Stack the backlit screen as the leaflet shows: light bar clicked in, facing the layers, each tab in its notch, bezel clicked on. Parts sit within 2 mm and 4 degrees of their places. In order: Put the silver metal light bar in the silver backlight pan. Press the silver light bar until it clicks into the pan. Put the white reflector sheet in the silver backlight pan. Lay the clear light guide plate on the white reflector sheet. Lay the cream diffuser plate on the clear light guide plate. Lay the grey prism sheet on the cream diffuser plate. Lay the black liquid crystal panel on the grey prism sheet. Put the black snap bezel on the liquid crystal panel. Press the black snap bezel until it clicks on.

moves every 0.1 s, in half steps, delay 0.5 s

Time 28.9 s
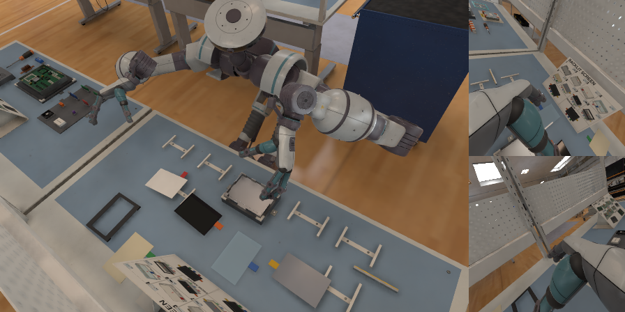C551 R362689462496556417400495502119t521486652i530630654m506630655e339724586 L497683383423563491459462583119t521513652i530370654m506370654e621703428

hold
R500496500e502506494 L500496500
R502486501e506520477 L502486501e495496497
R502472501e512522466 L502472501e492490494
R502460501e517514463 L502460501e489482492
R500448500499500502500e518502461 L500450500e484476488
R500442500e518498454 L500442500e472482478
R500446500e516492460 L499446502e472484480
R501454498e514484470 L498452499500500500500e482478487
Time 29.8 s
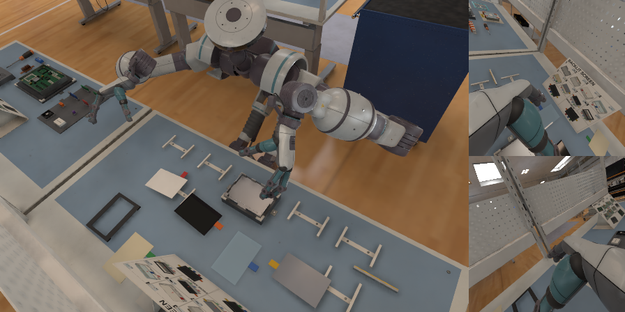C551 R362687462496556418400495501119t521486652i530630654m506630655e340727582 L497681383423563491459463583119t521513652i530370654m506370654e621702428

R501460498e512482479 L500460500e491472496
R500460500e513482482 L502460501e492472497
R500456500e514480480 L500458503e491470496
R500454500e514478480 L500454500e491468496
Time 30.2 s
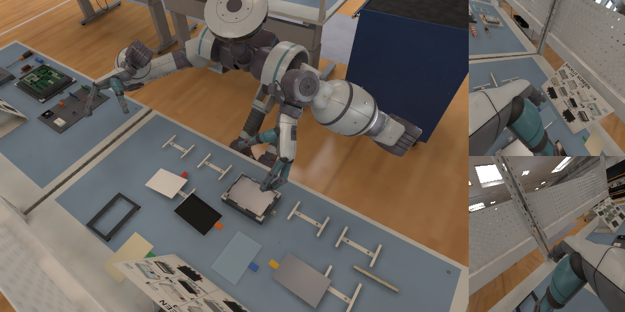C551 R363675463496556417400495501119t521486652i530630654m506630655e343726574 L497670384423563491459463583119t521514652i530370654m506370654e616698424

R500454500e515476479 L498454499e491466496
R500456500e516478482 L498454499e491466496
R500452500e518476478 L500452500e492464497
R501452498e518476478 L502452501e494462498
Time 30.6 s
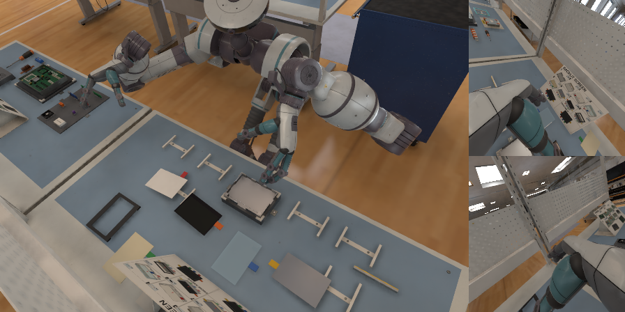C551 R362667462496556417400494501119t521486652i530630654m506630655e346722571 L497661384423563491459463583119t521514652i530370654m506370654e614692423

R501452498e519476477 L500452500e494462498
R500456500e523480477 L498456499e493464500
R498458499e526484477 L498458499e494464501
R498468499e531490480 L498468499e501464506
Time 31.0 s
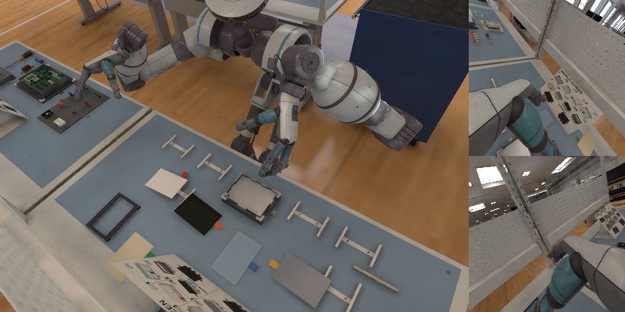C551 R362658462496556417400494501119t521486652i530630654m506630655e349718566 L497652383423563491460463583119t521514652i530370654m506370654e612685422

R500482497e534504480 L498480499e503474507
R500496497e532518476 L498494499e498490503
R500504497501500498500e521518478 L498502499
hold
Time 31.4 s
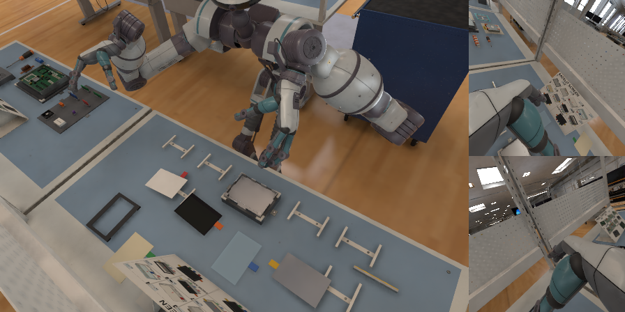C551 R362648462496556417400495501119t521486652i530630654m506630655e353713562 L497643383423563491460463583119t521514652i530370654m506370654e610677422

hold
hold
hold
R502498501 L518510503498500499500t500498501i500502501m500503500
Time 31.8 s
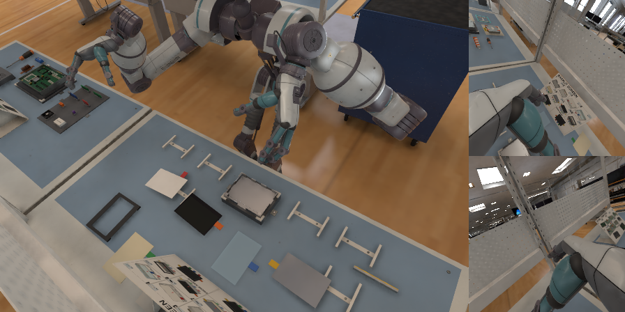C551 R362647462496556418400495501119t521486652i530630654m506630655e359716558 L497641383423563491459462583119t521514652i530370654m506370654e611674423

L532522503497502498500t500494501i500506501m500506500
L539524503495502494500t500491501i500509501m500509500
L535518505495502494500t500490501i500510500m500510500e560464547
L527516504495502494500t500490500i500509500m500511500e543482536
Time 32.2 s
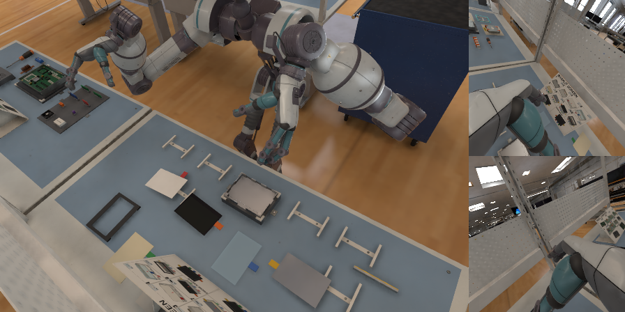C551 R362647462496556418400495501119t521486652i530630654m506630655e359716557 L497640383423563491459463583119t521514652i530370654m506370654e611674422

L522518503494502491500t500490500i500509500m500511500e519506518
L523520502494502491500t500490500i500510500m500511500e498538503
L526520501494502491500t500490500i500511500m500510500e486560495
L542532500490502483500t500489500i500510500m500505500e488574499
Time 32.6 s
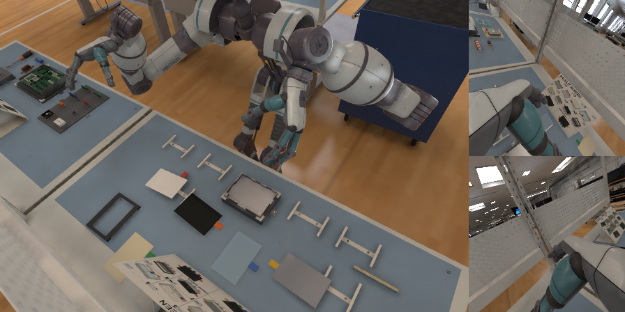C551 R363646462496556417400495501119t521486652i530630654m506630655e359716557 L503645384425565490459466585103t522504653i530381655m506379654e623669432

L556540501485502472500t500493500i500503500m500502500e489572505
L560546501483502466500t500502500m500501500e496560512
L556542501482504463500t500501500i500502500m500504500e507544517
L550542499483504461500t500499500i500501500m500501500e520514524
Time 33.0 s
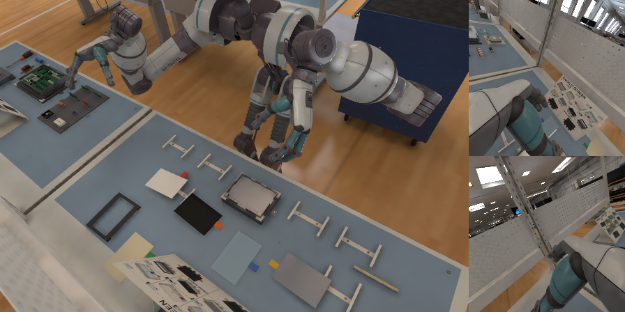C551 R362647462496556418400495501119t521486652i530630654m506630655e359716557 L508649384428569488459472587077t522491653i530394655m506394654e624675433

L547540496483504461500t501484498i500510499m500504499e531504529
L546536494483504461500t499500500i500501500m500501500e531500529
L543538494483504461500t500499500i500501500m500501500e520514524
L541536490485506462500t499505500i500496500m500501500e514522522
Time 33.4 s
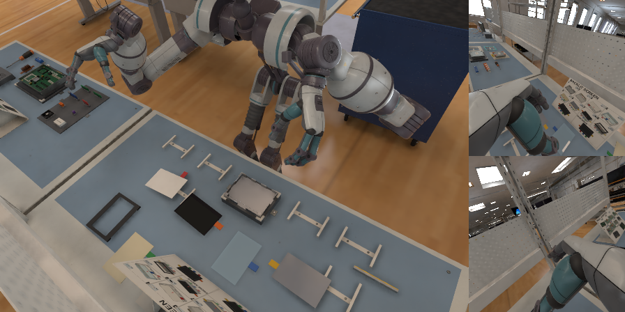C551 R362646462496556418400495501119t521486652i530630654m506630655e359716557 L520657384443580481457491590070t522487653i530398655m506397655e623688435

L541540490485506462500t500502500m500501500
L544542487486508461500i500499500
L545544485488508462500
L550550481489512463500
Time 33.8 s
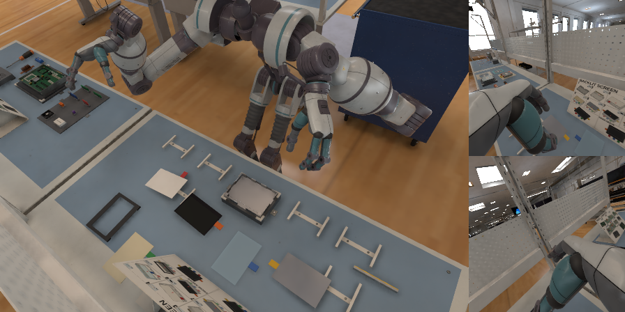C551 R362646462496556418400495501119t521486652i530630654m506630655e359716557 L530665383465590473460512591061t521482653i530402655m506399654e628690441

L556558476490514466500
L564566469492520470500
L571572462496524475500e516590592
L576578456498526479500e515582596
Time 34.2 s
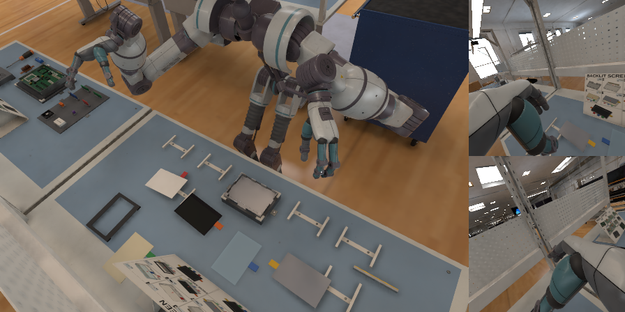C551 R362646462496556418400495501119t521486652i530630654m506630655e359716557 L540674380487593466471530591063t521484653i530400655m506400654e630698447

L574578452498528482500e513568592
L567580447500528483500e510552579
L562578441502528484500e511532564
L558580436508528486500e513510541
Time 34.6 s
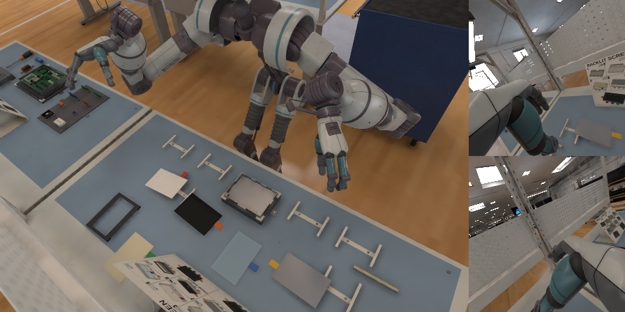C551 R362647462496556418400495501119t521486652i530630654m506630655e359716557 L553686374502592462491538592063t521484653i530400655m506400654e633714460

L554578431513530489500e514488515
L548578426519528494500
L541576421525528496500
L533572418530526499500
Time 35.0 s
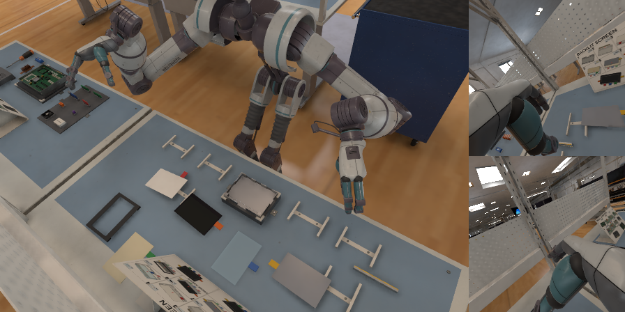C551 R362646462496556418400495501119t521486652i530630654m506630655e359716557 L568704362507592462516537592063t521484653i530401655m506400654e635724476

L526572418533524502500
L521570419531522505500
L515568417530520506500
L509568418524518505500
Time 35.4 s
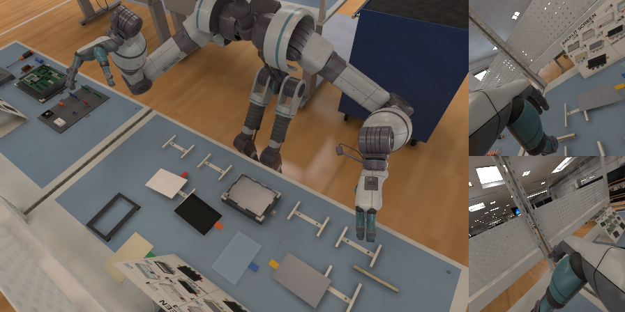C551 R362646462496556417400495501119t521486652i530630654m506630655e359716557 L577718350506596472534524591063t521484653i530401655m506400654e638719476

L504562422515516503500
L502552435506512502500
L499538450500508503500
L498520472
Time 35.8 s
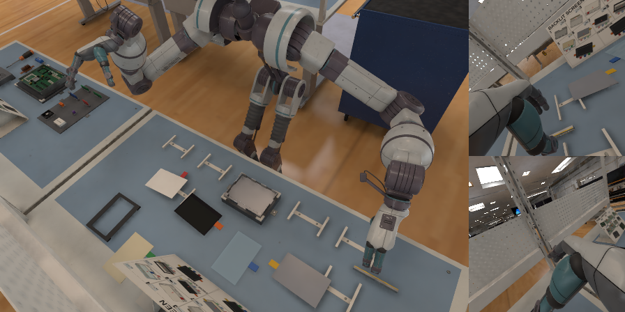C551 R362646462496556418400495501119t521486652i530630654m506630655e359716557 L582733335502600493548505588063t521484653i530401655m506400654e638706461

hold
hold
hold
hold
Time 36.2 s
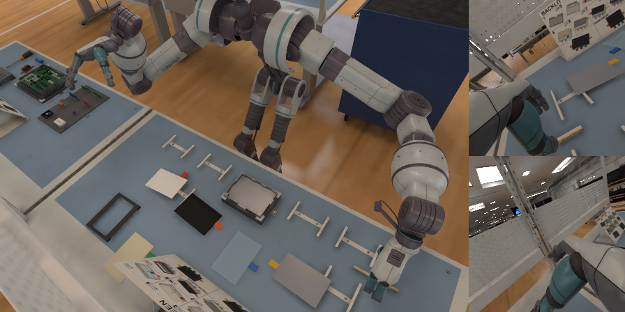C551 R362647462496557418400495502119t521486652i530630654m506630655e359716557 L583744322501600501556499583063t521484653i530401655m506400654e633695449

L498500499
L500500500t500498500i500501500m500501500
L506506512t500495500i500505500m500505500
L513512524t500492500i500508500m500508500
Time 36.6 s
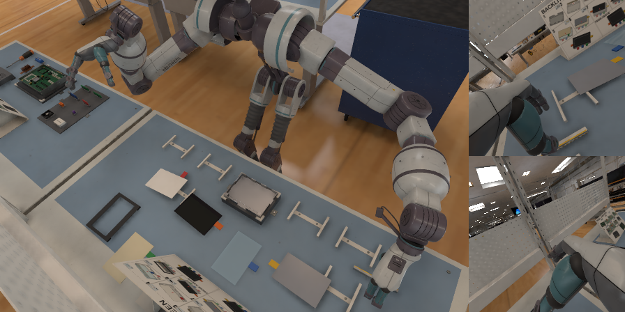C551 R362646462496556418400495501119t521486652i530630654m506630655e359716557 L582745321500600500556500583063t521484653i530401655m506400654e633695448

L518520533t500490500i500510500m500510500
L518520533t500489500i500510500m500510500
L516526529t500494499i500504499m500502499
L511528520t500502500i500501500m499500500
L506528512t500501500i500502500m500502500
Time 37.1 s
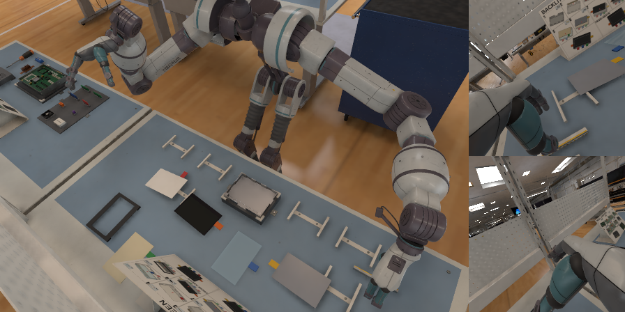C551 R362646462496556418400495501119t521486652i530630654m506630655e359716557 L583746322500600500556500583057t521481653i530404655m506403654e633697450

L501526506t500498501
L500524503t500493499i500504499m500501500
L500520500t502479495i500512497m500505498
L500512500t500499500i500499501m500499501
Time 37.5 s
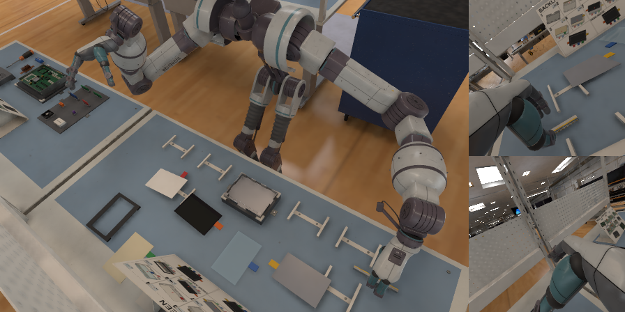C551 R362646462496556418400495501119t521486652i530630654m506630655e359716557 L586750328500600500556500583037t522470653i530413654m506412654e635703456

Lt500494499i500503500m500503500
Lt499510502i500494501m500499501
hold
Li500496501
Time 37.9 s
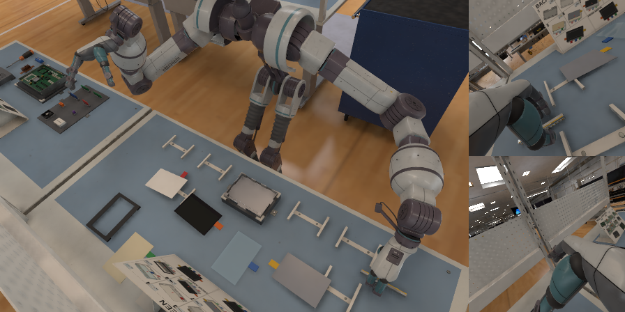C551 R362646462496556418400495501119t521486652i530630654m506630655e359716557 L587755329500600500556500583031t522467653i530417654m506414654e635705457

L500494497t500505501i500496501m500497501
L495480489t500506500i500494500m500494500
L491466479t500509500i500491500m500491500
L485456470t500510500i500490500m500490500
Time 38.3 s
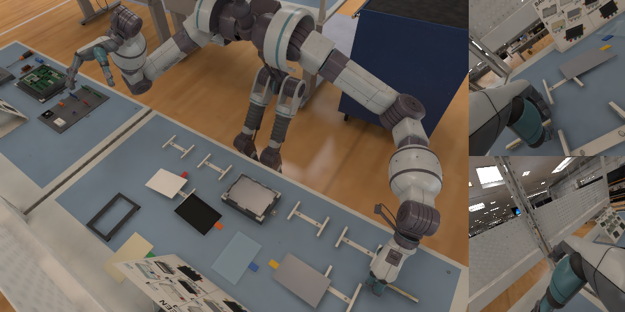C551 R362646462496556418400495501119t521486652i530630654m506630655e359716557 L587756329500600500556500583027t522464652i530418654m506416654e635706457

L483456468t500510500i500490500m500491500
L485458470i500494500
L491470479e496468478
hold
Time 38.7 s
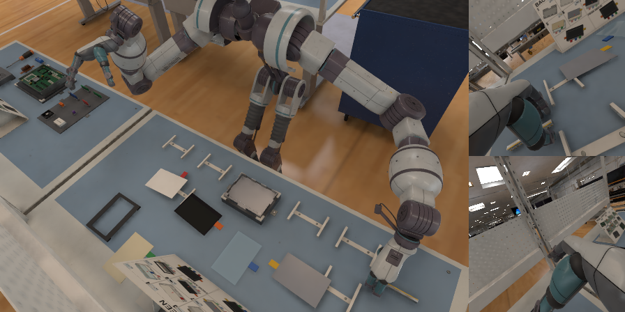C551 R362646462496556418400495501119t521486652i530630654m506630655e359716557 L586754328500600500556500583040t521472653i530412655m506411654e635703455

L500496497
hold
hold
L510486493
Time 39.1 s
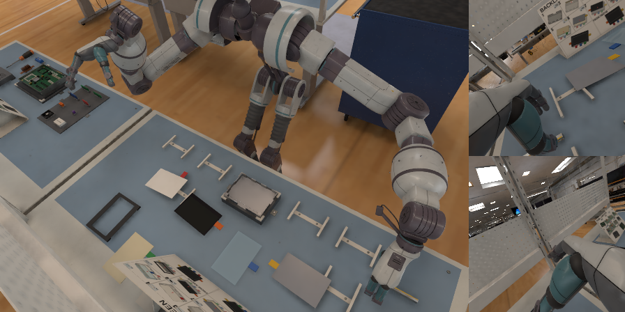C551 R362646462496556418400495501119t521486652i530630654m506630655e359716557 L583746322500600500556500583062t521483653i530401655m506401654e633696449

L520474482
L534478465
L541502456
L539524459
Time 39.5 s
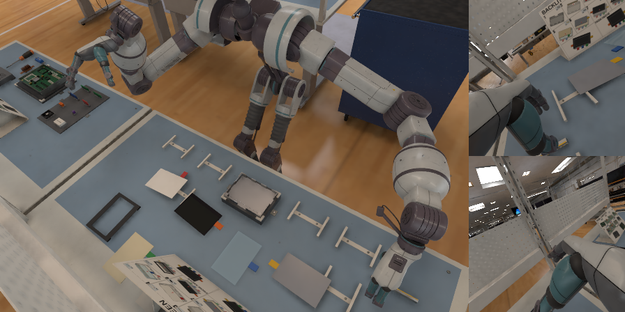C551 R362646462496556418400495501119t521486652i530630654m506630655e359716557 L583744321500600500556500583062t521483653i530401655m506401654e633696448

L525534471
L512526486
hold
hold
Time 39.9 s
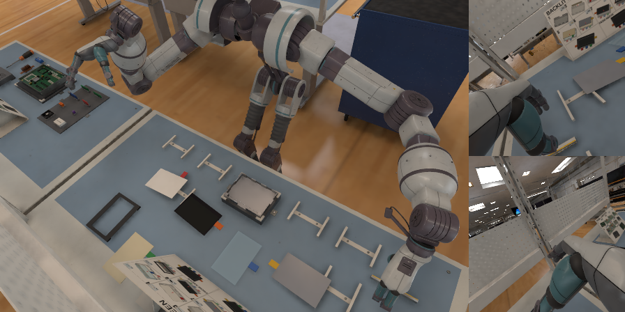C551 R362646462496556418400495501119t521486652i530630654m506630655e359716557 L589741315500600500556500583063t521483653i530401655m506401654e631691444

hold
hold
L509504511t500495500i500504500m500504500
L516508526t500491500i500507500m500507500
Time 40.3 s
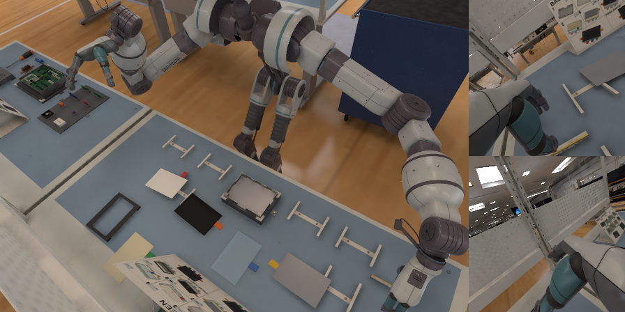C551 R362646462496557418400495501119t521486652i530630654m506630655e359716557 L592746311500600500556500583063t521483653i530401655m506401654e628692442

L523514536t500489500i500510500m500510500
L524518539t500490500i500510500m500510500
L521524532t500498500i500503500m500501500
L516526526t501487498i500509498m500504499
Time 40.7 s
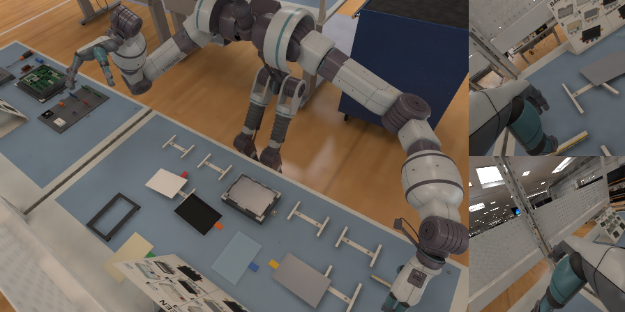C551 R362646462496556418400495501119t521486652i530630654m506630655e359716557 L593746312500600500556500583061t521482653i530401655m506401654e629692443

L510526514t500501500i500503500m500503500e507510515
L504526508t500499500
L500524503t500492498i500505499m500503499
L500522503t500501500i500499500m500501500
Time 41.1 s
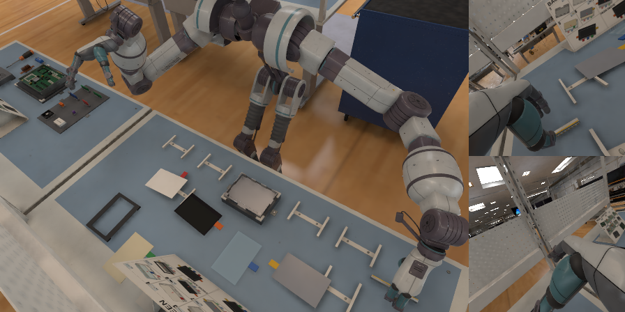C551 R362646462496556417400495501119t521486652i530630654m506630655e359716557 L597750319500600500556501583039t521471653i530412655m506412655e633697450

L500512500t500498500i500502500m500502500
Lt500505502i500497501m500499501
Lt500503501
Lm500499500
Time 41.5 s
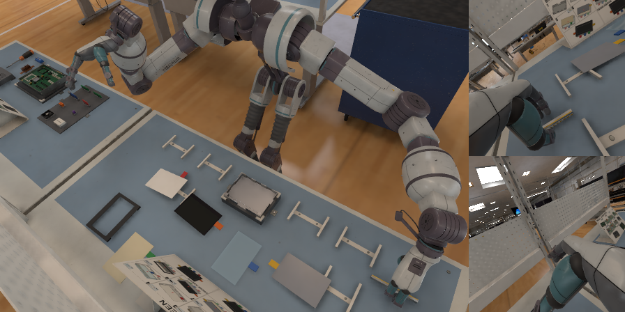C551 R362646462496556418400495501119t521486652i530630654m506630655e359716557 L598755322500600500556500583030t522466652i530417654m506415654e634699452

Li500499500
L502500501
L504500501
L505500503
L503500502
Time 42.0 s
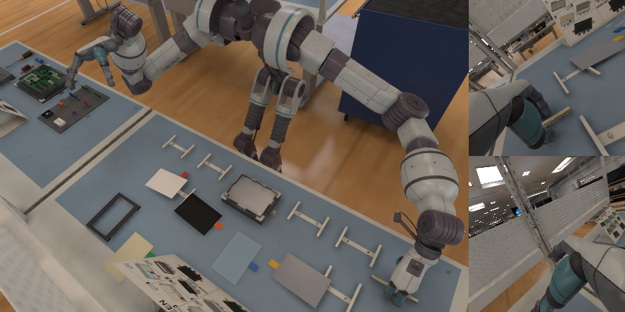C551 R362646462496556418400495501119t521486652i530630654m506630655e359716557 L598756322500600500556500583033t521469653i530416655m506415654e634700452

L500502500t500496500i500503500m500503500
Lt500495500i500505500m500505500
Lt500495500i500505500
Lt500496500i500505500m500505500
Lt500496500i500505500m500505500
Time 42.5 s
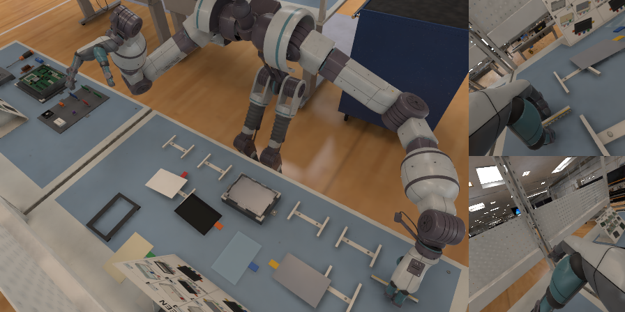C551 R362646462496556418400495501119t521486652i530630654m506630655e359716557 L599756322500600500556500583033t521469653i530416655m506415654e634700453

Lt500496500i500505500m500505500
Lt500496500i500505500m500505500
Lt500496500i500505500m500505500
Lt500496500i500505500m500505500
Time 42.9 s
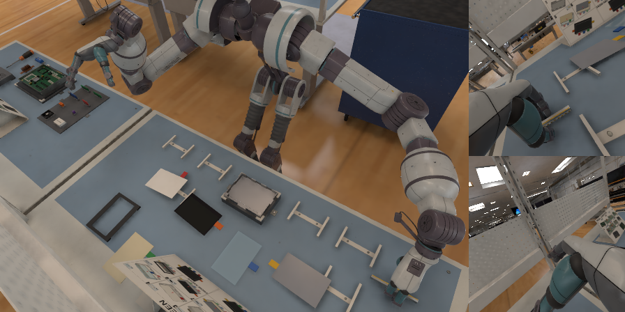C551 R362646462496556418400495501119t521486652i530630654m506630655e359716557 L599757322500600500556500583023t522464653i530421655m506420654e634700452

Lt500496500i500506500m500505500
Lt499498500i500506500m500505500
Lt500496499i500503499m500501499
L502502501t501487496i500507497m500502498
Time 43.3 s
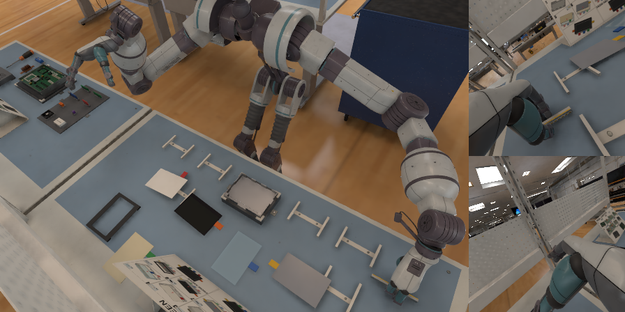C551 R362646462496556418400495501119t521486652i530630654m506630655e359716557 L599757322500600500556500583012t522459653i530427655m506426654e634700452

L502504501t502479493i500511495m500505497
Lt502479492i499513494
Lt502479492i499514494m501508497
hold
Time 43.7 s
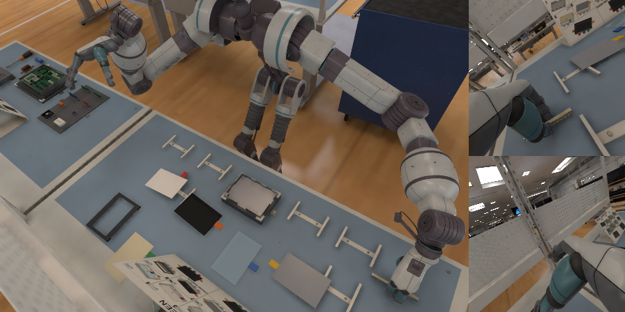C551 R362646462496556418400495501119t521486652i530630654m506630655e359716557 L599756322500600500556500583006t522458654i530431656m506431655e634700452

L500502500t502480493
hold
L500504500
hold
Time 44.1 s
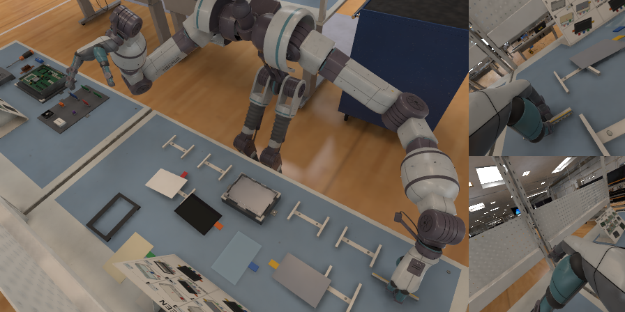C551 R362646462496556418400495501119t521486652i530630654m506630655e359716557 L599757322500600500556500583004t522455653i530431655m505430654e634701453

L500502500
hold
hold
L491482506
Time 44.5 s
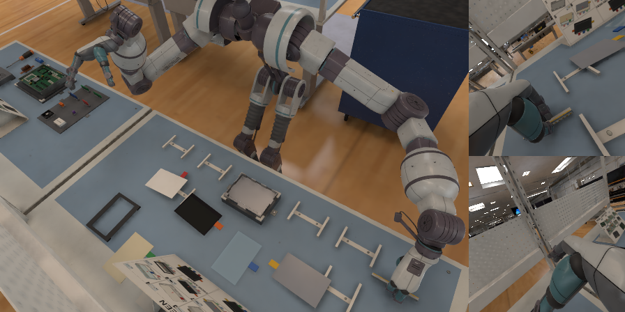C551 R362646462496556418400495501119t521486652i530630654m506630655e359716557 L599757322500600500556500583003t522455653i530431655m506431654e634701453

L479462512
L462438522
L447428533
L432426547491500499500
L422432555481500496500
L416444563470500494500
L413450564465502495500
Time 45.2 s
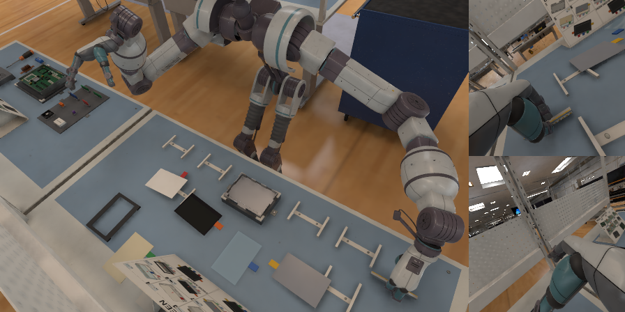C551 R362646462496556418400495501119t521486652i530630654m506630655e359716557 L597752323500600500556500583003t522455653i530431655m506431655e636700454

L411462567461502497500
L409468566461502499500
L405474568470502501500
L403476568480502503500
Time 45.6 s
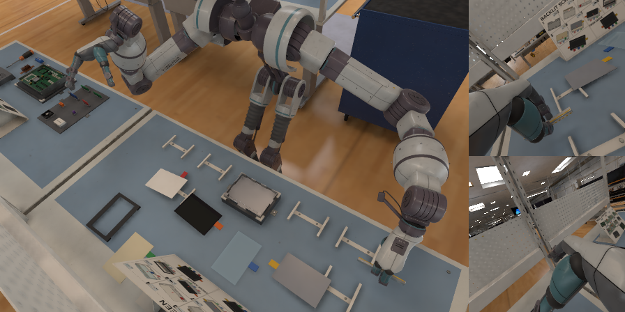C551 R362646462496556418400495501119t521486652i530630654m506630655e359716557 L583738332502600491556506583003t522455653i530431655m506431655e639705463

L401480567491504506500e490524510
L402484565497504508500e490514497
L400488564501504508500
L400492564503502507500
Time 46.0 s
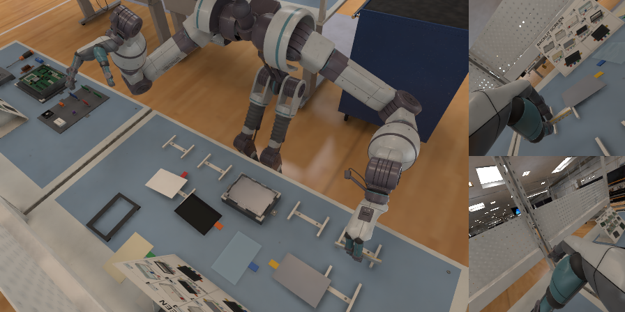C551 R362646462496556418400495501119t521486652i530630654m506630655e359716557 L565730344505594465557526578003t522455653i530431655m506431655e639718474

L400496564505502506500
L402498563507502507500
L402502563513504506500
L402504563518504506500
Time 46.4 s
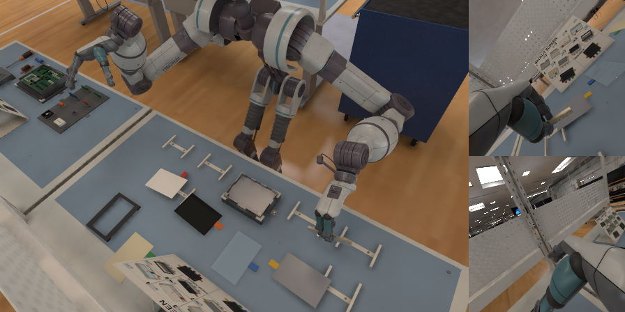C551 R362646462496556418400495501119t521486652i530630654m506630655e359716557 L546726358501591459557533575003t522455653i530431655m506431655e637722475

L400508561525504503500
L401512560529502501500
L414514549528502498500e466446412
L427514541527502497500e468444421
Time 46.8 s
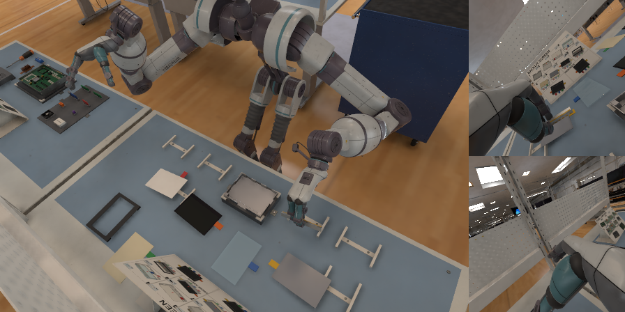C551 R362646462496557418400495502119t521486652i530630654m506630655e359716557 L526725370496592462556533576003t522455653i530431655m506431655e632723468

L436516538524500497500e457470435
L435520540522500496500e431526451
L428528542522502493500e411560459
L431530539518502496500e417558468
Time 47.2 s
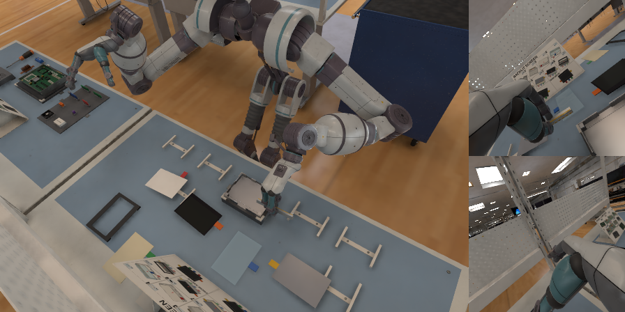C551 R362646462496557418400495502119t521486652i530630654m506630655e359716557 L506727383495597478557521579003t522455653i530431655m506431655e626715452

L444526534
L468520521506500499500
hold
L499500502
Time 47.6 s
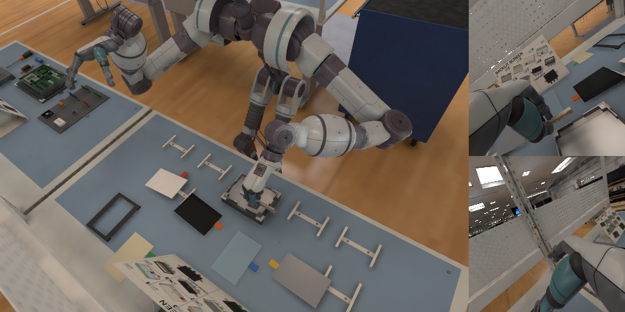C551 R362646462496557418400495502119t521486652i530630654m506630655e359716557 L493731392498600494558507581003t522455653i530431655m506431655e614716441

hold
hold
L498512499497502498500
L497524498495502494500
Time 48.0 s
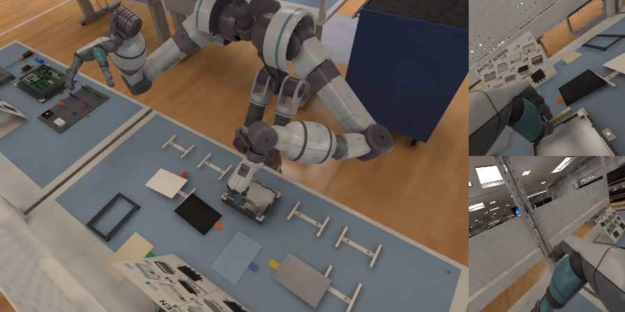C551 R362646462496557418400495501119t521486652i530630654m506630655e359716557 L483736398500600500558499581003t522455653i530431655m506431655e605722438

L498530499494504491500
L497528500493504493500
L499526502
L499524502497500498500
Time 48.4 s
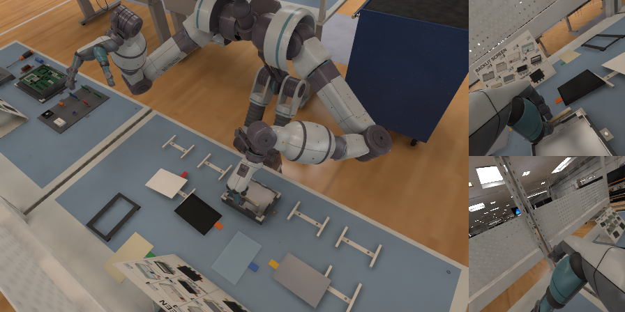C551 R362646462496556418400495501119t521486652i530630654m506630655e359716557 L483736398500600501558500581003t522455653i530431655m506431655e605722438

L496514502
L491506506500500500500
L491502506502500501500
L496504502502500504500
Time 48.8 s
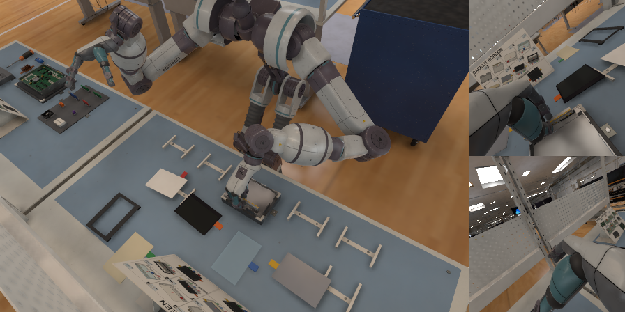C551 R362646462496556418400495501119t521486652i530630654m506630655e359716557 L483741398505600496560500580003t522455653i530431655m506431655e604724438

L500508500506500509500t503480493m500508496
L501510498509500511500
L499508494
L496506492
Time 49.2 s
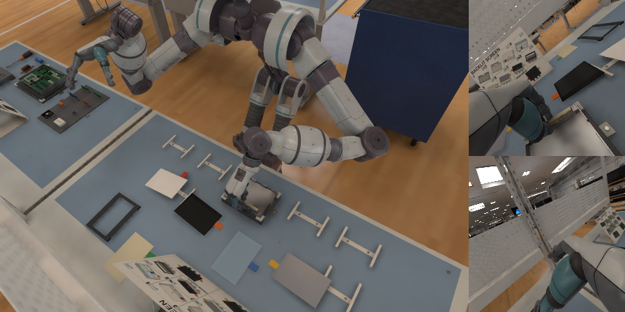C551 R362646462496556418400495501119t521486652i530630654m506630655e359716557 L482744398505600496560500580003t522455653i530431655m506431655e603725439

L497506493
L500506497
L501508498
hold
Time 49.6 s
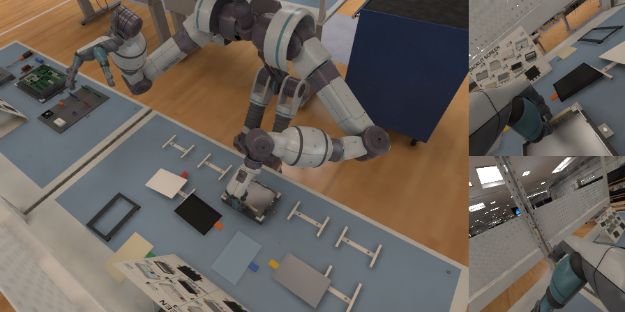C551 R363646462496556418400495501119t521486652i530630654m506630655e359716557 L482745398500600500560500580003t521455653i530431654m506431655e606725441

L498504499
hold
hold
hold
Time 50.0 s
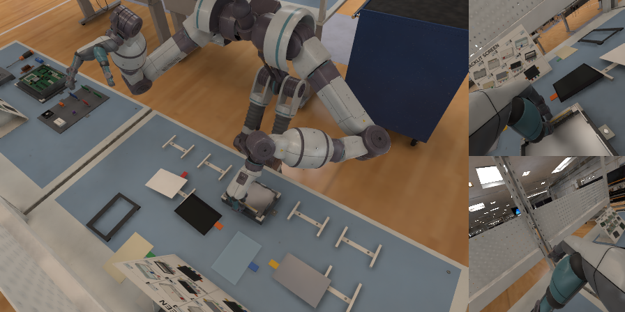C551 R362646462496556418400495501119t521486652i530630654m506630655e359716557 L481746398500600500560500580003t522455653i530432654m506431654e606726441

Lt501489497i500507498m500504498
L500498497t500499500i500501500m500501500
L500482497t500501500i500499500m500499500
L499468494
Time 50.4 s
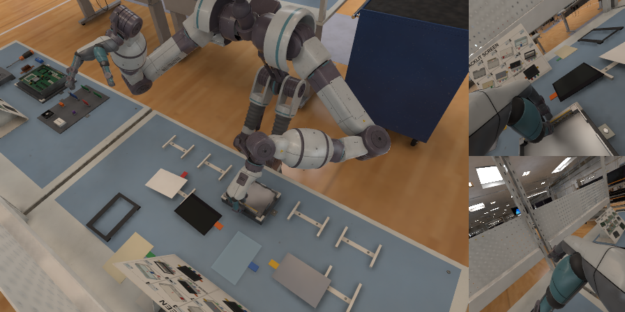C551 R362646462496556418400495501119t521486652i530630654m506630655e359716557 L481747398500600500560500580003t522455653i530432654m506431654e606726441

L493470475500498500500t500500499i500499499m500499499
L486488458i500499500m500499500
L487502464t500504500i500494500m500494500
L494506484t500506500i500492500m500493500
L501506498t500505500i500494500
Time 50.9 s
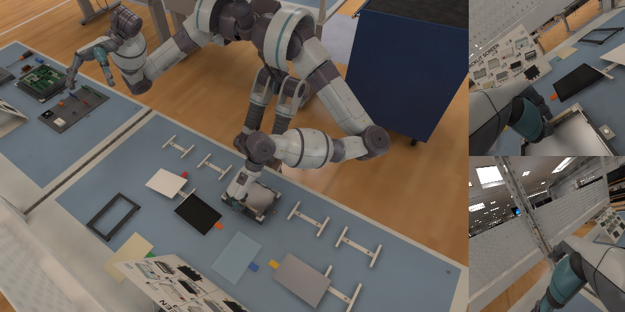C551 R362646462496556418400495501119t521486652i530630654m506630655e359716557 L481744397500600500560500580007t522458653i530430655m506430655e605725440

Lt500501500
hold
hold
hold
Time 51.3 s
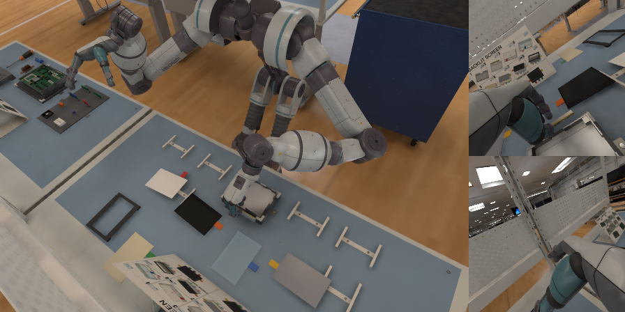C551 R362647462496557418400495501119t521486652i530630654m506630655e359716557 L479743391500600500559500580016t522461653i530425654m506425654e601725438

L491504489500504500500t500504500i500496500m500496500
L483508478499508502500
L476512468498512503500
L475514465498514503500t500501500
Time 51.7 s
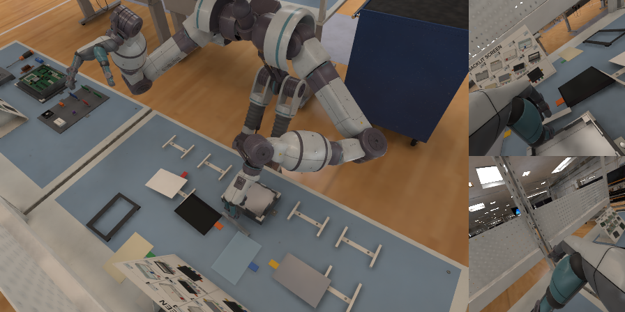C551 R362646462496556418400495501119t521486652i530630654m506630655e359716557 L480743391500600500559500580020t522462653i530422655m505422654e602725438

L479520471496512502500
L486528482497508500500
L493530493
L497526498
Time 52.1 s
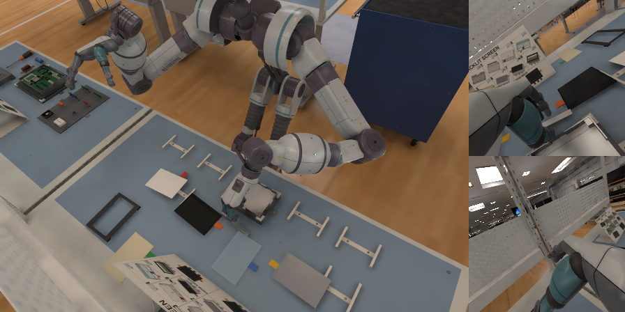C551 R362646462496556418400495501119t521486652i530630654m506630655e359716557 L477745387499600500563501578027t522466653i530419655m505419654e600726437

L500526500
L502526501
L500526500
L500522500
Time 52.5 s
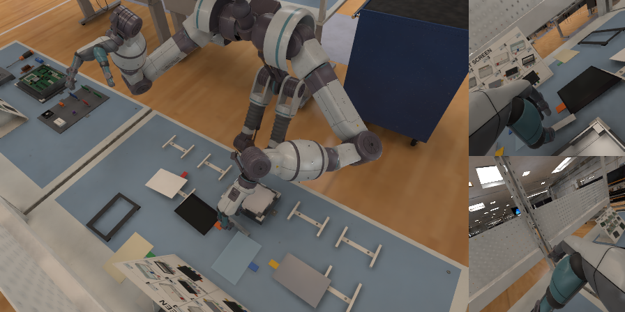C551 R362646462496556418400495501119t521486652i530630654m506630655e359716557 L473749383499600498568502573027t522466653i530418655m505419654e597728437

L500516500
hold
hold
hold
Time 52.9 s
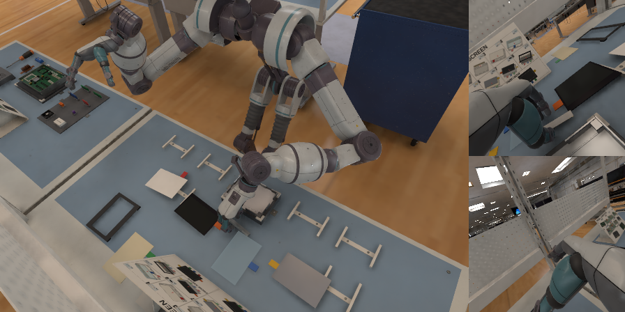C551 R362646462496556418400495501119t521486652i530630654m506630655e359716557 L473754383498600498568503573027t522466653i530418655m505419654e598730439

hold
L501502498
L501504498
L502506501
hold
L502504501
L503504502t500498500i500503500m500503500
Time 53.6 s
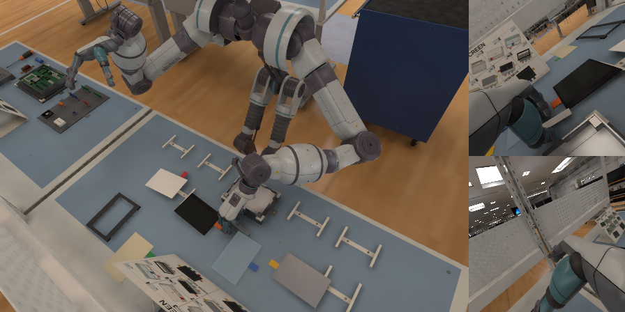C551 R362646462496556418400495501119t521486652i530630654m506630655e359716557 L473756383498600498568503573027t522466653i530418655m505419654e598730439

Lt500499500i500501500m501500500
L503504502t500496499i500503499m500501499
L502502501t500492498i500506498m500502499
Lt501490498i500507498m500504499
Lm500503500
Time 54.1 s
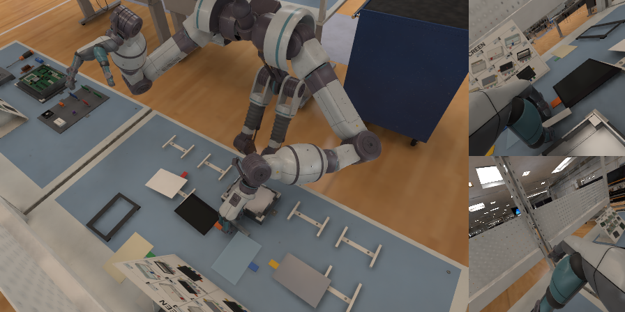C551 R362646462496556418400495501119t521486652i530630654m506630655e359716557 L474757383498600498568502574025t522464653i530419655m505419654e599730440

Lt500497500i500502500
Lt499502501i500499501m500499501
L500502500i500500501m500500501
Lt500500501i500501500m500501500
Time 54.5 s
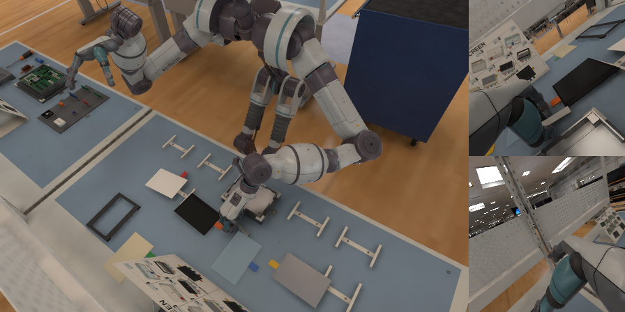C551 R362646462496556418400495501119t521486652i530630654m506630655e359716557 L474757384498600498568502573013t522457651i530425653m506422653e599730440

L498504499t500499500
Li500502500m500502500
Lt500498500
hold
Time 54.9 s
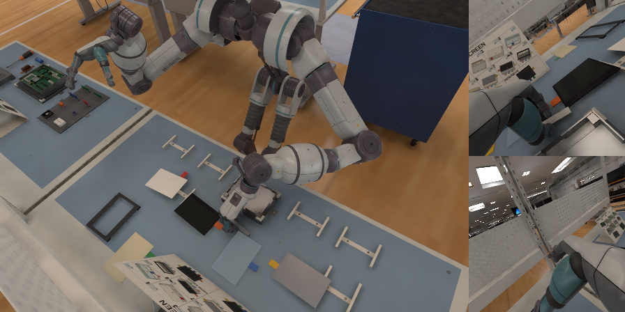C551 R362646462496556418400495501119t521486652i530630654m506630655e359716557 L474757384498600498568503573013t522457652i530425654m506423654e599730440

Lt500497500i500502500m500501500
Lm500502499
Lt500496499i500503499
Lm500502500
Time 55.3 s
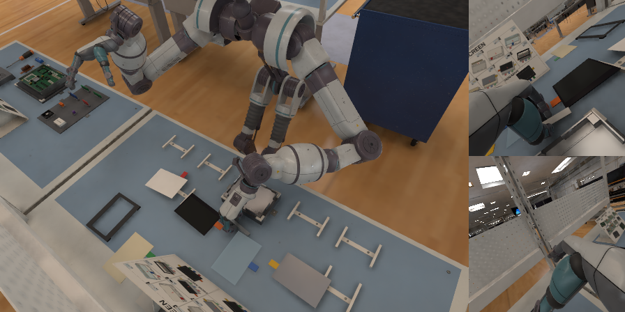C551 R362646462496556418400495501119t521486652i530630654m506630655e359716557 L474757384498600498568503574012t522457652i530426654m506425654e599730440

hold
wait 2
L501502498
L501490498
L500476500
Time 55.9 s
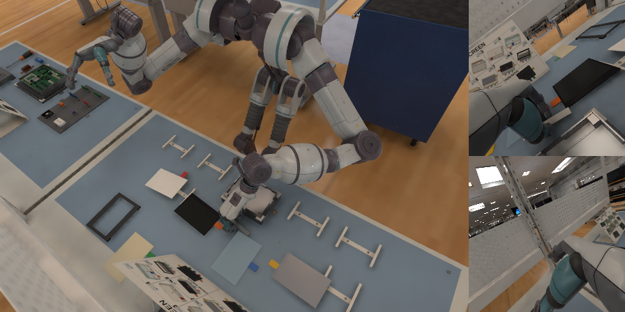C551 R362646462496556418400495501119t521486652i530630654m506630655e359716557 L474757384498600498568503574010t522457653i530426654m506425654e599730440

L500456500
L500446503t500498500i500502500m500501500
L503442507500498500500t500497499i500502500m500502499
L503452510t500502501i500499501m500502500
L503476507t500500501i500501501m500504500
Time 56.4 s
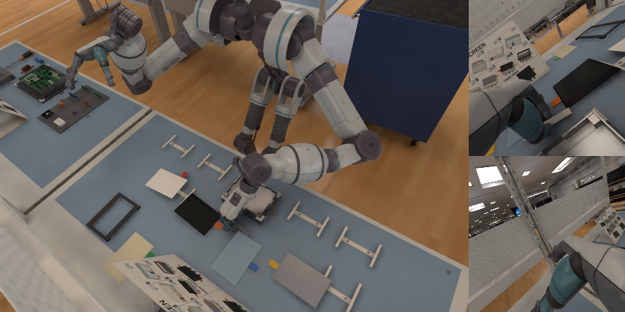C551 R362646462496556418400495501119t521486652i530630654m506630655e359716557 L474755383498600498568503573006t522454652i530428653m506426654e599729439

Li500502501
Lt500498501i500504500m500504500
L502500497t500497500i500505500m500504500
L514502490500496500500t500497500i500504500m500504500
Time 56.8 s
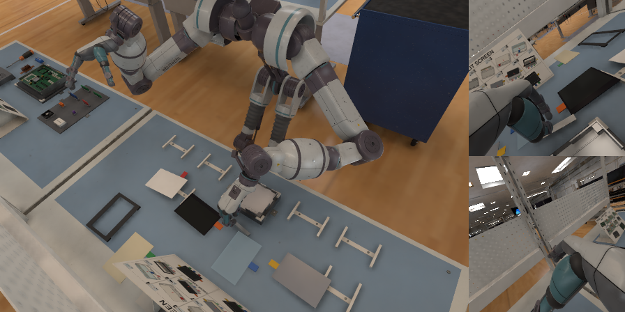C551 R362646462496556418400495501119t521486652i530630654m506630655e359716557 L475744385498600498567503574003t522452652i530430654m506428654e598726436

L527504480500494500500i500501499m500501500
L545506468501490498500t500493498i500504498m500501499
L557508457503486500500t501489496i499507497m500503498
L565510450503484500500t501489497i499508498m500503499
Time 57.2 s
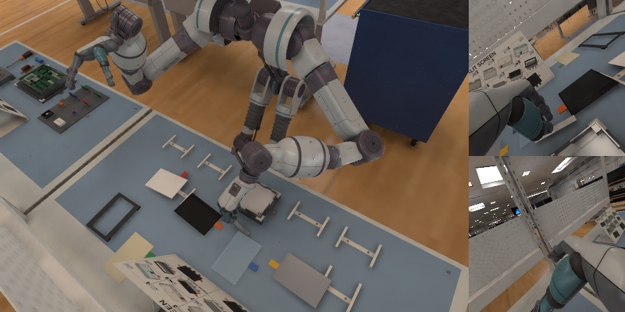C551 R362646462496556418400495501119t521486652i530630654m506630655e359716557 L475743385498600498567503574000t522452653i530433655m506433654e598726436

L565514450501484498500t500498500i500503500m500500501
L556522459501486498500t501500500i500502499m500498501
L544534470501488498500t501499499m500500501
L524538483i500503499
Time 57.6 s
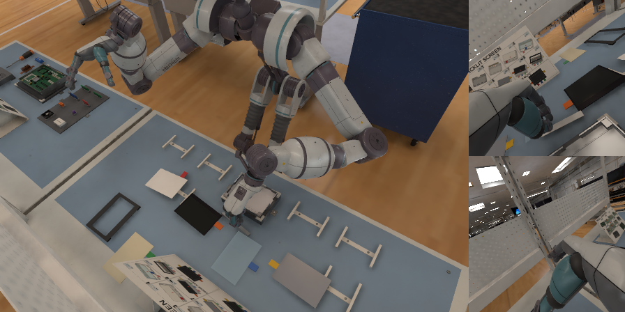C551 R362646462496556418400495501119t521486652i530630654m506630655e359716557 L483744379499600499562502578000t521448652i530434654m506436653e604723438

L509538491m500501500
L500534497
L498530499
L495518494
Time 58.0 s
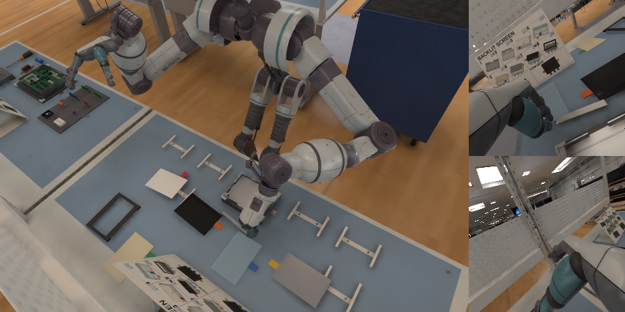C551 R362646462496556418400495501119t521486652i530630654m506630655e359716557 L494749371499600500554500584000t521449653i530434654m506435654e610720441

L488508489
L483500486
L483500486
L484500484
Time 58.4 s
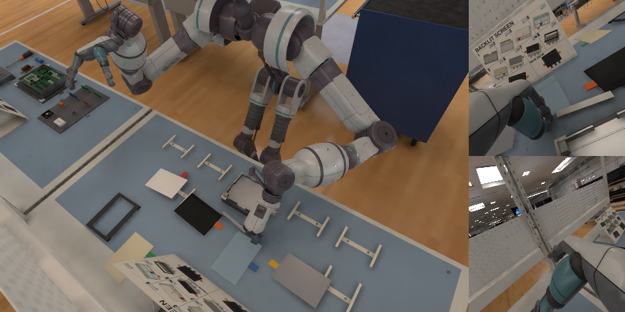C551 R362646462496556418400495501119t521486652i530630654m506630655e359716557 L495755369500600500553500585000t521450653i530435655m506436654e611722442

L486502485
L490500490
hold
Li500501500
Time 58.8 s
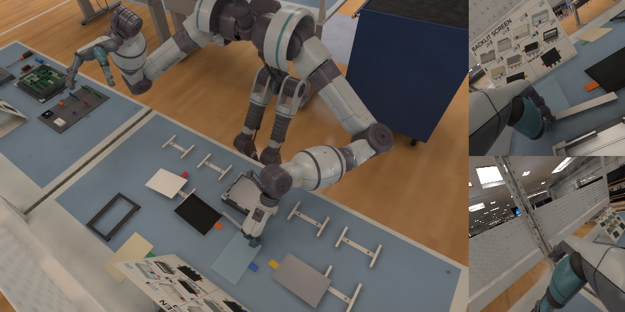C551 R362646462496556418400495501119t521486652i530630654m506630655e359716557 L492756367500600500553500585000t521450653i530435654m506436654e607724441

hold
hold
L500502500t500499500i500499500m500498500
Lt500506500i500492500m500492500
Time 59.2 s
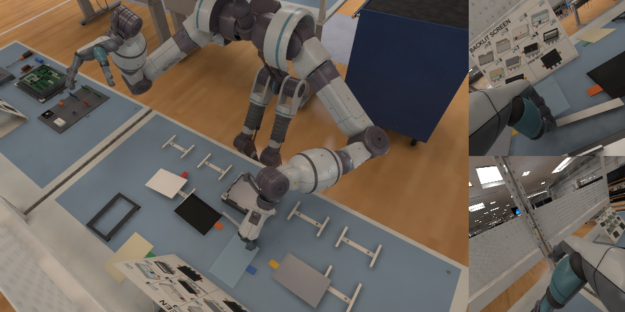C551 R362646462496556418400495501119t521486652i530630654m506630655e359716557 L490756365500600500553500585000t521450653i530435654m506436654e604725440

Lt500513500i500486500m500486500
Lt500514500m500486500
Li500487501
Lt501503500i500491500
Li500493500
hold
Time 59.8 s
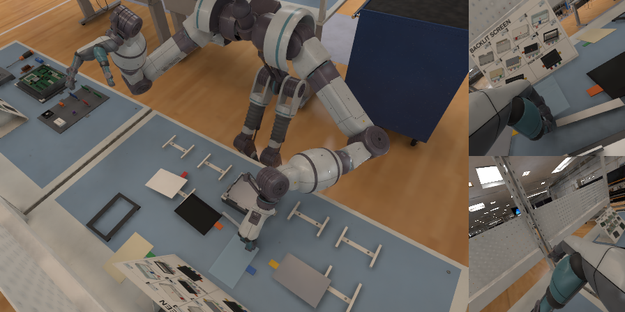C551 R362646462496556418400495501119t521486652i530630654m506630655e359716557 L490756365500600500553500585006t521456653i530430654m506428654e605725440

L502500501i499497501
L502500504500502500500i499498501
L505502506500504500500i500500501
L505502506497506500500
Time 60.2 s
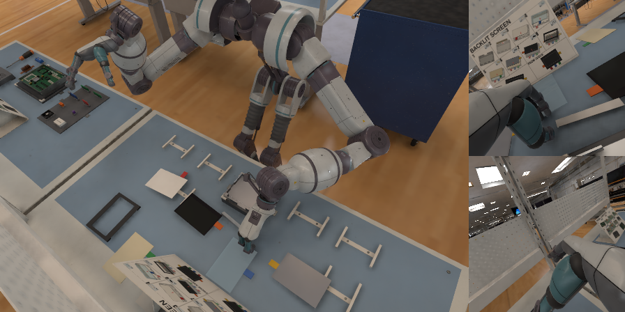C551 R362646462496556418400495501119t521486652i530630654m506630655e359716557 L490756365500600500553500585025t521464653i530418654m506420654e605725440

L507500507i500503500
L504500508499504502500i500503499
L499500509500506500500
L492502511500510500500
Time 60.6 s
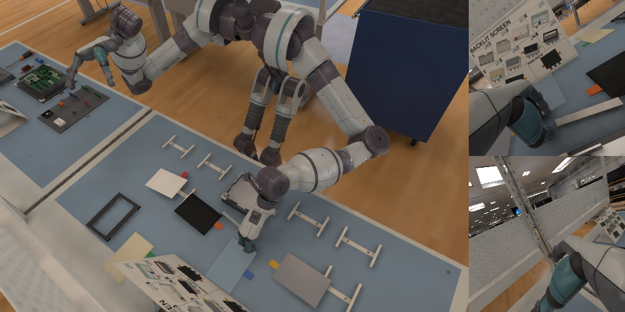C551 R362646462496556418400495501119t521486652i530630654m506630655e359716557 L491756366500600500555500584026t522464653i529416655m506420654e606725440

L484500513500510500500i500501500
L480500515500510500500
L478500517500510500500
L480500518499512502500
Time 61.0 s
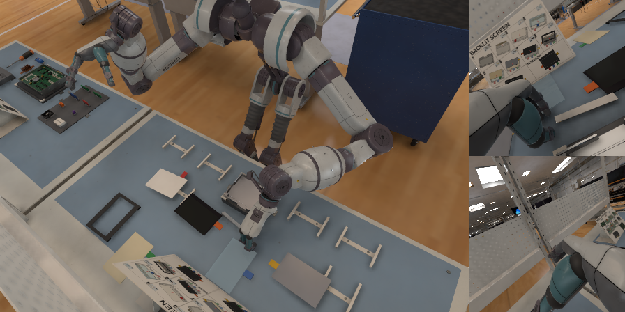C551 R362646462496556418400495501119t521486652i530630654m506630655e359716557 L491756367499600498557502582024t522464653i530419654m506420654e608724441

L481500516499512502500
L482500514500510500500
L486500510500508500500
hold
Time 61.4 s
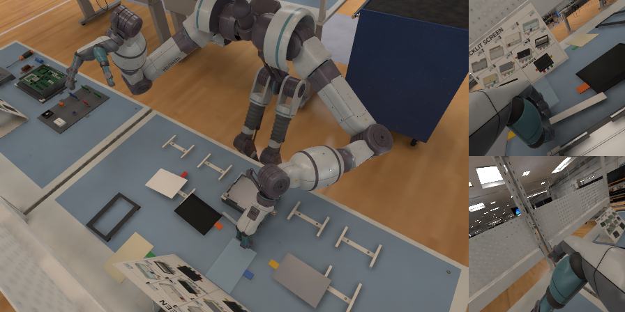C551 R362646462496556418400495501119t521486652i530630654m506630655e359716557 L488757370499600498563502578024t522464653i530420654m506420654e607724441

hold
hold
hold
L500502500
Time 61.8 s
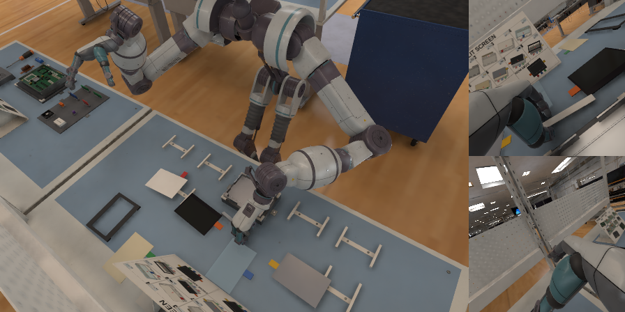C551 R362646462496556418400495501119t521486652i530630654m506630655e359716557 L484756373499600498568503573024t522464653i530420654m506420654e606725440

hold
L500504500
Li500501500m500501500
Lt500497500i500504500m500504500
hold
L500502500i500504500m500504500
Lt500497500i500504500m500504500
Lt500497500
Lt500497500
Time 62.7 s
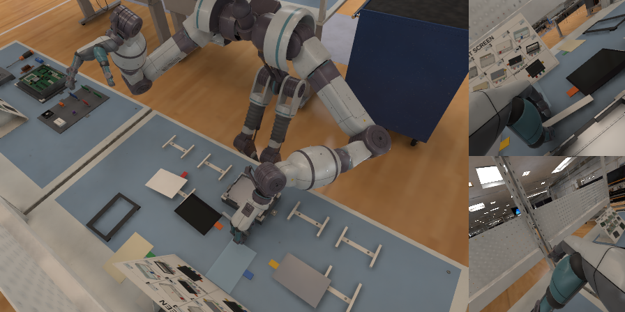C551 R362646462496556418400495501119t521486652i530630654m506630655e359716557 L484757373499600498569503572023t522464653i530421654m506420654e606725440

Lt500499500i500499500m500499500
Lt500498500i500502500m500501500
hold
hold
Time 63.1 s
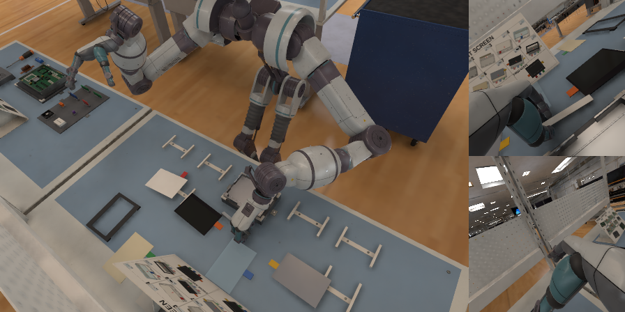C551 R362646462496556418400495501119t521486652i530630654m506630655e359716557 L484757373499600498569502572015t522461653i530426654m506426654e606725440

Lt500497499i500502499m500501500
Li500502499m500501500
hold
hold
hold
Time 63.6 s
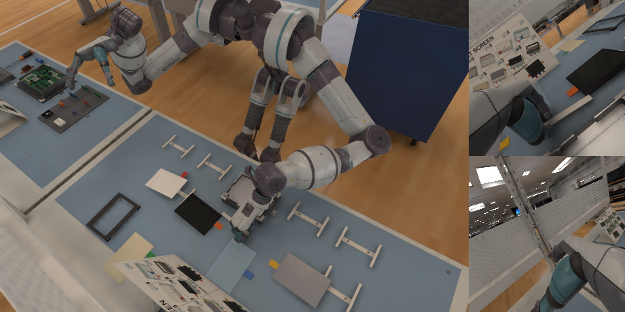C551 R362646462496556418400495501119t521486652i530630654m506630655e359716557 L484757373499600498569503572011t522459653i530428654m506428654e606725440

L505502496503500500500
L512504494m500501500
L516504492503500500500i500502500
L515504493501500498500
L508504496501500498500t500499500i500501500m500500499
Lt500501500i500499500m500499500
L501504498
Lt500501500i500498500m500498501
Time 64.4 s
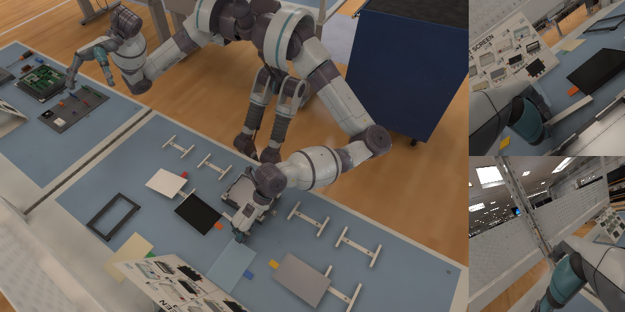C551 R362646462496556418400495501119t521486652i530630654m506630655e359716557 L486757372499600499569501572010t522459653i530428654m506428654e607723440

Lt500502500i500498500m500498500
Lt500503500i500497500m500498500
hold
hold
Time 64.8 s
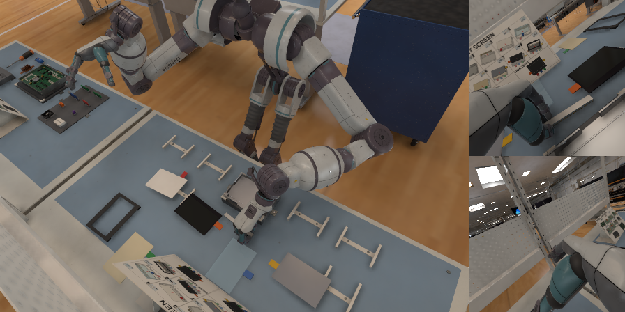C551 R362646462496556418400495501119t521486652i530630654m506630655e359716557 L487757372499600500569501572012t522460653i530428654m506427654e607723440

Lt499503500i500498500
hold
Lt499502501
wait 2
L499504502
L496506502i500501500
L495506504
Li500498501
L499508502t501497500i500501500m500504500
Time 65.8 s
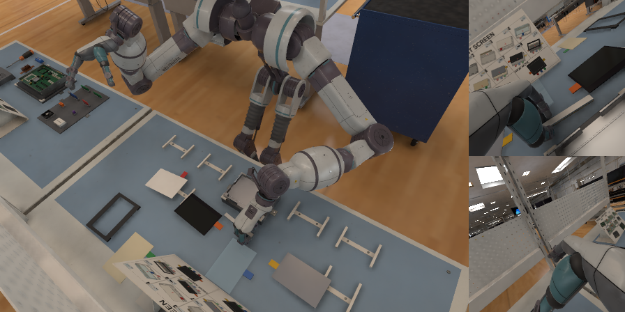C551 R362646462496556418400495501119t521486652i530630654m506630655e359716557 L487757372500600500569500572017t521462653i530424654m506425654e607723440

Lt502496500i500504500m500505500
Lt502495500m500505500
Lt502495500i500504500m500505500
Lt502500500i500504500m500500499
L497508500i500504500m500499499
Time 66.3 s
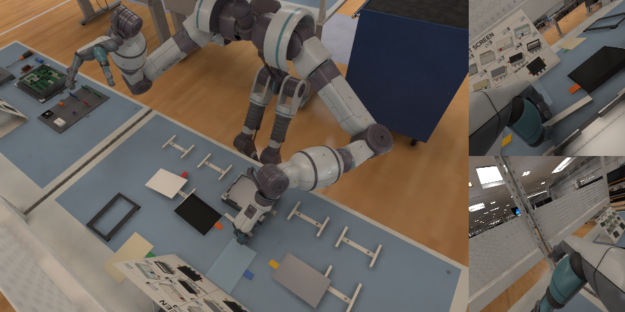C551 R362646462496556418400495501119t521486652i530630654m506630655e359716557 L487757372500600500569500572017t520462653i530424654m506425654e607723440

Lt502497500i500500499m500502500
Lt502491499i500502499m500504500
Lt503486497i500505498m500505499
Lt503485496i500507498m501505498
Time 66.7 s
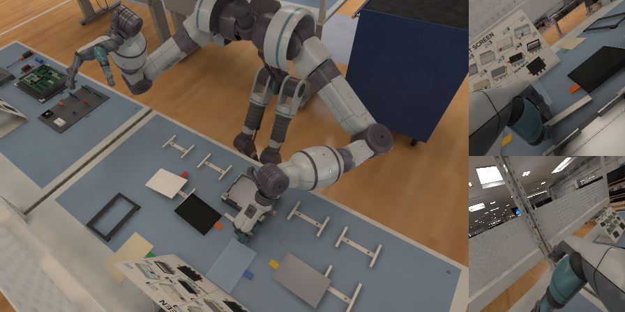C551 R362646462496556418400495501119t521486652i530630654m506630655e359716557 L487757372500600500569500572011t520461653i530429654m506430655e607723440

L498506499t502491498i500503499m501504498
Lt502494498i500502499m500503498
hold
Lm500503499
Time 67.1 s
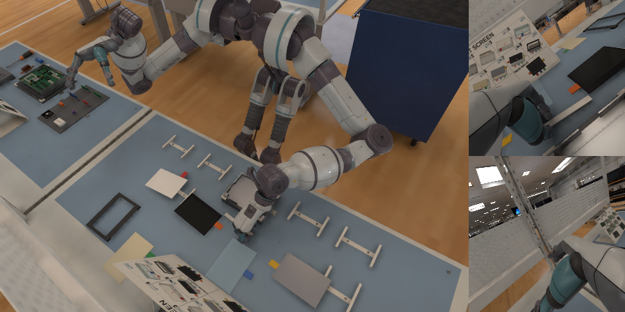C551 R362646462496556418400495501119t521486652i530630654m506630655e359716557 L487757372500600500569500572010t520460654i530430654m505431655e607723440

hold
L500500500
L500502500
L500504500
L499502502t500493499
hold
L500498500
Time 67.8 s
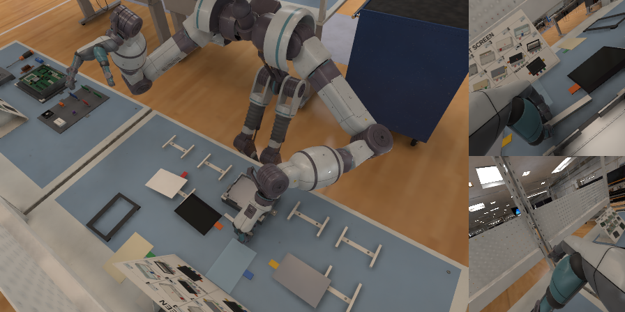C551 R362646462496556418400495501119t521486652i530630654m506630655e359716557 L487757372500600500569500572009t520460653i530430654m506431655e607723440

L500496500
L498492499
L498488499
L500486500i500503500m500504499
L500488500t501497499i500502500m500502500
L500492500t501496499i500502500m500501500
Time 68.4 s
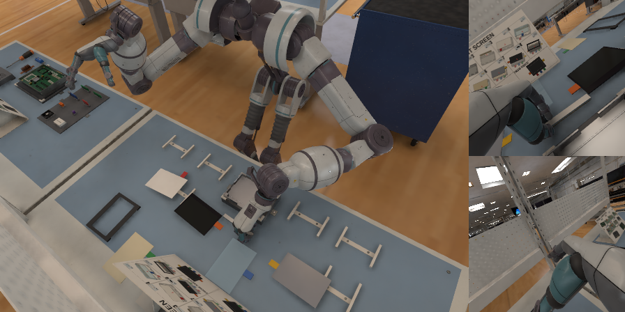C551 R362646462496556418400495501119t521486652i530630654m506630655e359716557 L487756372500600500569500572009t521459654i530430654m506431655e607723440

Lt500501501i500499501m500501501
Lt500500501i500501501
Lt500499501i500503500
Lt500503501i500495500m500493500
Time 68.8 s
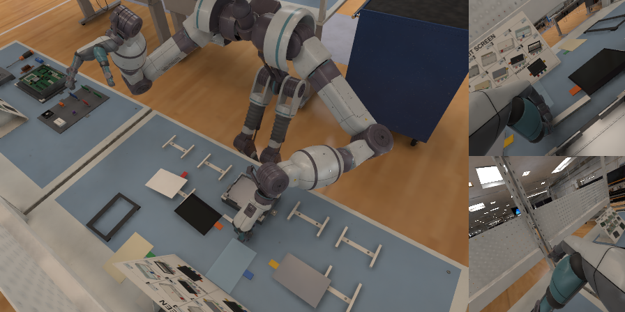C551 R362646462496556418400495501119t521486652i530630654m506630655e359716557 L487754372500600500569500572000t521453652i530433654m506435654e607722439

Lt500508500i500490500m500489499
Lt500511500i500487500m500487500
Lt500509500i500491500m500490500
hold
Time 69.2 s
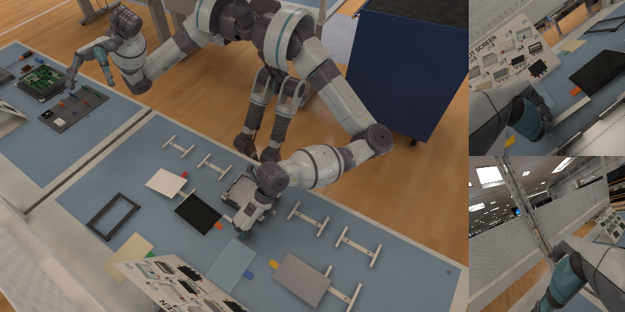C551 R362646462496556418400495501119t521486652i530630654m506630655e359716557 L487753372500600500569500572000t521452653i530433655m506436655e607722439

hold
hold
hold
L500502500500498500500
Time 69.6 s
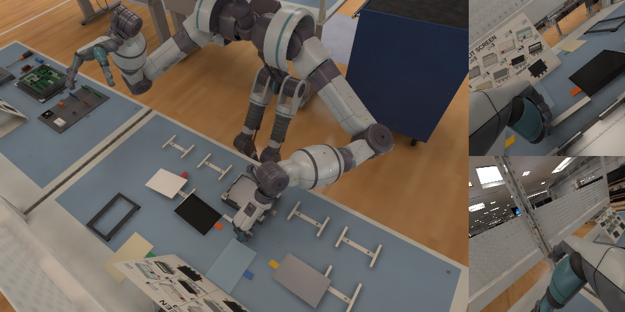C551 R362646462496556418400495501119t521486652i530630654m506630655e359716557 L487753372500600500569500572017t521461653i530423654m506423654e607722439

L500508500500494500500
L499514502500490500500
L499516502500488500500
L499514502500490500500
hold
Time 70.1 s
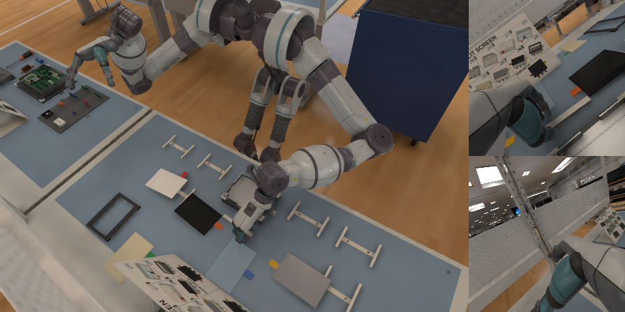C551 R362646462496556418400495501119t521486652i530630654m506630655e359716557 L487754372500600500569500573024t521464653i530420654m506420654e607722439

hold
hold
L500502500
hold
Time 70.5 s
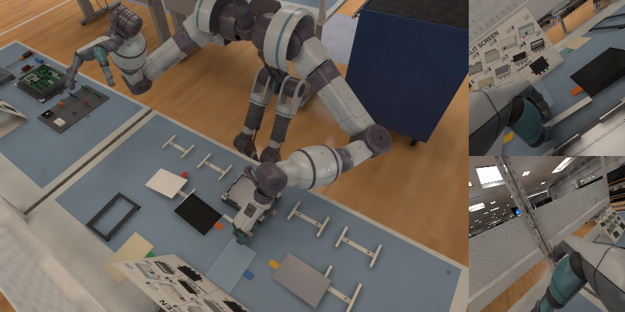C551 R362646462496556418400495501119t521486652i530630654m506630655e359716557 L486756372499600500563500577024t521464653i530420654m506420654e606725440

Lt500497500i500502500m500502500
L500502500t500495500i500504500m500505500
Lt500495500
Lt500495500i500504500m500505500
Lt500498499i500501500m500501500
Lt500496499i500502500m500501500
hold
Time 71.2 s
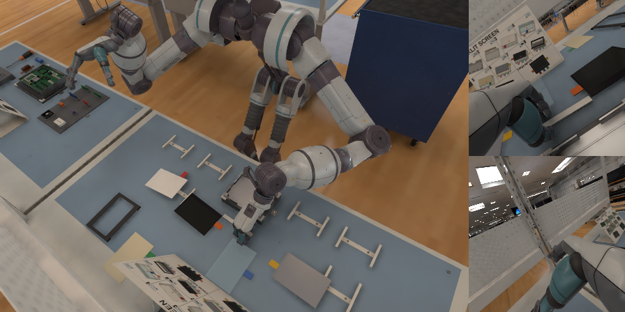C551 R362646462496556418400495501119t521486652i530630654m506630655e359716557 L486757372499600500563500578020t521462653i530422654m506422654e606725440

L500502500
hold
hold
L505502496
L515502489501498498500
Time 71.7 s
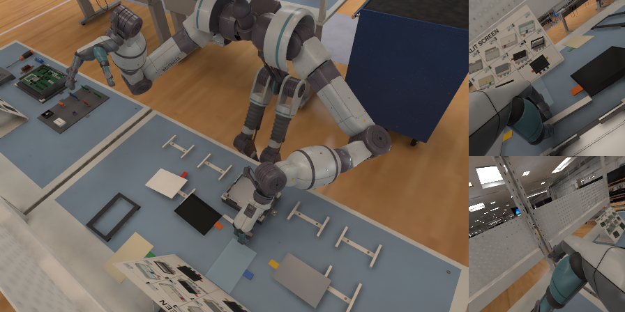C551 R362646462496556418400495501119t521486652i530630654m506630655e359716557 L486757372500600500563500578012t521457653i530426654m506425654e606725440

L528502481m500501500
L540502475
L545502471498498499500
L548502470498496499500i500502499
L547502472
L547502475500496500500t500498500i500501500
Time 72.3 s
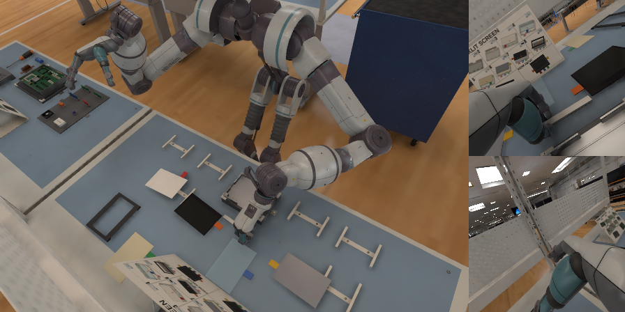C551 R362646462496556418400495501119t521486652i530630654m506630655e359716557 L488757371500600500562500578011t521457653i530426654m506425654e607723440

L546500476500496500500
L542502478500496500500
L534502483
L517502493t500500499i500500499
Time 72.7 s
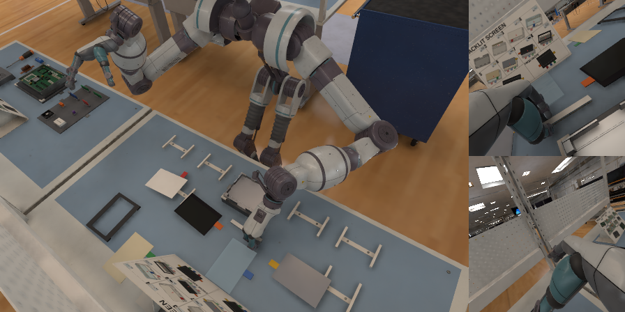C551 R362646462496556417400495501119t521486652i530630654m506630655e359716557 L497757366500600500561500579011t521457653i530426654m506426655e613719442

Lt500501500m500499500
Lt500501500i500499500
Lt500502500i500499500m500498500
Lt500502500i500498500m500498500
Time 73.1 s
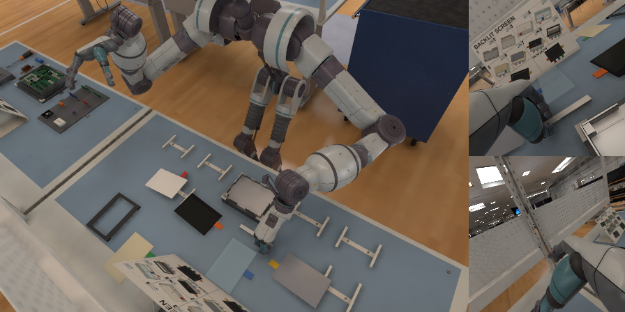C551 R362646462496556417400495501119t521486652i530630654m506630655e359716557 L506757361500600500559500581011t522457653i530426655m506426655e618715444

Lt500505500i500496500m500496500
Li500497500m500497500
Lt500505500i500499500
hold
Lt500503501
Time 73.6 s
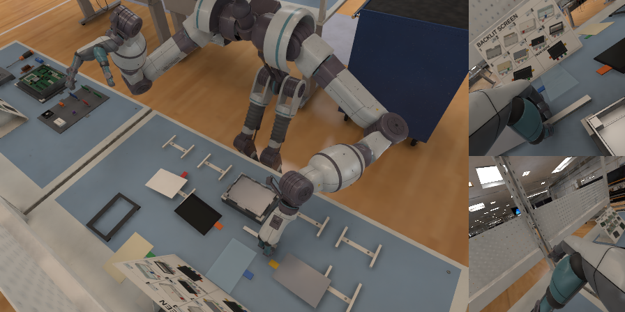C551 R362646462496556418400495501119t521486652i530630654m506630655e359716557 L507757361500600500559500581013t522458653i530425654m506424655e619714444

Lt500501501
Li500499500
Li500499501
hold
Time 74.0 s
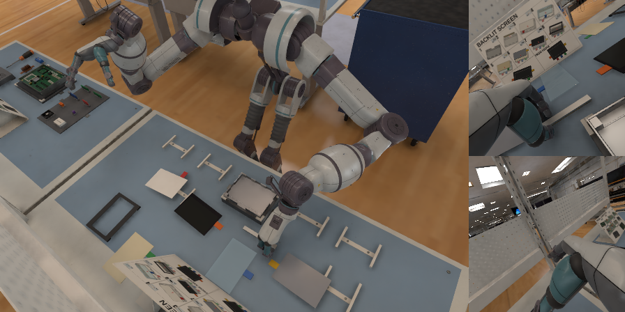C551 R362646462496556418400495501119t521486652i530630654m506630655e359716557 L507757361500600500559500581021t521463653i530422654m506421655e619714444

L500500500t500502500i500499500m500499500
L500486500t500505500i500495500m500496500
L497470500t500506500
L482464512500498500500t500503500i500497500
L464476526
L454488531500498500500t500499500
L456496528500498500500
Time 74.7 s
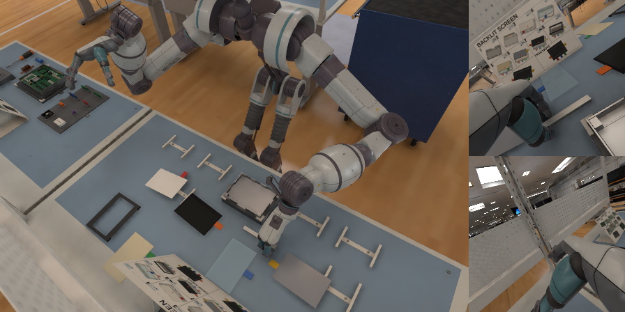C551 R362646462496556418400495501119t521486652i530630654m506630655e359716557 L507756361500600500559500581025t521465653i530420654m506419655e619714444

L472500519
L489500509
hold
hold
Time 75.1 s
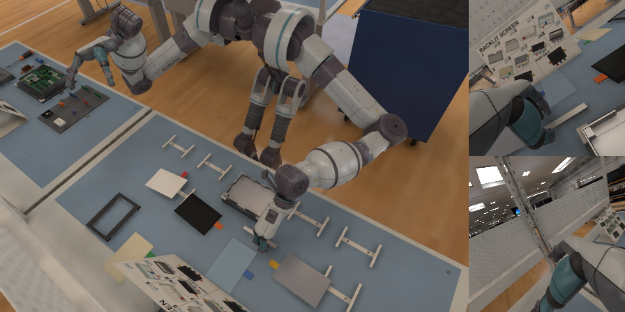C551 R362646462496556418400495501119t521486652i530630654m506630655e359716557 L501751365500600500558500581031t521468653i530417655m506417655e616715442

L500500500
Li500499500
Lt500508502i499490503m500508494
Lt500524503i496473503m501522477
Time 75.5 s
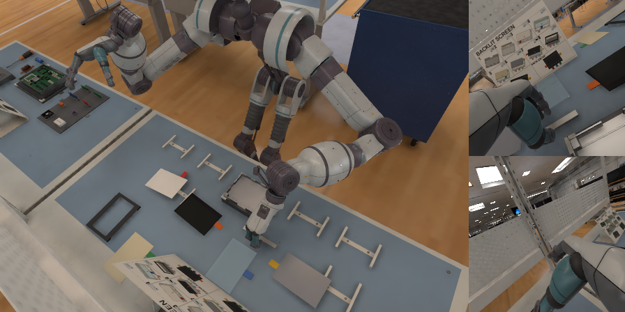C551 R362646462496556418400495501119t521486652i530630654m506630655e359716557 L498751367500600500558500582031t521468653i530417654m506417655e613717441

Lt501533501i494466500m502528454
Lt501533497i493469496m502519453
Lt500524495i495480495m501504467
Lm501499485
hold
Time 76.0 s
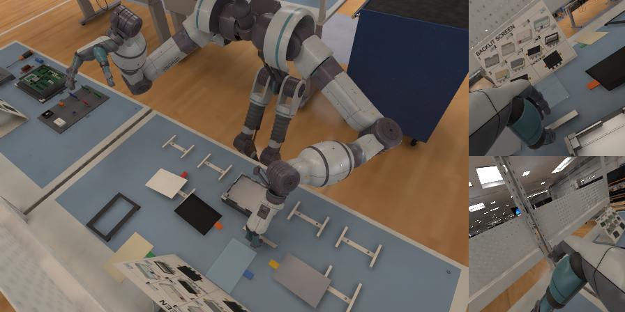C551 R362646462496556418400495501119t521486652i530630654m506630655e359716557 L498751367500600500558500582041t521478656i529403658m506428645e613717441

Lt500502500m500500498
Lt500491502i500503501
Lt500487502i500506502
Lt500486501i500509502
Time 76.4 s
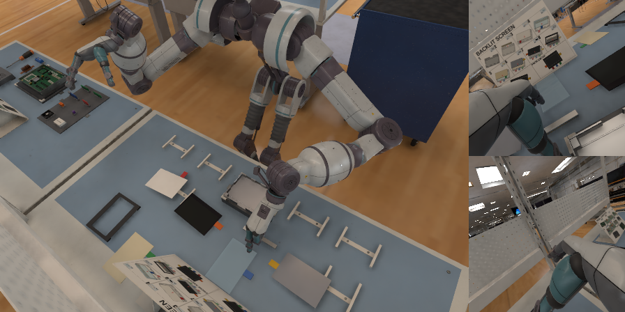C551 R362646462496556418400495501119t521486652i530630654m506630655e359716557 L498751367500600500558500582083t521512652i522371653m508445595e613717441

Lt500489500i500510501
Lt500490500i500510500
Lt500495500i500509500
Lt500495500i500509500
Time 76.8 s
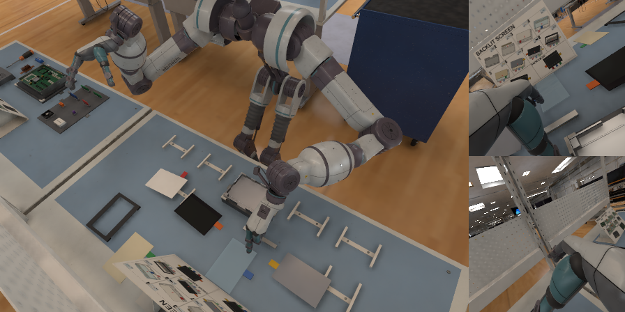C551 R362646462496556418400495501119t521486652i530630654m506630655e359716557 L498751367500600500558500582076t521506653i522373654m508445594e613717441

Li499500500m500500499
Lt500495500i499500500m500501496
Lt500500499i500501500m500501500
Lt500499500m500500501
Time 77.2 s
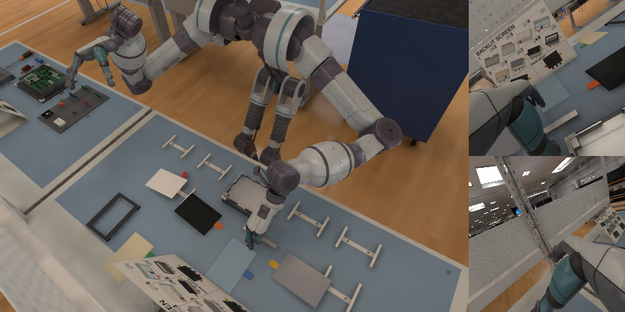C551 R362646462496556418400495501119t521486652i530630654m506630655e359716557 L498751367500600500558500582056t521493653i522388655m508445594e613717441

Li501503500
Li500503499
Li500503500
Lt500497500m500500499
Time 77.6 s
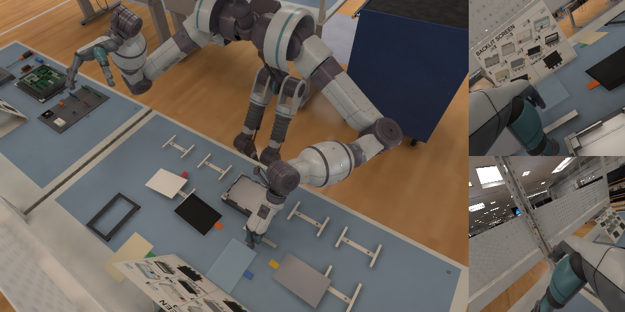C551 R362646462496556418400495501119t521486652i530630654m506630655e359716557 L498751367500600500558500582051t522489653i521391655m508446592e613717441

Lt500501500m501500500
Lt500499499i500503498m501500500
Lt500497495i500506492m500500501
Lt501492487i501508487
Lt503490482i503508484
Lt502492486i503508489
Li501503494
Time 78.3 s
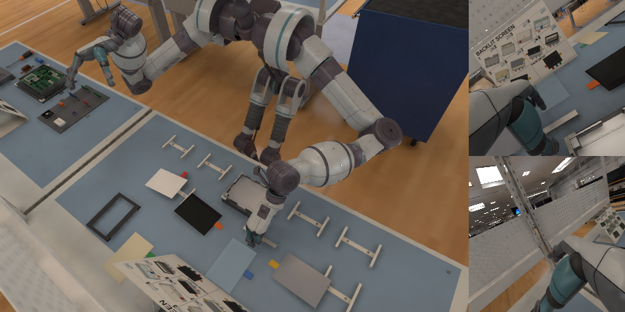C551 R362646462496556418400495501119t521486652i530630654m506630655e359716557 L498751367500600500558500582047t522488653i521396654m509446593e613717441

Lt500496497i501503498
Lt500498499i500501499m500500499
Lt500502501
Lt500499500i500501500
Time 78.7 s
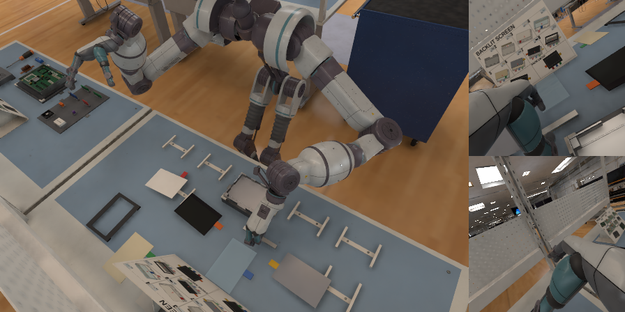C551 R362646462496556418400495501119t521486652i530630654m506630655e359716557 L498751367500600500558500582030t524477636i524408637m509446593e613717441

L500502500t500496500i500504501
L499508502t500494499i501505500
L499516502i501505500
L499518502t500497500i501505500
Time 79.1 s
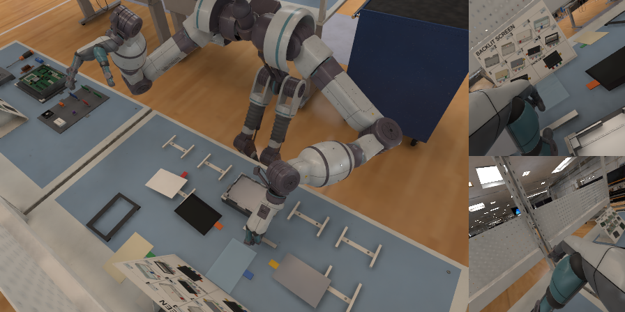C551 R362646462496556418400495501119t521486652i530630654m506630655e359716557 L498751367500600500558500582026t524474634i525410635m509445593e613717441

L500518500i500503500
L500516500t500498500
L500514500499500502500t500497500
Lt500500499i500502499m500500499
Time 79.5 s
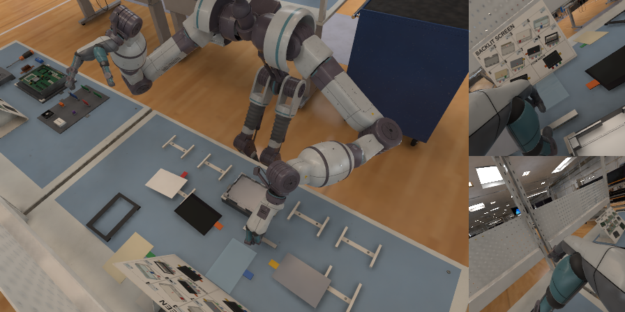C551 R362646462496556418400495501119t521486652i530630654m506630655e359716557 L498752368500600500558500582019t524470633i526415635m509445592e613718441

Lt500501500i500501500m500500501
Lt500501500m500500501
Lt500498500i500501500m500500499
L500502500i500499500m499500500
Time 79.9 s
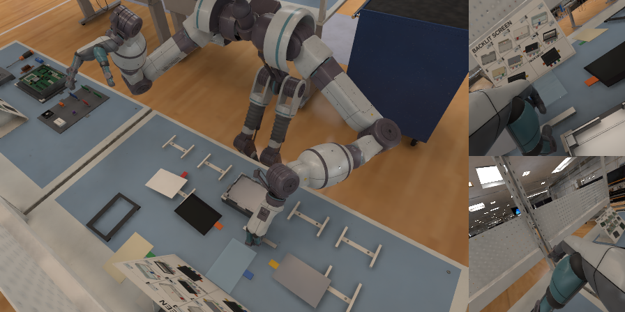C551 R362646462496556418400495501119t521486652i530630654m506630655e359716557 L498756368500600500558500582014t524467633i526418635m509446592e613719442

L500510500i500499500m500500501
L498520499m500500501
L498526499501500498500
L500526497
L500518497
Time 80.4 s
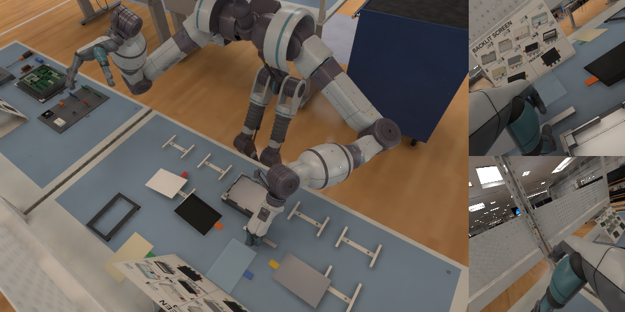C551 R362646462496556418400495501119t521486652i530630654m506630655e359716557 L497756368500600500558500582013t524466633i526419635m508446592e614719443

L500510500
hold
hold
hold
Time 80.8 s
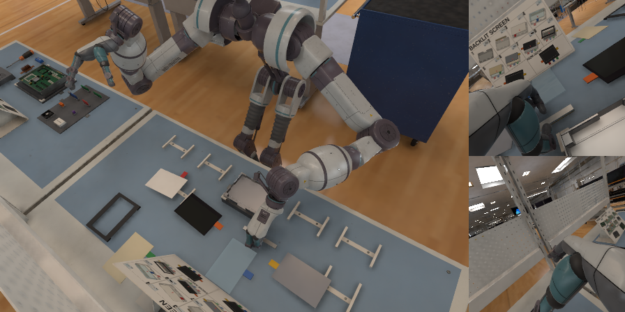C551 R362646462496556418400495501119t521486652i530630654m506630655e359716557 L497760367500600500558500582013t525465633i526418635m508446593e613721443

hold
L500502500
L500504500
hold
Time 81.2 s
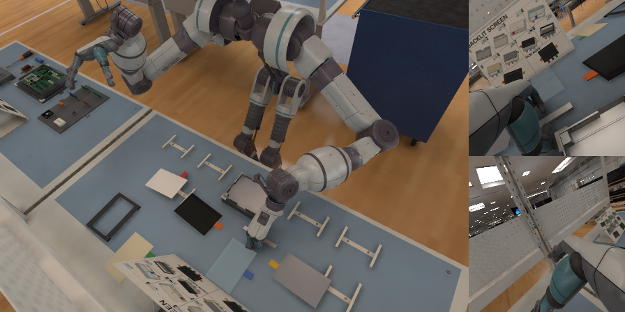C551 R362646462496556418400495501119t521486652i530630654m506630655e359716557 L497761367500600500558500582013t525465633i526418635m508446593e613721443

L500504500
hold
hold
L500502500
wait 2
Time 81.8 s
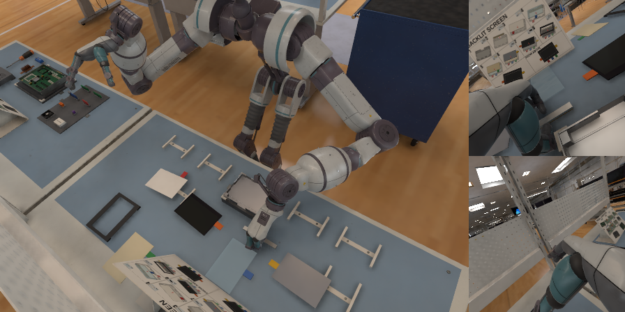C551 R362646462496556418400495501119t521486652i530630654m506630655e359716557 L497762367500600500558500582013t525465633i526418635m508446593e613722444

L513500492499500502500
L526500484496500502500i500500501
L535500478495500504500
L533500482495500504500
L521500488
L509500494499500502500
hold
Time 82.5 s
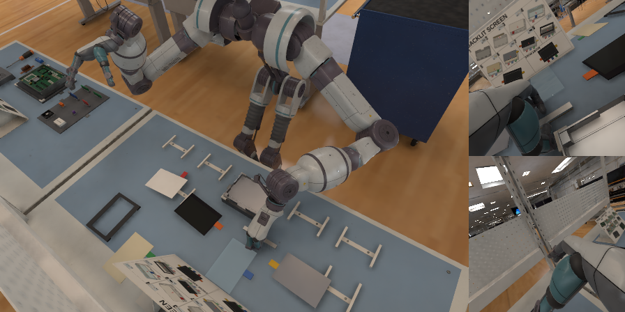C551 R362646462496556418400495501119t521486652i530630654m506630655e359716557 L500762366500600499557501582013t525465633i526418635m508446593e615720445

hold
hold
L500502500
hold
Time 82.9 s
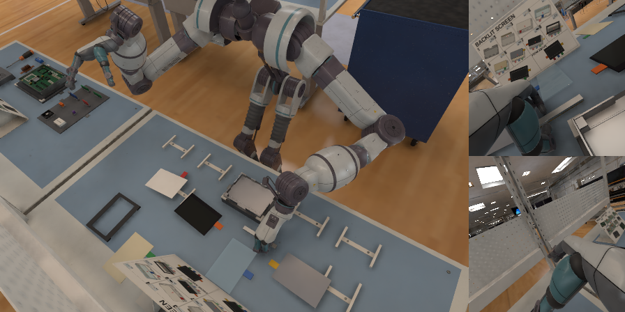C551 R362646462496556418400495501119t521486652i530630654m506630655e359716557 L504762363498600497558504582013t525465633i526418636m508446593e618718446

L500504500
hold
L500504500
Li500500499
Lt499497501i500504500
Lt499496500i500505500
hold
Lt500498500i500505500
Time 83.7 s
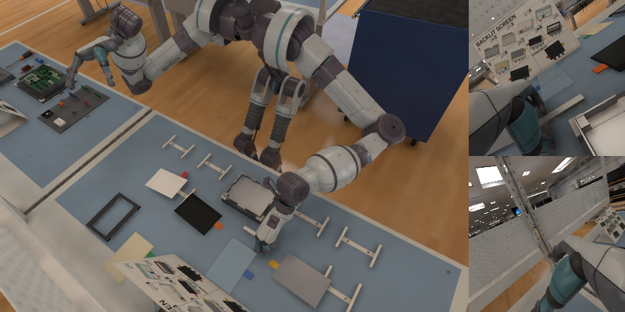C551 R362646462496556418400495501119t521486652i530630654m506630655e359716557 L504762363497600497557504582012t525465633i526418635m508446593e618718446

Li501505500
L500504500t500499500
Lt500497500i500504500
Lt500496500i500501500
Lt501500500
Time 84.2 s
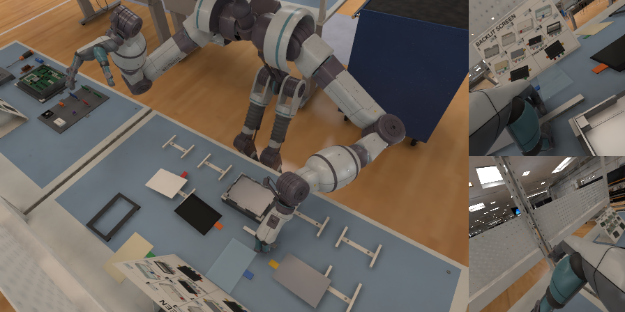C551 R362646462496556418400495501119t521486652i530630654m506630655e359716557 L504762363497600497558504582006t524461633i526424635m508446593e618718446

Lt501499499i501502499m500500498
Lt501497498i501504498m500501496
hold
Lt500495499i500505499m500500496
Li500505499m500500496
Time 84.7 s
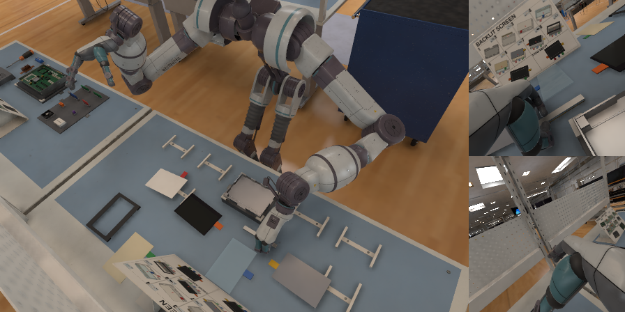C551 R362646462496556418400495501119t521486652i530630654m506630655e359716557 L504762363497600497558504582003t524459633i527427635m508446593e618718446

Lm500500496
Lm500500496
hold
L500500500t501495498m500500496
hold
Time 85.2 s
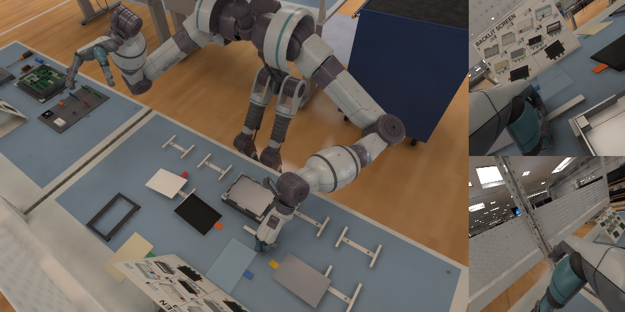C551 R362646462496556418400495501119t521486652i530630654m506630655e359716557 L504762363497600497558504582001t524459633i527429635m508446587e618718446

L500498500i501505498m500499497
L500494500
L500488500
L500482500m500499499
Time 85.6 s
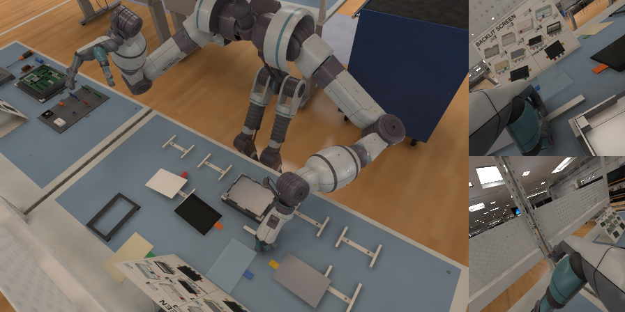C551 R362646462496556418400495501119t521486652i530630654m506630655e359716557 L504762363497600497557504582001t524459633i527429635m508446583e618718446

L500480500
L500480500
L500480500
hold
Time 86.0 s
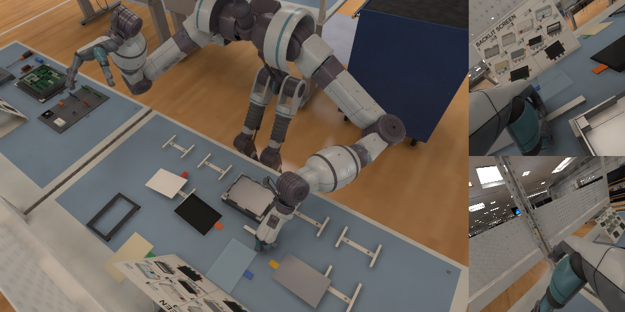C551 R362646462496556418400495501119t521486652i530630654m506630655e359716557 L504761363497600497558504582002t524459633i527429635m508445580e618718446

L500494500
hold
hold
L500480500
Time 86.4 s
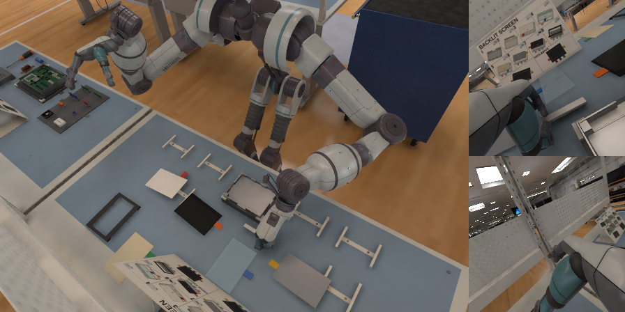C551 R362646462496556418400495501119t521486652i530630654m506630655e359716557 L504757363497600497558504582002t524459633i527429635m508444579e619716445

L500460500
L500444500
L500446503
L501446506504500505500
L504450512509500511500
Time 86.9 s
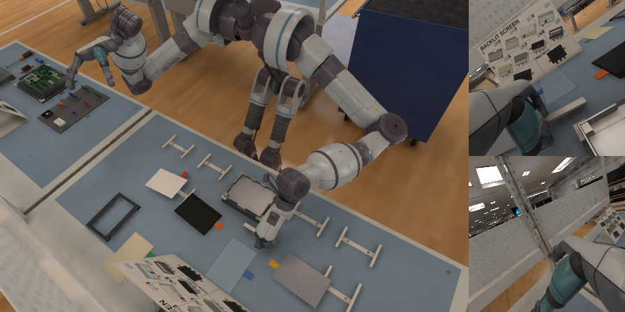C551 R362646462496556418400495501119t521486652i530630654m506630655e359716557 L504756363497600497558504582002t524459633i527429635m508444579e619715445

L508450520514494518500
L510446527518488520500
L508448533521480519500
L508456537522474518500
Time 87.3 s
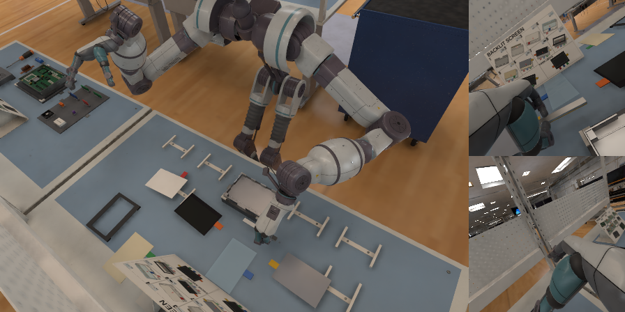C551 R362646462496556418400495501119t521486652i530630654m506630655e359716557 L504745364496600497557504582002t524459633i527429635m508444579e620711443

L507466539521470515500
L508472537521468512500
L508478537522468511500
L509482539523468509500
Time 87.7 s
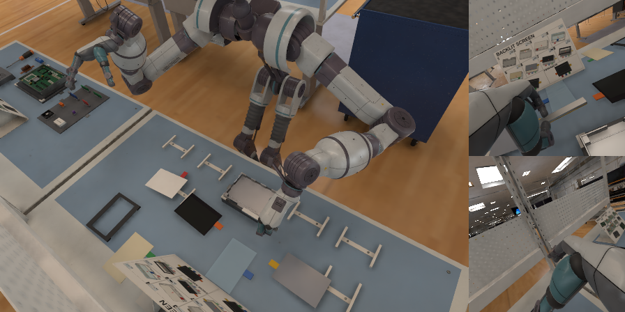C551 R362646462496556417400495501119t521486652i530630654m506630655e359716557 L505733370482598509549501587002t524459633i527429635m508444579e624709445

L508486540523468509500
L507488539524468507500
L507492539525470506500
L507494539525470503500
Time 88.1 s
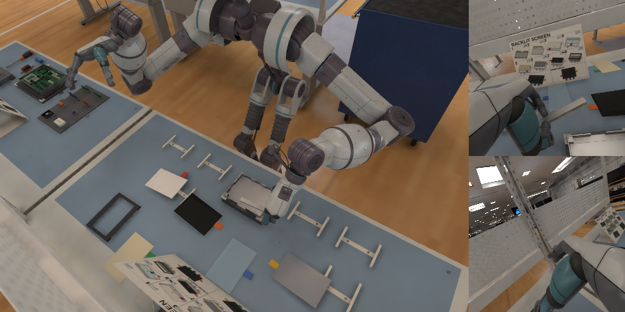C551 R362646462496556418400495501119t521486652i530630654m506630655e359716557 L506728377471594516531493595002t524459633i527429635m508444579e625712449

L507498539525470503500
L507500539526470501500
L507502539528470502500
L508504537529470501500
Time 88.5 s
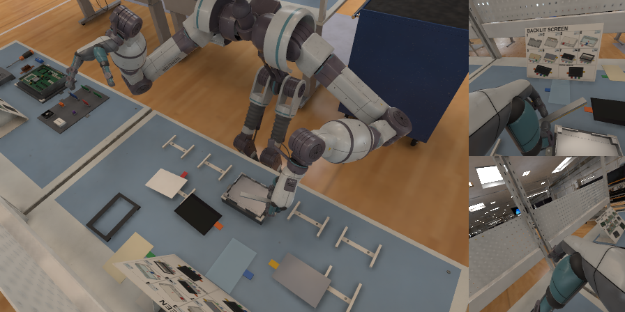C551 R362646462496556418400495501119t521486652i530630654m506630655e359716557 L507725385461589524511479597002t524459633i527429635m508444579e624716451

L507506539529472501500
L506508536529474501500e510484500
L505512538529474501500e521468498
L508514537530474499500e520472499
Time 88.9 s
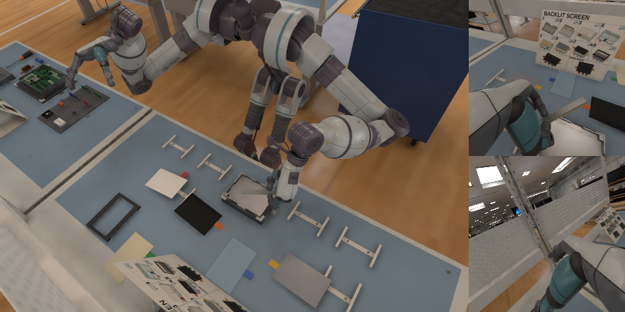C551 R362646462496556418400495501119t521486652i530630654m506630655e359716557 L508725393454584530491462592002t524459633i527429635m508444579e624718452

L507516539532474500500e518478503
L508518537533476502500e518474506
L508524537534478500500e517482507
L508526537534478500500e516486509
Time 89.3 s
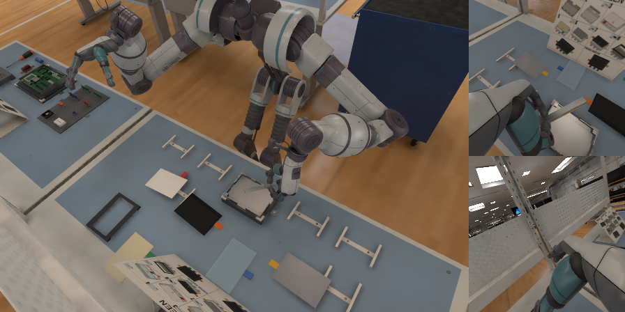C551 R362646462496556418400495501119t521486652i530630654m506630655e359716557 L509726401446577535475445580002t524459633i527429635m508444579e625717453

L506530536534480500500e519484511
L507534535533482502500e514496518
L508540533532484503500
L507542532532486503500
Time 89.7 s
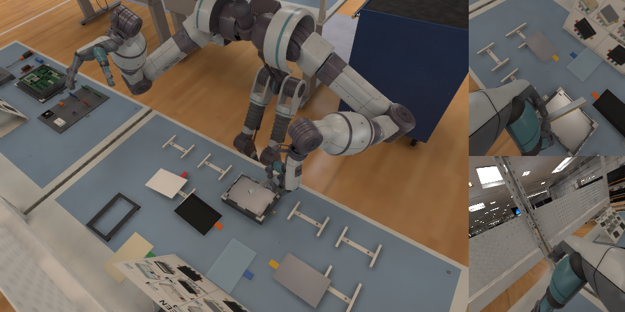C551 R362646462496556418400495501119t521486652i530630654m506630655e359716557 L511729409439568541462429560002t524459633i527429635m508444579e629713454

L505538523527488504500
L503530517519492504500
L501518508510496503500
hold
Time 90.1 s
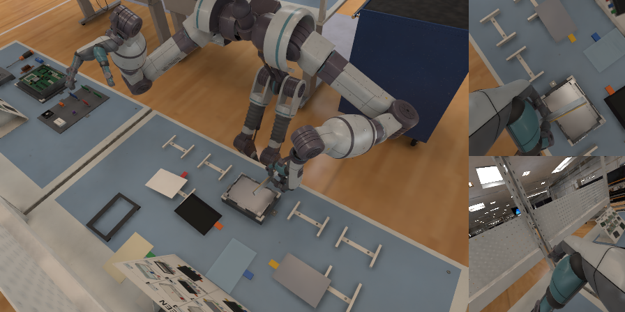C551 R362646462496556418400495501119t521486652i530630654m506630655e359716557 L512736417432557547457418537002t524459633i527429635m508444579e631714458

L500500500
hold
hold
L501514498502502501500
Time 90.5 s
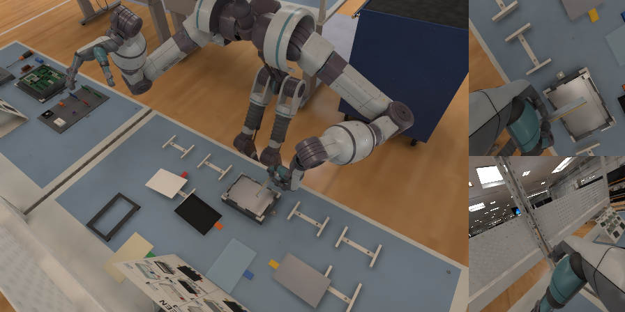C551 R362646462496556418400495501119t521486652i530630654m506630655e359716557 L512741421428548550457412522002t524459633i527429635m508444579e631719463

L502528497502502504500
L502536497504500505500
L502532497502500504500
L501526498
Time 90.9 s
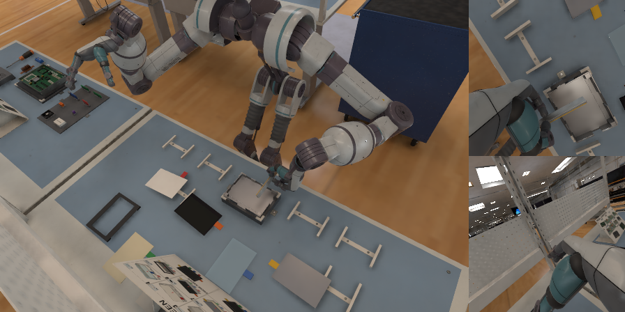C551 R362646462496556418400495501119t521486652i530630654m506630655e359716557 L512741421428548550457412522002t524459633i527429635m508444579e631719463

L500522500
L499518502500500500500
L500514500
L500508500
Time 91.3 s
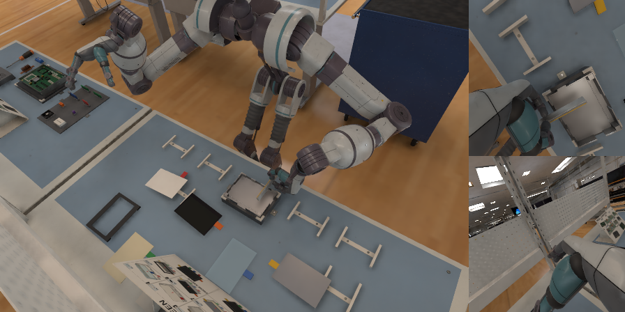C551 R362646462496556418400495501119t521486652i530630654m506630655e359716557 L513747420427545552460411520002t524459633i527429635m508444579e631722465

L500504500
hold
hold
hold
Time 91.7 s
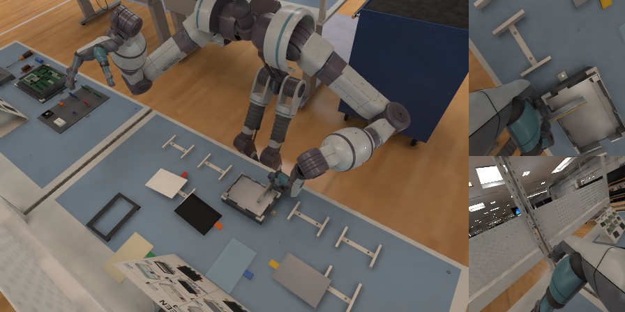C551 R362646462496556418400495501119t521486652i530630654m506630655e359716557 L512751420427544552460411520002t524459633i527429635m508444579e631723466

L500504500
L499508502
L496506502
L495506504
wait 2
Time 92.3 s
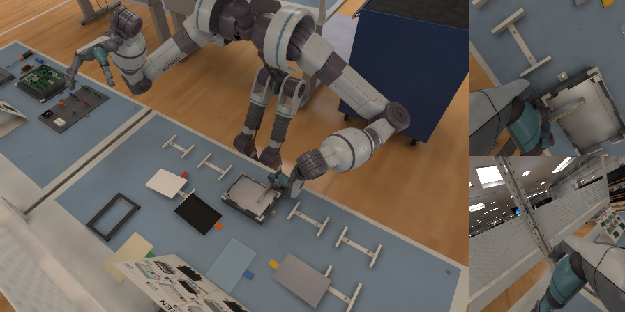C551 R362646462496556418400495501119t521486652i530630654m506630655e359716557 L512752420427545552460411520002t524459633i527429635m508444579e631723467

L500500500500500500500
hold
hold
hold
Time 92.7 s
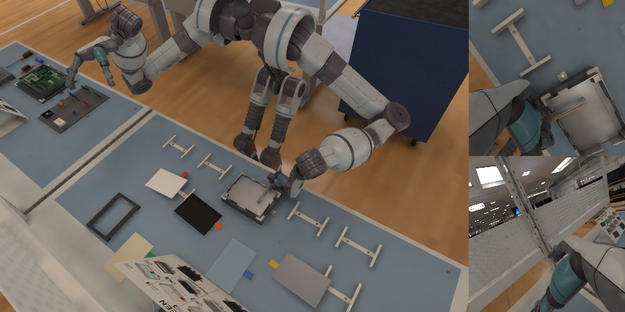C551 R362646462496556418400495501119t521486652i530630654m506630655e359716557 L512752420427546551459411521002t524459633i527429635m508444579e631723466

hold
Lt501497499i501503498
Lt500499500i500501500
Lt500501500i500499500
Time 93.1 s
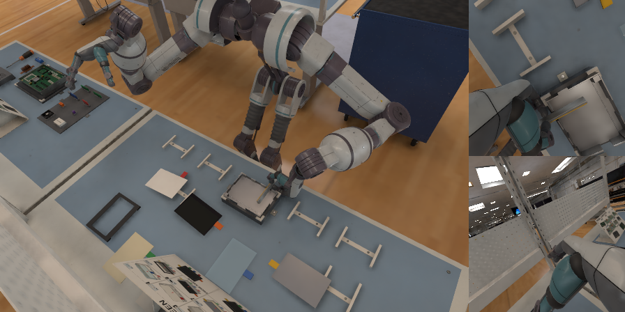C551 R362646462496556418400495501119t521486652i530630654m506630655e359716557 L512752420428546551458412521002t524459633i527429635m508444579e631722466

hold
Lt500501500i500499500
Li499498500
Lt500504500i499495500
Lt501506500i499491499m500501505
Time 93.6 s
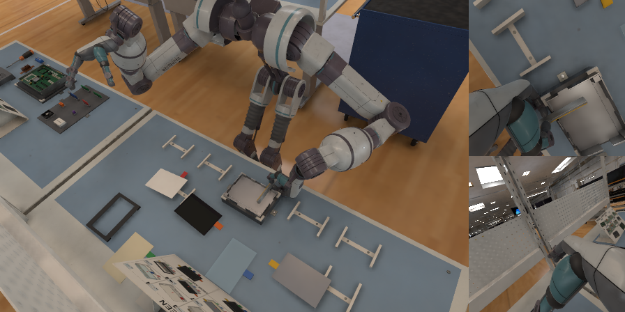C551 R362646462496556418400495501119t521486652i530630654m506630655e359716557 L512752420428546551459411521003t524460633i527429636m508444579e631723466

Lt501503500i499490500m500500507
L501504498t501499500i499490500m500500507
Lt500497500m500500507
Li499492501m500501506
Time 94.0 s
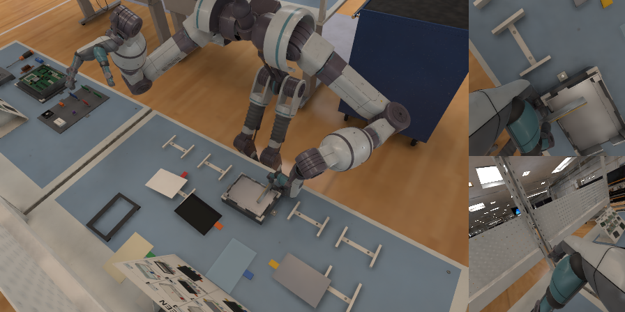C551 R362646462496556418400495501119t521486652i530630654m506630655e359716557 L512752420428546551459411521005t523461633i527428635m508444579e631722466

L505508496m500500503
L512508494m500500502
L520510489m500500502
L525508489i499494502
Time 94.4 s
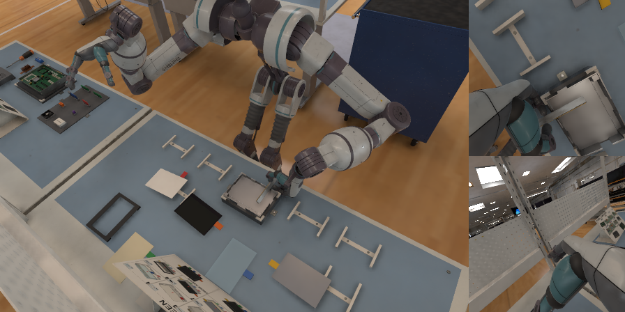C551 R362646462496556417400495501119t521486652i530630654m506630655e359716557 L512751420428547551458412522010t524464633i526422634m508445587e631722465

L526502487
L525486489
L523468492
L521452495i500501500
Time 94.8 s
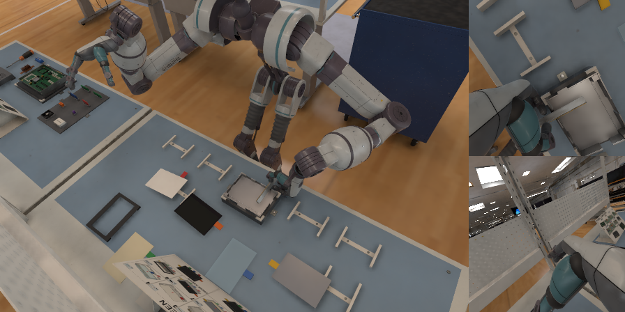C551 R362646462496556417400495501119t521486652i530630654m506630655e359716557 L513751420428548551458412523009t524463633i526420634m508445591e632721466

L516446499i501505499e516466492
L510454500i501505499e519454487
L507468500e518458488
L504484498i500502500
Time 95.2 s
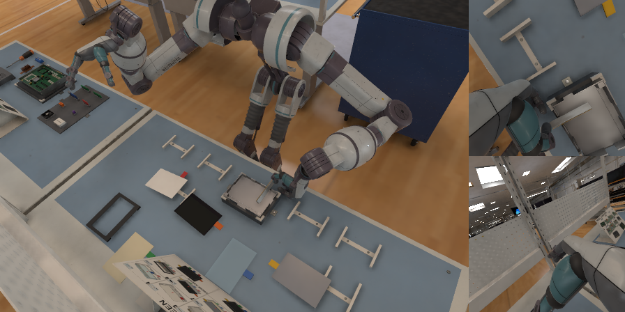C551 R362646462496556418400495501119t521486652i530630654m506630655e359716557 L518750418428547551458412522012t524463633i525415636m508445593e633721468

hold
hold
hold
hold
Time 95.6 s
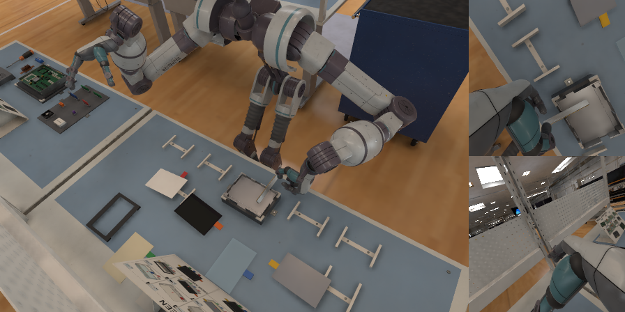C551 R362646462496556417400495501119t521486652i530630654m506630655e359716557 L521740418427546551459411521010t524463633i526420636m508445593e637714466

Lt500502503i500497504m500500502
Lt500512513i498485514m499499517
Lt501526519i500467518m498480544
Lt501542515i502462513m497440556
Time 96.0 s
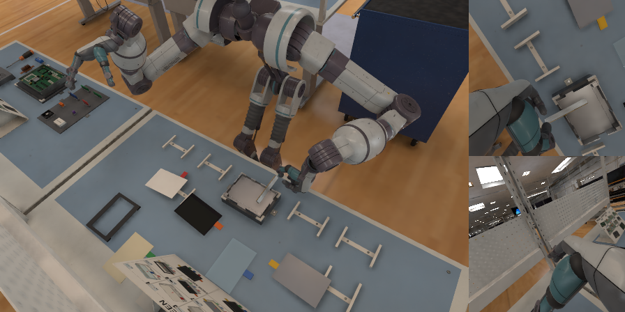C551 R362646462496556418400495501119t521486652i530630654m506630655e359716557 L521739417427546551459411521009t524462633i526421636m508445593e637713466

Lt500536506i505471503m498430539
Lt497522499m500456515
Lt497509498i503494498m500478500
Lm500490499
hold
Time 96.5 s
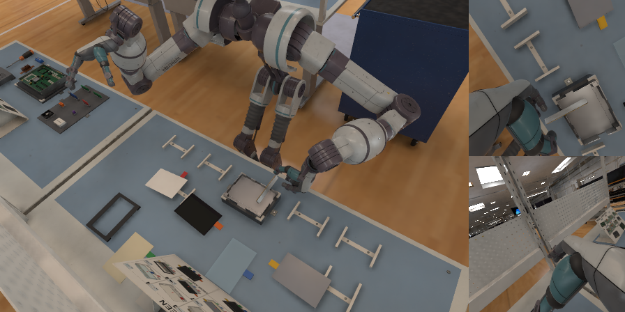C551 R362646462496556418400495501119t521486652i530630654m506630655e359716557 L521739417427546551459411521065t525490653i525386656m506423641e637713466

L498500499498500499500t499492501i500499499m500506500
L495496497493500493500t499489501i500503499m500511500
L489490495489500485500t500487501i500506499m500512500
L484484491482502477500t500489500i500507499m500510500
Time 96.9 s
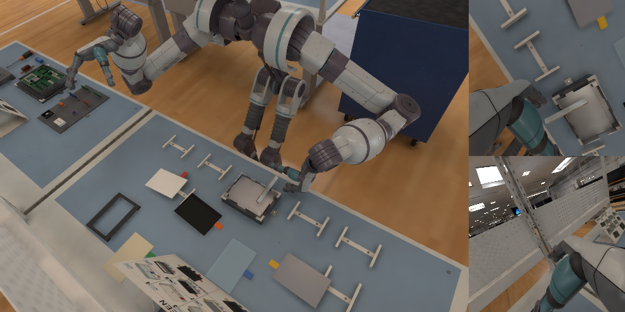C551 R362646462496556418400495501119t521486652i530630654m506630655e359716557 L521739417427546551459411521119t522513652i530376655m506372654e637713466

L481480489478502472500t500489500i500507499m500510500
L479478488475502470500t500489500i500508500m500511500
L480480491476502471500t500489500i500510500m500511500
L483484493480502476500t500489500i500510500m500511500
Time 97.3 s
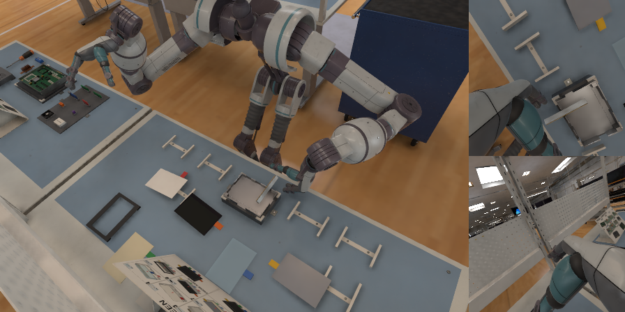C551 R362646462496556418400495501119t521486652i530630654m506630655e359716557 L520738417430551549455414524101t521502653i530381655m506381654e637710463

L486488492484502481500t500491500i500511500m500511500e484400450
L489488492486500482500t500492500i500510500m500505500e482380453
L490490493487500484500t500499500i500505500m500505500e477346457
L492492494489500487500t500498500i500505500e463324462
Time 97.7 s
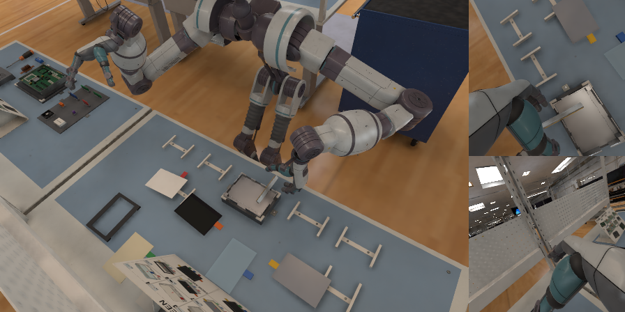C551 R362646462496556418400495502119t521486652i530630654m506630655e359716557 L517735414443571541440430538075t522488653i530391655m506394654e635691449

L492498497491500489500t500501500i500501500m500501500e462350471
L491498496491502489500t500501500e455388473
L491500496493502490500t500498500i500502500m500501500e456420476
L489498495491502489500t500496500i500503500e451428475
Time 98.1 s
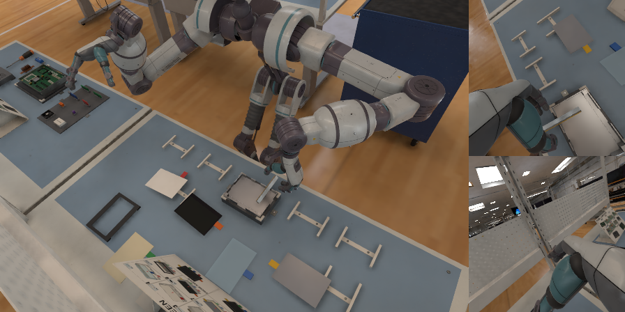C551 R362646462496556418400495501119t521486652i530630654m506630655e359716557 L515734412453582533432442545055t522479653i530403655m506404654e631665439

L487500494486500482500t500499500i500501500m500501500e426410467
L480504493481502474500t500499500i500501500
L474508491478502469500
L473512490476504468500
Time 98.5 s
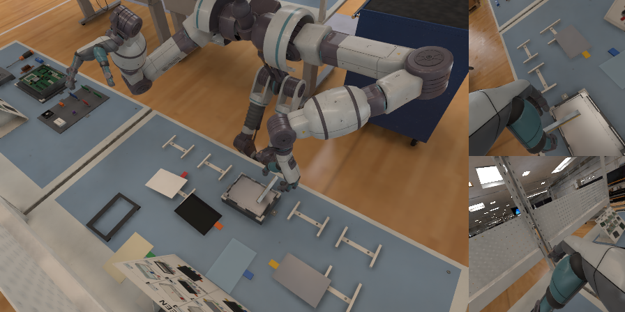C551 R362646462496556418400495502119t521486652i530630654m506630655e359716557 L514734411460587529428451549054t522479653i530405655m506406654e622640433

L475512490476504468500
L478512489478502469500
L483510493481502474500e383474471
L486508495487502481500e420496478
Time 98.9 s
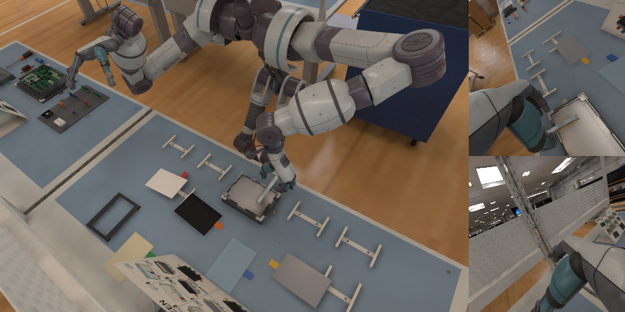C551 R363646462496557418400495502119t521486652i530630654m506630655e359715557 L512735409475595518422469554050t522477653i530407655m506407654e603620425

L492504497493502490500e460506487
Le483502496
hold
hold
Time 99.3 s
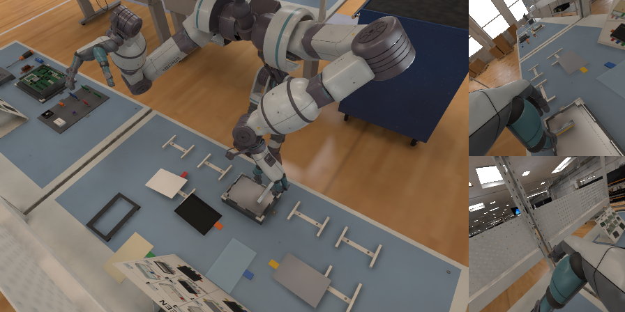C551 R362646462496557418400495502119t521486652i530630654m506630655e359715557 L508737407495600503419494558050t522477653i529407655m506407654e575609418

hold
L496504502t500497500i500503500m500502500
L492508504t500494500i500506500m500506500
L492512504501498498500t500491500i500509500m500509500
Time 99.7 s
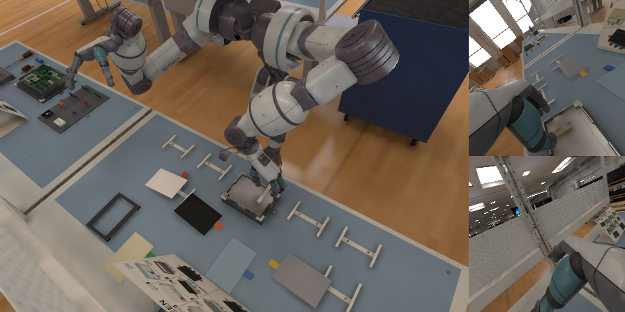C551 R362647462496557418400495501119t521486652i530630654m506630655e359716557 L507738406500600500419500559050t522477653i529407655m506407654e570610416

L492512504t500489500i500510500m500511500
L492512504t500496500i500505500m500505500e490516490
L492510504501500498500t500496500i500504500m500505500e501524488
L498518503t500499500m500501500e505534486
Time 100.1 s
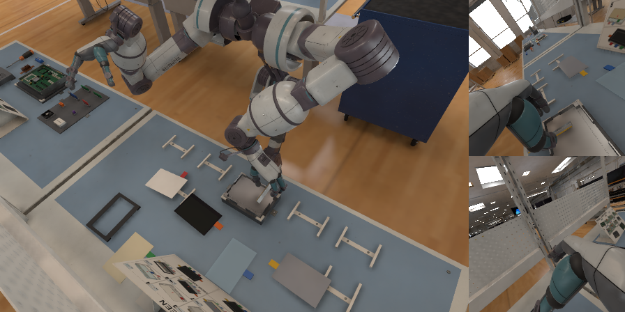C551 R362646462496556418400495501119t521486652i530630654m506630655e359716557 L507738407500600500419500559044t522474653i529410655m506409654e569610416

L499524502t500495499i500504499m500502500e505534486
L500528500t499498500i500501500
L500526500
L500522500
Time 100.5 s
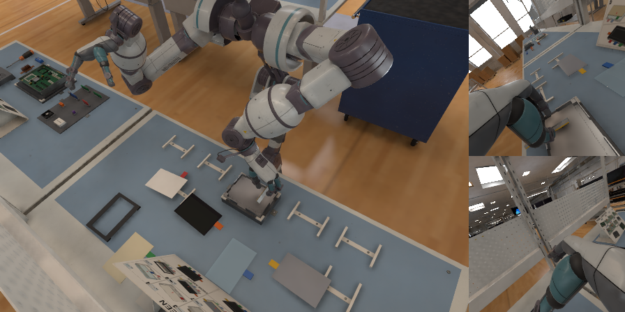C551 R362646462496556418400495501119t521486652i530630654m506630655e359715557 L505741407501600501419500558027t522466654i529419655m506419654e566613414

L500514500
L503506500
L505502496
L505496496
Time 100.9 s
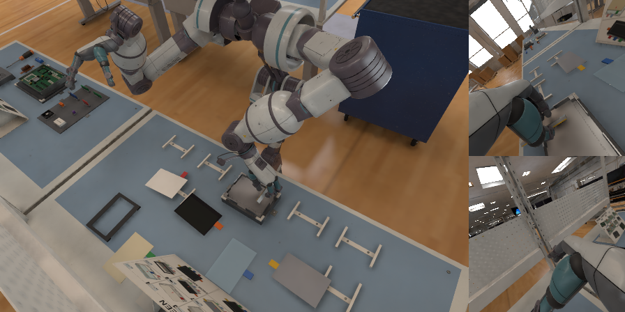C551 R362646462496556418400495501119t521486652i530630654m506630655e359716557 L505746408502600501419501558022t521463653i529421655m506420654e566618411

L505496496
L505496496
L505496496
hold
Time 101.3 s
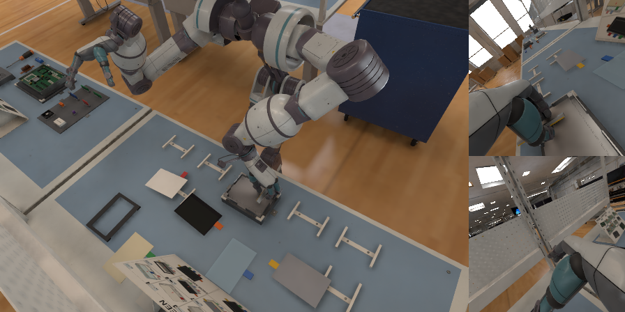C551 R362646462496556418400495501119t521486652i530630654m506630655e359716557 L505748407501600501419501558022t521463654i529421655m506420654e566619411

hold
L496502502
L495504504
L495504504
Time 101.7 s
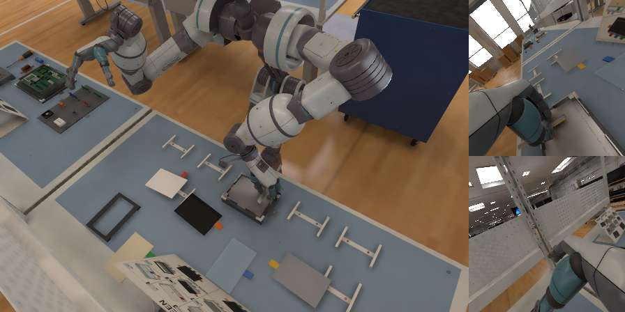C551 R362646462496556418400495501119t521486652i530630654m506630655e359716557 L506747407501600501419500558022t521463654i529421655m506421654e567619412

hold
hold
hold
L500504500
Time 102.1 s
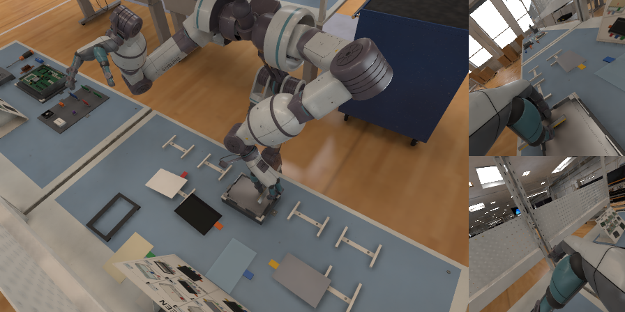C551 R362646462496556418400495501119t521486652i530630654m506630655e359716557 L506747407501600501419500558022t521463654i529421655m506421654e567619411

L500506500
L501506498
hold
L504500498
L505498496
L506498495
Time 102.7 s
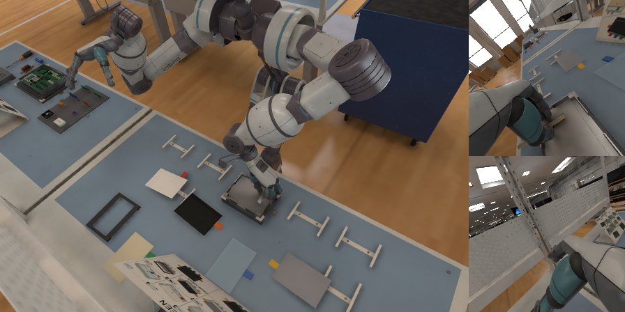C551 R362646462496556418400495501119t521486652i530630654m506630655e359716557 L506748407501600501419500558022t521463654i529421655m506421654e566619411

L505496496t500498500i500502500m500500501
L505496496t500497499
L505496496t501493498i500504499m500501500
Lt500499500i500501500m500501500
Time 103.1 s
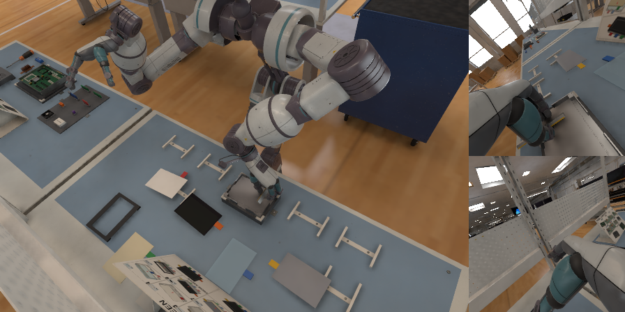C551 R362646462496556418400495501119t521486652i530630654m506630655e359716557 L506748407502600501419501558021t521463654i529421655m506422654e566619411

hold
hold
hold
L496500502499500502500t500502500i500498500m500498500
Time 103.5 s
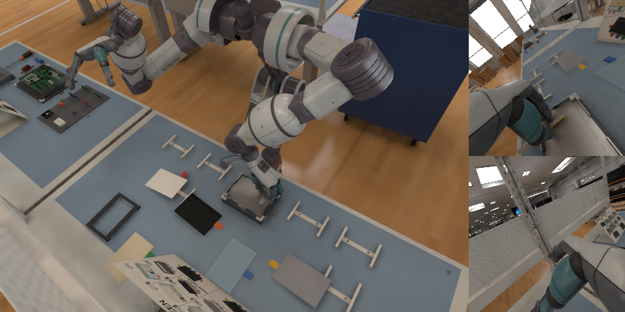C551 R362646462496556418400495501119t521486652i530630654m506630655e359716557 L507747406501600501419500558016t521460653i529423654m506423654e568619412

L492500504t500505500i500495500m500495500
L491500506499500502500t500504500
L491500506499500502500
L495502504
L499504502
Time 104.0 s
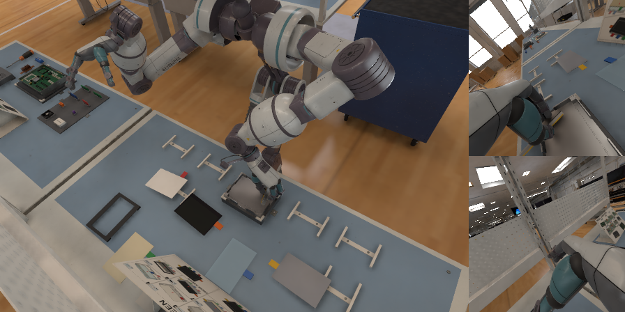C551 R362646462496556418400495501119t521486652i530630654m506630655e359716557 L507747406501600501419500558018t521461653i529423655m506423654e569619412

L500506500
L500506500
hold
hold
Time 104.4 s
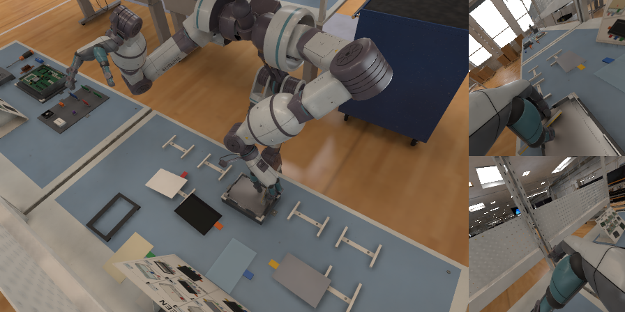C551 R362646462496556418400495501119t521486652i530630654m506630655e359716557 L506747407500600500419500558026t521465653i529418655m506419654e567619412

hold
hold
hold
L498500499m500499501
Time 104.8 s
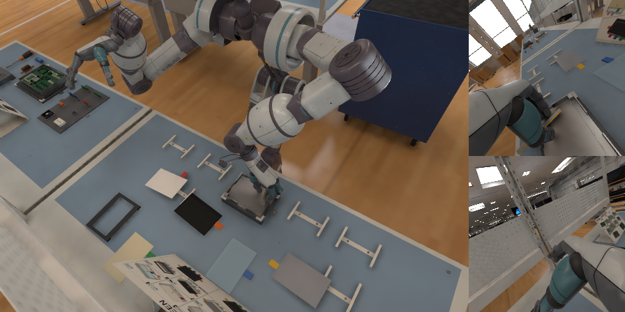C551 R362646462496556418400495501119t521486652i530630654m506630655e359716557 L506747407500600500419500558026t521465653i529418655m506419654e566619411

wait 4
L499502502t500499500i500501500m500501500
L498502503t501496499i500503499m500502499
L498504503t501492498i500505499m500503499
L497504500t501491498i500506499m500503499
Li500504499
Lt500498500
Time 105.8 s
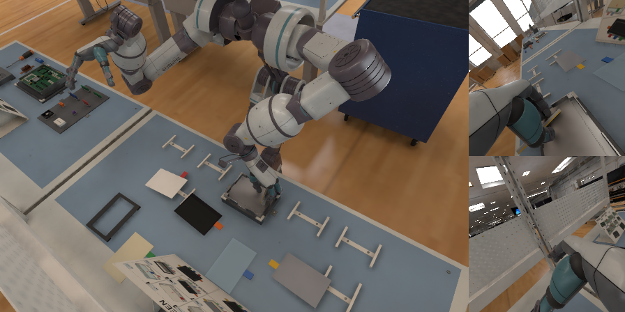C551 R362646462496556418400495501119t521486652i530630654m506630655e359716557 L505747407500600500419500558026t521465653i529418655m506419655e566619411

Lt500501500i501500500
Lt499507502i500497501m500499501
hold
hold
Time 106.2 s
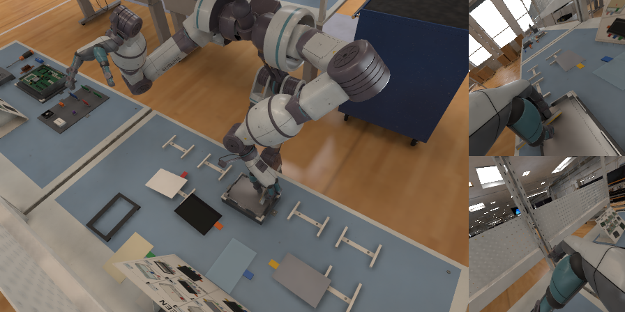C551 R362646462496556418400495501119t521486652i530630654m506630655e359716557 L505748407500600500419500558013t522457651i529424654m506422654e565619411

Lt500498501i500501501m500502501
Lt500494500i500503500m500504500
Lt500494500i500504500m500505500
Lt500494500i500505500m500506500
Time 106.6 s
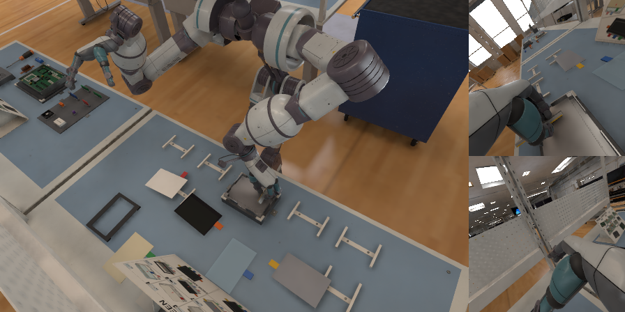C551 R362646462496556418400495501119t521486652i530630654m506630655e359716557 L505748407500600500419500558016t522460652i530423654m506423654e565619411

Lt500499500i500504500m500505500
Lt500497499i500501499m500501499
Lt501493497i500502498m500501498
Li500501499
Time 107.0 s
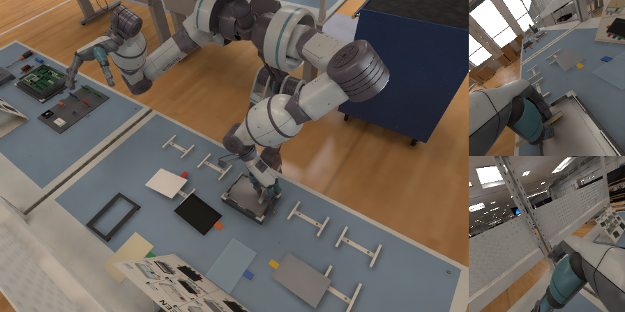C551 R362646462496556418400495501119t521486652i530630654m506630655e359716557 L505748407500600500419500558013t521458654i529424654m506425655e565620411

L500502500i500503499m500502499
Lt500496499m500503499
hold
L500500500
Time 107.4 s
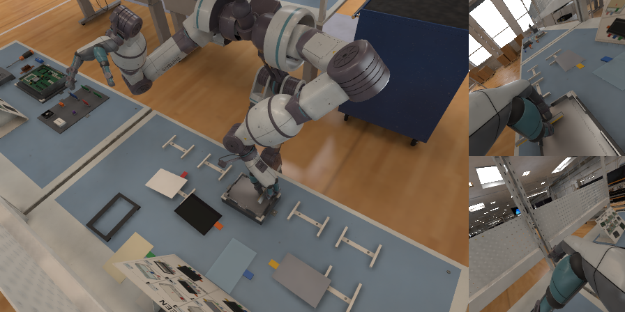C551 R362646462496556418400495501119t521486652i530630654m506630655e359716557 L505748407500600500419500558008t522456653i529427654m506427654e565619411

hold
hold
L500502500
hold
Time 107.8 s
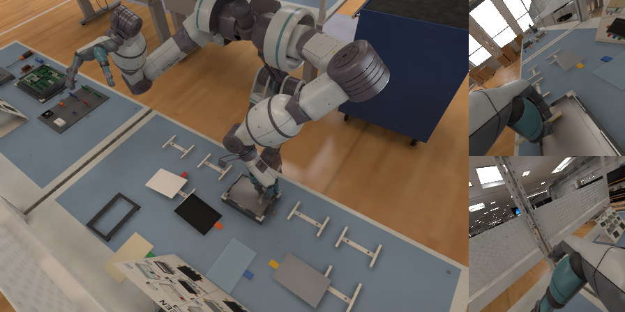C551 R362646462496556418400495501119t521486652i530630654m506630655e359716557 L505748407500600500419500558007t522454652i530426654m506427654e565619411

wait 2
Lt500491498i500506499m500504499
hold
Lt501490497i500507498
Lt501489497i500508498m501505498
L500500500t501488496i500508497m501506497
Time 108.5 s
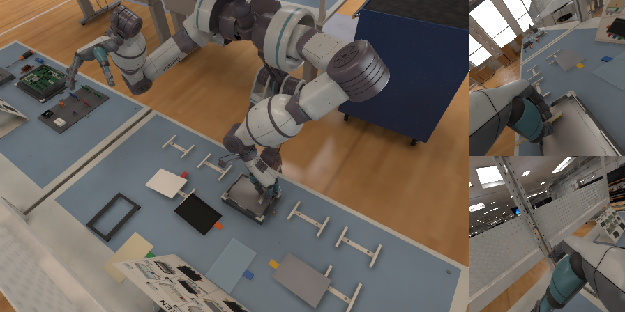C551 R362646462496556418400495501119t521486652i530630654m506630655e359716557 L505748407500600500419500558007t522455653i530427654m506428654e565619411

Lt501487496i500509497
L500502500
Lt501485495i499510496
hold
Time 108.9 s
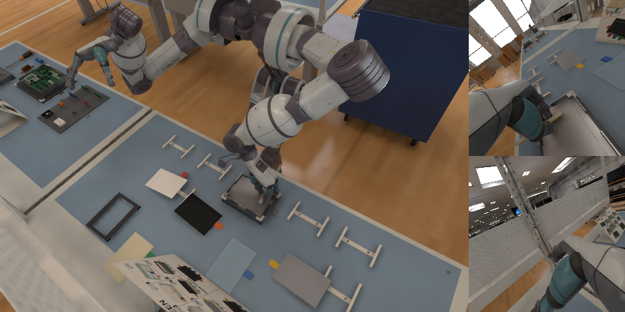C551 R362646462496556418400495501119t521486652i530630654m506630655e359716557 L505748407500600500419500558006t522454653i530427654m506428655e565619411

hold
L498502499500504500500
L493502495499512502500
L489502492499518502500
L487500491500520500500
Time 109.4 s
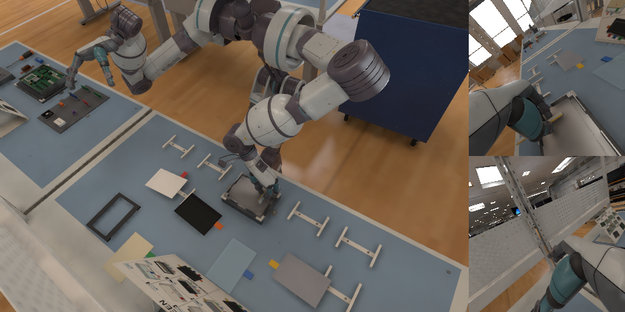C551 R362646462496556418400495501119t521486652i530630654m506630655e359716557 L505748407500600500419500558005t521453653i530428654m506428654e566619411

L486500492498522499500
L483502496498524499500
L481502499500524500500
L481502499500526500500
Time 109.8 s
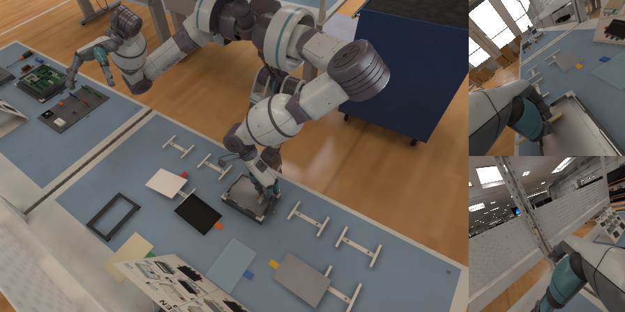C551 R362646462496556418400495501119t521486652i530630654m506630655e359716557 L504748407499600500422500562005t521453653i529429654m506428654e566619411

L482500497500524500500
L484500498500522500500
L484502501499518502500
L486500502499518502500
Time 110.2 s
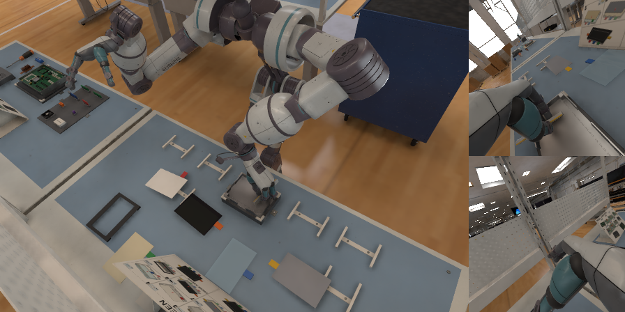C551 R362646462496556418400495501119t521486652i530630654m506630655e359716557 L501748406500600500432501574004t521453653i529429654m506429654e564618411

L489500502500514500500
hold
hold
hold
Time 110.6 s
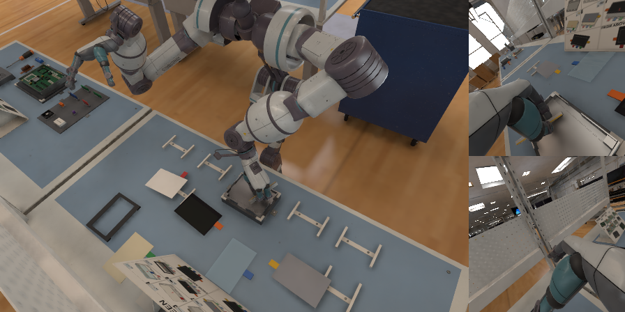C551 R362646462496556418400495501119t521486652i530630654m506630655e359716557 L498748405501600500445501583004t521453653i529429654m506429654e564617412

Lt501493498i500504499m500503499
Lt501500500i500500501m500501500
Lt500501500i500499500m500499500
L500502500
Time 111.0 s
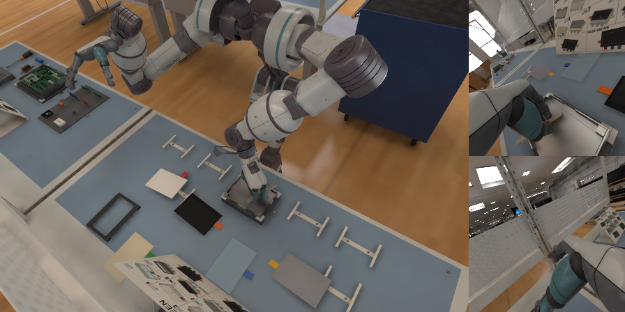C551 R362646462496556418400495501119t521486652i530630654m506630655e359716557 L496748406500600499451501587004t521453653i529429654m506429654e563617412

Lt500500499i500499499m500499499
Lt500501500i500499500m500498500
Lt500505500i500495500m500494500
Lt500509500i500492500m500494500
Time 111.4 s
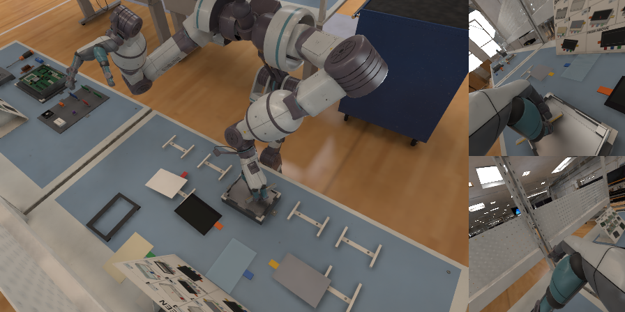C551 R362646462496556418400495501119t521486652i530630654m506630655e359716557 L496748406500600499451501587007t521455653i529428655m506428654e564616412

Lt500507500m500496500
Li501497501
Li501501501
hold
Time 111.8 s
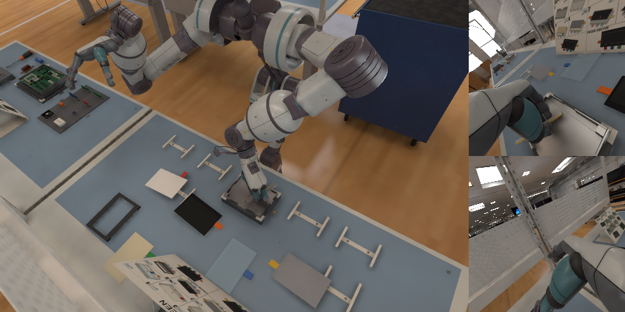C551 R362646462496556418400495501119t521486652i530630654m506630655e359716557 L496748406500600499451501587011t521457653i529425654m506425654e564617412

Lm500500501
hold
hold
hold
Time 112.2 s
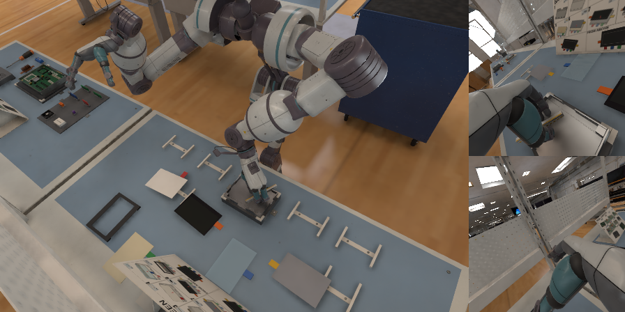C551 R362646462496556418400495501119t521486652i530630654m506630655e359716557 L496748406500600499451501587023t521463653i530419655m506421654e564617412

L510498503502500501500
L520498507
L529500511
L528502512
L519502508
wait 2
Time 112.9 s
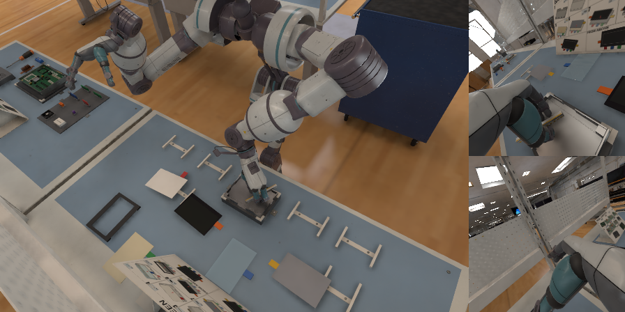C551 R362647462496556418400495501119t521486652i530630654m506630655e359716557 L497748406500600500451500587023t521464653i530421655m506421655e566617412

hold
hold
hold
hold
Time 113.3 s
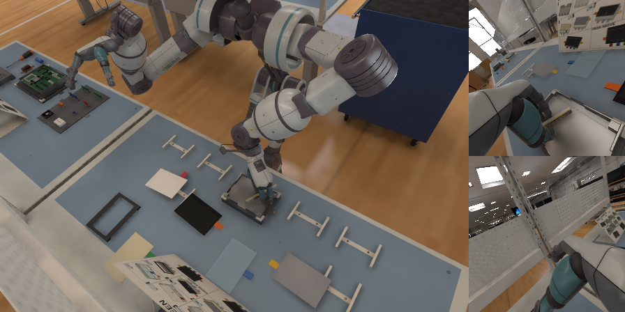C551 R362646462496556418400495501119t521486652i530630654m506630655e359716557 L501748408499600500451500587023t521464653i530421655m506421655e570617413

L500502500
hold
L500502500t500498501i500504500m500504500
Lt500496501i500506500m500506500
Lt500495500i500506500m500506500
Lt500494500i500506500m500506500
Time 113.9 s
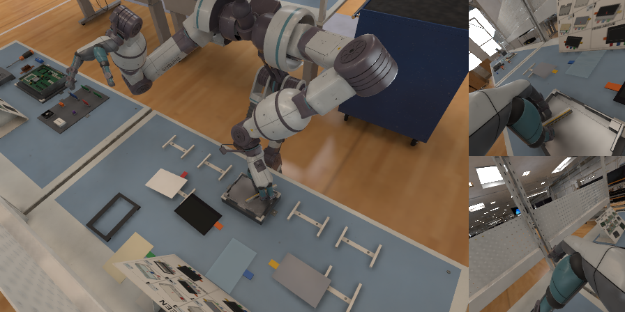C551 R362646462496556418400495501119t521486652i530630654m506630655e359716557 L501748408500600500451500587023t521464653i530421655m506421655e570617413

Lt500494500i500506500m500506500
Lt500495500i500506500m500506500
Lt500499499i500503499m500501499
Lt501491497i499506498m500503498
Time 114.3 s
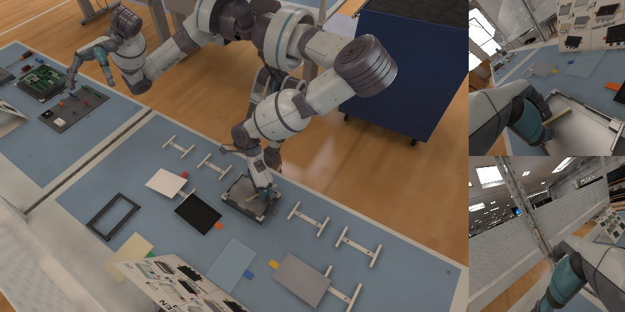C551 R362646462496556418400495501119t521486652i530630654m506630655e359716557 L501748408500600500451500587016t521461654i530425655m506426655e570617413

L500502500t502482494i499510496m500505497
L500502500t503477492i499513495m500507497
L500502500i500513494
Li500514494m500508496
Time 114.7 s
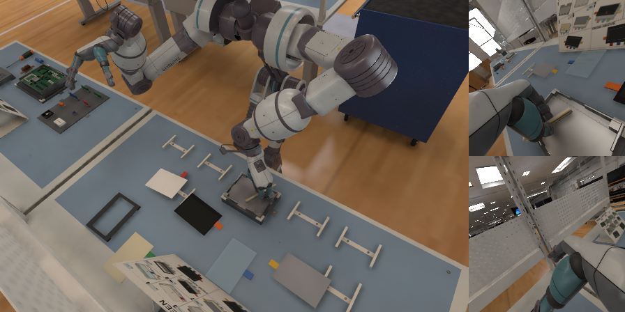C551 R362646462496556418400495501119t521486652i530630654m506630655e359716557 L501748408500600500451500587006t521457654i530431656m506431656e570617413

L500502500t502479493
hold
L500502500
hold
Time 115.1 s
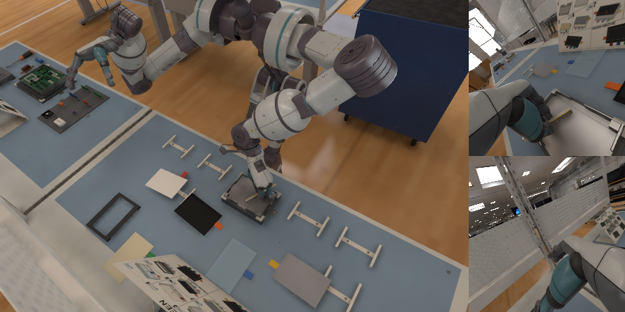C551 R362646462496556418400495501119t521486652i530630654m506630655e359716557 L501748408500600500451500587004t521455653i529431655m506431655e570618413

hold
hold
L500482500
L500464500500502500500
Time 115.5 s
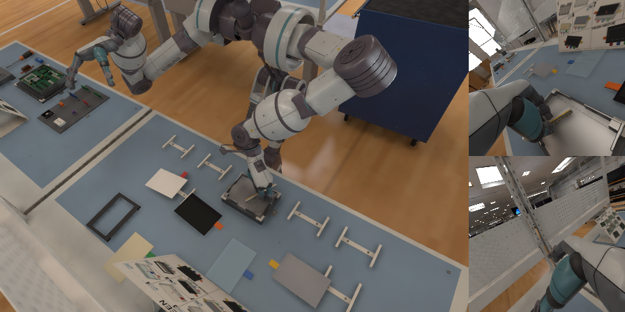C551 R362646462496556418400495501119t521486652i530630654m506630655e359716557 L501748408500600500451500587003t521455653i530432654m505431654e570618413

L495448497499510502500
L491450496500520500500
L483466493500530500500
L476484488500536500500
L475496487500540500500
L474496484498542499500
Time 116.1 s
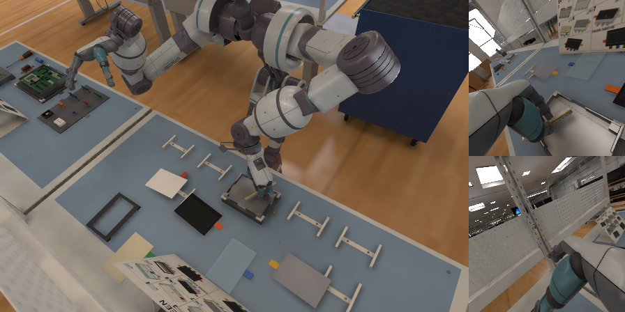C551 R362646462496556418400495501119t521486652i530630654m506630655e359716557 L501743408499600500453500588003t521455653i530432654m505431654e573614415

L476496488500542500500
L476494488500542500500
L476494488499542502500e526498511
L476494485499542502500
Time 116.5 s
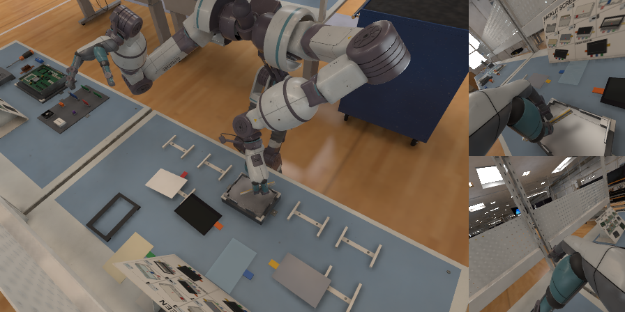C551 R362646462496556418400495501119t521486652i530630654m506630655e359716557 L497738406500600500475500597003t521455653i530432654m505431654e578612418

L475496487499542502500
L475496487500542500500
L476496488502542501500
L476494488502540501500
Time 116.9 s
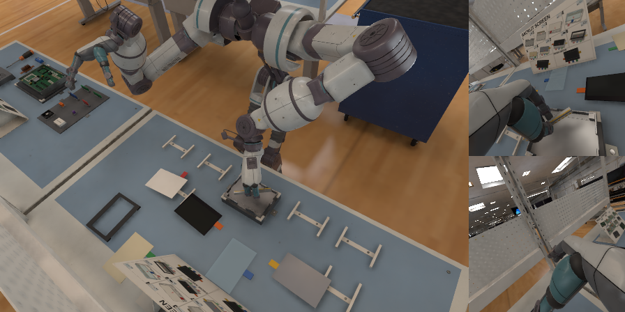C551 R362646462496556418400495501119t521486652i530630654m506630655e359716557 L491737403500600500508500600003t521455653i530432654m505431654e582611419

L478494487500538503500e513494509
L478496489499536502500
L483496490499530502500
L487498494500522500500
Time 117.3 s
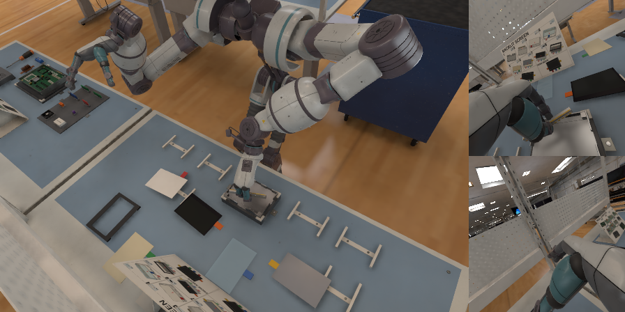C551 R362646462496556418400495501119t521486652i530630654m506630655e359716557 L487736401501600500533500594003t521455653i530432654m505431654e586610421

hold
L498500499502504501500
hold
hold
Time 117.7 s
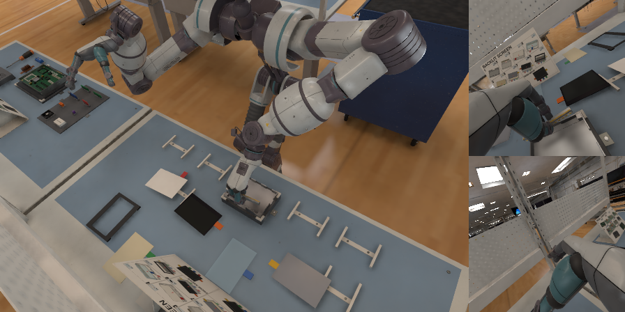C551 R362646462496556418400495501119t521486652i530630654m506630655e359716557 L483736399500600499555500584003t521455653i530432654m505431654e587609423

hold
L503514500497500498500
L507528500495500494500
L509536501494502491500
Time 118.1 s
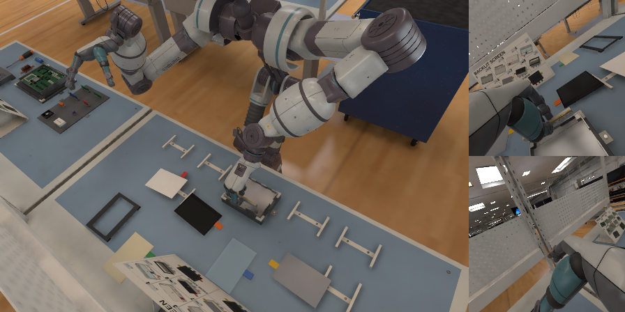C551 R362646462496556418400495501119t521486652i530630654m506630655e359716557 L482735398500600500559500580003t521455653i530432654m505431654e587608423

L507532500494502491500
L503528500
L502524501
L495514504
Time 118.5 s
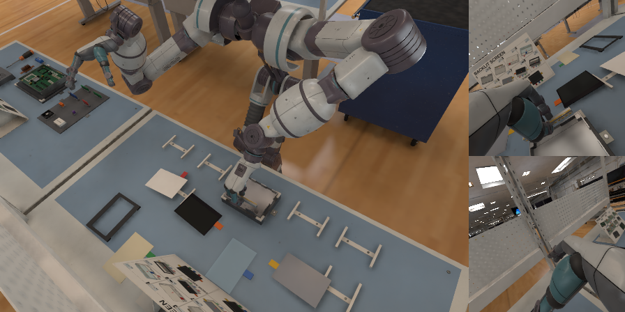C551 R362646462496556418400495501119t521486652i530630654m506630655e359716557 L483738398502600498559500581003t521455653i530432654m505431654e587610422

L491506506
L492502504
L496502502502500504500
L503506500506500509500
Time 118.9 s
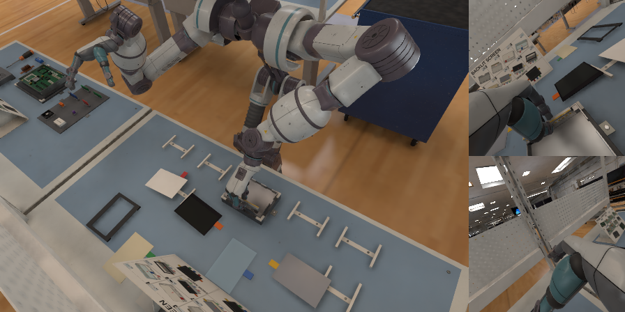C551 R362646462496557418400495501119t521486652i530630654m506630655e359715557 L484744398506600496560500580003t521455653i530432654m505431654e583613419

L504508498509500511500e531520505
L501508496
L497506490502500504500
L496506492
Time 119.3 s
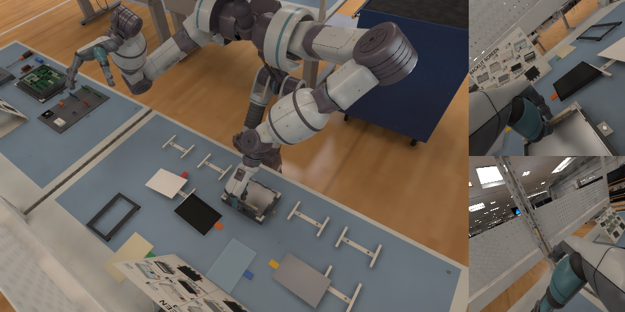C551 R362646462496556418400495501119t521486652i530630654m506630655e359715557 L483745399505600496560500580003t521455653i530432654m505431654e583614418

L500508497
L502506501
L503506500
hold
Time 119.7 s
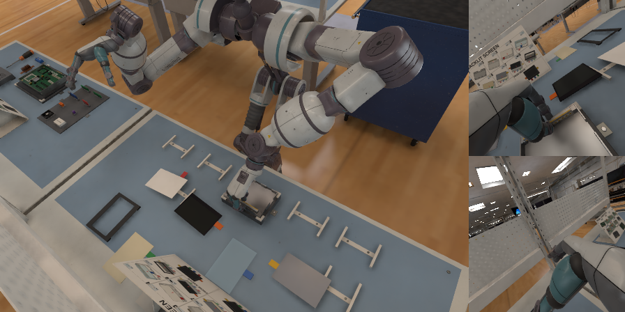C551 R362646462496556418400495501119t521486652i530630654m506630655e359716557 L483746398500600500560500580003t521455653i530432654m505431654e587617418

hold
hold
Lt501484494i499511496m501506497
Lt500494498i500504499m500502499
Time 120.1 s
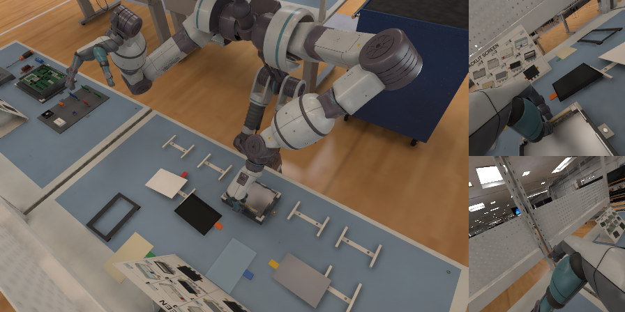C551 R362646462496556418400495501119t521486652i530630654m506630655e359716557 L483747397499600500560500580003t521455653i530432654m505431654e587618418

Lt500501500i500499500m500499500
hold
Li500499500m500499500
Lt500501500
Lt500503500i500497500m500497500
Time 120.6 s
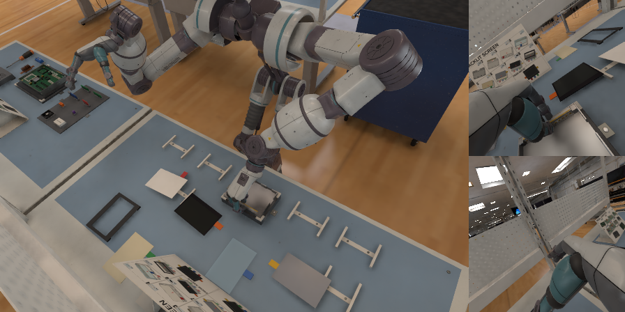C551 R362646462496556418400495501119t521486652i530630654m506630655e359716557 L483748397499600500560500580004t521455653i530431655m505431654e587619418

Lt500507500i500492500m500493500
Lt500505500
Lt500502500i500496500
Lm501499500
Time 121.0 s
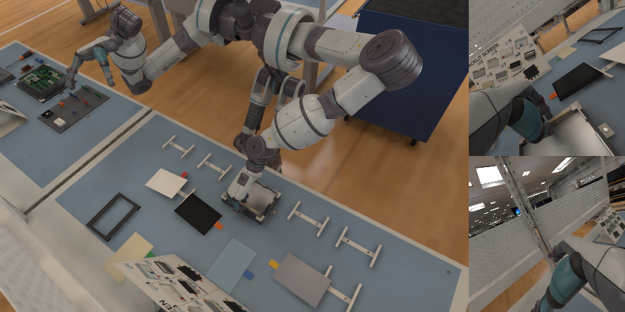C551 R362646462496556418400495501119t521486652i530630654m506630655e359716557 L483748397499600500560500580008t521457653i530429655m505429655e587619418

hold
hold
hold
Lt500499500
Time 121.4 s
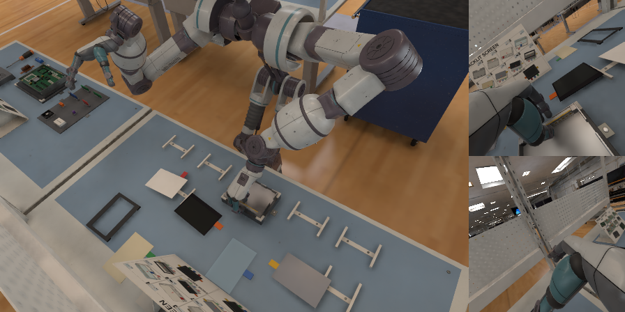C551 R362646462496556418400495501119t521486652i530630654m506630655e359716557 L483748397499600500560500580020t521463653i530422655m506422655e587618418

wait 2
L500490500
L500480500
L500472500
L501474498
L498484489
L493494478500498500500
L489500470
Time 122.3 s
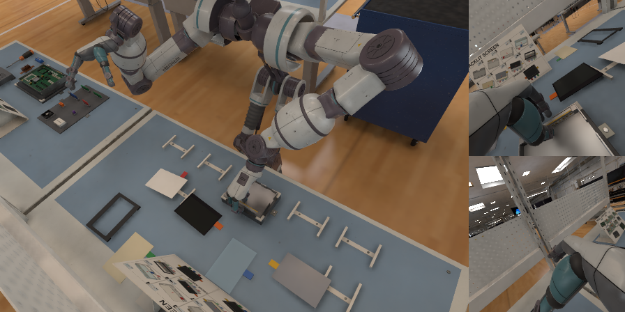C551 R362646462496556418400495501119t521486652i530630654m506630655e359716557 L483746397499600500560500580019t521462653i530422655m506422655e587617419

L490502473
L493504483e483494496
L499508494
L501508498
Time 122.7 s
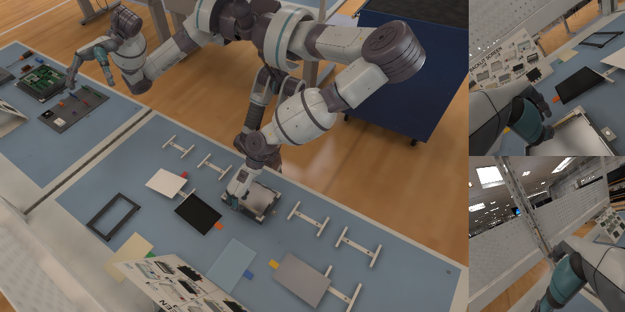C551 R362646462496556418400495501119t521486652i530630654m506630655e359716557 L482742395499600500560500580019t521462653i530422655m506422655e587614420

hold
hold
hold
hold
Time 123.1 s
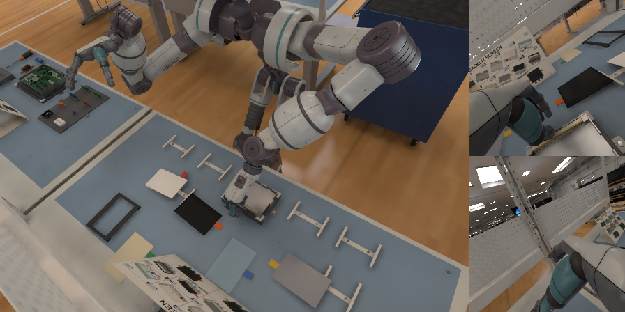C551 R362646462496556418400495501119t521486652i530630654m506630655e359715557 L481743391499600500559500581019t521462653i530422655m506422655e584613419

L499502502
L500506500
L503510500
L501512498
L501514498
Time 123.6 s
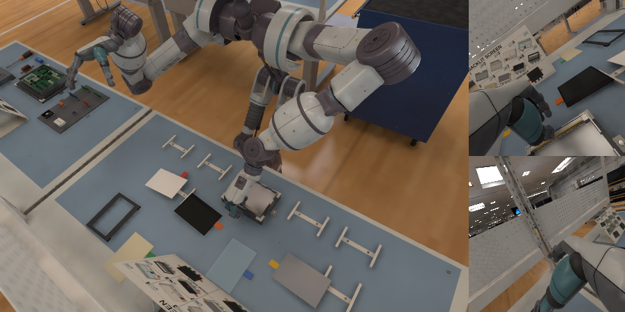C551 R362646462496556418400495501119t521486652i530630654m506630655e359716557 L481744391499600500559500581019t521462653i530422655m506422655e584614419

L501518498
L501522498t501501500
L501526498
L502528497
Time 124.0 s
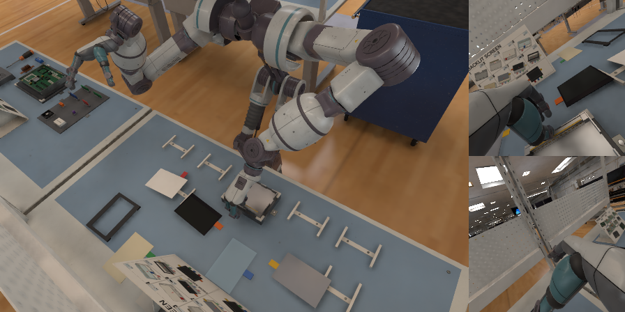C551 R362646462496556418400495501119t521486652i530630654m506630655e359716557 L481745391499600500559500581019t521461653i530422655m506422655e584615418

L500502497500500500500t502501501
L501502496
hold
hold
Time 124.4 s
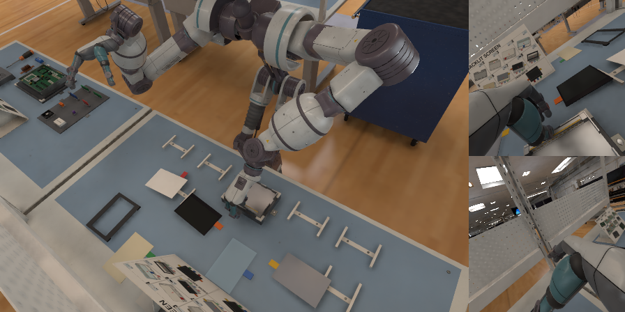C551 R362646463496556417400495501119t521486652i530630654m506630655e359716557 L481745392500600501559500581019t520461653i530422655m506422655e584615418

R502500501
Lt499500500
Rt500501500i500499500m500499500 L501504498t499500500
R495510487502500501500t500504501i500496501m500496500 L513496492497500500500
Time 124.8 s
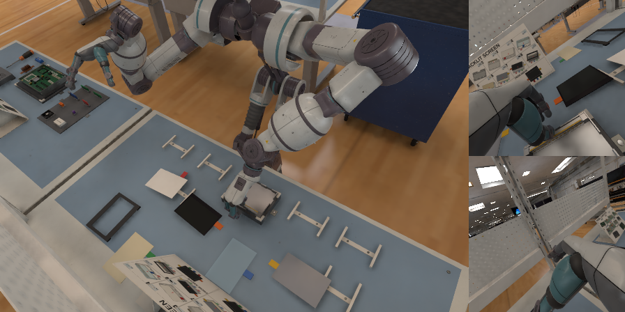C551 R362647462496556418400495501119t521486652i530630654m506630655e359716557 L481745391500600501559499581020t522462653i530422655m506422655e583614418

R494524471502498504500t500507501i500493501m500493500 L527484482
R491542450509496509500t500509501i500491501m500490500 L547466472496500502500
R492554435518496513500i500490500m500489500 L563448464496500502500e565468546
R494556432524496515500t500505500i500496500m500495500 L573442463489500505500e584478555
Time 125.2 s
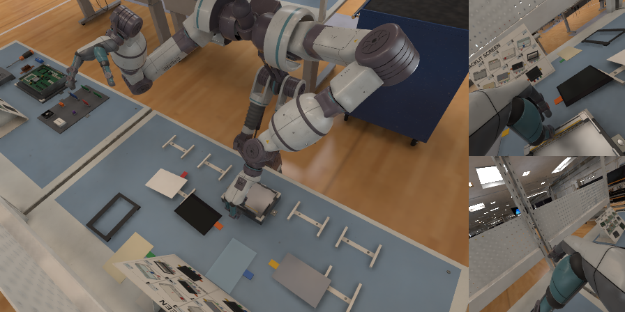C551 R362646462496556418400495501119t521487652i530629654m506630654e359716557 L481745391500600501559500581019t522462653i530422655m506422655e584615418

R497552439526498516500t500505500i500497500m500495500 L574444469482498504500e590492556
R498548447527498517500t500501500i500500499m500499500 L571452477477496505500e595512556
R501542454526496516500t500510501i500493500m500495500 L565456485475496504500e591522555
R502536460524496515500t500502500i500499500m500499500 L559460490474496506500e585528553
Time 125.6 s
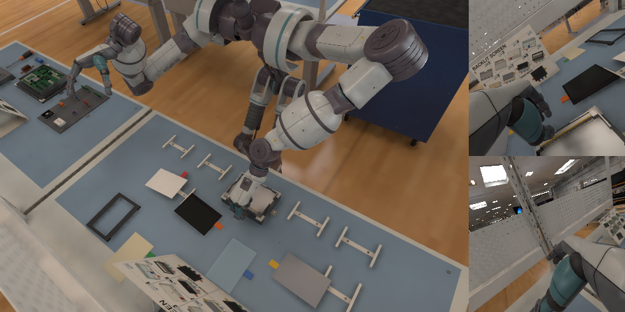C551 R360654454495561421401490499102t522496653i530618655m506619654e360717557 L489739387499600499559502580019t521462653i530422655m506422655e594612424

R501534464524496512500t500505500i500496500m500498500 L556462493473496503500e573524552
R503534465524496512500t500497499i500502500m500501500 L557462496474496501500e562506554
R504534466524494512500 L560462501477496501500e550490558
R504536466522494513500 L567460503477494501500e544472563
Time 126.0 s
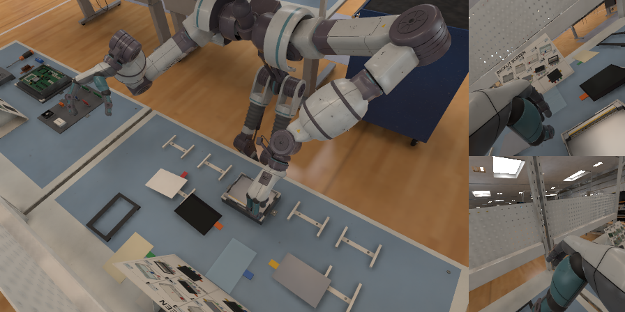C551 R360664443489574434402480494093t522501654i530614654m506615654e360713553 L503729381494599484558516580019t521462653i530422655m506422655e613614435

R508546461527492514500 L578454511484492498500
R514564453528486515500 L592450519492492497500
R521578446526480516500e506502487 L598448528499490494500
R529592449520474514500e506516502 L601452537502488494500
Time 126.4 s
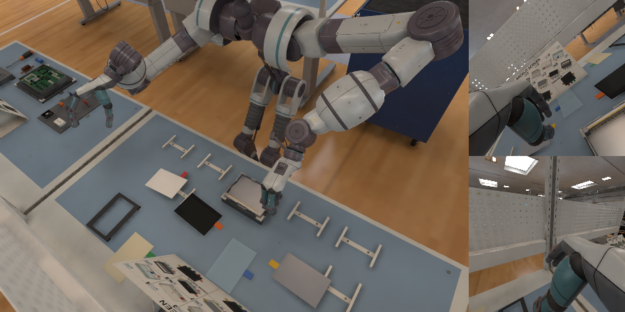C551 R360672436484583446405473487091t522503653i530613655m506614654e359710549 L514721379492594468555531577019t521462653i530422655m506422655e626616447

R537600455512470514500e507532517 L600456542501488491500
R541604463507466510500e509542529 L600460542503488490500
R547604475508466506500e508542533 L597464537503490492500
R552602485513466502500e508536530 L594466527502492494500
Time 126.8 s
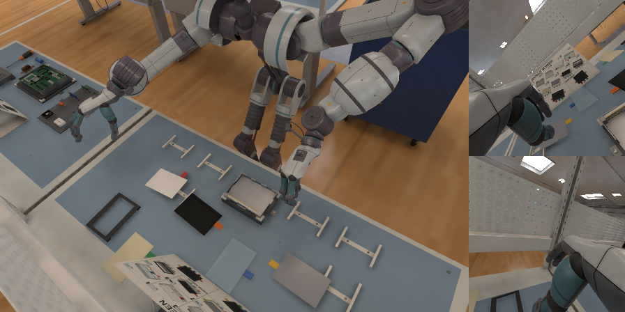C551 R363684428479589460410467473092t522502653i530614655m506614654e360708545 L531711382495592460551536578019t521462653i530422655m506422655e632603464

R553598494520470497500e508526520 L579474517502494497500
R553588498525472493500e507514507 L560480508
R551584504530476489500e507510497 L533492502
R551582511534478487500e506510492 L513498499
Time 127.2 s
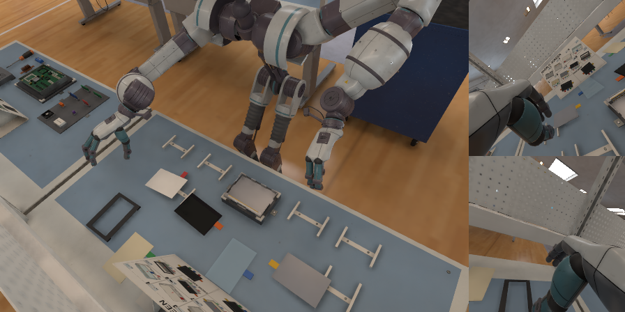C551 R370704420480591464421463452092t522502653i530614655m506614654e362714549 L551703390503592461547534582019t521462653i530422655m506422655e632588487

R549576518534480487500e508508489
R550572523532482486500e510510493
R554572531523484489500e511520505
R555572537515486493500e511528520
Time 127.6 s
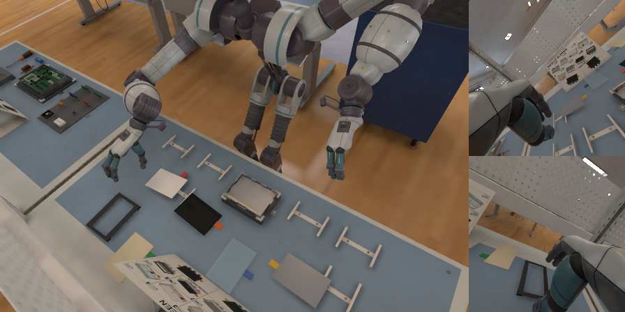C551 R381722420488596476431475432092t522502653i530614655m506614654e363718551 L564699393505592461545533583019t521462653i530422655m506422655e633584501

R546564535507488497500
R532544528
R517526517501496498500
hold
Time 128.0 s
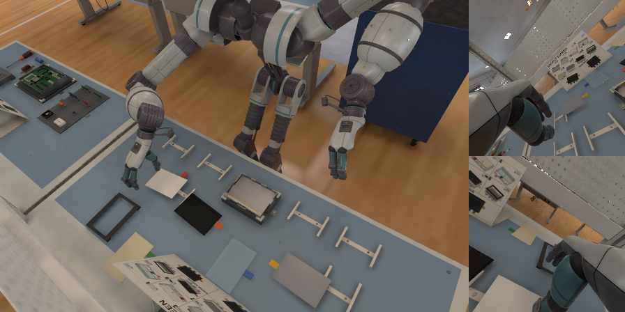C551 R392738425498600496439495421092t522502653i530614655m506614654e365721550 L564699393505592462545532583019t521462653i530422655m506422655e633583501

R500500500
hold
hold
R500500500498500496500t500503500
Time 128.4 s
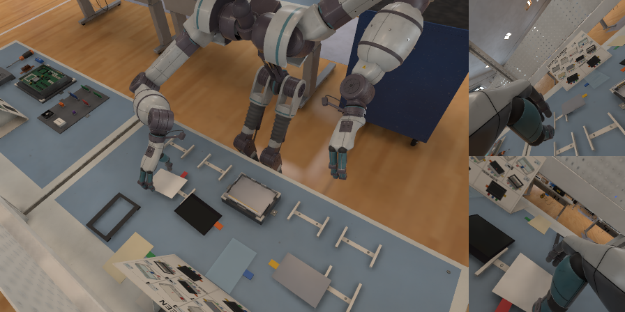C551 R399748431499600499444498417092t522502653i530614655m506614654e367726555 L564699393505592462545532583019t521462653i530422655m506422655e633583501

R502498501494500491500t500507501i500498500m500498500
R502498501492498487500t500501500
R503500502489498485500i500499500
R502510501489498487500
R502524501494498491500
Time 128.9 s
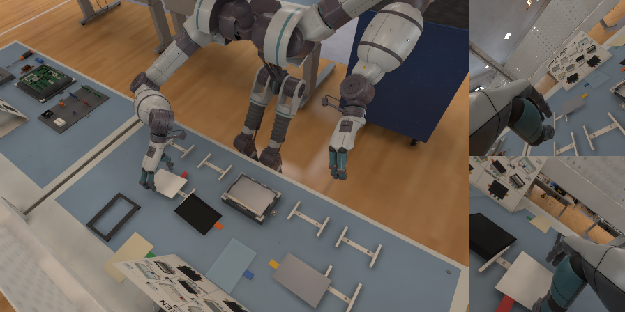C551 R399748431499600499444499417092t522502653i530614655m506614654e366726555 L564699393505592462545532583019t521462653i530422655m506422655e633583501

R500530500
R500526500500500497500
R500516500
hold
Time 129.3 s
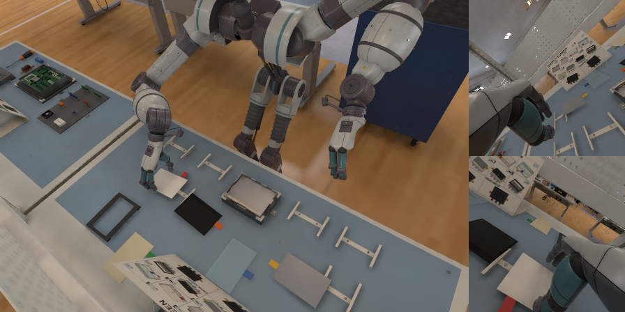C551 R400747431508599493445499417088t522504653i530612655m506613654e367728560 L564699393505592462545532583019t521462653i530422655m506422655e633584501

hold
hold
hold
R500504500
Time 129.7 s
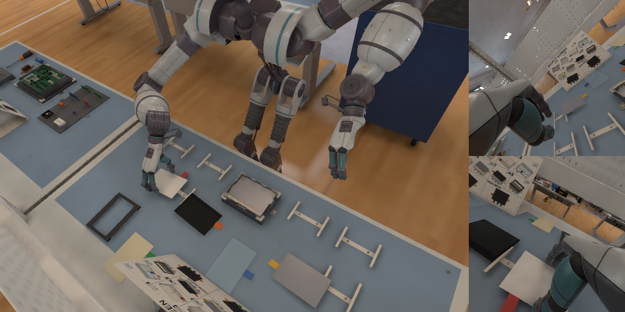C551 R400753431512599492445499416089t521503653i530613655m506613654e368731562 L564699393505592462545532583019t521462653i530422655m506422655e633583501

R501506498
R503506500
hold
R500504500
hold
R500502500
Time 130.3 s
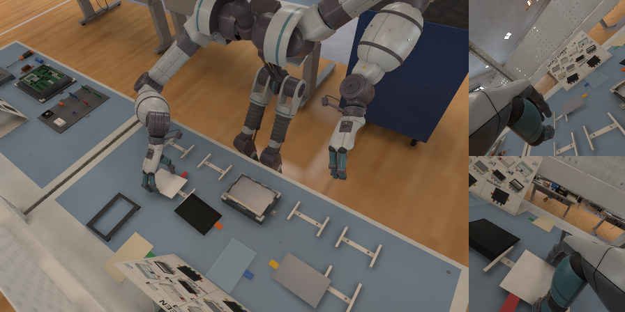C551 R400753431512599492445499416089t521503653i530613655m506612654e368731562 L564699393505592462545532583019t521462653i530422655m506422655e633583501

hold
Rt500503500
R500504500t500507500
hold
Rt500506500
R500504500t500506500
Rt500506500
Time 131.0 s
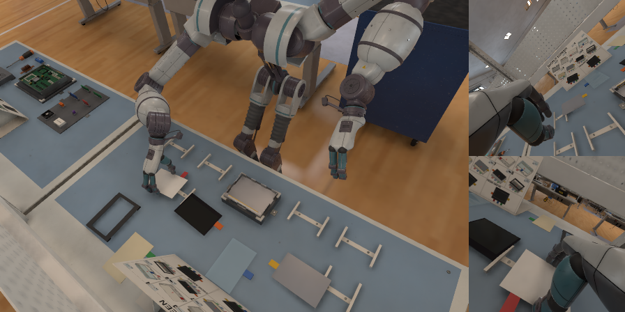C551 R401754431512599492445499416088t521504653i530613655m506612654e368731562 L564699393505592462545532583019t521462653i530422655m506422655e633583501

R500506500t500504500i500498500m500499500
Rt500508500i500495500m500497500
Rt500509500
Ri500495500m500496500
Rt500511500i500494500
R498504499500500500500
Rt501513500i500494501m500496500
hold
Rt501512500i500496501m500495500 L500500497
hold
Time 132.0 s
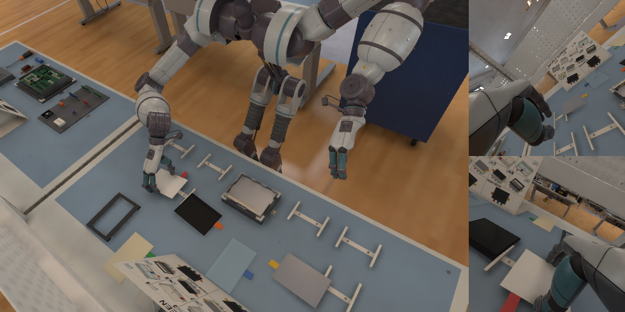C551 R401754431511599491445499416083t521509653i530611654m506613654e368731563 L564699393505592462545532583019t521462653i530422655m506422655e633583501

Rt500513499i500494500
hold
Rt500515499i500493500m500494500
hold
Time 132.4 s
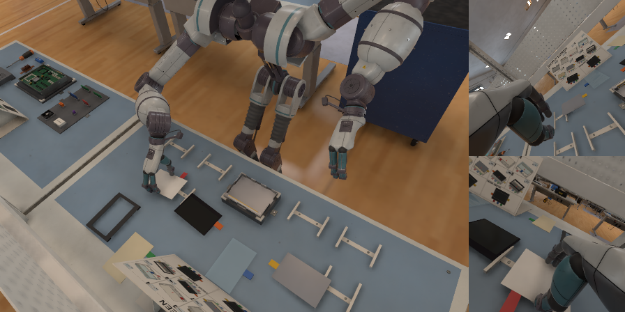C551 R401753431511599491445498416077t522513653i530608655m506612654e368731563 L564699393505592462545532583019t521462653i530422655m506422655e633583500

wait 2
Re491490499
Re477468498
Re464448499
Re462440498
R500506500e463440496
Re466440496
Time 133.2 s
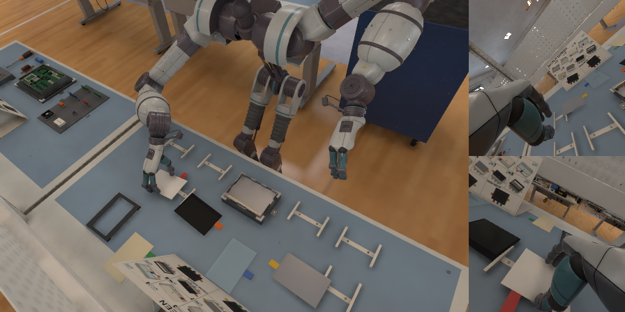C551 R401753431511599491445498416077t522513653i530608655m506612654e368731563 L564699393505592462545532583019t521462653i530422655m506422655e633583500

Re469438495
Re470436494
Re473436493
R500508500e477444494
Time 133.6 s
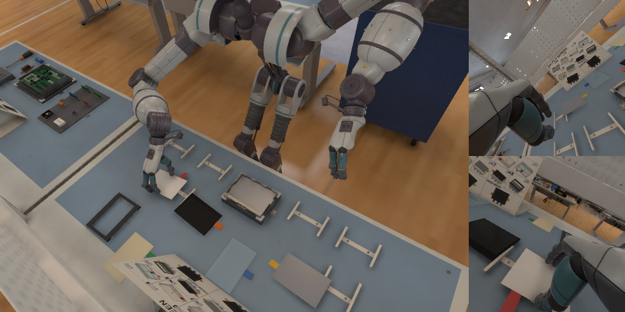C551 R401753431511599491445498416077t522513653i530608655m506612654e361720562 L564699393505592462545532583019t521462653i530422655m506422655e633583501

Re486466495
hold
hold
hold
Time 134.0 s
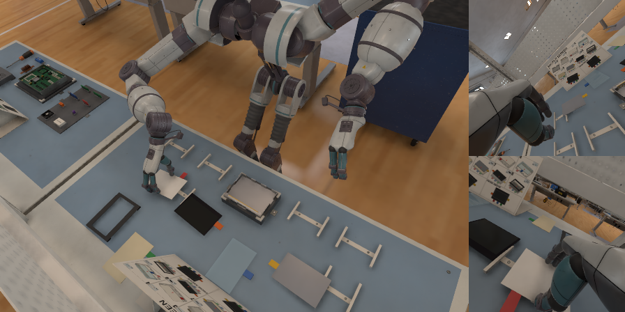C551 R401753431511599491445498416077t522513653i530608655m506612654e355708561 L564699393505592462545532583019t521462653i530422655m506422655e633583500

hold
R507488497
R516466494502500501500
R536436487502502504500
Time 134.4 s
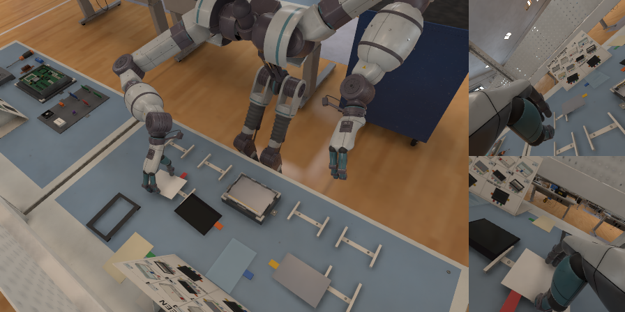C551 R401753431511599491445498416077t522513653i530608655m506612654e353703561 L564699393505592462545532583019t521462653i530422655m506422655e633584501

R553422484499502509500e507468441
R570422481490502515500e511474439
R577430481478502521500e518490444
R580448483469502520500e522512452
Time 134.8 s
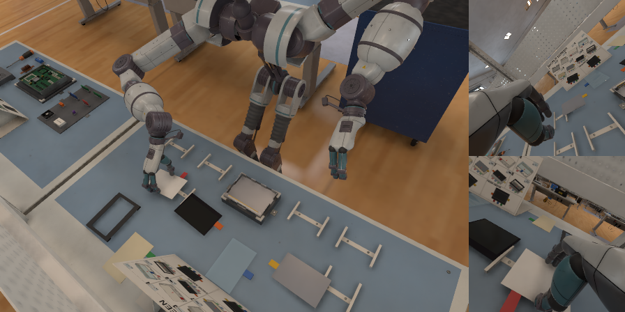C551 R402751431511599491445498416077t522513653i530608655m506612654e353702559 L564699393505592462545532583019t521462653i530422655m506422655e633584501

R579458482464502516500e526524457
R585468480467502511500e533528447
R597468473472502505500e543526432
R608472469484502498500e551522418
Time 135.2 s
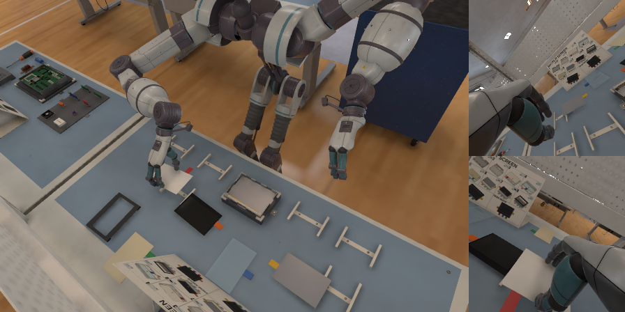C551 R414736427502599484444488418077t522513653i530608655m506612654e355698548 L564699393505592462545532583019t521462653i530422655m506422655e633583500

R610480465492500494500e561520411
R611486464499500492500e568518408
R611496464503500492500e573516407
R613502462515500493500e585508401
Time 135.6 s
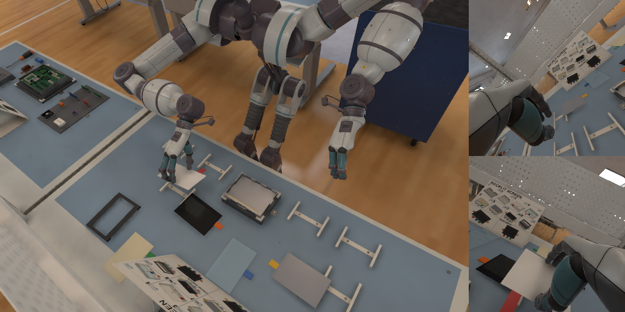C551 R430728422494593463445465424077t522513653i530608655m506612654e361703538 L564699393505592462545532583019t521462653i530422655m506422655e633583501

R611508461526500494500e593500397
R605512462535500495500e599492399
R597520463538502498500e600488407
R585524467539502501500e593476417
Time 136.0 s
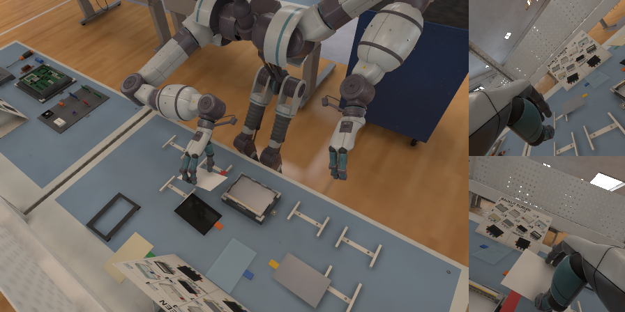C551 R453725415498592460443466425077t522513653i530608655m506612654e374707520 L564699393505592462545532583019t521462653i530422655m506422655e633583501

R577528471535500503500e578452425
R562532478525500503500e554442441
R546528484513500502500e536448459
R526518491e517472480
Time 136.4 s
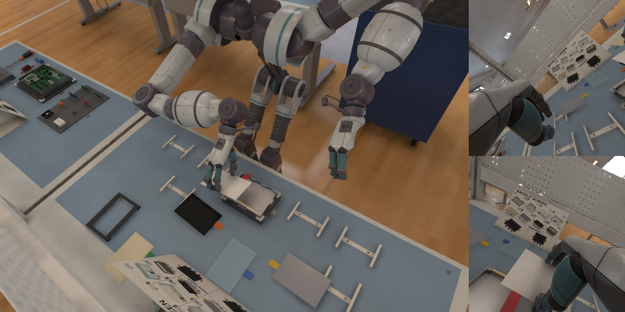C551 R476729408501599484441488420077t521513653i530609655m506613654e394706500 L564699393505592462545532583019t521462653i530422655m506422655e632583500

R510506497e505490493
Re497500500 L499500502
hold
hold
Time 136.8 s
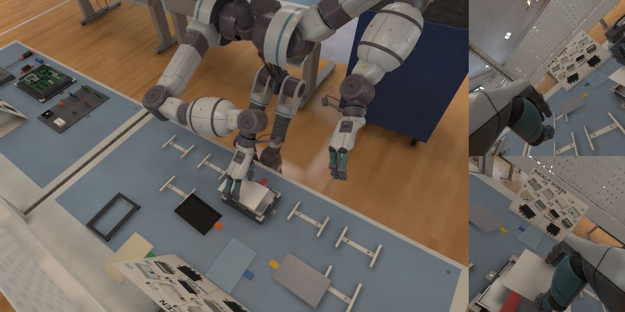C551 R487734405499600500441499419077t521513653i530609655m506613654e406696488 L564699393505592462545532583019t521462653i530422655m506422655e633583501

R505508506496502499500e496498502
R511516513491502499500e493492503
R514520515490502497500e492488501
R513522516490502497500e493492503
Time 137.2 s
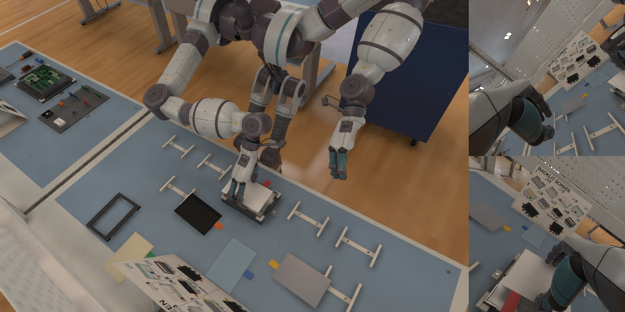C551 R488735404499600500441499419077t521513653i530609655m506613654e407695487 L564699393505592462545532583019t521462653i530422655m506422655e633583501

R513522516490504497500
R514520515490502497500
R509518509
R502516504497500500500
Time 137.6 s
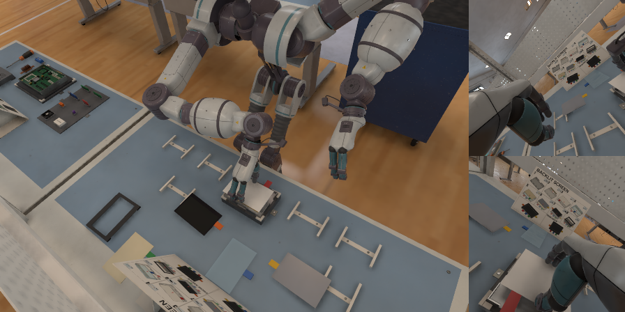C551 R490737406500600495440496420077t521513653i530609655m506613654e406694487 L564699393505592462545532583019t521462653i530422655m506422655e633583501

R499510502
R499506502
R499502502
R498502503500500503500
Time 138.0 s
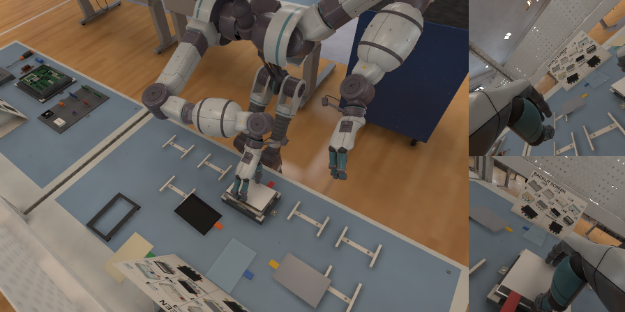C551 R493742408501599489439492421077t521513653i530609655m506613654e405696488 L564699393505592462545532583019t521462653i530422655m506422655e633583500

R500502503503500507500
R503504500503500510500
R506506499505500506500
R503506500506500502500
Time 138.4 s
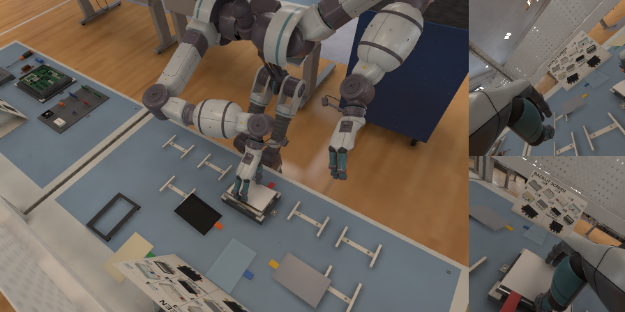C551 R492743409501599488439491421077t521513653i530609655m506613654e405697489 L564699393505592462545532583019t521462653i530422655m506422655e633583500

R500504500507500497500
R498504499505500496500
R499504502500500500500
R500506503492500504500e503514502
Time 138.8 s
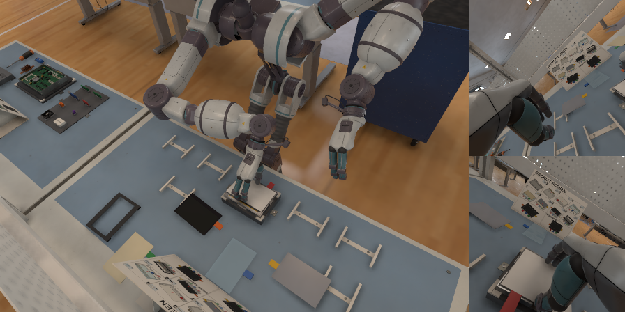C551 R492744409496599490439490421077t521513653i530609655m506613654e407696487 L564699393505592462545532583019t521462653i530422655m506422655e633583500

R505508503487500508500
R505510503489500509500
hold
hold
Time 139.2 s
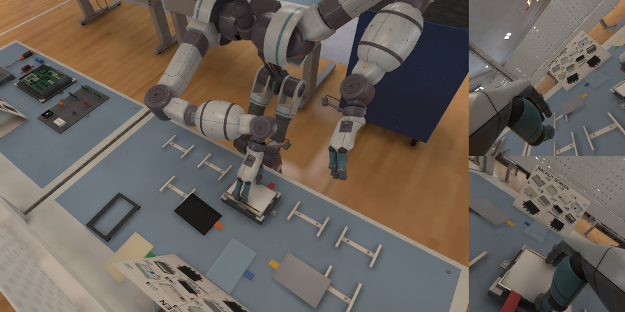C551 R492745409498600493439493421077t521513653i530609655m506613654e408696487 L564699393505592462545532583019t521462653i530422655m506422655e633583500

hold
hold
hold
R500502500
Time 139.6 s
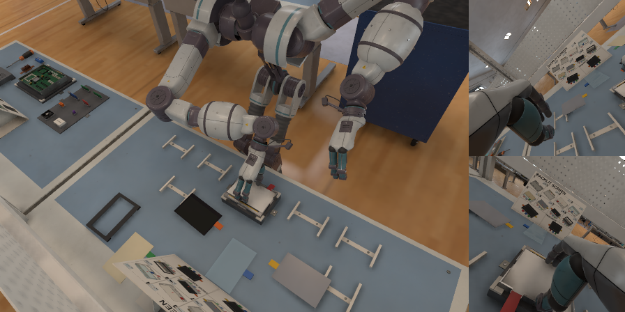C551 R493746409493599486440485421077t521513653i530609655m506613654e409698487 L564699393505592462545532583019t521462653i530422655m506422655e633583501

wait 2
Rt501514499
Rt501504500i500497500m500496500
R500502500t500494500i500502500m500499500
Rt500491500i500503500
Rt500489500i500504499
Rt501490500
Rt501493500
Rt501496499m499500500
R500492500t500497500i500504501m499504500
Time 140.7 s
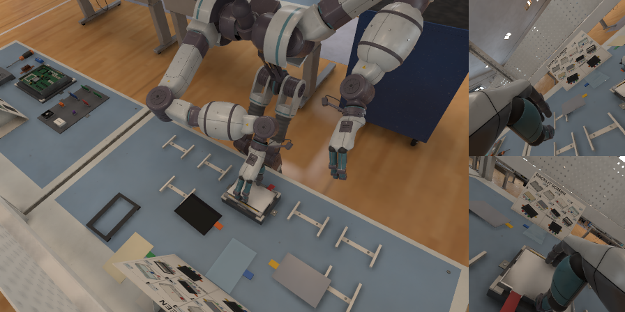C551 R493746409493599487440485421080t521511653i530610655m506612655e408698487 L564699393505592462545532583019t521462653i530422655m506422655e633583501

R498480499t500499500m499505500
R493464490504500498500i500502500m500504500
R483454476512500494500t500501500m501501500
R477452467516498492500e487460494
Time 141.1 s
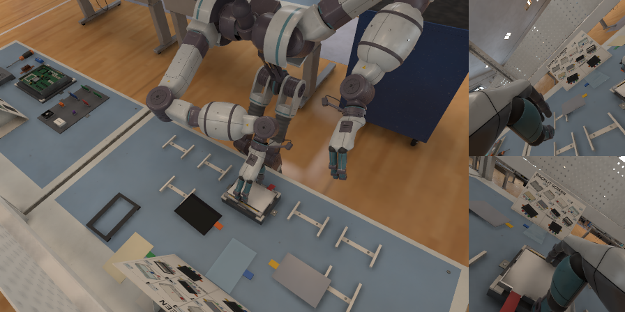C551 R493746409493599487440485421092t522500653i530613654m506612655e409698487 L564699393505592462545532583019t521462653i530422655m506422655e633583501

R477456467517498490500t500501500e485440490
R483468476512498494500e487444491
R491482489e493470495
Re497492500
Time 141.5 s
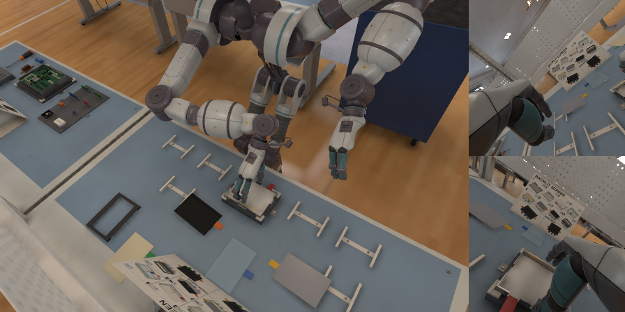C551 R491740407494599490440488421097t521499653i530616655m505617655e408696487 L564699393505592462545532583019t521462653i530422655m506422655e633583501

hold
hold
R485488507497500498500t500502500i500498500m500498500 L483510490500504497500t500501500i500499500m500499500
R469474512491500499500m500499500e458472517 L464518482501510496500t500505500i500496500m500495500
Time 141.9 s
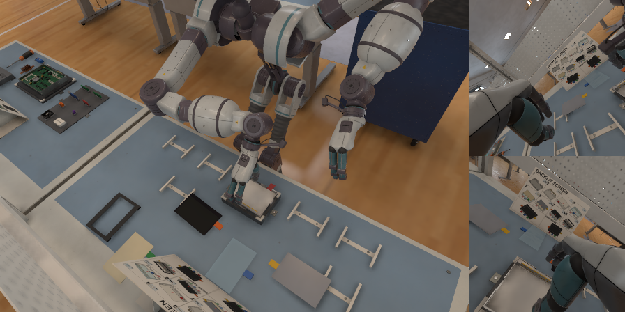C551 R488734403499600498440498420097t521500653i530616655m506617655e406686485 L564699393505592462545532583019t521462653i530422655m506422655e633584501

R452464520480498498500t500508501i499494501m500497500e432468533 L440530470500520493500t500508500i500492500m500492500
R441466527471496496500t500502500i500499500m500499500e418478550 L425534461501526491500t500510500i500490500m500490500
R431470535465492497500t500499500i500501500e405496568 L415536457503534490500t500511500i500489500m500489500
R423470536463490501500e402498580 L415532457501536491500t500511500i500489500m500489500
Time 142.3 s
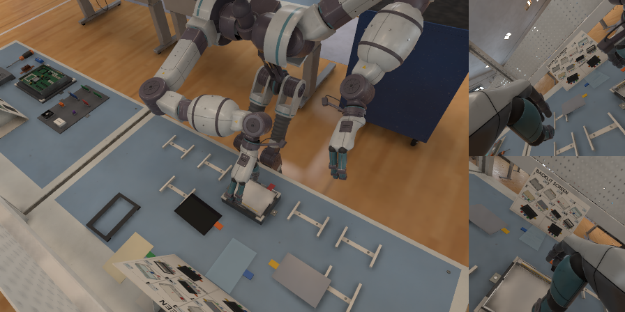C551 R488733403499600498441497420096t522500653i530615655m506616655e405686486 L563699393505592461546532583019t521462653i530422655m506422655e633584499

R411476542465490505500e399496590 L419530459499538492500t500511500i500489500m500489500
R403476547471488506500e399490600 L423528463497540493500t500511500i500489500m500489500
R396478546481488509500e404480604 L428526463499540492500t500512500i500489500m500489500
R393482544492488511500e412470604 L429526465500540493500t500512500i500490500m500489500
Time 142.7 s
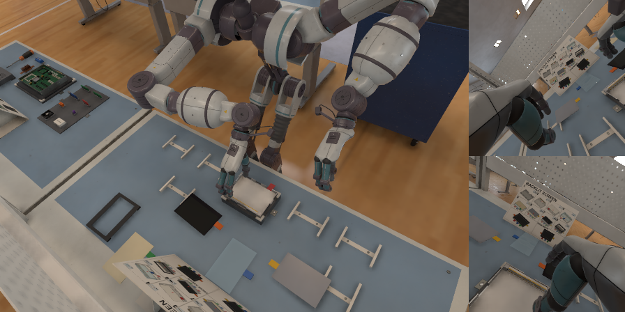C551 R477726408501598479443484420090t522504654i530613655m506614655e389681495 L550706385504592462561528574041t521473653i530411655m506411655e629587482

R391484543499488512500e420464605 L431524466499540492500t500511500i500490500m500490500
R391486543502488514500e429464607 L432524464497540493500t500508500i500493500m500493500
R393486544504488515500e438462608 L434524465497538490500
R393488544504490515500e444460610 L435524466497538490500
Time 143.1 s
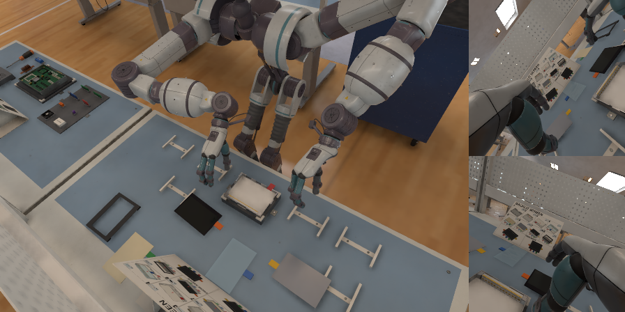C551 R458721415499592460451465421092t522502654i530614655m506614655e370679514 L534712378499592461580524555070t521487653i530396655m506397655e625594465

R391488543507490515500e451460610 L437524468495538489500
R391490543507490515500e458464610 L437526468497538490500
R392488541507490515500e463464611 L437528468498538489500
R394490542505490513500e471470614 L439530469502538487500
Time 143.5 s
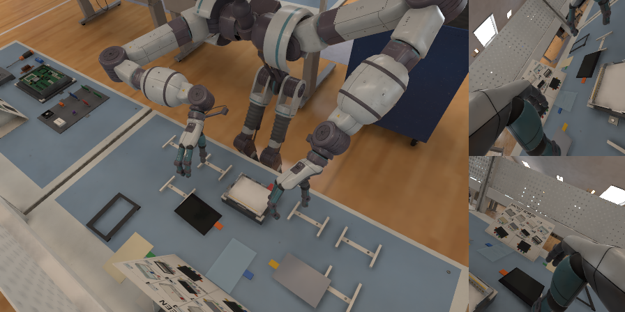C551 R436718424493591460461460417092t522502654i530614655m506614655e355672535 L520717370494592461593519530091t521498654i530387655m506386655e619600451

R397490542503492510500e477474611 L440528470506536487500
R403490539503494507500e483478603 L442526468512534486500
R421494532503494502500e490484583 L449530471519530487500
R442492523502496501500 L453526469524528487500
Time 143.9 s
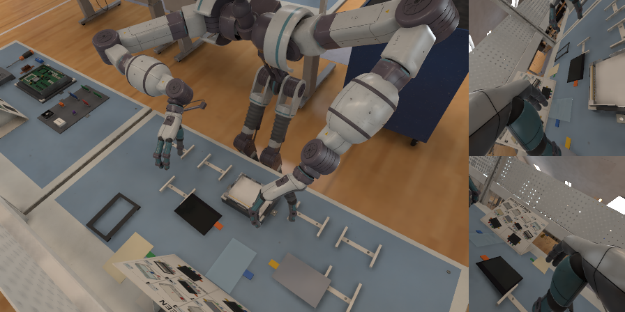C551 R414715433486592462471460413092t522502654i530614655m506614655e346665557 L507722364491592461599511504092t521499653i530386655m506386655e610605438

R467496511 L456528472528526488500
L458532473528526488500
L454536472527526490500
L452544471524528490500
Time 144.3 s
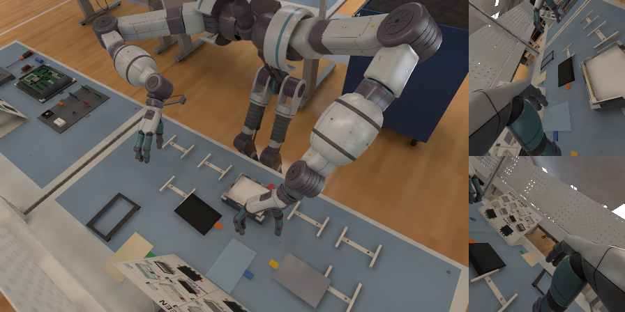C551 R395714440482591464478460411092t522502654i530614655m506614655e342660577 L496728358492595470598502481092t521499653i530386655m506386655e594610426

R500500500 L446554472519530491500
L446560472513530495500
L453558479507524497500
L469548485501516498500
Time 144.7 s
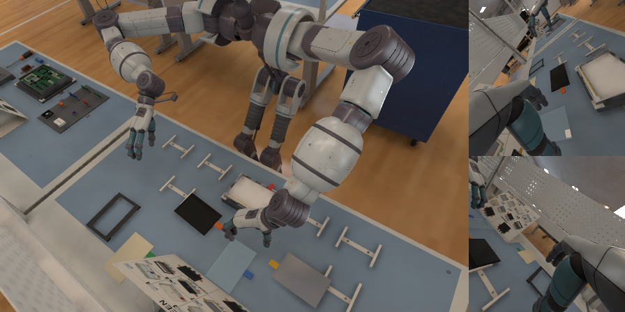C551 R391713442483591464479460411092t522502654i530614655m506614655e342660581 L488734354496599490593500463092t521499653i530386655m506386655e575617414

L483526493498508499500
L494508498499504502500
hold
hold
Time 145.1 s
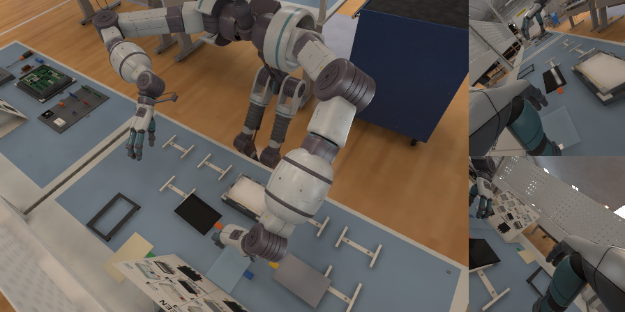C551 R391713442483592464479461411092t522502654i530614655m506614655e342660581 L478745349499600501584501445092t521499653i530386655m506386655e553632405

hold
L501510506498498499500t501498500i500501500m500501500
L500520510498496499500t501496500i499502500
L502526511t501500500i499500500
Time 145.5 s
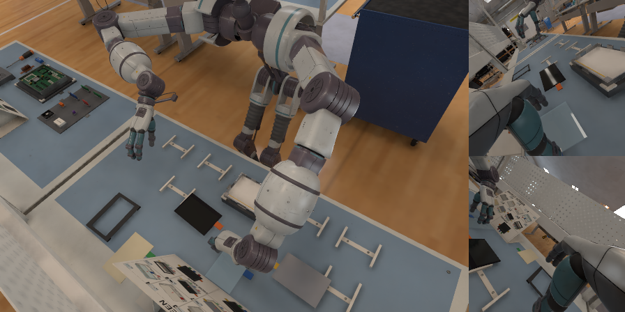C551 R391713442483591464479460411092t522502654i530614655m506614655e342660581 L476748348499600501581502442092t521499653i530386655m506386655e549635404

L501526506500498500500t500498500i500501500m500501500
L502526501t500501500i500500499
L500524500
L500514500i500499500
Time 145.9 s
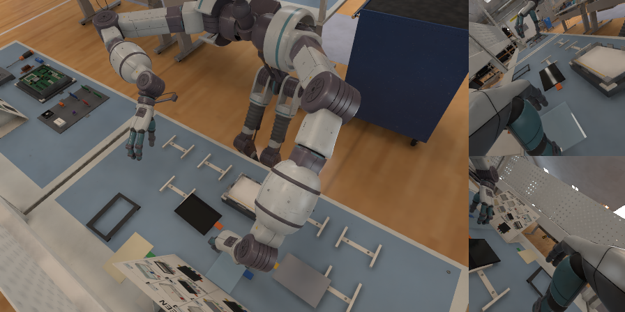C551 R391713442483591464479460411092t522502654i530614655m506614655e342660581 L476751349499600500582500443089t522496653i530387655m506387655e550635404

hold
L500500500
hold
hold
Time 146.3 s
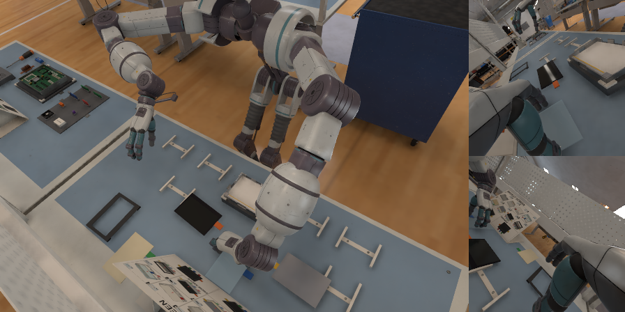C551 R391713442483592464479460411092t522502654i530614655m506614655e342660581 L476755349499600500583501444089t522497654i530388654m506387655e549638404

hold
L500502500
L500504500
L500504500
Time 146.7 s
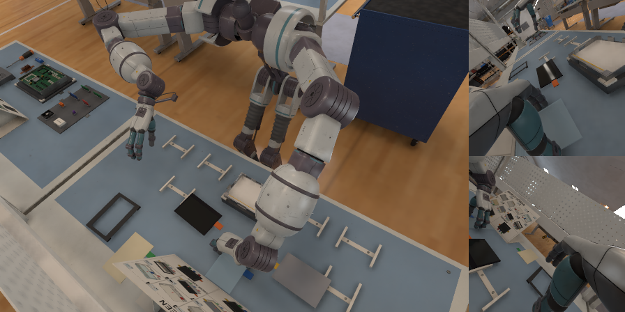C551 R391713442483591464479460411092t522502654i530614655m506614655e342660581 L476756349499600500583501444089t522497654i530387655m506387655e549638404

L500504500
hold
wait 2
Lt500497500i500503500m500503500
Lt500494500i500507500m500507500
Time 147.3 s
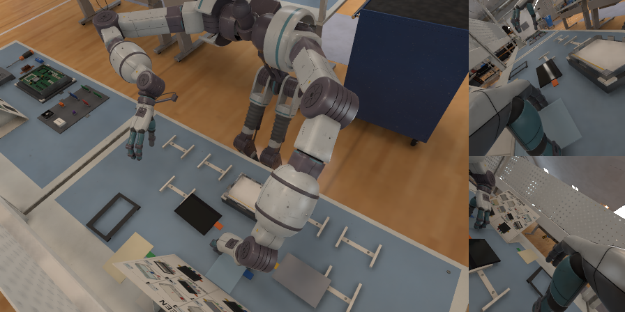C551 R391713442483591464479460411092t522502654i530614655m506614655e342660581 L476756349499600500583500444089t522497653i530387655m506388655e549638404

L500504500t500491500i500510500m500510500
Lt500498500i500501500m500500499
Lt500492500i500504500m500502499
Lt501481499i500510500m500505499
L501504498t501473498i500517499m500510499
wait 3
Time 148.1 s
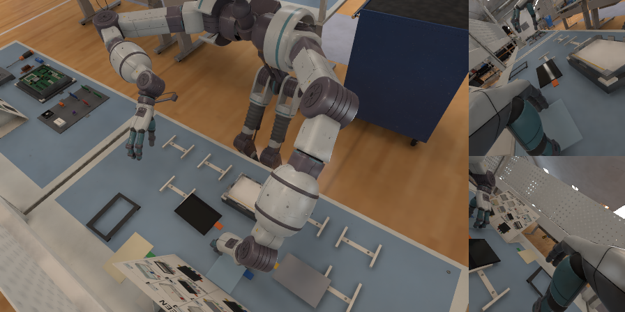C551 R391713442483591464479460411092t522502654i530614655m506614655e342660581 L476756350499600500582501443080t521493653i530394655m506391654e549639404

hold
L507484510
L515464520
L517432532499498502500
L515412540499494502500
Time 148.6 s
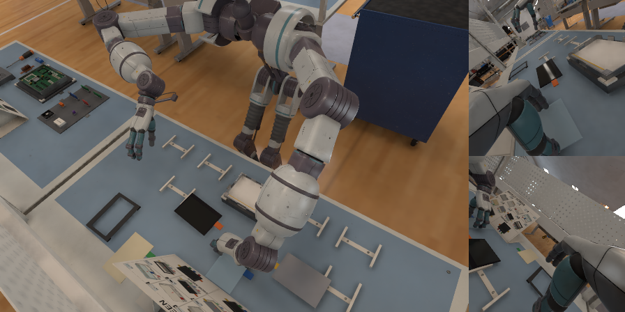C551 R391713442483591464479460411092t522502654i530614655m506614655e342660581 L476756349499600500583501444078t521491653i530396655m506391654e549639404

L512404545492486504500
L510414549485476507500
L507432549480470511500
L506450546479468512500
L506464546480466515500
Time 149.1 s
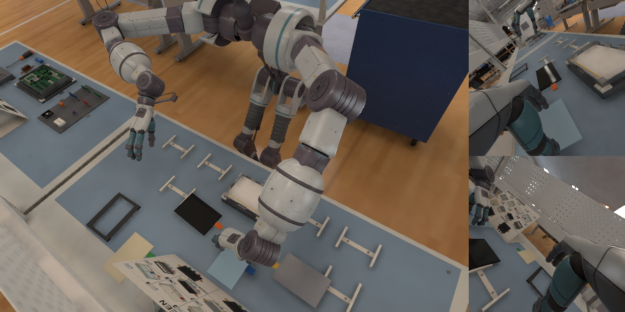C551 R391713441483592464479460411092t522502654i530614655m506614655e342660581 L478748354499600500583501444078t521491653i530396655m506391654e557628407

L505470545484464516500
L506474546490464515500
L506476546495462514500
L505482548501462513500
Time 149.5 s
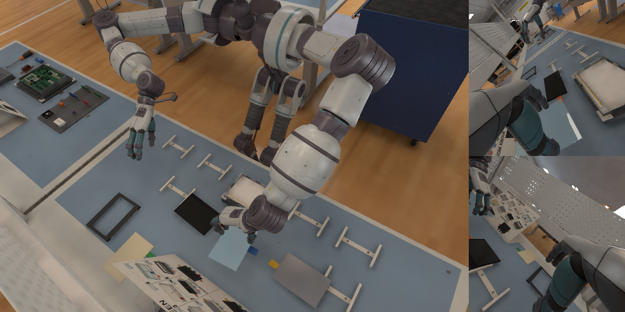C551 R391713442483591463479460411092t522502654i530614655m506614655e342660581 L480732363495599488591500459078t521491653i530396655m506391654e574611417

L505486548504460512500
L504490547506460512500
L505492545507460510500
L505496545506462509500
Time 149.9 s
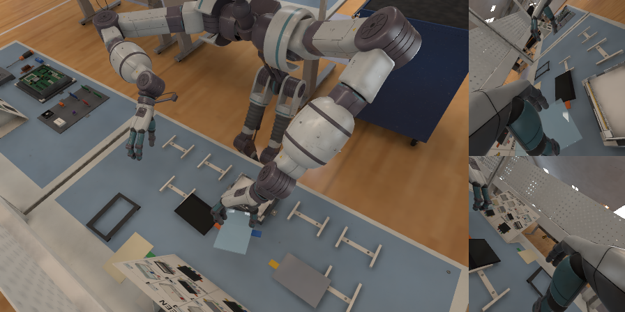C551 R391713442483591464479460411092t522502654i530614655m506614655e342660581 L481726371490597476598506483078t521491653i530396655m506391654e586604425

L505500545507462507500
L502504546511462505500
L503506544514462505500e478476507
L503510541516462502500e468472504
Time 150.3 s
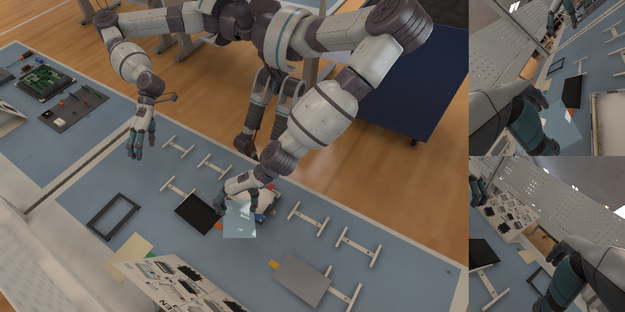C551 R391713442483591464479460411092t522502654i530614655m506614655e342660581 L481724381489596476598514512078t521491653i530396655m506391654e591599430

L501512540517462500500e459470503
L499516539518462498500
L502520538518464496500e452478495
L502526538516466494500e462496488
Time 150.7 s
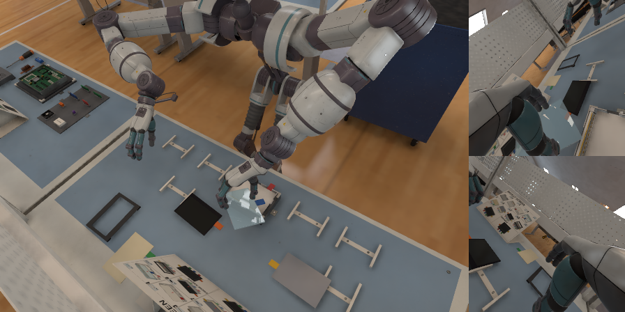C551 R391713442483591464479460411092t522502654i530614655m506614655e342660581 L483724390490597480591517539078t521492653i530396655m506391654e590596432

L502530536515468493500e475514480
L502532531511472495500e491530474
L501526523507478497500e496530478
L502516514e498518486
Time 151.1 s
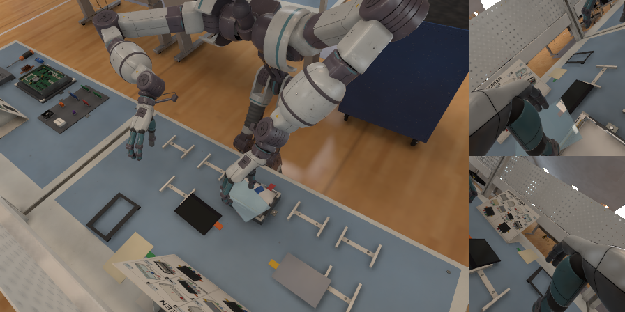C551 R391713442483592464479460411092t522502654i530614655m506614655e342660581 L483727398494599490577511563078t521492653i530396655m506391654e582591432

Le496506495
hold
hold
hold
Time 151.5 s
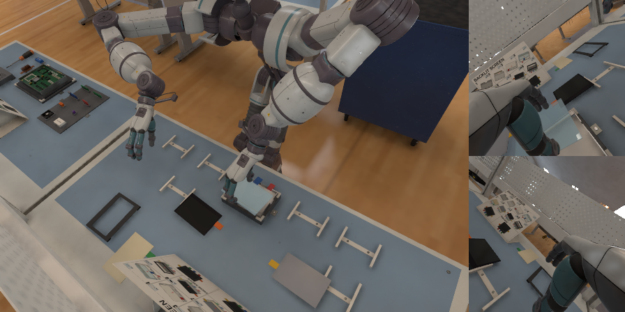C551 R391713442483591464479460411092t522502654i530614655m506614655e342660581 L484733405499600498562502579078t521492653i530396655m506391654e579595428

L504508508502498501500
L508516516500498503500
L511522523501496506500
L512522521500496507500
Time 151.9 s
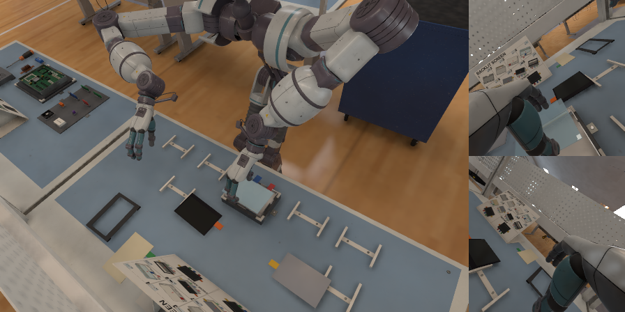C551 R391713442483591464479460411092t522502654i530614655m506614655e342660581 L484734407499600499559501580078t521492653i530396655m506391654e579596427

L511522523500496507500
L511520520
L505518513500498503500
L501516506
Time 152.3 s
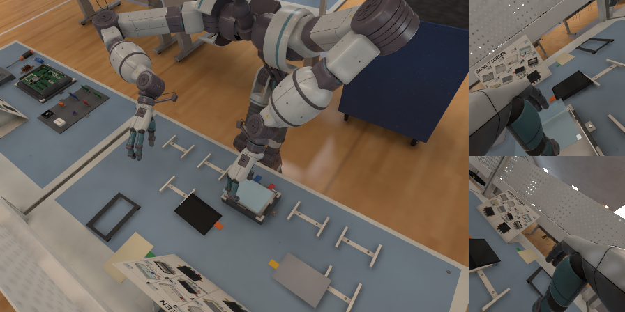C551 R391713442483592464479460411092t522502654i530614655m506614655e342660581 L485736408498600499559502581078t521492653i530396655m506391654e583601426

L500510500
L503506500
L506502499
L506500499497500500500
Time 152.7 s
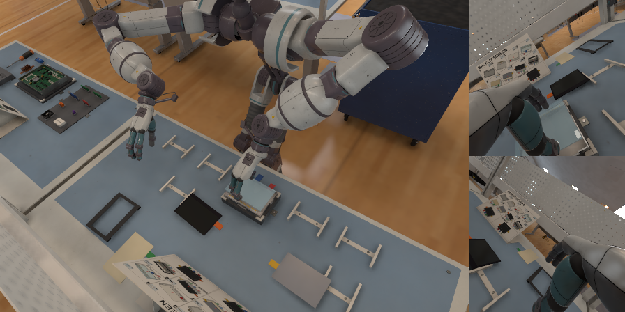C551 R391713442483591464479460411092t522502654i530614655m506614655e342660581 L487740413494600499557504582078t521492653i530396655m506391654e589609423

L503502500495500497500
L498508503493500493500
L497508505496500492500
L498506503500500493500
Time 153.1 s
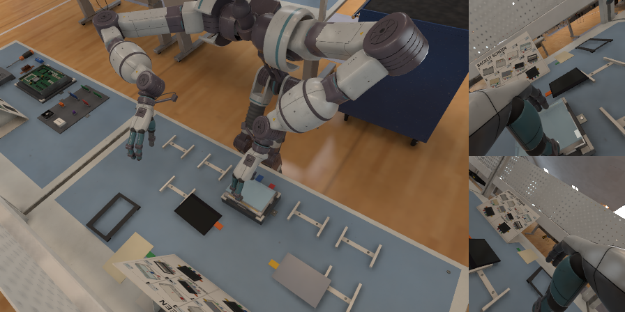C551 R391713442483591464479460411092t522502654i530614655m506614655e342660581 L487742413493600500556504583078t521492653i530396655m506391654e589611423

L500506500507500493500e467472501
L500506497511500491500
L497504498
hold
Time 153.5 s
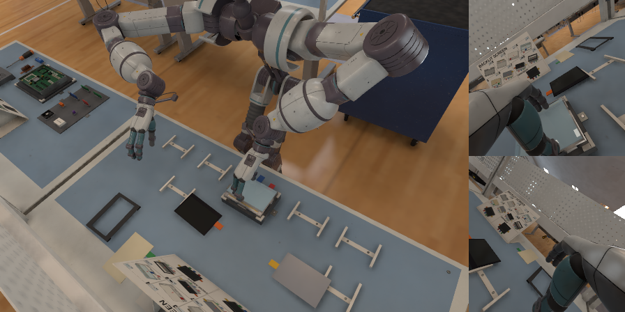C551 R391713442483592464479460411092t522502654i530614655m506614655e342660581 L488744413497600496556505583078t521491653i530396655m506391654e586611421

hold
hold
Li500515499
Lt502481499i500510499m500508499
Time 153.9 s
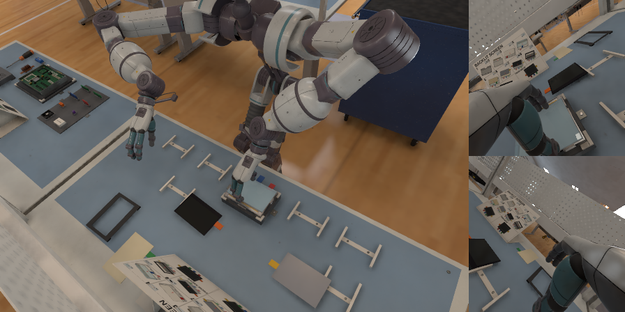C551 R391713442483591464479460411092t522502654i530614655m506614655e342660581 L487745413502600501556498583078t521491654i530396655m506391654e579605421

Lt501495500i500499500m500502500
Lt501504500i500493500m500498500
Lt501506500i500492500m500497500
hold
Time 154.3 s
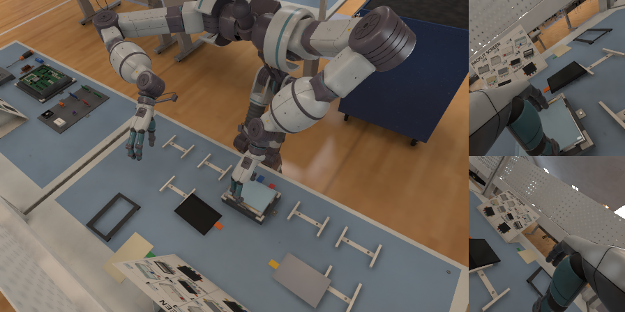C551 R391713442483591464479460411092t522502654i530614655m506614655e342660581 L487745413502600502556498583078t521491654i530396655m506391654e579605421

Lt500503500
hold
L500498500t500502500i500498500m500497500
L500488500t500504500i500496500m500496500
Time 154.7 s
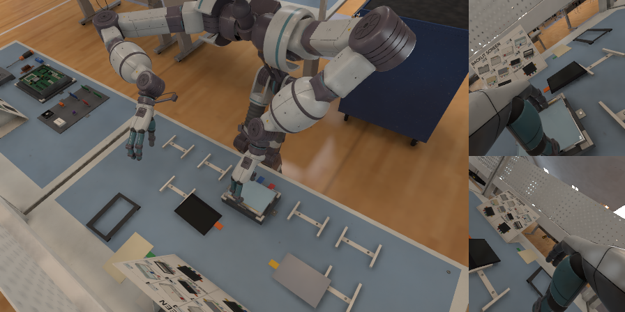C551 R391713442483591464479460411092t522502654i530614655m506614655e342660581 L487745413502600502556498583084t522494654i530390655m506389654e579605421

L500476497t500503500
L493466490499502502500
L486460482498504503500
L483462478498504503500e496468519
L485468480496502502500
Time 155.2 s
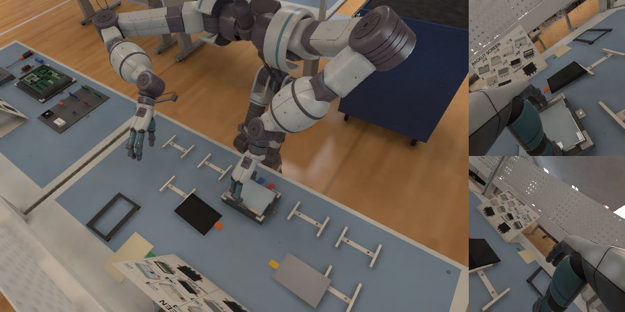C551 R391713442483592464479460411092t522502654i530614655m506614655e342660581 L487744413502600502556498583093t521499654i530386655m506385654e579605422

L491480489
hold
hold
hold
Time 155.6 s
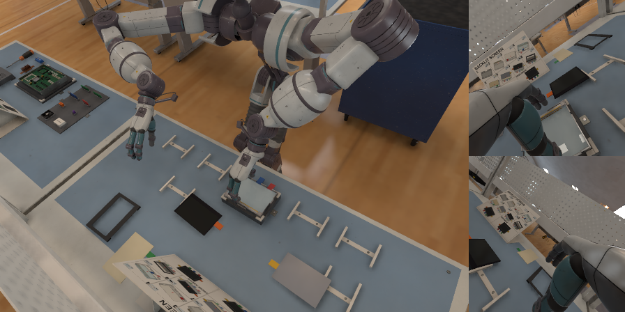C551 R391713442483591464479460411092t522502654i530614655m506614655e342660581 L485737410500600500558500581096t521500653i530384655m506384654e580599426

L515492489
L532480476499500502500
L554462462493500503500e569482544
L567450457487500505500e587484557
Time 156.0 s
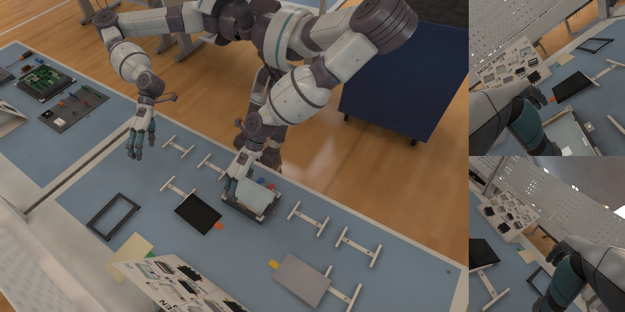C551 R391713442483591464479460411092t522502654i530614655m506614655e342660581 L484734408500600499558501581096t521500654i530384655m506384654e579597427

L574438454478498507500e603490566
L573430459471496509500e602494570
L563422466466494510500e598500572
L553414474464494509500e590502574
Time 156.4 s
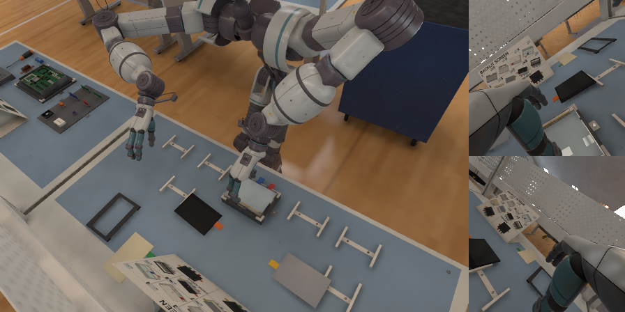C551 R391713442483592464479460411092t522502654i530614655m506614655e342660581 L489731404499600497558503581096t521500654i530384655m506384654e587595431

L538402485473492508500e557476579
L523388495481490506500e520438585
L507382505492488504500e490414591
L492382514498488503500e496430585
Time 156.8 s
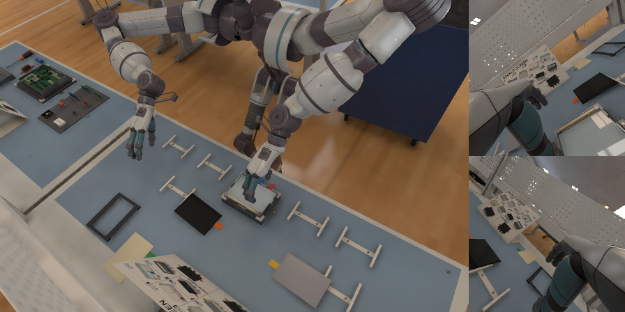C551 R391713442483591463479460411092t522502654i530614655m506614655e342660581 L503717395492598480556521580096t521500654i530384655m506384654e607594445

L488388516499488504500e516462575
L494396515499488504500e533492560
L505416506499492504500e537506548
L513436499499494502500e535512537
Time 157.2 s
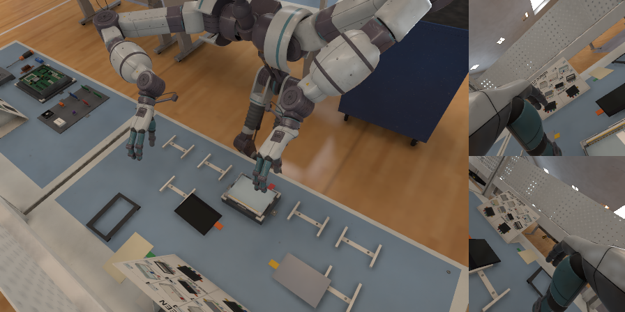C551 R392713442483591463479460411092t522502654i530614655m506614655e342660581 L508696393489593466549535579096t521500654i530384655m506384654e615585462

L511464495e522510521
Le510506507
hold
hold
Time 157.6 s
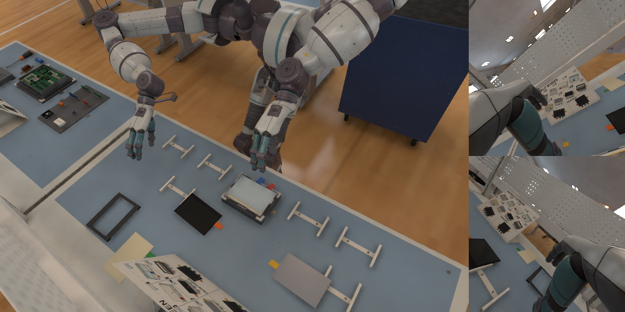C551 R391713442483591464479460411092t522502654i530614655m506614655e342660581 L507675396489593464542537583096t521500654i530384655m506384654e620581475

hold
B500500502
B501500510
B501500521
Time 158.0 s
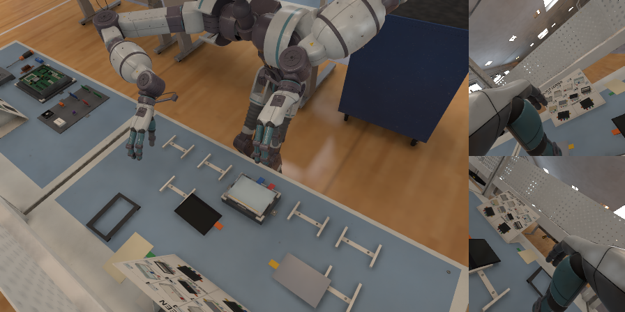C551 R391713442483591464479460411092t522502654i530614655m506614655e342660581 L508671395490593464541537583096t521500654i530384655m506384654e622582478

B502499534
B503499546
B504499557
B504500566
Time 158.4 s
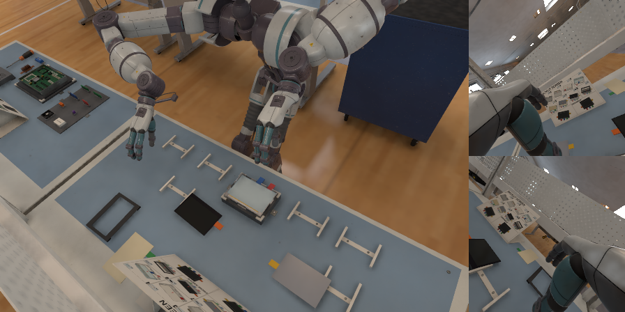C551 R392713441483591463479460411092t521502654i530614655m506614655e342660580 L510671395490593464541537584096t521500654i530384655m506384654e623582479

B505500574
B505499580
B505499583
B505499585
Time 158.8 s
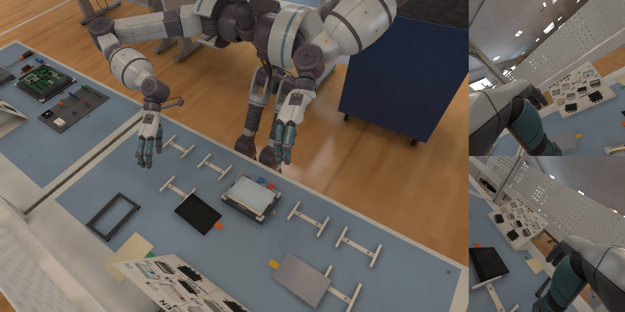C551 R407713427487591462490460409092t522502654i530614655m506614655e341660559 L529671395494593463531537588096t521500654i530384655m506384654e632582491

L499498502500500500500 B506499585
B505499583
B505499579
B505499573
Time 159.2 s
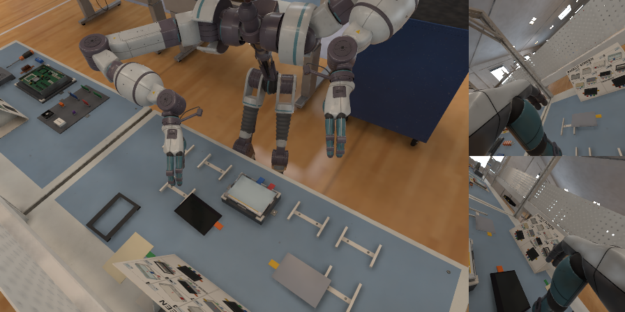C551 R438713406496592460510461409092t522502654i530614655m506614655e345660521 L564671401502593462511537592096t521500654i530384655m506384654e644582517

B504499565
B503500555
B503500545
B502500534
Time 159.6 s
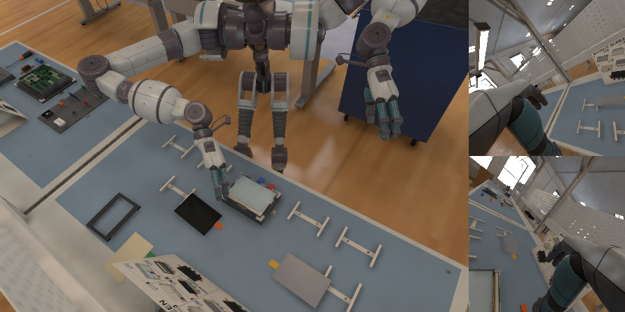C551 R476713391505592460530461413092t522502654i530614655m506614655e359660482 L599671416510593464490537592096t521500654i530384655m506384654e651582547

B501500521
B501500509
hold
hold
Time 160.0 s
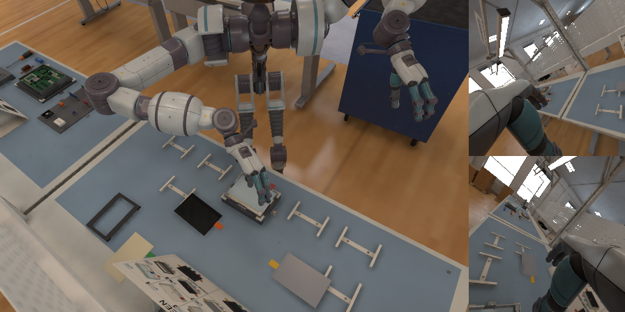C551 R504713387511592461544461419092t522502654i530614655m506614655e374660457 L622671431516593466475537589096t521500654i530384655m506384654e651582569

hold
hold
hold
R481502499
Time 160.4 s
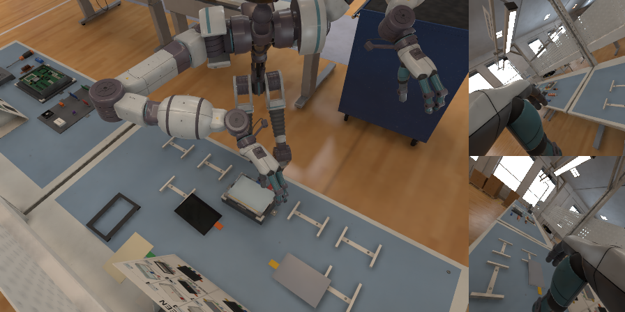C551 R511713386513592462547460421092t522502654i530614655m506614655e378660452 L627671435517593467471537588096t521500654i530384655m506384654e651582574

R456506496499498502500
R427508492499496504500
R408510491499494504500e436492570
R394510491498492506500e432486582
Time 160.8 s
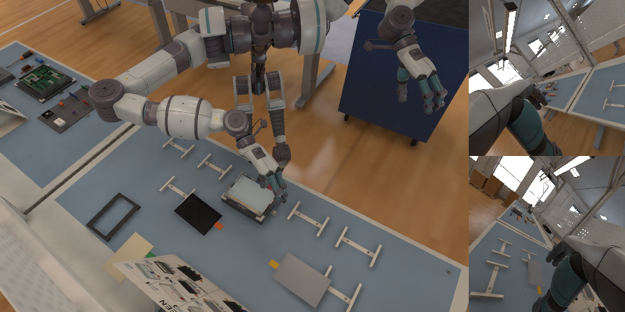C551 R510713386513591462547460421092t522502654i530614655m506614655e378660452 L627671435518593467472537588096t521500654i530384655m506384654e651582573

R388510489497492510500
R388510489498492513500
R388512489500492514500
R388514489498490516500e454490578
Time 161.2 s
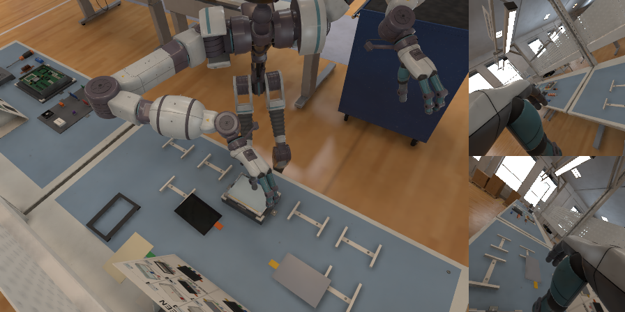C551 R498715385511592461550461423092t522502654i530614655m506614655e369660461 L627671434517593467472537588096t521500654i530384655m506384654e651582574

R386514488500490517500e460490574
R386514488500490517500e465492571
R388518489501490516500e471500565
R389522487502490514500e473496559
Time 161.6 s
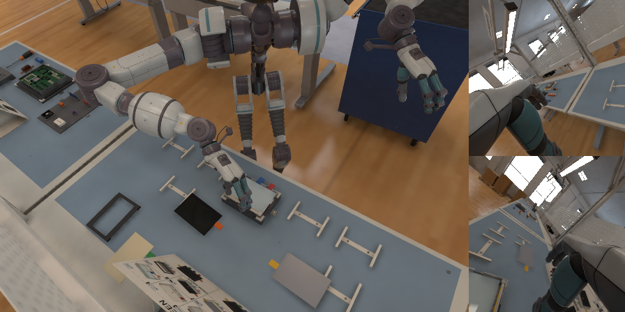C551 R475717383506591460557464426092t522502654i530614655m506614655e356659478 L627671435517593467472537588096t521500654i530384655m506384654e651582574

R389524487505490513500
R389528487509490511500
R390526486516488509500
R396534485525488506500
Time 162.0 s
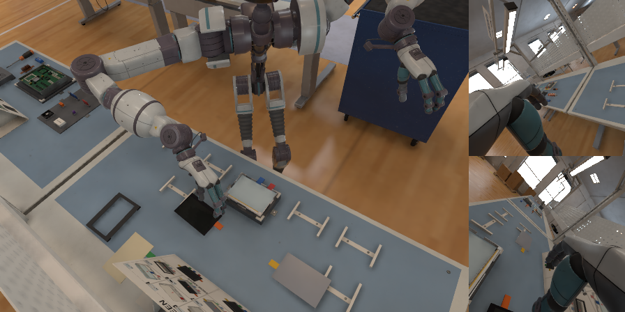C551 R452720380499591459566470431092t522502654i530614655m506614655e349657492 L627671435517593467471537588096t521500654i530384655m506384654e651582573

R404536483533490502500
R411540484537490497500
R411546484538488495500
R411554481532488493500
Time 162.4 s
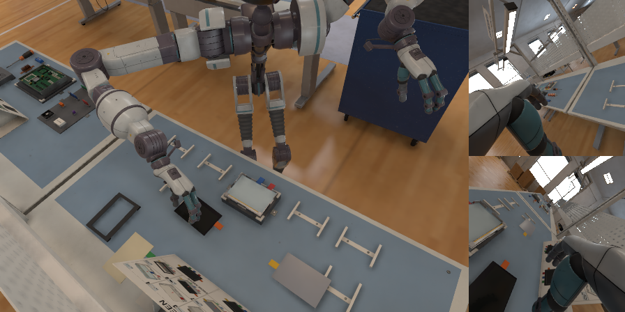C551 R430725378494593464573480435092t522502654i530614655m506614655e345658502 L627670435517593467472537588096t521500654i530384655m506384654e650582574

R410560475526490494500
R411554459515494496500
R417542441508496499500
R427526426
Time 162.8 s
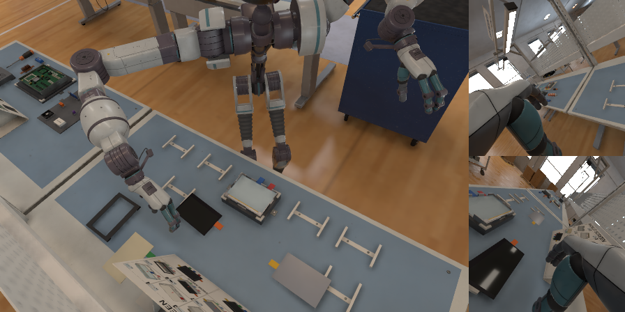C551 R411733375497599486578494438092t522502654i530614655m506614655e346658498 L627671435517593467472537588096t521500654i530384655m506384654e650582574

R438518422
R451514431e538508436
R464516447e533508447
R481510472499500502500e519504469
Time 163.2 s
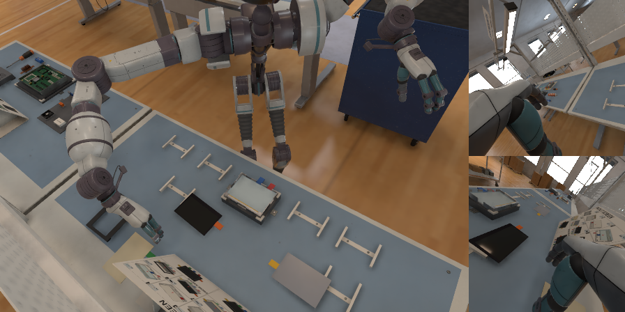C551 R393744368501600499581498442092t522502654i530614655m506614655e351661488 L626670435518593467472537588096t521500654i530384655m506384654e650582574

R493508490
R498498499
hold
hold
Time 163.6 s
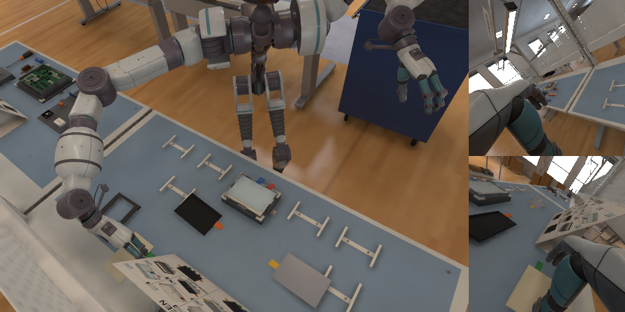C551 R383747355502600499581498442092t522502654i530614655m506614655e358664475 L627670434518593467471537588096t521500654i530384655m506384654e651582574

hold
R492508504500502500500i500499500m500499500
R483518510502504501500t500501500
R482528512t500507501i500496501m500497500
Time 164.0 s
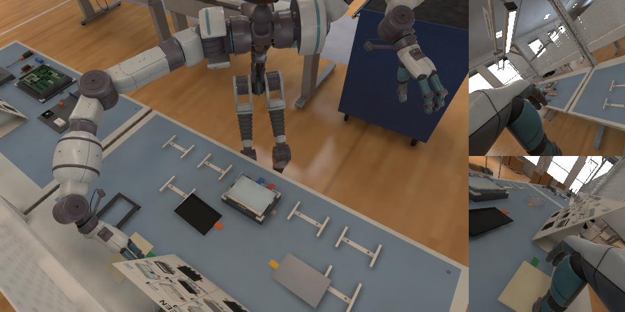C551 R382748354501600499582498442092t522502654i530614655m506614655e359664473 L627670435518593467472537588096t521500654i530384655m506384654e650582574

R487530508500502500500t500499500i500501500m499500500
R495530504t500505500i500497500m500498500
R497524500t500510500i500493500m500496500
R501516498t500516500i500489500m500494500
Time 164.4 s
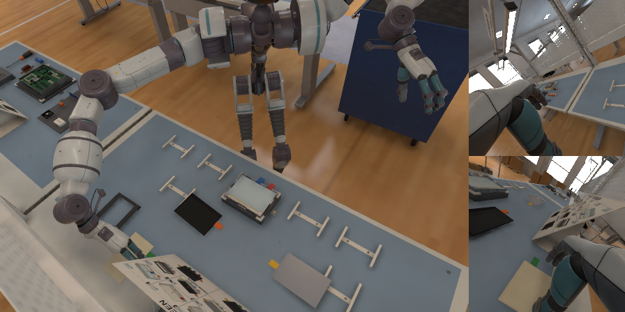C551 R381749354501600499581499441091t522502654i530613655m506614655e359665474 L627671435517593467471537588096t521500654i530384655m506384654e651582573

Rt500494500i500504500m500502500
Rt500490499m500504500
Rt500487499
R500502500i500502499
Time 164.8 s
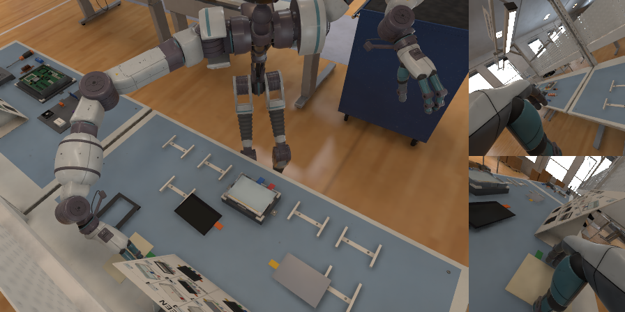C551 R379755355501600500580499440081t522509654i530609655m506611655e359667474 L627671435518593467471537588096t521500654i530384655m506384654e650582574

Rt500498500
R499502502t500501500
R500506500
R500508500t500502500
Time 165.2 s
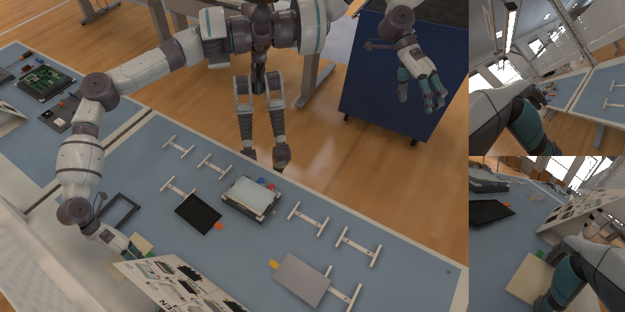C551 R379756355501600500580499440089t522503653i530612655m506613655e359668474 L627671435518593467471537588096t521500654i530384655m506384654e651582574

R500508500
Rt500502500
R500508500
Rt500502500
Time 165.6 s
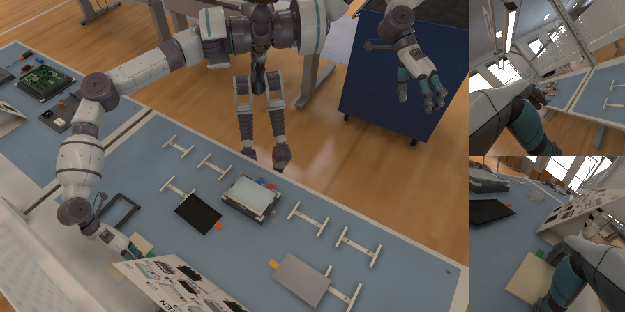C551 R379756355501600499580499440091t521502653i530613654m506613655e359668474 L627671435518593467471537588096t521500654i530384655m506384654e650582574

hold
Rt500504500i500497500m500498500
Rt500506500i500494500m500495500
Rt500510500i500494500m500491500
Rt500507500i500494500m500490500
Rt500507500i500494500m500495500
Rt500502500i500499500m500499500
R498510503t500509500i500496500m500498500
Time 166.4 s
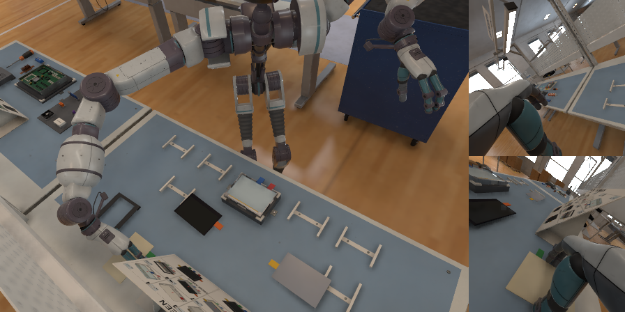C551 R379756355501600499580499440088t521503653i530610654m506612654e359668474 L627671435517593467471537588096t521500654i530384655m506384654e651582573

Rt501516500i500492500m500495500
Rt501520500i500488500m500493500
hold
hold
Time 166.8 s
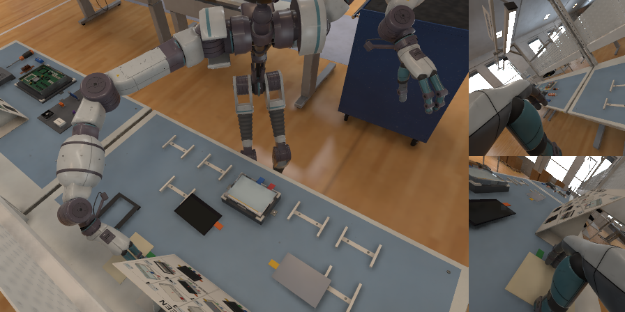C551 R379756355501600499580499441079t521507653i530605654m506608654e359668474 L627671435517593467471537588096t521500654i530384655m506384654e651582573

R511498513
R524484525
R540464541
R553446550
R566438562499496502500e467470560
R577440564496490502500e472472554
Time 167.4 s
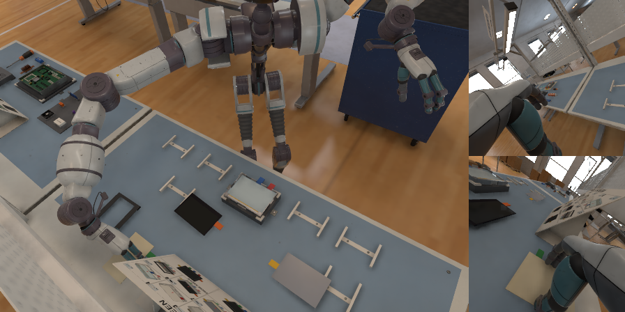C551 R379756355501600499580499440078t521509653i530605655m506609655e358668475 L627671435517593467471537588096t521500654i530384655m506384654e651582574

R581444565492484504500e473480559
R582452568487480505500e475490556
R583454566480478508500e475496563
R583458566476476510500e477496560
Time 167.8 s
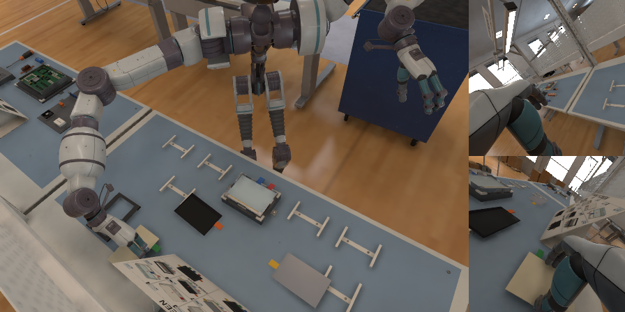C551 R388749364500600499580499440078t521509653i530605655m506609655e352663485 L626670435518593467472537588096t521500654i530384655m506384654e651582573

R582466563473474510500e481500555
R580470560473474510500
R580474560476472510500
R583474559479470509500
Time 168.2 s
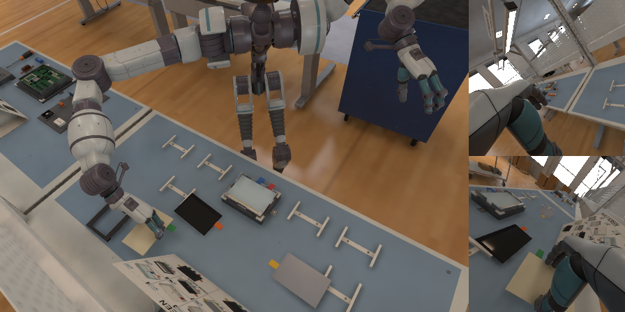C551 R404738376497600491586498450078t521509653i530605655m506609655e347660497 L627671434517593467471537588096t521500654i530384655m506384654e651582573

R589476558487468508500
R593478559495466507500
R597480557501462506500
R598484555504460508500e514484453
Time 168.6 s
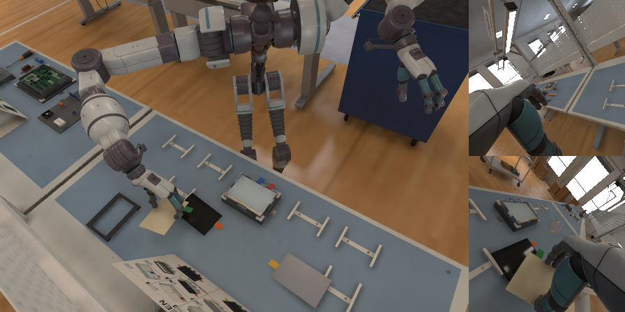C551 R420731388492595471594498465078t521509653i530605655m506609655e344660507 L627670435517593467471537588096t521500654i530384655m506384654e651582573

R596488551504460508500e519476442
R591490548504460508500
R586496544505460506500
R585496539505460506500
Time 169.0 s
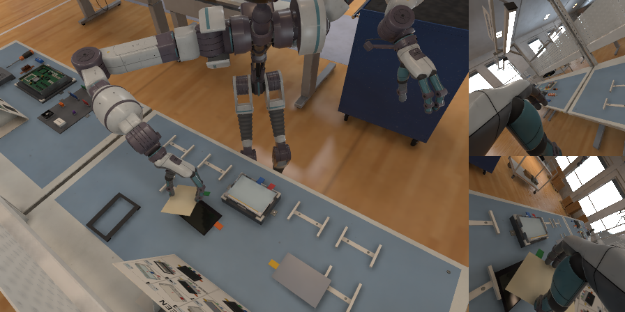C551 R437726400493592462599502487078t521509653i530605655m506609655e344660505 L627670435518593467471537588096t521500654i530384655m506384654e651582573

R582502533510462507500
R577504530514462508500
R571508524518464506500e554480411
R566510517520466507500
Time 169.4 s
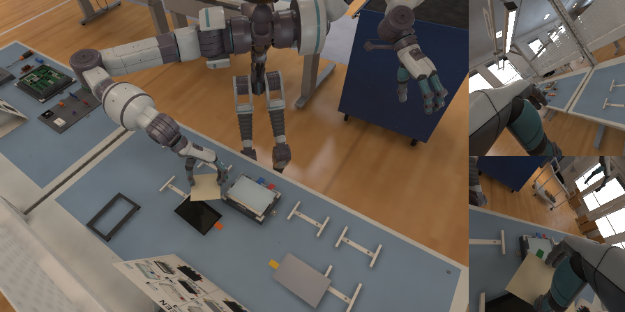C551 R457723410498592462599508515078t521509653i530605655m506609655e348656494 L627671435518593467471537588096t521500654i530384655m506384654e650582573

R561512511523468506500
R556516508524468507500
R550520501524468507500
R548522498524468507500
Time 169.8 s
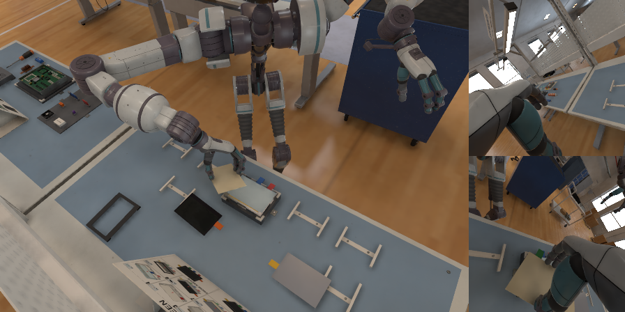C551 R473724417503595469591511541078t521509653i530605655m506609655e357653477 L627671435518593467471537588096t521500654i530384655m506384654e651582573

R542526493523470506500e576506424
R535528485518472506500
R524532480514476505500
R516530482508482503500
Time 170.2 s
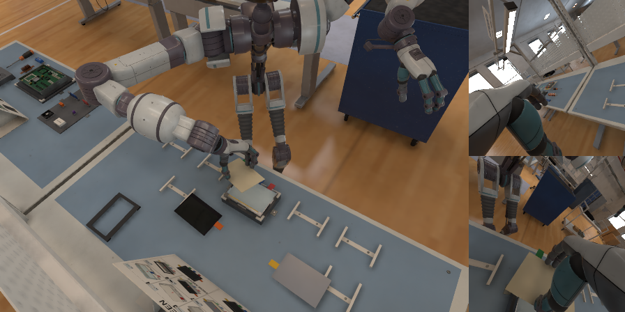C551 R485727420504599484578507562078t521509653i530605655m506609655e370652460 L627671435518593467471537588096t521500654i530384655m506384654e651582573

R508518486503490502500
hold
R498500499
hold
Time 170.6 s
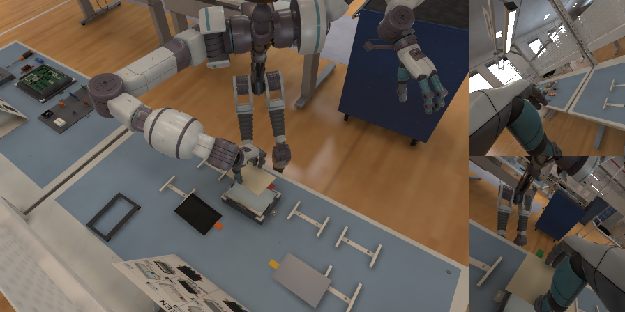C551 R492732419501600499564500577078t521509653i530605655m506609655e384655446 L627671435518593467471537588096t521500654i530384655m506384654e651582573

hold
hold
hold
hold
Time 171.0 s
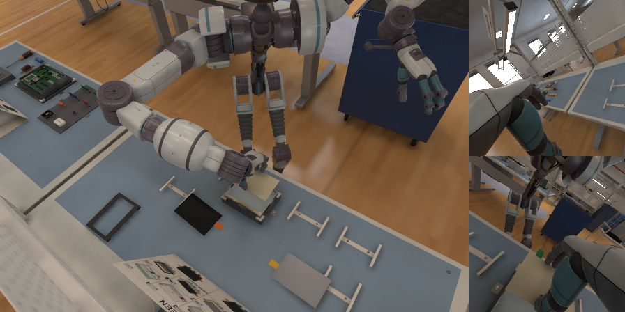C551 R494735417500600502559498581078t521509653i530605655m506609655e388657444 L627671434518593467471537588096t521500654i530384655m506384654e651582573

R500498500
hold
hold
hold
R496508492499500502500
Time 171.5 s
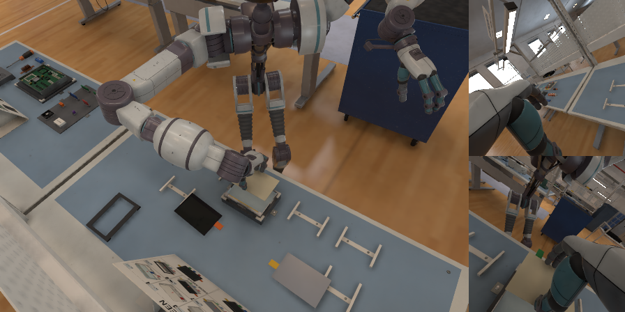C551 R494736417500600502559499581078t521509653i530605655m506609655e387657444 L627671435518593467471537588096t521500654i530384655m506384654e651582573

R490514483496502502500
R487520476495502504500
R487522476497502505500
R488522479497500505500e510498493
R489520480497500505500
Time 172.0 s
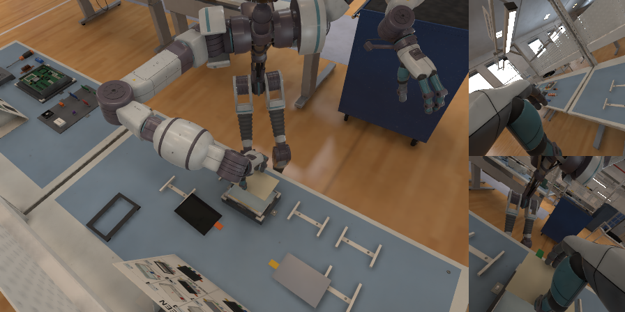C551 R493736417500600501559499581078t521509653i530605655m506609655e388657444 L627671435518593467471537588096t521500654i530384655m506384654e651582573

R494516488
R501514496
R503510500
R503506500
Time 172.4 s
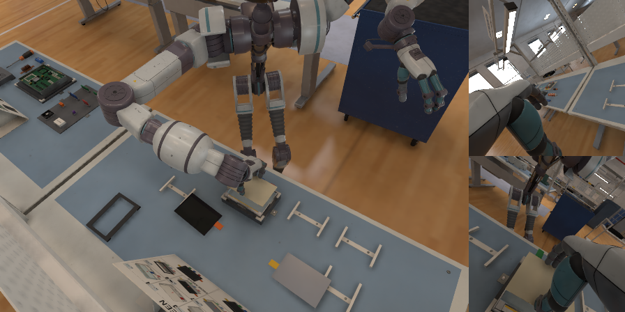C551 R491740412497600499560503580078t521509653i530605655m506609655e388658443 L627671435518593467471537588096t521500654i530384655m506384654e651582573

R503502500
R504500501499500502500
hold
R503500502500500500500
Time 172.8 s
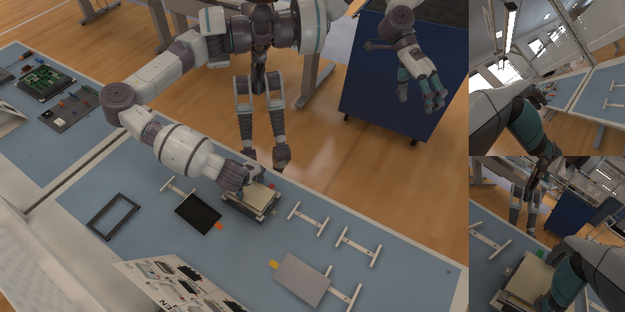C551 R490743410496600498560504580078t521509653i530605655m506609655e389658442 L627671435518593467471537588096t521500654i530384655m506384654e651582573

R502502501502502497500
R500502500503502495500
R497502498503500495500
R497502498502500497500
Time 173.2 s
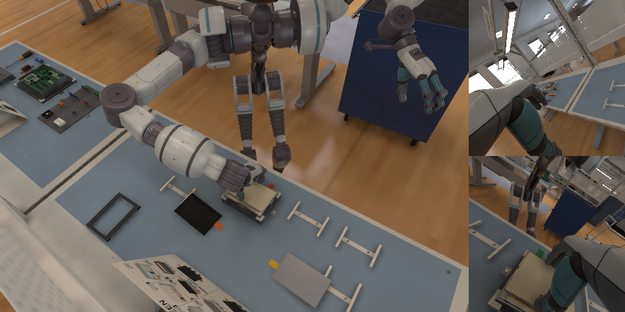C551 R491743410495600497560505580078t521509653i530605655m506609655e390658442 L627671435518593467471537588096t521500654i530384655m506384654e651582573

hold
R500502500501500498500
R500500500
hold
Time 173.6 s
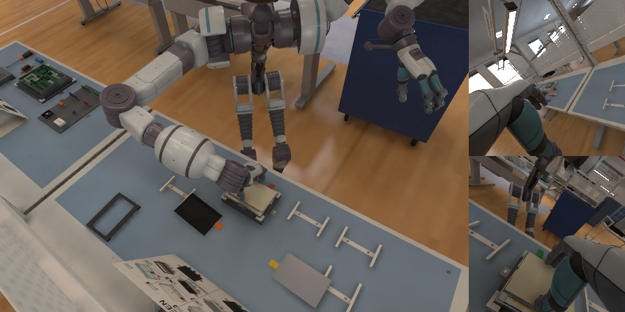C551 R491744410497600499560502580078t521509653i530605655m506609655e389659442 L627671435518593467472537588096t521500654i530384655m506384654e651582573

hold
Rt501517499i499490499m500494499
Rt501508500i499497500m500498499
Rt501499500i500505500m500502500
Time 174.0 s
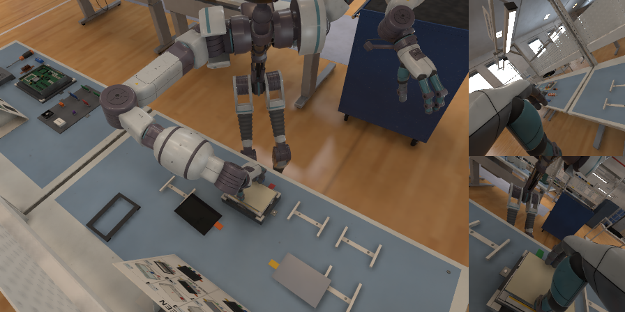C551 R491744410499600500560501580078t521509653i530605655m506609655e389660443 L627671435518593467471537588096t521500654i530384655m506384654e651582573

Rt500495500i500507500m500503500
Rt500494500i500507500m500503500
hold
Ri500501500
hold
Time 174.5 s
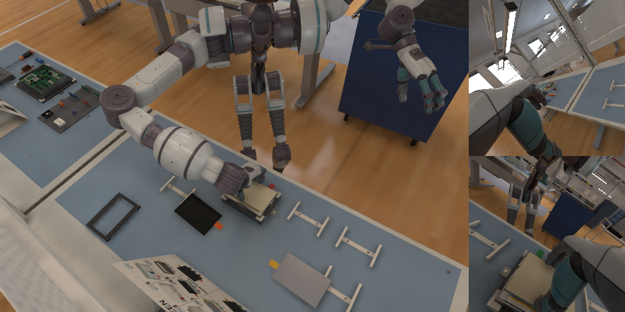C551 R491744410499600500560501580078t521509653i530606655m506610654e389660443 L627671435518593467471537588096t521500654i530384655m506384654e651582573

R500494500t500496500i500504500m500504500
R502484501
R504472508
R510464517501498498500e499480502
R514464522
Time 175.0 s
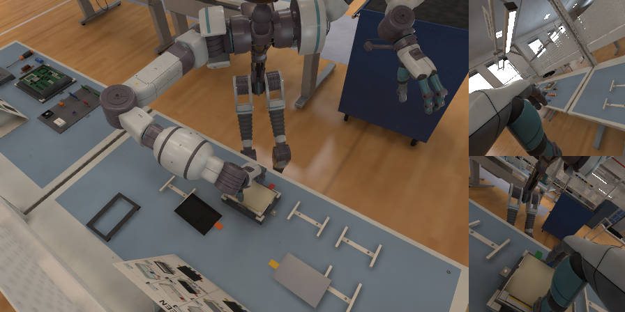C551 R491744410499600500560501580089t521503653i530612655m506612654e389660443 L627671435518593467471537588096t521500654i530384655m506384654e651582573

R515468523502498497500
R510480517
R504488508
hold
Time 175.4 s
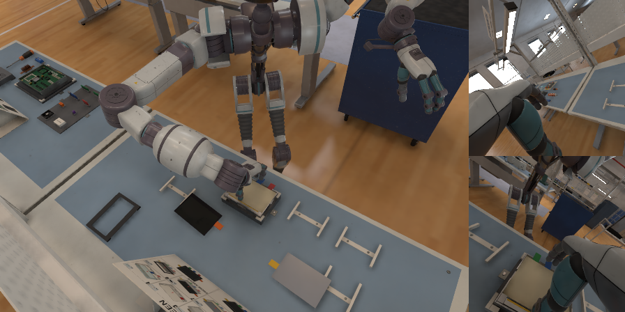C551 R492739412499600500560500580096t521500653i530616655m506616654e388658443 L627671435518593467472537588096t521500654i530384655m506384654e651582573

hold
hold
R496484488498500499500t500501500m500498500
R492466473m500499500
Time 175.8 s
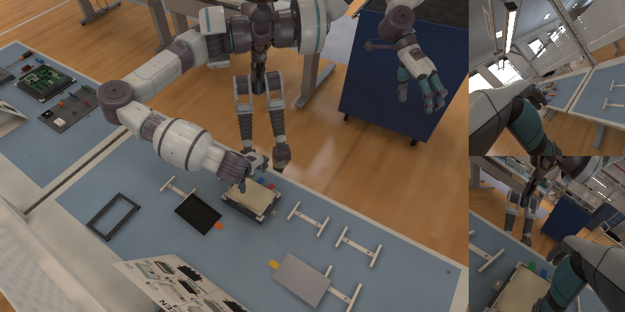C551 R494734415500600501559499581096t521500653i530616655m506616654e388656444 L627671435517593467471537588096t521500654i530384655m506384654e651582573

R490446451494504498500t500507501i500496500m500498500e498472503
R491440440490510497500t500502500i500498500m500499500e495464507
R494440437485522497500t500503500m500498500
R496450440483532496500t500509500i500495501m500496500
R499462446485538494500t500498500i500500499m500501500
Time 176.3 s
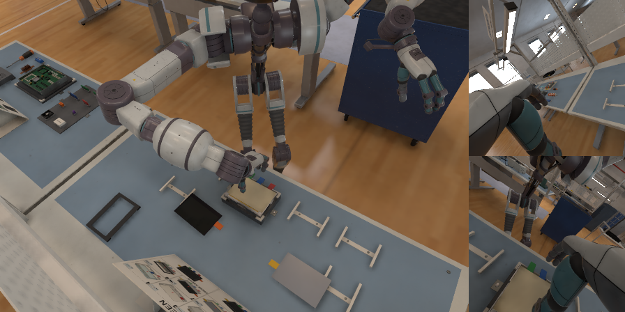C551 R494732414501600500559499581096t521500653i530616655m506615654e388655444 L627671435518593467471537588096t521500654i530384655m506384654e651582573

R501468450486538492500i500501499m500502500
R504474453486538492500t500494499m500502500e479486519
R505476455487540491500e478484521
R507480456488540489500e478488521
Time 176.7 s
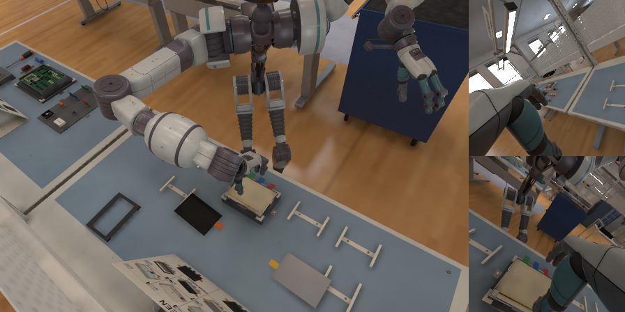C551 R492721402502600493567503574089t521504654i530614655m506614654e386650446 L627671435518593467471537588096t521500654i530384655m506384654e651582573

R506484457489540487500e479496519
R506486457489540487500e479496519
R507488459489540487500e483490517
R509490460492538487500
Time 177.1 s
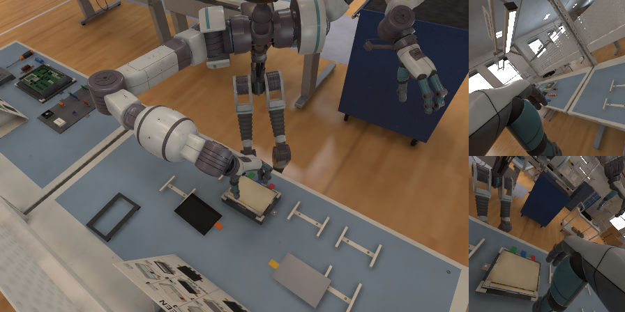C551 R492714391504599483584506554092t521502653i530614654m506614654e382647449 L627671435518593467472537588096t521500654i530384655m506384654e651582573

R509490460495538487500
R512494459496540488500
R511496461498540486500
R511498461498540486500e502478501
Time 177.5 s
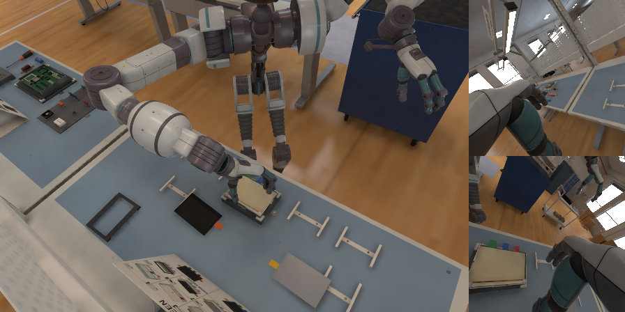C551 R494711382505597476596502528092t521502653i530614654m506614654e379645452 L627671435517593467472537588096t521500654i530384655m506384654e651582573

R511498461499540487500e507470500
R512500462499540487500e512468496
R514504463502540487500e517468493
R514504463500540486500e520464492
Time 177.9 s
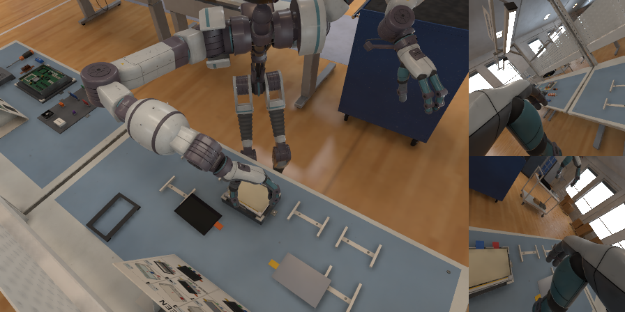C551 R496709374506596471600494502092t521502653i530614654m506614654e378643453 L627670435518593467472537588096t521500654i530384655m506384654e650582574

R514502463499540487500e521468491
R514506466501540488500e521480488
R514506466501540488500
R514510466501540488500
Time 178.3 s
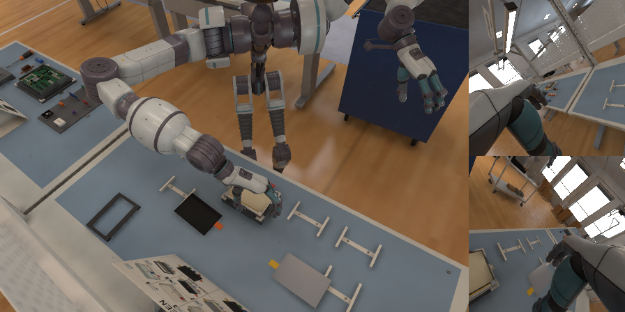C551 R498708366507595470596485474092t521502653i530614654m506614654e380638453 L627671435518593467471537588096t521500654i530384655m506384654e651582573

R516512467499540487500
R517512466500540486500
R516512467502540487500
R516514467504540488500
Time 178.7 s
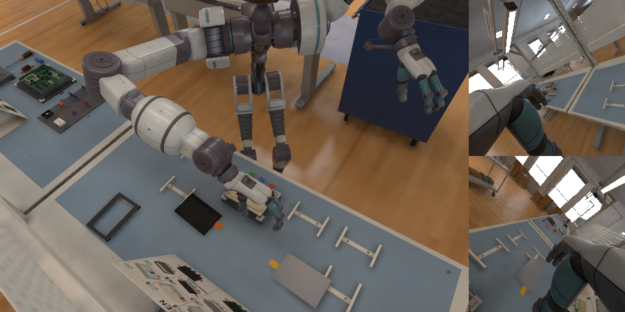C551 R501709359507595470583478449092t521502653i530614654m506614654e385633450 L627670435518593467471537588096t521500654i530384655m506384654e651582573

R518514468504540488500
R519518467505540489500e536530469
R519520467505540489500e542524468
R519522469507540490500e548518468
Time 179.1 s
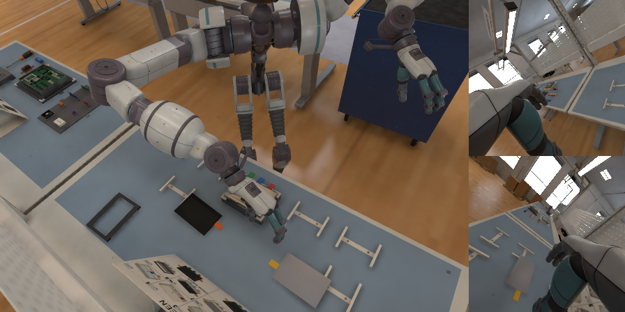C551 R504711352508595470564472429092t521502653i530614654m506614654e388641446 L627671435518593467471537588096t521500654i530384655m506384654e651582573

R521524471509540491500
R521524471510540493500
R522528472510540493500
R521528473509540494500
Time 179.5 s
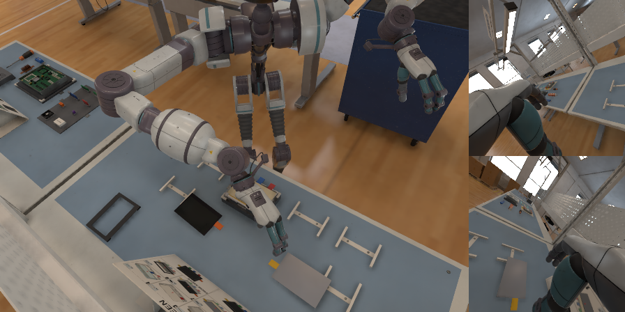C551 R507713345508596472540471413092t521502653i530614654m506614654e394647440 L627671435518593467471537588096t521500654i530384655m506384654e651582573

R521532473511538495500e568514467
R521534473512538496500e572512468
R524534473512540496500e575512470
R526538477514540498500e580520471
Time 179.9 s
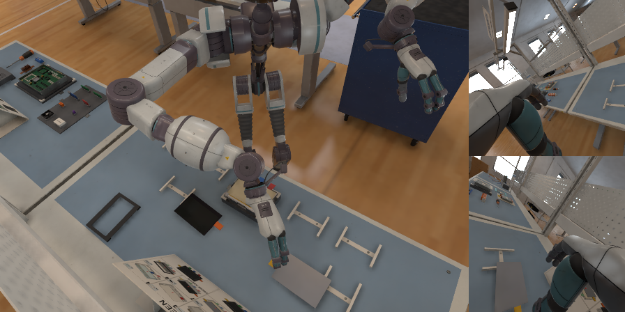C551 R510718339507597477513476404092t521502653i530614654m506614654e405651434 L627671435518593467471537588096t521500654i530384655m506384654e651582573

R526542477514538498500e583522473
R528550478514538500500e589526475
R528552478513538502500e591532479
R529562484510538503500e594536481
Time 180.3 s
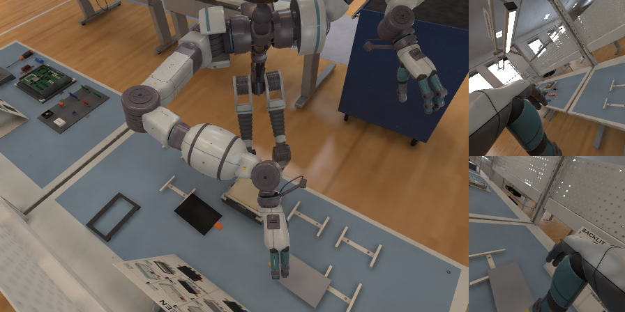C551 R514724334506598483486484402092t521502653i530614654m506614654e418654428 L627671435518593467471537588096t521500654i530384655m506384654e651582573

R529562486506536502500
R527560492503530500500
R522552496500522500500
R511530498499512502500
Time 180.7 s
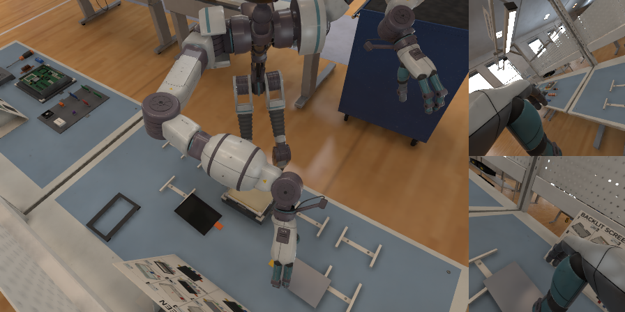C551 R519732330505600492460495408092t521502653i530614654m506614654e435659423 L627670435518593467471537588096t521500654i530384655m506384654e651582573

hold
R498500499
hold
hold
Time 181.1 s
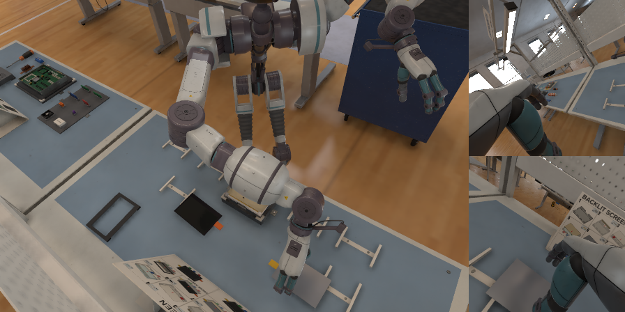C551 R525745327504600496439499421092t521502653i530614654m506614654e450667421 L627671435518593467471537588096t521500654i530384655m506384654e651582573

R511506505498500496500t500502500i500499500m500498500
R517512510496500492500
R516522512495500494500
R510526507
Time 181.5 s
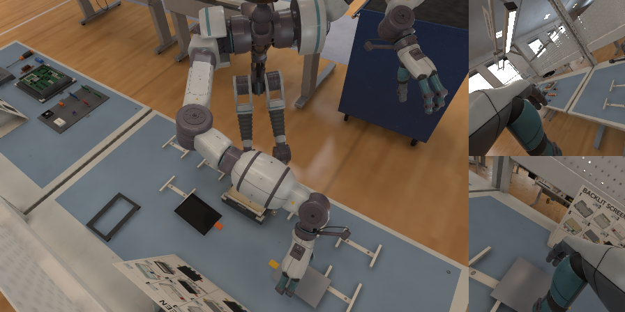C551 R526747327503600496438499422092t521502653i530614654m506614654e451668421 L627670435518593467471537588096t521500654i530384655m506384654e651582573

R505528503498500499500e504510501
R503524500e504506501
R500514500
hold
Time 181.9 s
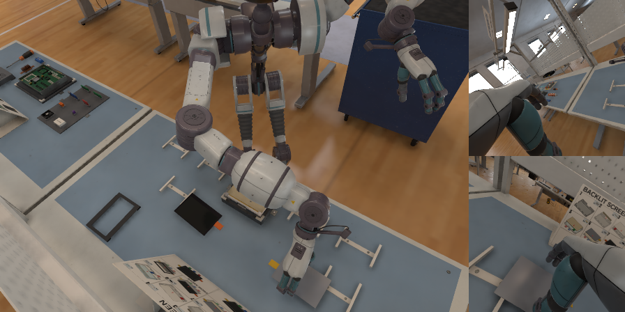C551 R528748328506600494438499422090t521503653i530613654m506613654e451670421 L627671435517593467471537588096t521500654i530384655m506384654e651582573

hold
hold
hold
hold
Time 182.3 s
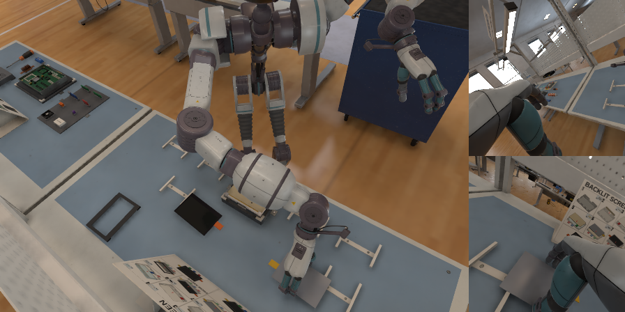C551 R529753329507599493438499422089t521503653i530613654m506613654e452672421 L627671435518593467471537588096t521500654i530384655m506384654e651582573

R501502498
hold
hold
hold
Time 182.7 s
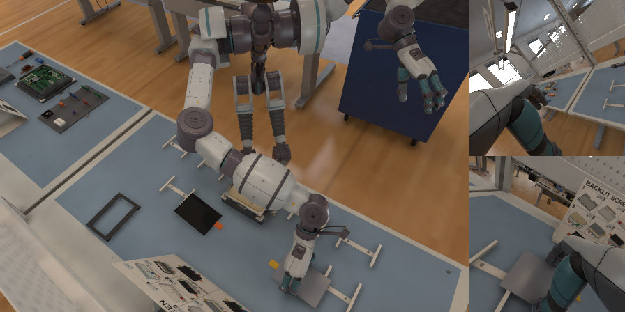C551 R529754329507599493438499422089t521503653i530613654m506613654e451672421 L627671435518593467471537588096t521500654i530384655m506384654e651582573

hold
R500502500
hold
Rt500505500i500495500m500497500
Rt500508500i500491500m500493500
R500502500t500506500i500493500m500490500
Rt500506500i500494500m499500500
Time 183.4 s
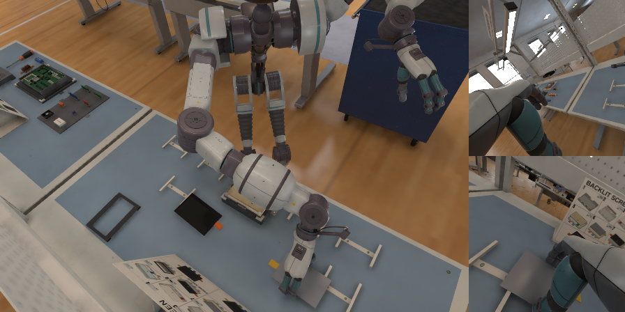C551 R529754329507599493438499422089t521503653i530613654m506613654e452672421 L627671435518593467471537588096t521500654i530384655m506384654e651582573

Rt500504501i500498501m500499500
Rt500511500i500494500m500497499
Rt501518500i500489500m500494500
Rt501520499i500488499m500493499
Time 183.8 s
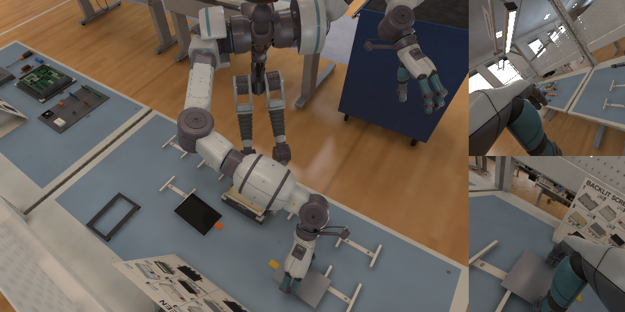C551 R529754329507599493438499422079t521508653i530605654m506608655e452672421 L627671435518593467471537588096t521500654i530384655m506384654e651582573

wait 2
R497482505
R492462514
R483436527
R475426541499500502500e449452503
R468422556487500501500e424446510
R465430566475500497500e411454515
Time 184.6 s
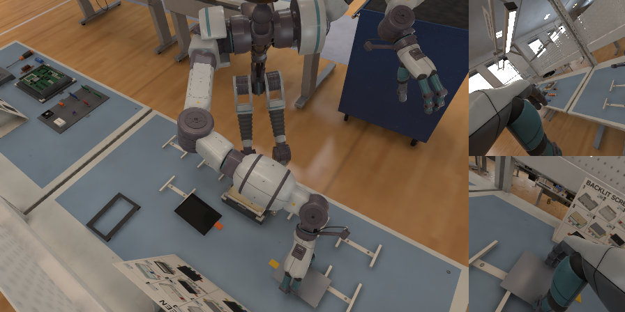C551 R529753329507599493438499422078t521508653i530605655m506609654e451672421 L627671435518593467471537588096t521500654i530384655m506384654e651582573

R462448571465500495500e405470521
R463458569464500492500e413480522
R460466574467500494500e419486524
R457468582473500496500e427488524
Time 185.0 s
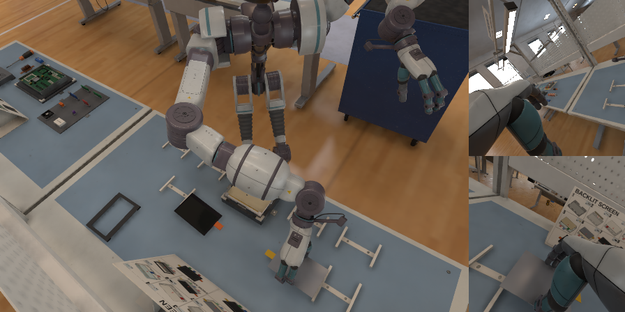C551 R525739336507599489438495422078t521508653i530605655m506609654e441663422 L627671435517593467472537588096t521500654i530384655m506384654e651582573

R452472591e427486527
R448478598e431486527
R444486600505500503500e435484530
R444494600508498506500e440486529
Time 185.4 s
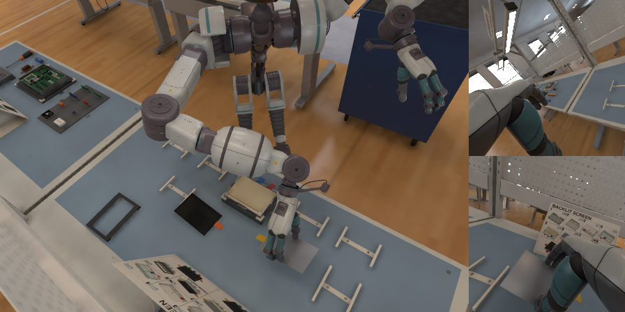C551 R517730350511593465437480425078t521508653i530605655m506609654e423658426 L627671435517593467472537588096t521500654i530384655m506384654e651582573

R446500594519498508500e446484528
R450512592529500511500e457490523
R452512581537500514500e466486520
R460520574540500513500e471490516
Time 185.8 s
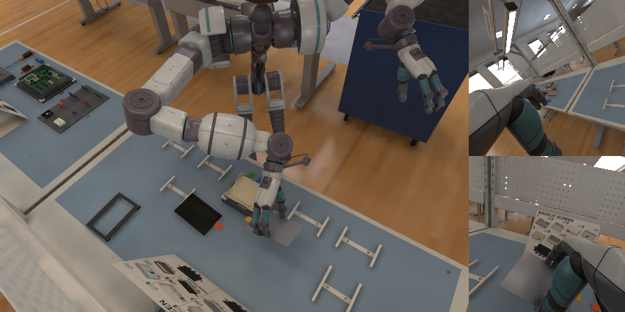C551 R507725368512591459437475426078t521508653i530605655m506609654e409656431 L627671435517593467472537588096t521500654i530384655m506384654e651582573

R461528565541500512500e478496514
R467532560537498509500e485502511
R471536548527498507500e486508510
R478530538515500503500
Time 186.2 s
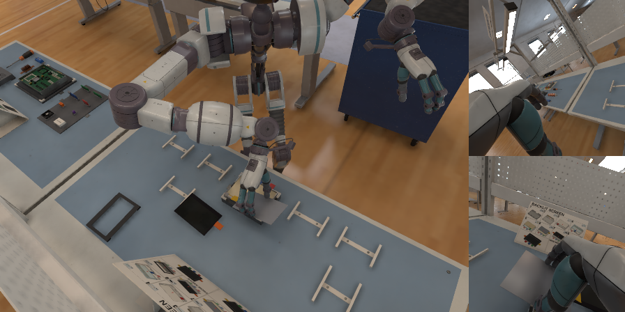C551 R497726387507596474439483422078t521508653i530605655m506609654e399653436 L627670435517593467472537588096t521500654i530384655m506384654e651582574

R487520522506500502500
hold
R500502500502500501500
hold
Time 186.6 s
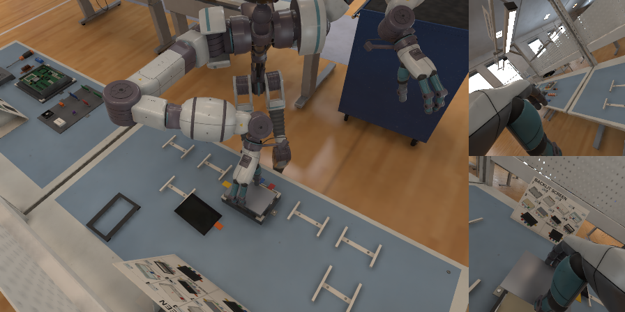C551 R490732400500600496441497419078t521508653i530605655m506609654e395653439 L627671435517593467472537588096t521500654i530384655m506384654e651582574

hold
hold
R507510510497500505500
R518522520494500508500
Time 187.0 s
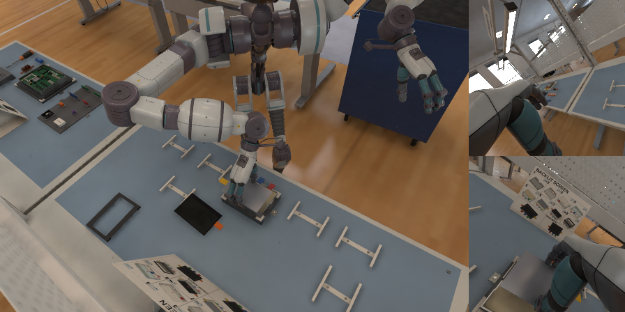C551 R488735403500600499441499419078t521508653i530605655m506609654e394655440 L627670435518593467471537588096t521500654i530384655m506384654e651582574

R525532527493498510500
R523530523495498511500
R516526516
R505518506498500503500
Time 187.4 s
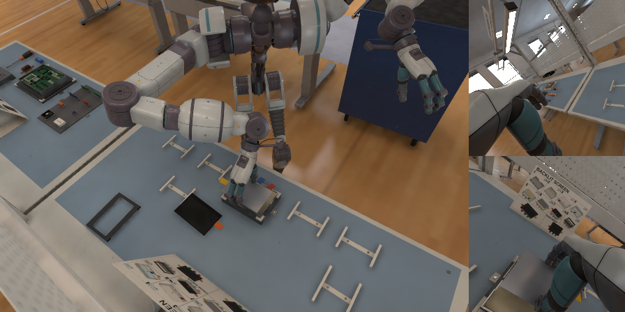C551 R489736404498600498441497420078t521508653i530605655m506609654e394655439 L626670435518593467472537588096t521500654i530384655m506384654e651582573

R502510501
R500504500
R503502500
R503502500e507492497
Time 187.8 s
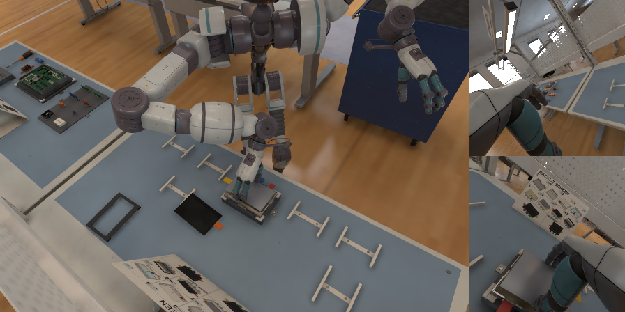C551 R492741408492600495442491419078t521508653i530605655m506609654e402659434 L627671435518593467471537588096t521500654i530384655m506384654e651582573

R502504501495500497500e502498501
R500504503490500493500
R499508504495500494500
R499504502501500496500
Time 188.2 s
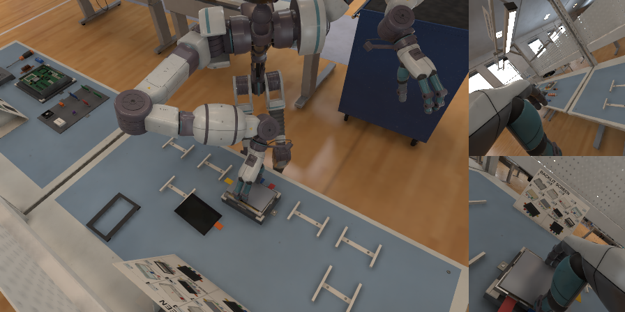C551 R492743408492600494442491419078t521508653i530605655m506609654e403660434 L627670435518593467472537588096t521500654i530384655m506384654e651582573

R498504499506500495500
R498504499507500493500
hold
R500502500500500500500
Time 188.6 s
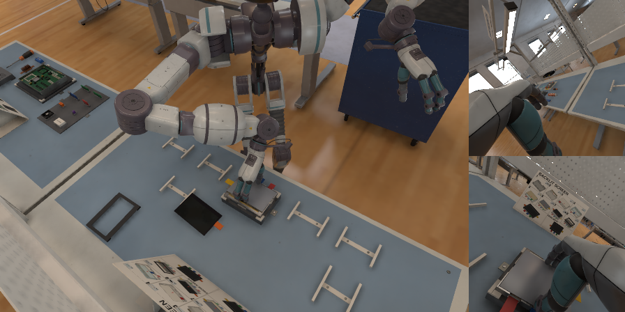C551 R493744408495599490442489420078t521508653i530605655m506609654e402660434 L627671435517593467471537588096t521500654i530384655m506384654e651582573

hold
hold
hold
hold
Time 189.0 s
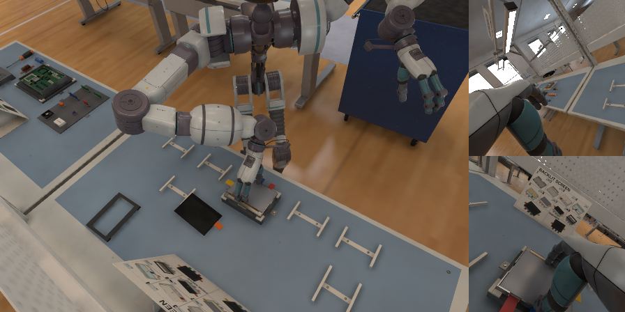C551 R493745408499600494441494419078t521509653i530605655m506609654e400661436 L627671435517593467472537588096t521500654i530384655m506384654e651582573

Rt501519499
Rt501514500i500493500m500496500
Rt501503500i500501500m500501500
Rt501496500i500507500m500503500
Rt501494500i500507500m500503500
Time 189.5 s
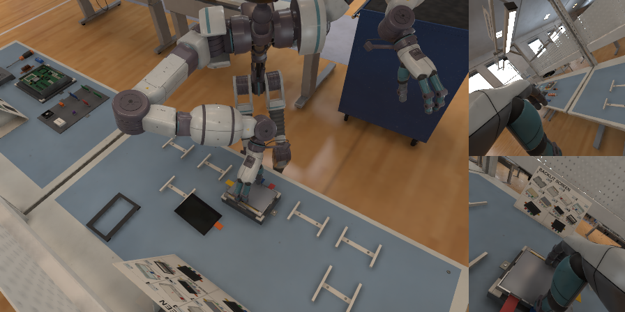C551 R493745408498600493441493419078t521508653i530605655m506609654e400661436 L627671435518593467471537588096t521500654i530384655m506384654e651582573

Rt500494500
Rt500497500
hold
R500498500t500498500i500502500m500503500
R500490500t500496500i500504500m500504500
R497476498t500497500
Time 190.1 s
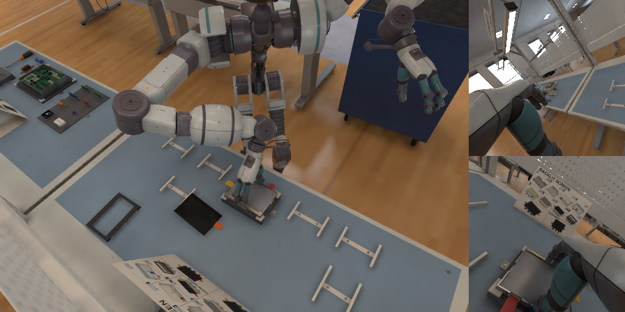C551 R493745408498600493441493419086t522505654i530611655m506612655e400661436 L627671435518593467471537588096t521500654i530384655m506384654e651582573

R491464489503500500500
R485458480506500499500e478470514
R481460474508500499500e477468515
R483466478507500497500
R490480486504500498500
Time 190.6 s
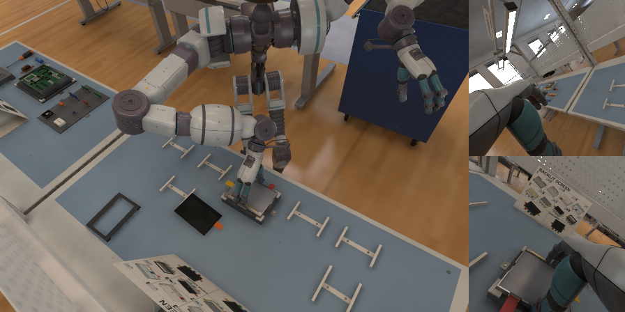C551 R493743408498600493441493419094t521500653i530615655m506615655e400660436 L627671435518593467471537588096t521500654i530384655m506384654e651582573

hold
hold
hold
hold
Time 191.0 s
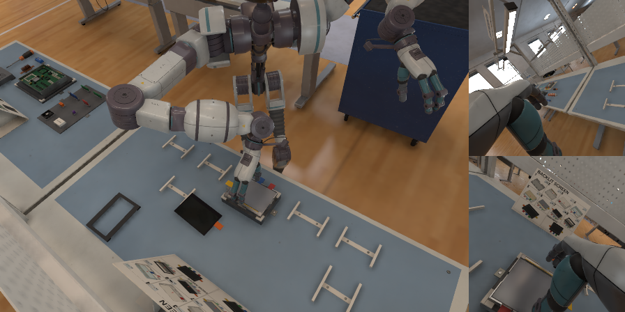C551 R490736404499600497441497419096t521500653i530616655m506616655e395655439 L627671435517593467471537588096t521500654i530384655m506384654e651582573

hold
R499500502
hold
hold
hold
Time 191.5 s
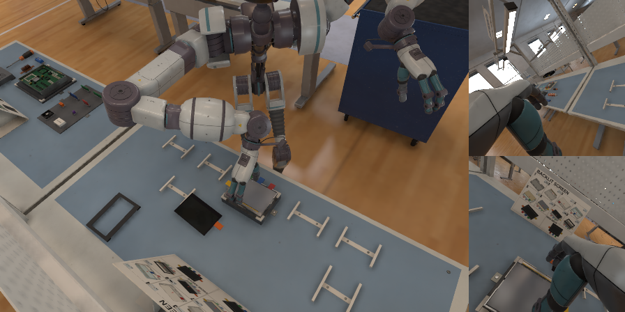C551 R489734403499600498441498419096t521500653i530616655m506616655e395654439 L627671435518593467471537588096t521500654i530384655m506384654e651582573

R491486499t500499500
R480470498496500499500t500504500i500497500m500498500
R462456495484500498500t500501500i500499500m500499500
R445456495475500497500t500502500i500498500m500499500e442484544
R425462491472502498500i499500500e424486559
R409474487474504499500i500499500e420494568
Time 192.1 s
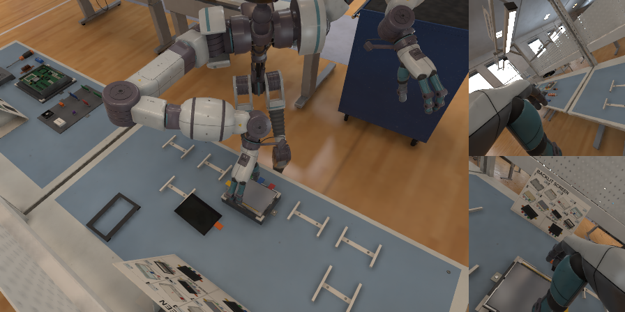C551 R489734403499600498441498419096t521500653i530616655m506616655e394654439 L627671435518593467471537588096t521500654i530384655m506384654e651582573

R400492483484504501500i500501500e421504574
R398510481497504505500i501500500e427510571
R404522476508504506500e438508564
R410538478517504507500e454510551
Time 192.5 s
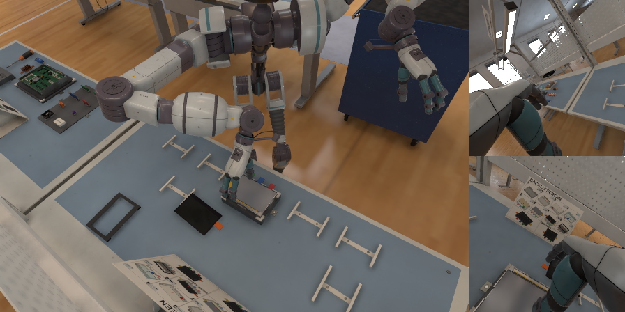C551 R481726402501599487441490420093t521502653i530614655m506615655e383651448 L627671435517593467472537588096t521500654i530384655m506384654e651582573

R423546480525502506500e469510537
R435552481531502505500i499500500e482508522
R443566484529502504500e494512508
R452568485520502502500
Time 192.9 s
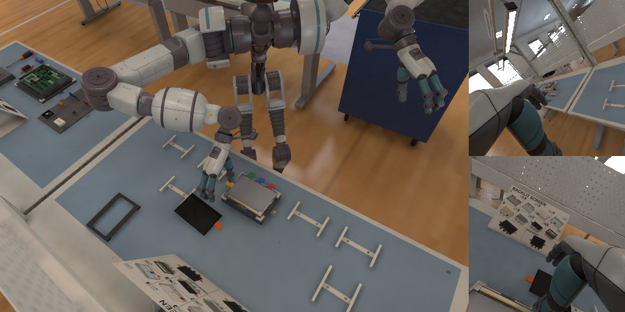C551 R461724398499598479439482423092t521502653i530614655m506615655e369652462 L627670435517593467472537588096t521500654i530384655m506384654e651582574

R464562492510502503500
R476546495
R488526499
hold
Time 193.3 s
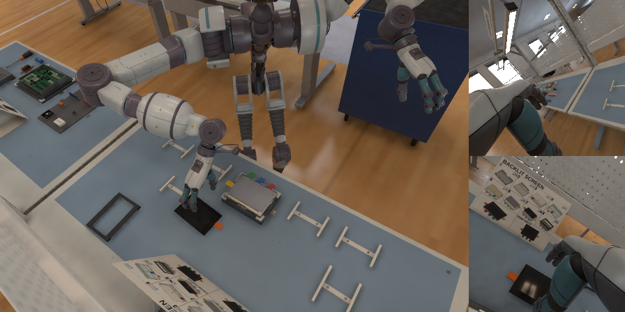C551 R446734395495600497439494421092t521502653i530614655m506615655e364654467 L627671435517593467471537588096t521500654i530384655m506384654e651582573

hold
R501498498
hold
hold
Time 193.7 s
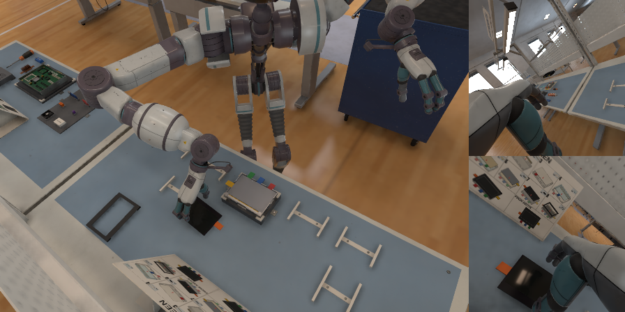C551 R439746393493600504438499422092t521502653i529614655m506615655e363658467 L627671435518593467472537588096t521500654i530384655m506384654e651582573

R498510499500502497500i500499500m500498500
R500518497498502496500t500502500m500499500
R500526497498502496500t500508501i500495501m500498500
R498528499t500499500i501500500m500500499e502506497
R497528500t500505500i500496500m500497500e503504495
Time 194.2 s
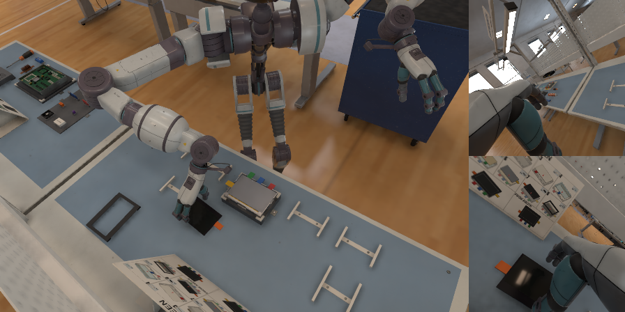C551 R439746393493600504438499422092t521502653i529614655m506615655e363658467 L627671435518593467471537588096t521500654i530384655m506384654e651582573

R500522500t500497499i500501499m500499500
Rt500502500i500499500m500498500
R500504500t500497500i500502500m500501500
Rt500498500
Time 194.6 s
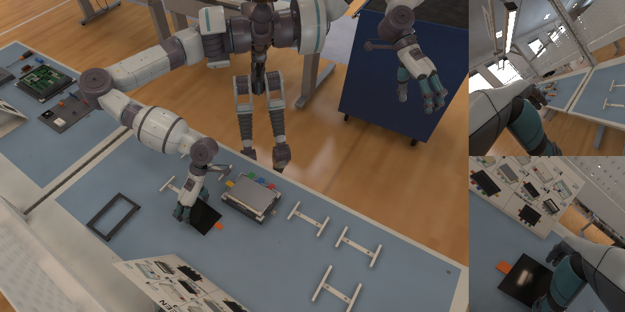C551 R439750393496600503437499422086t522506654i529611655m506613655e363660467 L627671435518593467471537588096t521500654i530384655m506384654e651582573

hold
Ri500501500
hold
R500502500
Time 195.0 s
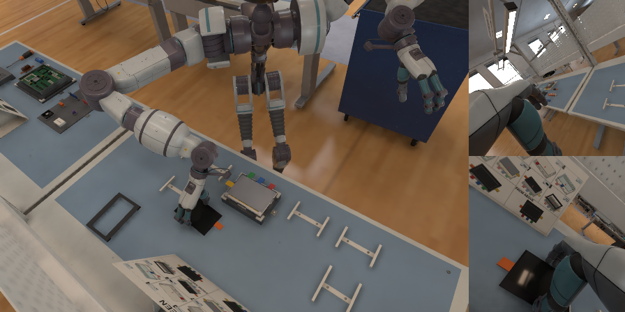C551 R439753393496600503437499423085t522506654i530611655m506611654e364660467 L627670435518593467472537588096t521500654i530384655m506384654e651582573

hold
hold
hold
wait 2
R500502500
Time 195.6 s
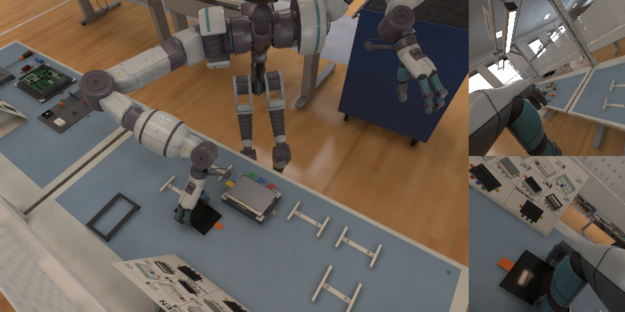C551 R439754393496600503437499423088t521504653i530612655m506612654e364660467 L627671435518593467471537588096t521500654i530384655m506384654e651582573

Rt500502500i500497500m500496500
Rt500506500i500494500m500493500
Rt500509500i500491500m500490500
Rt500509500i500496500m500495500
Rt500499500i500496500m500501500
R500502500t500504500m500498500
Rt501514500i500492500m500494500
Rt501524499i500485499m500491499
Rt501527498i500483499m500490499
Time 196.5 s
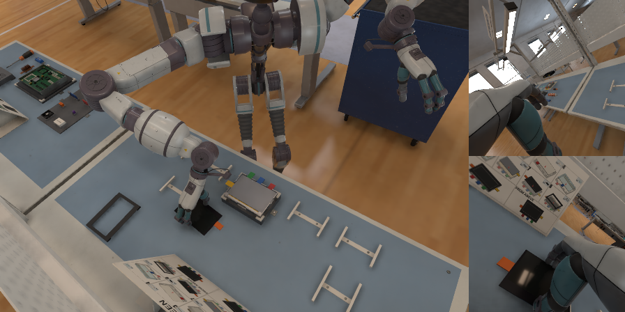C551 R439754393496600503437499423079t521507653i530605655m506608655e364660467 L627671435518593467471537588096t521500654i530384655m506384654e651582573

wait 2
R500486500i500484498
R500470500
R500452500
R500446500
R500446500e493478510
R502452501e494480508
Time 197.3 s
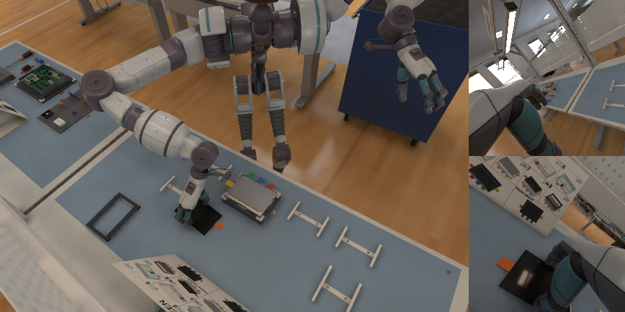C551 R439753393496600503437499423078t521508654i530604655m506608655e364660467 L627671435518593467471537588096t521500654i530384655m506384654e651582573

R509456501498500499500e497478505
R518452503496500499500
R533444509486500500500
R548438515476498500500
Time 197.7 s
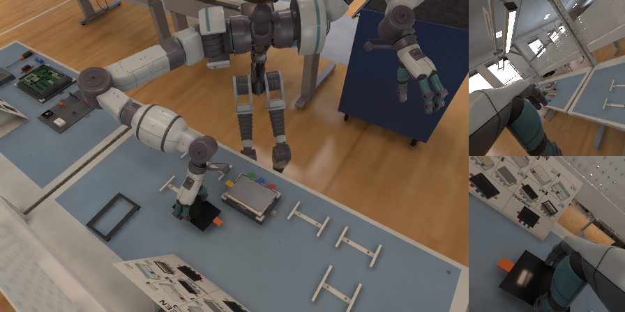C551 R439743393496600502437499423078t520508654i530604655m506608655e362657469 L627671435518593467472537588096t521500654i530384655m506384654e651582573

R568442521468498497500
R583452525468496497500e531490463
R599466523478496497500e546488442
R608480520491496496500e565486426
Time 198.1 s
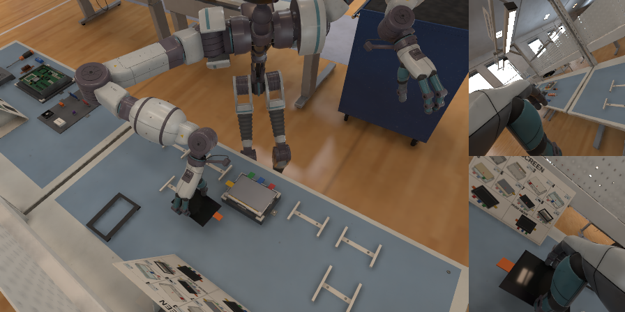C551 R442734393496600498437496423078t520508654i530604655m506608655e362654469 L627671434518593467472537588096t521500654i530384655m506384654e650582574

R613502521508496496500e578492418
R610516517518496498500e589496416
R600532515527496500500e589502423
R587542513530498502500e582508433
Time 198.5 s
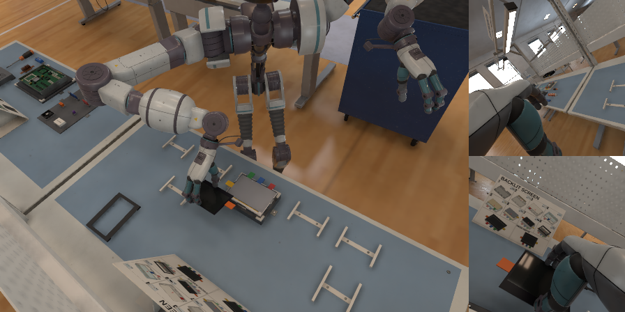C551 R457723397499597477438482424078t520508654i530604655m506608655e368652463 L626670435518593467471537588096t521500654i530384655m506384654e651582573

R563544508525498503500e568512450
R543540506513498502500
R521524505
R505508503501500498500
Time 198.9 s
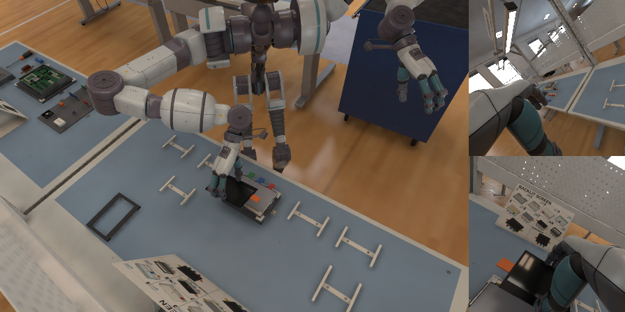C551 R479726401501599487440490421078t520508654i530604655m506608655e385651446 L627671435518593467471537588096t521500654i530384655m506384654e650582573

hold
hold
hold
R507512507496500499500
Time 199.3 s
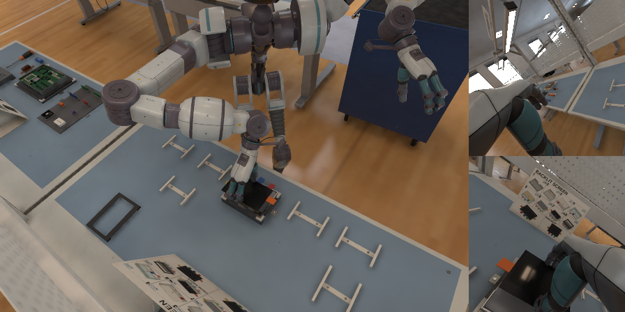C551 R489734403499600499441498419078t520508654i530604655m506608655e395654439 L627671434518593467471537588096t521500654i530384655m506384654e650582573

R516524516490500500500
R518532523489500502500
R518530523489502502500
R511526515493502500500e520516489
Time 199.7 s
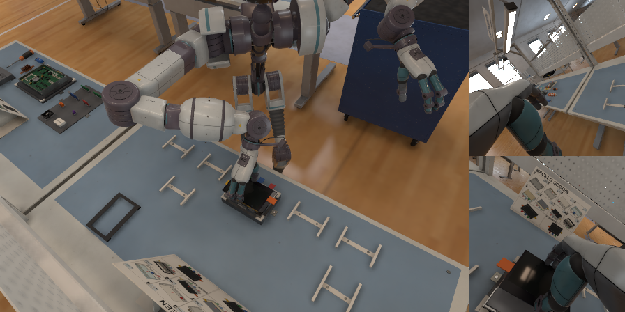C551 R489734403500600499441499420078t520508654i530604655m506608655e395654439 L627670435518593467471537588096t521500654i530384655m506384654e650582574

R505520506e511508495
R499510502
R498506503
R498500503499500502500
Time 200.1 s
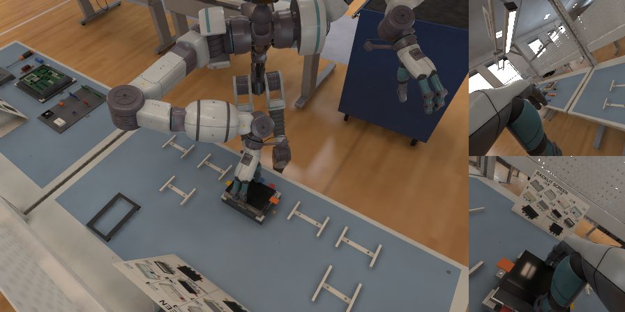C551 R492739407499600492440493420078t520508654i530604655m506608655e398658436 L627671435518593467471537588096t521500654i530384655m506384654e650582573

R498500503
R500502503501500506500
R502506501505500511500
R504506501506500509500
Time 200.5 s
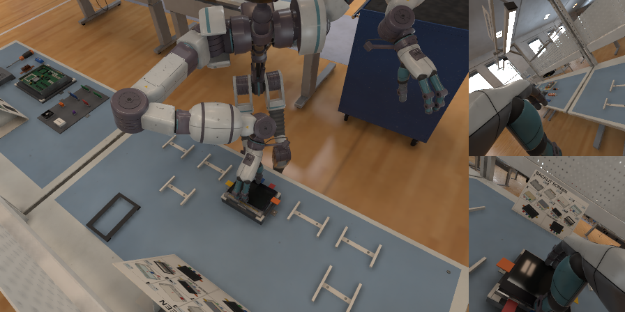C551 R493742408499600491440492420078t520508654i530604655m506608655e400659436 L627671435518593467471537588096t521500654i530384655m506384654e651582573

R503504500506500502500
R500504500509500494500
R498504499509500491500
R498502499507500493500
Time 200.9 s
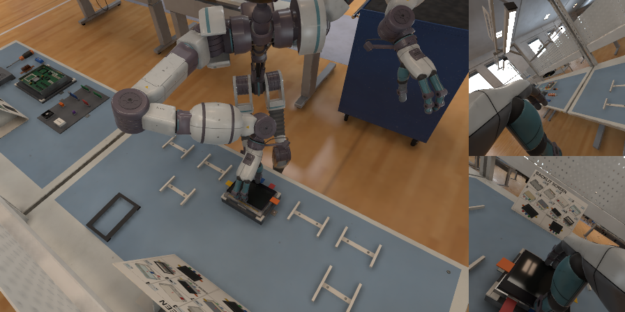C551 R492743408496600491440490420078t520508654i530604655m506608655e402660435 L627670435518593467471537588096t521500654i530384655m506384654e651582573

R500500497
R501500498
hold
hold
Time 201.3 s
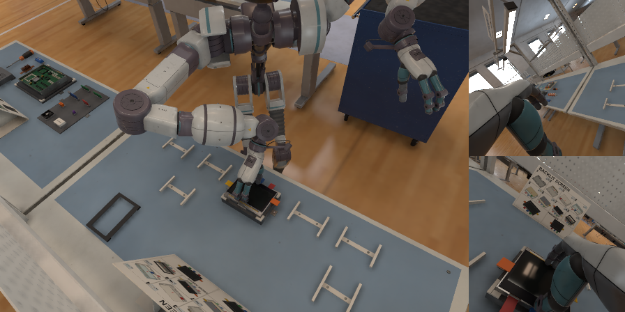C551 R492744408497600497440495420078t520508654i530604655m506608655e401660435 L627671434518593467472537588096t521500654i530384655m506384654e651582573

hold
R500500500m500490498
Rt502519499i500490500m500493499
Rt502506500i499500500m500500499
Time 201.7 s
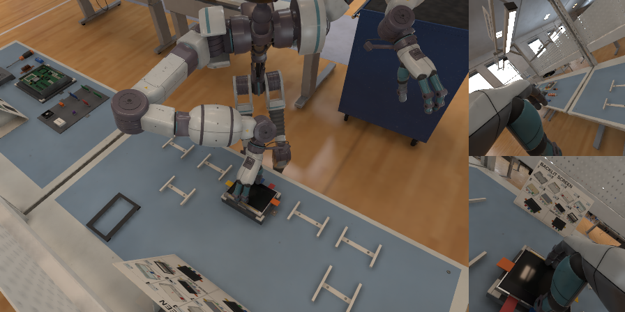C551 R492744408498600498440498420078t520508654i530604655m506608655e400660436 L627671435518593467471537588096t521500654i530384655m506384654e651582573

Rt502497500i500507500m500504500
Rt502495500i500508500
Rt501493500i500507500m500503500
Rt500497500
hold
R500498500t500498500i500503500m500503500
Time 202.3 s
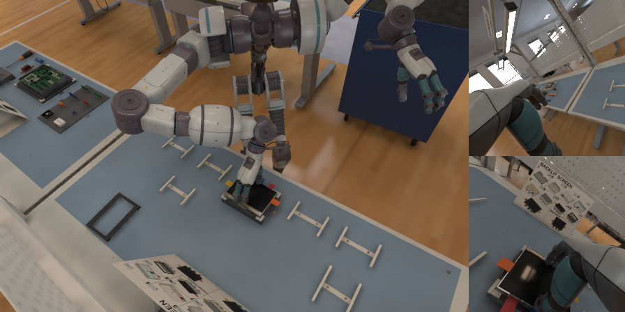C551 R493744408498600498440498420078t521509654i530606655m506610655e400660436 L627671435518593467471537588096t521500654i530384655m506384654e651582573

R500488500t500496500i500504500m500504500
R498476499e499482502
R493466490e488472506
R484460481500498500500
R482462477501498498500
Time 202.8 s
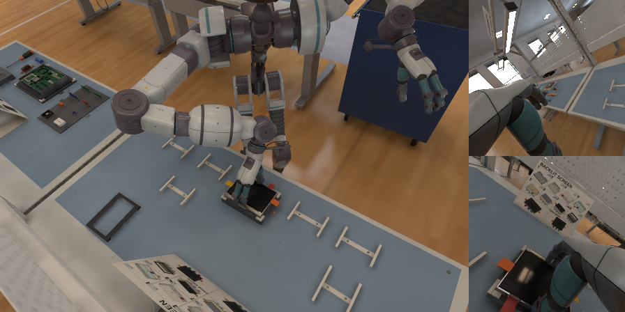C551 R493744408498600498440498420090t521503654i530613655m506613655e400660436 L627671435518593467471537588096t521500654i530384655m506384654e651582573

R484468481501498498500
R489482487
hold
hold
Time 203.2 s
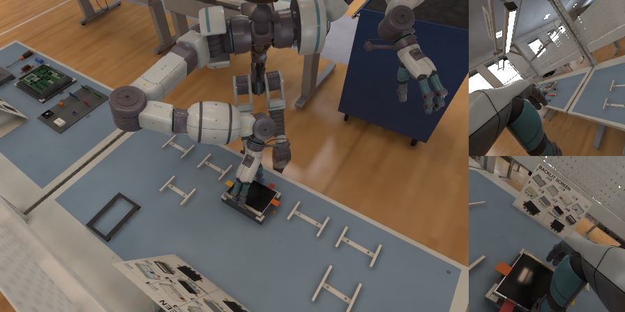C551 R491738406498600498440497420097t521499654i530616655m506616655e398656437 L627671435517593467471537588096t521500654i530384655m506384654e651582573

hold
Rm500499500
Rt500497500i498504500m500483497
Rt500492499i495509499m501456479
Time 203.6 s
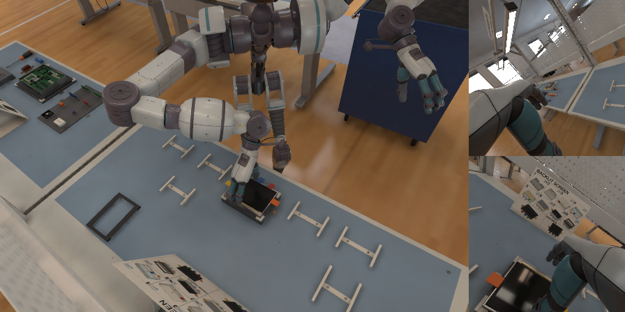C551 R489734403499600499441498419097t521499654i530616655m506616655e394654439 L627671435518593467472537588096t521500654i530384655m506384654e651582573

Rt500489499i493510499m502444452
Rt500490498i494508498m502462447
Rt500495499m502485464
Rm501497486
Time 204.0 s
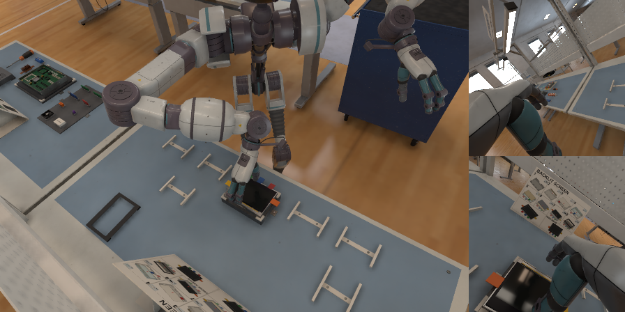C551 R489734403499600499441498419096t521498654i529618655m506611654e395654439 L627671435518593467471537588096t521500654i530384655m506384654e651582573

Rm500499495
hold
R491492499t500503501i500497501
R477480498496500499500t500507502i500494502
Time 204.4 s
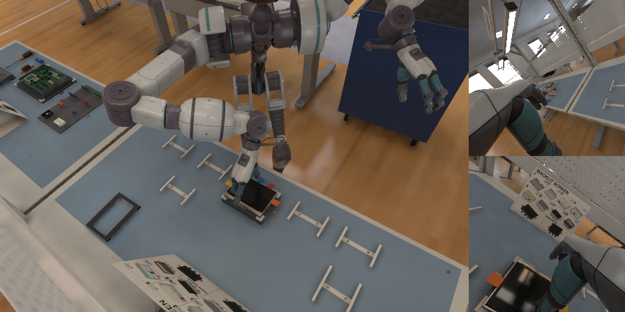C551 R489734403499600499441498419086t521487652i522630653m508556598e395654439 L627671435518593467471537588096t521500654i530384655m506384654e651582573

R456470496490504497500t500510501i500491501e452484532
R436468496481510496500t500511501i500490501e440486543
R424470497475516494500t500510500i500490500e434494551
R418478498472522495500t500510500i500491500e437506551
R416480494472528495500t500509500i500490500e444508548
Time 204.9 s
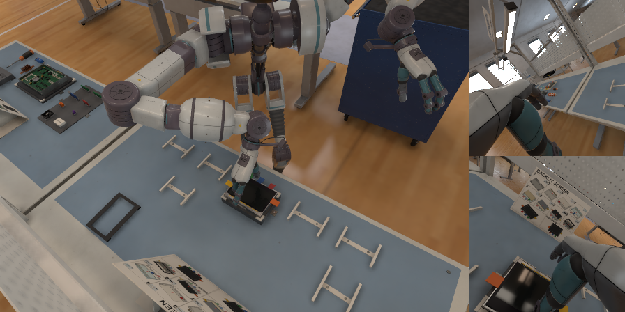C551 R487732403499600498441498419081t521489653i521627654m508555593e393653440 L627671434517593467471537588096t521500654i530384655m506384654e651582573

R414488493473532496500t500509499i500490497e452512544
R410488492476532495500t500509495i500489492e454514548
R405490492478534497500t501509489i502490487e454510548
R401496491483536496500t502509484i503491484
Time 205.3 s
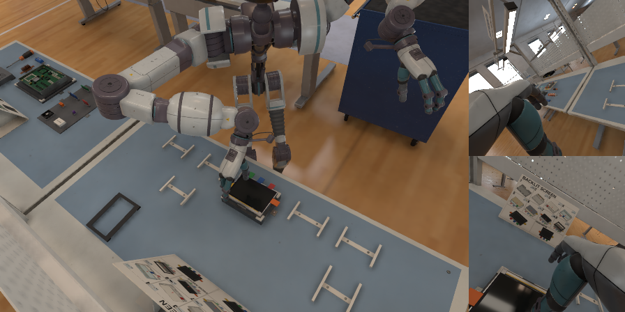C551 R473726401502598482433488427060t521503654i522613655m508555593e380652450 L627670435517593467472537588096t521500654i530384655m506384654e651582573

R398498489489538495500t502507486i503492489
R394500486493540495500t501507491i501492495e461510548
R393504485496542495500t500506496i500497499e466504545
R396506485497540493500i500496500e468508546
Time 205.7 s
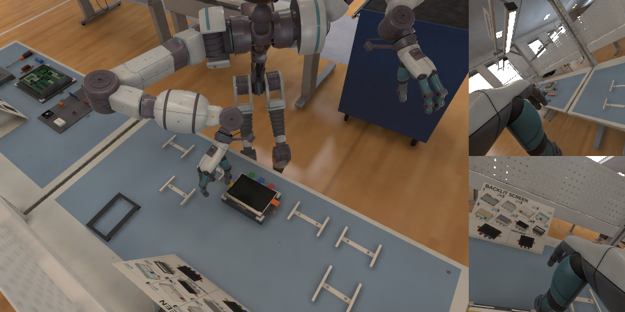C551 R458724399501595468420481443042t522514651i522599649m508555593e370654460 L627671435517593467472537588096t521500654i530384655m506384654e651582573

R394510486497540493500t500501499i500498500e472512544
R396512488499540494500t500501500e476508537
R396518488502540494500t500503500e480506532
R400518485507538490500t500501499i500498499e481504531
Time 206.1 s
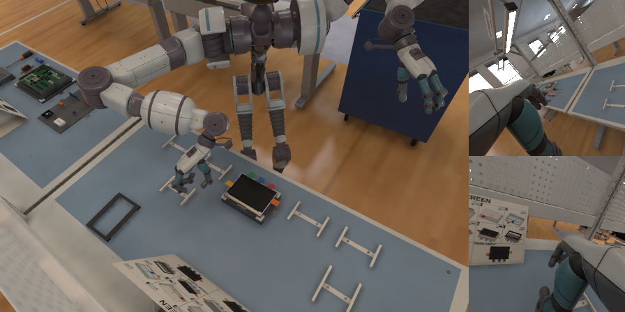C551 R437723397495592461407481467026t524525635i525588635m508555593e361657470 L627670435517593467472537588096t521500654i530384655m506384654e651582574

R406518484513536489500t501505498i501495498m500500497
R416518484518532488500t500501500i500500499m501500500
R423518484524530487500t500503500i500498500m500500499
R426522484526528487500t500500501i499503501m500500502
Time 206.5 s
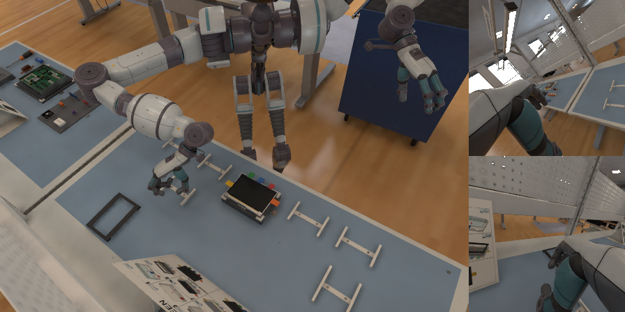C551 R415725394489592463401486494023t524527634i525586635m508555593e356659478 L627671435517593467471537588096t521500654i530384655m506384654e651582573

R427526485526528487500e508498489
R423532484524530487500e509500484 Le504500498
R417538485521532491500e511504481
R415554489517532493500e510518483
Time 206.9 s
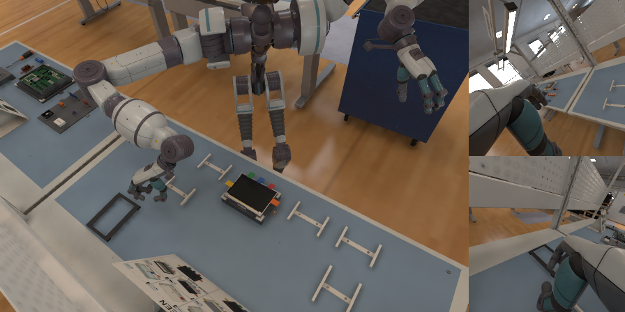C551 R397729392489596474402494517018t524531633i526584634m509554592e354660482 L627670435518593467472537588096t521500654i530384655m506384654e650582574

R417550485511530495500e511516481
R428556491506526499500e509516487
R445552495502518501500e508520486
R467530494499510502500e503510495
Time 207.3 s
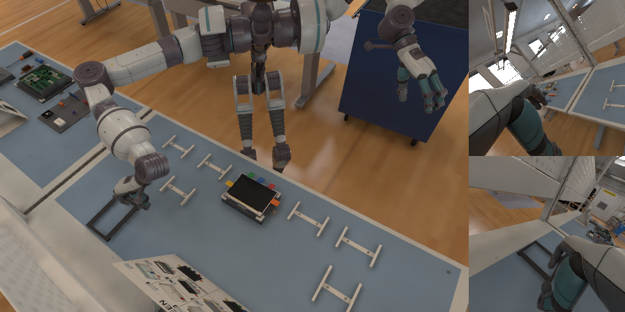C551 R382735389496600493407498536019t524531633i525586635m508555593e356660479 L627671435518593467471537588096t521500654i530384655m506384654e651583573

R488518499499504502500e502506497
hold
R502500501
hold
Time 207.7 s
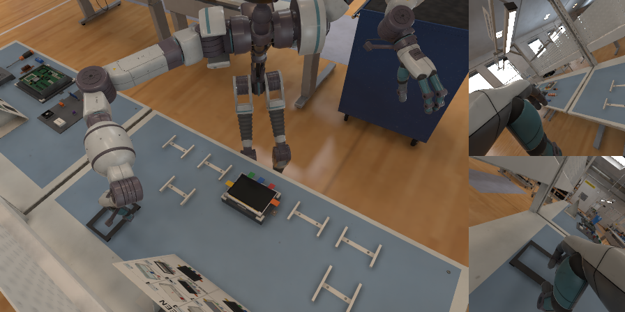C551 R366746388499600502416498554019t524531633i525586635m508555593e358663476 L626671435518593467472537588096t521500654i530384655m506384654e651582573

R500502500
R500510503
R503520507
R504530508
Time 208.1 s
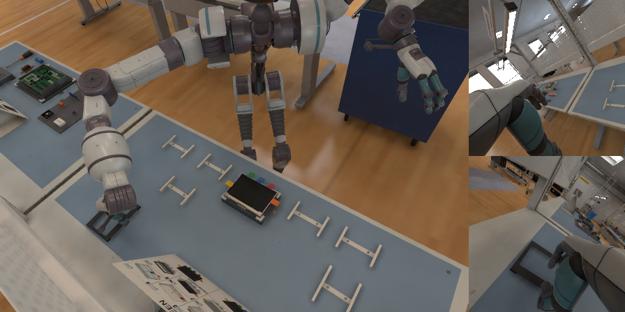C551 R364749387498600502417498556019t524531633i525586635m508555593e358664475 L627670435518593467471537588096t521500654i530384655m506384654e651582573

R505536506
R502536504
R500532503
R500524500
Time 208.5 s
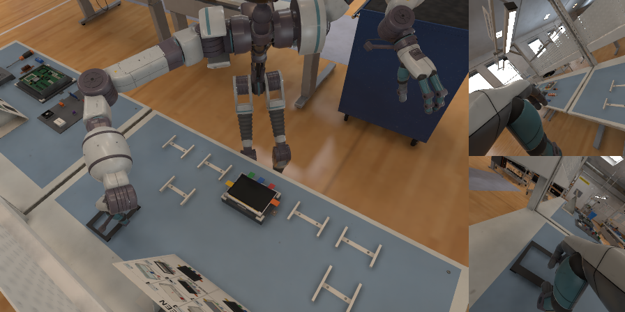C551 R364750387498600502417497556019t524531633i525586635m508555593e358665475 L627671435518593467471537588096t521500654i530384655m506384654e651582573

R502520501
R499512502
hold
hold
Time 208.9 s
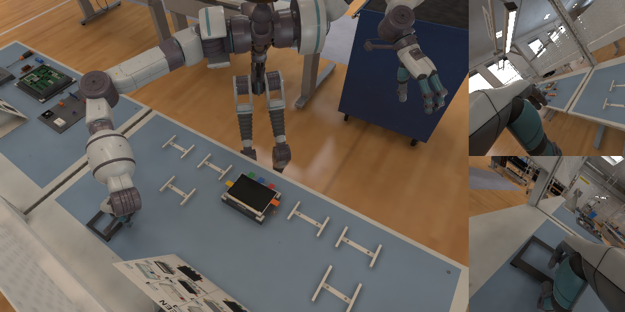C551 R364757389498600502417497556019t524531633i525586635m508555593e358667475 L627671435518593467471537588096t521500654i530384655m506384654e651582573

R500500500
hold
hold
hold
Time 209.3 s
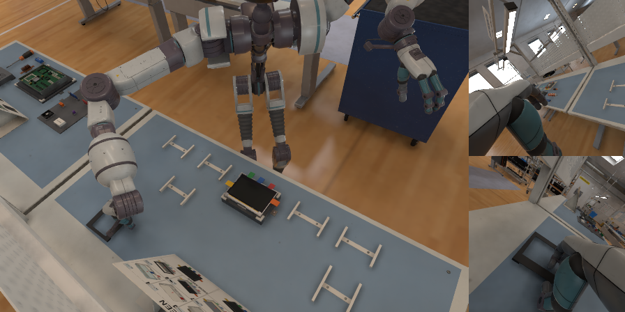C551 R364761389498600502417497556019t524531633i525586635m508555593e359668474 L627671435518593467471537588096t521500654i530384655m506384654e651582573

hold
R500498500
hold
hold
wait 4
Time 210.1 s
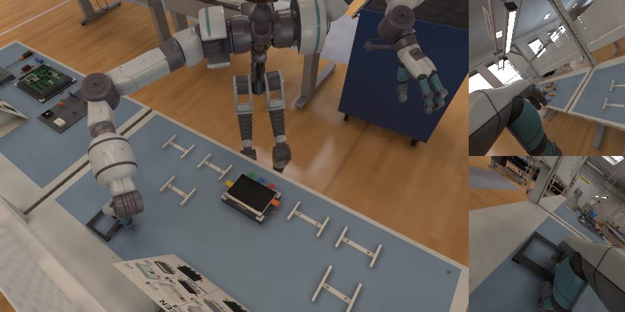C551 R364761389498600502417497556019t524531633i525586635m508555593e359668475 L627671435518593467471537588096t521500654i530384655m506384654e651582573

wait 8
R500498500
hold
R500500500
hold
R500500500
hold
hold
hold
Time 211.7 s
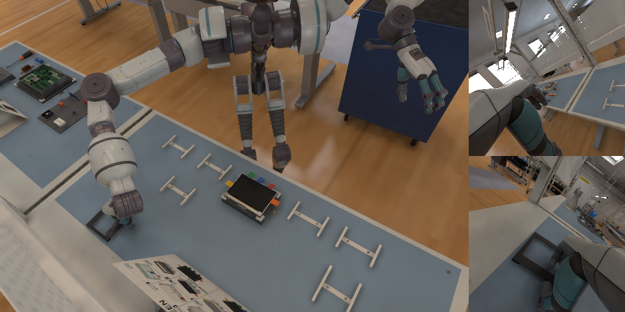C551 R364760389498600502417497556019t524531633i525586635m508555593e359668475 L627671435518593467471537588096t521500654i530384655m506384654e651582573

hold
R500498500t500501500i500499500
R500496500t500503499i500497499m500500498
Rt500503500i500497500m500500499
R500498500t500504500i500496500m500500501
Ri500496501m500500501
Ri501496500
Rt500502500i501495500
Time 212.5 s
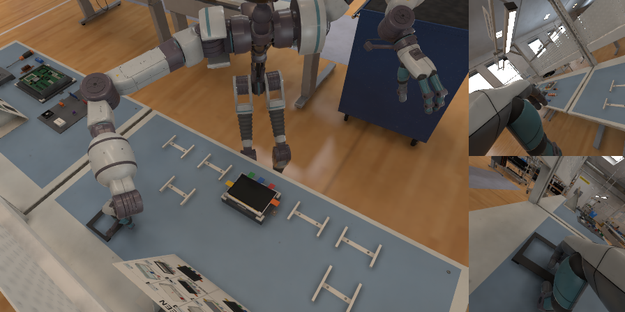C551 R364760389498600502417497556017t524532633i525585635m508555593e358668475 L627671435518593467471537588096t521500654i530384655m506384654e651582573

Rt500502500i501495500
Rt500502500i500495500
Rt500503500i500495500
Rt500503500i500495500
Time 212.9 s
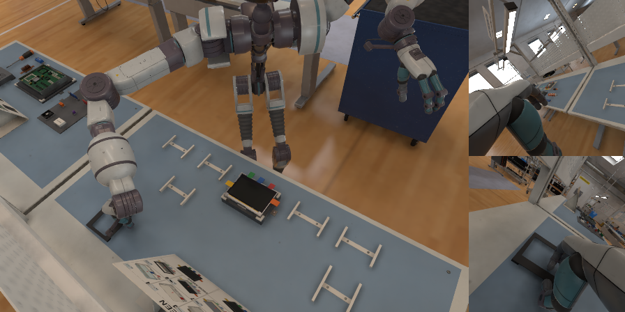C551 R364760389498600502417497556011t524536633i526580635m508554593e358668475 L627671435518593467471537588096t521500654i530384655m506384654e651582573

Rt500501499i500498499
Rt500504497i501496497m500500497
Rt501507496i502493496m500499496
Rm500500496
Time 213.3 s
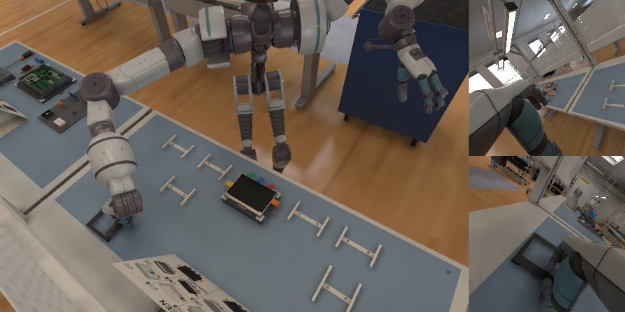C551 R364760389498600502417497556006t524538634i527575636m508554593e358668475 L627671435518593467471537588096t521500654i530384655m506384654e651582573

Rt501509497i502491496m500500496
Ri501491496m500500496
Rm500500496
Rm500500496
R500500500
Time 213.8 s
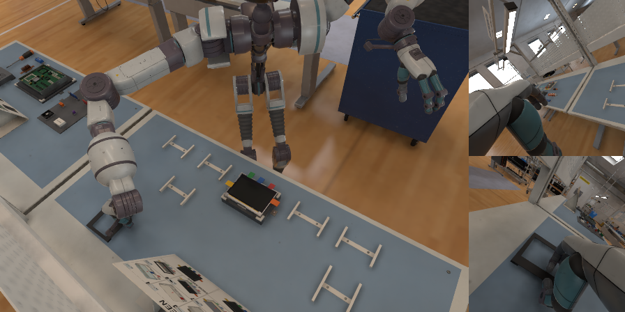C551 R364760389498600502417497556006t525538633i527574635m508554590e358668475 L627671435518593467471537588096t521500654i530384655m506384654e651582573

Rm500500496
hold
hold
Rt501505498i501495498
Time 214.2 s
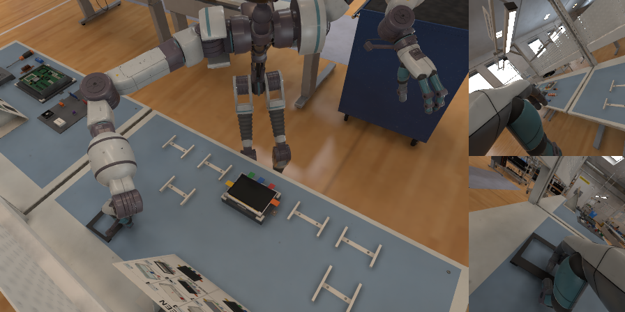C551 R364760389498600502417497556006t524538634i527574636m509554585e358668475 L627671435518593467471537588096t521500654i530384655m506384654e651582573

Rt500501500i500499500m500500502
Rt500499500i500501500
hold
Rt500498500i500502500
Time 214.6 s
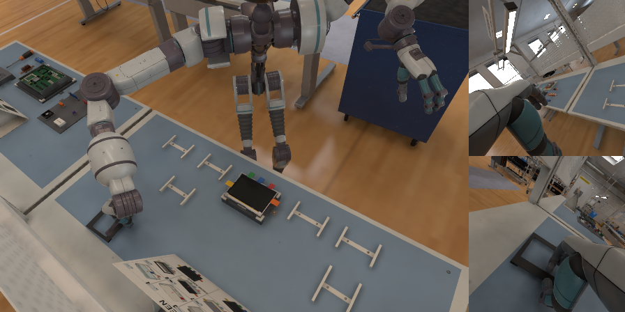C551 R364760389498600502417497556006t524538634i527574636m509554580e358668475 L627671435518593467471537588096t521500654i530384655m506384654e651582573

Rt500497500i499506500m500500504
Rt500497500m500500507
Rt500499500m500500507
Rt500501500m500500506
Rm500500504
R500502500
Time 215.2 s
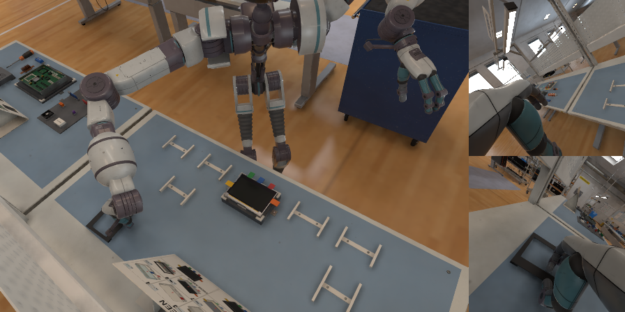C551 R364760389498600502417497556009t524536634i527577636m509554583e358668475 L627671435518593467471537588096t521500654i530384655m506384654e651582573

R500504500
R500506500t500503500i500496500m500500501
Rt500504500i500494500
Rt500504500
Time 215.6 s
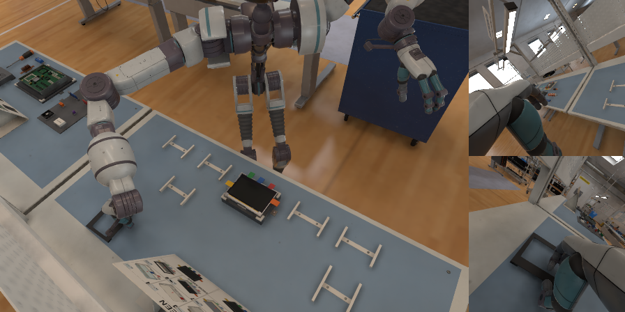C551 R364760389498600502417497556012t524535634i526580636m509554592e358668475 L627671435518593467471537588096t521500654i530384655m506384654e651582573

Rt500498500i501494500
Rt500499499i500498499
Rt501502498i501497497m500500498
Rm500500496
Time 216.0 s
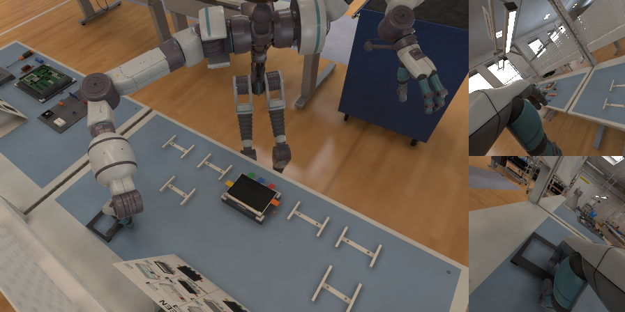C551 R364761389498600502417497556007t524538634i526577636m509554593e359668475 L627671435518593467471537588096t521500654i530384655m506384654e651582573

Rt500505499i500497499
Rm500500496
hold
hold
Rt501503499m500500499
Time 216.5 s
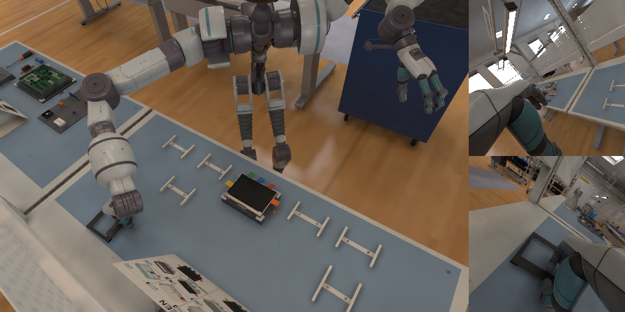C551 R364760389498600502417497556006t524538633i527574635m509554592e359668475 L627671435518593467471537588096t521500654i530384655m506384654e651582573

hold
hold
hold
hold
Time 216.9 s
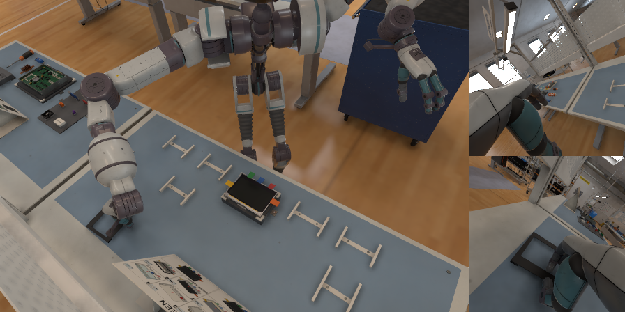C551 R364760389498600501417497556005t524539633i527574636m509554587e359668475 L627671435518593467471537588096t521500654i530384655m506384654e651582573

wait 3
R512484501
R522466503
R535450503500496500500
R540452506500490500500
R543458506500482500500
R541466505500476500500
R543470506500474500500e495484507
R547472506501472498500e495484507
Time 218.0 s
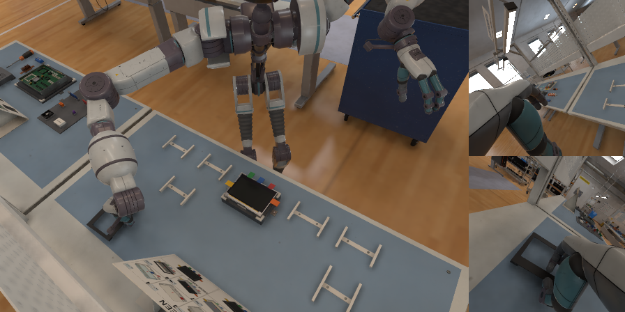C551 R368755389498600501417498556005t524539633i527574636m509554587e358667475 L627671435518593467472537588096t521500654i530384655m506384654e651582573

R551470507501472498500e497486505
R554472507501472498500e498490503
R557472506500472500500e500490500
R560476508500472500500e501492498
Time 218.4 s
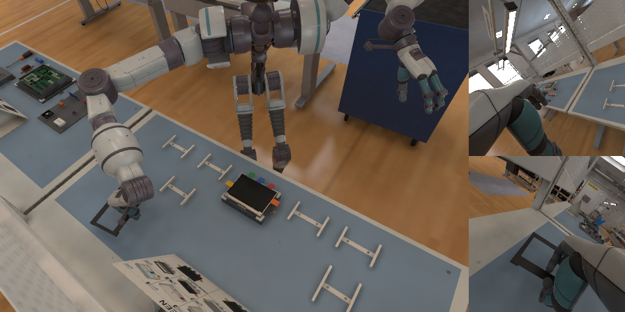C551 R376747390497600500410497543005t524539633i527574636m509554587e357664477 L627671435518593467471537588096t521500654i530384655m506384654e651582573

R563478508501472498500e503492495
R565478509501474498500e506492492
R567480509501472498500e508492489
R569484510500472500500e505494489
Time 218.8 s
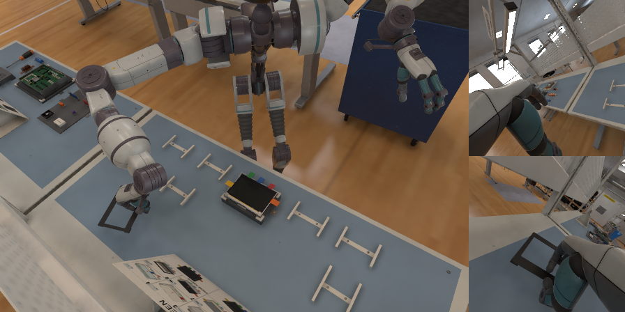C551 R387741392498600500403498524005t524539633i527574636m509554587e356662478 L627670435518593467471537588096t521500654i530384655m506384654e651582573

R572484509500472500500e508494486
R574486510501472498500e514498480
R575482509501472498500e514494480
R578492511501472498500e517492476
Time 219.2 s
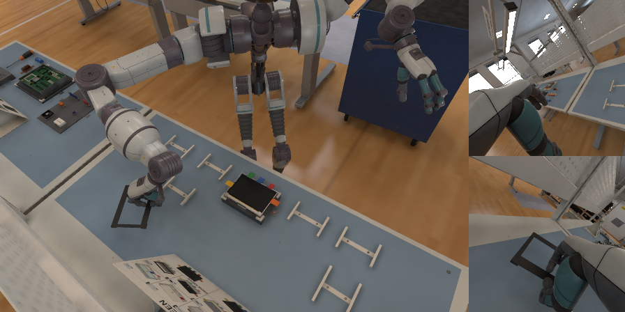C551 R400737394498600500400498505005t524539633i527574636m509554587e357660477 L627671435518593467471537588096t521500654i530384655m506384654e651582573

R580494512500472500500
R581490511500474500500
R578492511501474498500
R579494510501474498500e527492465
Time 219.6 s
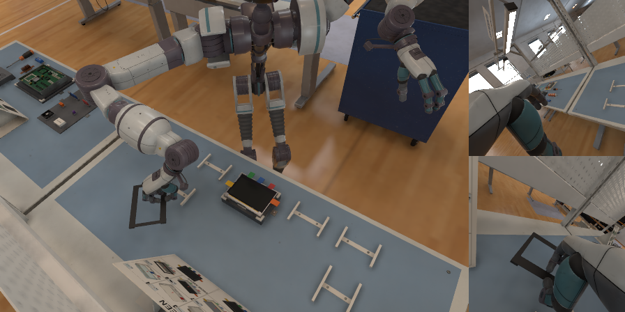C551 R415734396498600500401498486005t524539633i527574636m509554587e359659473 L627670435518593467471537588096t521500654i530384655m506384654e651582573

R579496510501474498500e527490465
R581496511500474500500e532492462
R581498511500474500500e531498463
R581500511500476500500e535500461
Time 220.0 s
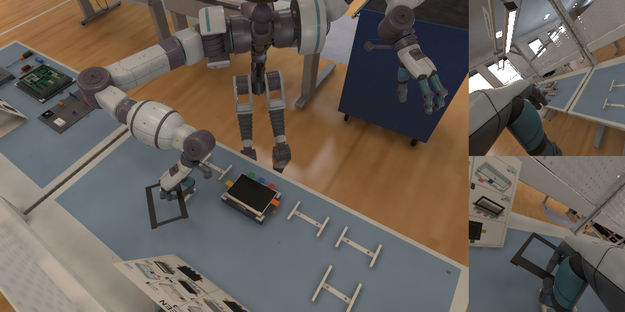C551 R431732398497600499406497467005t524539633i527574636m509554587e363659467 L627671435518593467471537588096t521500654i530384655m506384654e651582573

R579502510501476498500e534498463
R579504510501476498500e537500462
R580504512500476497500e538502463
R580504512498478499500e546498459
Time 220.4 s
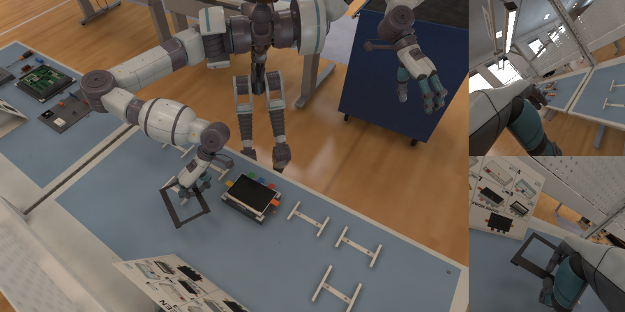C551 R447731400497600499413497451005t524539633i527574636m509554587e370657460 L627671435518593467471537588096t521500654i530384655m506384654e651582573

R578508511500478500500e546498459
R579510510500478500500e552502458
R579512510500478500500e551504460
R578514511498478499500e551506463
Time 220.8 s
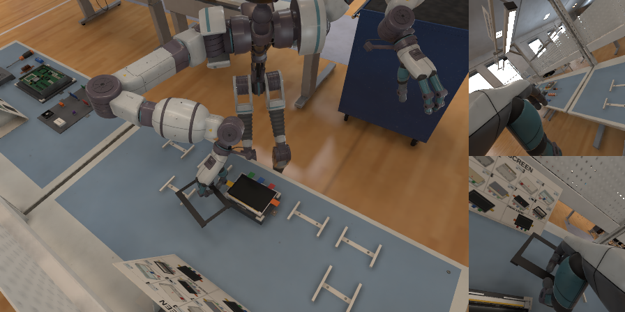C551 R463732402498600499422498437005t524539633i527574636m509554587e378657452 L627670435518593467471537588096t521500654i530384655m506384654e651582573

R569514510500482497500
R554512507501486498500
R531510505500492500500
hold
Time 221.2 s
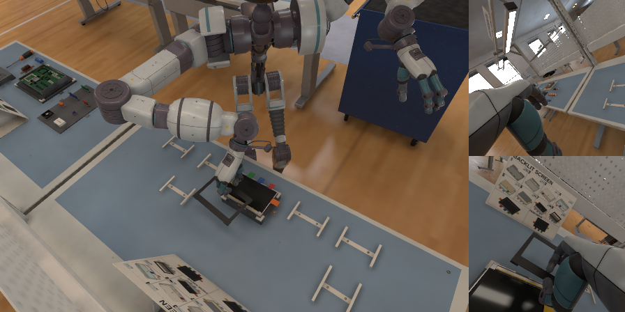C551 R481734405497600498434497425005t524539633i527574636m509554587e388657443 L627671435518593467471537588096t521500654i530384655m506384654e651582573

hold
hold
hold
R509508511
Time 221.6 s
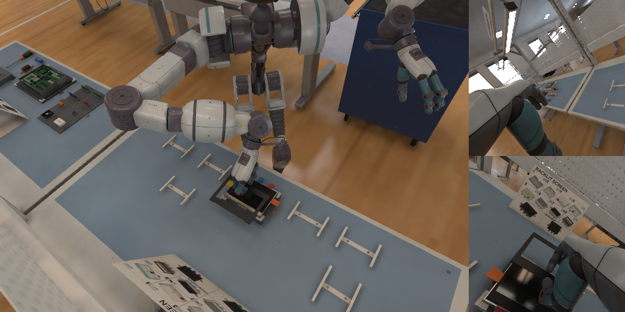C551 R490737406498600498441497419005t524539633i527574636m509554587e396659438 L627671435518593467471537588096t521500654i530384655m506384654e651582573

R521516522498502503500e530506482
R527522531498502506500e546492474
R528520532498502506500e555474471
R528520532498502506500e558464470
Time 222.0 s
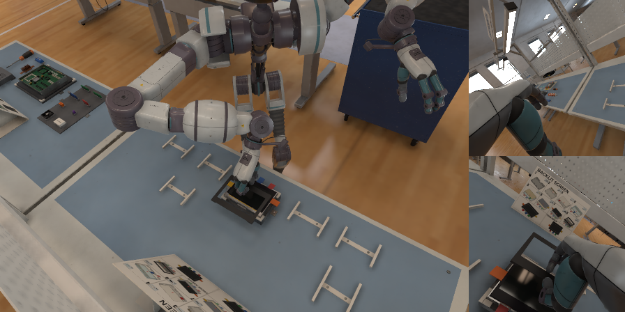C551 R490737406498600498441497419005t524539633i527574636m509554587e396659438 L627670435518593467472537588096t521500654i530384655m506384654e651582573

R527522534498502506500e562468471
R527520531498500506500e560480474
R525520530499500504500e559486478
R516516519e542480486
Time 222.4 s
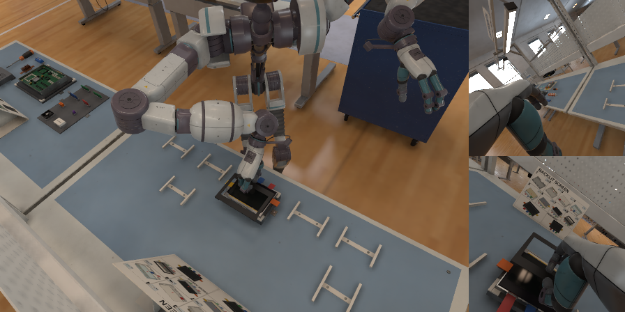C551 R495741412495600496440494420005t524539633i527574636m509554587e403658434 L627671435518593467471537588096t521500654i530384655m506384654e651582573

R505510506e526478494
R499512502502502501500
R499508502
R495506504
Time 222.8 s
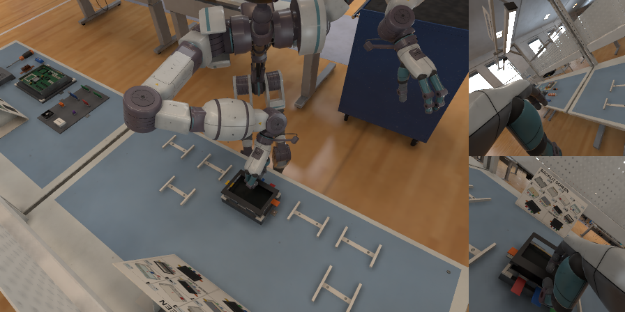C551 R500745418492600495440491421005t524539633i527574636m509554587e415653429 L627671435518593467471537588096t521500654i530384655m506384654e651582573

R492502504
R494504505497500498500
R498506503496500495500
R499508502495500494500
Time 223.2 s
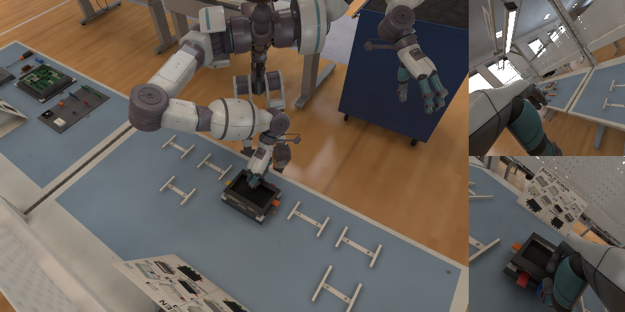C551 R500747419491599495439491421005t524539633i527574636m509554587e419651428 L627671435518593467471537588096t521500654i530384655m506384654e651582573

R498508499495500494500
R497506498496500495500
R495502494
R494498491
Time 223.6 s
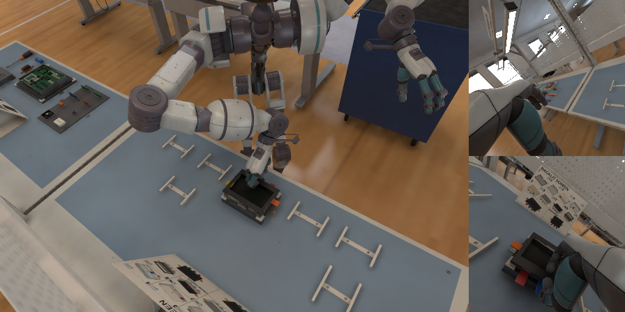C551 R499748420493600494439491421005t524539633i527574636m509554587e417652428 L627671435517593467471537588096t521500654i530384655m506384654e651582573

R496498492
R499500494504500498500
R500500497507500497500
R500500497508500496500
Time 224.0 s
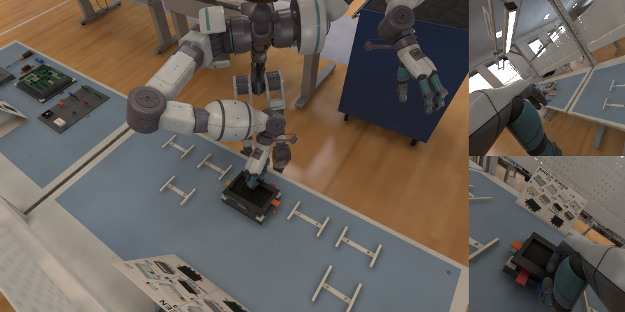C551 R499749419496600492439491421005t524539633i527574636m509554587e415653429 L627671435517593467471537588096t521500654i530384655m506384654e651582573

R498500499508500496500e484490506
R500500500506500495500
R502500501504500498500
hold
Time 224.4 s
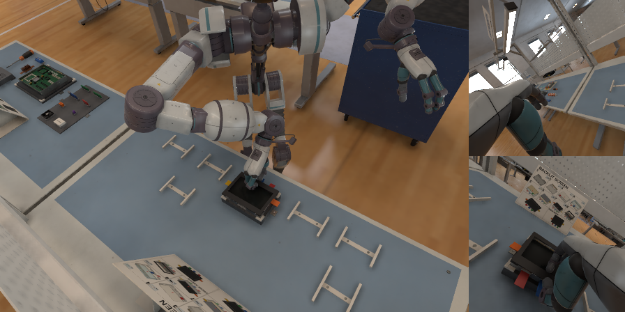C551 R499749418497600494439493421005t524539633i527574636m509554587e413653430 L627671435517593467471537588096t521500654i530384655m506384654e651582573

hold
hold
Rt500501500i500498499
Rt501500500i500499500
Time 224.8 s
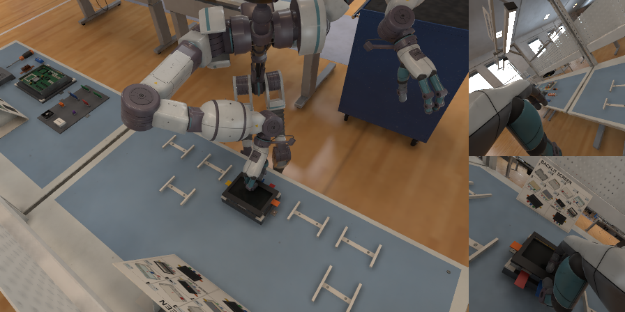C551 R499749418500600498439498421005t524539633i527574636m509554587e411652431 L627671435518593467472537588096t521500654i530384655m506384654e651582573

Rt500499500i500501500
hold
Rt500498500i500502500
Rt500498500i500502500
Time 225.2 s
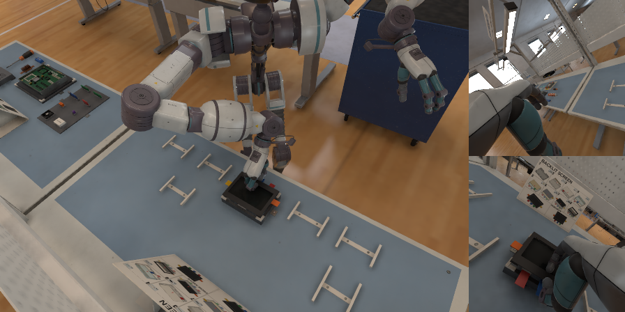C551 R499749418500600498439498421005t524539633i527574636m509554587e411652431 L627671435518593467471537588096t521500654i530384655m506384654e651582573

Rt500495500i499505500
Rt500495500i499507499m500500503
Rt500497500m500500505
Rt500500501m500500505
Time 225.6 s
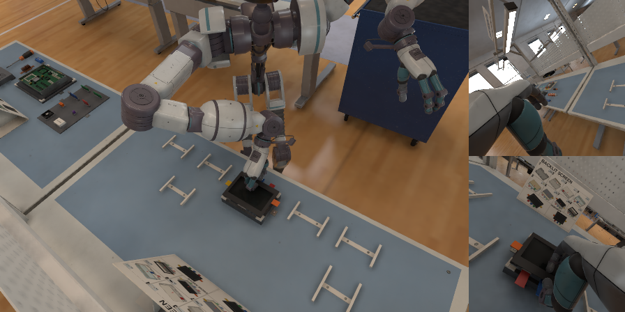C551 R499749418500600498439498421006t524538633i527575636m509554587e411652431 L627671435518593467471537588096t521500654i530384655m506384654e651582573

R500494500t500498500i499503500
R500482500i499503500
R500474500t500497500i499504500m500500501
R500470497t500495500i499506500
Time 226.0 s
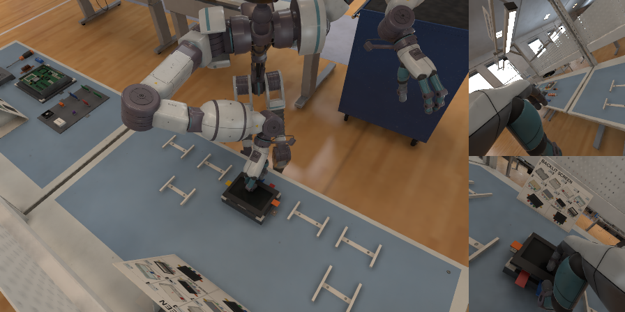C551 R499749418500600498439498421015t524533633i526582635m509554589e411652431 L627671435518593467471537588096t521500654i530384655m506384654e651582573

R496472492t500492502i499508502
R490476483501498498500t498490507i498509507
R486484478503498500500t497489513i498507511
R482488473t498490515i498510515e479484512
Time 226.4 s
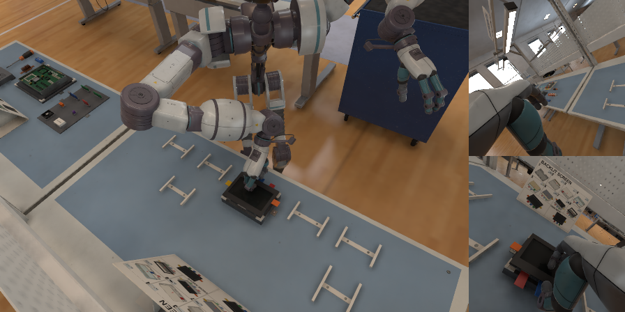C551 R499746418500600498439498421018t524531633i525585635m509554592e410651431 L627671435518593467471537588096t521500654i530384655m506384654e651582573

R484492471500498500500t500492512i499510512e482486512
R482492470500498500500t502489507i500507506e479488512
R484494471501498498500t502490503i500508502
R482494473503498500500t502493500
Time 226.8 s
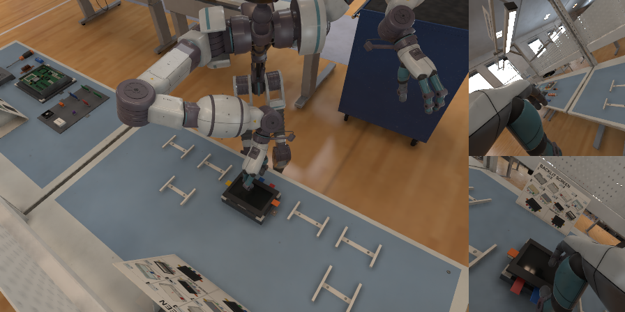C551 R497741416500600499439499420035t522520641i523597643m509554593e407648433 L627671435517593467471537588096t521500654i530384655m506384654e651582573

R486492478500498500500t501497500
Rt498499500
R500500497
hold
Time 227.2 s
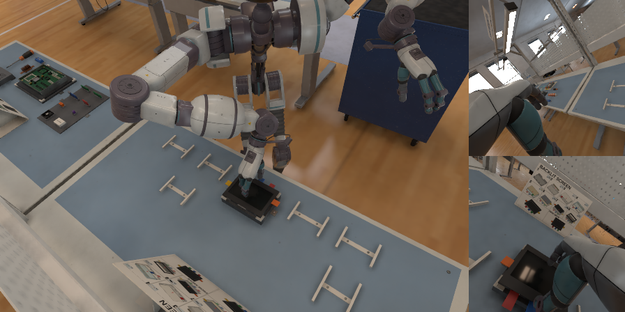C551 R494740410500600500440500420055t523506654i522608655m509554593e403646435 L627671435517593467471537588096t521500654i530384655m506384654e651582573

hold
R500512500
R499520502
R499520502
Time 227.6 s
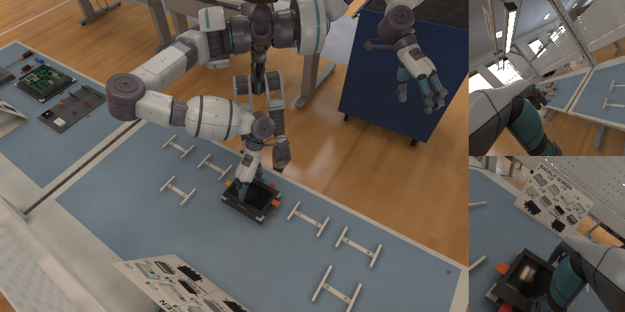C551 R492739407500600500441500419060t522503654i522612655m509554593e401645436 L627670435518593467472537588096t521500654i530384655m506384654e651582574

hold
hold
hold
hold
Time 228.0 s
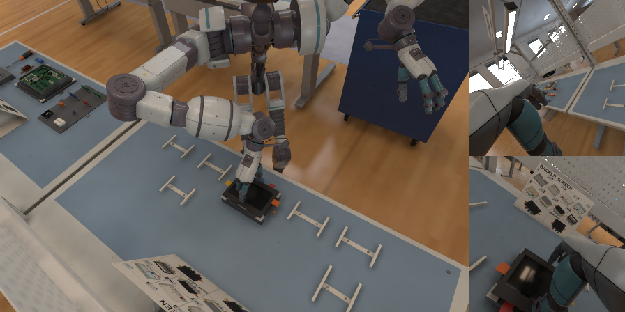C551 R492741407500600500441500419060t522503654i522612655m509554593e401647436 L627671435518593467471537588096t521500654i530384655m506384654e651582573

R497504500
R497508500
R500512500
R501510498e507500497
R500510500
R500512500i500499500
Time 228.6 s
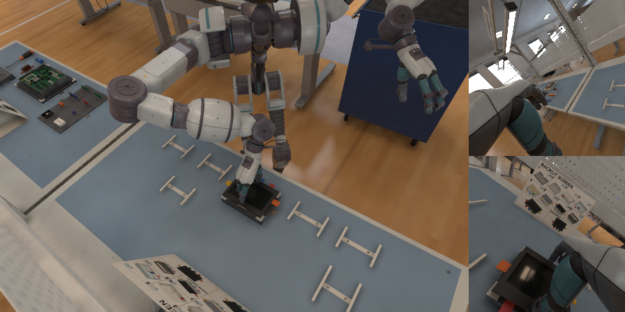C551 R492742407500600500441500419060t522503654i522612655m509554593e401648436 L627671435518593467471537588096t521500654i530384655m506384654e651582574

R500516500t500506500i500494500m500500498
R500520500t501511501i501488501m500499496
R498524499t501513501i501486501
R499528502t501511501i501489501m500500496
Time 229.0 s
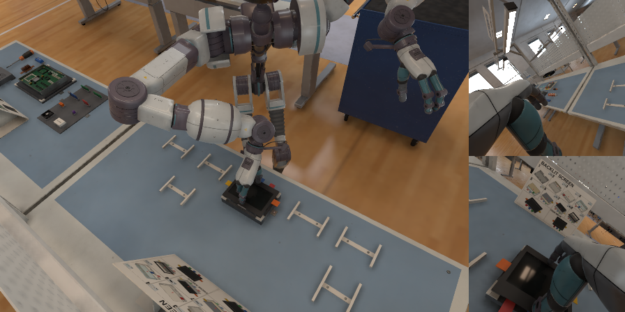C551 R492743407500600500441500419060t522503654i522612655m509554593e402648436 L627670435518593467471537588096t521500654i530384655m506384654e651582573

R497530500t501509500i501492500m500500496
R500502497500500500500i501491500m500500496
R498502499502500501500m500500496 L499502494
Rt501507500i501493501m500500496
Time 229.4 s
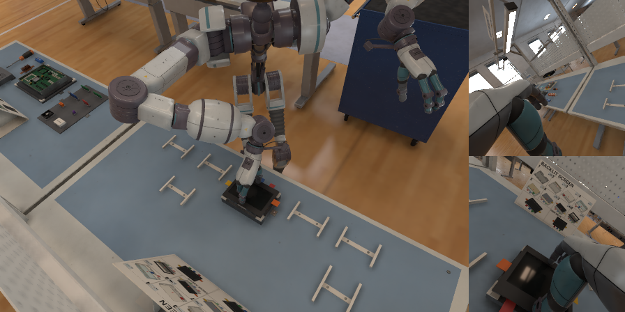C551 R492744407500600499441500419058t521504654i521611655m509554590e402648436 L627670435518593467471537588096t521500654i530384655m506384654e651582573

R500504500m500500496
Rm500501497
Rm500501498
Rm500501498
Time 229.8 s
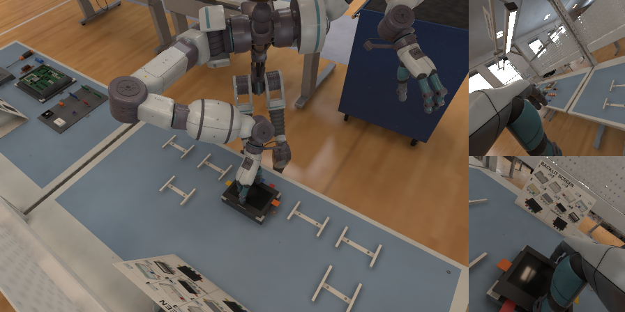C551 R492743407501600499441500419049t521510654i521605655m509553585e401649436 L627671435517593467471537588096t521500654i530384655m506384654e651582573

R499496502t500497501i500502501m500501500
R499480502t500487501i500513500m500500506
R500456500t500478499i500519499m500500507e494472508
R500434500t500478497i500520497m500500507e495460511
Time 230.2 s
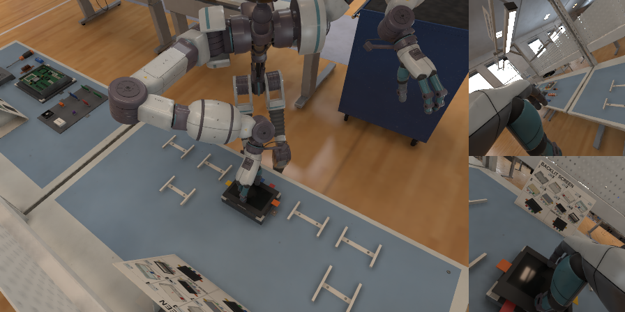C551 R492743407500600499441499419046t522513653i522604655m509554580e401649436 L627671435518593467471537588096t521500654i530384655m506384654e651582573

R502420501502500501500i500513497m500500508e491450513
R500412503i500507498e490454515
R501408498m500500504e491452516
R498418499t500499500e490454517
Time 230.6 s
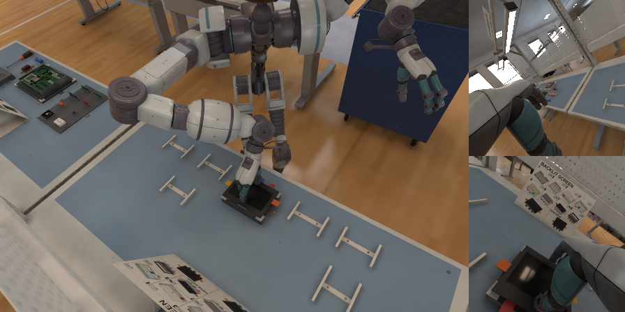C551 R492741407500600500441500419059t522504655i521612656m509555583e400647436 L627671434518593467471537588096t521500654i530384655m506384654e651582573

R500428497
R500448500
R500468500
R500484500
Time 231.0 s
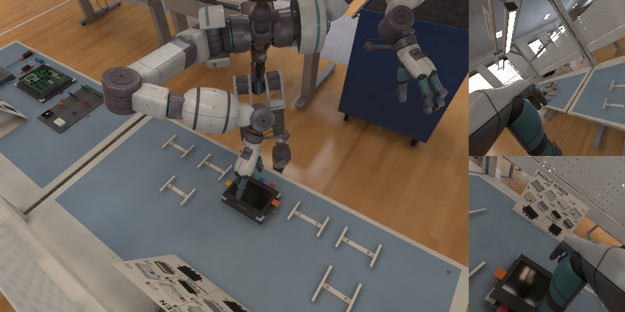C551 R492725407500600500441500419085t522487652i521629653m509554592e398637439 L627671435518593467471537588096t521500654i530384655m506384654e651582573

hold
hold
hold
hold
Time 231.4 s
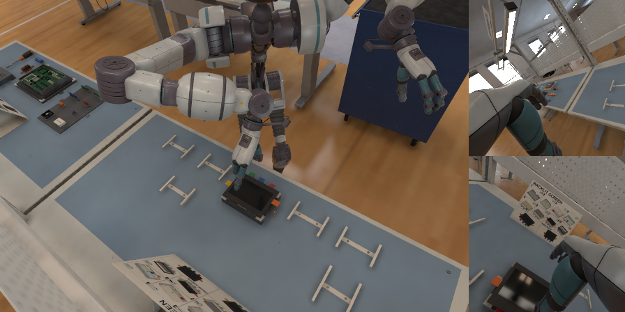C551 R492712407500600500441500419086t522486652i521630653m509554593e397631442 L627671435518593467471537588096t521500654i530384655m506384654e651582573

hold
hold
hold
hold
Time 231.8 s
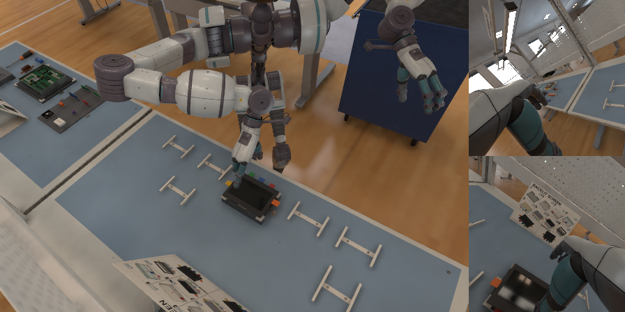C551 R492711407500600500441500419086t522486652i521630653m509554593e397631442 L627671435518593467471537588096t521500654i530384655m506384654e651582573

hold
hold
hold
hold
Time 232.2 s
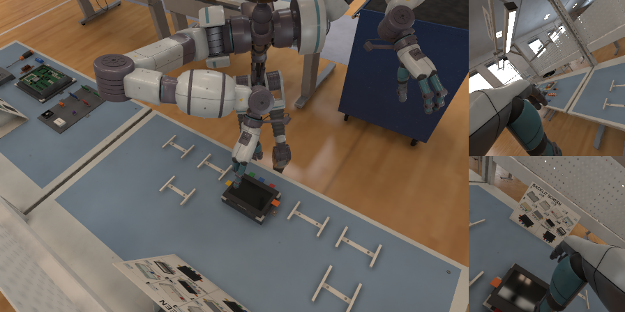C551 R492711407500600500441500419086t522486652i521630653m509554593e397631442 L627671435518593467471537588096t521500654i530384655m506384654e651582573

hold
hold
hold
hold
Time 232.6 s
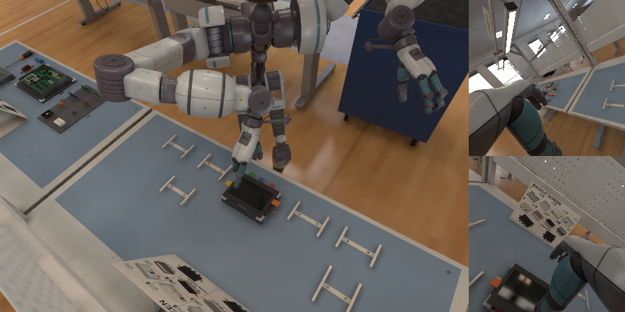C551 R492711407500600500441500419086t522486652i521630653m509554593e397631442 L627671435518593467471537588096t521500654i530384655m506384654e651582573

done
